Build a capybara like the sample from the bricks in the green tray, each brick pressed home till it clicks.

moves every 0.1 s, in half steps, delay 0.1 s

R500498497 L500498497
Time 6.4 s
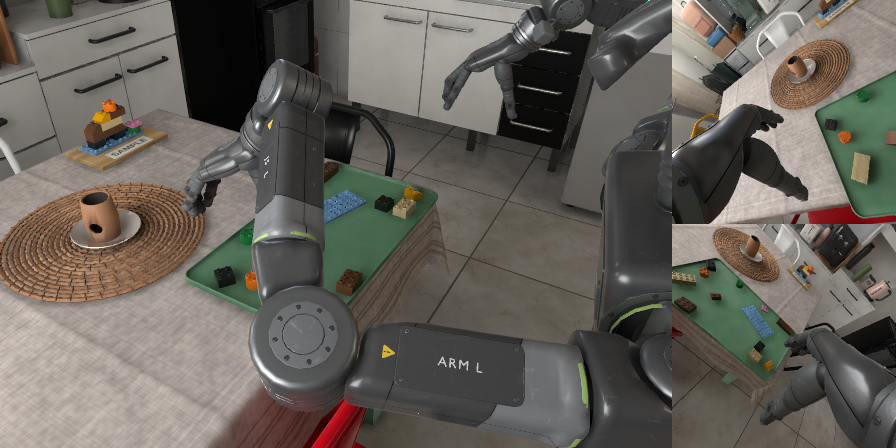C535 R566604490500600500407500537096t515488623i521606624m504606625r487607622l472604602e667564480 L465613417500600500593500463096t515512623i521394624m504394625r487393622l472396602e494597336

hold
Ri501500500r500489501l500498501
Ri502500500m501500500r500458494l502476507
Rm502500500r502437467l506446496
Rm502500500r503449447l507439468
Ri501500500r502476456l505461455
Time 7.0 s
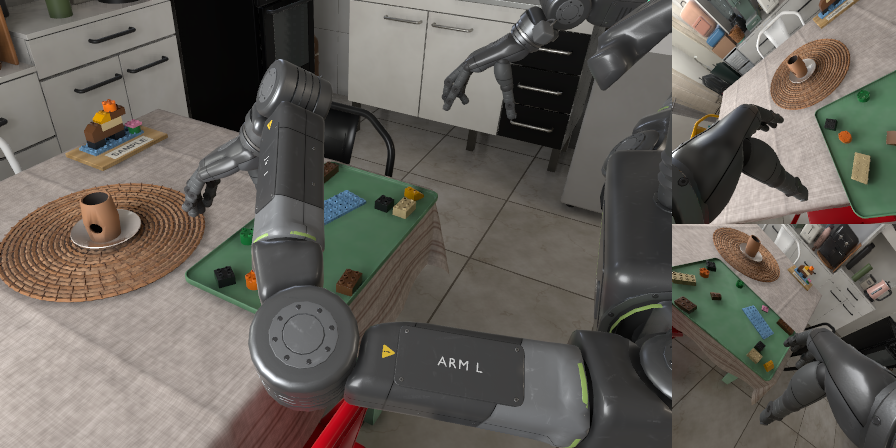C535 R566604490500600500407500537096t515488623i522605624m504606625r487578620l473590608e667564480 L465613417500600500593500463096t515512623i521394624m504394625r487393622l472396602e494597336

Rr501496479l501489465
Rl500501483
Ri500498501r500501495
Rt500506501i500491501m500494500l501500497 L508494478500508500500
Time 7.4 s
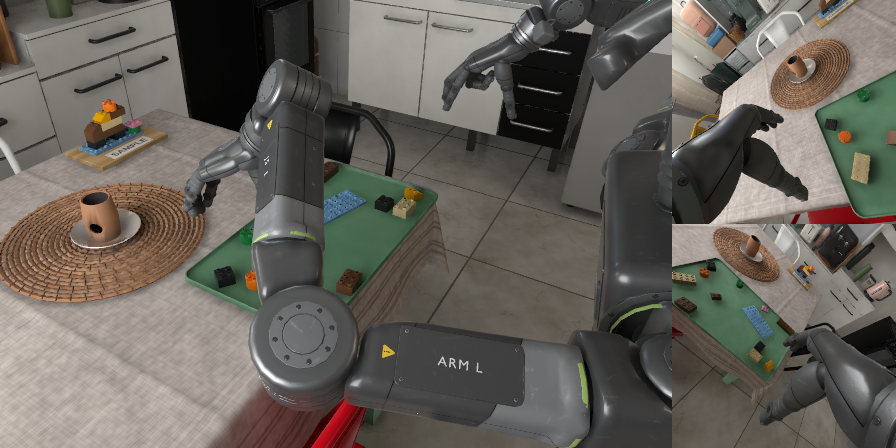C535 R566604490500600500407500537096t515488623i524605624m506606625r490539570l478539564e667564480 L465613417500600500593500463096t515512623i521394624m504394625r487393622l472396602e494597336

Rt500511501i500486501m500488500 L517488449500520500500
R502496496t500511501i500488500m500488500 L524486414500532500500
Rt500512500i500490499m500488500 L531488390502540499500
Rt500513500i500489500m500488500 L534494379502546499500
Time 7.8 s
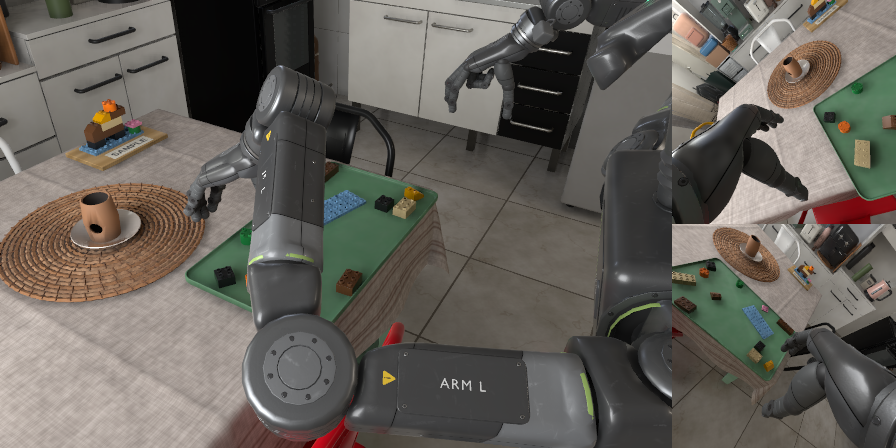C535 R566604490500600500407500537085t515496624i524594626m506598625r490540566l479539560e667564480 L468612411500600500589500454096t515512623i521394624m504394625r487393622l472396602e493599325

Rt500513500i500488500m500488500 L536496375500548500500
Rt500513500i500489500m500488500 L536496375500550500500
Rt500505500i500495500m500495500 L536496375499550498500e546518375
Rt500503500i500497500m500495500 L536500375499548498500e557514379
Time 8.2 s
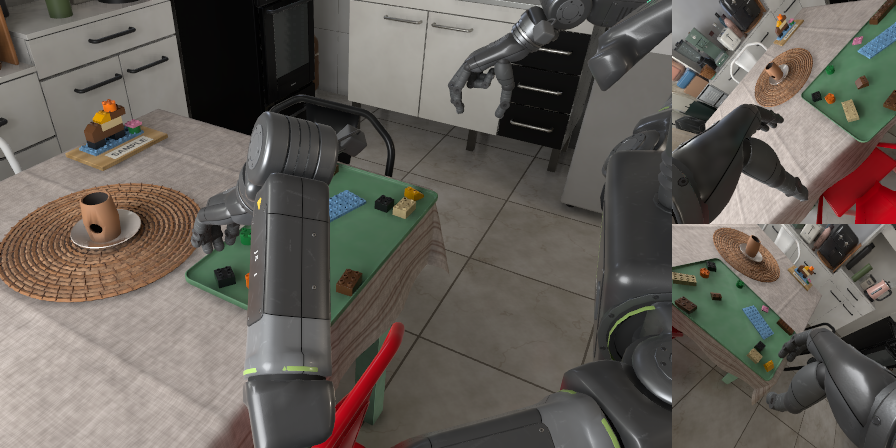C535 R566604490500600500407500537052t515513624i524578625m506581625r490540566l479539560e667564480 L475611383499600500566501425096t515512623i521394624m504394625r487393622l472396602e498605299

Rt500503500m500496500 L536500375499548498500
Rt500499500m500499500 L533502384502546499500
Rt500509499i500495499m500496499r500500499l500500498 L528504400502540499500
Rt500502500i501500500m500499500r500499500l500500499 L523506418499532498500
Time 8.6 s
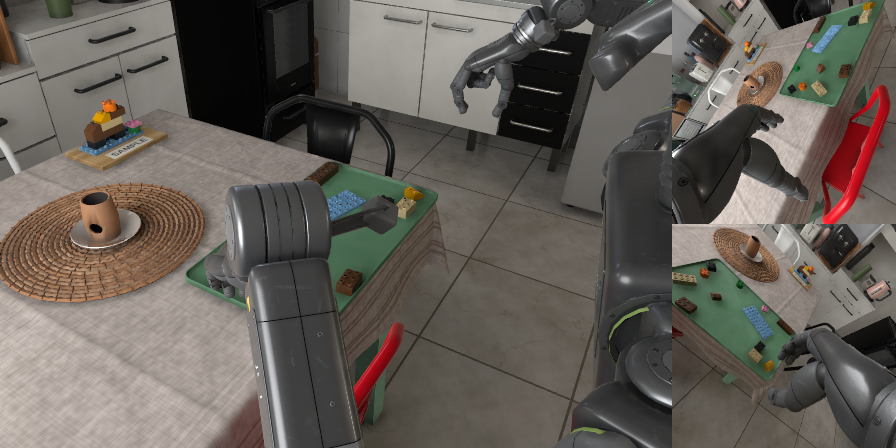C535 R567604490500600500407500537044t515516624i523575625m506576625r490540566l479539560e667564480 L483611358499600500537501407096t515512623i521394624m504394625r487393622l472396602e511608275

Rt500507499i500497500m500496499r500500499 L517506439499524498500
Rt500498500i500502500m500501500r500500501l500500501 L509506464499514498500
L503504485
L500500497500502500500
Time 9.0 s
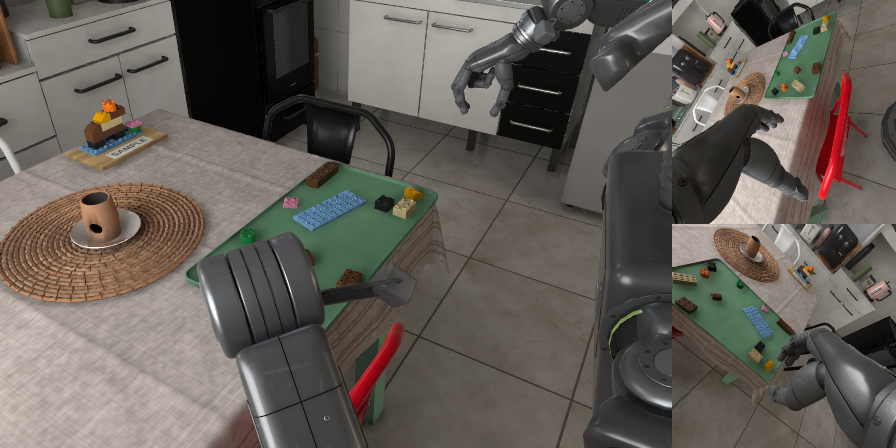C535 R567604490500600500407500537037t515521624i524573625m506574625r490540566l479539559e667564480 L487613344500600500520500402096t515512623i521394624m504394625r487393622l472396602e520608265

hold
hold
hold
R498498504498500501500
R495496510498500504500
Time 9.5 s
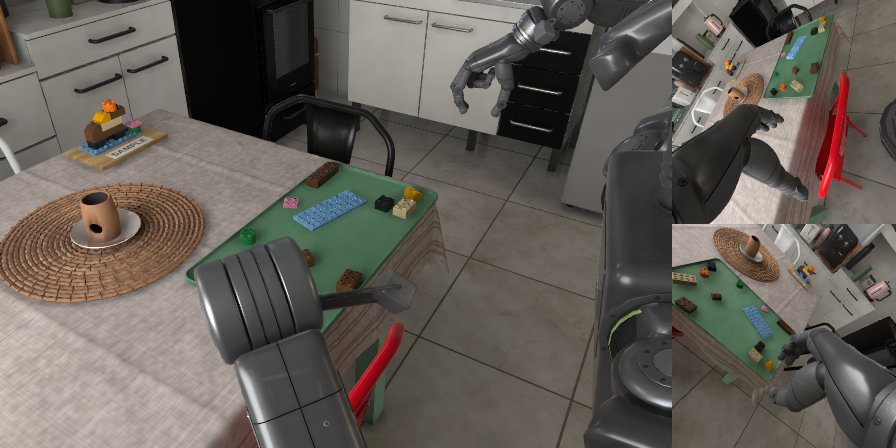C535 R567604490500600500407500537041t515519624i524575625m506575625r490540566l479539560e667564480 L487613344500600500519500402096t515512623i521394624m504394625r487393622l472396602e521608265

R490496519495502507500e500524518
R485496526492502509500e496534527
R482498531489502512500e493542532
R478500537490502513500e490546535
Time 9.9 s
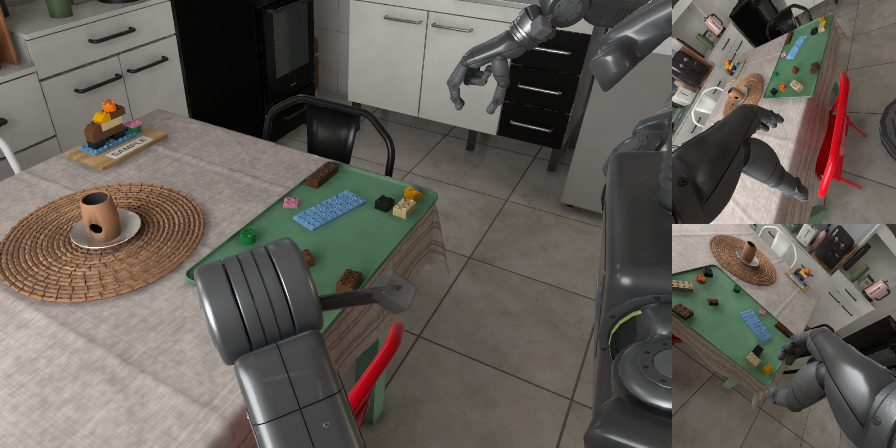C535 R564603493495600496407497538041t515519624i524575625m506575625r490540566l479539560e667568484 L487613344500600500519500402096t515512623i521394624m504394625r487393622l472396602e520608265

R472502542489502515500e482552541
R465506545486502514500e475558545
R459512548483502514500e469564547
R452520548483500514500e459568548
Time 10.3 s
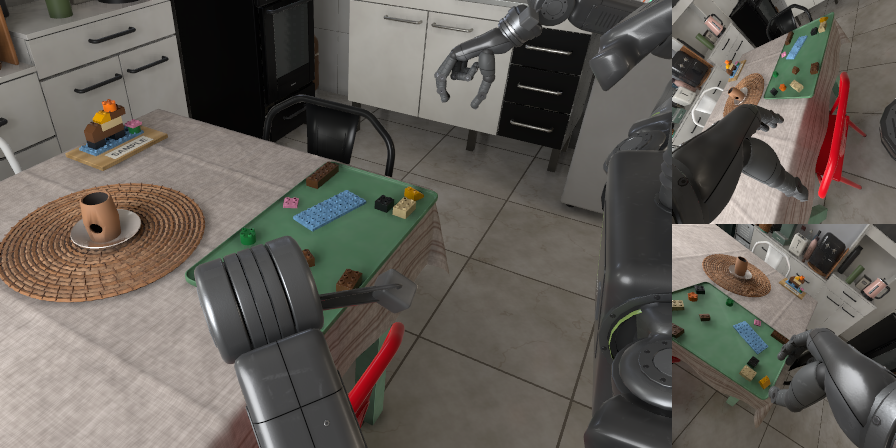C535 R559603500486598489408492539041t515519624i524575625m506575625r490540566l479539560e663579492 L487613344500600500519500402096t515512623i521394624m504394625r487393622l472396602e521608265

R442524546483500514500e449570548
R433532541483500511500e433572548
R422536535484498509500e424568546
R411542525484496506500
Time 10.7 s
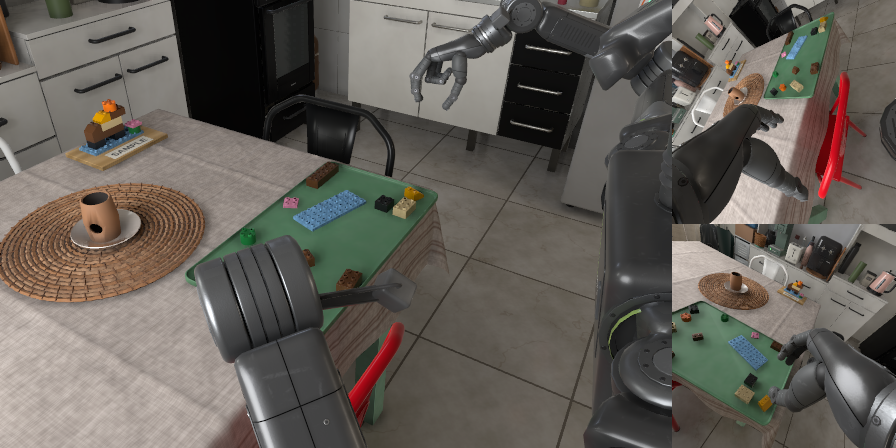C535 R546609511476594475410488541041t515519624i524575625m506575625r490540566l479539560e653594502 L487613344499600500519500402096t515512623i521394624m504394625r487393622l472396602e521608265

R401546516485494504500
R395548502490492501500e394550527
R386546489493490498500e388538519
R382540474497490497500e383526510
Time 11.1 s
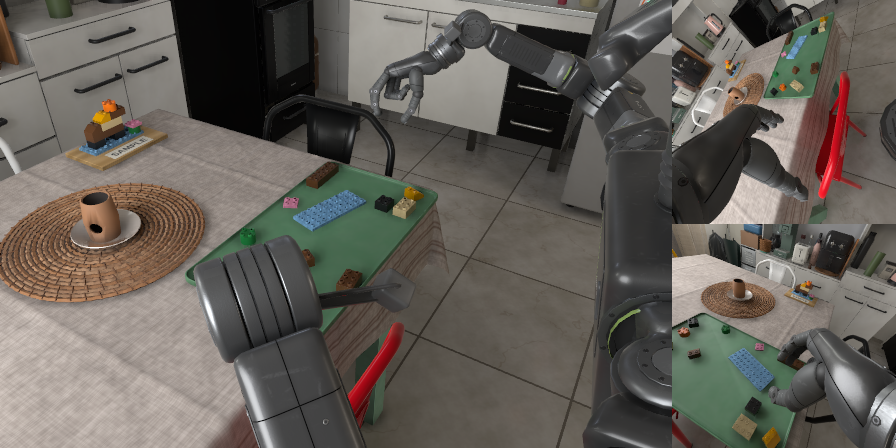C535 R526619514475590463408490538041t515519624i524575625m506575625r490540566l479539560e632606510 L486613344500600500519500402096t515512623i521394624m504394625r487393622l472396602e521608265

R381540462500488494500e381518501
R382532450505486493500e377508491
R386528442508486494500e376498484
R392520437512488492500e384490475
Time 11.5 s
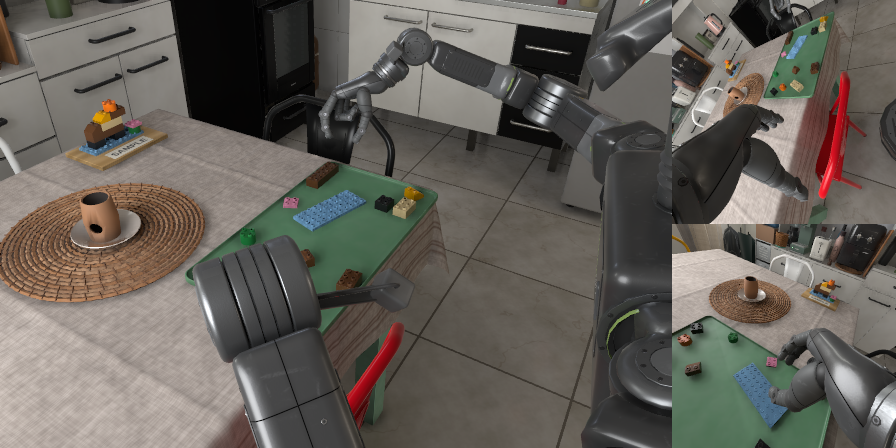C535 R501628507483590460404495529041t515519624i524575625m506575625r490540566l479539560e606610510 L486613344500600500519500402096t515512623i521394624m504394625r487393622l472396602e521608265

R398514435516488491500e388484466
R406504432518488493500e394476461
R416502435520488493500e403474456
R426494437522490495500e414468454
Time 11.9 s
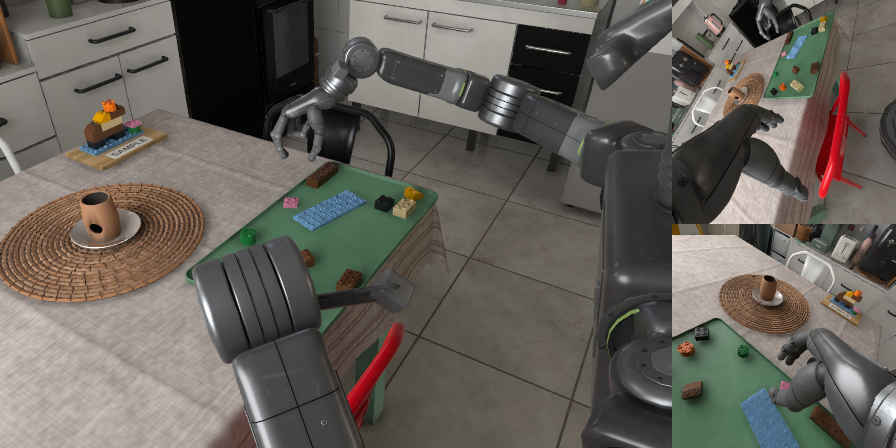C535 R479632494493595468402499519041t515519624i524575625m506575625r490540566l479539560e582607504 L486613344500600500519500402096t515512623i521394624m504394625r487393622l472396602e521608265

R435488442523490496500e426464453
R446486449523492496500e434466453
R453484453521492498500e442470452
R461486460520494499500e454474458
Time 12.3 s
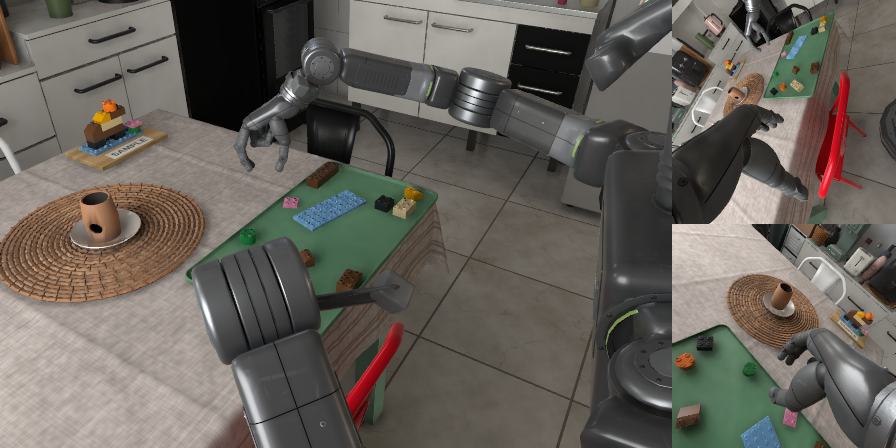C535 R465630482498599484401500512041t515519624i524575625m506575625r490540566l479539560e566600494 L486613344500600500519500402096t515512623i521394624m504394625r487393622l472396602e521608265

R469482466517496499500e462474461
R478486474514498498500e470480468
R483486480511498501500e479484476
R490488488507498502500
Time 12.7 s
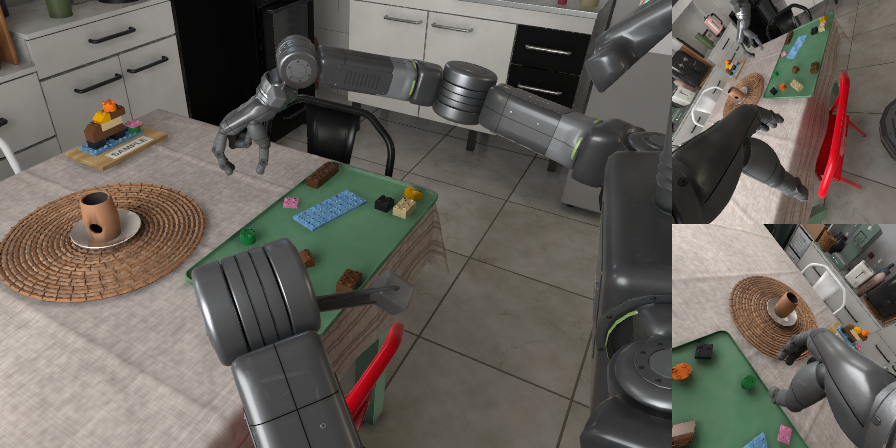C535 R457628475501600496400501508041t515519624i524575625m506575625r490540566l479539560e558595486 L486613344500600500519500402096t515512623i521394624m504394625r487393622l472396602e521608265

R496494493
hold
R501498502500500500500
hold
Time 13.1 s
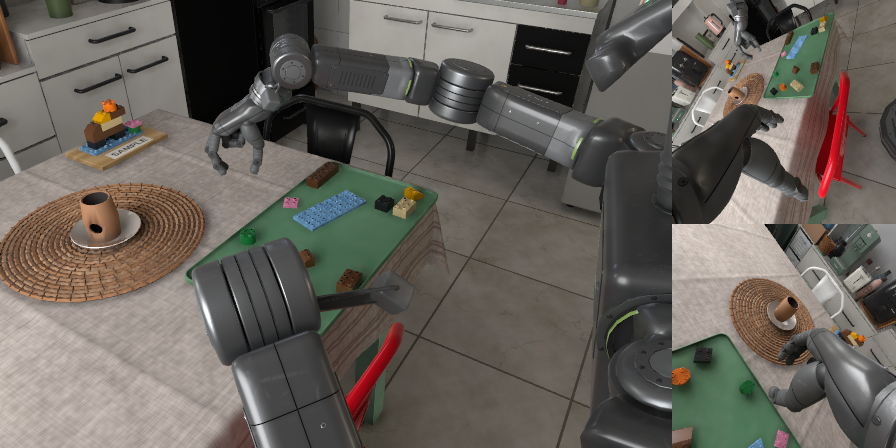C535 R455627473500600500400500507041t515519624i524575625m506575625r490540566l479539560e556593484 L486613344500600500519500402096t515512623i521394624m504394625r487393622l472396602e521608265

hold
hold
hold
R506496500
R507496502
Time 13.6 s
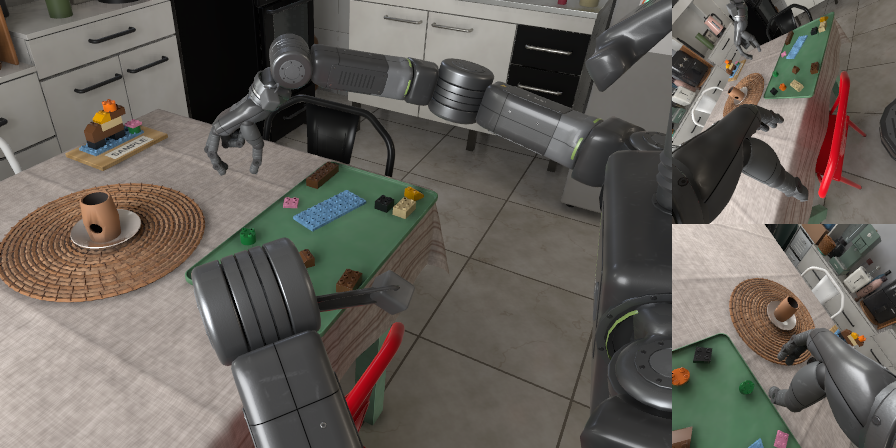C535 R455627473500600500400500507041t515519624i524575625m506575625r490540566l479539560e556593483 L486613344500600500519500402096t515512623i521394624m504394625r487393622l472396602e521608265

hold
hold
hold
R503522500
R501550502501500502500
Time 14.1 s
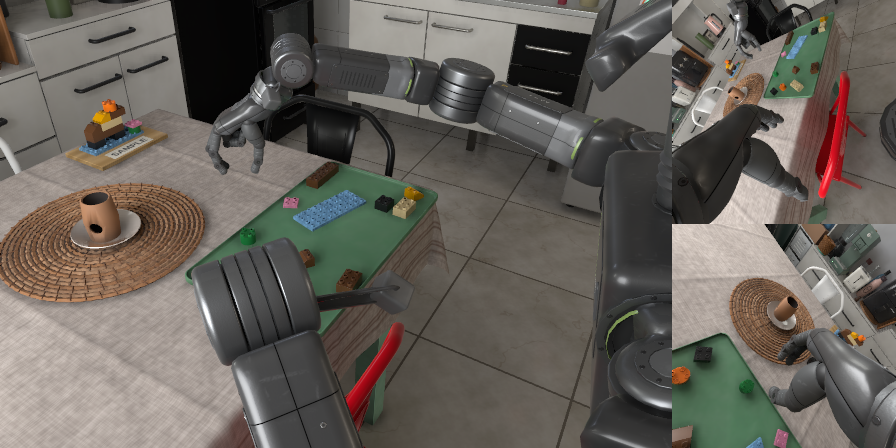C535 R456626473500600500400500507041t515519624i524575625m506575625r490540566l479539560e556593484 L486613344500600500519500402096t515512623i521394624m504394625r487393622l472396602e521608265

R501576502
R501582502
R503582500
R503568500e501528502
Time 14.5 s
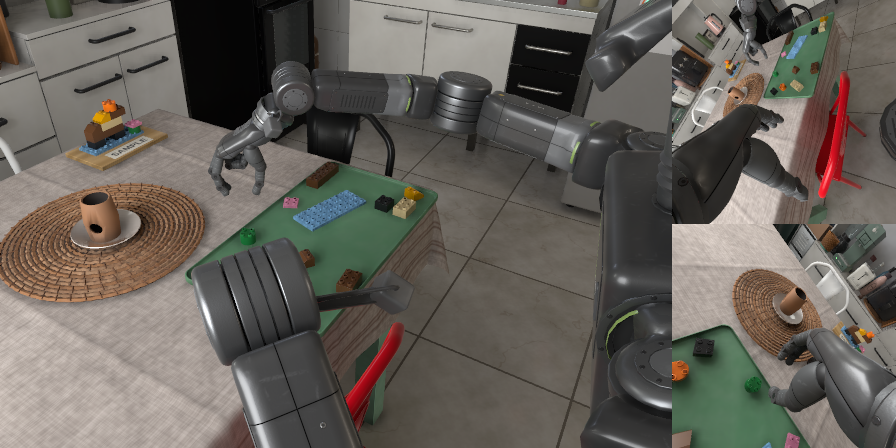C535 R455640473500600500400500507041t515519624i524575625m506575625r490540566l479539560e557600486 L486613344500600500519500402096t515512623i521394624m504394625r487393622l472396602e521608265

R503554500
R503538500
R504522502
hold
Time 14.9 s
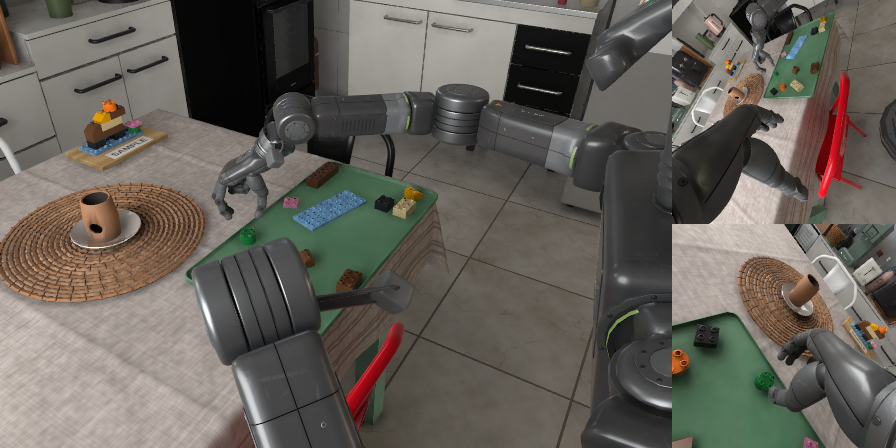C535 R455652473500600500400500507041t515519624i524575625m506575625r490540566l479539560e557606486 L486613344500600500519500402096t515512623i521394624m504394625r487393622l472396602e521608265

hold
hold
R503512500
R504530499
R506540500
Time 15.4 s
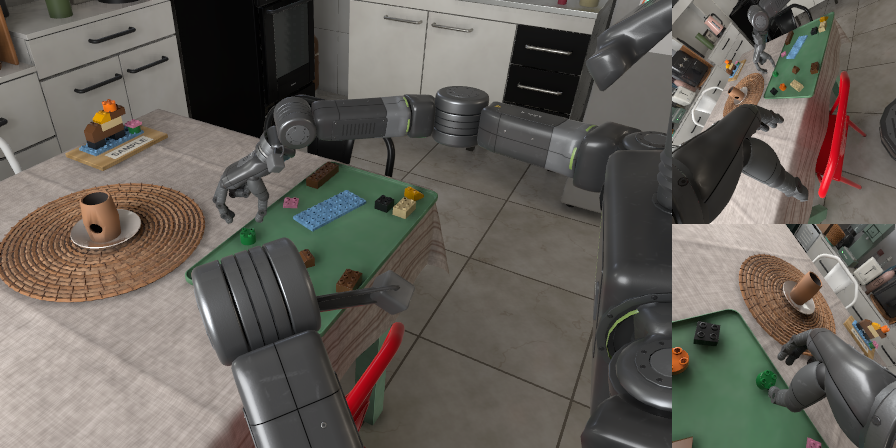C535 R456655473500600500400500507041t515519624i524575625m506575625r490540566l479539560e558607486 L486613344500600500519500402096t515512623i521394624m504394625r487393622l472396602e521608265

R504536502
R503528503
R503518500
R503508500
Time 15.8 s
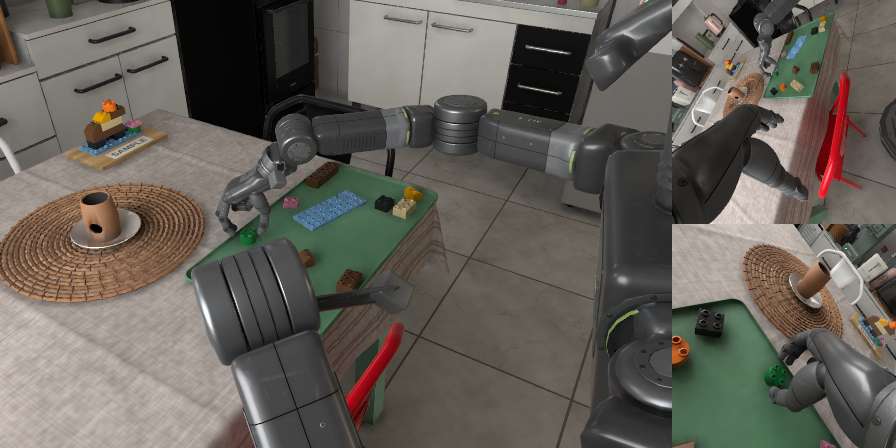C535 R456662473500600500400500507041t515519624i524575625m506575625r490540566l479539560e558611486 L486613344500600500519500402096t515512623i521394624m504394625r487393622l472396602e521608265

R502502499
hold
R503500500m501500501
Rt500502501i500499501m501499501
Rt500504501i500496501m500496501
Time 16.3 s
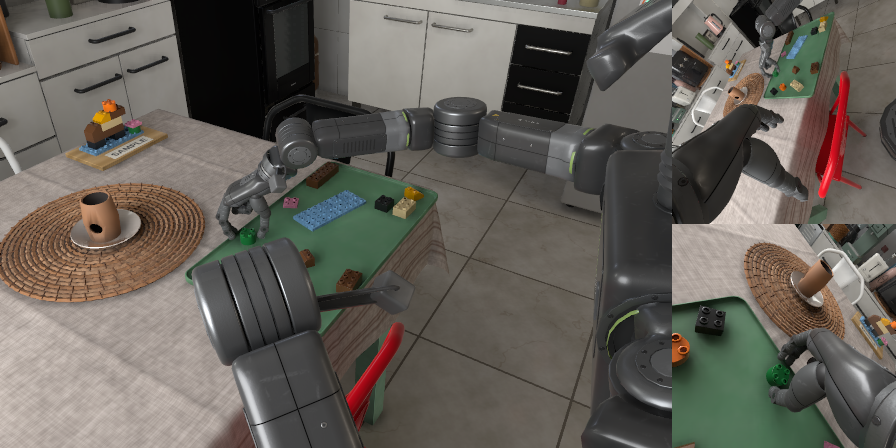C535 R456664473499600500400499507041t515519624i524575625m506575625r490540566l479539560e558611486 L486613344500600500519500402096t515512623i521394624m504394625r487393622l472396602e521608265

Rt500505500i500496500
Rt500506500i500494500m500495500
Rt500505500i500494500m500495500
Rt500504500i500495500m500495500
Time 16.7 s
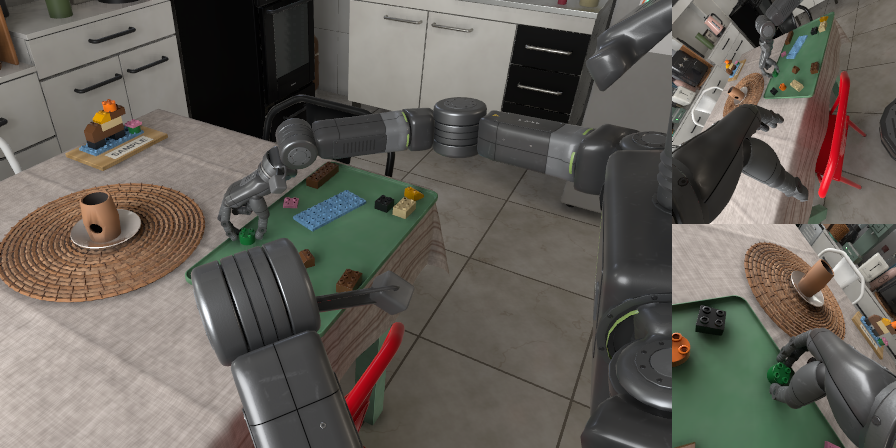C535 R456664473500600500400500507030t515524625i524570626m506570625r490540566l479539560e558612486 L486613344500600500519500402096t515512623i521394624m504394625r487393622l472396602e521608265

Rt500505500m500495500
Rt500503499m500499499
Rt500508498i499496499m500498499r500500498l500500499
Rt501512497i499494498m500496498r500500497l501500497
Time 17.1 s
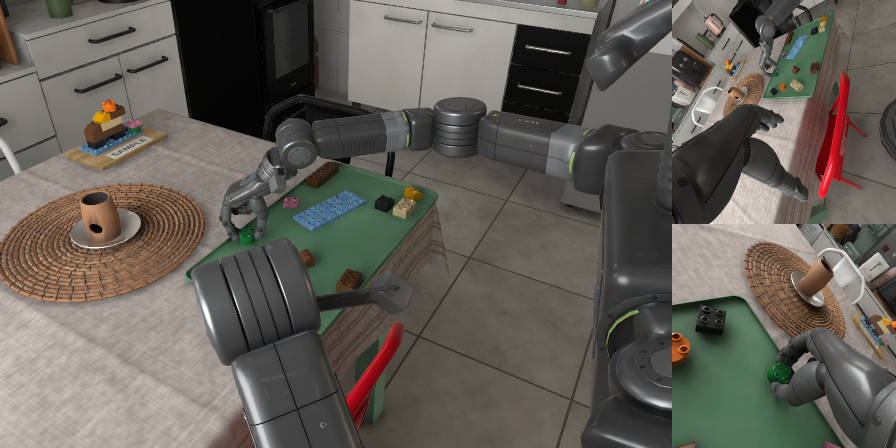C535 R456664473500600500400500507027t515525625i524567626m506567625r490540566l479539560e558612486 L486613344500600500519500402096t515512623i521394624m504394625r487393622l472396602e521608265

R504494502t501512497i499493498m500495498
R512478508500496500500t501512497i499493498m500494498r500500497l501501497
R527462516500488500500r500500497l501500497
R558462538500476500500r500500497
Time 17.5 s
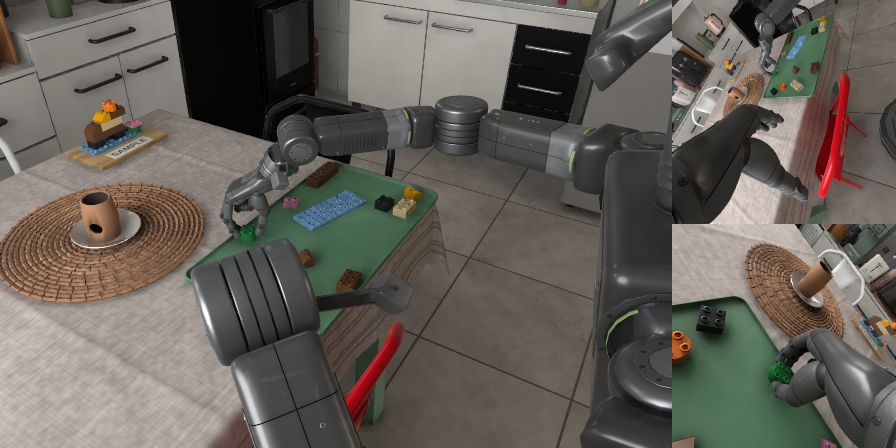C535 R457663474500600500400500506025t515527624i524567625m506567625r490540563l479540557e559611487 L486613344500600500519500402096t515512623i521394624m504394625r487393622l472396602e521608265

R589476556500464500500r500500497l500500498e578494565
R605486568500456500500
R610490572500454500500r500501497l500500498
R609496567499454498500
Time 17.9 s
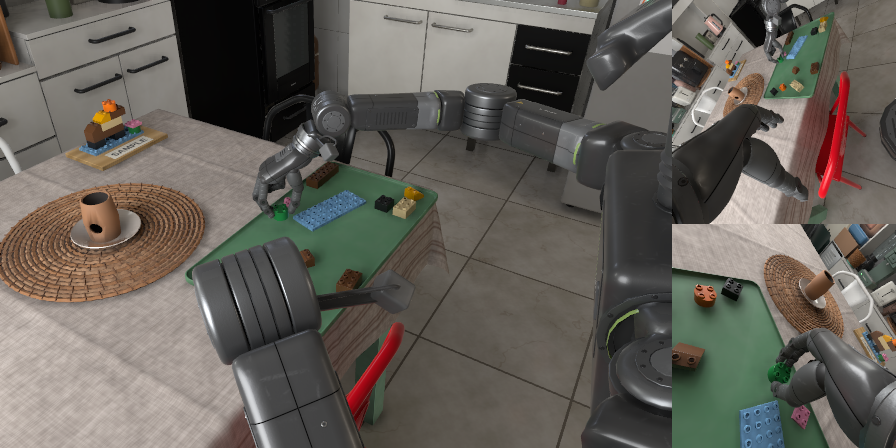C535 R475657486499600501402499479025t515527624i524567625m506567625r490540560l479540554e574609499 L486613344500600500519500402096t515512623i521394624m504394625r487393622l472396602e521608265

R609496567499452498500r500501498l500501498
R606500567499452498500
R604502567499456498500
R592504559499462498500r499501499l500501499
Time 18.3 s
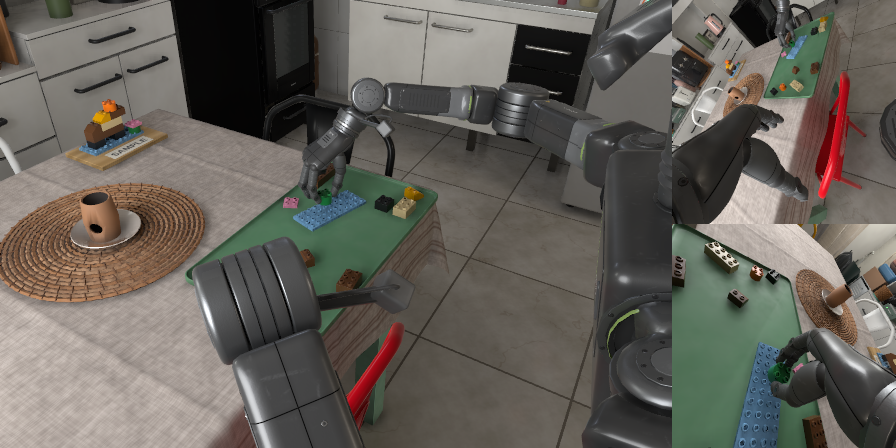C535 R497656500499600501415500448025t515527624i524567625m506567625r490541557l478541552e592612507 L486613344500600500519500402096t515512623i521394624m504394625r487393622l472396602e521608265

R576506546499468498500e537498510
R553512531500476500500e524498506
R530516520500486500500r500502499
R514512507
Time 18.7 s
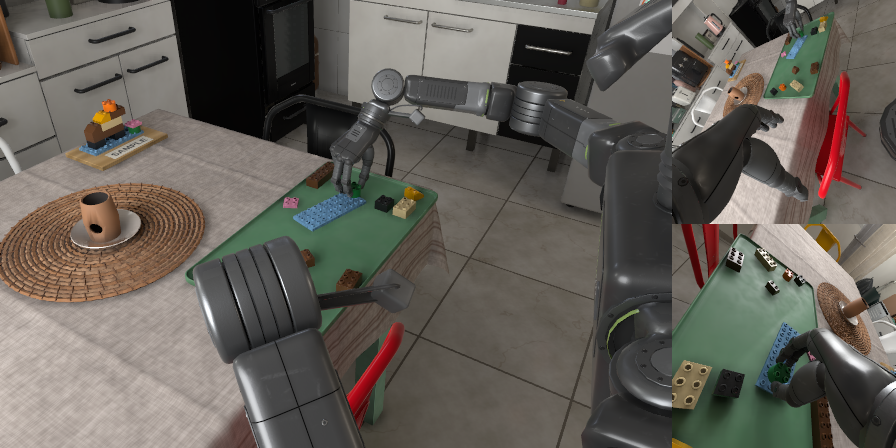C535 R511658509499600500427499432025t515527624i524567625m506567625r490542556l478542551e601612509 L486613344500600500519500402096t515512623i521394624m504394625r487393622l472396602e521608265

hold
hold
R502498499
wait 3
R500498497
hold
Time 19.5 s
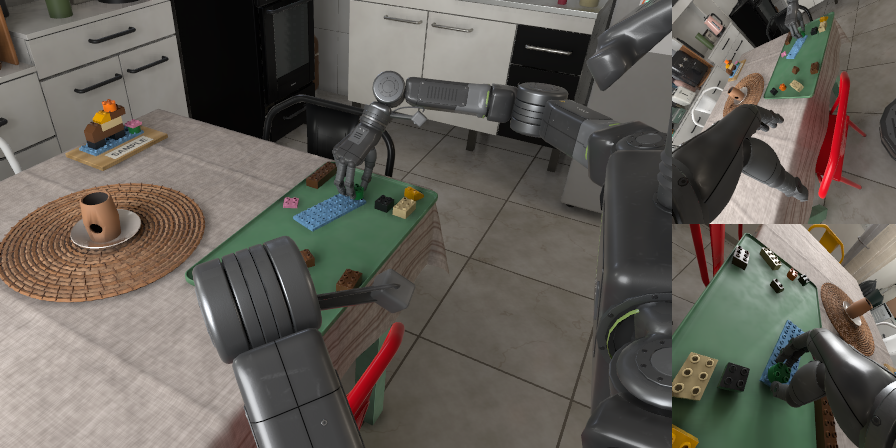C535 R512660509499600500428500431025t515527624i524567625m506567625r490543556l478542551e602613509 L486613344500600500519500402096t515512623i521394624m504394625r487393622l472396602e521608265

hold
hold
R502504499499500498500
R503508500
R503508500500500497500
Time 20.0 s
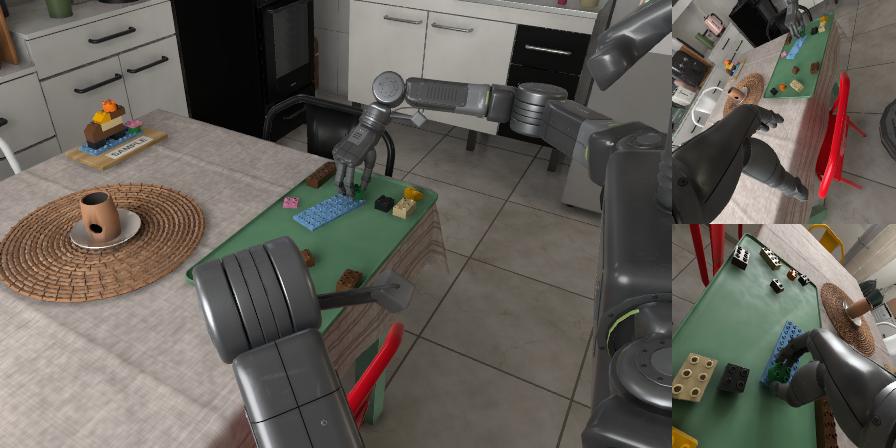C535 R511660509499600500428500431025t515527624i524567625m506567625r490543556l478542551e601613509 L486613344500600500519500402096t515512623i521394624m504394625r487393622l472396602e521608265

R502506499
R502504499500500500500
R502504499
hold
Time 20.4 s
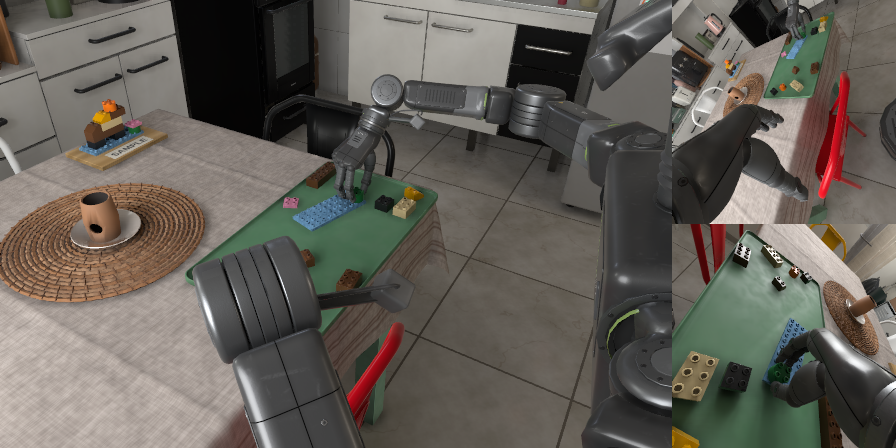C535 R512662509501600500428501431025t515527624i524567625m506567625r490543556l478542551e601613509 L486613344500600500519500402096t515512623i521394624m504394625r487393622l472396602e521608265

hold
R502504499t502516496i499492498m500494498
R502506499t503525491i498487496m499489496r500499501l500500501
R502510499t504532487i498484495m499486494r500500501
R502514499i498483495
R502518499r500500499l501500499
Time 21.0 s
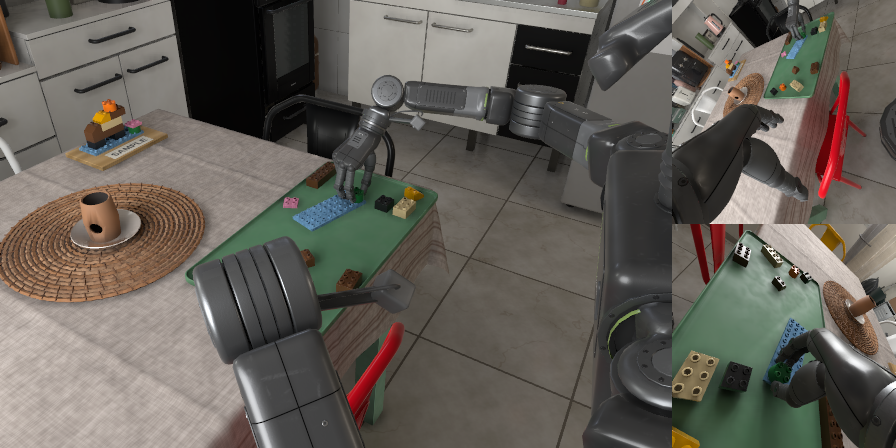C535 R512662509500600500428500431023t515528624i524566625m506566624r490543557l478542552e601614509 L486613344500600500519500402096t515512623i521394624m504394625r487393622l472396602e521608265

R500520500t504531488m500486495r500500499
R502522499
R502526499
hold
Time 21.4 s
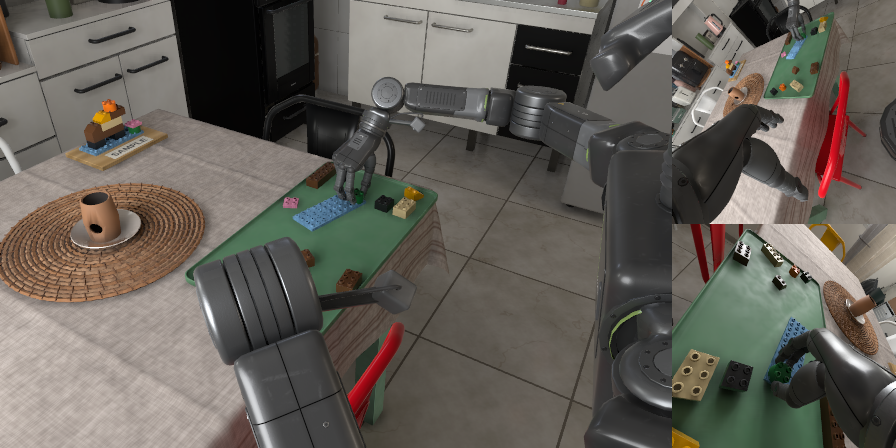C535 R512663509500600500428500431023t515527624i524565625m506565624r490543556l478542551e601614509 L487613344500600500519500402096t515512623i521394624m504394625r487393622l472396602e521608265

hold
hold
R502514499t502517496i498492498m500493498
R502502499t500501500i500500501m500499500
R502500499t500499500i500501500m500501500
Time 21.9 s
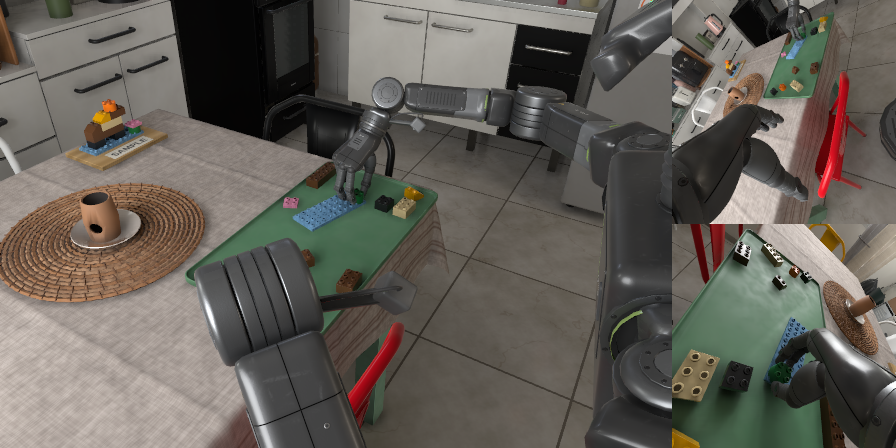C535 R512663509500600500428500431023t515527624i524565625m506565624r490543556l478542551e601614509 L487613344500600500519500402096t515512623i521394624m504394625r487393622l472396602e521608265

Rt500499500i500502500m500502500
R503500500t500499500i500503500m500502500
R503496500t500499499i500504500m500503500
R502482499t500493499i500510500m500508500r500500503l500500502
R502468499t500494500i500511500m500508500r500499504l500499503
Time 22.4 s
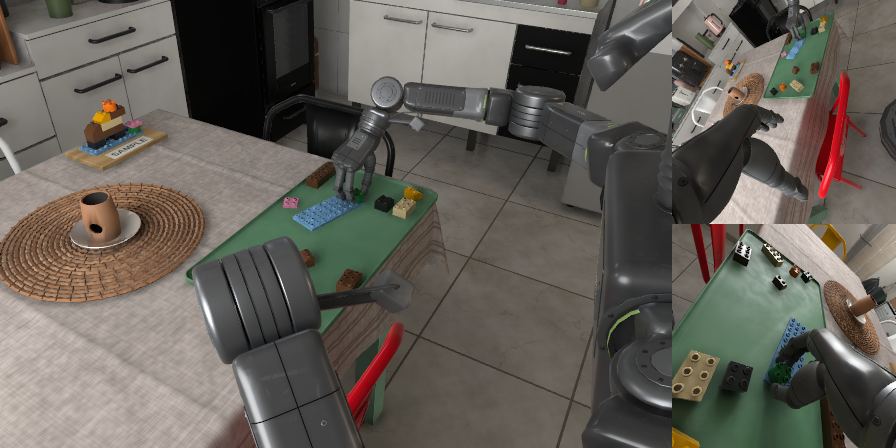C535 R512663509501600500428500431029t515524624i524567625m506568625r490543556l478542551e601614509 L486613344500600500519500402096t515512623i521394624m504394625r487393622l472396602e521608265

R502462499i500506501m500505501r500498507l501498506
R502466499l500499503
R502480499i499498500r500500503
Rm501500500r500500502l500500502
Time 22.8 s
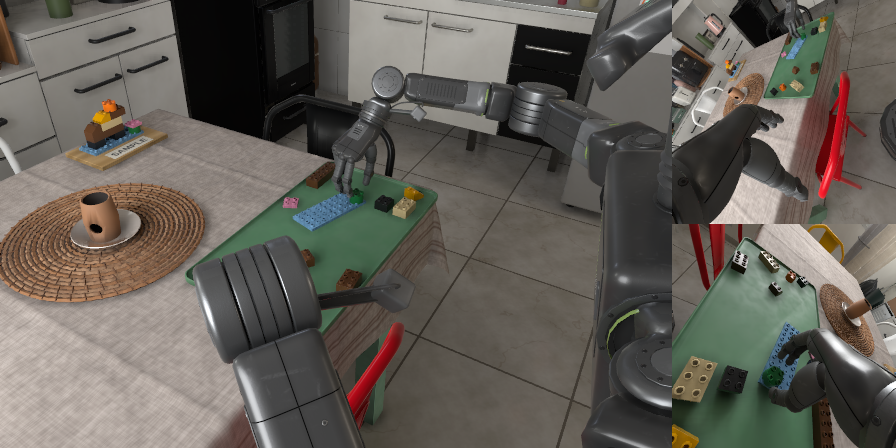C535 R512657509500600500428500431043t514518624i524577626m506576625r490541562l479540555e601612509 L486613344500600500519500402096t515512623i521394624m504394625r487393622l472396602e521608265

Rr500500502l500500502
hold
Ri500501500r500500501l500500501
Rt501497501i500505501m499496498
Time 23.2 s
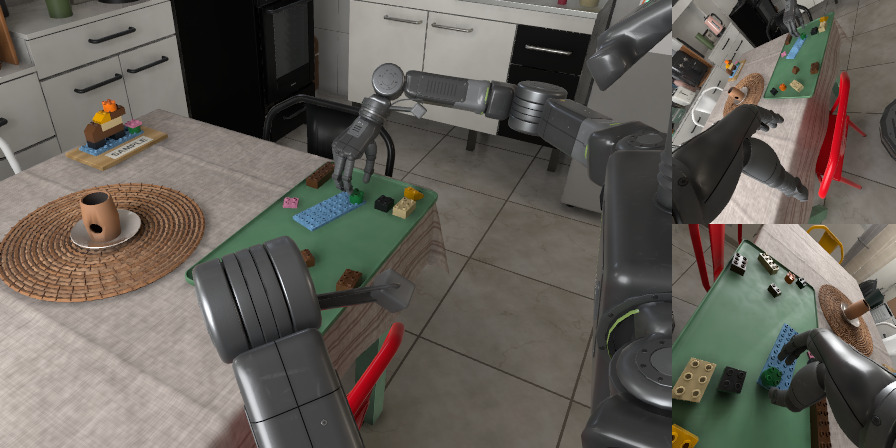C535 R512656509501600500428500431042t515518624i523575625m507576625r490541565l478540558e601612509 L486613344500600500519500402096t515512623i521394624m504394625r487393622l472396602e521608265

Rt500488502i497515502m498481487
Rt500478500i495524500m499473471l501500501
Rt500475498i493524497m501474456r500499501
Rt500481497m502486467
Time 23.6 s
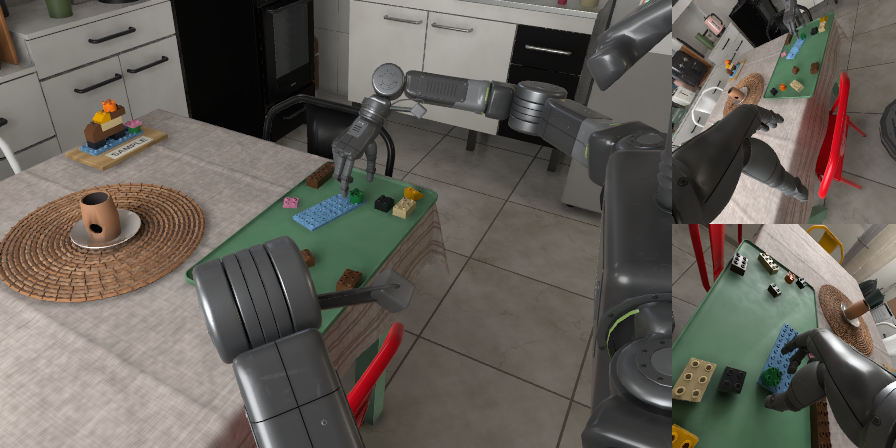C535 R512656509501600500428500431052t515506626i521590627m504557611r490541565l478540558e601612509 L486613344500600500519500402096t515512623i521394624m504394625r487393622l472396602e521608265

Ri497507498l500499501
Rm500499494
Rm500501495
R500496500500504500500t500502501i499492502m500501496
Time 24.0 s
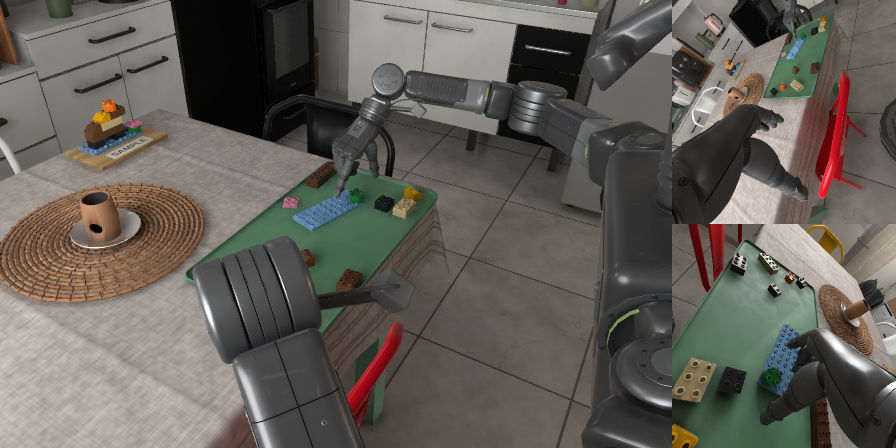C535 R512656509501600500428500431072t515488623i516606624m506543577r490540566l479539560e601612509 L486613344500600500519500402096t515512623i521394624m504394625r487393622l472396602e521608265

R487492500500526500500t500508502i499488502
R475488498500552500500t500512501i499489501e517486504
R469490497501566502500t500513501i500489496
R466492497501568502500i500490490
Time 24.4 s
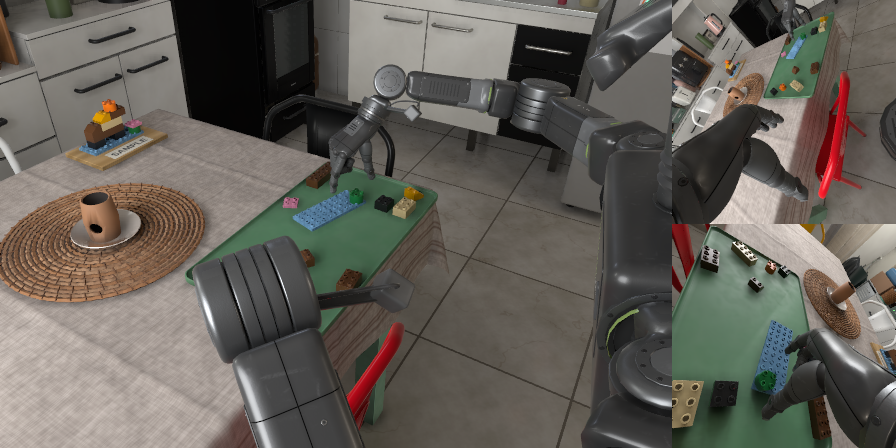C535 R508655509501600500413501451058t514496624i515593626m506544574r490540566l479539560e602611510 L486613344500600500519500402096t515512623i521394624m504394625r487393622l472396602e521608265

R466494497501568502500i501488484
R465496496500568503500t500501497i501489486
R465498496498568501500t500505493i501491492
R466498497500570500500t501510486i501497497
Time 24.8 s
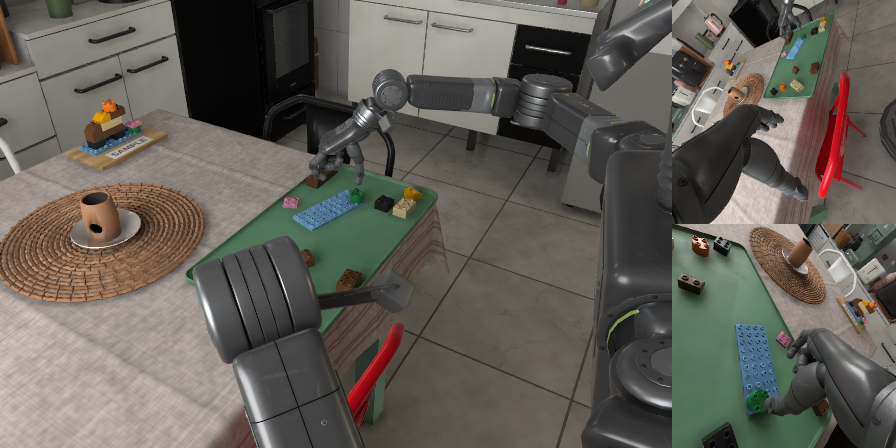C535 R501654509500600500400500491043t515503625i516579610m506544574r490540566l479539560e603609510 L486613344500600500519500402096t515512623i521394624m504394625r487393622l472396602e521608265

R466498497501570502500t501511484i500498500e459490492
R466500497501570502500t501510488i500499500
R466500497500570500500t499501501i500496499
R466502497500570500500t499505502i501491497m500500498r500501498l500501498
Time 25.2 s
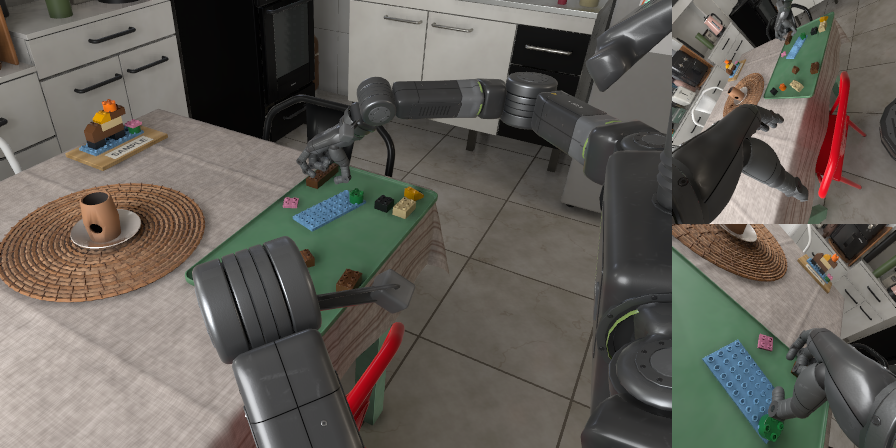C535 R493654508500600500411500546027t516517608i516574608m506544574r490540566l479539560e595607508 L486613344500600500519500402096t515512623i521394624m504394625r487393622l472396602e521608265

R465504498501570502500t500502498i500501500m500499500r500501500l501500500
R466504497501568502500t501501495i500503501m500500501
R466506497500568500500m500500501r500500501l500500501e420498458
R467508499500568500500t501501499e415498449
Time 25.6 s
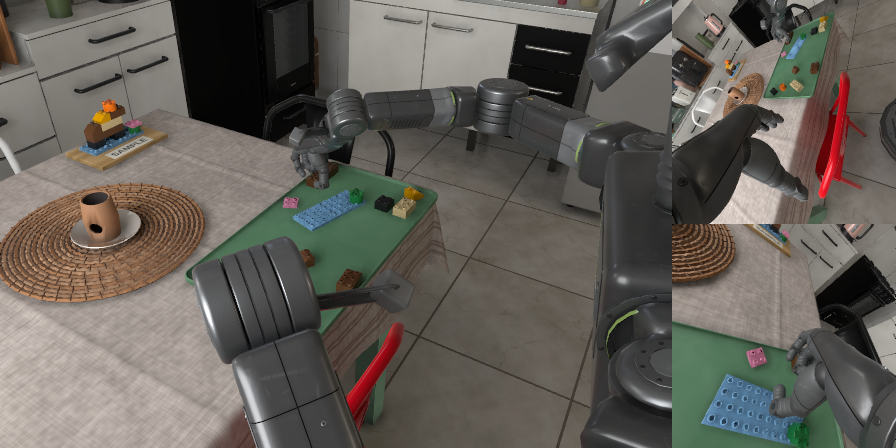C535 R486655508500600500439500579023t516519608i517572607m506543574r490541566l479539559e580608503 L486613344500600500519500402096t515512623i521394624m504394625r487393622l472396602e521608265

R466510497500568500500t500502500e413502440
R468518496500566500500e411508431
R472526498502558499500
R480528498503544500500
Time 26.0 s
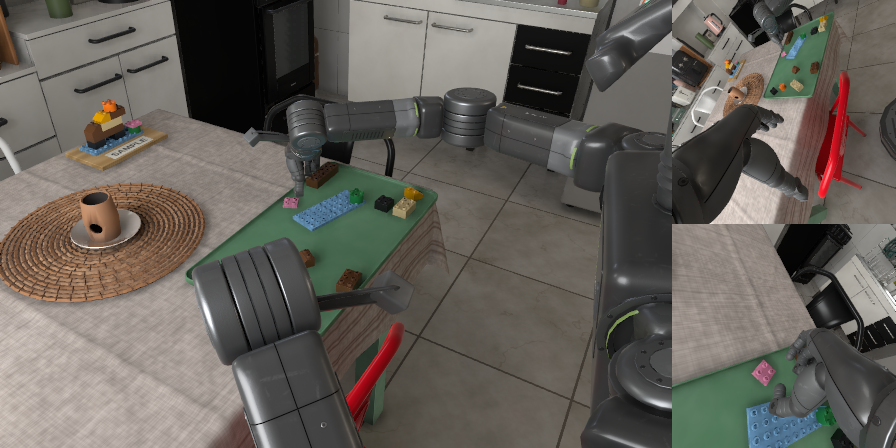C535 R478659507500600500489500599023t516520607i517573608m506544574r490541566l478539560e563609491 L486613344500600500519500402096t515512623i521394624m504394625r487393622l472396602e521608265

R492520499501524502500
hold
R503498503500502500500
hold
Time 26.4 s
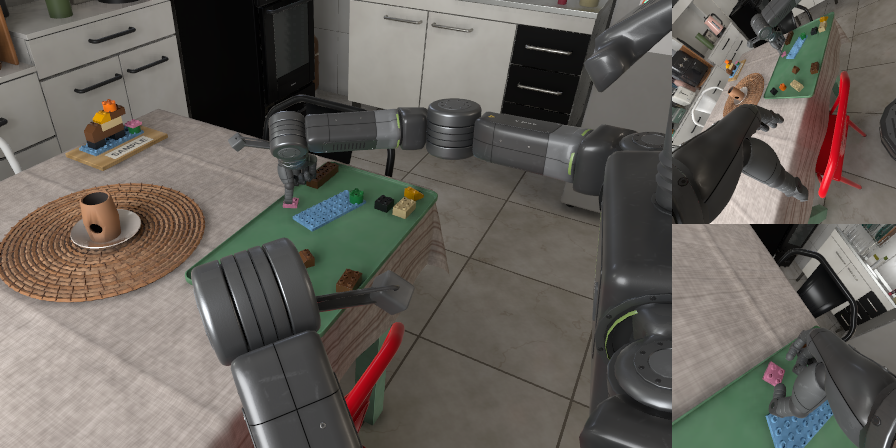C535 R476663507500600500505500600023t516520607i517573608m506544574r490541566l478539560e555611483 L486613344500600500519500402096t515512623i521394624m504394625r487393622l472396602e521608265

hold
R503510503
R504524505500502500500
R504532505
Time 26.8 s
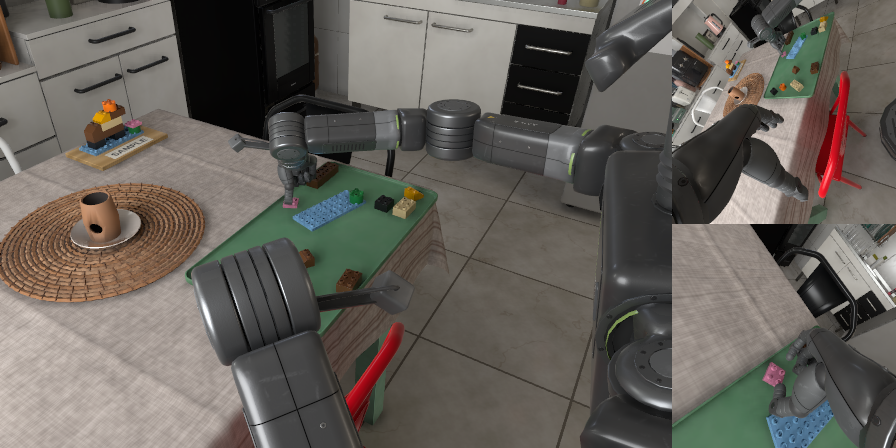C535 R476663507500600501506499600023t516520607i517573608m506544574r490541566l478539560e554611482 L486613344500600500519500402096t515512623i521394624m504394625r487393622l472396602e521608265

R503530503
R503522500
R503514500
R503506500
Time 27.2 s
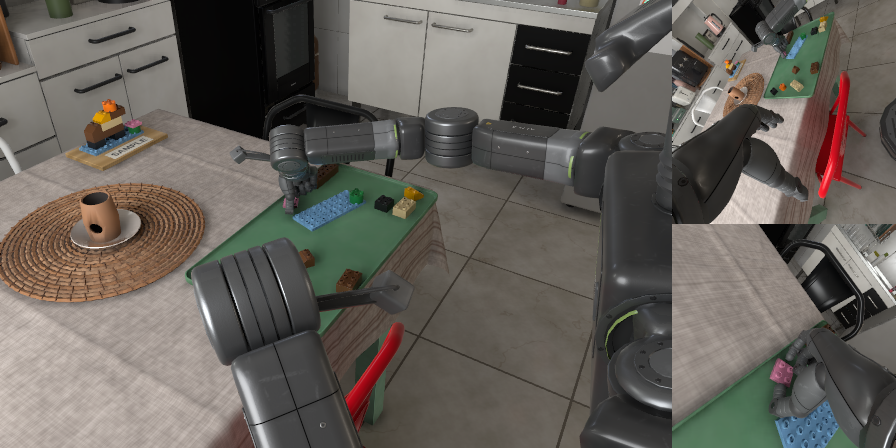C535 R476670508500600501507499600023t516520607i517573608m506544574r490541566l478539560e554614481 L486613344500600500519500402096t515512623i521394624m504394625r487393622l472396602e521608265

hold
Ri499500500
hold
Rt501501500i500498501
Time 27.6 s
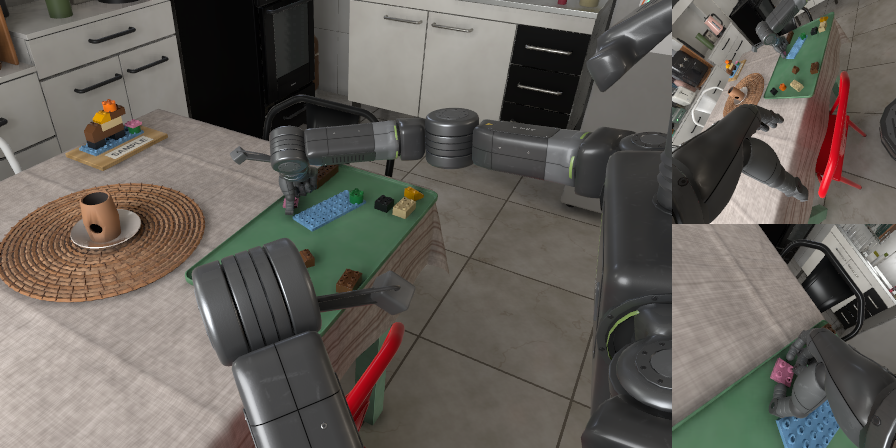C535 R476670508500600501507499600023t516520606i517574607m506544574r490541566l478539560e554615481 L486613344500600500519500402096t515512623i521394624m504394625r487393622l472396602e521608265

Rt501505500i500496501
hold
Ri501495500
hold
Rt500502500i500495500
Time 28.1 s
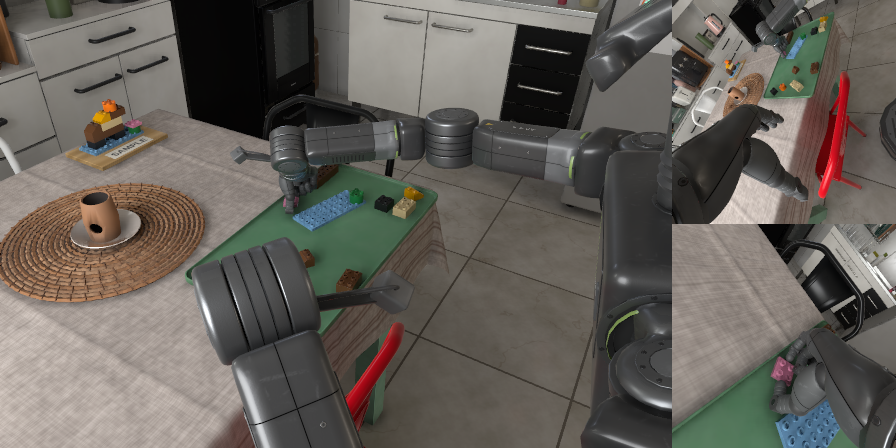C535 R476670508500600501507499600018t517524606i517571607m506544574r490541566l478539560e554615481 L486613344500600500519500402096t515512623i521394624m504394625r487393622l472396602e521608265

Rt500499500i500495500
Ri500499500r500500499
Rt500501499i500497499m500500497r500500497l500500497
Ri500498499l501500497
R503500497t500503500i500496500m500500497r500500497
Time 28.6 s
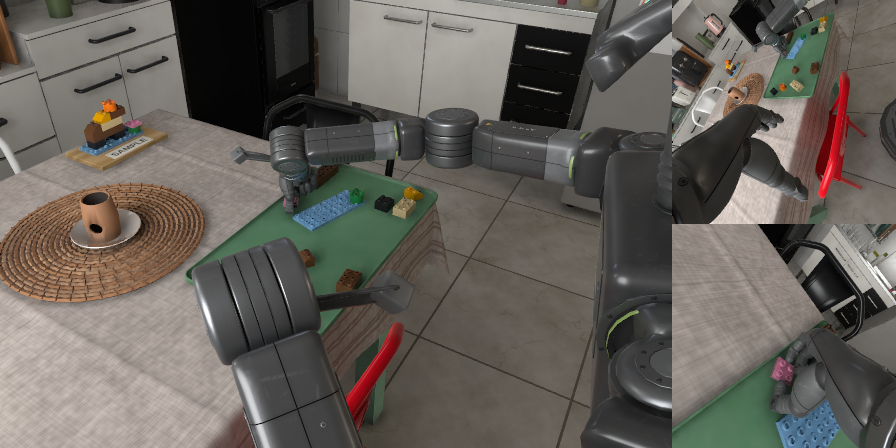C535 R476670508500600501507499600017t517524606i517568607m506544574r490541565l478539559e554615481 L486613344500600500519500402096t515512623i521394624m504394625r487393622l472396602e521608265

R502494499m500500497r500500497l501501498
R503486500m500500497l500500498
R503478500t500504499i500496499m500500497r500500497l500500498
R504472502i501495499m500500497r500500497l500500498
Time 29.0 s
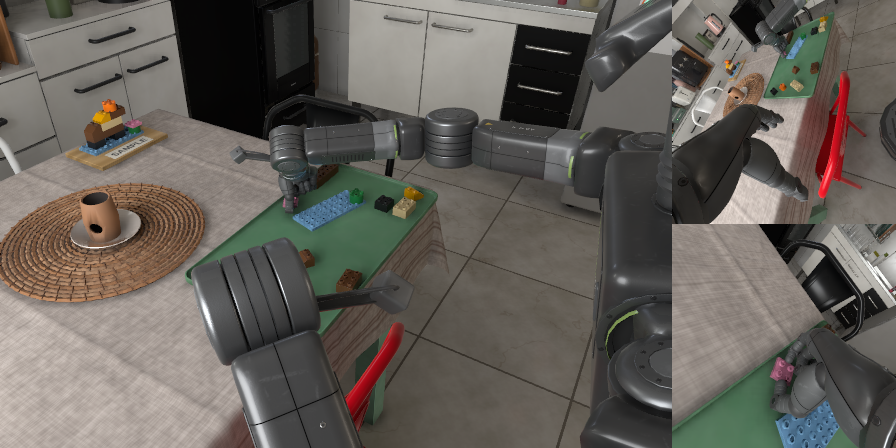C535 R476670508500600501507499600016t517525606i517568608m506544570r490541562l479540556e554614481 L486613344500600500519500402096t515512623i521394624m504394625r487393622l472396602e521608265

R503468500
R503468500i501495498m500500497r499501498l500501498
R503478500
hold
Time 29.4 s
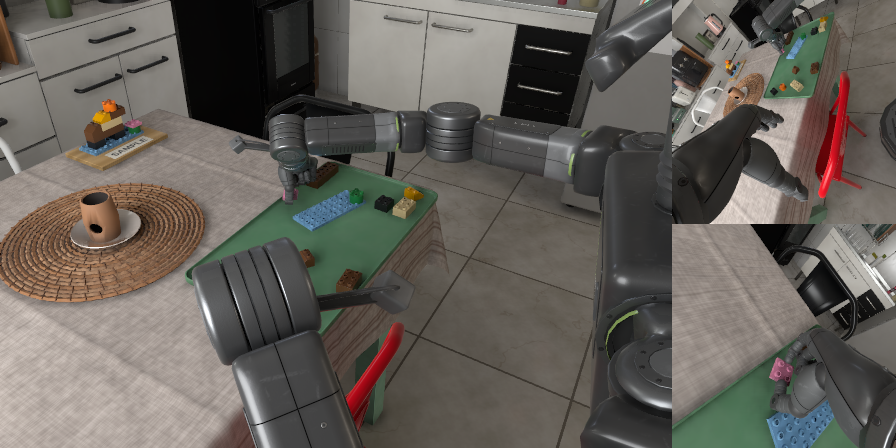C535 R476664508500600501507499600015t517525607i517567608m506544566r490541559l479540553e554612482 L486613344500600500519500402096t515512623i521394624m504394625r487393622l472396602e521608265

hold
hold
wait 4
R524486503498486501500e532490535
R545472504497472503500e569486570
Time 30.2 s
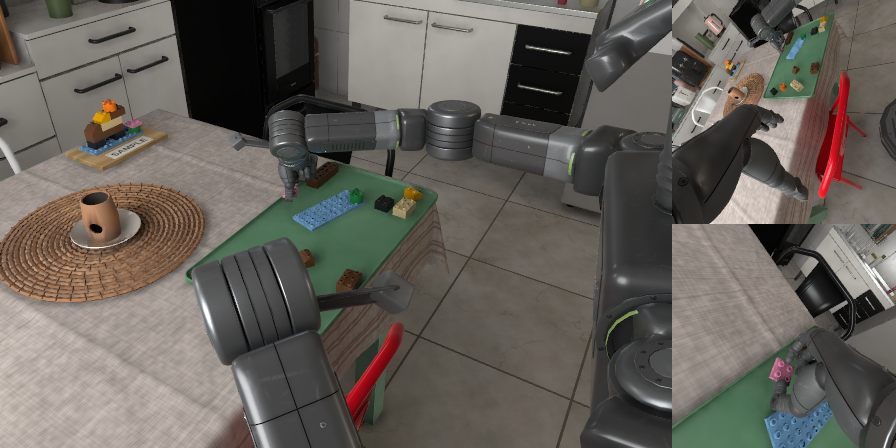C535 R476663508500600501507499600015t517525607i517567608m506544565r490541558l478541552e554611482 L486613344500600500519500402096t515512623i521394624m504394625r487393622l472396602e521608265

R573472506497458503500e602488590
R588482505495448504500
R596488505494440502500
R596494502494438502500
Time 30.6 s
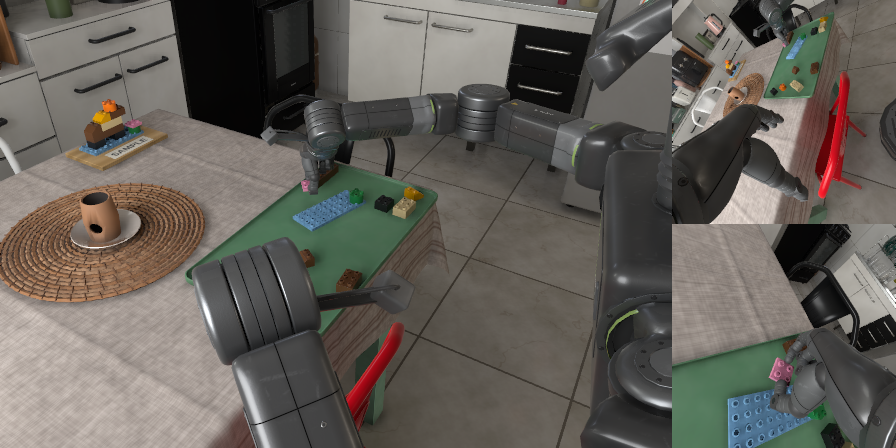C535 R489658508498600499479501598015t517525607i517567608m506544565r490541558l478541552e574609499 L486613344500600500519500402096t515512623i521394624m504394625r487393622l472396602e521608265

R592500501496442501500
R582504501496448501500
R559512502494462500500
R535518502497478500500
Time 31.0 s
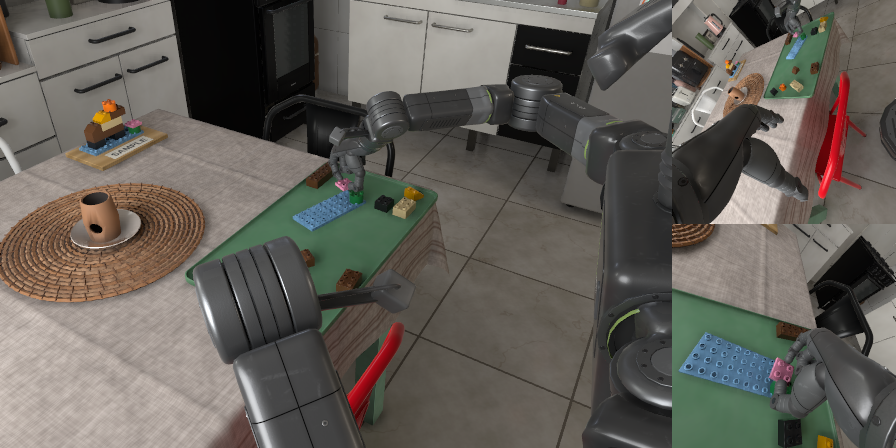C535 R508658509498600495441503580015t517525607i517567608m506544565r490541558l478541552e601609510 L486613344500600500519500402096t515512623i521394624m504394625r487393622l472396602e521608265

R516514500497490500500
hold
hold
hold
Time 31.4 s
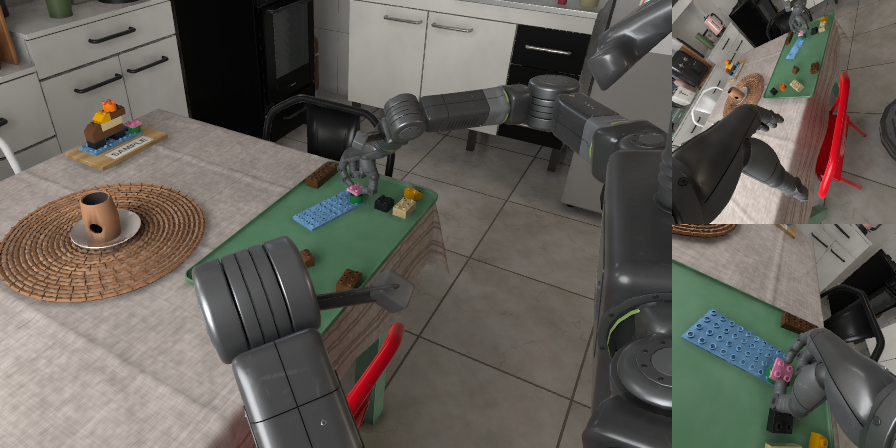C535 R512661509499600493433504574015t517525607i517567608m506544565r490541558l478541552e608609510 L486613344500600500519500402096t515512623i521394624m504394625r487393622l472396602e521608265

hold
hold
R501500502499502498500
R500502503497502497500
R500504503499502498500
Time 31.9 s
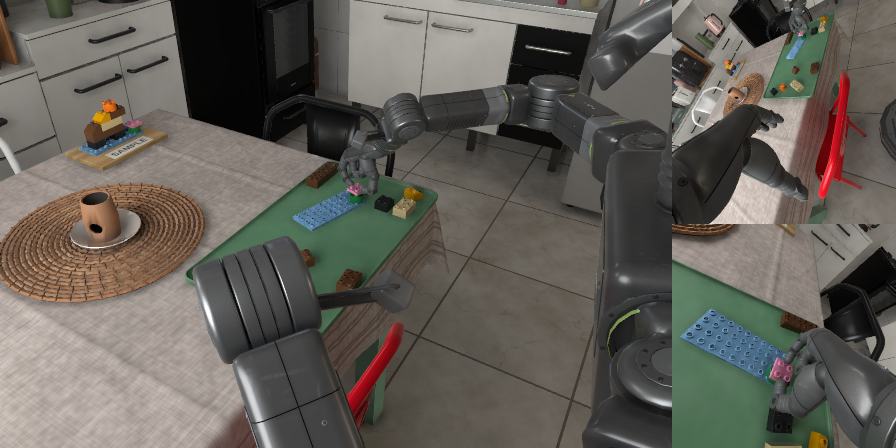C535 R512661509499600493433505574015t517525607i517567608m506544565r490541558l478541552e607609510 L486613344500600500519500402096t515512623i521394624m504394625r487393622l472396602e521608265

R501504502
R502504499
R502504499
hold
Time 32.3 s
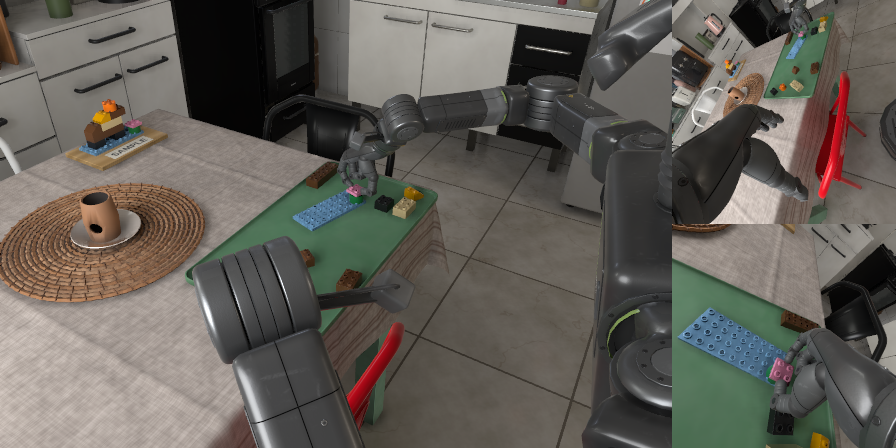C535 R512662509500600492434506575015t517525607i517567608m506544565r490541558l478541552e607610510 L486613344500600500519500402096t515512623i521394624m504394625r487393622l472396602e521608265

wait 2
Rt501508497i501492497r500501500
R502506499t502513496i502488495m500501500
R502510499t502515494i503486493r500501499l500501499
R502516499m500501499
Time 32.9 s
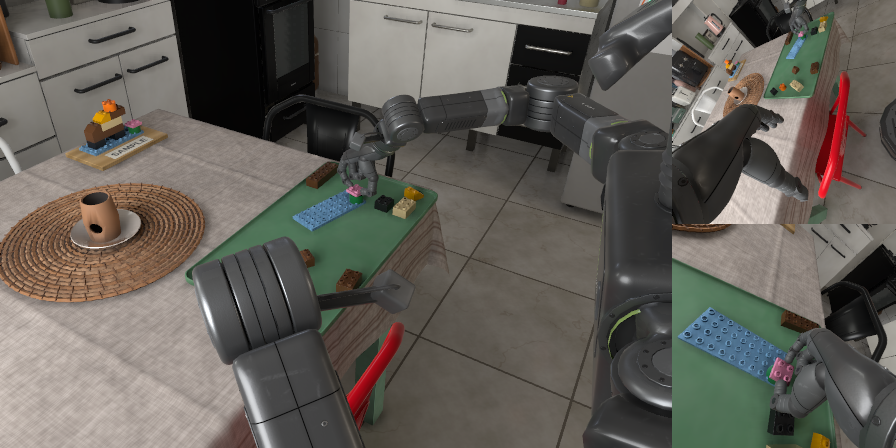C535 R512662509500600492434506575015t517525607i517567608m506544565r490542558l478541552e607610510 L486613344500600500519500402096t515512623i521394624m504394625r487393622l472396602e521608265

R502522499i502486494r500501498e497500500
R502524499
hold
hold
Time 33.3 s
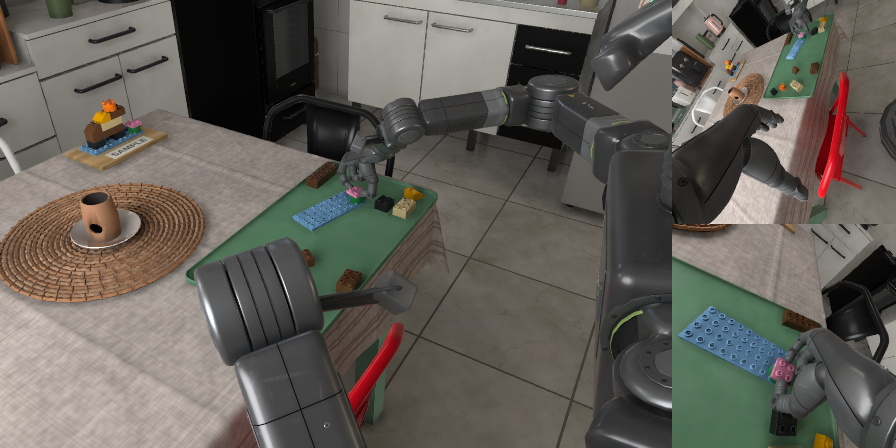C535 R512664509499600492434505575016t517525605i517568607m506545564r490543556l478542551e607610510 L487613344500600500519500402096t515512623i521394624m504394625r487393622l472396602e521608265

hold
R503510500t501507498i501492497
R503500500t500501500i500499500
R501498502t500499500i500501500
Rt500498500i500502500
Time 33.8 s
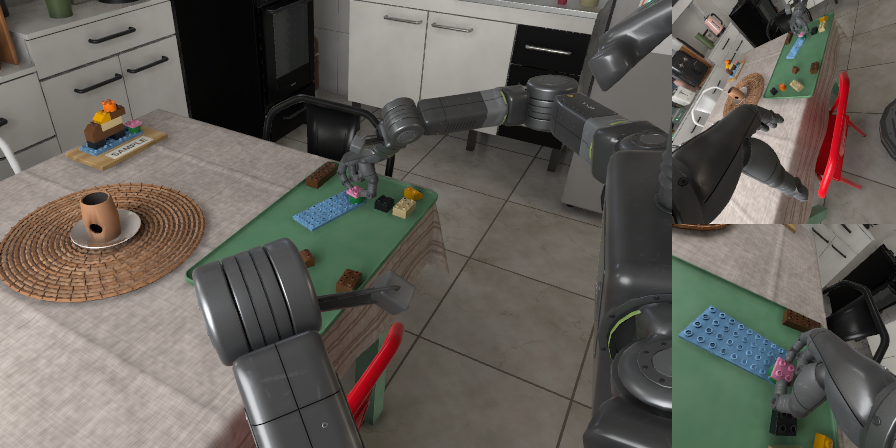C535 R512664509500600492434506575016t517525606i517568608m506545564r490543556l478542551e607610510 L486613344500600500519500402096t515512623i521394624m504394625r487393622l472396602e521608265

Rt500497500i500503500
R503494500t500496500i500503500
R503478500t499496500i499503500
R505462496t499498500i499503500m500499505r500498503l501498502
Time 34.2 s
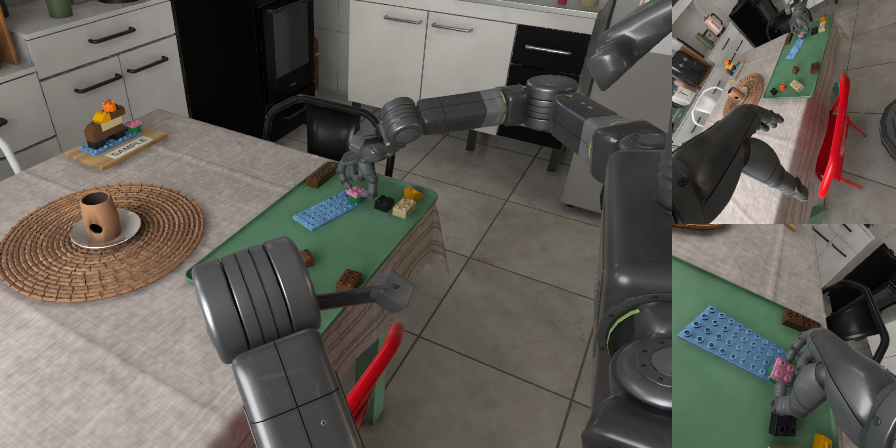C535 R512663509500600492434506575021t517522606i517571608m506545564r490543556l478542551e607610510 L486613344500600500519500402096t515512623i521394624m504394625r487393622l472396602e521608265

R512470487506498500500t500499501m500500506r500497504l500499503
R522488476510494499500i500501500m500500506r500498506l501498506
R523496475511494501500m500500505
R520500478510496499500m500499505l500500503
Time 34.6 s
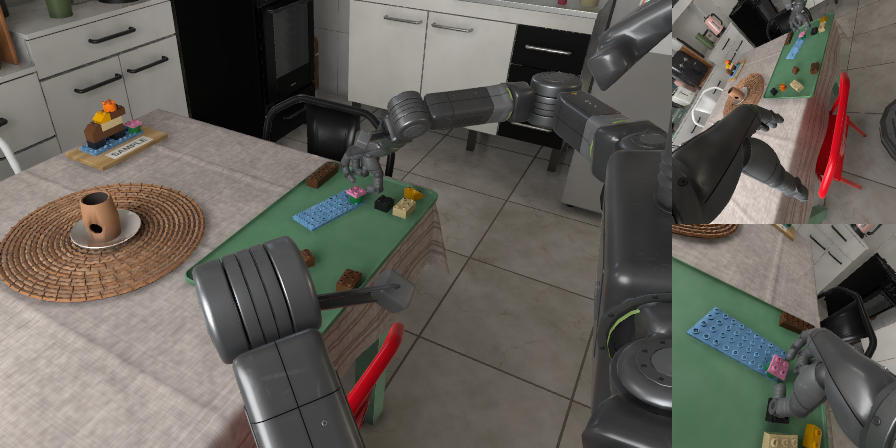C535 R515658506500600497432502573024t516520606i516574608m506545570r490540561l478540556e608608511 L486613344500600500519500402096t515512623i521394624m504394625r487393622l472396602e521608265

R512508487506498500500r500500502l500500502
R505516496r500500502l500500502
R502516499r500500502
R502512499r500500502
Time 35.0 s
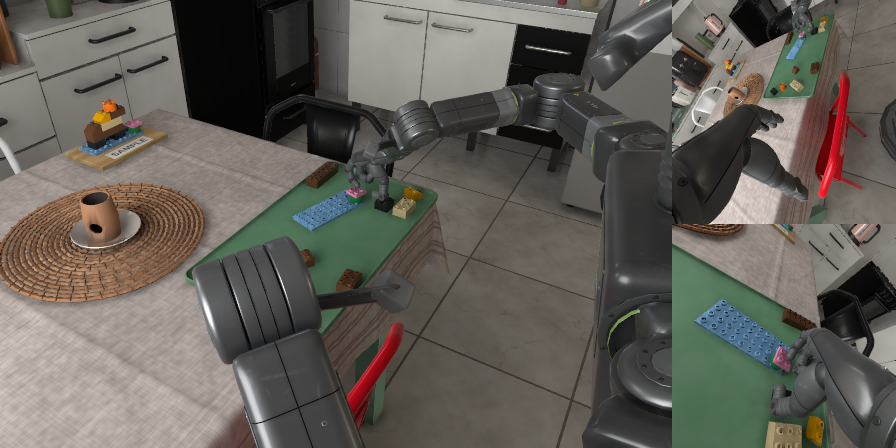C535 R517660505500600500431500572024t516520607i516574608m506544574r490540564l478539558e610609511 L486613344500600500519500402096t515512623i521394624m504394625r487393622l472396602e521608265

R502510499
R502514499
R502518499
R503522497
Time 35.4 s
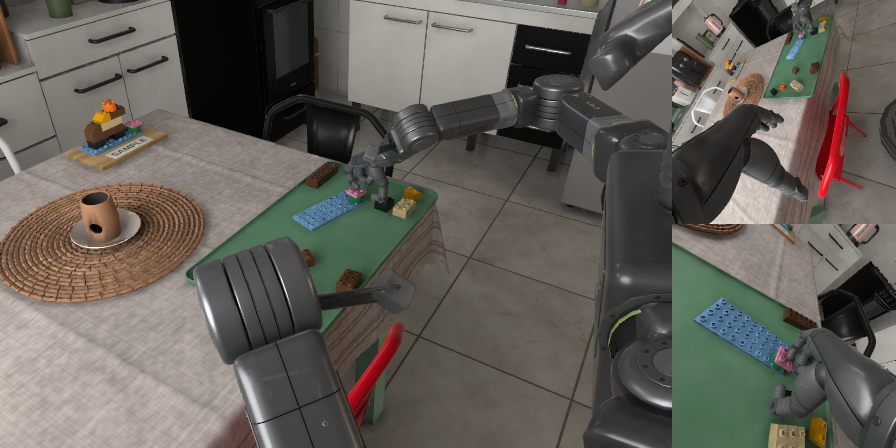C535 R516662505499600501431498573023t516520607i517573606m506544574r490540566l478539559e610609511 L486613344500600500519500402096t515512623i521394624m504394625r487393622l472396602e521608265

R503526497i499501503
R504524499
R504526499i499502504
hold
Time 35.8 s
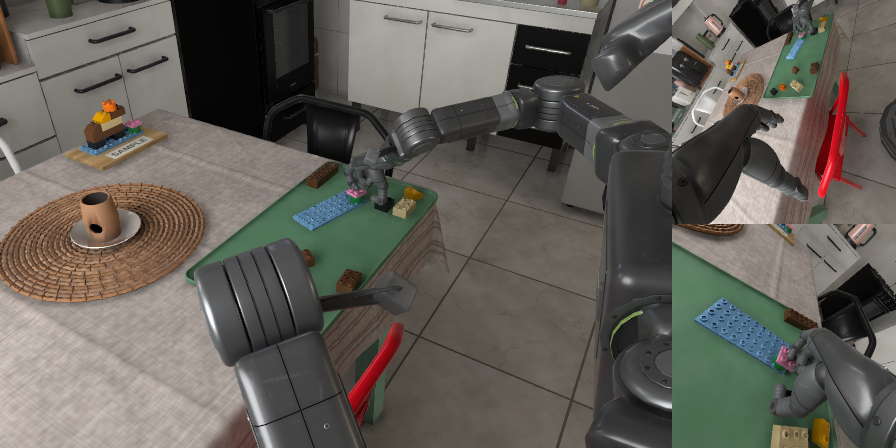C535 R516663505497600502431497572023t516520607i517572605m506544574r490540566l478539559e610610511 L487613343500600500519500402096t515512623i521394624m504394625r487393622l472396602e521608265

Ri499503505
hold
R504522499i499504506
R504512499
R504500499
R504482499i499504505e496486501
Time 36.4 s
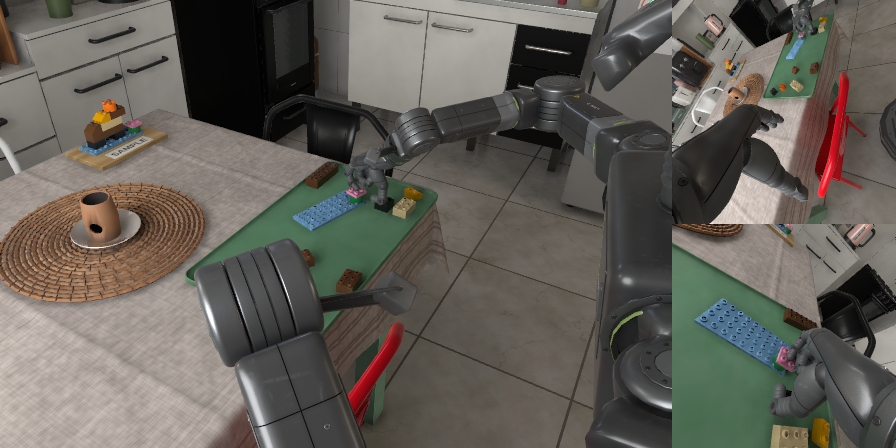C535 R516662505497600502431497572023t516520607i517573607m506544574r490540566l478539559e610610511 L487613343500600500519500402096t515512623i521394624m504394625r487393622l472396602e521608265

R503466500i499504504
R503456500i499502501
R503460500i500498497
R503476500i501497496
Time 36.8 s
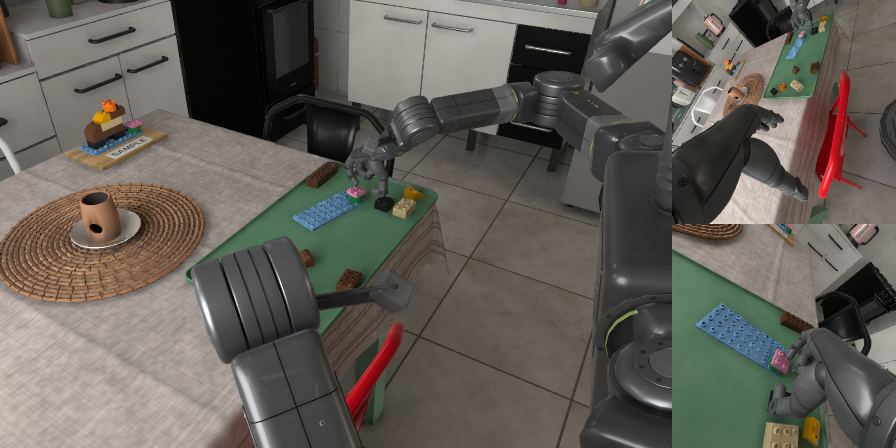C535 R516657504499600500431499572025t516520607i516576612m506544574r490540566l478539559e610608511 L486613344500600500519500402096t515512623i521394624m504394625r487393622l472396602e520608265

hold
R502498499
hold
hold
hold
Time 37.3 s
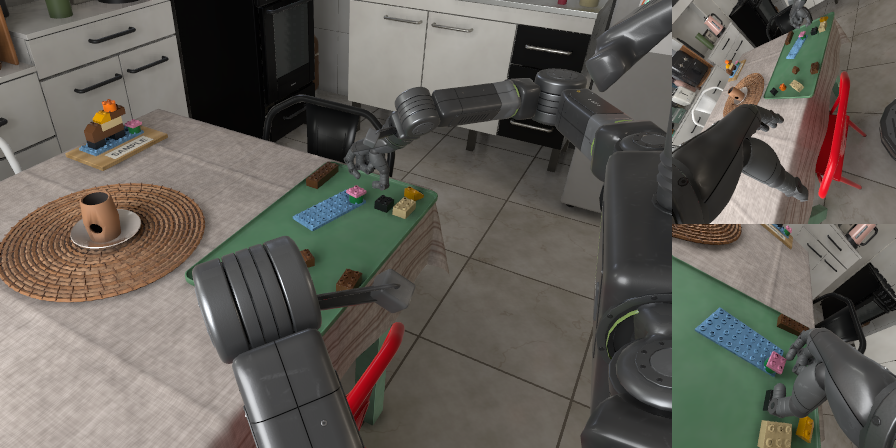C535 R517654504500600500431500572023t517520607i517573608m506544574r490540566l478539559e610607511 L486613344500600500519500402096t515512623i521394624m504394625r487393622l472396602e520608265

Rt500500501i500501502m500500501
Rt501495508i500508510m499501512
Rt501485516i501520517m498509532
Rt500474515i503527513m499538546
Rt499475508i506522505m501559537
Ri506511500m502546518
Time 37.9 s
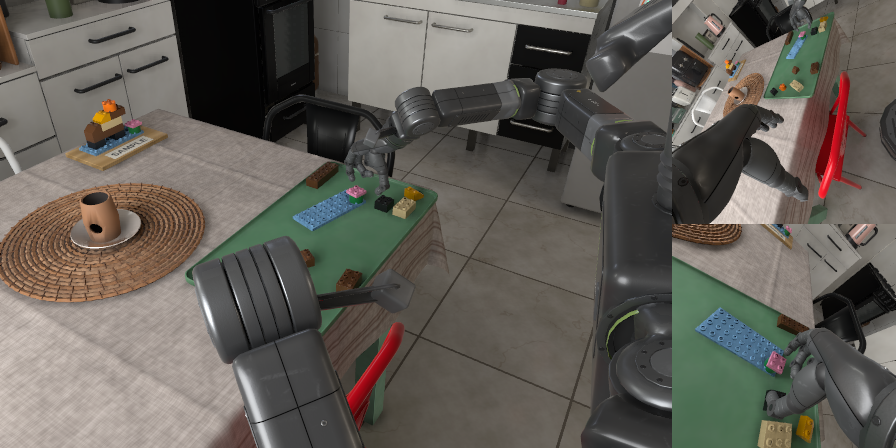C535 R517654504500600500431500572053t517505622i517594625m505553607r490540566l478539559e610607511 L486613344500600500519500402096t515512623i521394624m504394625r487393622l472396602e520608265

Rt498493499m502527502
Rt499496500i502501500m500511500
Rm500507500
R503498500500490500500t500509501i501496501m500494500
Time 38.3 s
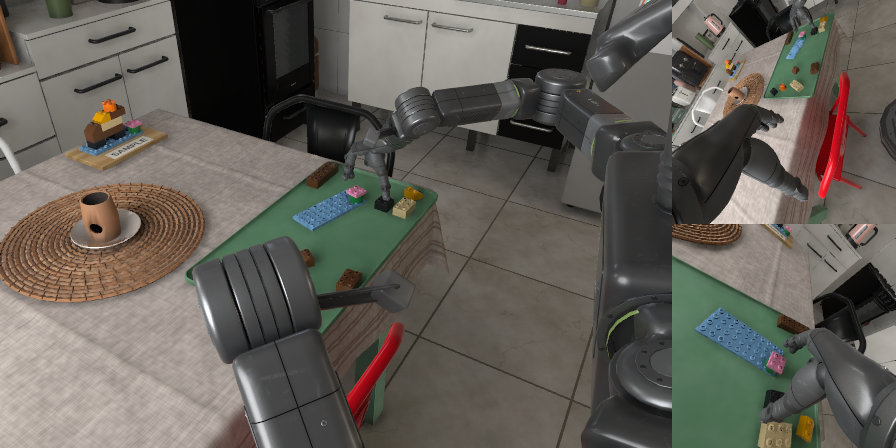C535 R517654504500600500431500572096t515489623i523605625m506603625r490540566l478539559e610607511 L486613344500600500519500402096t515512623i521394624m504394625r487393622l472396602e520608265

R508496501502464499500t500514502i500489501m500489500
R514494501502442499500t500515502i500486501m500488500
R517494501500430500500t500509501i500489500m500488500
R515496503498428501500t500504500i500490500m500488500
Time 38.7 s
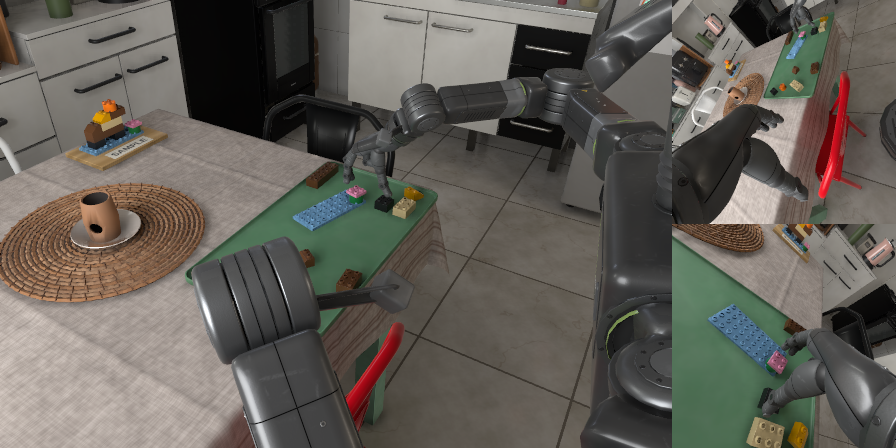C535 R518654504501600501416500555080t515499625i523594626m506595625r490540566l478539559e616606511 L486613344500600500519500402096t515512623i521394624m504394625r487393622l472396602e520608265

R514498501498428501500i500489500m500488500
R514500501500428500500t499501498i500489500m500488500
R516500500500428500500t500507499i500490500m500495500
R516500500500426500500t500510500i500495500m500495500e500496500
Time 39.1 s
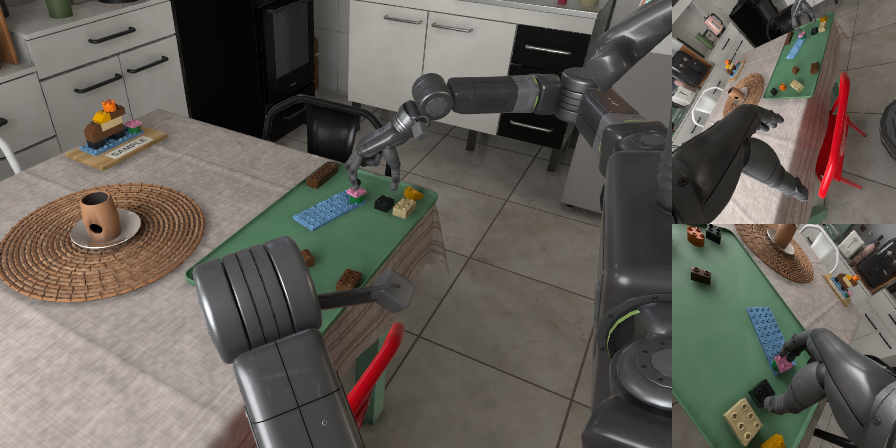C535 R521654505500600500400500506061t515504625i524581626m506580626r490540566l478539559e623606511 L486613344500600500519500402096t515512623i521394624m504394625r487393622l472396602e520608265

R516502500500426500500t500511500i500497500
R516500500500428500500t500502500i500497500m500497500
R516504500500426500500t500499500i500499500m500499500
R516506500500428500500t500503500
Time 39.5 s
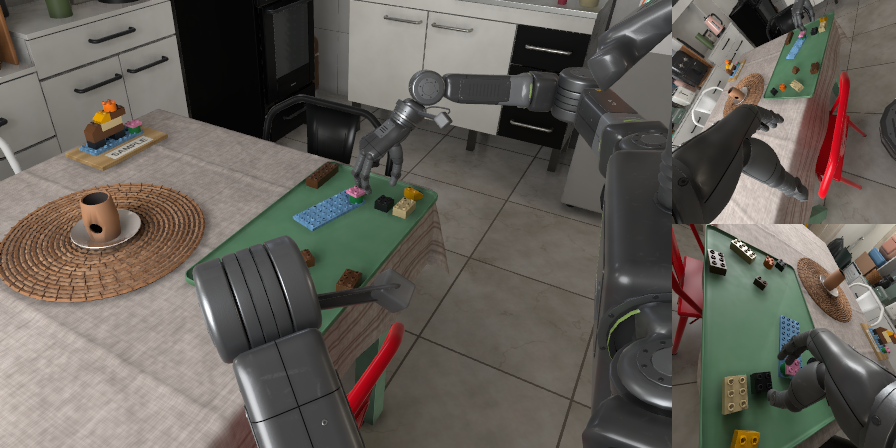C535 R524654505500600500411500455045t515515625i524575626m506575625r490540566l478539559e621606511 L486613344500600500519500402096t515512623i521394624m504394625r487393622l472396602e520608265

R514512498500432500500t500509499i500497499m500497499r500500499
R512512498500444500500t500501500i500501500m500501500r500500499
R507508499500466500500t500501500i500501500m500501500r500500501
Rr500500501
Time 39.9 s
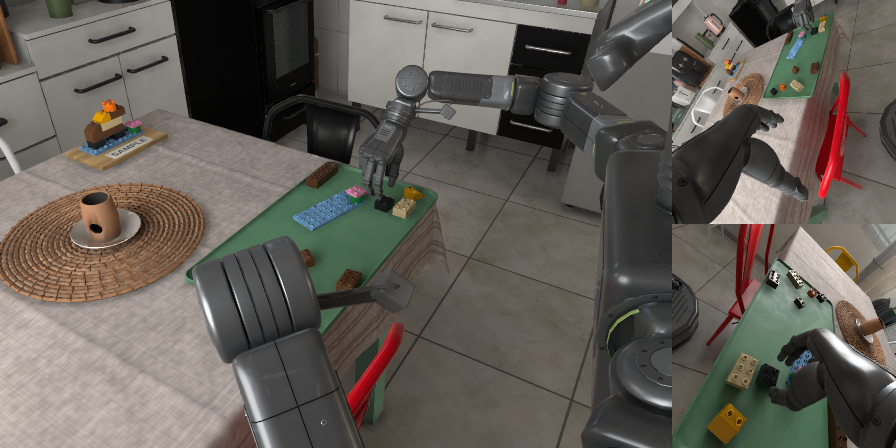C535 R526657505500600500441500419039t515519624i523573625m506574625r490540565l478539559e613609511 L486613344500600500519500402096t515512623i521394624m504394625r487393622l472396602e521608265

Rt500501500
hold
hold
hold
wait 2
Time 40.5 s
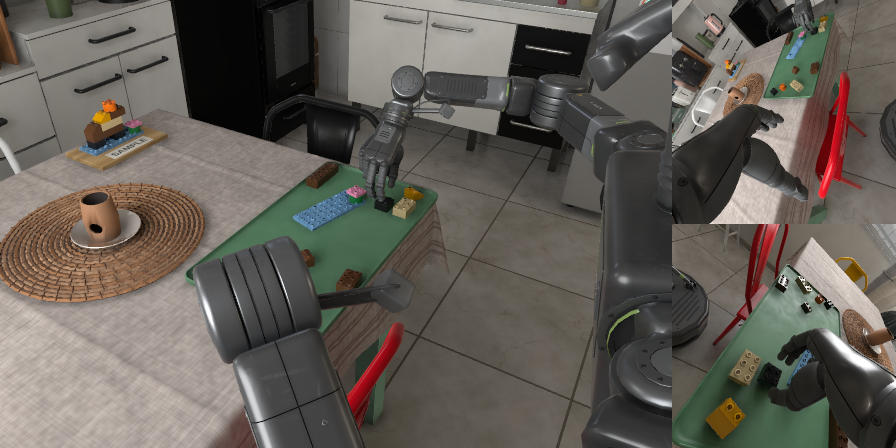C535 R527657505500600500446500416042t515518625i524575626m506575625r490540566l478539559e611609511 L486613344500600500519500402096t515512623i521394624m504394625r487393622l472396602e521608265

R502508493
R501518489501502502500
R502528490
R502530496
R502522499
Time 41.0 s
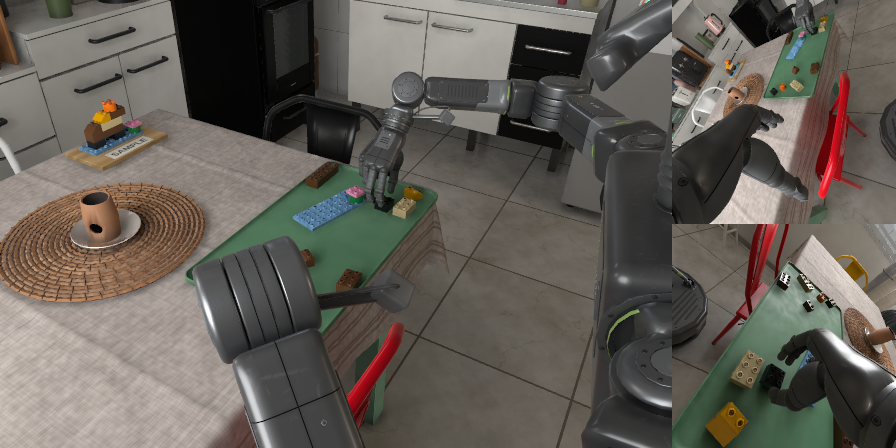C535 R526661504499600500445500417042t515518625i524575626m506575625r490540566l478539559e612610511 L486613344500600500519500402096t515512623i521394624m504394625r487393622l472396602e521608265

R502506499500500500500
R502498499
hold
Rt500503500i500497500m500497500
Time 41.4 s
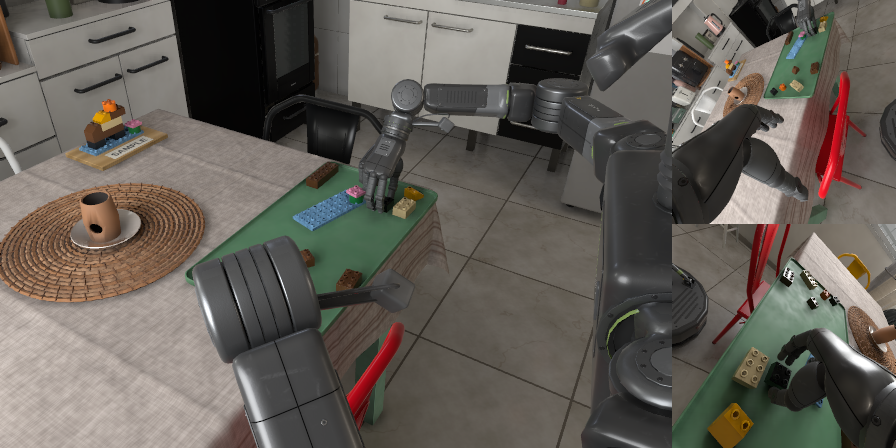C535 R527664504500600500445500417042t515518625i524575626m506575625r490540566l478539559e612611511 L486613344500600500519500402096t515512623i521394624m504394625r487393622l472396602e521608265

Rt500505500i500495500m500495500
Rt500505500i500494500m500495500
Rt500505500i500494500m500495500
Rt500505500i500494500m500495500
Rt500505500i500494500m500495500
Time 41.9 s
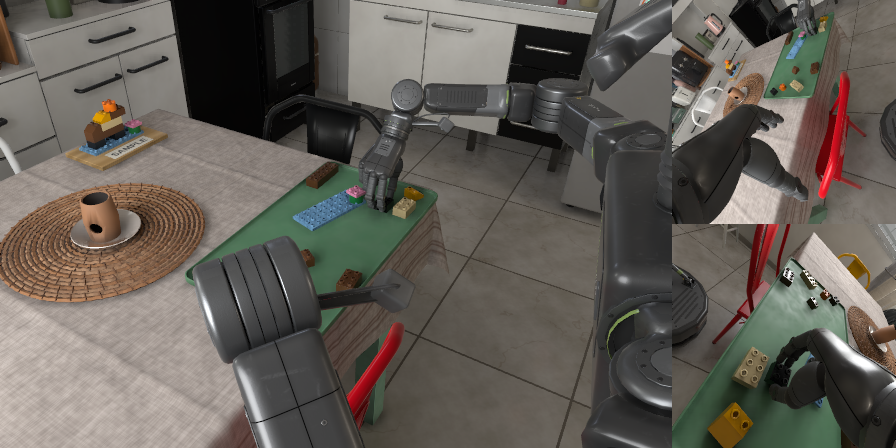C535 R527664504500600500445500417031t515523625i524569626m506570625r490540566l478539559e612611511 L486613344500600500519500402096t515512623i521394624m504394625r487393622l472396602e521608265

Rt500501500i500498500m500499500
Rt500506499i500497499m500498499r500500499
Rt501510497i499495498m500497498r500500497l501500498
Rt501513497i499494498m500495498
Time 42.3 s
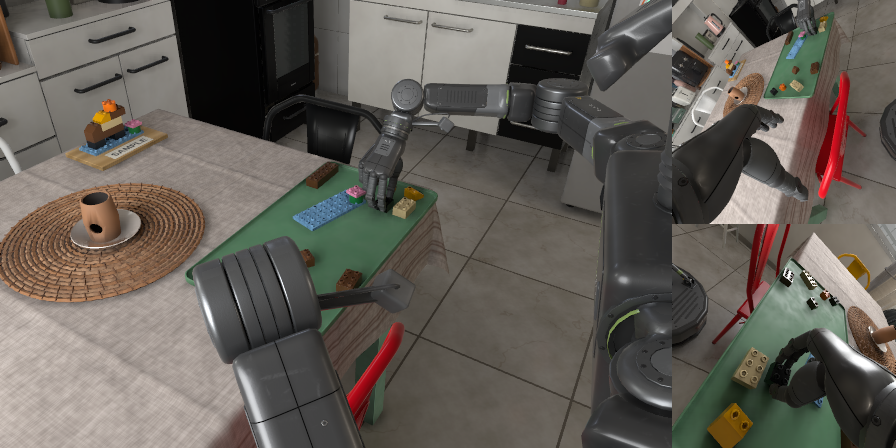C535 R526664504500600500445500417029t515523625i524567626m506568626r490540566l478539559e612611511 L486613344500600500519500402096t515512623i521394624m504394625r487393622l472396602e521608265

R502494499r500500497l501500497
R495470497500502500500t501513497i499493498m500494498r500500497e493486501
R478446492500504500500l501500498e482480500
R439440481500510500500r500500497l500500498e449484496
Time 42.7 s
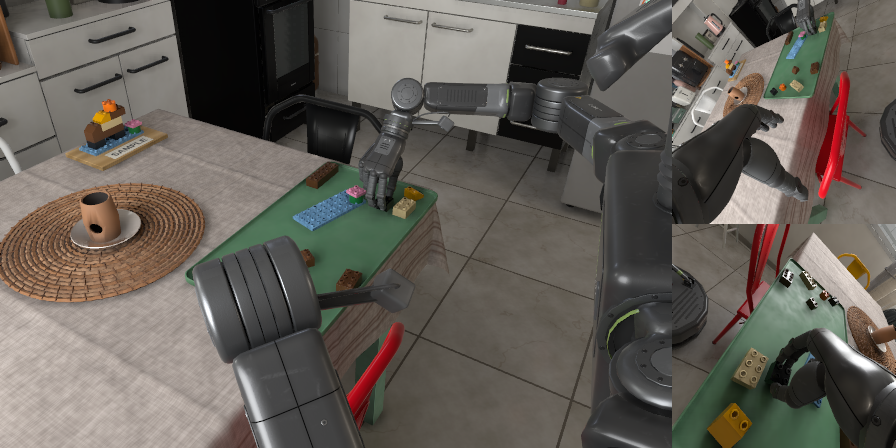C535 R527663504500600500445500417027t515525624i524567626m506567625r490540563l479539557e612610511 L486613344500600500519500402096t515512623i521394624m504394625r487393622l472396602e521608265

R403454469500516500500e416492490
R378472461500520500500r500501497l500500498e398496481
R377492463501520502500e394496474
R394508467501518502500r500501498l500501498e409504470
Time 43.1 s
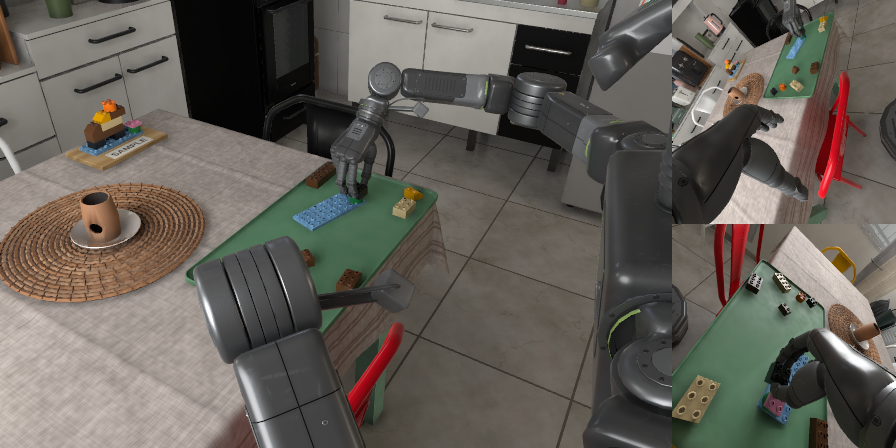C535 R508653498500600500436500423027t515525624i524566625m507567625r490540559l479540554e597608509 L486613344500600500519500402096t515512623i521394624m504394625r487393622l472396602e521608265

R414522473501516502500e425510469
R446534483501510502500
R475536492r499501499l500501499
R494524500501502502500
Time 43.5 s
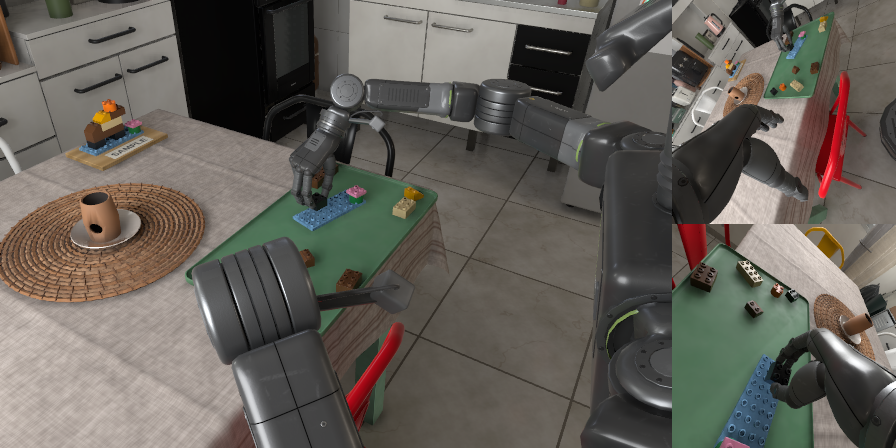C535 R489657493500600500429500430027t515525624i524566625m507567625r490541557l478540552e581609503 L486613344500600500519500402096t515512623i521394624m504394625r487393622l472396602e521608265

R500506500
Rr500501499l500501499
hold
hold
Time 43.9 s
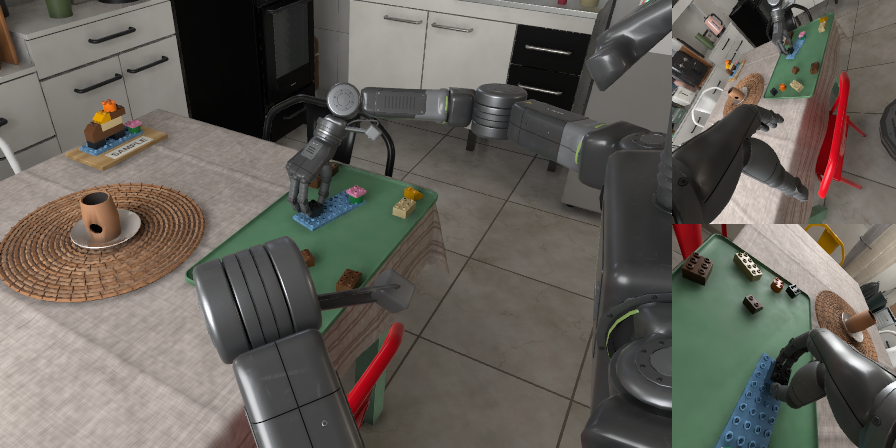C535 R488660493500600501428501431027t515525624i524566625m507567625r490542557l478542551e580611502 L486613344500600500519500402096t515512623i521394624m504394625r487393622l472396602e521608265

R504502499500502500500
R504504499500504500500
R504506499
R503504497
R502504499
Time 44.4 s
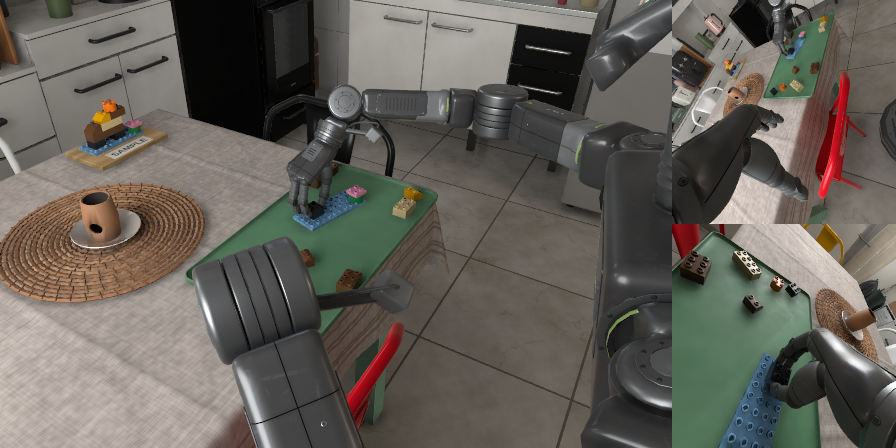C535 R488661492500600501427501432027t515525624i524566625m507567625r490542556l478542551e581611502 L486613344500600500519500402096t515512623i521394624m504394625r487393622l472396602e521608265

R501502502
R501502502
hold
hold
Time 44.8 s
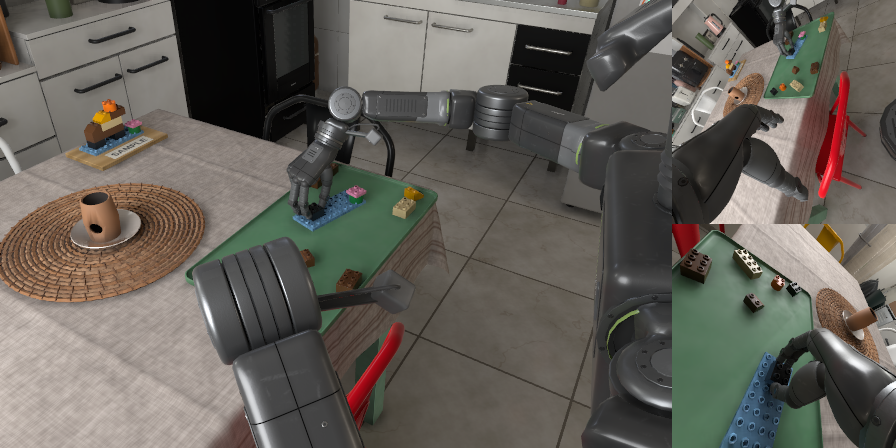C535 R488662492500600501427500432027t515525624i524566625m507567625r490542556l478542551e581612502 L486613344500600500519500402096t515512623i521394624m504394625r487393622l472396602e521608265

R503502500501502502500
R503502503501504502500
R503502503500504500500
hold
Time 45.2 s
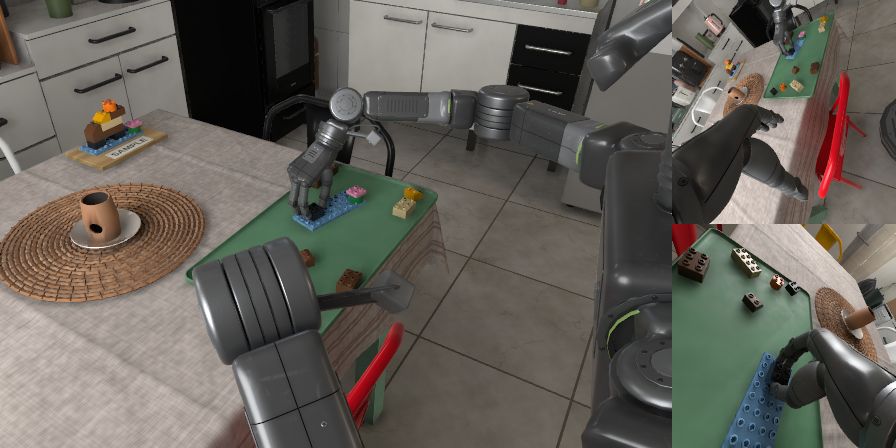C535 R488662492499600501426500433027t515525624i524566625m507567625r490542556l478542551e581612503 L486613344500600500519500402096t515512623i521394624m504394625r487393622l472396602e521608265

Rt502513498r500501500
hold
hold
R501504502t503521494i499490497m499491497r500500501l501499501
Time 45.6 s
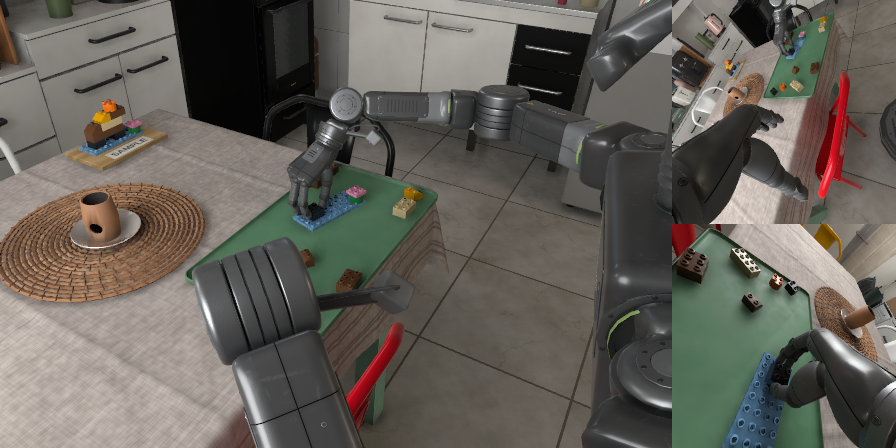C535 R488662492500600501425500433027t515525625i524566625m507567625r490543556l478542551e581612503 L486613344500600500519500402096t515512623i521394624m504394625r487393622l472396602e521608265

R501506502t504531489i498484496m499486495
R503510500t505533487i498484495m499485494
R503514500t505533487i498483495r500500499
R501518502m499485494l500501499
R501522502
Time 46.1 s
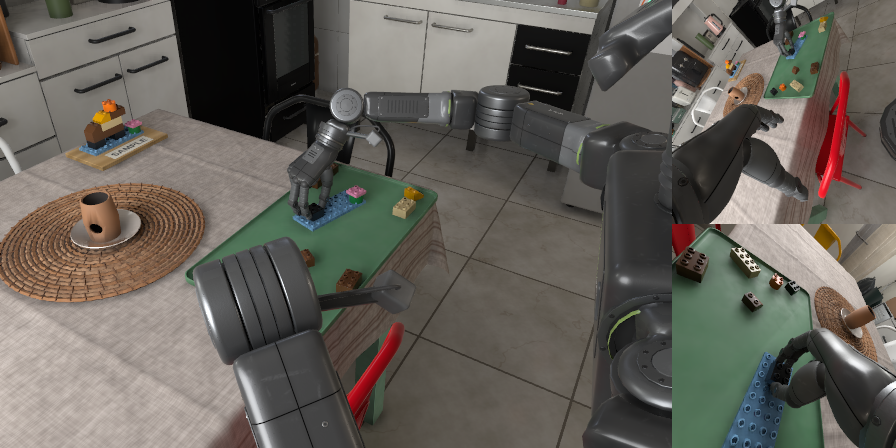C535 R488662492499600501425500434025t515526624i524566625m507567625r490543557l478541552e581612503 L486613344500600500519500402096t515512623i521394624m504394625r487393622l472396602e521608265

R504522502
R504526502
hold
Rt503533488
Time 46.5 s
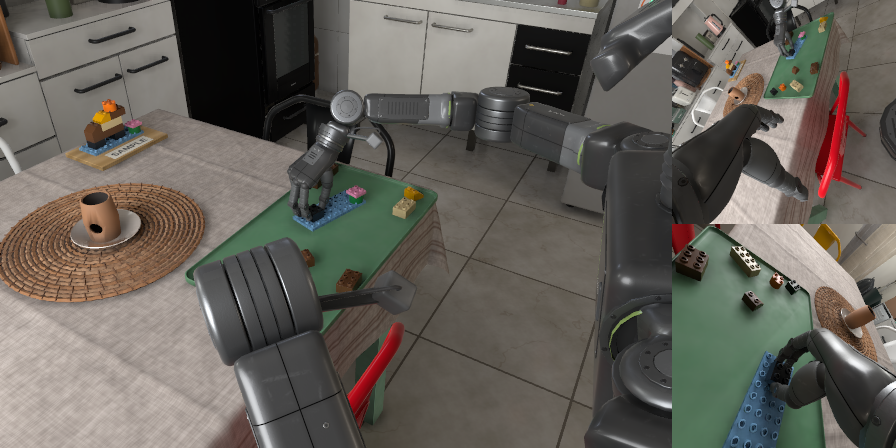C535 R488663492498600501425499434025t515525624i525565625m507566624r490543556l478542551e581613503 L487613344500600500519500402096t515512623i521394624m504394625r487393622l472396602e521608265

R503526503
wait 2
R504512502t502526492i497488496m499489496
R504502502t501509498i499496499m500496499
R503500503t500499500i501500500m500501500
R503500503t500499500i501501500
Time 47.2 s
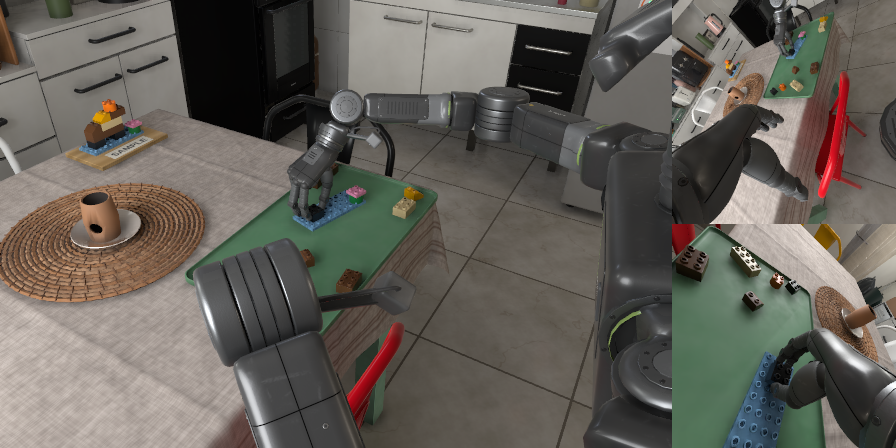C535 R488663492499600501425500434026t515525624i524566625m506566624r490543556l478542551e581612503 L486613344500600500519500402096t515512623i521394624m504394625r487393622l472396602e521608265

Rt500499500i500502500m500502500
R503494500t500498500i500502500m500502500
R498474491500502500500t500495500i500506500m500506500r500499501l500499501
R486454478500504500500t500494500i499508500m500508500r500497503l500500503
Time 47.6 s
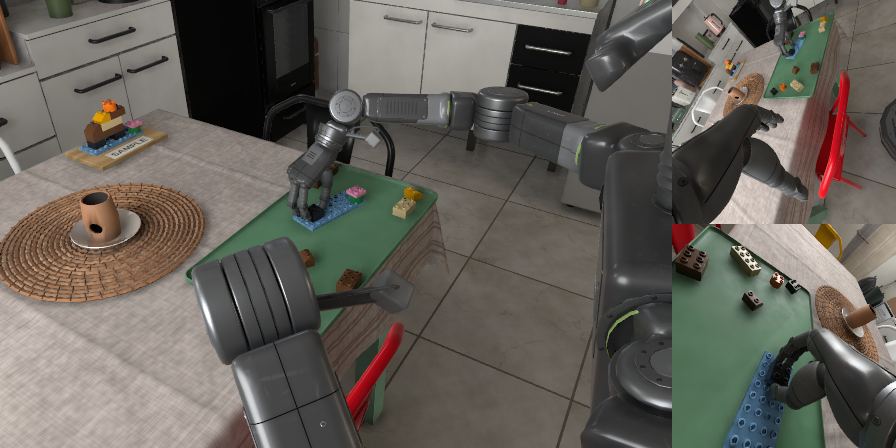C535 R488662493500600501425501434031t515523624i525568625m507569625r490543556l478542551e581612503 L486613344500600500519500402096t515512623i521394624m504394625r487393622l472396602e521608265

R465456449500508500500t500496500i499506500m500505500r500498506l500499504e470474486
R444470424500512500500t500499500r500499504l501498506e451476476
R433482408500514500500r500500503e439484465
R430488405500516500500r500500502l500499502e435490458
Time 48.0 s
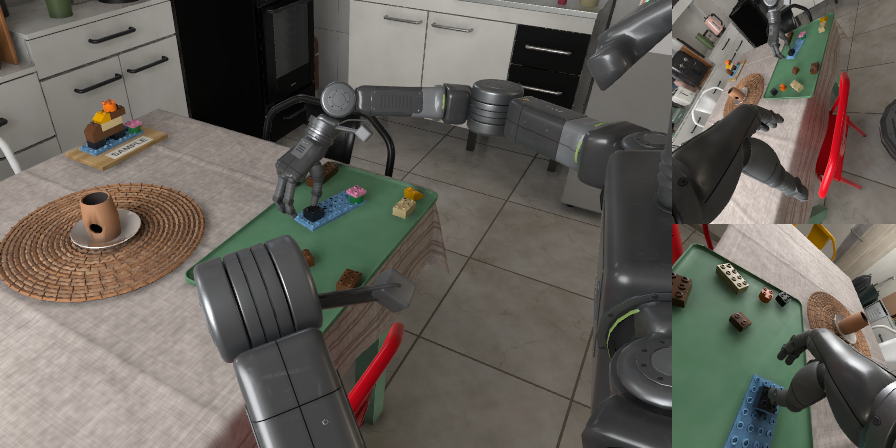C535 R483655485500600501423501437043t515517624i524575626m507576625r490540560l478541554e576608500 L486613344500600500519500402096t515512623i521394624m504394625r487393622l472396602e521608265

R430492405500516503500r500500502l500500502e434490453
R431496406500516503500r500500502e434492446
R434500409500516500500r500500502e433494439
R435502411500516500500r500500502e435494432
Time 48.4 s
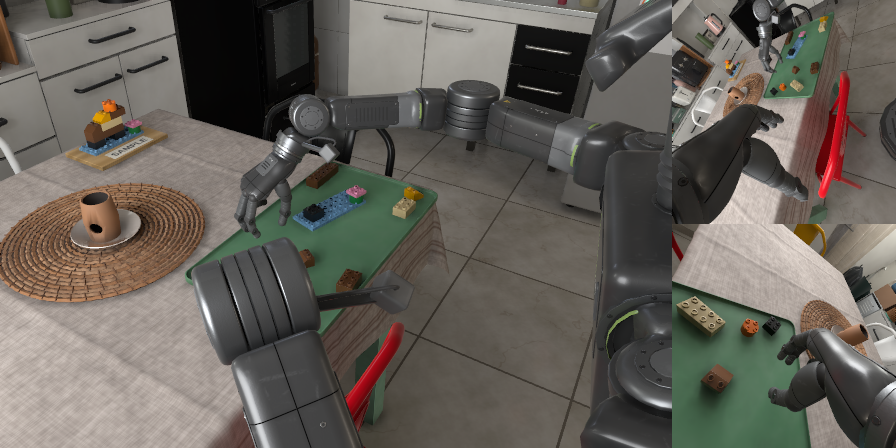C535 R466654463500600501415500447043t515518624i524575626m507576625r490540563l478540558e562606490 L486613344500600500519500402096t515512623i521394624m504394625r487393622l472396602e521608265

R443508420500514500500r500500502l501499501e445498434
R452506433500510503500e454500439
R466512453500508503500
R477512467500506503500
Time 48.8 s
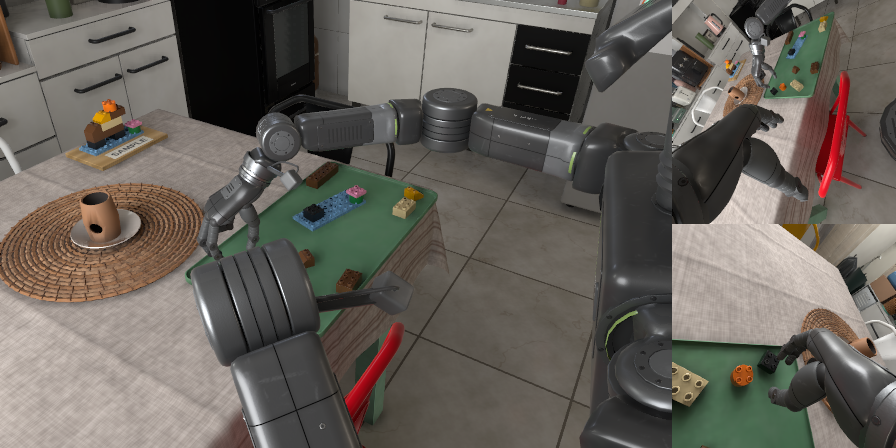C535 R455655448501600501411501455043t515518624i524575626m507576625r490540565l479539559e550605477 L486613344500600500519500402096t515512623i521394624m504394625r487393622l472396602e521608265

R489510483
hold
R503498503500500500500
R504498502
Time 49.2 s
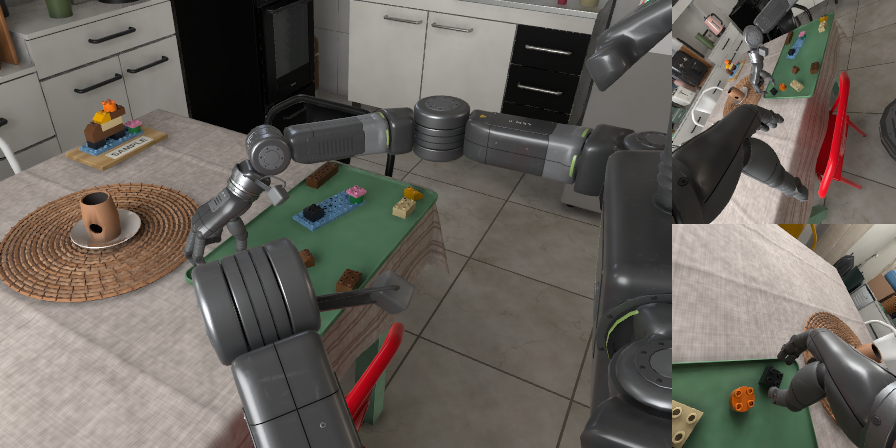C535 R450657441500600500409500458043t515518624i524575626m507576625r490540566l479539560e547606472 L486613344500600500519500402096t515512623i521394624m504394625r487393622l472396602e521608265

R503500500
R501508502500502500500
R501518504
R503528503
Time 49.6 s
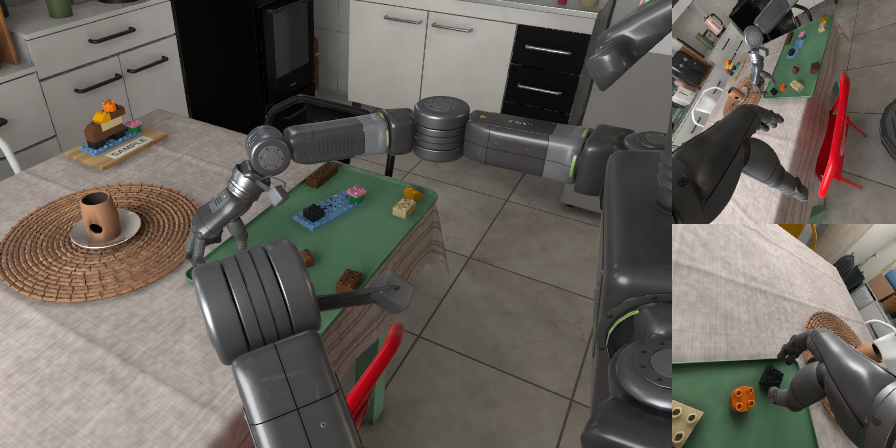C535 R450658441500600500409500459043t515518624i524575626m507576625r490540566l479539560e547606472 L486613344500600500519500402096t515512623i521394624m504394625r487393622l472396602e521608265

R503532500
R503520500
hold
hold
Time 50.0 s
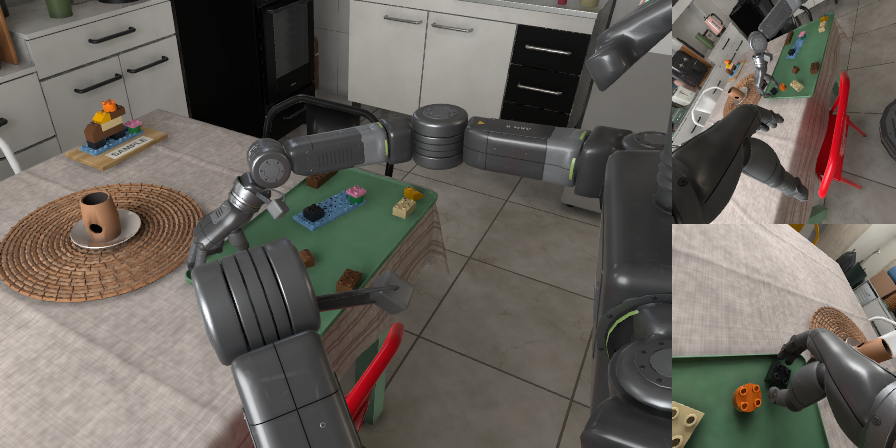C535 R450664442500600500409500459042t515518624i524575625m507576625r490540566l479539560e547609471 L486613344500600500519500402096t515512623i521394624m504394625r487393622l472396602e521608265

hold
hold
hold
R504498502
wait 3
Rt500505500i500495500m500496501
hold
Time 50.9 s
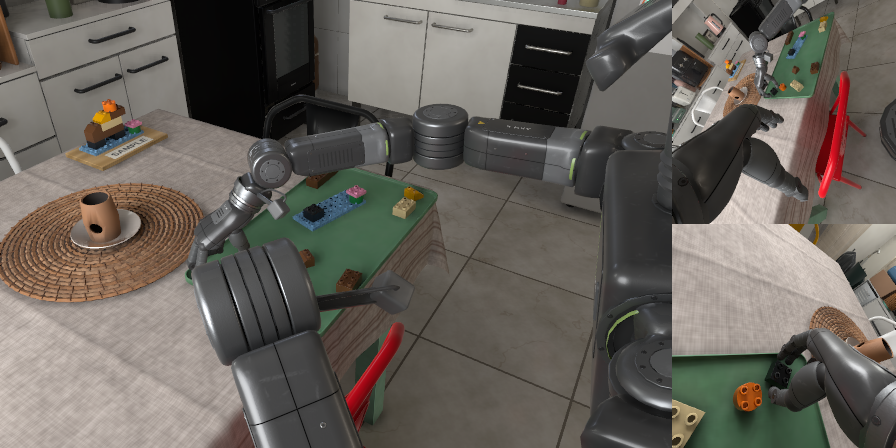C535 R450664442500600500409500459042t515518624i524575625m507576625r490540566l479539560e547609472 L486613344500600500519500402096t515512623i521394624m504394625r487393622l472396602e521608265

Rt500505500i500494500m500495500
Rt500504500i500494500m500494500
Rt500504500i500494500m500494500
Rt500504500i500494500m500495500
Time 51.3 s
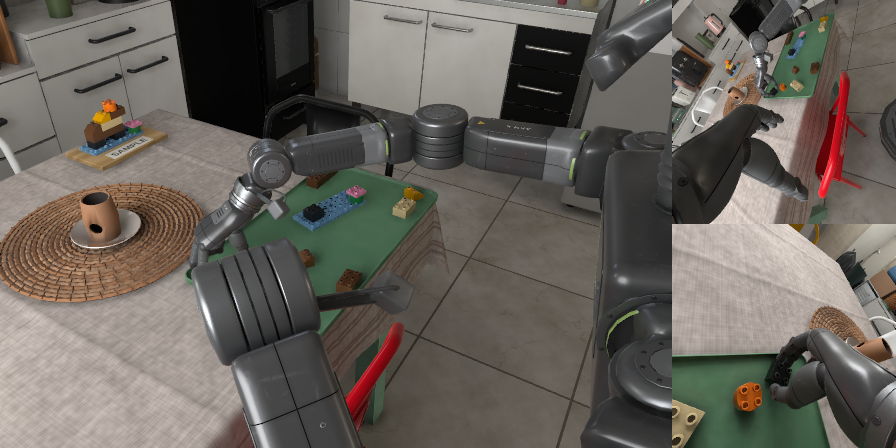C535 R450664442500600500409500459031t515523624i524569626m507570625r490540566l479539560e547609472 L486613344500600500519500402096t515512623i521394624m504394625r487393622l472396602e521608265

Rt500502499i499498499m500499499
Rt500506499i499497499m499498499r500500499l500500499
Rt501511497i499496498m499496498r500500497l500500497
Rt501513497i499495498m499495498l501500497
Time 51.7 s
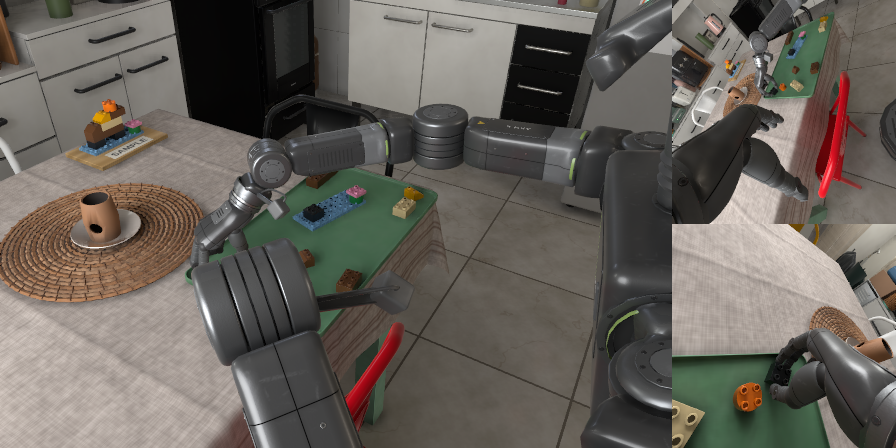C535 R450664442500600500409500459029t515523624i524567625m507567625r490540566l479539560e547609472 L486613344500600500519500402096t515512623i521394624m504394625r487393622l472396602e521608265

R507484505500502500500i499494498m500494498r500500497
R512460514500506500500i499493499r500500497l501501497
R530448535500518500500
R554452564500536500500r500500497l500500498e553452573
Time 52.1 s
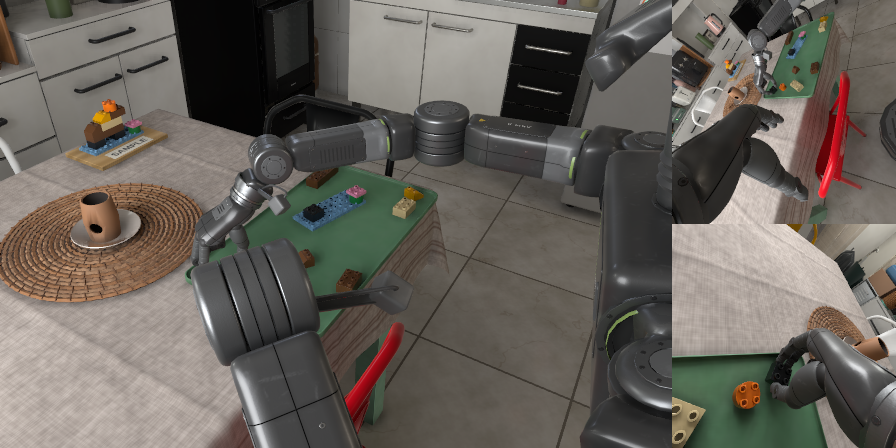C535 R451661443500600501408500461027t515525624i523567625m506567625r490540562l480539556e548607473 L486613344500600500519500402096t515512623i521394624m504394625r487393622l472396602e521608265

R573466590500550500500r500500497l500500498e572450586
R582474601498556501500e580458582
R584484599500558500500
R583488598500558500500r499501498l500501498
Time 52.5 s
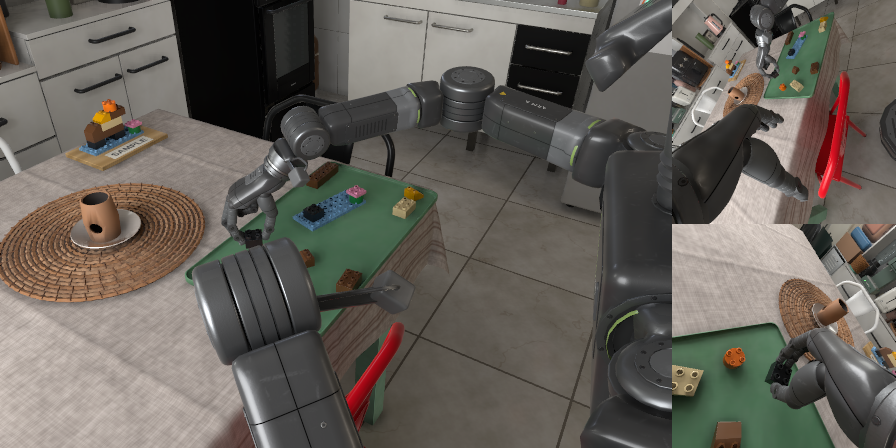C535 R464653460500600501400500492027t515525624i523567626m506567625r491540559l479540553e562598490 L486613344500600500519500402096t515512623i521394624m504394625r487393622l472396602e521608265

R582494601500558500500
R584498602499558498500e572488542
R582502601499558498500r500502499l500501499
R581506599500556500500
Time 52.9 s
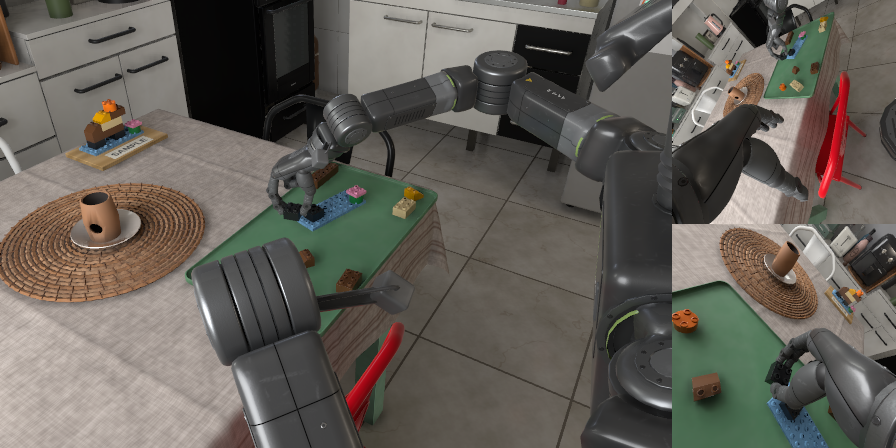C535 R481652481500600501406499533027t515525624i523567626m506567625r490541557l479541552e578595501 L486613344500600500519500402096t515512623i521394624m504394625r487393622l472396602e521608265

R575514589502550499500
R563520575502542499500
R546524555499532498500
R527528532499520498500e511504504
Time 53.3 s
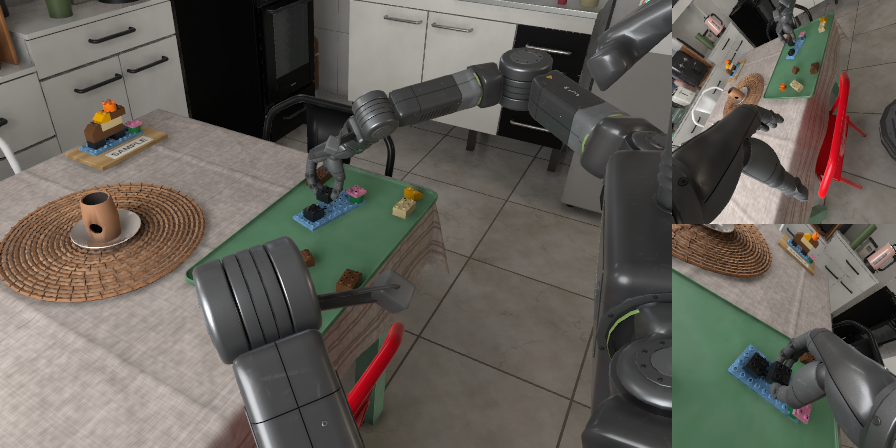C535 R497655499500600501424499565027t515525624i523567626m506567625r490542556l478541551e591596507 L486613344500600500519500402096t515512623i521394624m504394625r487393622l472396602e521608265

R512524514
hold
hold
hold
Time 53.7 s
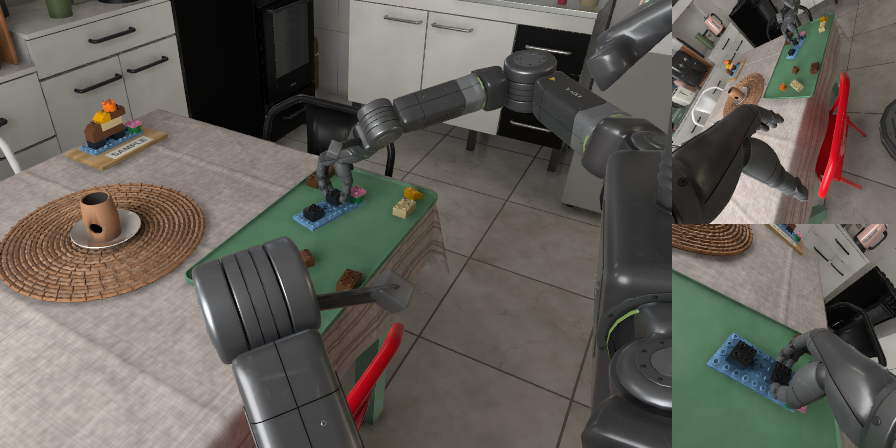C535 R500660504500600500430500571027t515525624i523567626m506567625r490542556l478541551e593597508 L486613344500600500519500402096t515512623i521394624m504394625r487393622l472396602e521608265

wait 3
R499498498
hold
R502498499
hold
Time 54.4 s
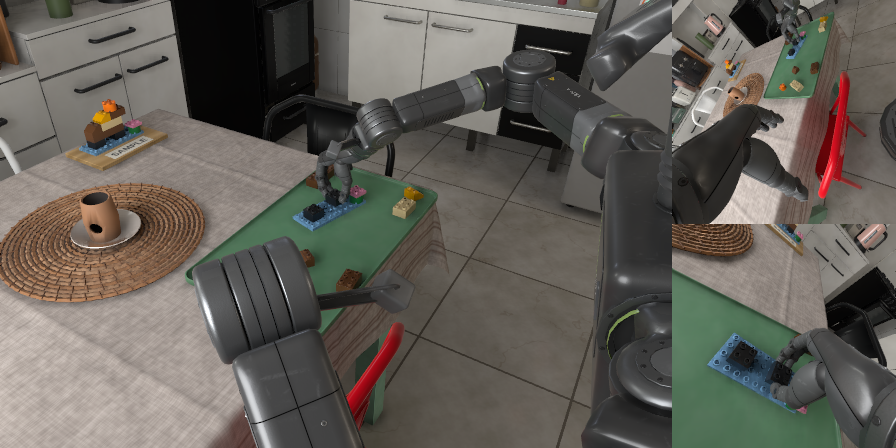C535 R500660504501600500430500571027t515525624i523567626m506567625r490542556l478541551e593597508 L486613344500600500519500402096t515512623i521394624m504394625r487393622l472396602e521608265

hold
R501502502500504503500
R503506503498506504500
R503508500
R503506500498502501500
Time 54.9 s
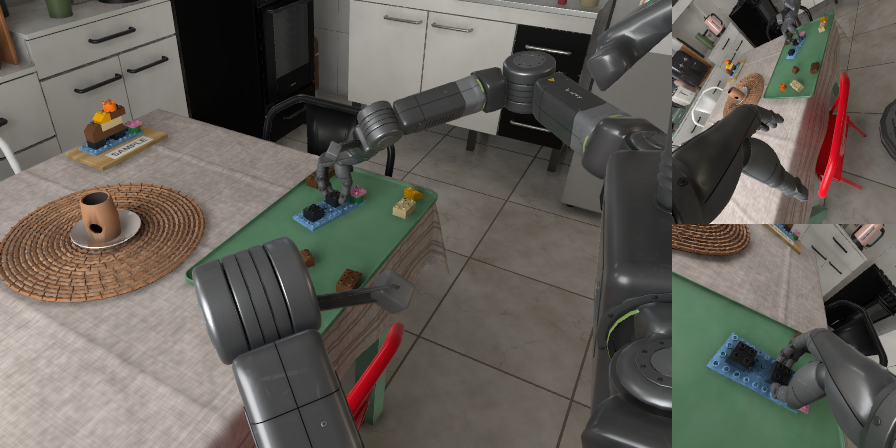C535 R500661504499600500432500573027t515525624i523567626m506567625r490542556l478541551e593598508 L486613344500600500519500402096t515512623i521394624m504394625r487393622l472396602e521608265

R502504499
R503502500
R503502500t500511498m500495499r500501500
hold
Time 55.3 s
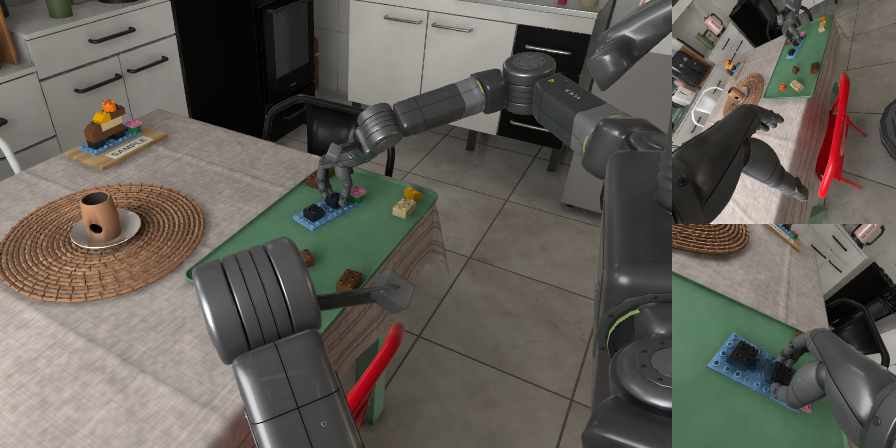C535 R500662504498600499432500573027t515525624i523567626m506567625r490542556l478541551e593598508 L486613344500600500519500402096t515512623i521394624m504394625r487393622l472396602e521608265

hold
Rt501519495i499490497m499491497l500500501
R502504499t502530490i498484495m499486495
R503510500t503532488i498483494m499485494
R503514500t503532488i498483494
R503518500m500485494l500500499
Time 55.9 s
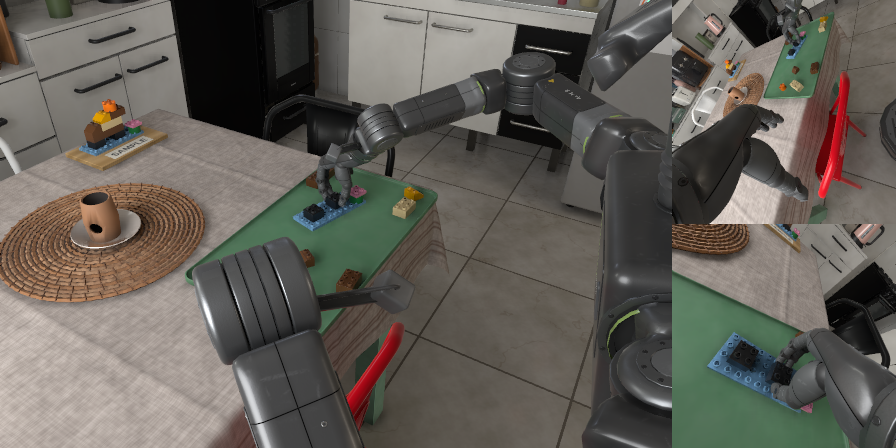C535 R500662504498600499432499573026t514525624i523566625m506566625r490543556l478541552e593599508 L486613344500600500519500402096t515512623i521394624m504394625r487393622l472396602e521608265

R501520502
R503520500
R503524500
R503526500
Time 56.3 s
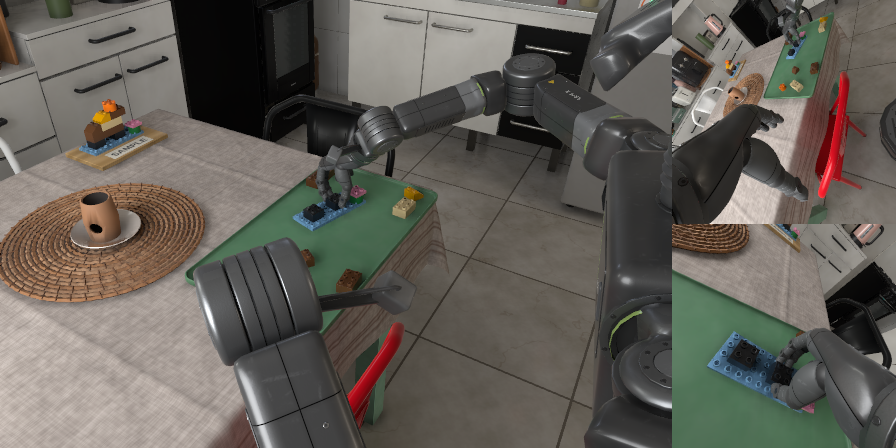C535 R500663504498600499432499573025t514525624i524565625m507566625r490543556l478541551e593599508 L487613344500600500519500402096t515512623i521394624m504394625r487393622l472396602e521608265

hold
hold
R503512500t503525493i498488497m499488496
R503500500t501509498i499496499m500496499
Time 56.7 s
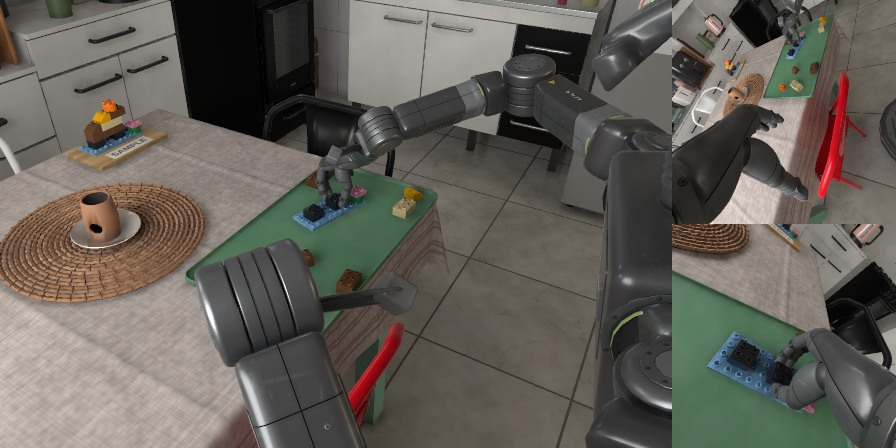C535 R500663504498600499432499574025t514525624i524565625m507566625r490543556l478541551e593600508 L487613343500600500519500402096t515512623i521394624m504394625r487393622l472396602e521608265

R503498500t500499500i500501500m500501500
Rt500499500
Rt500499500i500502500m500502500
R501492502t500499500i500502500m500502500
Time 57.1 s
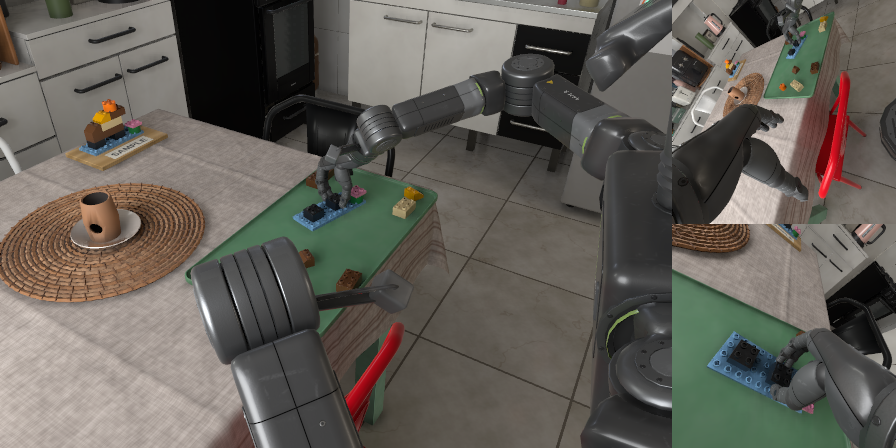C535 R500663504499600499432500573030t514523624i524567625m507568625r490543556l478541551e593599508 L486613344500600500519500402096t515512623i521394624m504394625r487393622l472396602e520608265

R499468514500496500500t500495500i500506500m500506500r500499501l500499501
R494446534500492500500t501494500i500507500m500507500r500500503
R485450573500482500500t501496500r500498506l501498505
R474470606502472499500t501499500r500499503l501499504e500494500
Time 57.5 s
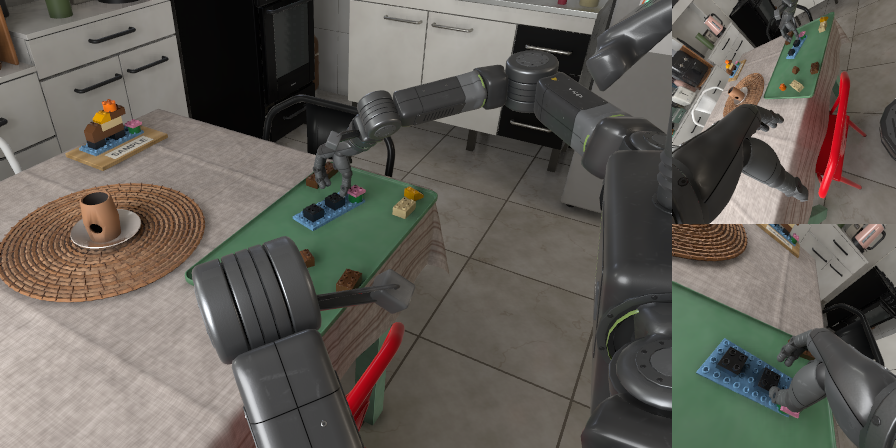C535 R499656509499600499429500570041t514518624i524573625m507574625r490543558l478540552e594598508 L486613344500600500519500402096t515512623i521394624m504394625r487393622l472396602e521608265

R472490615502470499500r500497504e489500496
R474502606503472500500r500498504l500500502e476508494
R482512578503478500500
R490518553503486500500l500500502
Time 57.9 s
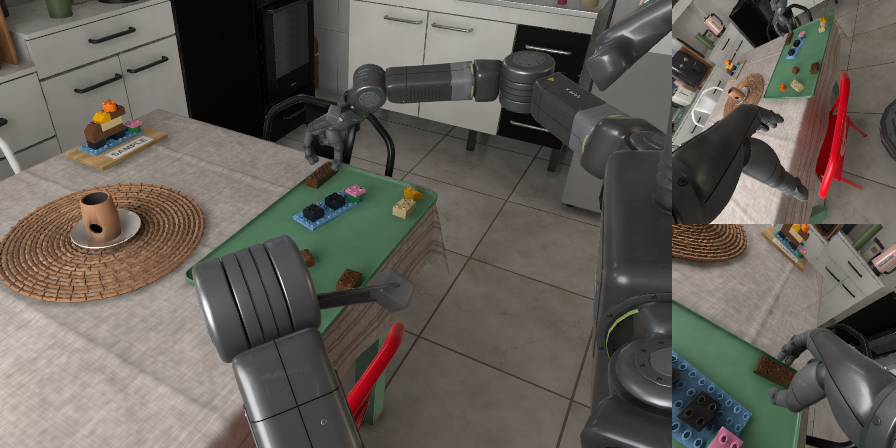C535 R493654529500600499417500556042t515518624i523575625m507576625r490540563l478539556e592598507 L486613344500600500519500402096t515512623i521394624m504394625r487393622l472396602e521608265

R495514525501492502500r500501501
Rr500501501l501500502
hold
hold
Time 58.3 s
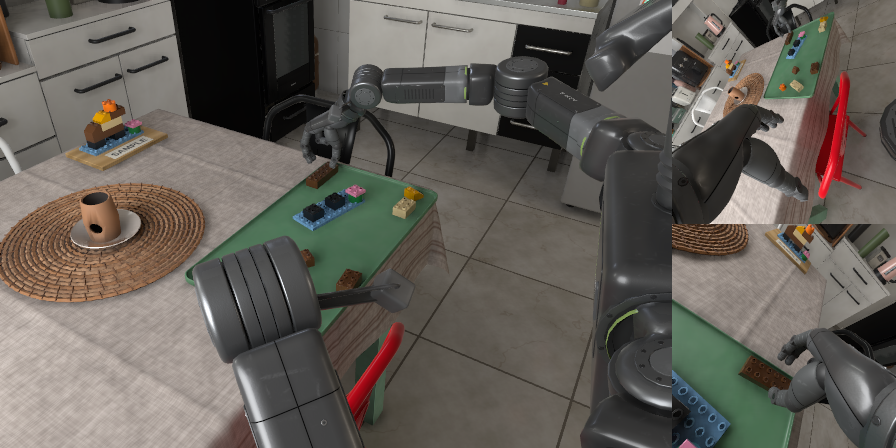C535 R492657537500600500413500550042t515518624i523575625m507576625r490540565l479539558e590600507 L486613344500600500519500402096t515512623i521394624m504394625r487393622l472396602e521608265

Rl500500501
R502500499
R502508496
R503518495
R502528496
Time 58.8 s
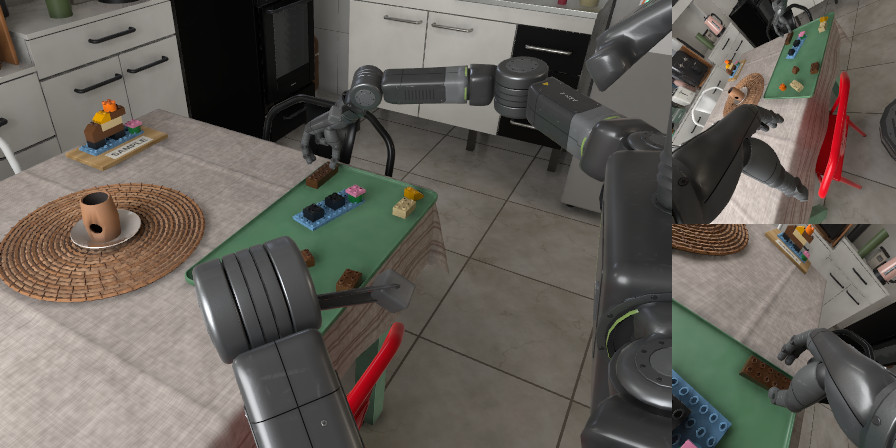C535 R492658536500600500414499550042t515518624i523575625m507576625r490540566l479539559e590600507 L486613344500600500519500402096t515512623i521394624m504394625r487393622l472396602e521608265

R502532499
R502522499
hold
hold
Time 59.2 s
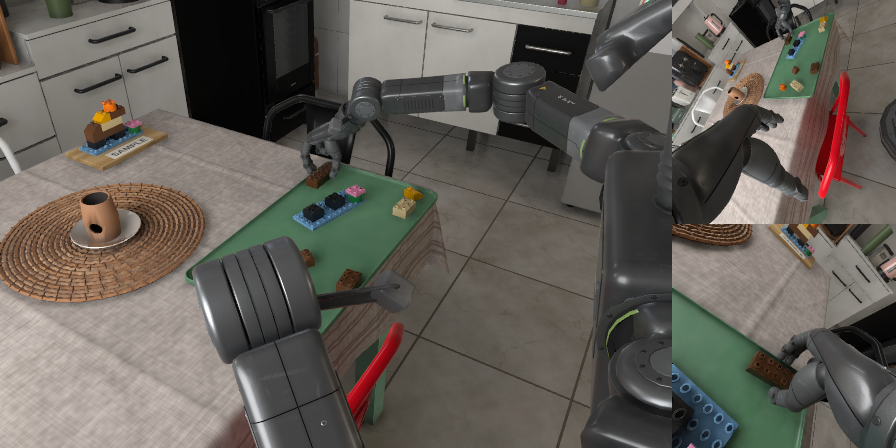C535 R492663536500600500414499550042t515518624i523575625m507575625r490540566l479539559e589603507 L486613344500600500519500402096t515512623i521394624m504394625r487393622l472396602e521608265

Rm499500500
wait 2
Rt500505500i500495500m500496500
hold
Ri501500500m500496500
Rt500503500i500500499m500496500
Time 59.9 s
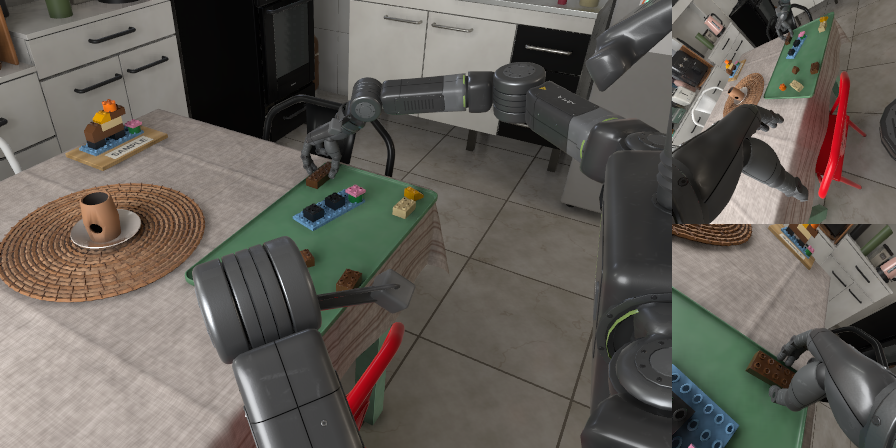C535 R492664536500600501414499550037t515521624i524574626m506573625r490540566l479539559e589603507 L486613344500600500519500402096t515512623i521394624m504394625r487393622l472396602e521608265

Rt500503500m500496500
Rt500503500m500496500
Rt500503500i500501500m500496500
Rt500501500i500499500m500499500
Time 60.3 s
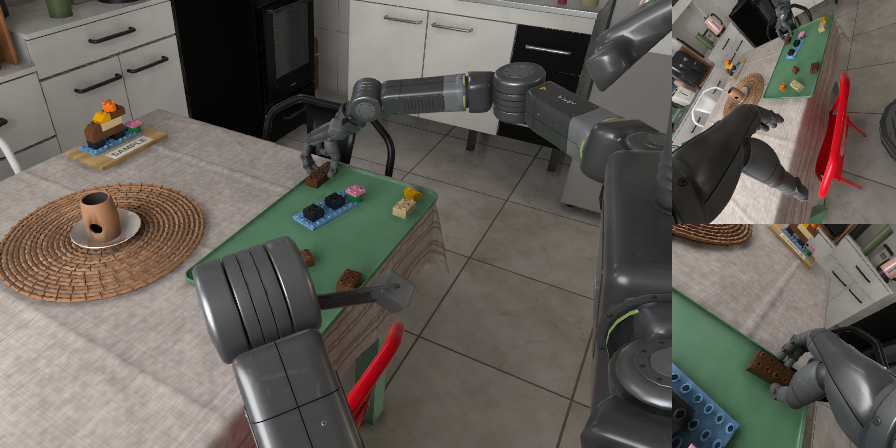C535 R492664536500600500414499550033t515524624i524575625m506568625r490540566l479539559e589603507 L486613344500600500519500402096t515512623i521394624m504394625r487393622l472396602e521608265

Rt500505499i500497500m500498499r500500499l500500499
Rt501510498i499495500m500496498r500500497l501500497
R502486496500502500500m500495498
R502462490t500509498i499494499m500493498r500500497
R503444463500508500500m500492498r500500497l500500498
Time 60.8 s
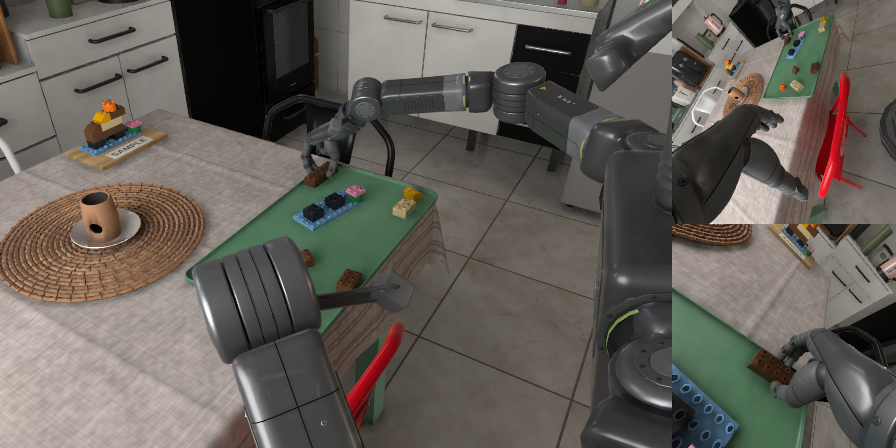C535 R492663536500600500414500551028t516527624i523572625m506569625r490540563l479539557e589603507 L486613344500600500519500402096t515512623i521394624m504394625r487393622l472396602e521608265

R506444424500516500500t499509498l500500498e513464502
R509460393500520500500m500492498r500500497l500500498e508466501
R509474380500524500500r500500497l500501498
R507490387500524500500
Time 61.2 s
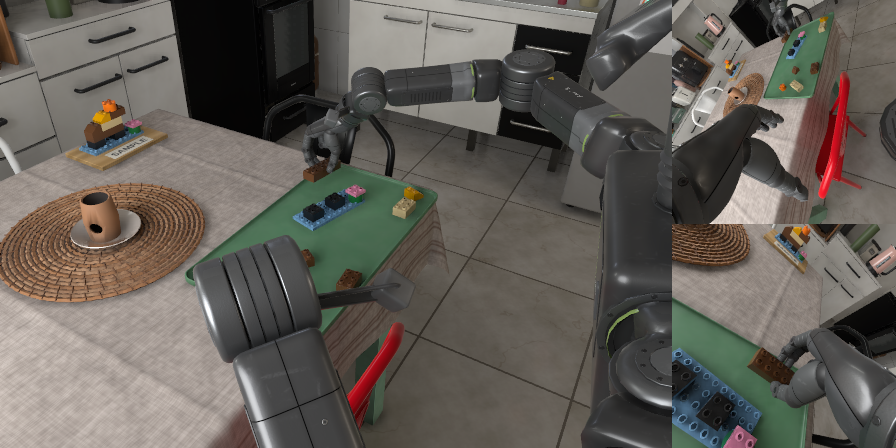C535 R493653522499600501419499559028t516526624i523570625m506568625r490540560l479539555e592596507 L486613344500600500519500402096t515512623i521394624m504394625r487393622l472396602e521608265

R506498401500520500500r500501498l500501498
R506508427500514500500
R505516454500508500500
R503516476499504498500m500492497r499501499l500501499
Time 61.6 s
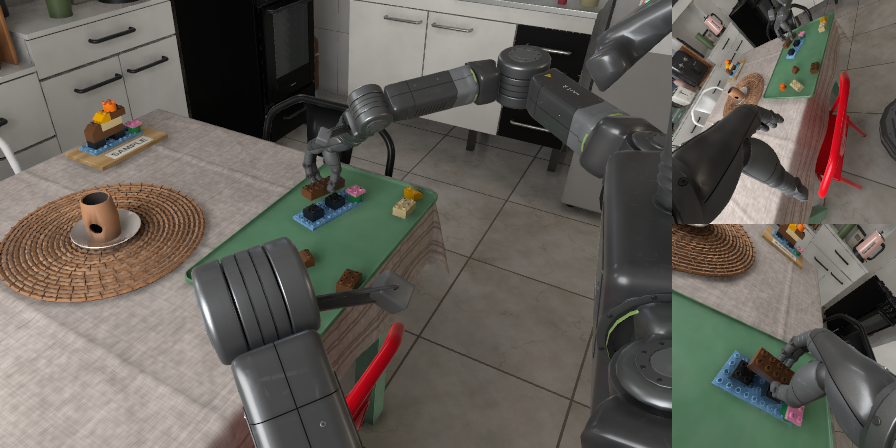C535 R494653501499600501428498570028t516526624i523570625m506568626r491541558l479541552e588595506 L486613344500600500519500402096t515512623i521394624m504394625r487393622l472396602e521608265

R502508493499502498500
R502500499
Rr500501499
hold
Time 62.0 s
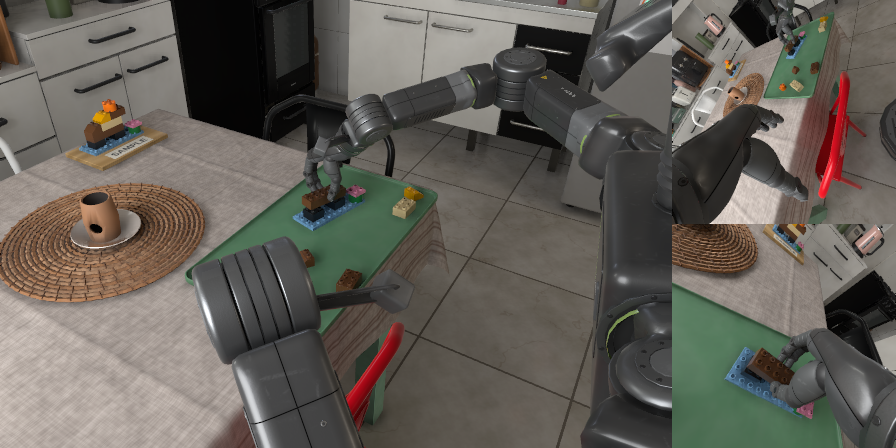C535 R494655498500600501430499571028t516526624i523570625m507568625r490542557l478542551e587596505 L486613344500600500519500402096t515512623i521394624m504394625r487393622l472396602e521608265

R503500500502496499500
R503502500504488499500e503494500
R503506500504486499500
R501504502
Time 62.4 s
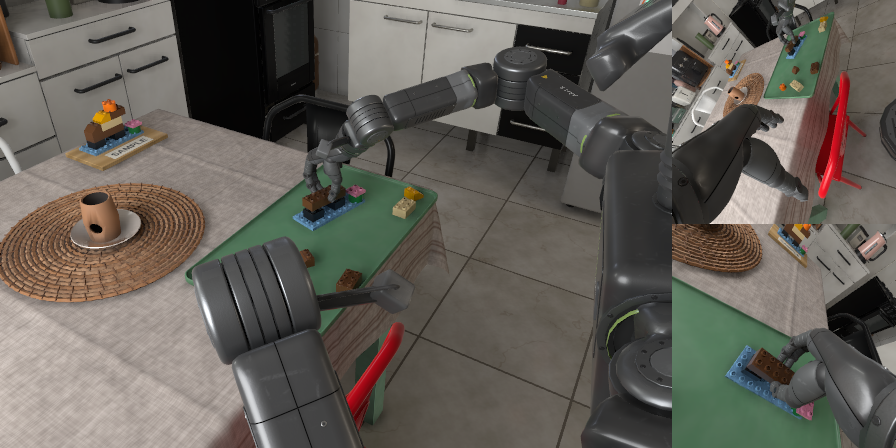C535 R494656498501600503426498568028t516526624i523570625m507568625r490542556l478542551e587595506 L486613344500600500519500402096t515512623i521394624m504394625r487393622l472396602e521608265

R502506499
R500504500
hold
R502502499
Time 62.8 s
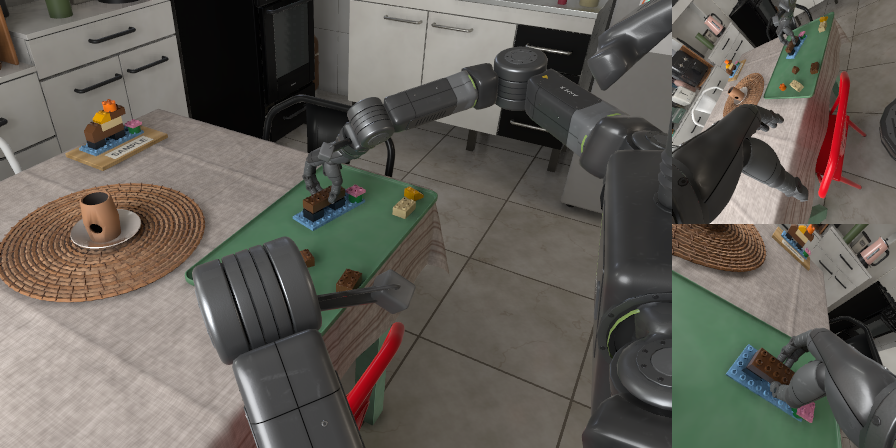C535 R494656499500600503425498566027t516526624i523570624m506568625r490542556l478542551e588595506 L486613344500600500519500402096t515512623i521394624m504394625r487393622l472396602e521608265

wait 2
R502504499t500521494i500494499m499487495r500500501
R502506499t502535486i499486497m499480491l501500501
R503510500t504542480i499483495m499477489
R503516500r500501499l500500499
R503520500t504542480i498482495m498476489l500500499
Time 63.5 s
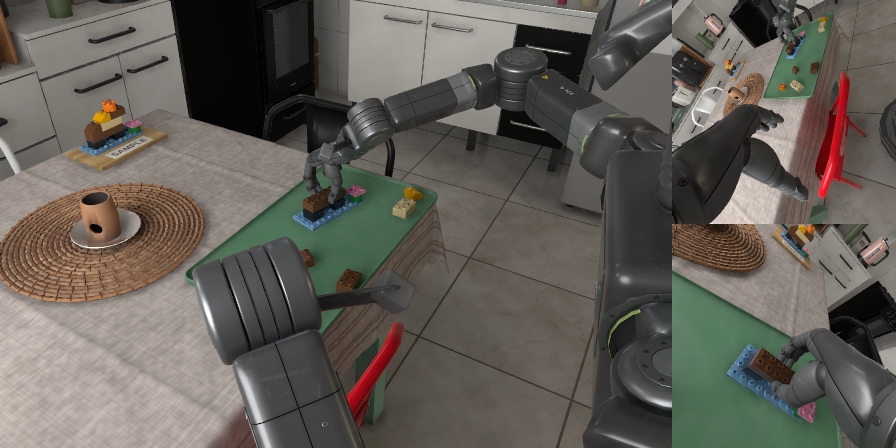C535 R494657498500600503425498566025t515527624i523569625m506567625r490542557l479542552e587596506 L486613344500600500519500402096t515512623i521394624m504394625r487393622l472396602e521608265

R500526500500498497500
R501532502
R504536505t507542479i498481494m504478490
R505538506
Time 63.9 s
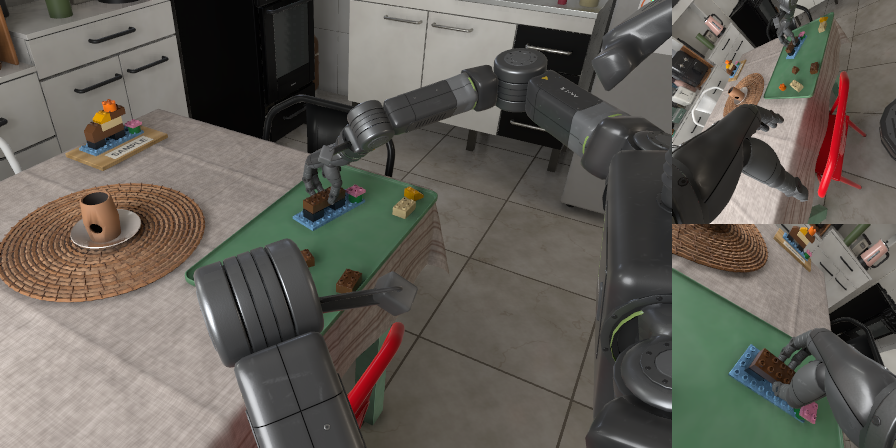C535 R494657498500600504424497565025t513528624i523568625m500567624r490543556l478542551e587596505 L487613343500600500519500402096t515512623i521394624m504394625r487393622l472396602e521608265

R507540505
R505540503
hold
hold
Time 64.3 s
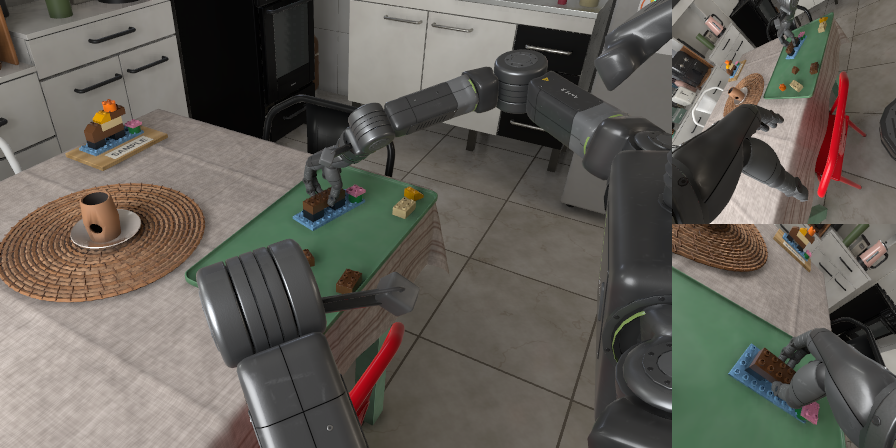C535 R494658498499600504424497565025t514527624i522568624m503566624r490543556l478542551e587597505 L487613343499600500519500402096t515512623i521394624m504394625r487393622l472396602e521608265

R505518503t503523493i500491498m502489497
R505502503t500501500i500500501m500500501
R504500502t499499500i500501500m499500500
Rt499499500i499501500m499501500
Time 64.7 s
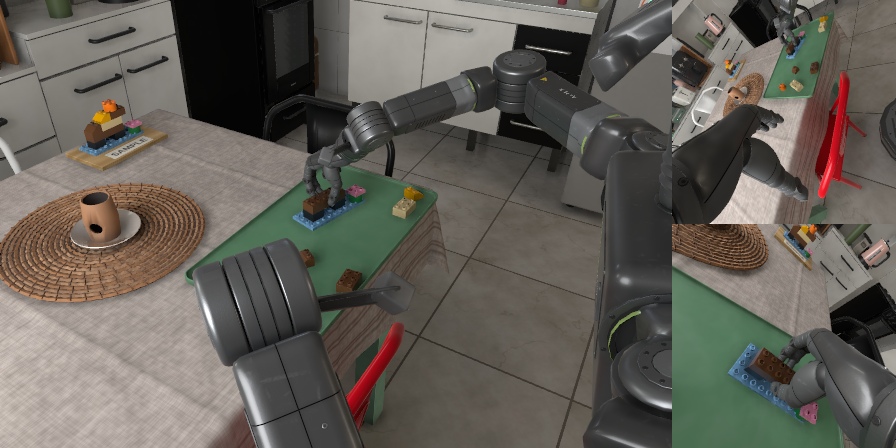C535 R494658498501600504424498565028t515526624i523569625m503568625r490543556l478542551e587597506 L486613344500600500519500402096t515512623i521394624m504394625r487393622l472396602e521608265

R504498499t499499499i500502499m500502499 L504496499500500500500
Rt500499500i500503500m500502500 L504496499
R503496500t500492499i500508500m501508500r500498503l500499503
R502492499t501493501i501507501m502507501r500497504
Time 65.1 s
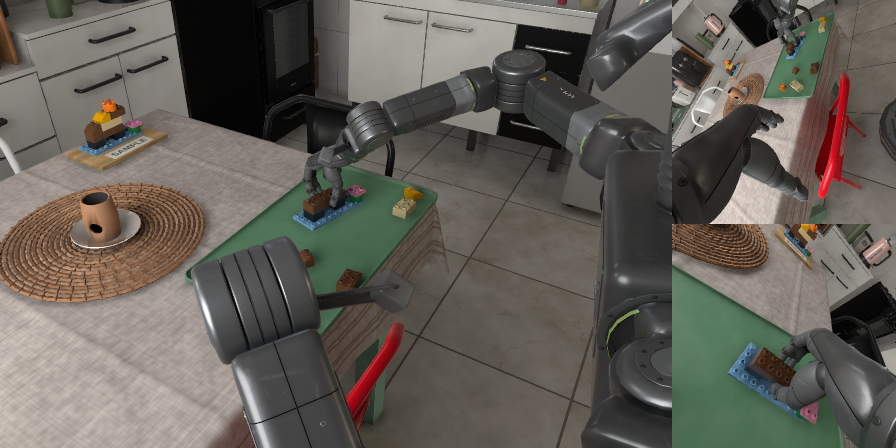C535 R494658498501600504425499566032t514524624i522572625m503570624r490543556l478542551e587597506 L486613344500600500519500402096t515512623i521394624m504394625r487393622l472396602e521608265

R500470487500504500500i501504501m503505501r500498506l500498506
R495450470498508501500t501499501i501499501m502500501e481472490
R488452429498518501500t500501500i501497500m502499500l500500503
R481472393498528501500r500500502l501500502
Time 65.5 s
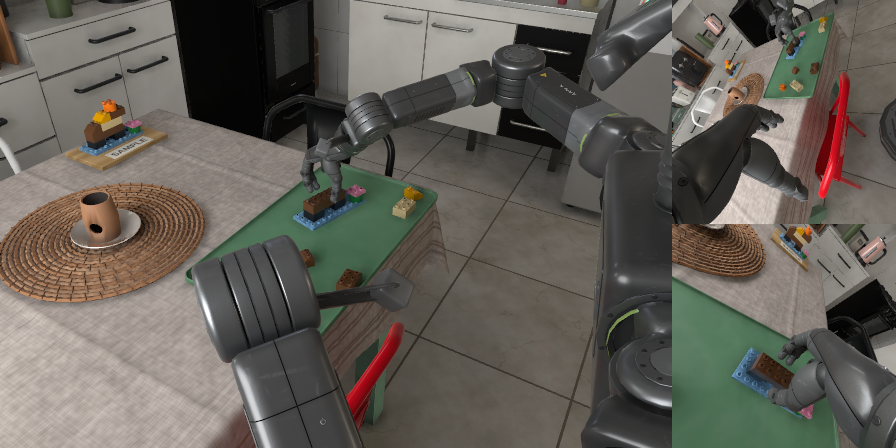C535 R493652494501600503428499569044t515517625i523577626m505576625r490540562l478539557e586594505 L486613344500600500519500402096t515512623i521394624m504394625r487393622l472396602e520608265

R478490375498532501500r500500502e408486447
R477506373498534501500r500500502e400496435
R480516389498530501500r500500502l500500501e410506434
R487526407497524500500e424514438
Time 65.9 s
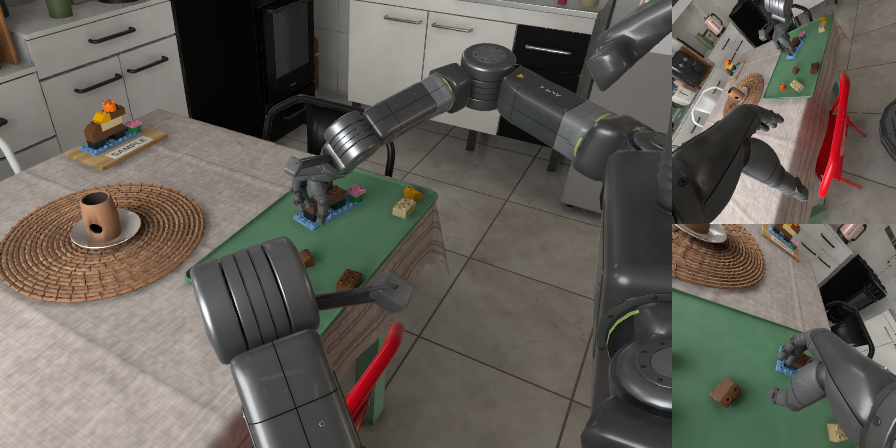C535 R489650472500600502443499582042t515518624i524575625m506575625r490540564l479539558e569591495 L486613344500600500519500402096t515512623i521394624m504394625r487393622l472396602e520608265

R490532435498518501500e448516454
R495532463498512501500
R500522484
hold
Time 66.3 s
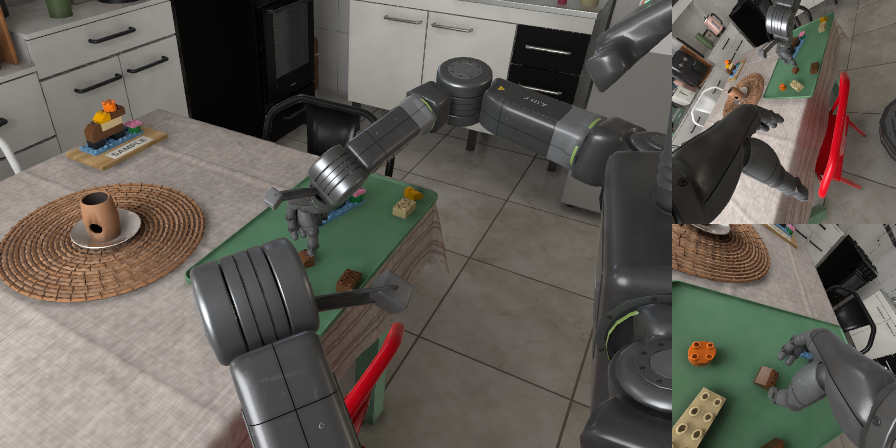C535 R486657456500600501456499590042t515518624i524575625m506575625r490540566l478540559e557594485 L486613344500600500519500402096t515512623i521394624m504394625r487393622l472396602e520608265

hold
hold
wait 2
R503498503
hold
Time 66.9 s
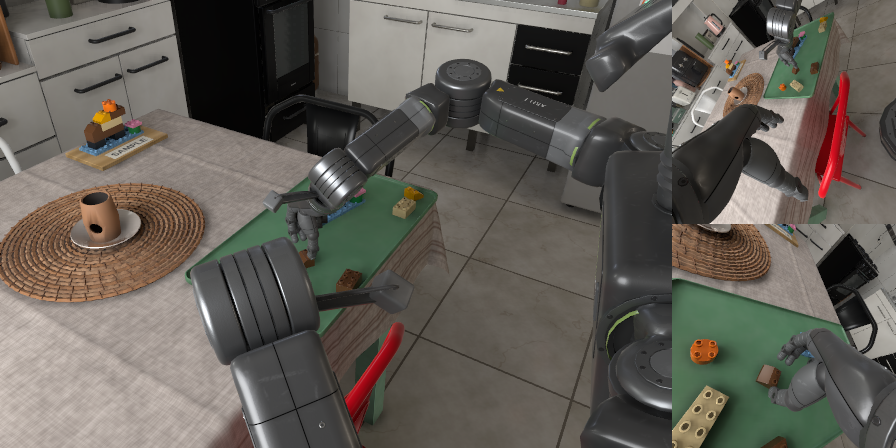C535 R486658456500600501456499590042t515518624i524575625m506575625r490540566l478540559e556595484 L486613344500600500519500402096t515512623i521394624m504394625r487393622l472396602e520608265

hold
hold
R503510503
R504520505
R503530503
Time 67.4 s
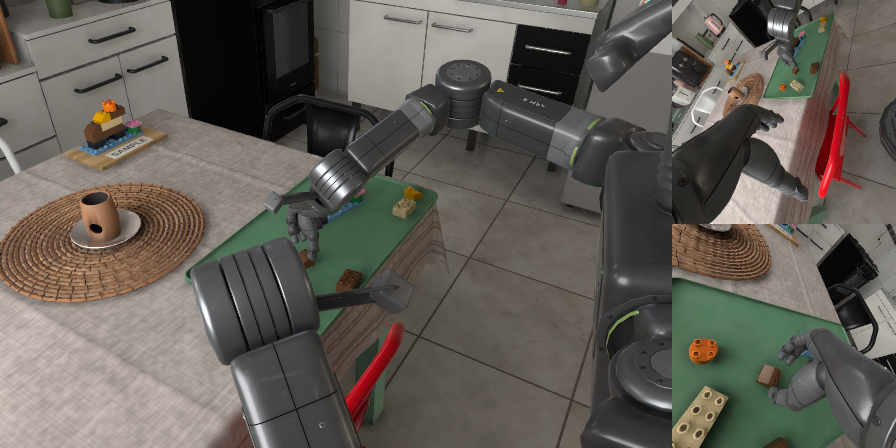C535 R486658456500600501455499590042t515518624i524575625m506575625r490540566l478540559e557595485 L486613344500600500519500402096t515512623i521394624m504394625r487393622l472396602e520608265

R501532502
R501522502
hold
hold
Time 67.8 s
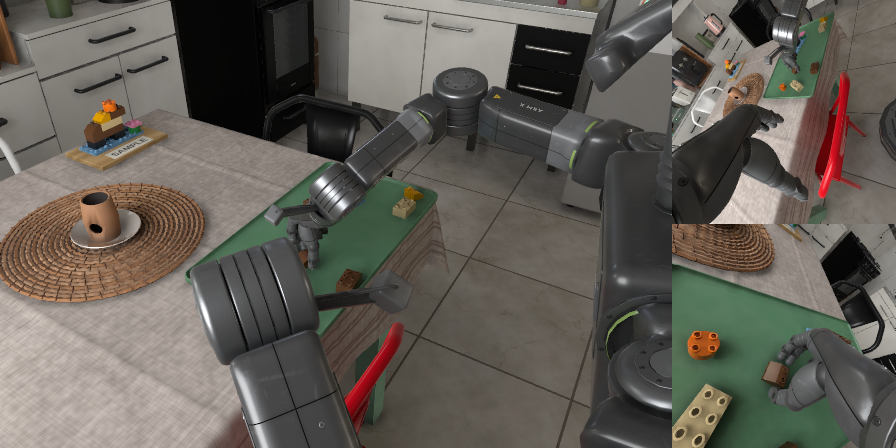C535 R486664456500600500456500590042t515518624i524575625m506575625r490540566l478540559e556599485 L486613344500600500519500402096t515512623i521394624m504394625r487393622l472396602e520608265

hold
R503498500t500505500i500495500m500495500
hold
Rt500505500i500495500
Rt500504500i500494500m500495500
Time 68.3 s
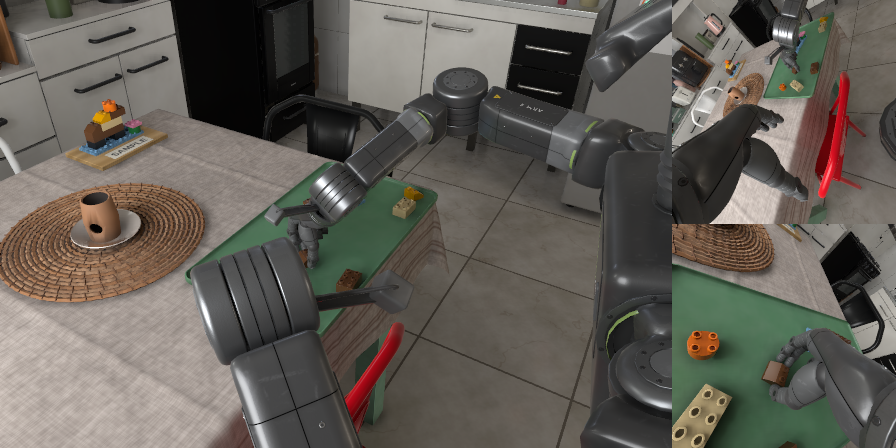C535 R486664457500600501456499590033t515522624i524571625m506571625r490540566l478540559e556599485 L486613344500600500519500402096t515512623i521394624m504394625r487393622l472396602e520608265

Rt500504500i500494500
Rt500504500i500494500m500495500
Rt500503499i499498499m500500499
Rt501508498i499497499m500498499r500500499l500500499
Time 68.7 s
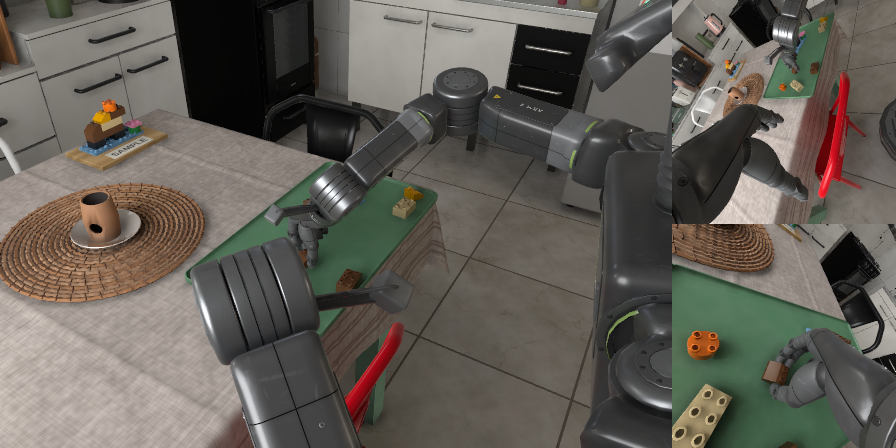C535 R486664457500600501456499590029t515524625i524567626m507568625r490540566l478540559e556599485 L486613344500600500519500402096t515512623i521394624m504394625r487393622l472396602e520608265

Rt501512497i499495498m500496498r500500497l501500497
Rt501512497
R503482503i499493498m499495498r500500497
R504456507500498500500m499495499r500500497l500500498
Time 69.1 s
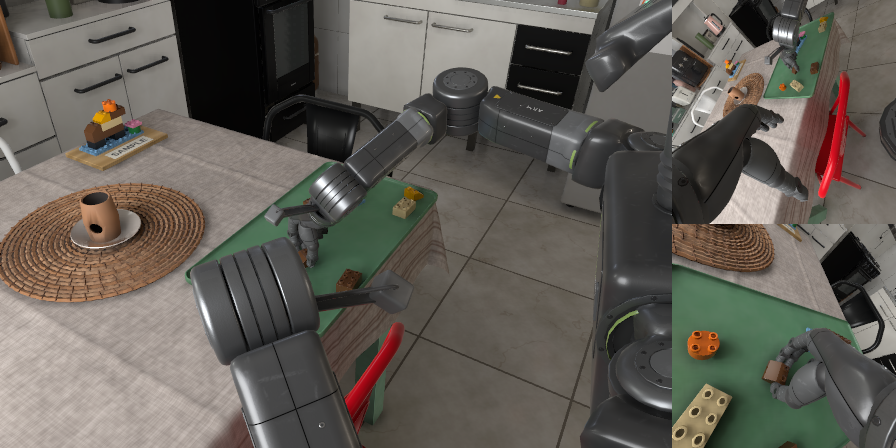C535 R486664456500600501456500590027t515525624i524567625m507568625r490540563l479540557e556599485 L486613344500600500519500402096t515512623i521394624m504394625r487393622l472396602e520608265

R504434533500492500500l500500498e527462522
R507430570500482500500r500500497l500500498e553458544
R510440602500474500500r500500497l500501498e573470559
R511460619500470500500e584486562
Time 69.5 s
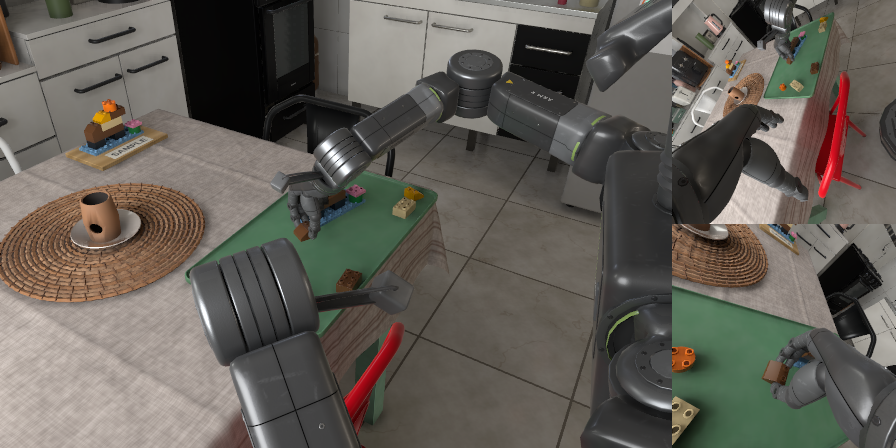C535 R487653464500600501450499587027t515525624i524567625m506568625r490540560l479540555e562592490 L486613344500600500519500402096t515512623i521394624m504394625r487393622l472396602e521608265

R511478619500470500500r500501498l500501498
R510492604500474500500
R508504577501480502500
R507514549501488502500r499501499l500501499
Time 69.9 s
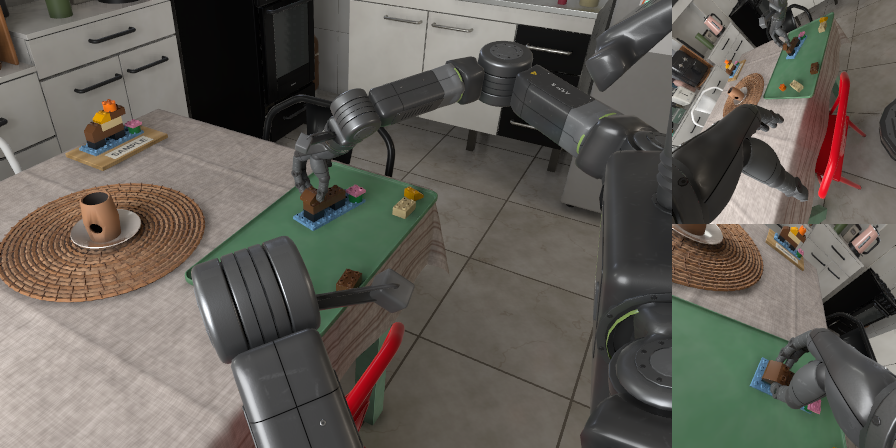C535 R489648489500600501432500573027t515525624i524567625m506568625r491541557l478541552e578591501 L486613344500600500519500402096t515512623i521394624m504394625r487393622l472396602e520608265

R505514525500494500500
R502508509
R501502502501500502500m500495498r500501499l500500499
hold
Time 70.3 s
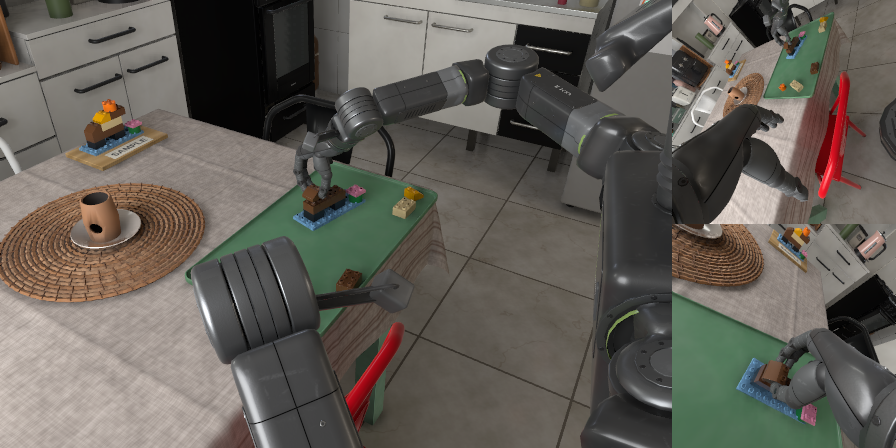C535 R489651494500600501429500570027t515525624i524567625m506568625r490542557l478542551e582594503 L486613344500600500519500402096t515512623i521394624m504394625r487393622l472396602e520608265

hold
R503502500500502500500
R504506499503504500500
R504506499
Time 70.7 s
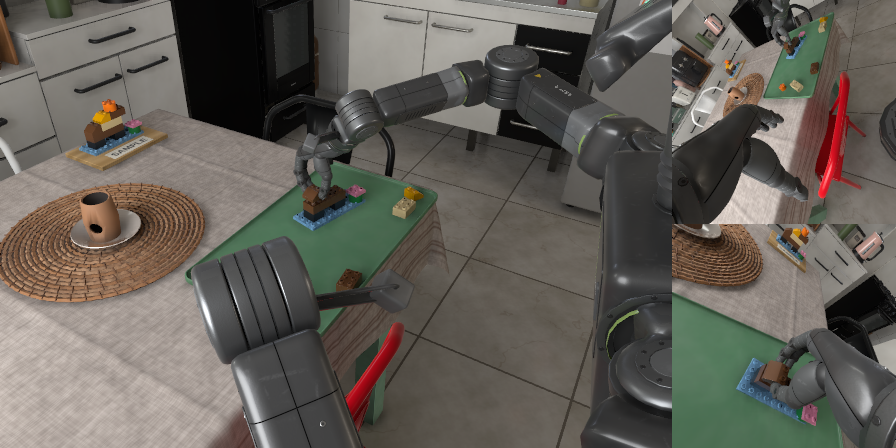C535 R489651494500600502429499571027t515525624i524567625m506567625r490542556l478542551e582594503 L486613344500600500519500402096t515512623i521394624m504394625r487393622l472396602e520608265

R502506499
R501504502
R503504500
hold
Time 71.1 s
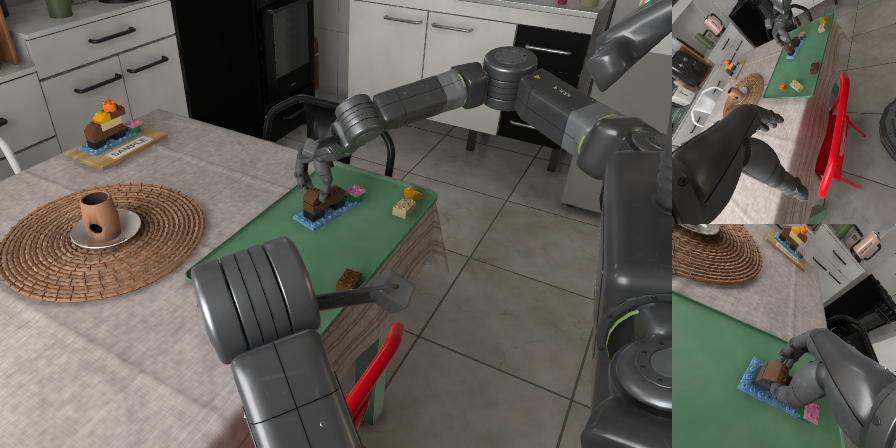C535 R489653494499600503430498571027t515525624i524567625m506567625r490542556l478542551e582594503 L486613344500600500519500402096t515512623i521394624m504394625r487393622l472396602e520608265

hold
R501504502t501515497i499492498m500494498l501500501
R501506502t502525493i498487497m500489496r500500501
R503510500t503532488i498484495m499486494
R503514500r500501500
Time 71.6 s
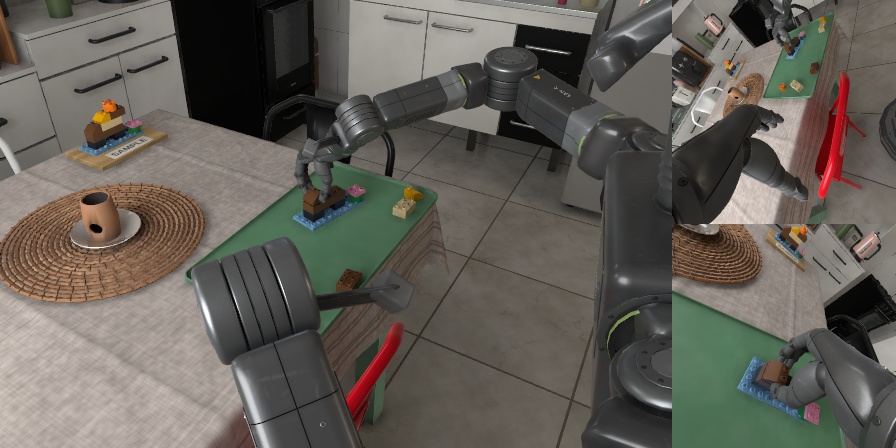C535 R489653494499600503430498571026t515525624i524566625m506567625r490542556l478542551e582595503 L486613344500600500519500402096t515512623i521394624m504394625r487393622l472396602e520608265

R503518500i498484495m499486495
R501520502l500500499
R503522500
R503526500e496502498
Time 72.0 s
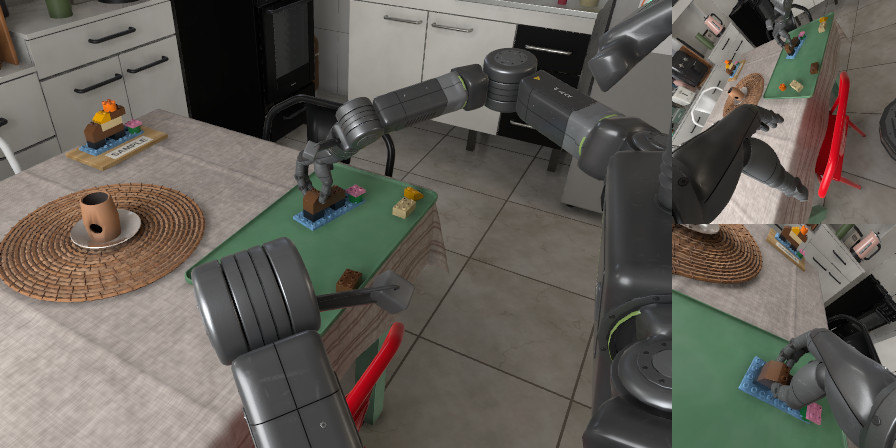C535 R489654494499600503430497571025t514526624i523566625m505566624r490543556l478542551e581595503 L486613344500600500519500402096t515512623i521394624m504394625r487393622l472396602e520608265

hold
hold
hold
R504512502t502517496i499492498m500493498
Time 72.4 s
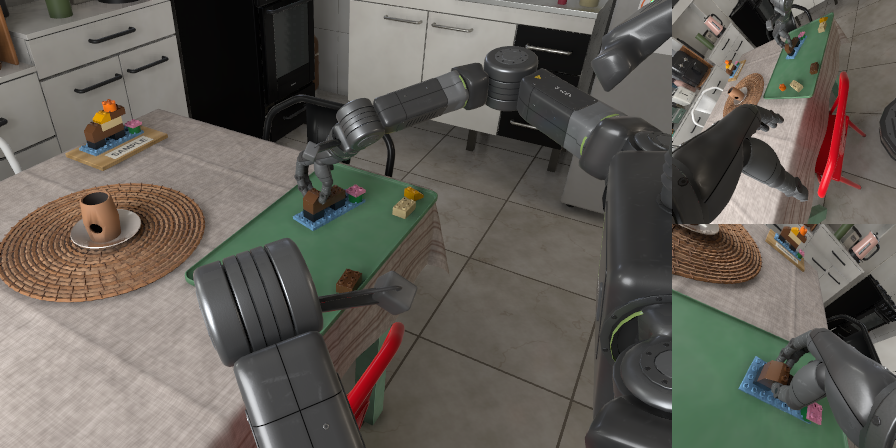C535 R489654494498600503430497572025t514526623i523566625m505566624r490543556l478542551e581595503 L487613343500600500519500402096t515512623i521394624m504394625r487393622l472396602e520608265

R504500502t500501500i500500501m500499500
R501498502t500499500i500501500m500501500
Rt500499500i500501500m500501500
Rt500499500i500502500m500502500
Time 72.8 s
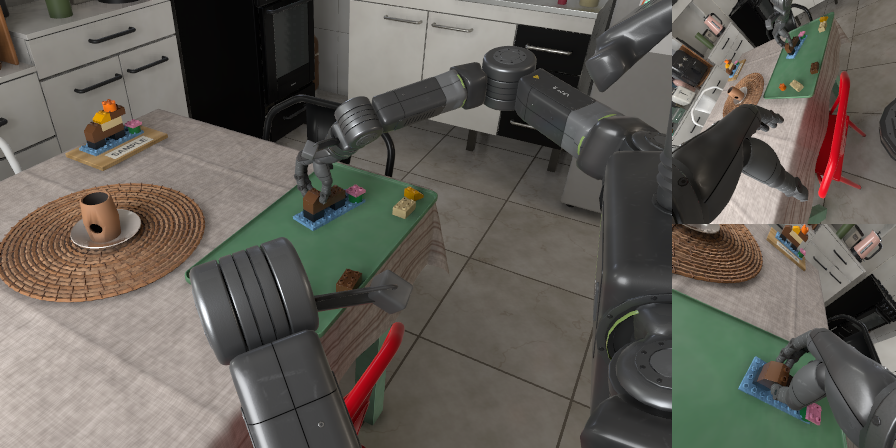C535 R489654494499600503430498571029t514523624i523567626m506567625r490543556l478542551e581594503 L486613344500600500519500402096t515512623i521394624m504394625r487393622l472396602e520608265

R504492499t500499500i500503500m500503500
R502472487500494500500t501495500i500507500m500506500r500498503l500499503
R498452470500482500500r500499503
R493456433500462500500m501504500r500498506l501498506
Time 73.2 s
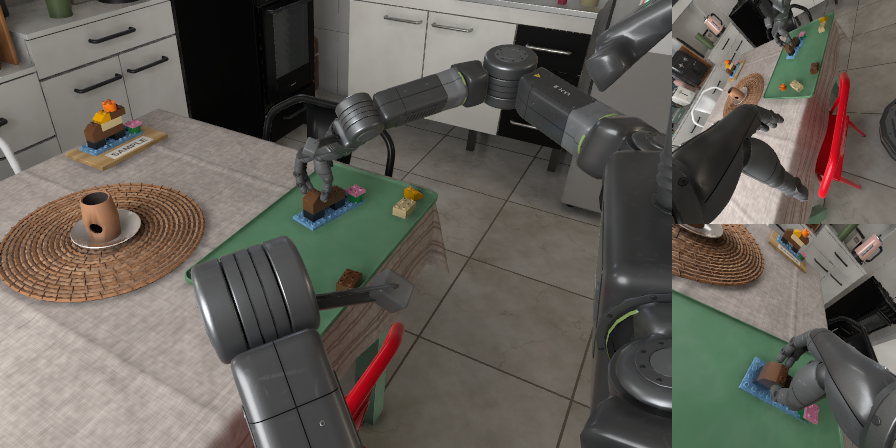C535 R489650492500600503428498569037t514520624i523572626m506572625r490542558l478541552e581594503 L486613344500600500519500402096t515512623i521394624m504394625r487393622l472396602e520608265

R490472398499444498500l500499504e492486494
R489486381499436498500r500500504l500500503e484488490
R487494380499434498500r500500502l500500502
R487504380497434500500r500500502
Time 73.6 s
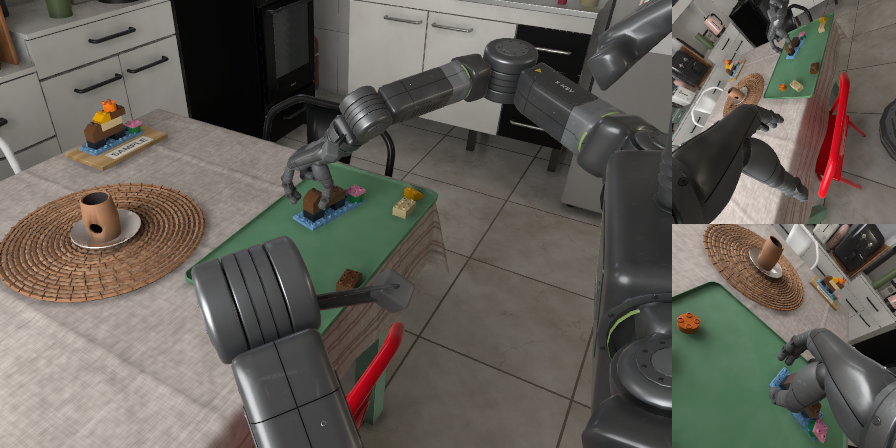C535 R487645475499600502409499541042t514518624i523575626m506575625r490541563l478540557e580590502 L486613344500600500519500402096t515512623i521394624m504394625r487393622l472396602e521608265

R487508380497434500500
R489514381499434498500r500500502l501500501e459508477
R488518384499436498500r500499501e450512469
R489528397499442498500r500499501l500500501e453518469
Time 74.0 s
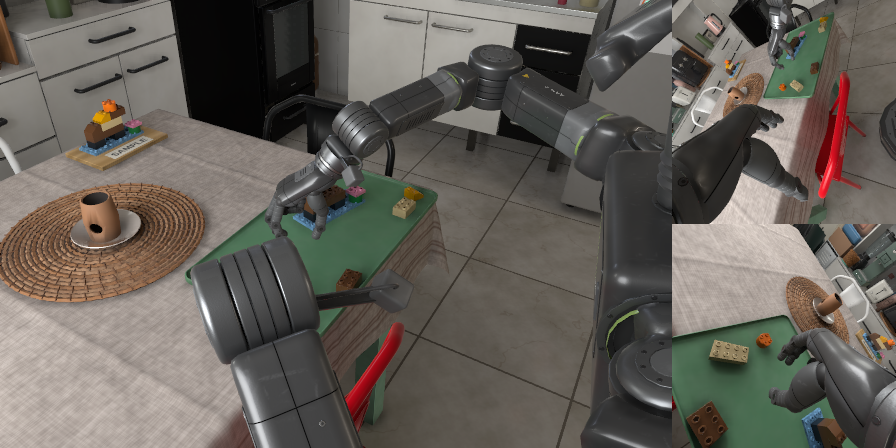C535 R484648446500600501401500488042t514518624i523575626m507575625r490541565l479540558e572592498 L486613344500600500519500402096t515512623i521394624m504394625r487393622l472396602e520608265

R492534416497452500500e457526471
R495538444498468501500e473522481
R500538469498482501500e481524487
R501522489500492500500
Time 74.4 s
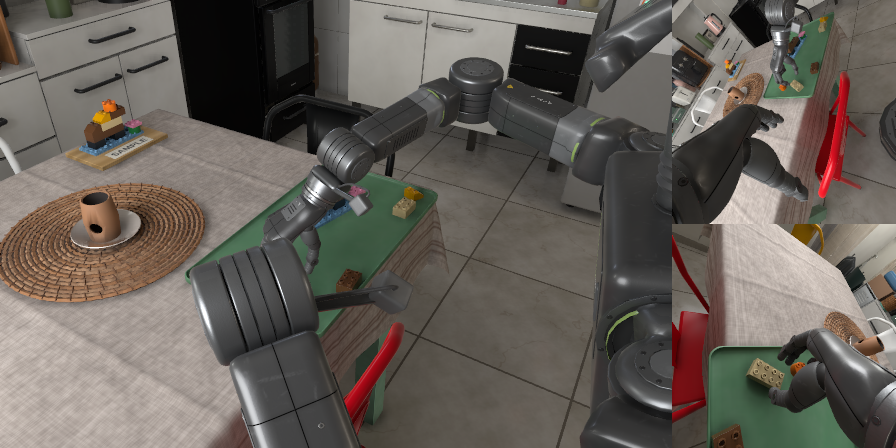C535 R482654431500600501408500460042t514518624i523575626m507575625r490540566l478539559e564596492 L486613344500600500519500402096t515512623i521394624m504394625r487393622l472396602e520608265

R502508499
hold
R503498500
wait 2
R500508500
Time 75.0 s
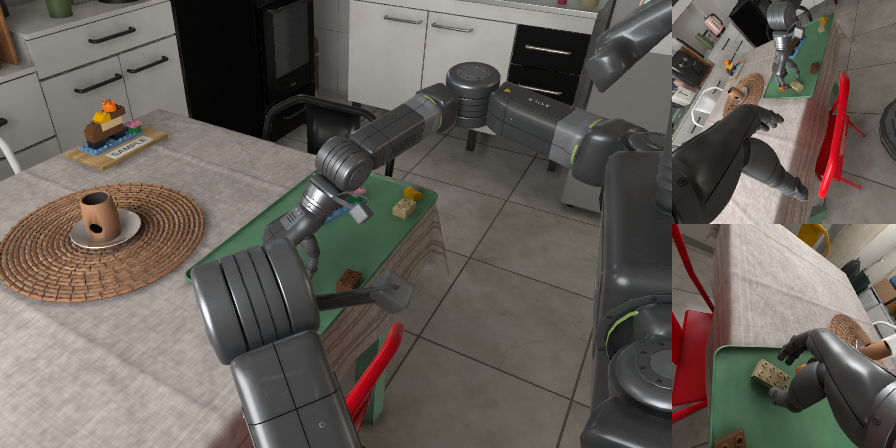C535 R482657429500600501410501457042t514518624i523575626m507575625r490540566l478539559e562598491 L486613344500600500519500402096t515512623i521394624m504394625r487393622l472396602e520608265

R499518498
R500530500
R500530503
R501520502
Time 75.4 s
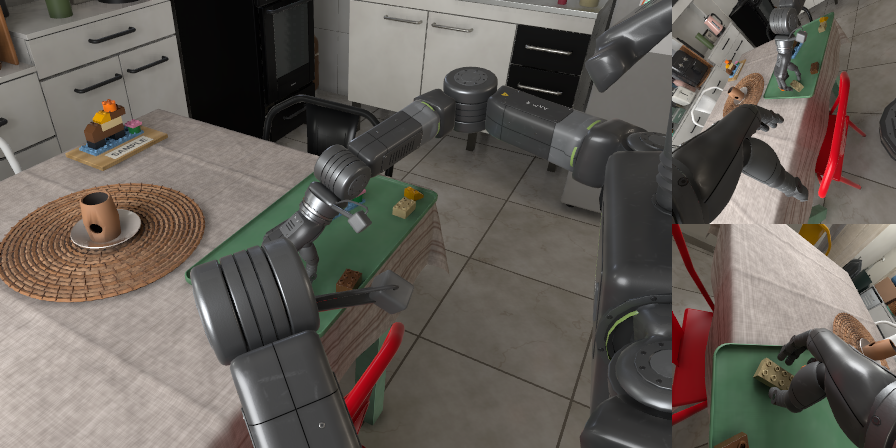C535 R481662429500600501410501457042t514518624i523575626m507575625r490540566l478539559e562600490 L486613344500600500519500402096t515512623i521394624m504394625r487393622l472396602e520608265

hold
hold
hold
Rt501505501i500494500m500496501
hold
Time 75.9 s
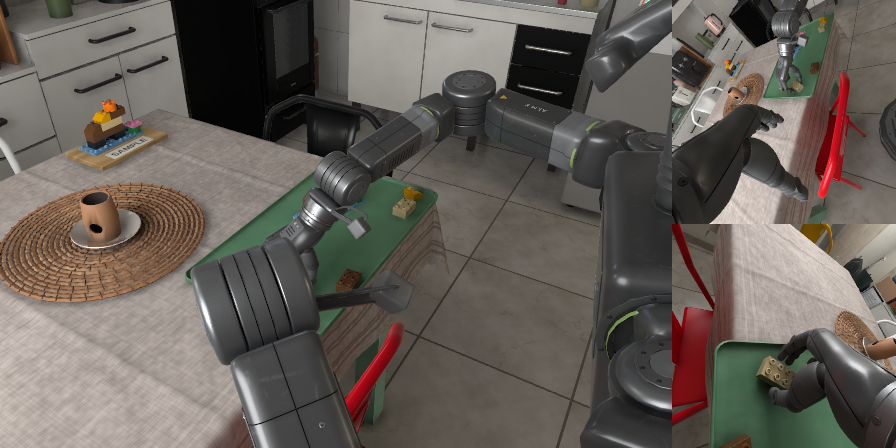C535 R481664429500600501410501457042t514518624i523575626m507575625r490540566l478539559e562602490 L486613344500600500519500402096t515512623i521394624m504394625r487393622l472396602e520608265

Ri500494499m500495500
Rt500505500i500494500m500494500
Rt500506500i500495500m500494500
Rt500501500i500501500m500495500
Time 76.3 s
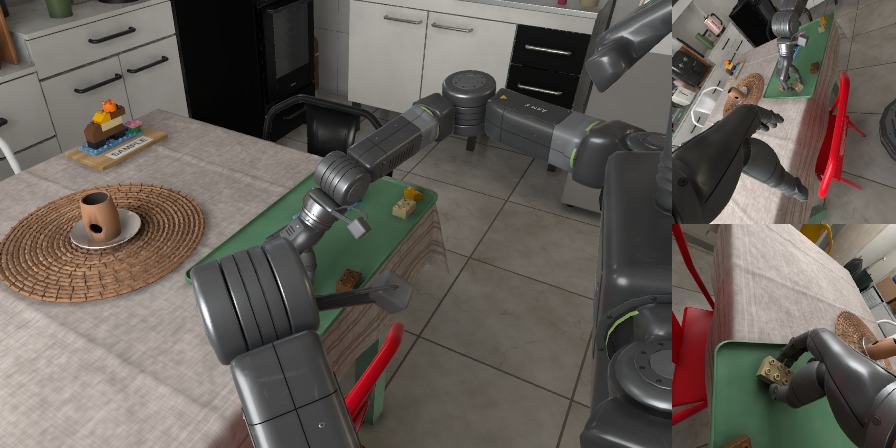C535 R481664429500600501410501457031t515523625i523568625m507569625r490540566l478540559e562601490 L486613344500600500519500402096t515512623i521394624m504394625r487393622l472396602e520608265

Rt500503499i500498499m500499499
Rt500507498i500496499m500497498r500500499
Rt501513497i500493499m500496498r500500497l501500498
Rt501514497m499494498
R504484505498502501500r500500497l501501497
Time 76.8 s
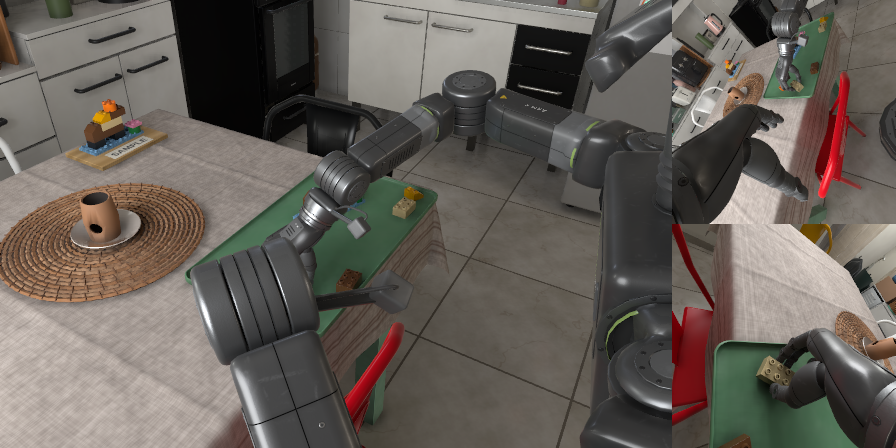C535 R481664429500600501410501457028t515524624i524567625m507567625r490540565l478539559e562601490 L486613344500600500519500402096t515512623i521394624m504394625r487393622l472396602e520608265

R505458509498504501500i499493498r500500497
R509438532500516500500t501512497m500494498r500500497l500500498
R518432568500532500500r500500497l500500498e539456527
R525440602500548500500
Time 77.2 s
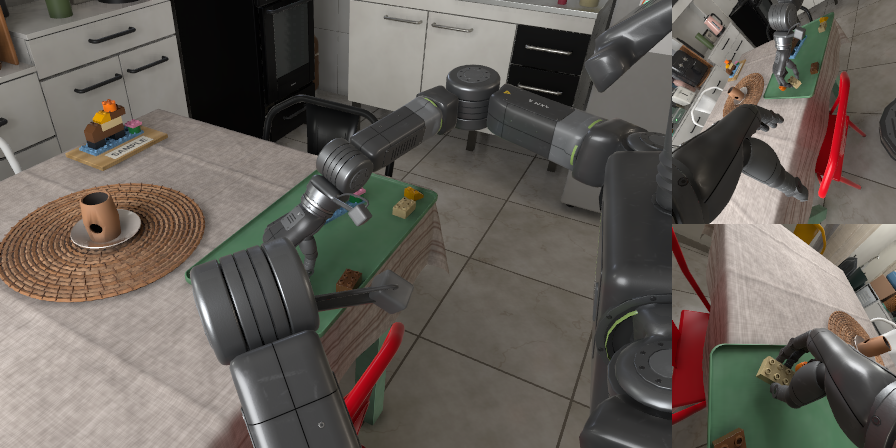C535 R482657432500600500408500461027t515525624i524566625m506567625r490540561l479540556e564598492 L486613344500600500519500402096t515512623i521394624m504394625r487393622l472396602e520608265

R528454617500554500500r500501497l500501498
R528468623500558500500
R528476626502560499500e556486529
R531482626502560499500r499501498l500501498e552488524
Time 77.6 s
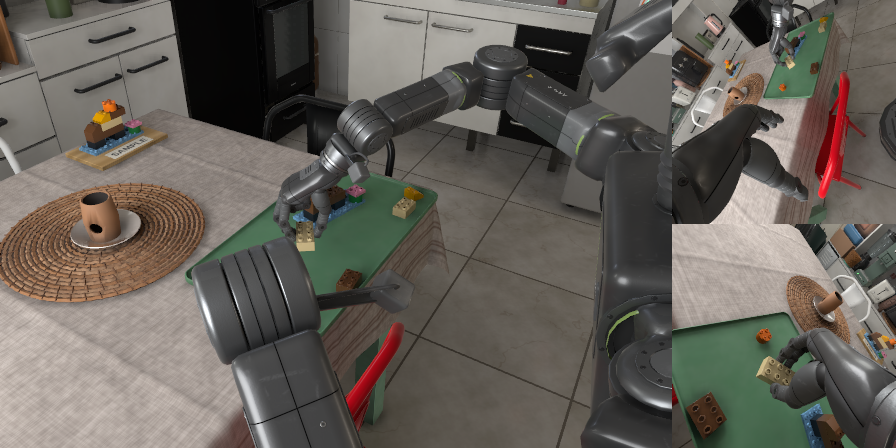C535 R487647455500600500400500498027t515524624i524566625m506567625r491541558l478541553e577592500 L486613344500600500519500402096t515512623i521394624m504394625r487393622l472396602e520608265

R531484626502560499500e549492521
R532492628502560499500e540496516
R528494626501558502500r500502499
R526502614500554500500
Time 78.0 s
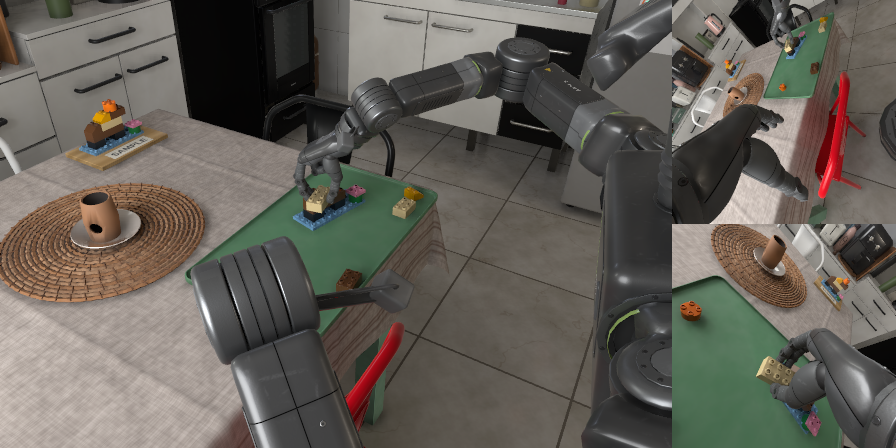C535 R493644481501600500409500541027t515524624i524566625m506567625r490541556l478542551e587591505 L486613344500600500519500402096t515512623i521394624m504394625r487393622l472396602e521608265

R523506596502546499500
R517516567502532499500
R509528532
R504528507500504500500
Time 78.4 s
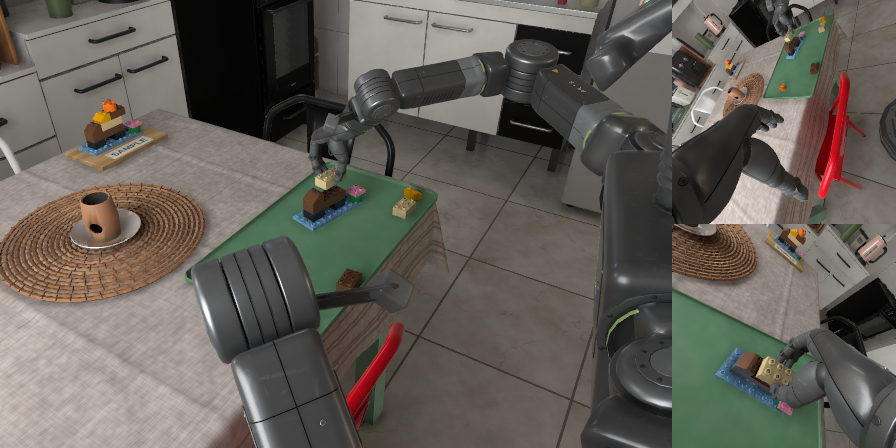C535 R497645500501600500426500567027t515524624i524566625m506567625r490543556l478542551e592593507 L486613344500600500519500402096t515512623i521394624m504394625r487393622l472396602e520608265

R502516499
hold
hold
hold
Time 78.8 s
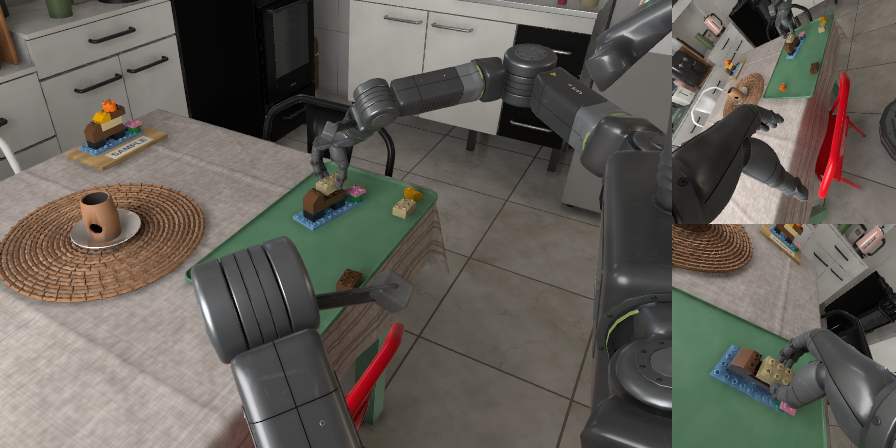C535 R498650503501600500429501570027t515524624i524566625m506567625r490543556l478542551e592594507 L486613344500600500519500402096t515512623i521394624m504394625r487393622l472396602e520608265

hold
hold
R502496499
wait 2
R502498499
hold
R502498499
R499498496500502503500e496494498
R496500493501504504500
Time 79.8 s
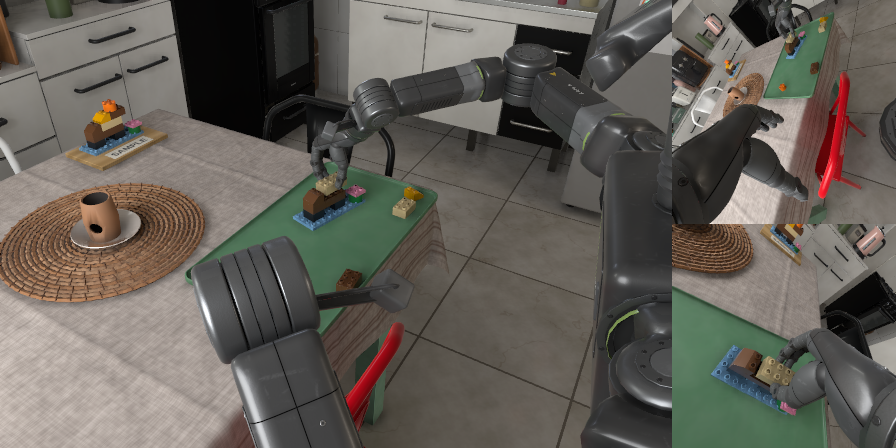C535 R497650502501600500429501570027t515524624i524566625m506567625r490543556l478542551e592594507 L486613344500600500519500402096t515512623i521394624m504394625r487393622l472396602e520608265

R496502493t502513497
R500506497
R503506500498500501500
R501504502
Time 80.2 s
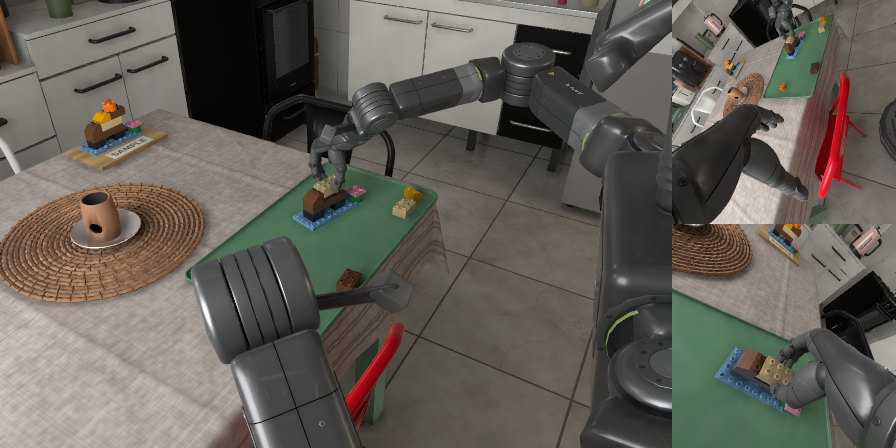C535 R496651501499600501430499571027t515524624i524566625m506567625r490543556l478542551e591594507 L486613344500600500519500402096t515512623i521394624m504394625r487393622l472396602e520608265

R501504502
R502504499
hold
hold
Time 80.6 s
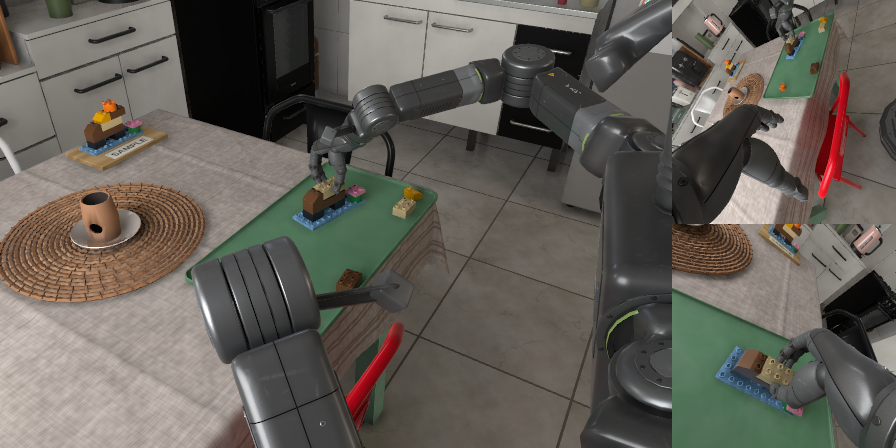C535 R496652501498600500430499571027t515525624i524566625m506567625r490543556l478542551e591594507 L486613344500600500519500402096t515512623i521394624m504394625r487393622l472396602e520608265

R502502499t503517496i498490497m500493498r500500501
R502504499t504530490i497483495m499487495r500499502l501499501
R503510500t506544480i497476491m499480491
R503514500t506544479m499479491r499500500
R503520500t507544479r500501499l500501499
R502524499i496476490
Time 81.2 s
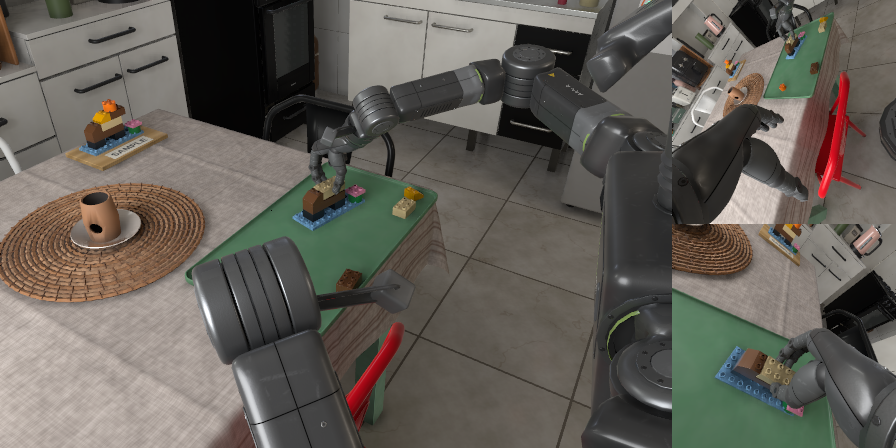C535 R496652501498600500430498571025t515526624i525565625m507566625r490542557l479541552e591595507 L486613344500600500519500402096t515512623i521394624m504394625r487393622l472396602e520608265

R502530499i495476490
R502534499t505544478i495478491m497479490
R502538499
R503540500
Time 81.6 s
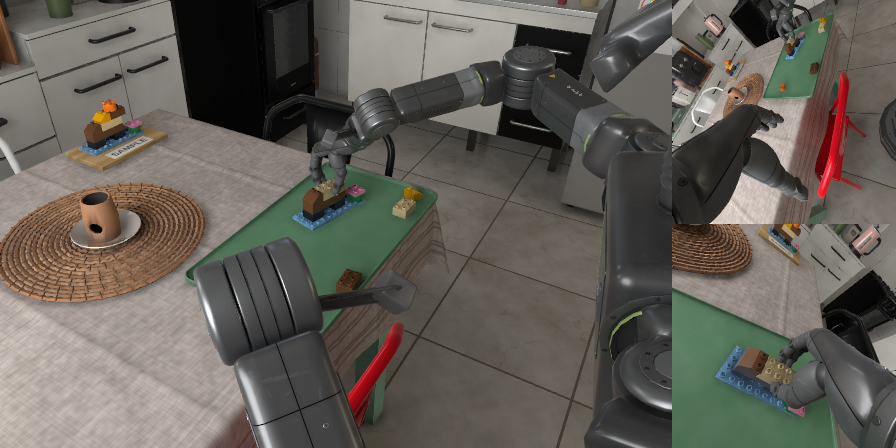C535 R496653501497600500430498571025t515526624i524565625m508566625r490543556l478542551e591596507 L487613344500600500519500402096t515512623i521394624m504394625r487393622l472396602e520608265

R504540502
hold
hold
R507518502t503525493i499489497m501490497
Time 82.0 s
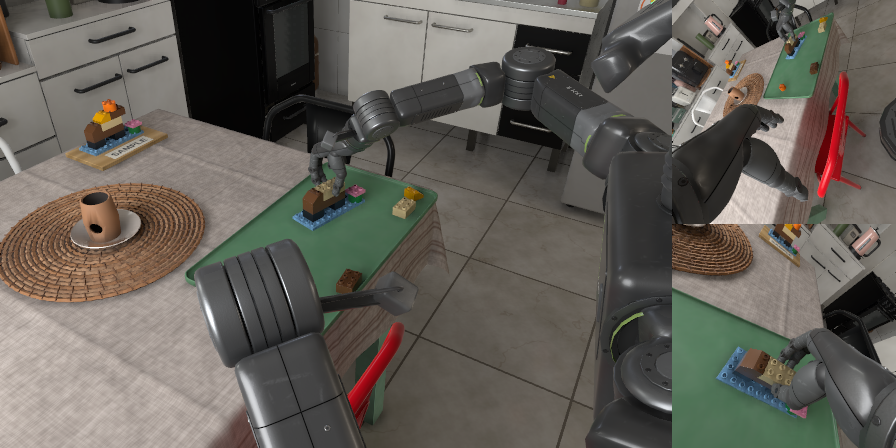C535 R496654501496600500430497571025t513525624i523564624m503565623r490543556l478542551e590596507 L487613343500600500519500402096t515512623i521394624m504394625r487393622l472396602e520608265

R507500502t500501500i500500501m500500501
R504498502t500499500i500501500m500501500
Rt500499500i500501500
Rt500499499i500502499m500502499
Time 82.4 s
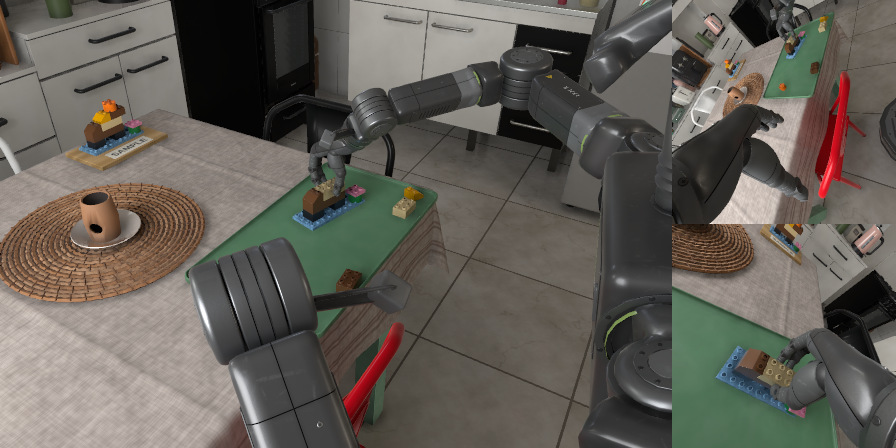C535 R496654501499600500430499571029t514522624i523566625m504567624r490543556l478542551e590596507 L486613344500600500519500402096t515512623i521394624m504394625r487393622l472396602e520609265

R504496499t500499500i500502500m499502500
Rt500493500i500509500m500509501r500499502l500498502
R503492500500498500500t501495500m502509501r500497504l500499503
R508474501500488500500t501497500i501505500m503506501r500498506l501498505e513486502
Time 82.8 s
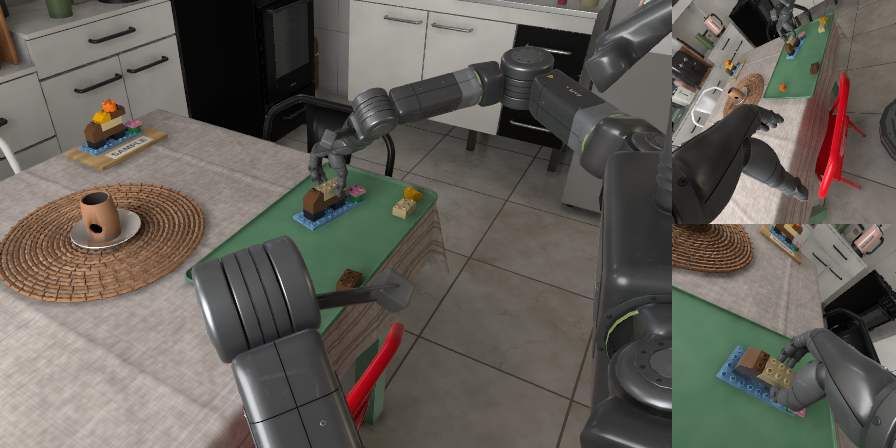C535 R496653501499600500430499571039t514519624i523572625m503572625r490542557l478541552e591596507 L486613344500600500519500402096t515512623i521394624m504394625r487393622l472396602e520608265

R517456504500476500500m502501500r500499503l500499503
R528460508500456500500t501501500m501499500r500500502
R535476510500440500500r500500502l500500502
R537486513500432500500
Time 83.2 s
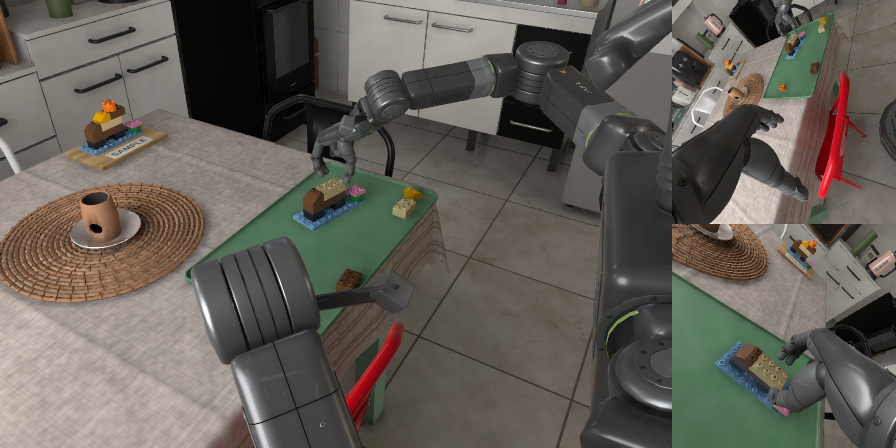C535 R500647502499600500415499552043t515518624i524575625m506576625r490540562l478540556e597593508 L486613344500600500519500402096t515512623i521394624m504394625r487393622l472396602e520608265

R539492512500430500500r500500502
R540496513500430500500r500500502l500500502
R539496512500430500500r500500502e539506503
R539496512502430499500r500500502
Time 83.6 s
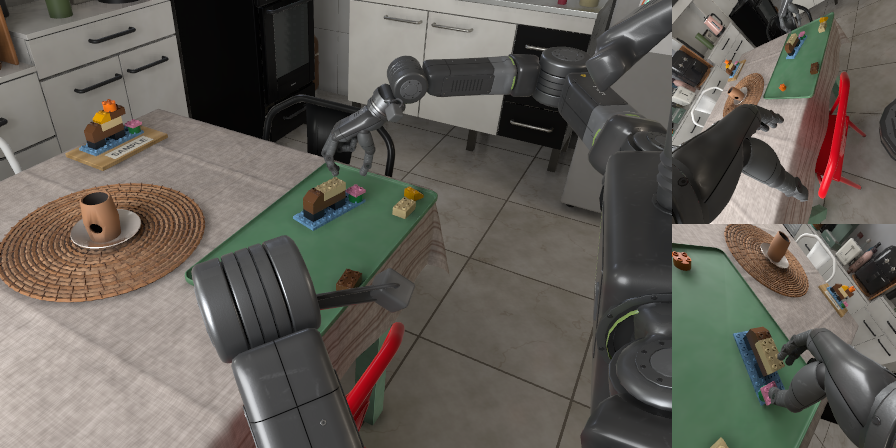C535 R508645505499600499400499505042t515518624i524575625m506575625r490540565l478540558e610597511 L486613344500600500519500402096t515512623i521394624m504394625r487393622l472396602e520608265

R539496512502428499500l501499501
R539500509500430500500
R540500510500430500500
R540500510500430500500
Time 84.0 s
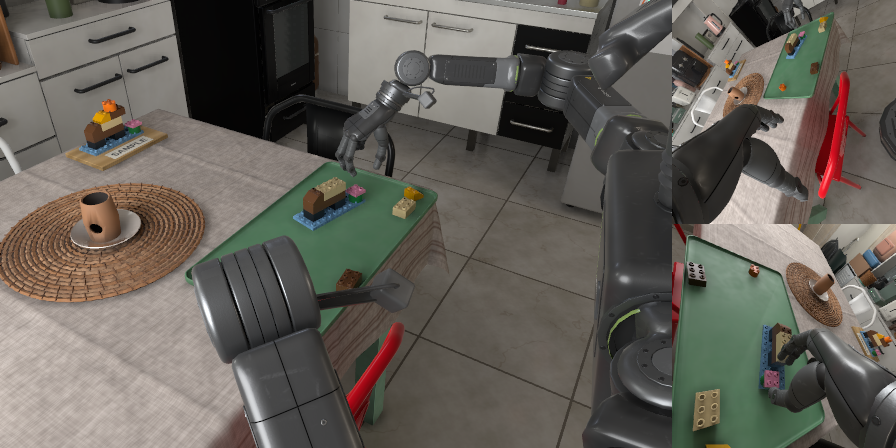C535 R516645508500600500410499456042t515518624i524575625m506575625r490540566l479539560e613598511 L486613344500600500519500402096t515512623i521394624m504394625r487393622l472396602e521608265

R537500510500428500500
R537502510502428499500
R537504510502430499500e463498497
R540504510502430499500e465496496
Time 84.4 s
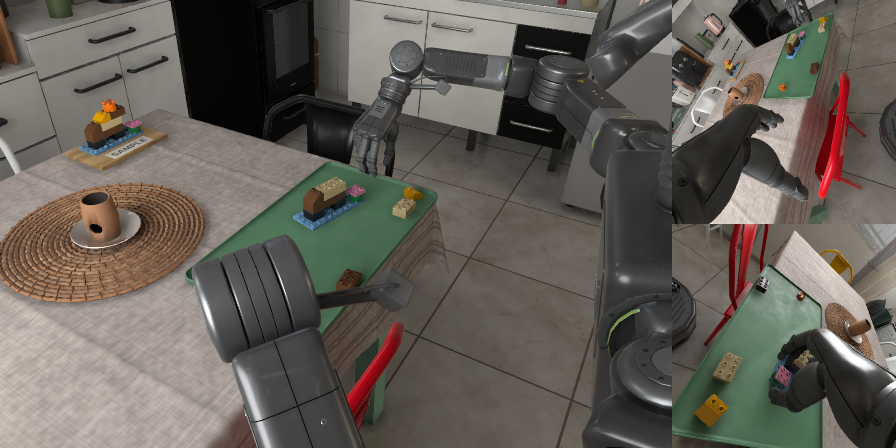C535 R524645510500600500443500418042t515518624i524575625m506575625r490540566l479539560e609600511 L486613344500600500519500402096t515512623i521394624m504394625r487393622l472396602e521608265

R540504510500430500500e462498495
R539508509500428500500e461500494
R539510512502430499500
R539512512502430499500
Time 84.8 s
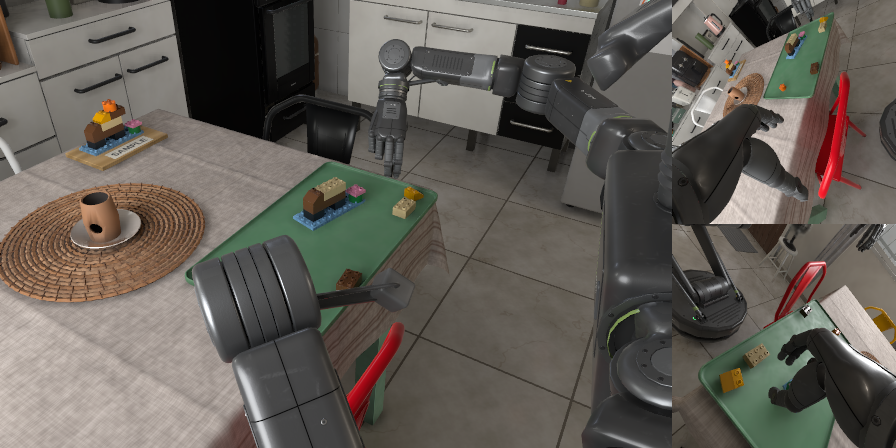C535 R531647512499600500484500401042t515518624i524575625m506575625r490540566l479539560e602600510 L486613344500600500519500402096t515512623i521394624m504394625r487393622l472396602e520608265

R537514510502430499500
R537520510502430499500
R537526510502434499500
R533534508500444500500e492504499
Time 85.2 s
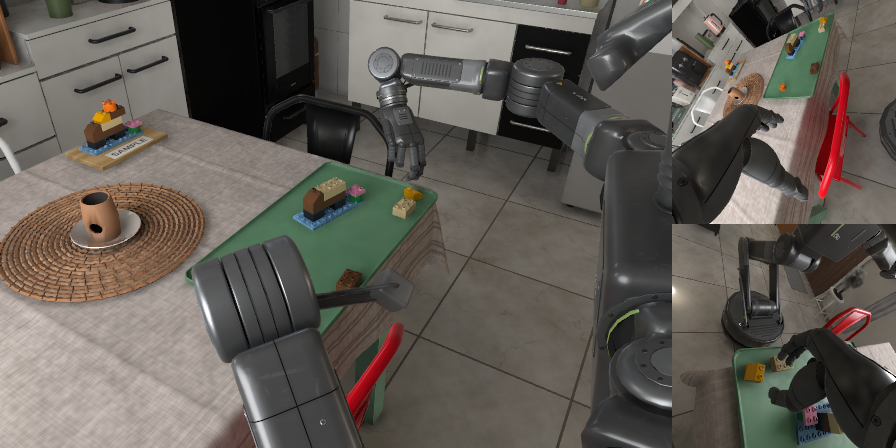C535 R540651515500600500540500408042t515518624i524575625m506575625r490540566l479539560e597601509 L486613344500600500519500402096t515512623i521394624m504394625r487393622l472396602e520608265

R522536505500460500500
R513524502500480500500
hold
hold
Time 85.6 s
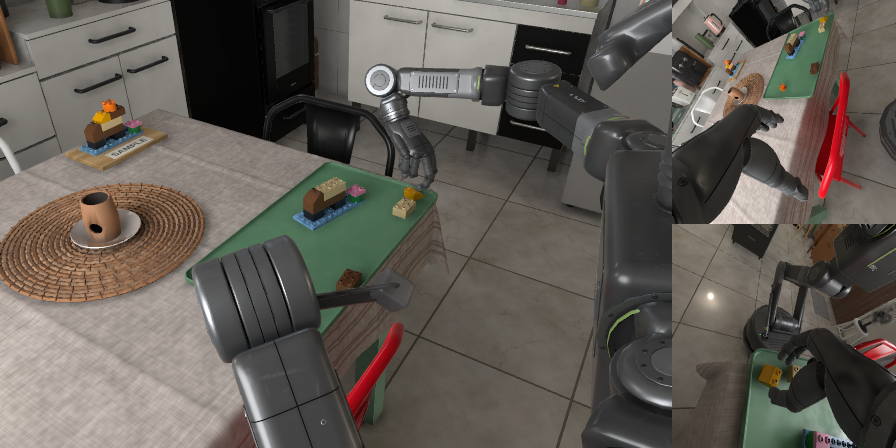C535 R544657516500600500561500421042t515518624i524575625m506575625r490540566l479539560e597602509 L486613344500600500519500402096t515512623i521394624m504394625r487393622l472396602e521608265

R502498499502500499500
hold
hold
R503508495
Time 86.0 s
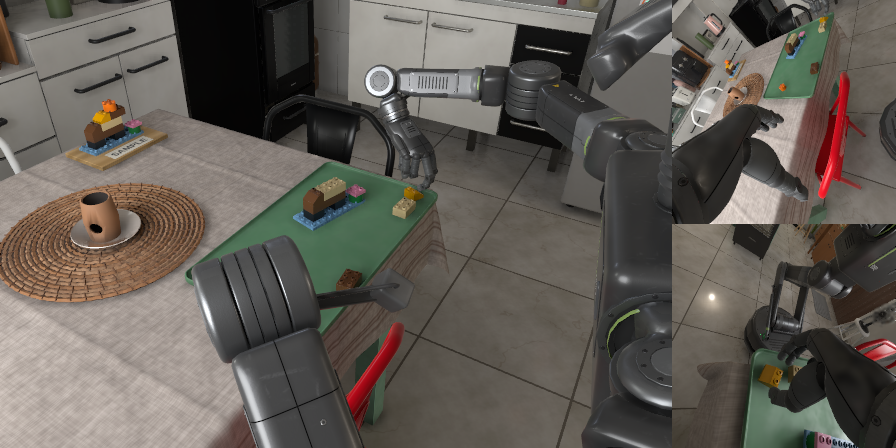C535 R544657516500600501561500421042t515518624i524575625m506575625r490540566l479539560e596602509 L486613344500600500519500402096t515512623i521394624m504394625r487393622l472396602e521608265

R505518490500502500500
R505530493
R502530499
R502520499
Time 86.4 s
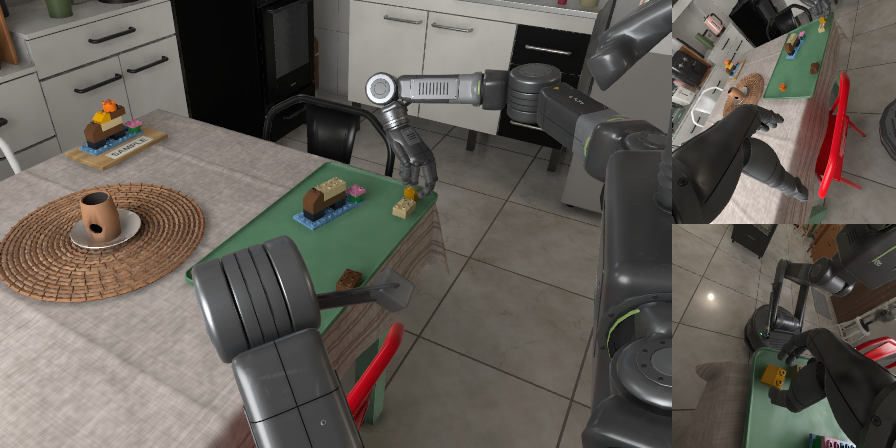C535 R544662515500600501560500420042t515518624i524575625m506575625r490540566l479539560e597604509 L486613344500600500519500402096t515512623i521394624m504394625r487393622l472396602e521608265

R502506499
hold
hold
Rt500504500i500496500m500496500
hold
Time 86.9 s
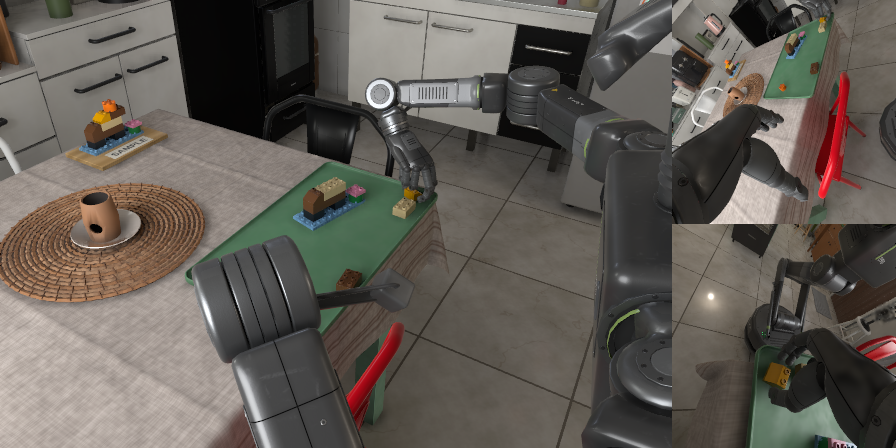C535 R544664515500600501560500420042t515518624i524575625m506575625r490540566l479539560e597605509 L486613344500600500519500402096t515512623i521394624m504394625r487393622l472396602e520608265

Rt500504500i500496500m500496500
Rt500503500i500496500m500496500
Rt500503500i500496500m500496500
Rt500503500i500496500m500496500
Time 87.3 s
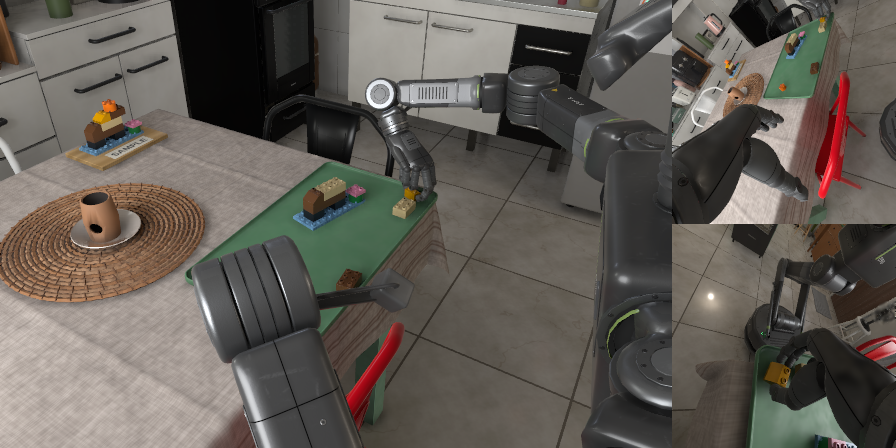C535 R544664515500600500560500420032t515522624i524569625m506570625r490540566l479539560e597605509 L486613344500600500519500402096t515512623i521394624m504394625r487393622l472396602e520608265

Rt500503500i500496500m500496500
Rt500499500i500501500m500501500
Rt500504500i500499500m500499500r500500499l500500499
Rt500509498i499497499m500497499r500500497l500500498
Rt501511498i499495499m500495499l501500497
Rm500495498r500500497
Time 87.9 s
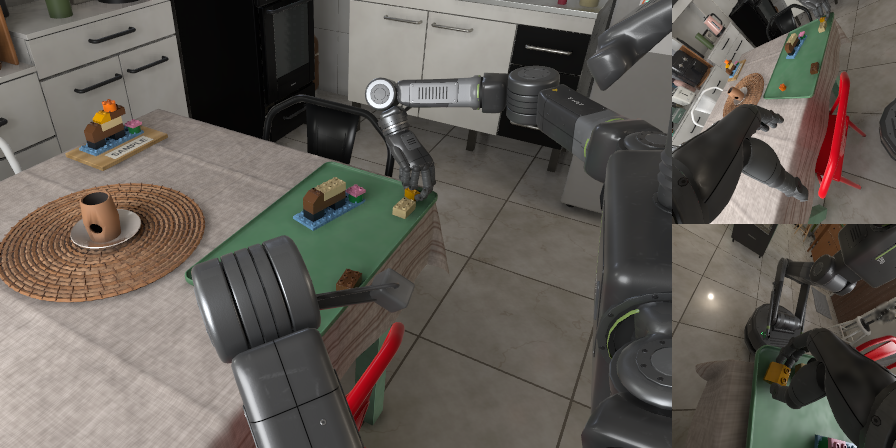C535 R544664515500600501560500420028t515524624i524568625m506568625r490540564l479539558e597605509 L486613344500600500519500402096t515512623i521394624m504394625r487393622l472396602e520608265

R499482498500504500500t501510498i499494499m500494498r500500497l501501497
R496456498500510500500
R486438493501524502500r500500497l500500498
R475438489501548502500t500511498r500500497l500500498
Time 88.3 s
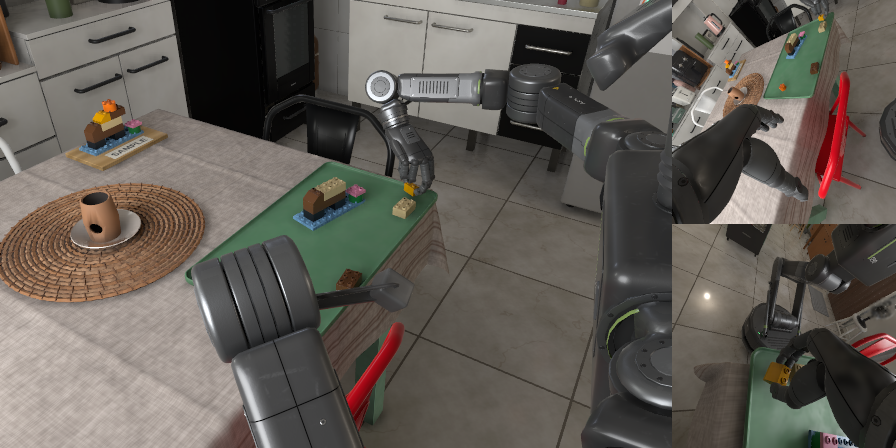C535 R543659515500600501556500417027t515525624i523567625m506567625r491540561l479540555e597604509 L486613344500600500519500402096t515512623i521394624m504394625r487393622l472396602e520608265

R466450487500564500500e506482500
R461464488498570501500r499501497l500501498e510486502
R460474487498570501500e517492504
R461478485500570500500
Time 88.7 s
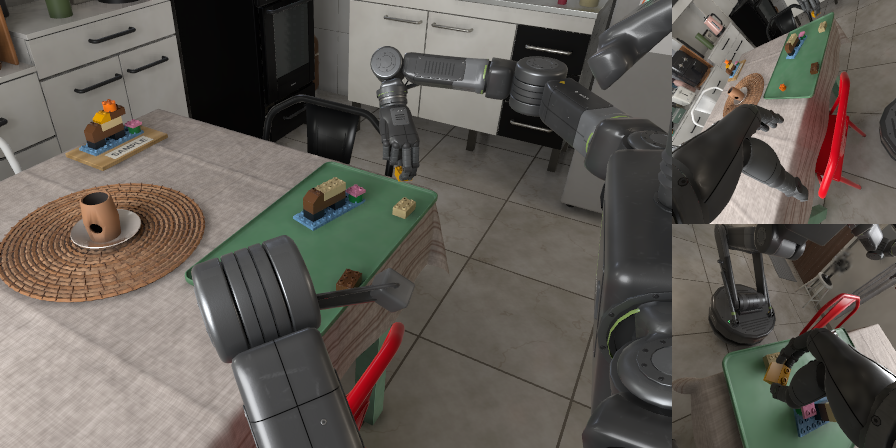C535 R537650513500600501520501402027t515525624i523567625m506567625r490540558l479540553e599601509 L486613344500600500519500402096t515512623i521394624m504394625r487393622l472396602e521608265

R461480485500570500500r500501499l500501499
R461482485501570502500
R461486485500570503500
R461488485500570503500i500495499r500501499l500501499e532494504
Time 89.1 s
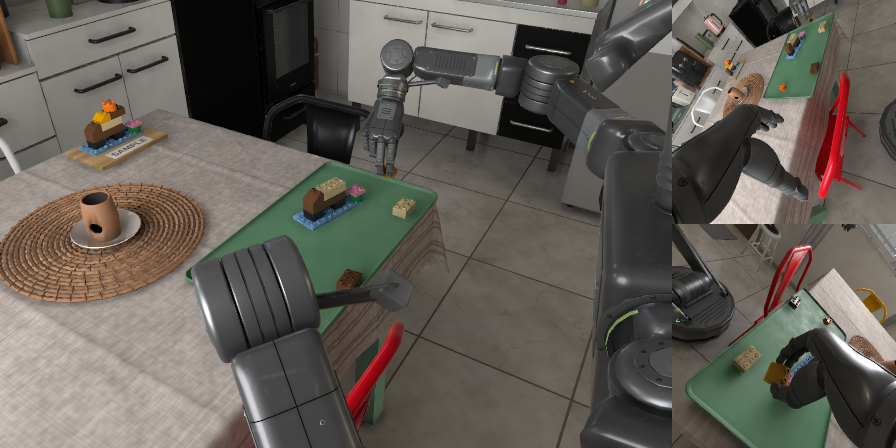C535 R527646510501600501464501407027t515525624i523567625m506567625r490542557l478541552e604600510 L486613344500600500519500402096t515512623i521394624m504394625r487393622l472396602e520608265

R463490487500570500500e531492503
R461490485500570500500e523492502
R460492487501570502500e524492501
R460490487500570503500
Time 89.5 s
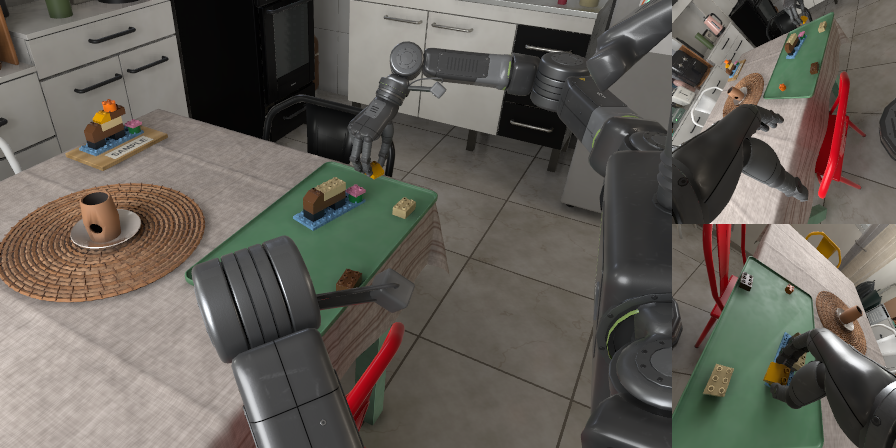C535 R520644507501600500427501432027t515525624i524567625m506567625r490542556l478542551e610599511 L486613344500600500519500402096t515512623i521394624m504394625r487393622l472396602e520608265

R463494487500570500500
R461494485500570500500
R460494484501572502500
R461496485500572503500
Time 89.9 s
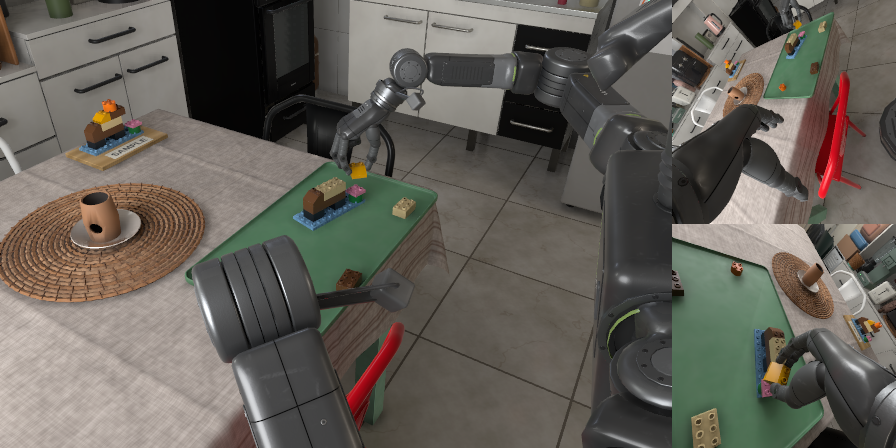C535 R510643504501600500402501482027t515525624i524567625m506567625r490542556l478542551e611597511 L486613344500600500519500402096t515512623i521394624m504394625r487393622l472396602e520608265

R461496485500572503500e464478494
R460498487500570500500e450472490
R460498487500570500500
R460500487501572502500
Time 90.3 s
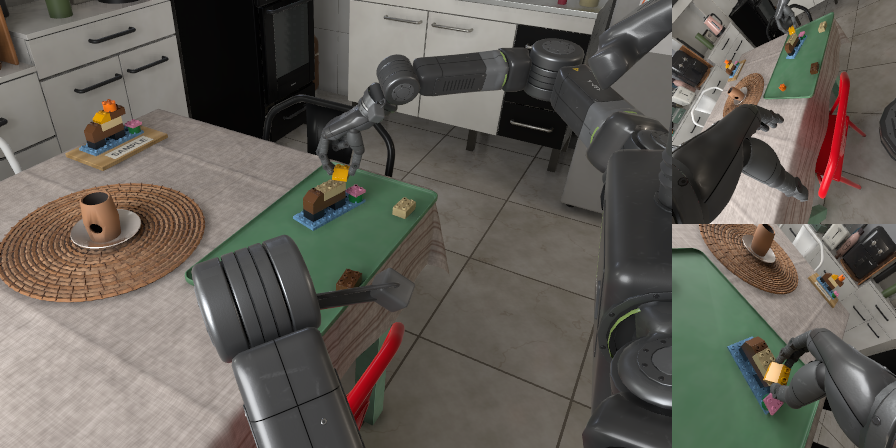C535 R502643502500600500405500532027t515525624i524567625m506567625r490542556l478542551e604592510 L486613344500600500519500402096t515512623i521394624m504394625r487393622l472396602e521608265

R467506489501564502500
R474512491500550503500
R485514494498532501500
hold
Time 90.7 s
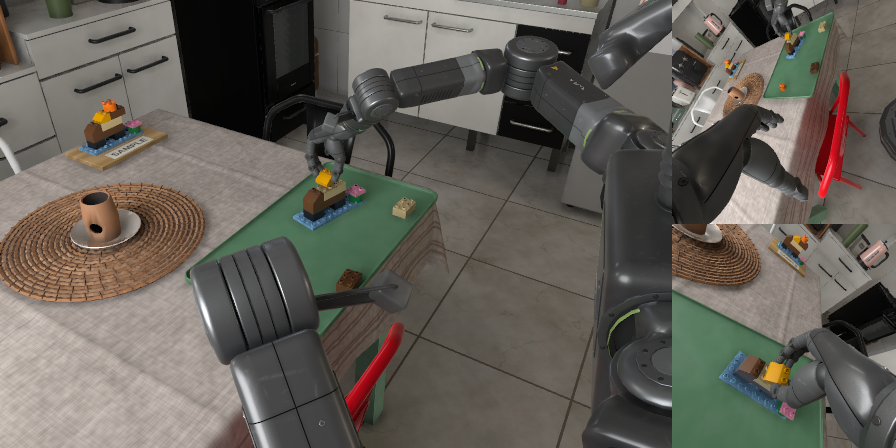C535 R495645499499600500424500565027t515525624i524567625m506567625r490542556l478542551e591591506 L486613344500600500519500402096t515512623i521394624m504394625r487393622l472396602e521608265

hold
Rt502511498r500501500
hold
R501500502500502500500
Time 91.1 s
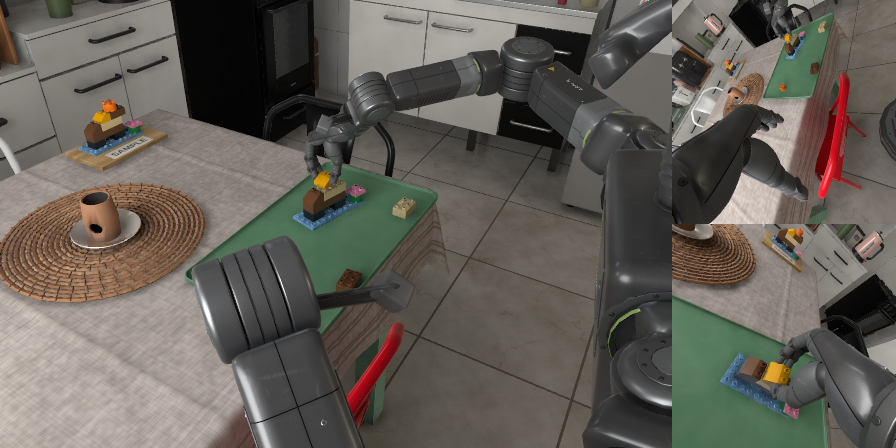C535 R494646499499600500428500570027t515525624i524567625m506567625r490542556l478542551e589591505 L486613344500600500519500402096t515512623i521394624m504394625r487393622l472396602e521608265

R503502503497504503500
R504506502
R503506500
R502504499
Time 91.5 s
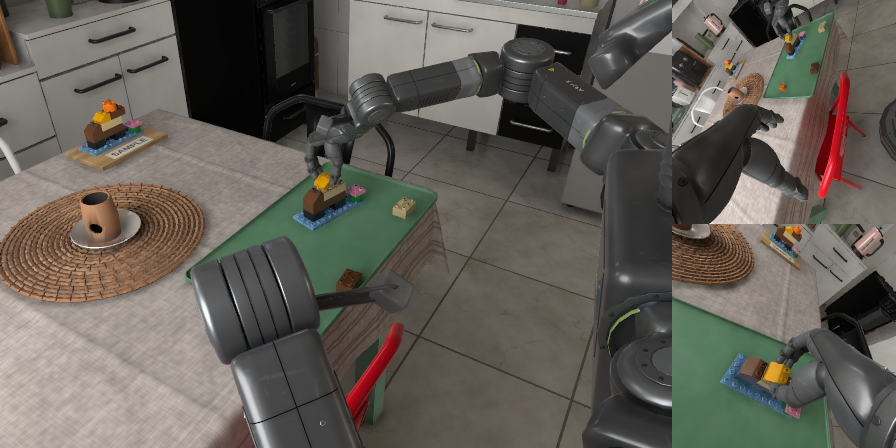C535 R495647499498600498429500571027t516525624i524567625m506567625r490543556l478542551e589591506 L486613344500600500519500402096t515512623i521394624m504394625r487393622l472396602e521608265

R502504499
hold
R503502500
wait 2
R503504500t501519494i499490497m499491497r499500501l501499501
R503506500t503529490i498485495m499486495
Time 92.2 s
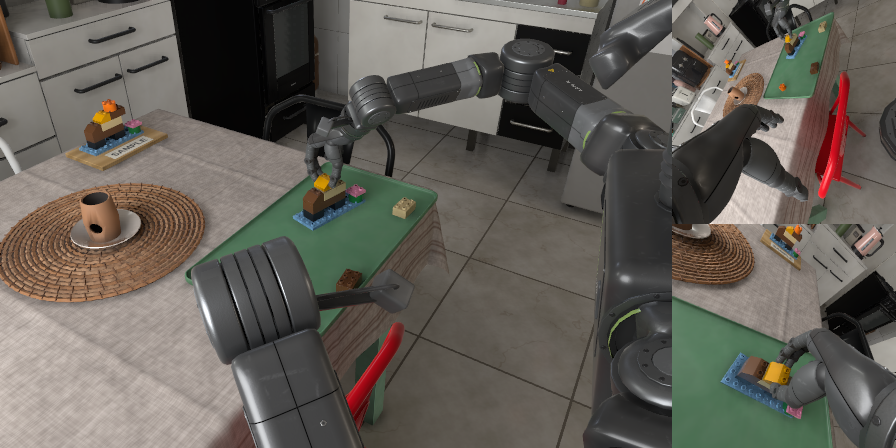C535 R494647499498600498429500571027t515525624i524567625m506567625r490543556l478542551e589592506 L486613344500600500519500402096t515512623i521394624m504394625r487393622l472396602e521608265

R503510500t503531489i498484495m499485495
R503514500t503532488i498484495m500484494r500500499
R503518500m500485494l500501499
R503522500
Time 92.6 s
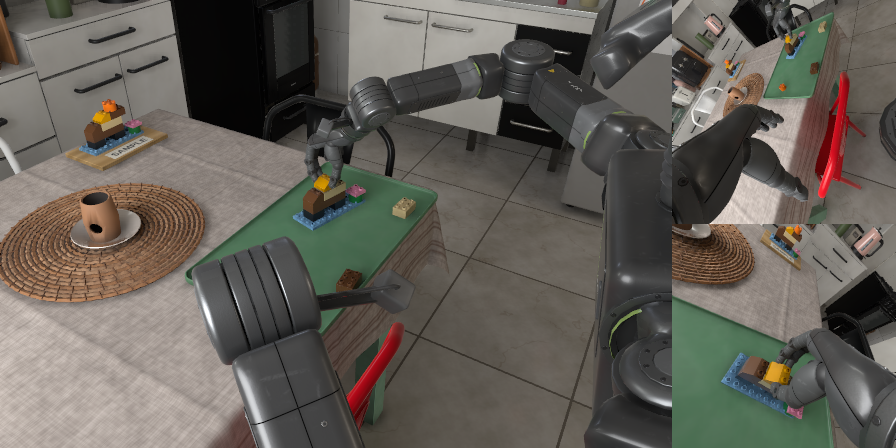C535 R494648499498600499429499571025t515526624i524566625m506566625r490543557l479541552e589592506 L486613344500600500519500402096t515512623i521394624m504394625r487393622l472396602e521608265

R503522500e497500500
R503526500499500498500
R503526500
hold
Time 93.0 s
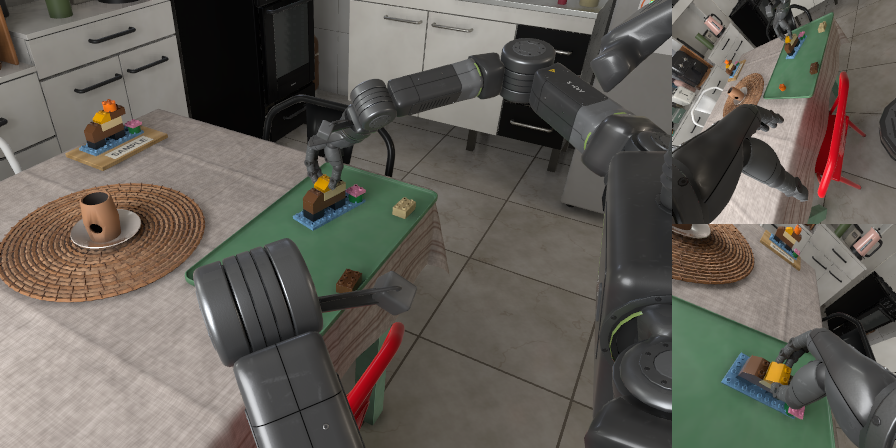C535 R494649499497600499429499571025t515526624i524566625m506566625r490543556l478542551e589592506 L487613344500600500519500402096t515512623i521394624m504394625r487393622l472396602e520608265

hold
R503512500t502524493i498488497m499488496
R503502500t501508498i499496499m500496499
R503500500t500499500i500501500m501500500
Rt500499500m500501500
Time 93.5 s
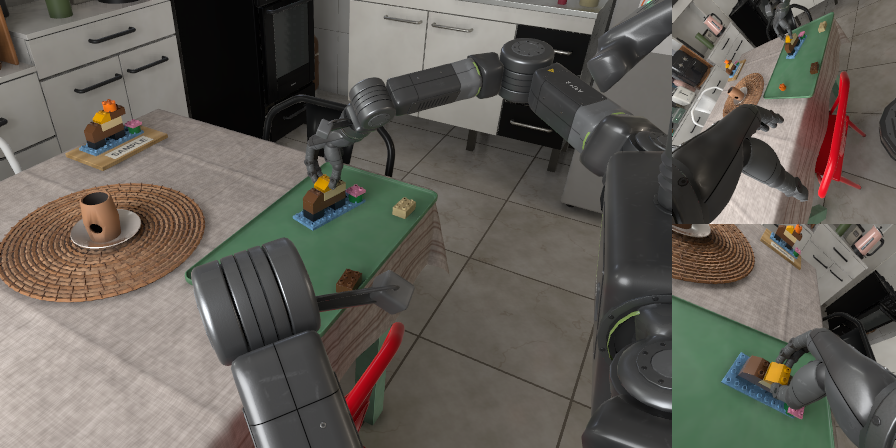C535 R494648499498600498429500571027t515524624i524566625m506566625r490543556l478542551e589592506 L486613344500600500519500402096t515512623i521394624m504394625r487393622l472396602e520608265

R504500499t500499500i500502500m500502500
R503494497t500499500i500502500m500502500
R505472488500498500500t500495500i500506500m500506500r500499501l500499501
R508452469500494500500i500507500m500507500r500499502
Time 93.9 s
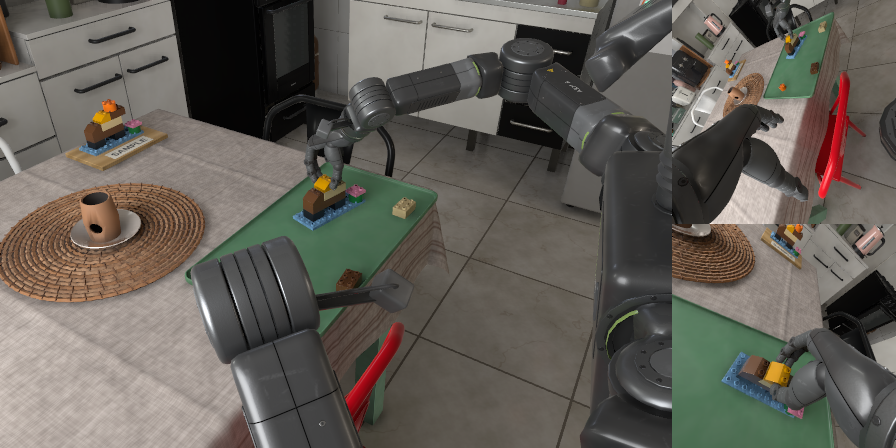C535 R495648499498600498429500571032t515523624i524569625m507569625r490543556l478542551e589592506 L486613344500600500519500402096t515512623i521394624m504394625r487393622l472396602e520608265

R516454432500488500500i500505500m500505500r500498506l501498505
R521472398502482499500r500499504l501499503e492480494
R524490380502480499500r500498504l501499506e481484490
R523500378502478499500r500498503l500499504e473486486
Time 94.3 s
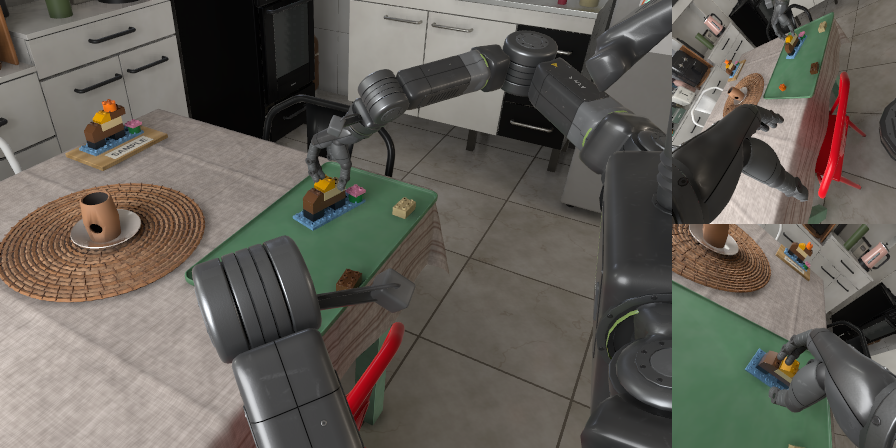C535 R497641486499600498424500565042t515518624i524575625m507575625r490541561l478540555e589588505 L486613344500600500519500402096t515512623i521394624m504394625r487393622l472396602e520608265

R525508377502478499500r500499503l500499504e465490483
R524514380502478499500e455494478
R524524383500480500500r500500502e450498474
R522534387499480498500r500501502e444506471
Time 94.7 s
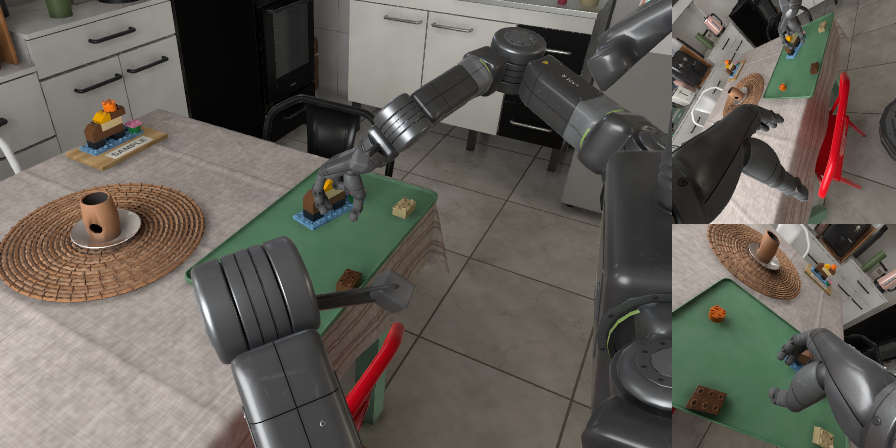C535 R503643458499600500414499551042t515518624i524575625m507575625r490539564l478539559e582586502 L486613344500600500519500402096t515512623i521394624m504394625r487393622l472396602e520608265

R521544404499482498500e446512470
R516550426500486500500
R512550456500492500500
R508542478500496500500
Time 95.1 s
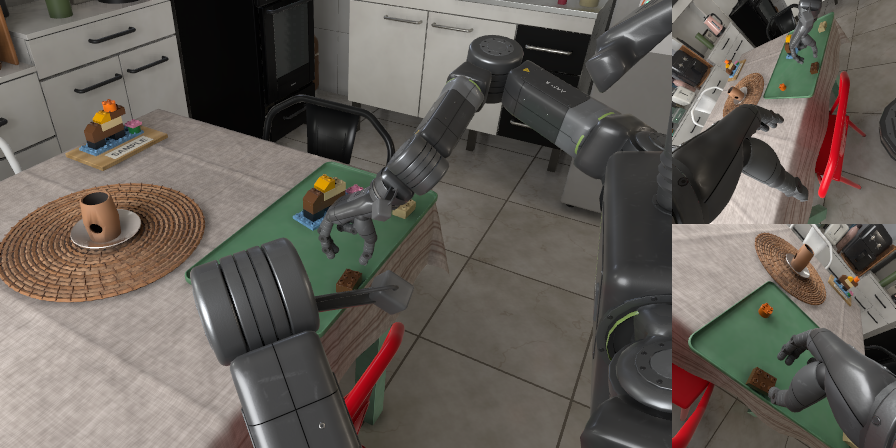C535 R506652439500600501408500540042t515518624i524575625m507575625r490540566l478539559e571588496 L486613344500600500519500402096t515512623i521394624m504394625r487393622l472396602e520608265

R504526492
hold
hold
hold
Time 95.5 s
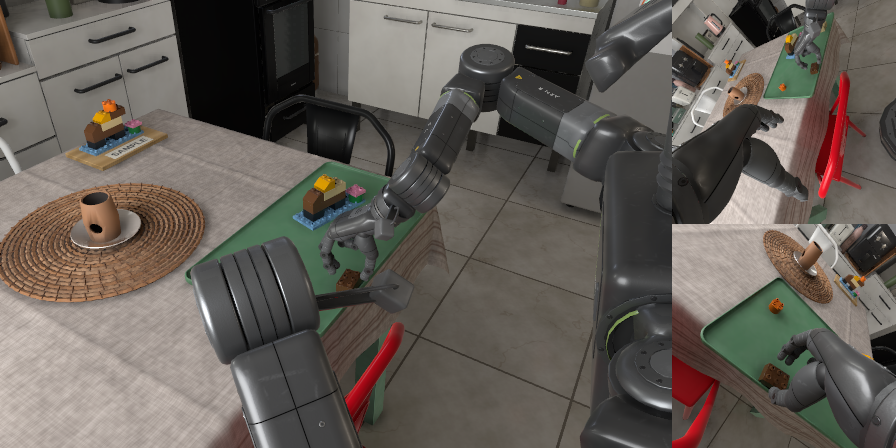C535 R507657437500600501408500539042t515518624i524575625m507575625r490540566l478539559e568591495 L486613344500600500519500402096t515512623i521394624m504394625r487393622l472396602e520608265

hold
R503498503
hold
R503498503
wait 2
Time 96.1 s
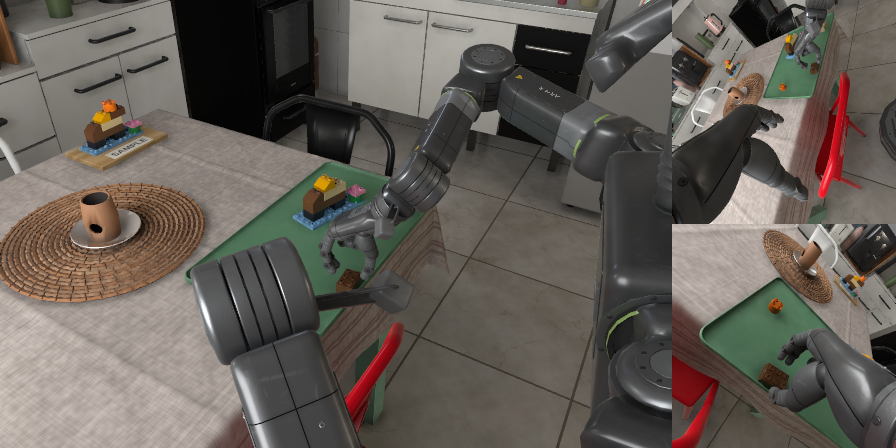C535 R507657437500600500408500539042t515518624i524575625m507575625r490540566l478539559e568591495 L486613344500600500519500402096t515512623i521394624m504394625r487393622l472396602e520608265

hold
R500508503
R497520503500502500500
R498528501
R500528500
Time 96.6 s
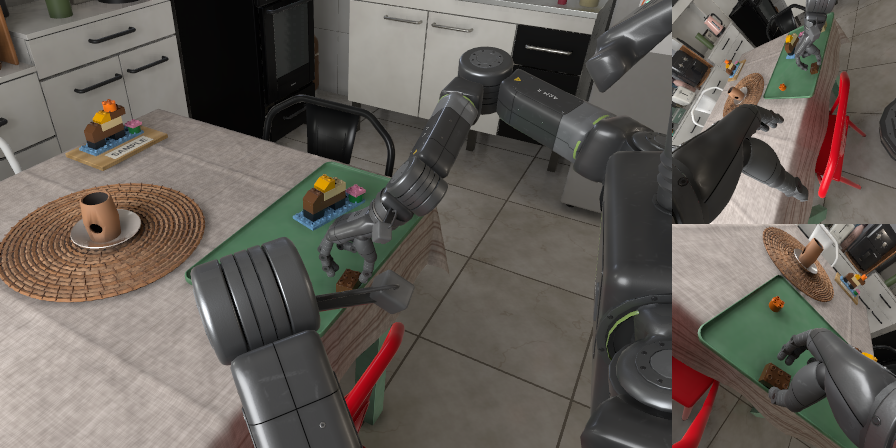C535 R506660438500600501408500540042t515518624i524575625m507575625r490540566l478539559e568592495 L486613344500600500519500402096t515512623i521394624m504394625r487393622l472396602e520608265

R503518500
R503506500
hold
hold
Rt500505500i500495500m500495500
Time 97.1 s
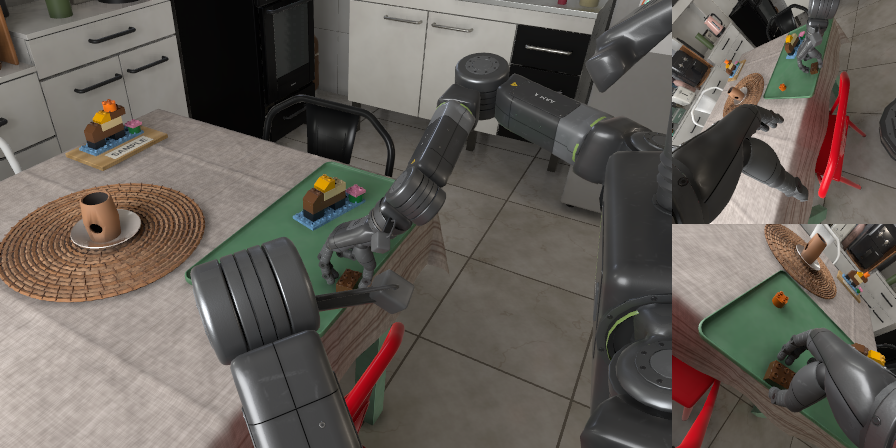C535 R506664437500600501408500540042t515518624i524575625m507575625r490540566l478539559e567595494 L486613344500600500519500402096t515512623i521394624m504394625r487393622l472396602e520608265

hold
Ri500495500m500495500
Rt500504500i500495500m500495500
Ri500495500m500495500
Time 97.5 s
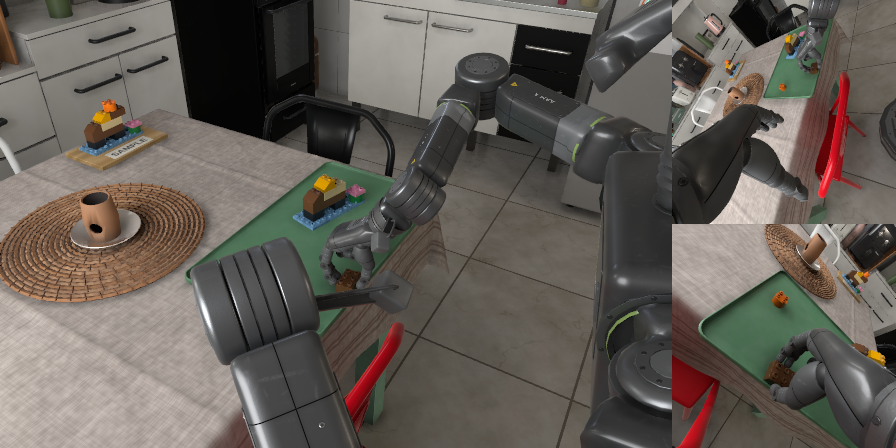C535 R506664438500600501408500540032t515523624i524570625m507570625r490540566l478539559e567595494 L486613344500600500519500402096t515512623i521394624m504394625r487393622l472396602e520608265

Rt500503500i500495500m500495500
Rt500501500i500499500m500499500
Rt501506499i499498499m500498499r500500499l501500499
Rt501511498i499497499m499497498r500500497l501500497
Rt501512497i499496499m499496498
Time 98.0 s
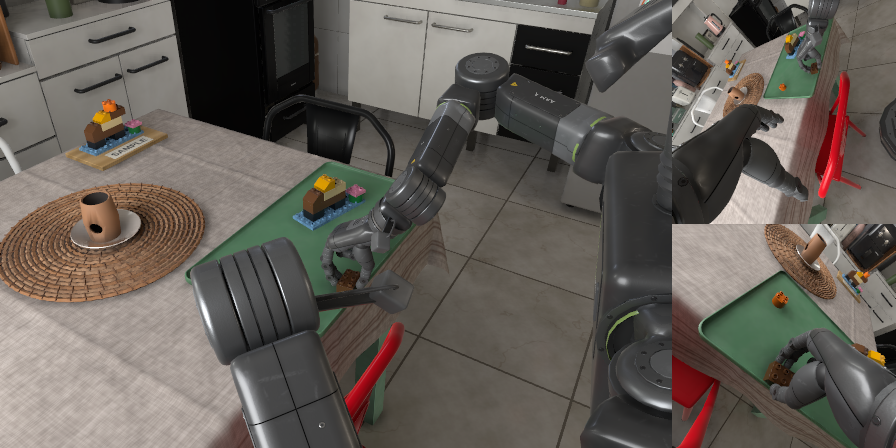C535 R506663437500600501408500540029t515523624i524567625m507567626r490540566l478539559e567595494 L486613344500600500519500402096t515512623i521394624m504394625r487393622l472396602e520608265

R503484503t501512497i499494498m500494498r500500497e503486500
R501460504r500500497l501501497e508472504
R499436524500504500500e522460508
R498420554500508500500t501511498i500494499r500500497
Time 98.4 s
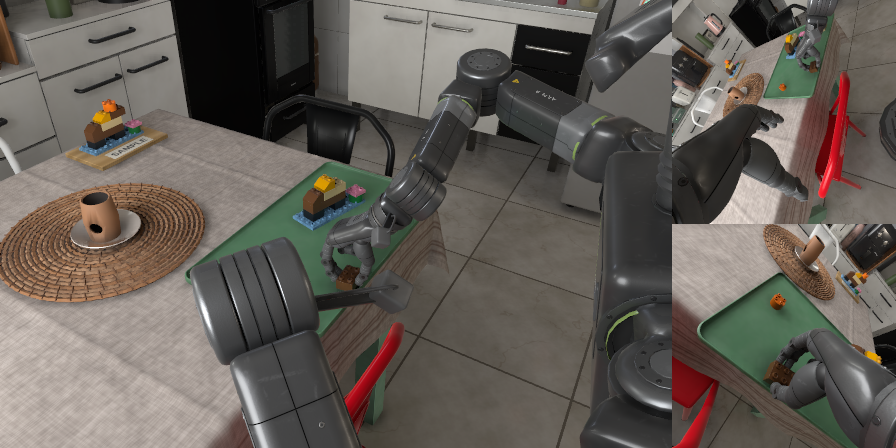C535 R506662438500600500408500540027t515525624i523567625m506567625r490540563l479539556e568592495 L486613344500600500519500402096t515512623i521394624m504394625r487393622l472396602e520608265

R496422585500512500500r500501497l500500498
R495440606500516500500
R493456616500518500500
R493466621500520500500r500501498l500501498e560498528
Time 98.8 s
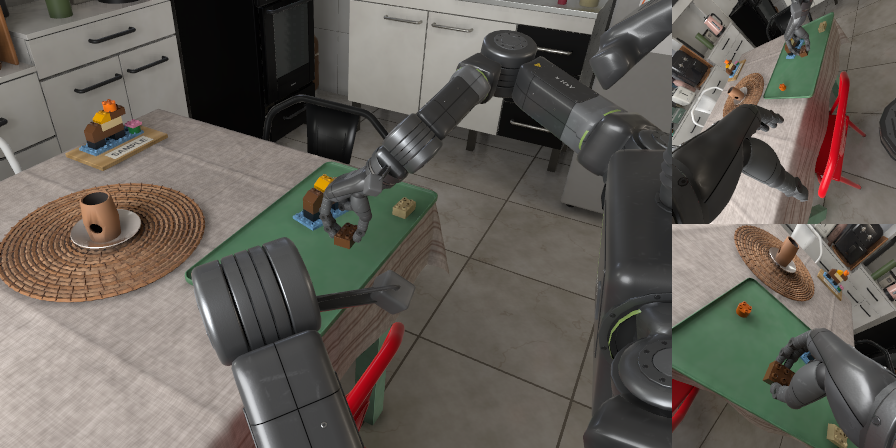C535 R505645453500600500412500548027t515524624i524567625m507567625r490541559l479540553e579586500 L486613344500600500519500402096t515512623i521394624m504394625r487393622l472396602e521608265

R493474621500520500500e552498521
R493480621501518502500e545500517
R492486624503518500500r499501499l500501499
R493492621501518502500
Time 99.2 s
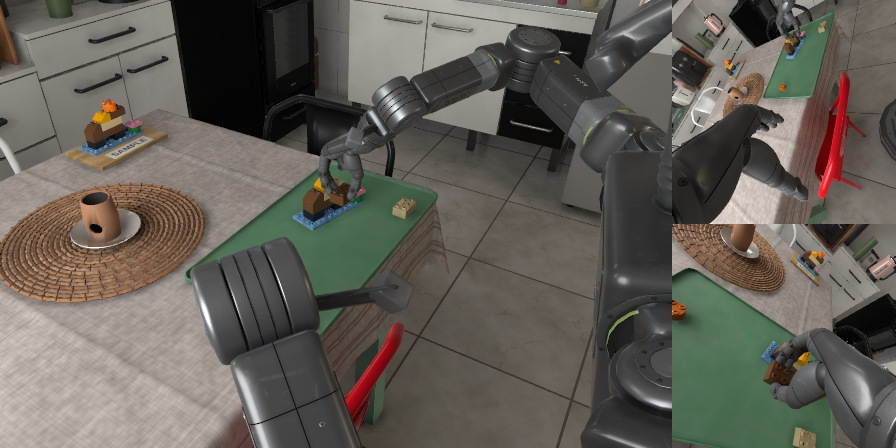C535 R503640479500600500420500559027t515524624i524567625m507567625r490541557l479541551e591586505 L486613344500600500519500402096t515512623i521394624m504394625r487393622l472396602e520608265

R495502609500518500500
R495508593500516500500
R496516561503510500500
R498528528
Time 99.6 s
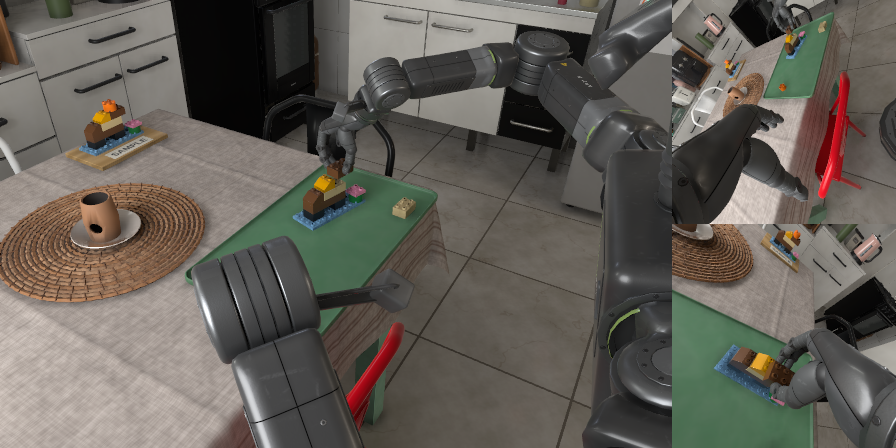C535 R501640502501600500428500569027t515524624i524567625m507567625r490542556l478542551e595589507 L486613344500600500519500402096t515512623i521394624m504394625r487393622l472396602e521608265

R501526504
hold
R502500499
hold
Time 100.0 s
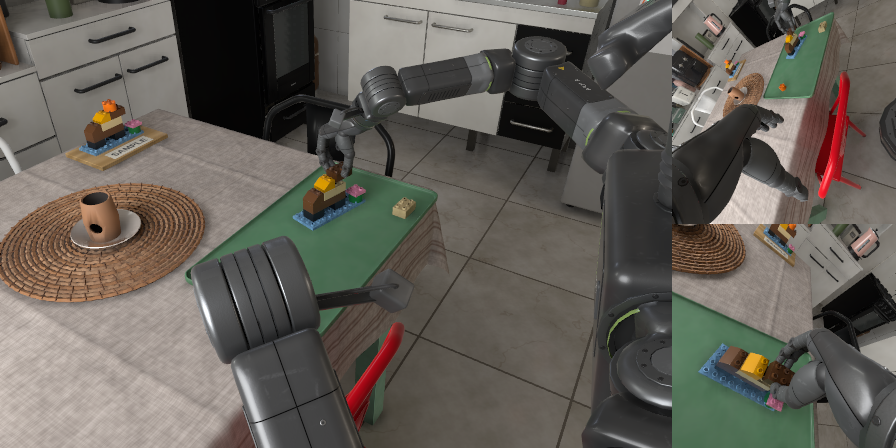C535 R501645506501600501429499570027t515524624i524567625m507567625r490542556l478542551e595591508 L486613344500600500519500402096t515512623i521394624m504394625r487393622l472396602e521608265

hold
R502498499
hold
R502498496
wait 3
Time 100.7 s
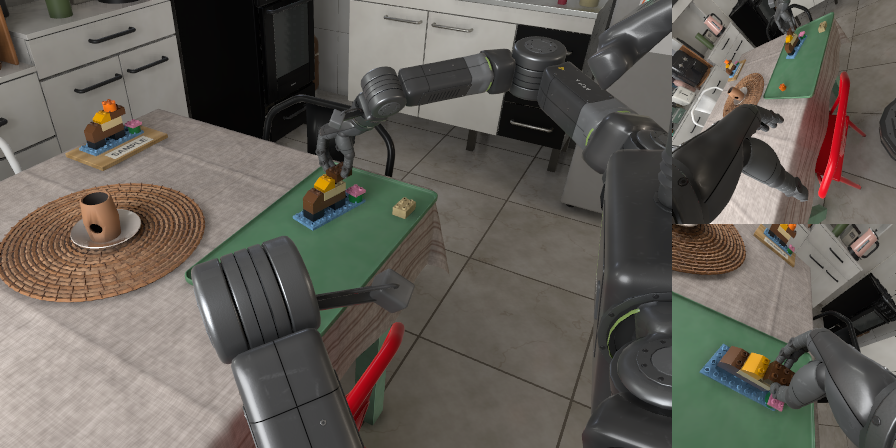C535 R500645505500600501429499570027t515524624i524567625m507567625r490542556l478542551e595591508 L486613344500600500519500402096t515512623i521394624m504394625r487393622l472396602e521608265

R499498496497502500500
R498500494
R499502496497502500500e496494498
R502502499
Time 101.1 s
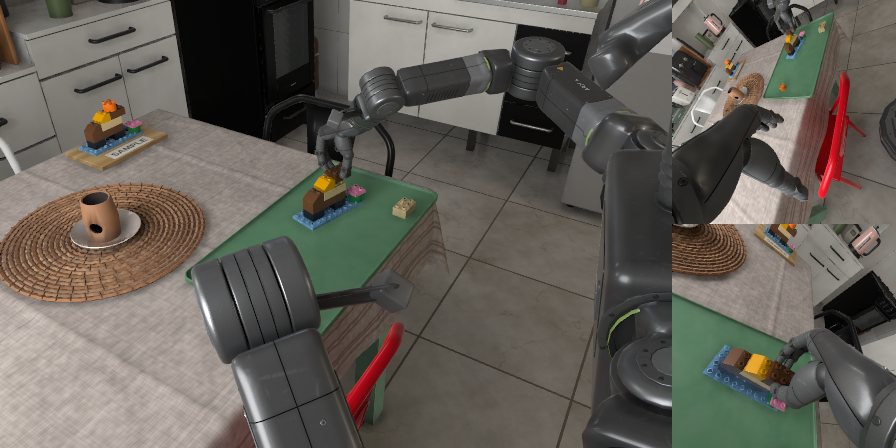C535 R500645505501600500429500571027t515524624i524567625m507567625r490542556l478542551e595591507 L486613344500600500519500402096t515512623i521394624m504394625r487393622l472396602e521608265

R500502500
R500504500
R502504499
R502504499
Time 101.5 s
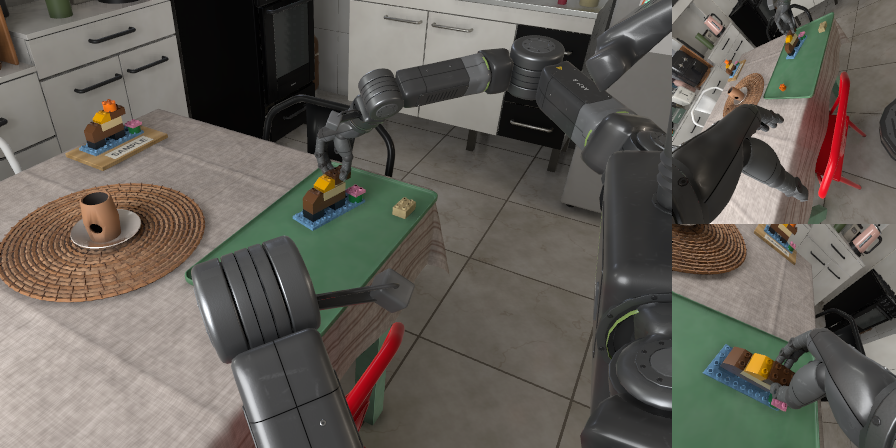C535 R500646505501600499430501571027t515524624i524566625m507567625r490542556l478542551e594591507 L486613344500600500519500402096t515512623i521394624m504394625r487393622l472396602e520608265

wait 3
R502502499t502520494i498491497m499491497l500500501
R502504499t503530490i498486496m499486495
R503508500t504532488i498485495m499485494r500501500
R503512500t504532488i498484495
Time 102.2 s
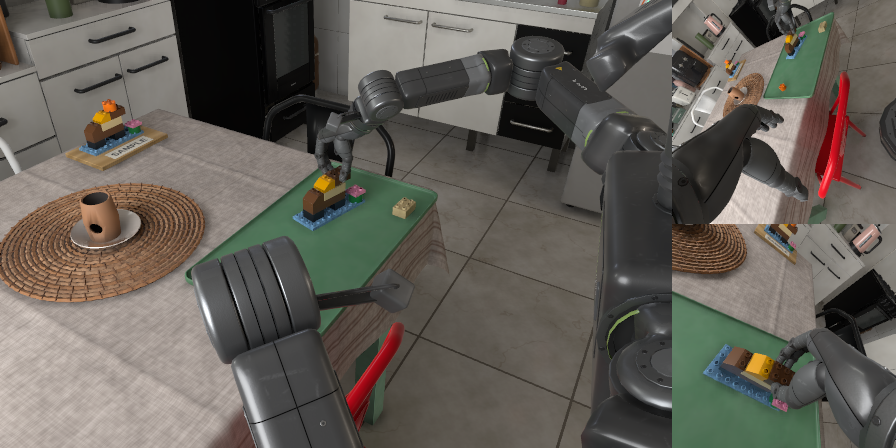C535 R500647505500600500430501571026t514525624i523566625m506566625r490542556l478542551e594591507 L486613344500600500519500402096t515512623i521394624m504394625r487393622l472396602e520608265

R503516500l501500500
R503520500
R503520500
R503524500
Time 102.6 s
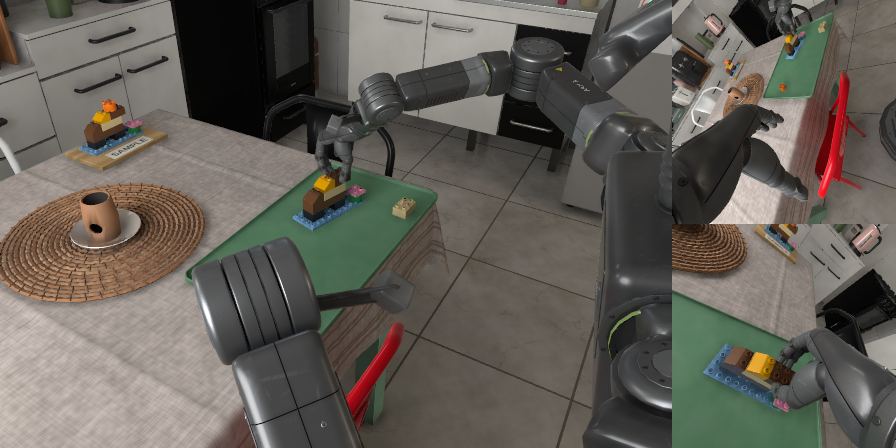C535 R500648505500600500430500571025t514526624i523566625m506566625r490543556l478542551e594592507 L486613344500600500519500402096t515512623i521394624m504394625r487393622l472396602e520608265

hold
R503524500
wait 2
R503510500t502516496i499492498m500492498
R503500500t501500500i500499500m500499500
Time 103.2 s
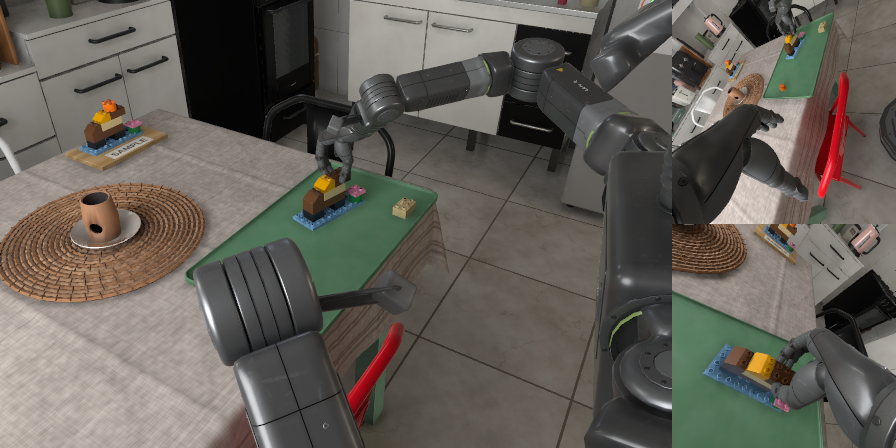C535 R500648504499600500430499571025t514526624i523566625m506566624r490543556l478542551e594592507 L487613344500600500519500402096t515512623i521394624m504394625r487393622l472396602e520608265

R503498500t500499500i500501500m500501500
Rt500499500i500502500m500502500
Rt500499500i500502500m500502500
R502492499t500498500i500503500m500502500
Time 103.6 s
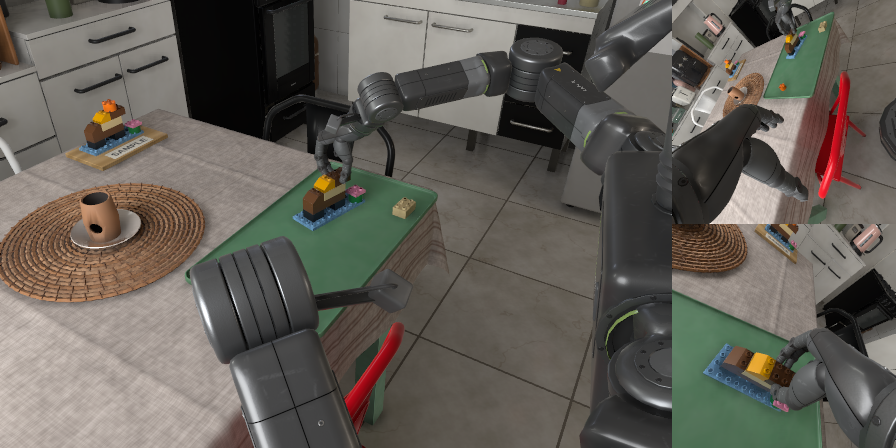C535 R500648505501600499430501571030t514523624i523568625m506568625r490543556l478542551e594592507 L486613344500600500519500402096t515512623i521394624m504394625r487393622l472396602e520608265

R497474490t500494500i500507500m500507500r500499502l500498502
R487458472500498500500t501495500i500506500r500497504l500499503
R468462441500492500500t501497500r500498506l500498506e459476482
R452478412500490500500r500499504e438480473
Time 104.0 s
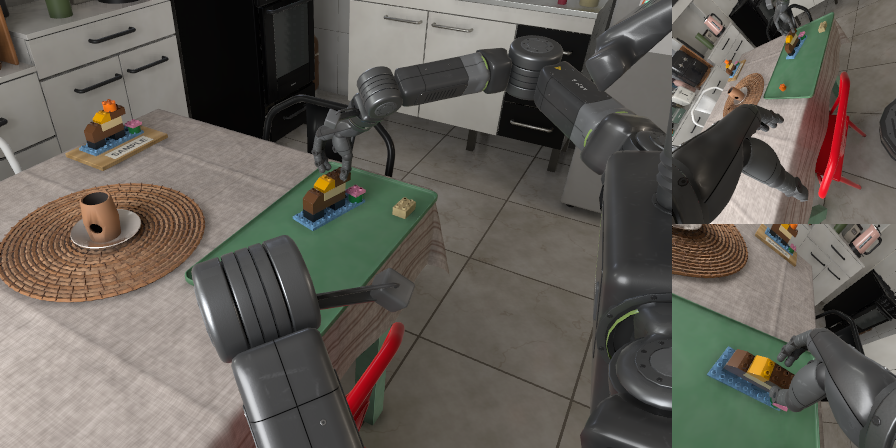C535 R499645503501600499430501571038t514520624i524573625m507573625r490542558l478541552e593590507 L486613344500600500519500402096t515512623i521394624m504394625r487393622l472396602e520608265

R445492397501488502500l500500503e426482465
R444498393501488502500r500500502l501500502
R442502394500488500500r500500502
R444506396500488500500r500500502
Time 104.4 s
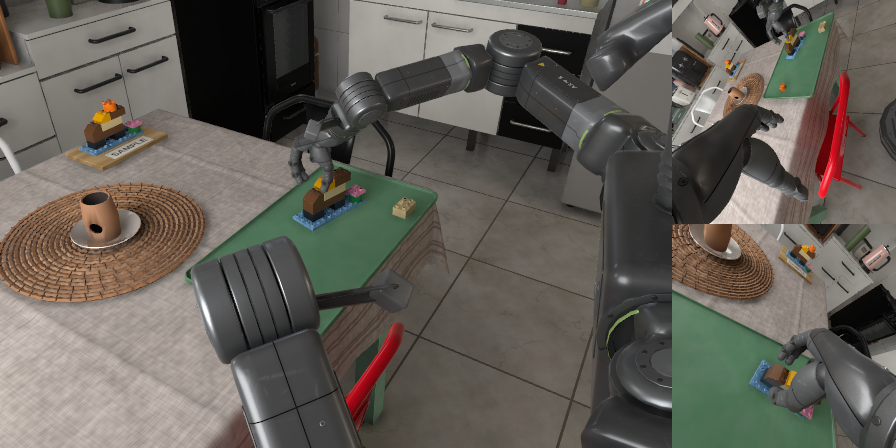C535 R487641482500600500424500565042t515518624i524575625m507576625r490540563l478540558e578586500 L486613344500600500519500402096t515512623i521394624m504394625r487393622l472396602e520608265

R444512396500488500500r500500502l500500501e424498444
R445516397501488502500e424502438
R447522400500490503500e431508437
R450530404498490501500
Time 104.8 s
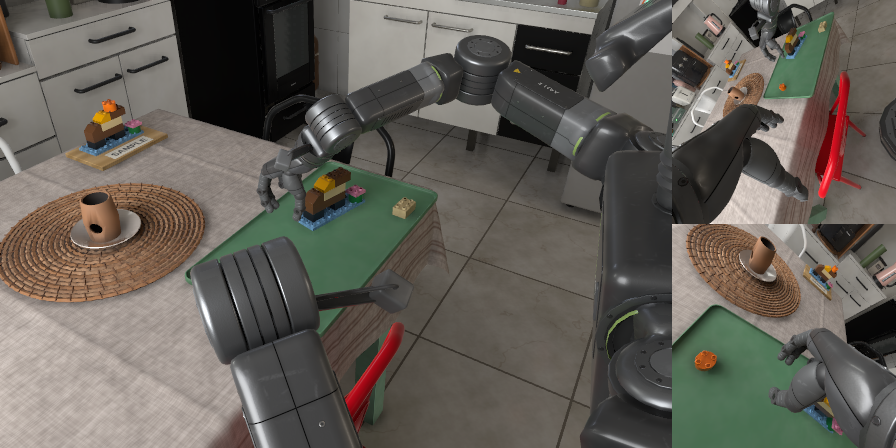C535 R475644460501600501419500558042t515518624i524575625m507576625r490540565l478539559e562586488 L486613344500600500519500402096t515512623i521394624m504394625r487393622l472396602e520608265

R459536420500490500500
R466542435501492502500
R478544458500496503500
R490538479498498501500
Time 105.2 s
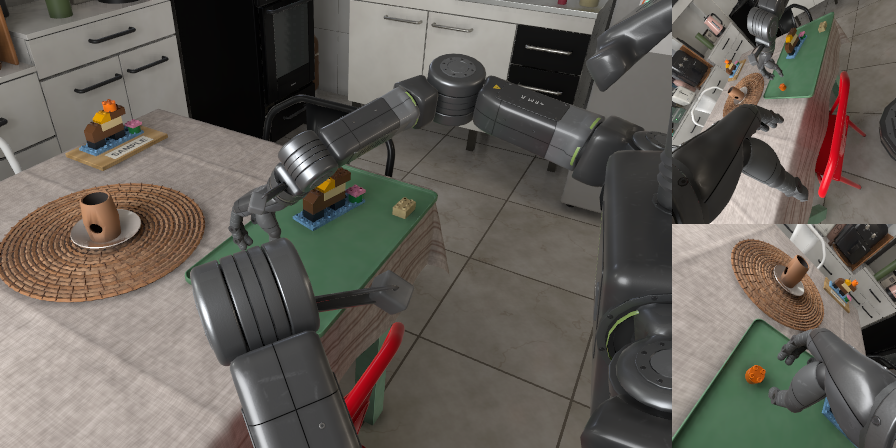C535 R466650444501600501415500553042t515518624i524575625m507576625r490540566l478539559e550591476 L486613344500600500519500402096t515512623i521394624m504394625r487393622l472396602e521608265

R498522494
hold
R503498500
hold
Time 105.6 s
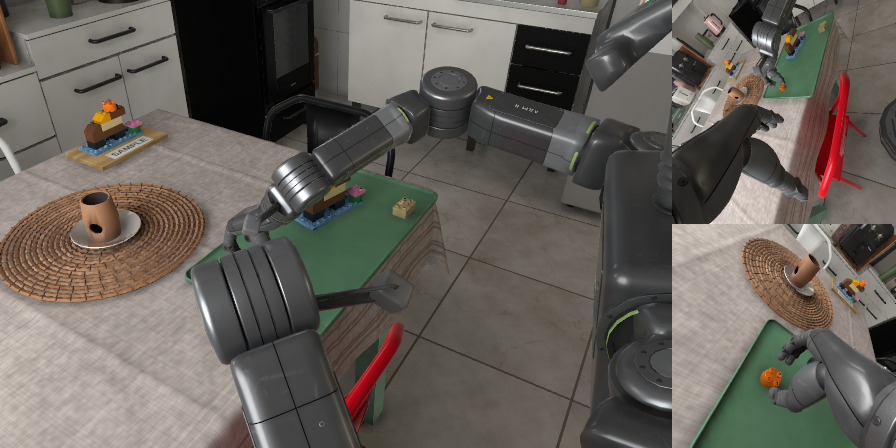C535 R463657439500600500414500552042t515518624i524575625m507576625r490540566l478539559e548594474 L486613344500600500519500402096t515512623i521394624m504394625r487393622l472396602e520608265

R504500502
R503508503
R501520504e497506497
R501530504
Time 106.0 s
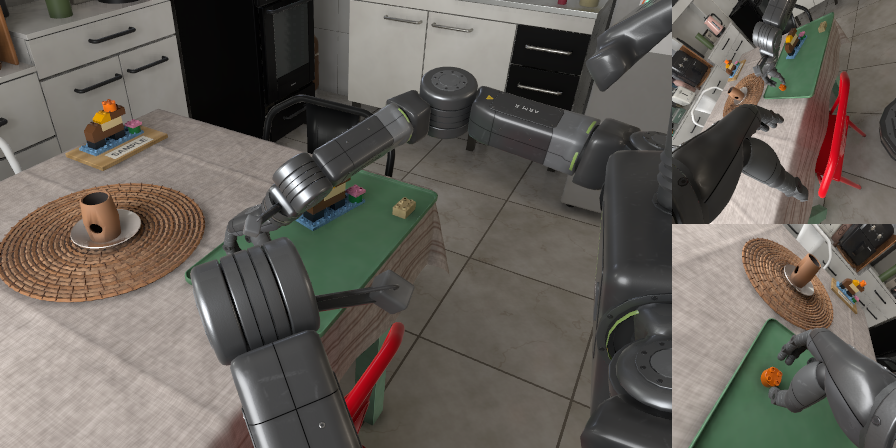C535 R464658439500600500414500552042t515518624i524575625m507576625r490540566l478539559e548595474 L486613344500600500519500402096t515512623i521394624m504394625r487393622l472396602e521608265

R503532503
R503520500
hold
R503498500
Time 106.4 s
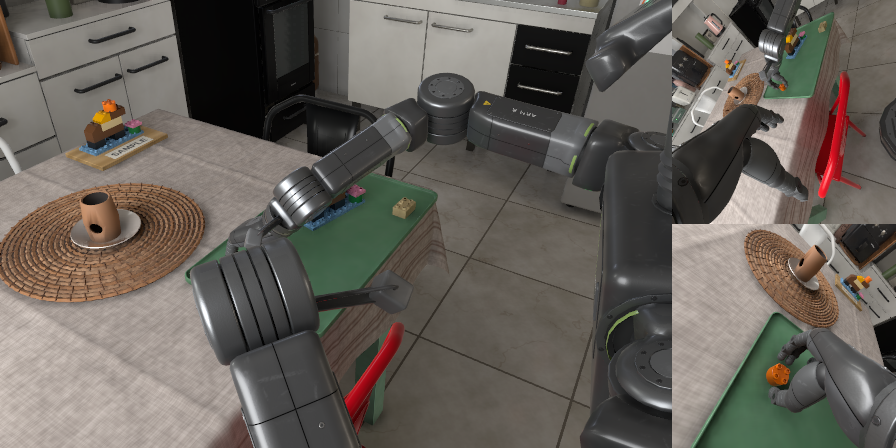C535 R464664440500600500414500552042t515518624i524575625m507576625r490540566l478539559e548597474 L486613344500600500519500402096t515512623i521394624m504394625r487393622l472396602e520608265

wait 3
R503498503
hold
R503498503
hold
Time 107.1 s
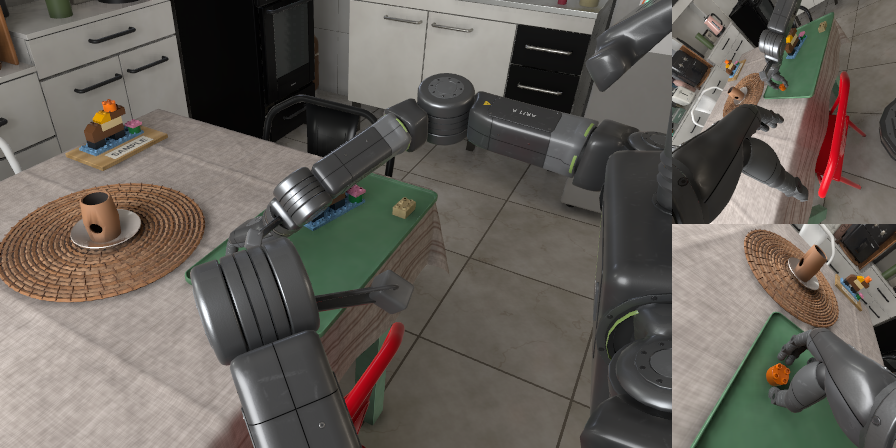C535 R464664440500600500414500552042t515518624i524575625m507576625r490540566l478539559e548597474 L486613344500600500519500402096t515512623i521394624m504394625r487393622l472396602e520608265

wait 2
Rt500505500i500496500m500495500
hold
Ri500496500
Rt500503500i500496500m500495500
Rt500503500i500496500
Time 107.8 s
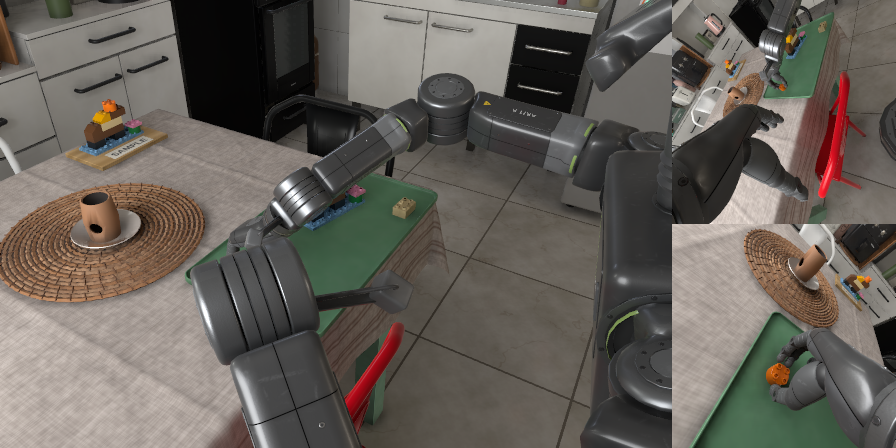C535 R464664440500600500414500552034t515522624i524571625m507571625r490540566l478539559e548598474 L486613344500600500519500402096t515512623i521394624m504394625r487393622l472396602e520608265

Rt500503500i500496500m500495500
Rt500503500i500496500m500495500
Rt500499500i500498500m500495500
Rt500502500i500499500m500499500
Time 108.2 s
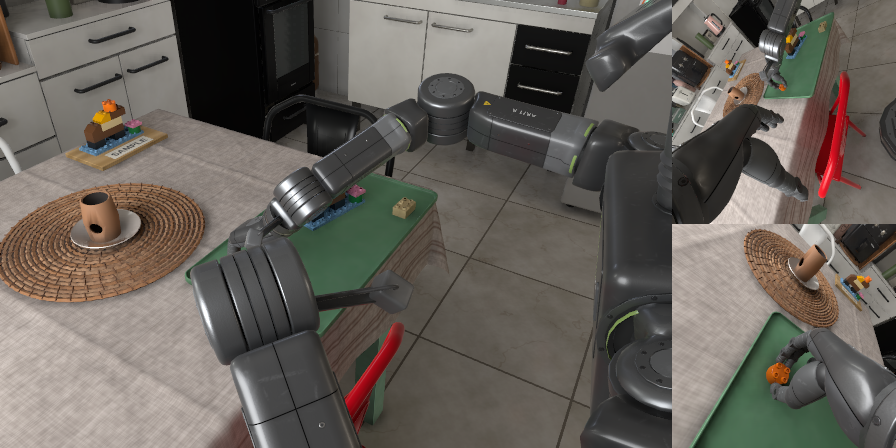C535 R464664440500600500414500552028t515524624i524568625m507567625r490540566l478539559e548598474 L486613344500600500519500402096t515512623i521394624m504394625r487393622l472396602e520608265

Rt501507499i500498500m500499499r500500499l501500499
Rt501513497i499496498m500497498r500500497l501500497
Rt501510498i499496499
R504482502t501510498i499494498m499495498r500500497
R504456505r500500497l501500498
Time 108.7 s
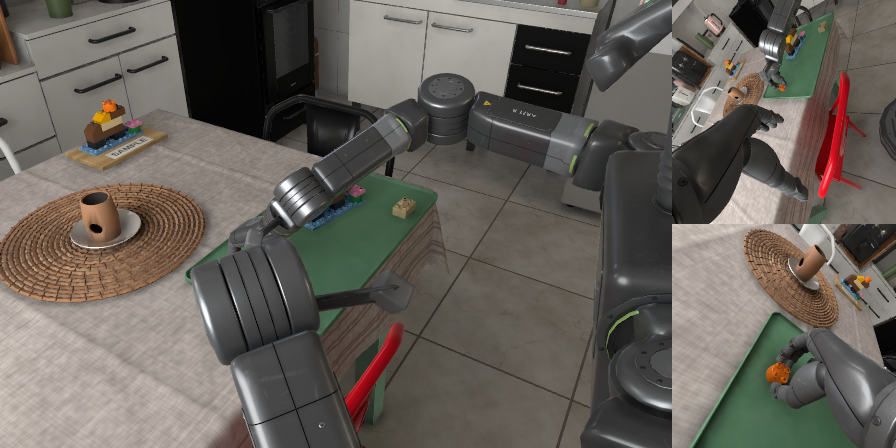C535 R464664440500600500414500552026t515526624i524567625m507566625r490540564l479540558e548598474 L486613344500600500519500402096t515512623i521394624m504394625r487393622l472396602e520608265

R514430522501502502500l501501498
R528416549501506502500t501510498m500495499r500500497l500500498e534452537
R546420576500508500500t501511498l500500498e551452554
R554434595499510498500r500501497l500500498e564464564
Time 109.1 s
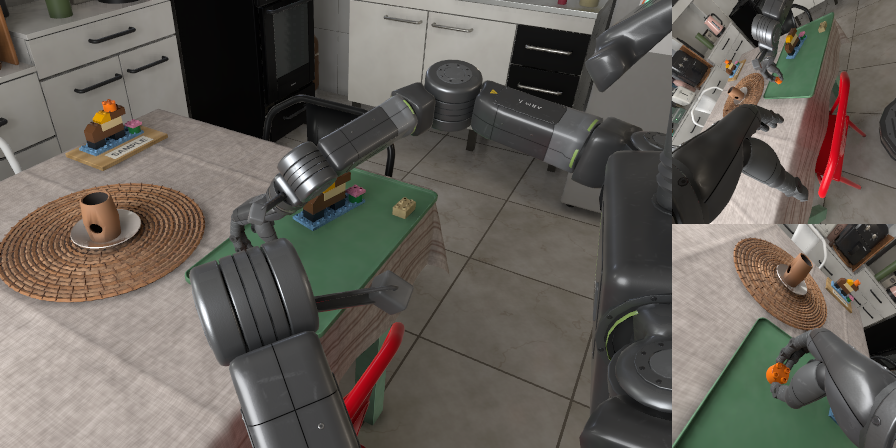C535 R466652445500600501415499553025t515525624i523566625m506565625r490540560l479540555e552591478 L486613344500600500519500402096t515512623i521394624m504394625r487393622l472396602e520608265

R561452606499510498500m500495498l500501498e572478567
R562464607500510500500t500511497r500501498l500501498e574488563
R563474609500512500500e579492559
R563478612500512500500r500501499l500501499
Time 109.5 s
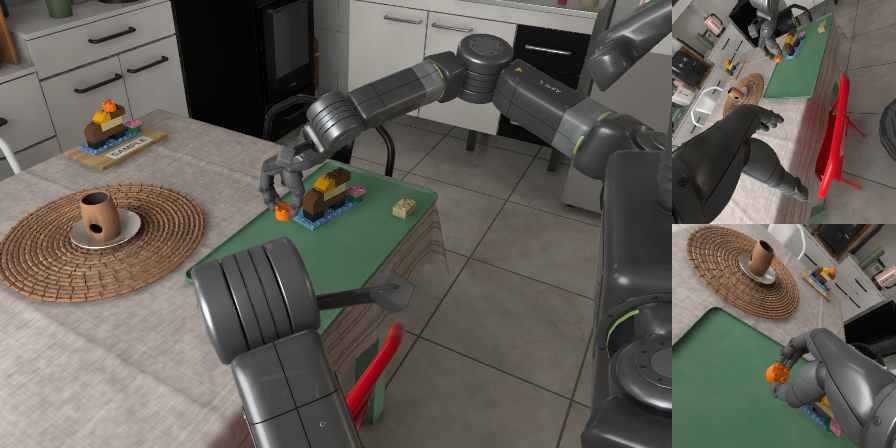C535 R478641466500600501419500559025t515525624i523566625m506565625r490541557l478541552e567585492 L486613344500600500519500402096t515512623i521394624m504394625r487393622l472396602e520608265

R563484612502512499500
R564490610502512499500
R558496600500510500500r499501499e572506533
R551500588500510500500
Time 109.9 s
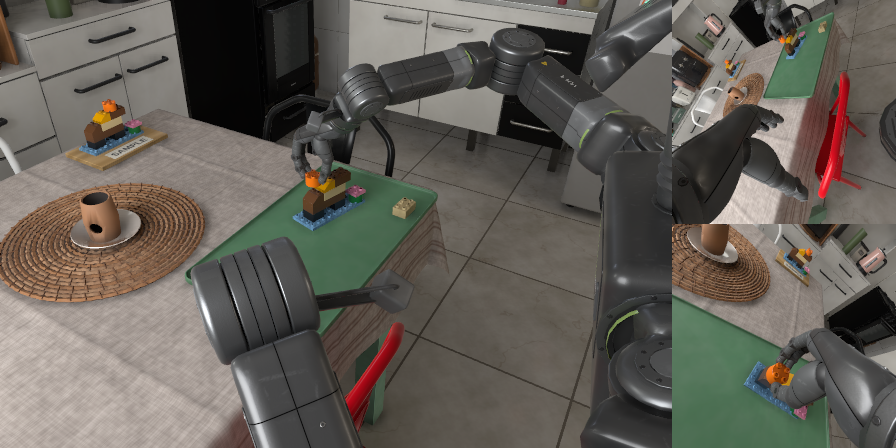C535 R489638486500600501424499565025t515526624i524566625m506565625r490542556l478542551e584586503 L486613344500600500519500402096t515512623i521394624m504394625r487393622l472396602e520608265

R537504566
R525514542500504500500
R512514521500502500500
hold
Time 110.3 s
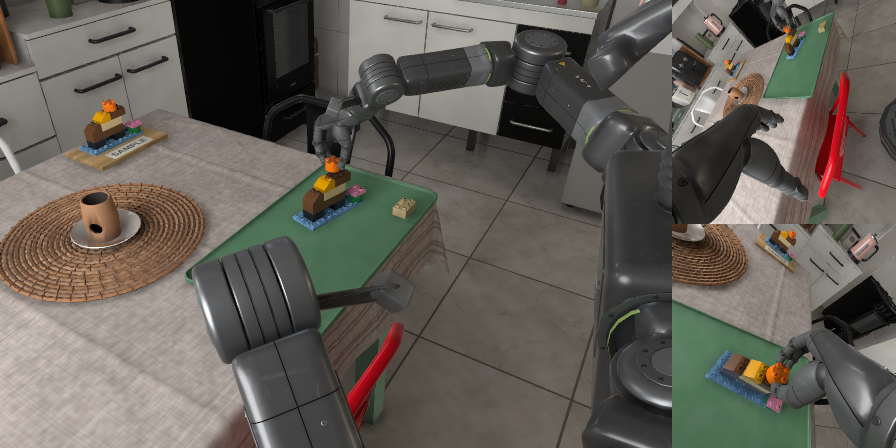C535 R499639504500600501428499570025t515526624i524566625m506565625r490543556l478542551e594588507 L486613344500600500519500402096t515512623i521394624m504394625r487393622l472396602e521608265

hold
hold
R503498500
hold
R504502499502502499500
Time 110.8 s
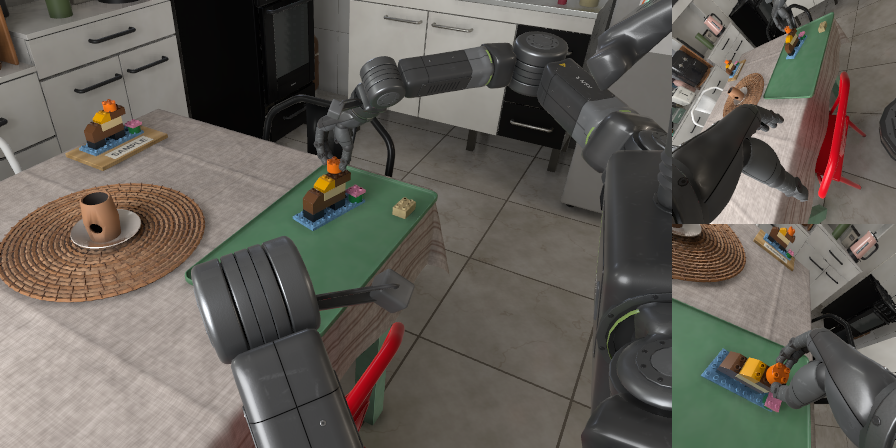C535 R500640505500600501428499570025t515526624i524566625m506565625r490543556l478542551e595589507 L486613344500600500519500402096t515512623i521394624m504394625r487393622l472396602e520608265

R503504497
R503506497
R502506499
R503506500
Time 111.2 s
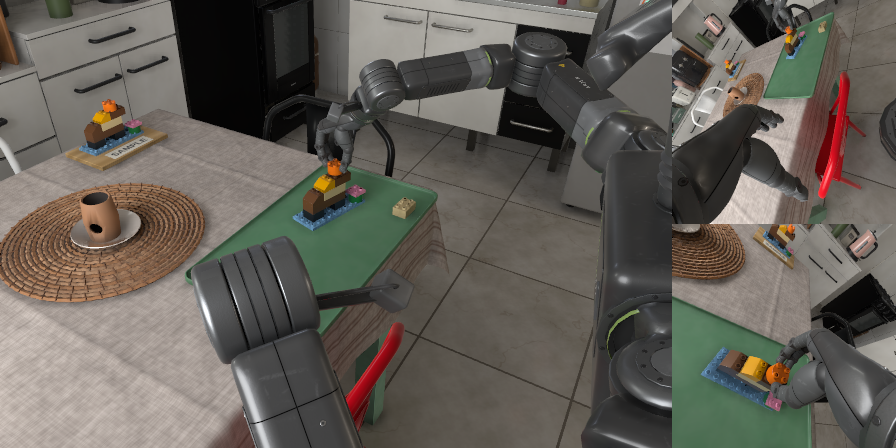C535 R500642505501600501429500570025t515526624i524566625m506565625r490543556l478542551e594589507 L486613344500600500519500402096t515512623i521394624m504394625r487393622l472396602e520608265

hold
R503500500
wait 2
R503502500t502519495i499490498m500491497r500500501
R503504500t503530490i498485496m500486494
R503508500t503531488i498484495m499485493
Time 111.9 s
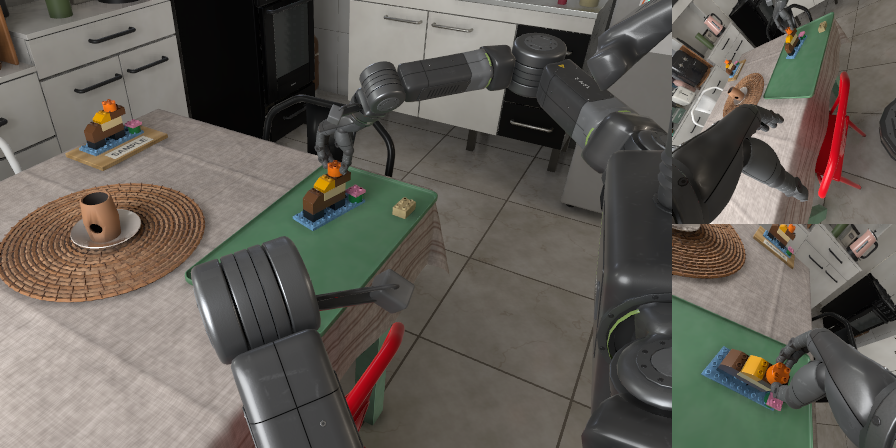C535 R500642505501600501429499570024t515526624i524566625m506565625r490542556l478542551e595590507 L486613344500600500519500402096t515512623i521394624m504394625r487393622l472396602e521608265

R501512502t503531489i498484495r500501499
R501518502m499485494
R501522502t504531488
R501522502
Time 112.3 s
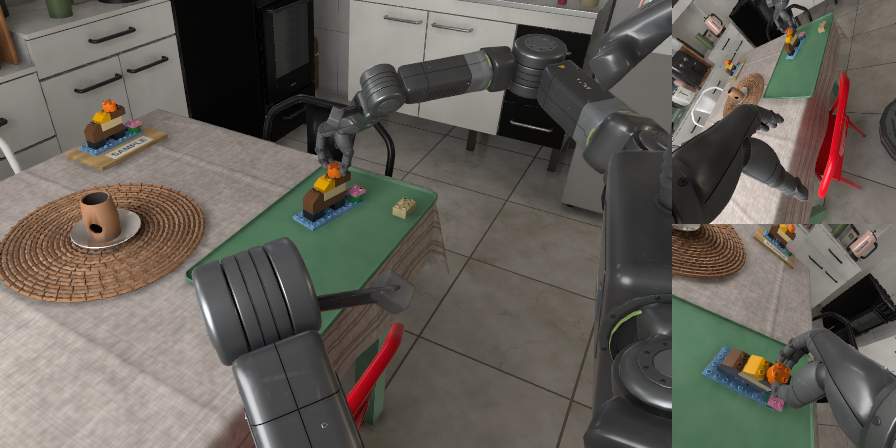C535 R500643504500600502429499570023t514526624i524565625m506564624r490543556l478542551e594590507 L486613344500600500519500402096t515512623i521394624m504394625r487393622l472396602e520608265

R503524500
R503526500
hold
hold
R501512502t502516496i499492498m500492498
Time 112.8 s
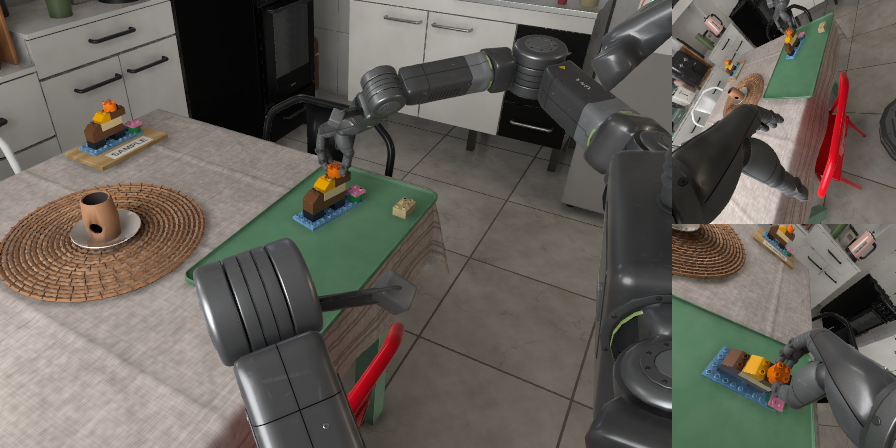C535 R500644504499600502429498571023t514527624i524565625m506564624r490543556l478542551e594590507 L487613344500600500519500402096t515512623i521394624m504394625r487393622l472396602e520608265

R501500502t501500500i499500500m500499500
R501498502t500499500i500501500m500501500
Rt500499500i500502500m500502500
Rt500499500i500502500m500503500
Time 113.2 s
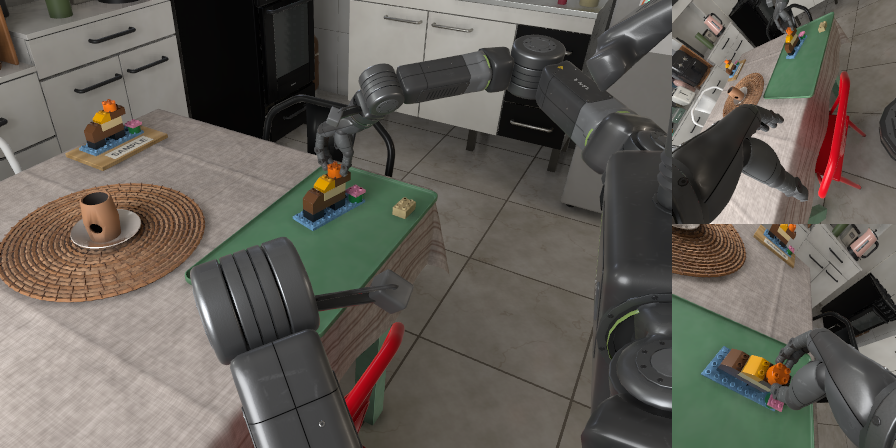C535 R500644505501600501429500570027t514524624i524566625m506565625r490543556l478542551e594590507 L486613344500600500519500402096t515512623i521394624m504394625r487393622l472396602e520608265

R504490499t500499500i500503500m500503500
R508460501t500493500i500508500m500509500r500498503l501498502e507482499
R518430506t501488500i500513500m500514500r500497504l501498503e518472500
R552422524t501489500i500512500m500513500r500498507l500498506e553480510
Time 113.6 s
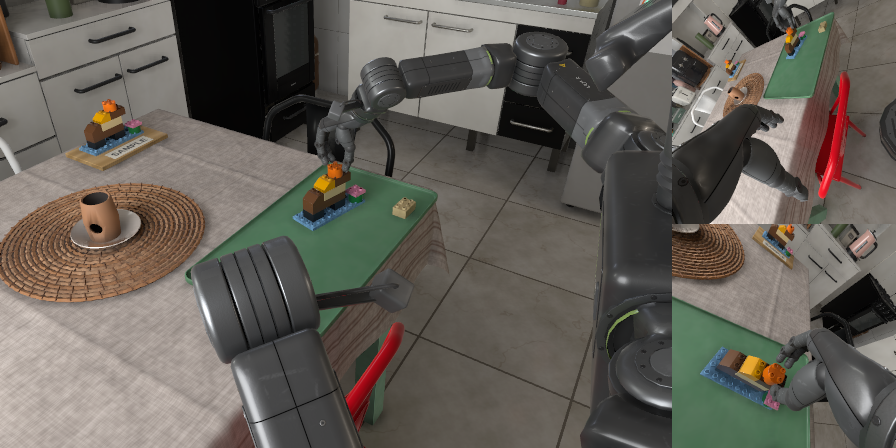C535 R501639505500600501429499570037t514520624i524572625m506572625r490542557l478541552e595589507 L486613344500600500519500402096t515512623i521394624m504394625r487393622l472396602e520608265

R586432543l500499505e585496514
R601458551498500501500r500499503e599512516
R595480548m500501500r500500502l501500502
R576500538r500500502l501500502
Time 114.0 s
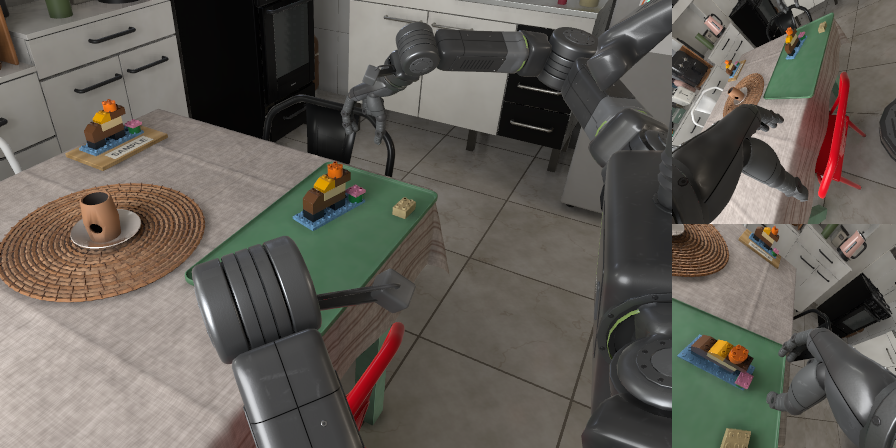C535 R518627513500600501429499570056t515511624i524582625m506582625r490540563l478539558e611588510 L486613344500600500519500402096t515512623i521394624m504394625r487393622l472396602e521608265

R553508526i499501500r500500502
R526508512r500500502
R508502504
hold
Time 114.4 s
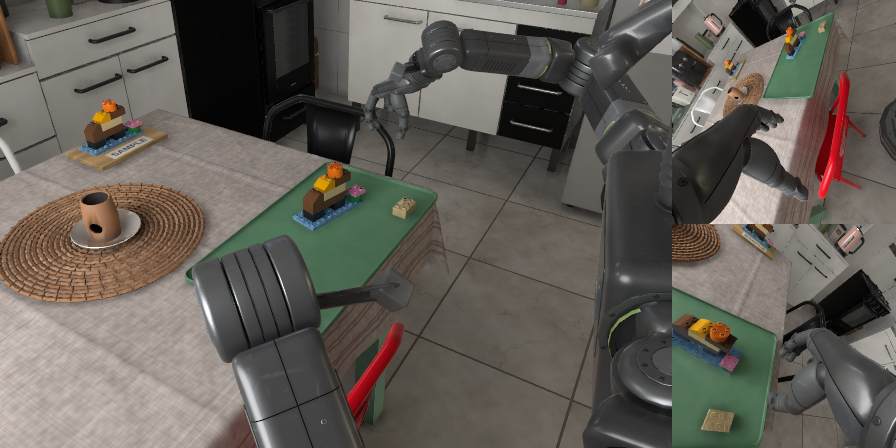C535 R527628518500600501429499570057t515511624i523583625m506582625r490540566l479539559e623592510 L486613344500600500519500402096t515512623i521394624m504394625r487393622l472396602e520608265

hold
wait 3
R503498497
hold
hold
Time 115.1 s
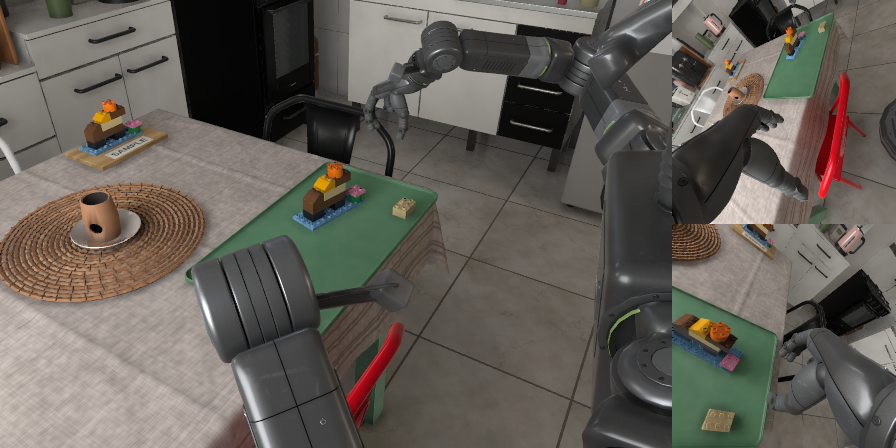C535 R527629518500600501429499570057t515511624i523583625m506582625r490540566l479539559e623592510 L486613344500600500519500402096t515512623i521394624m504394625r487393622l472396602e520608265

R502496499
hold
hold
R502498499
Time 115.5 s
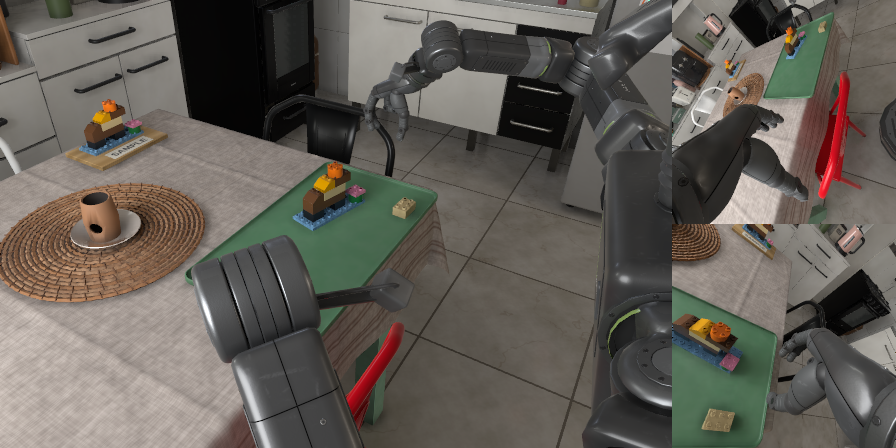C535 R527628518500600501429499570057t515511624i523583625m506582625r490540566l479539559e623592510 L486613344500600500519500402096t515512623i521394624m504394625r487393622l472396602e520608265

hold
hold
hold
hold
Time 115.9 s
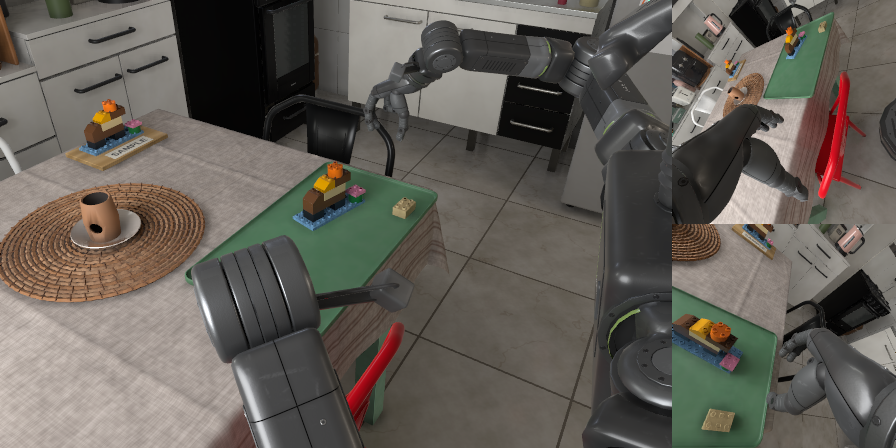C535 R527628518500600501429499570057t515511624i523583625m506582625r490540566l479539559e623592510 L486613344500600500519500402096t515512623i521394624m504394625r487393622l472396602e520608265

done
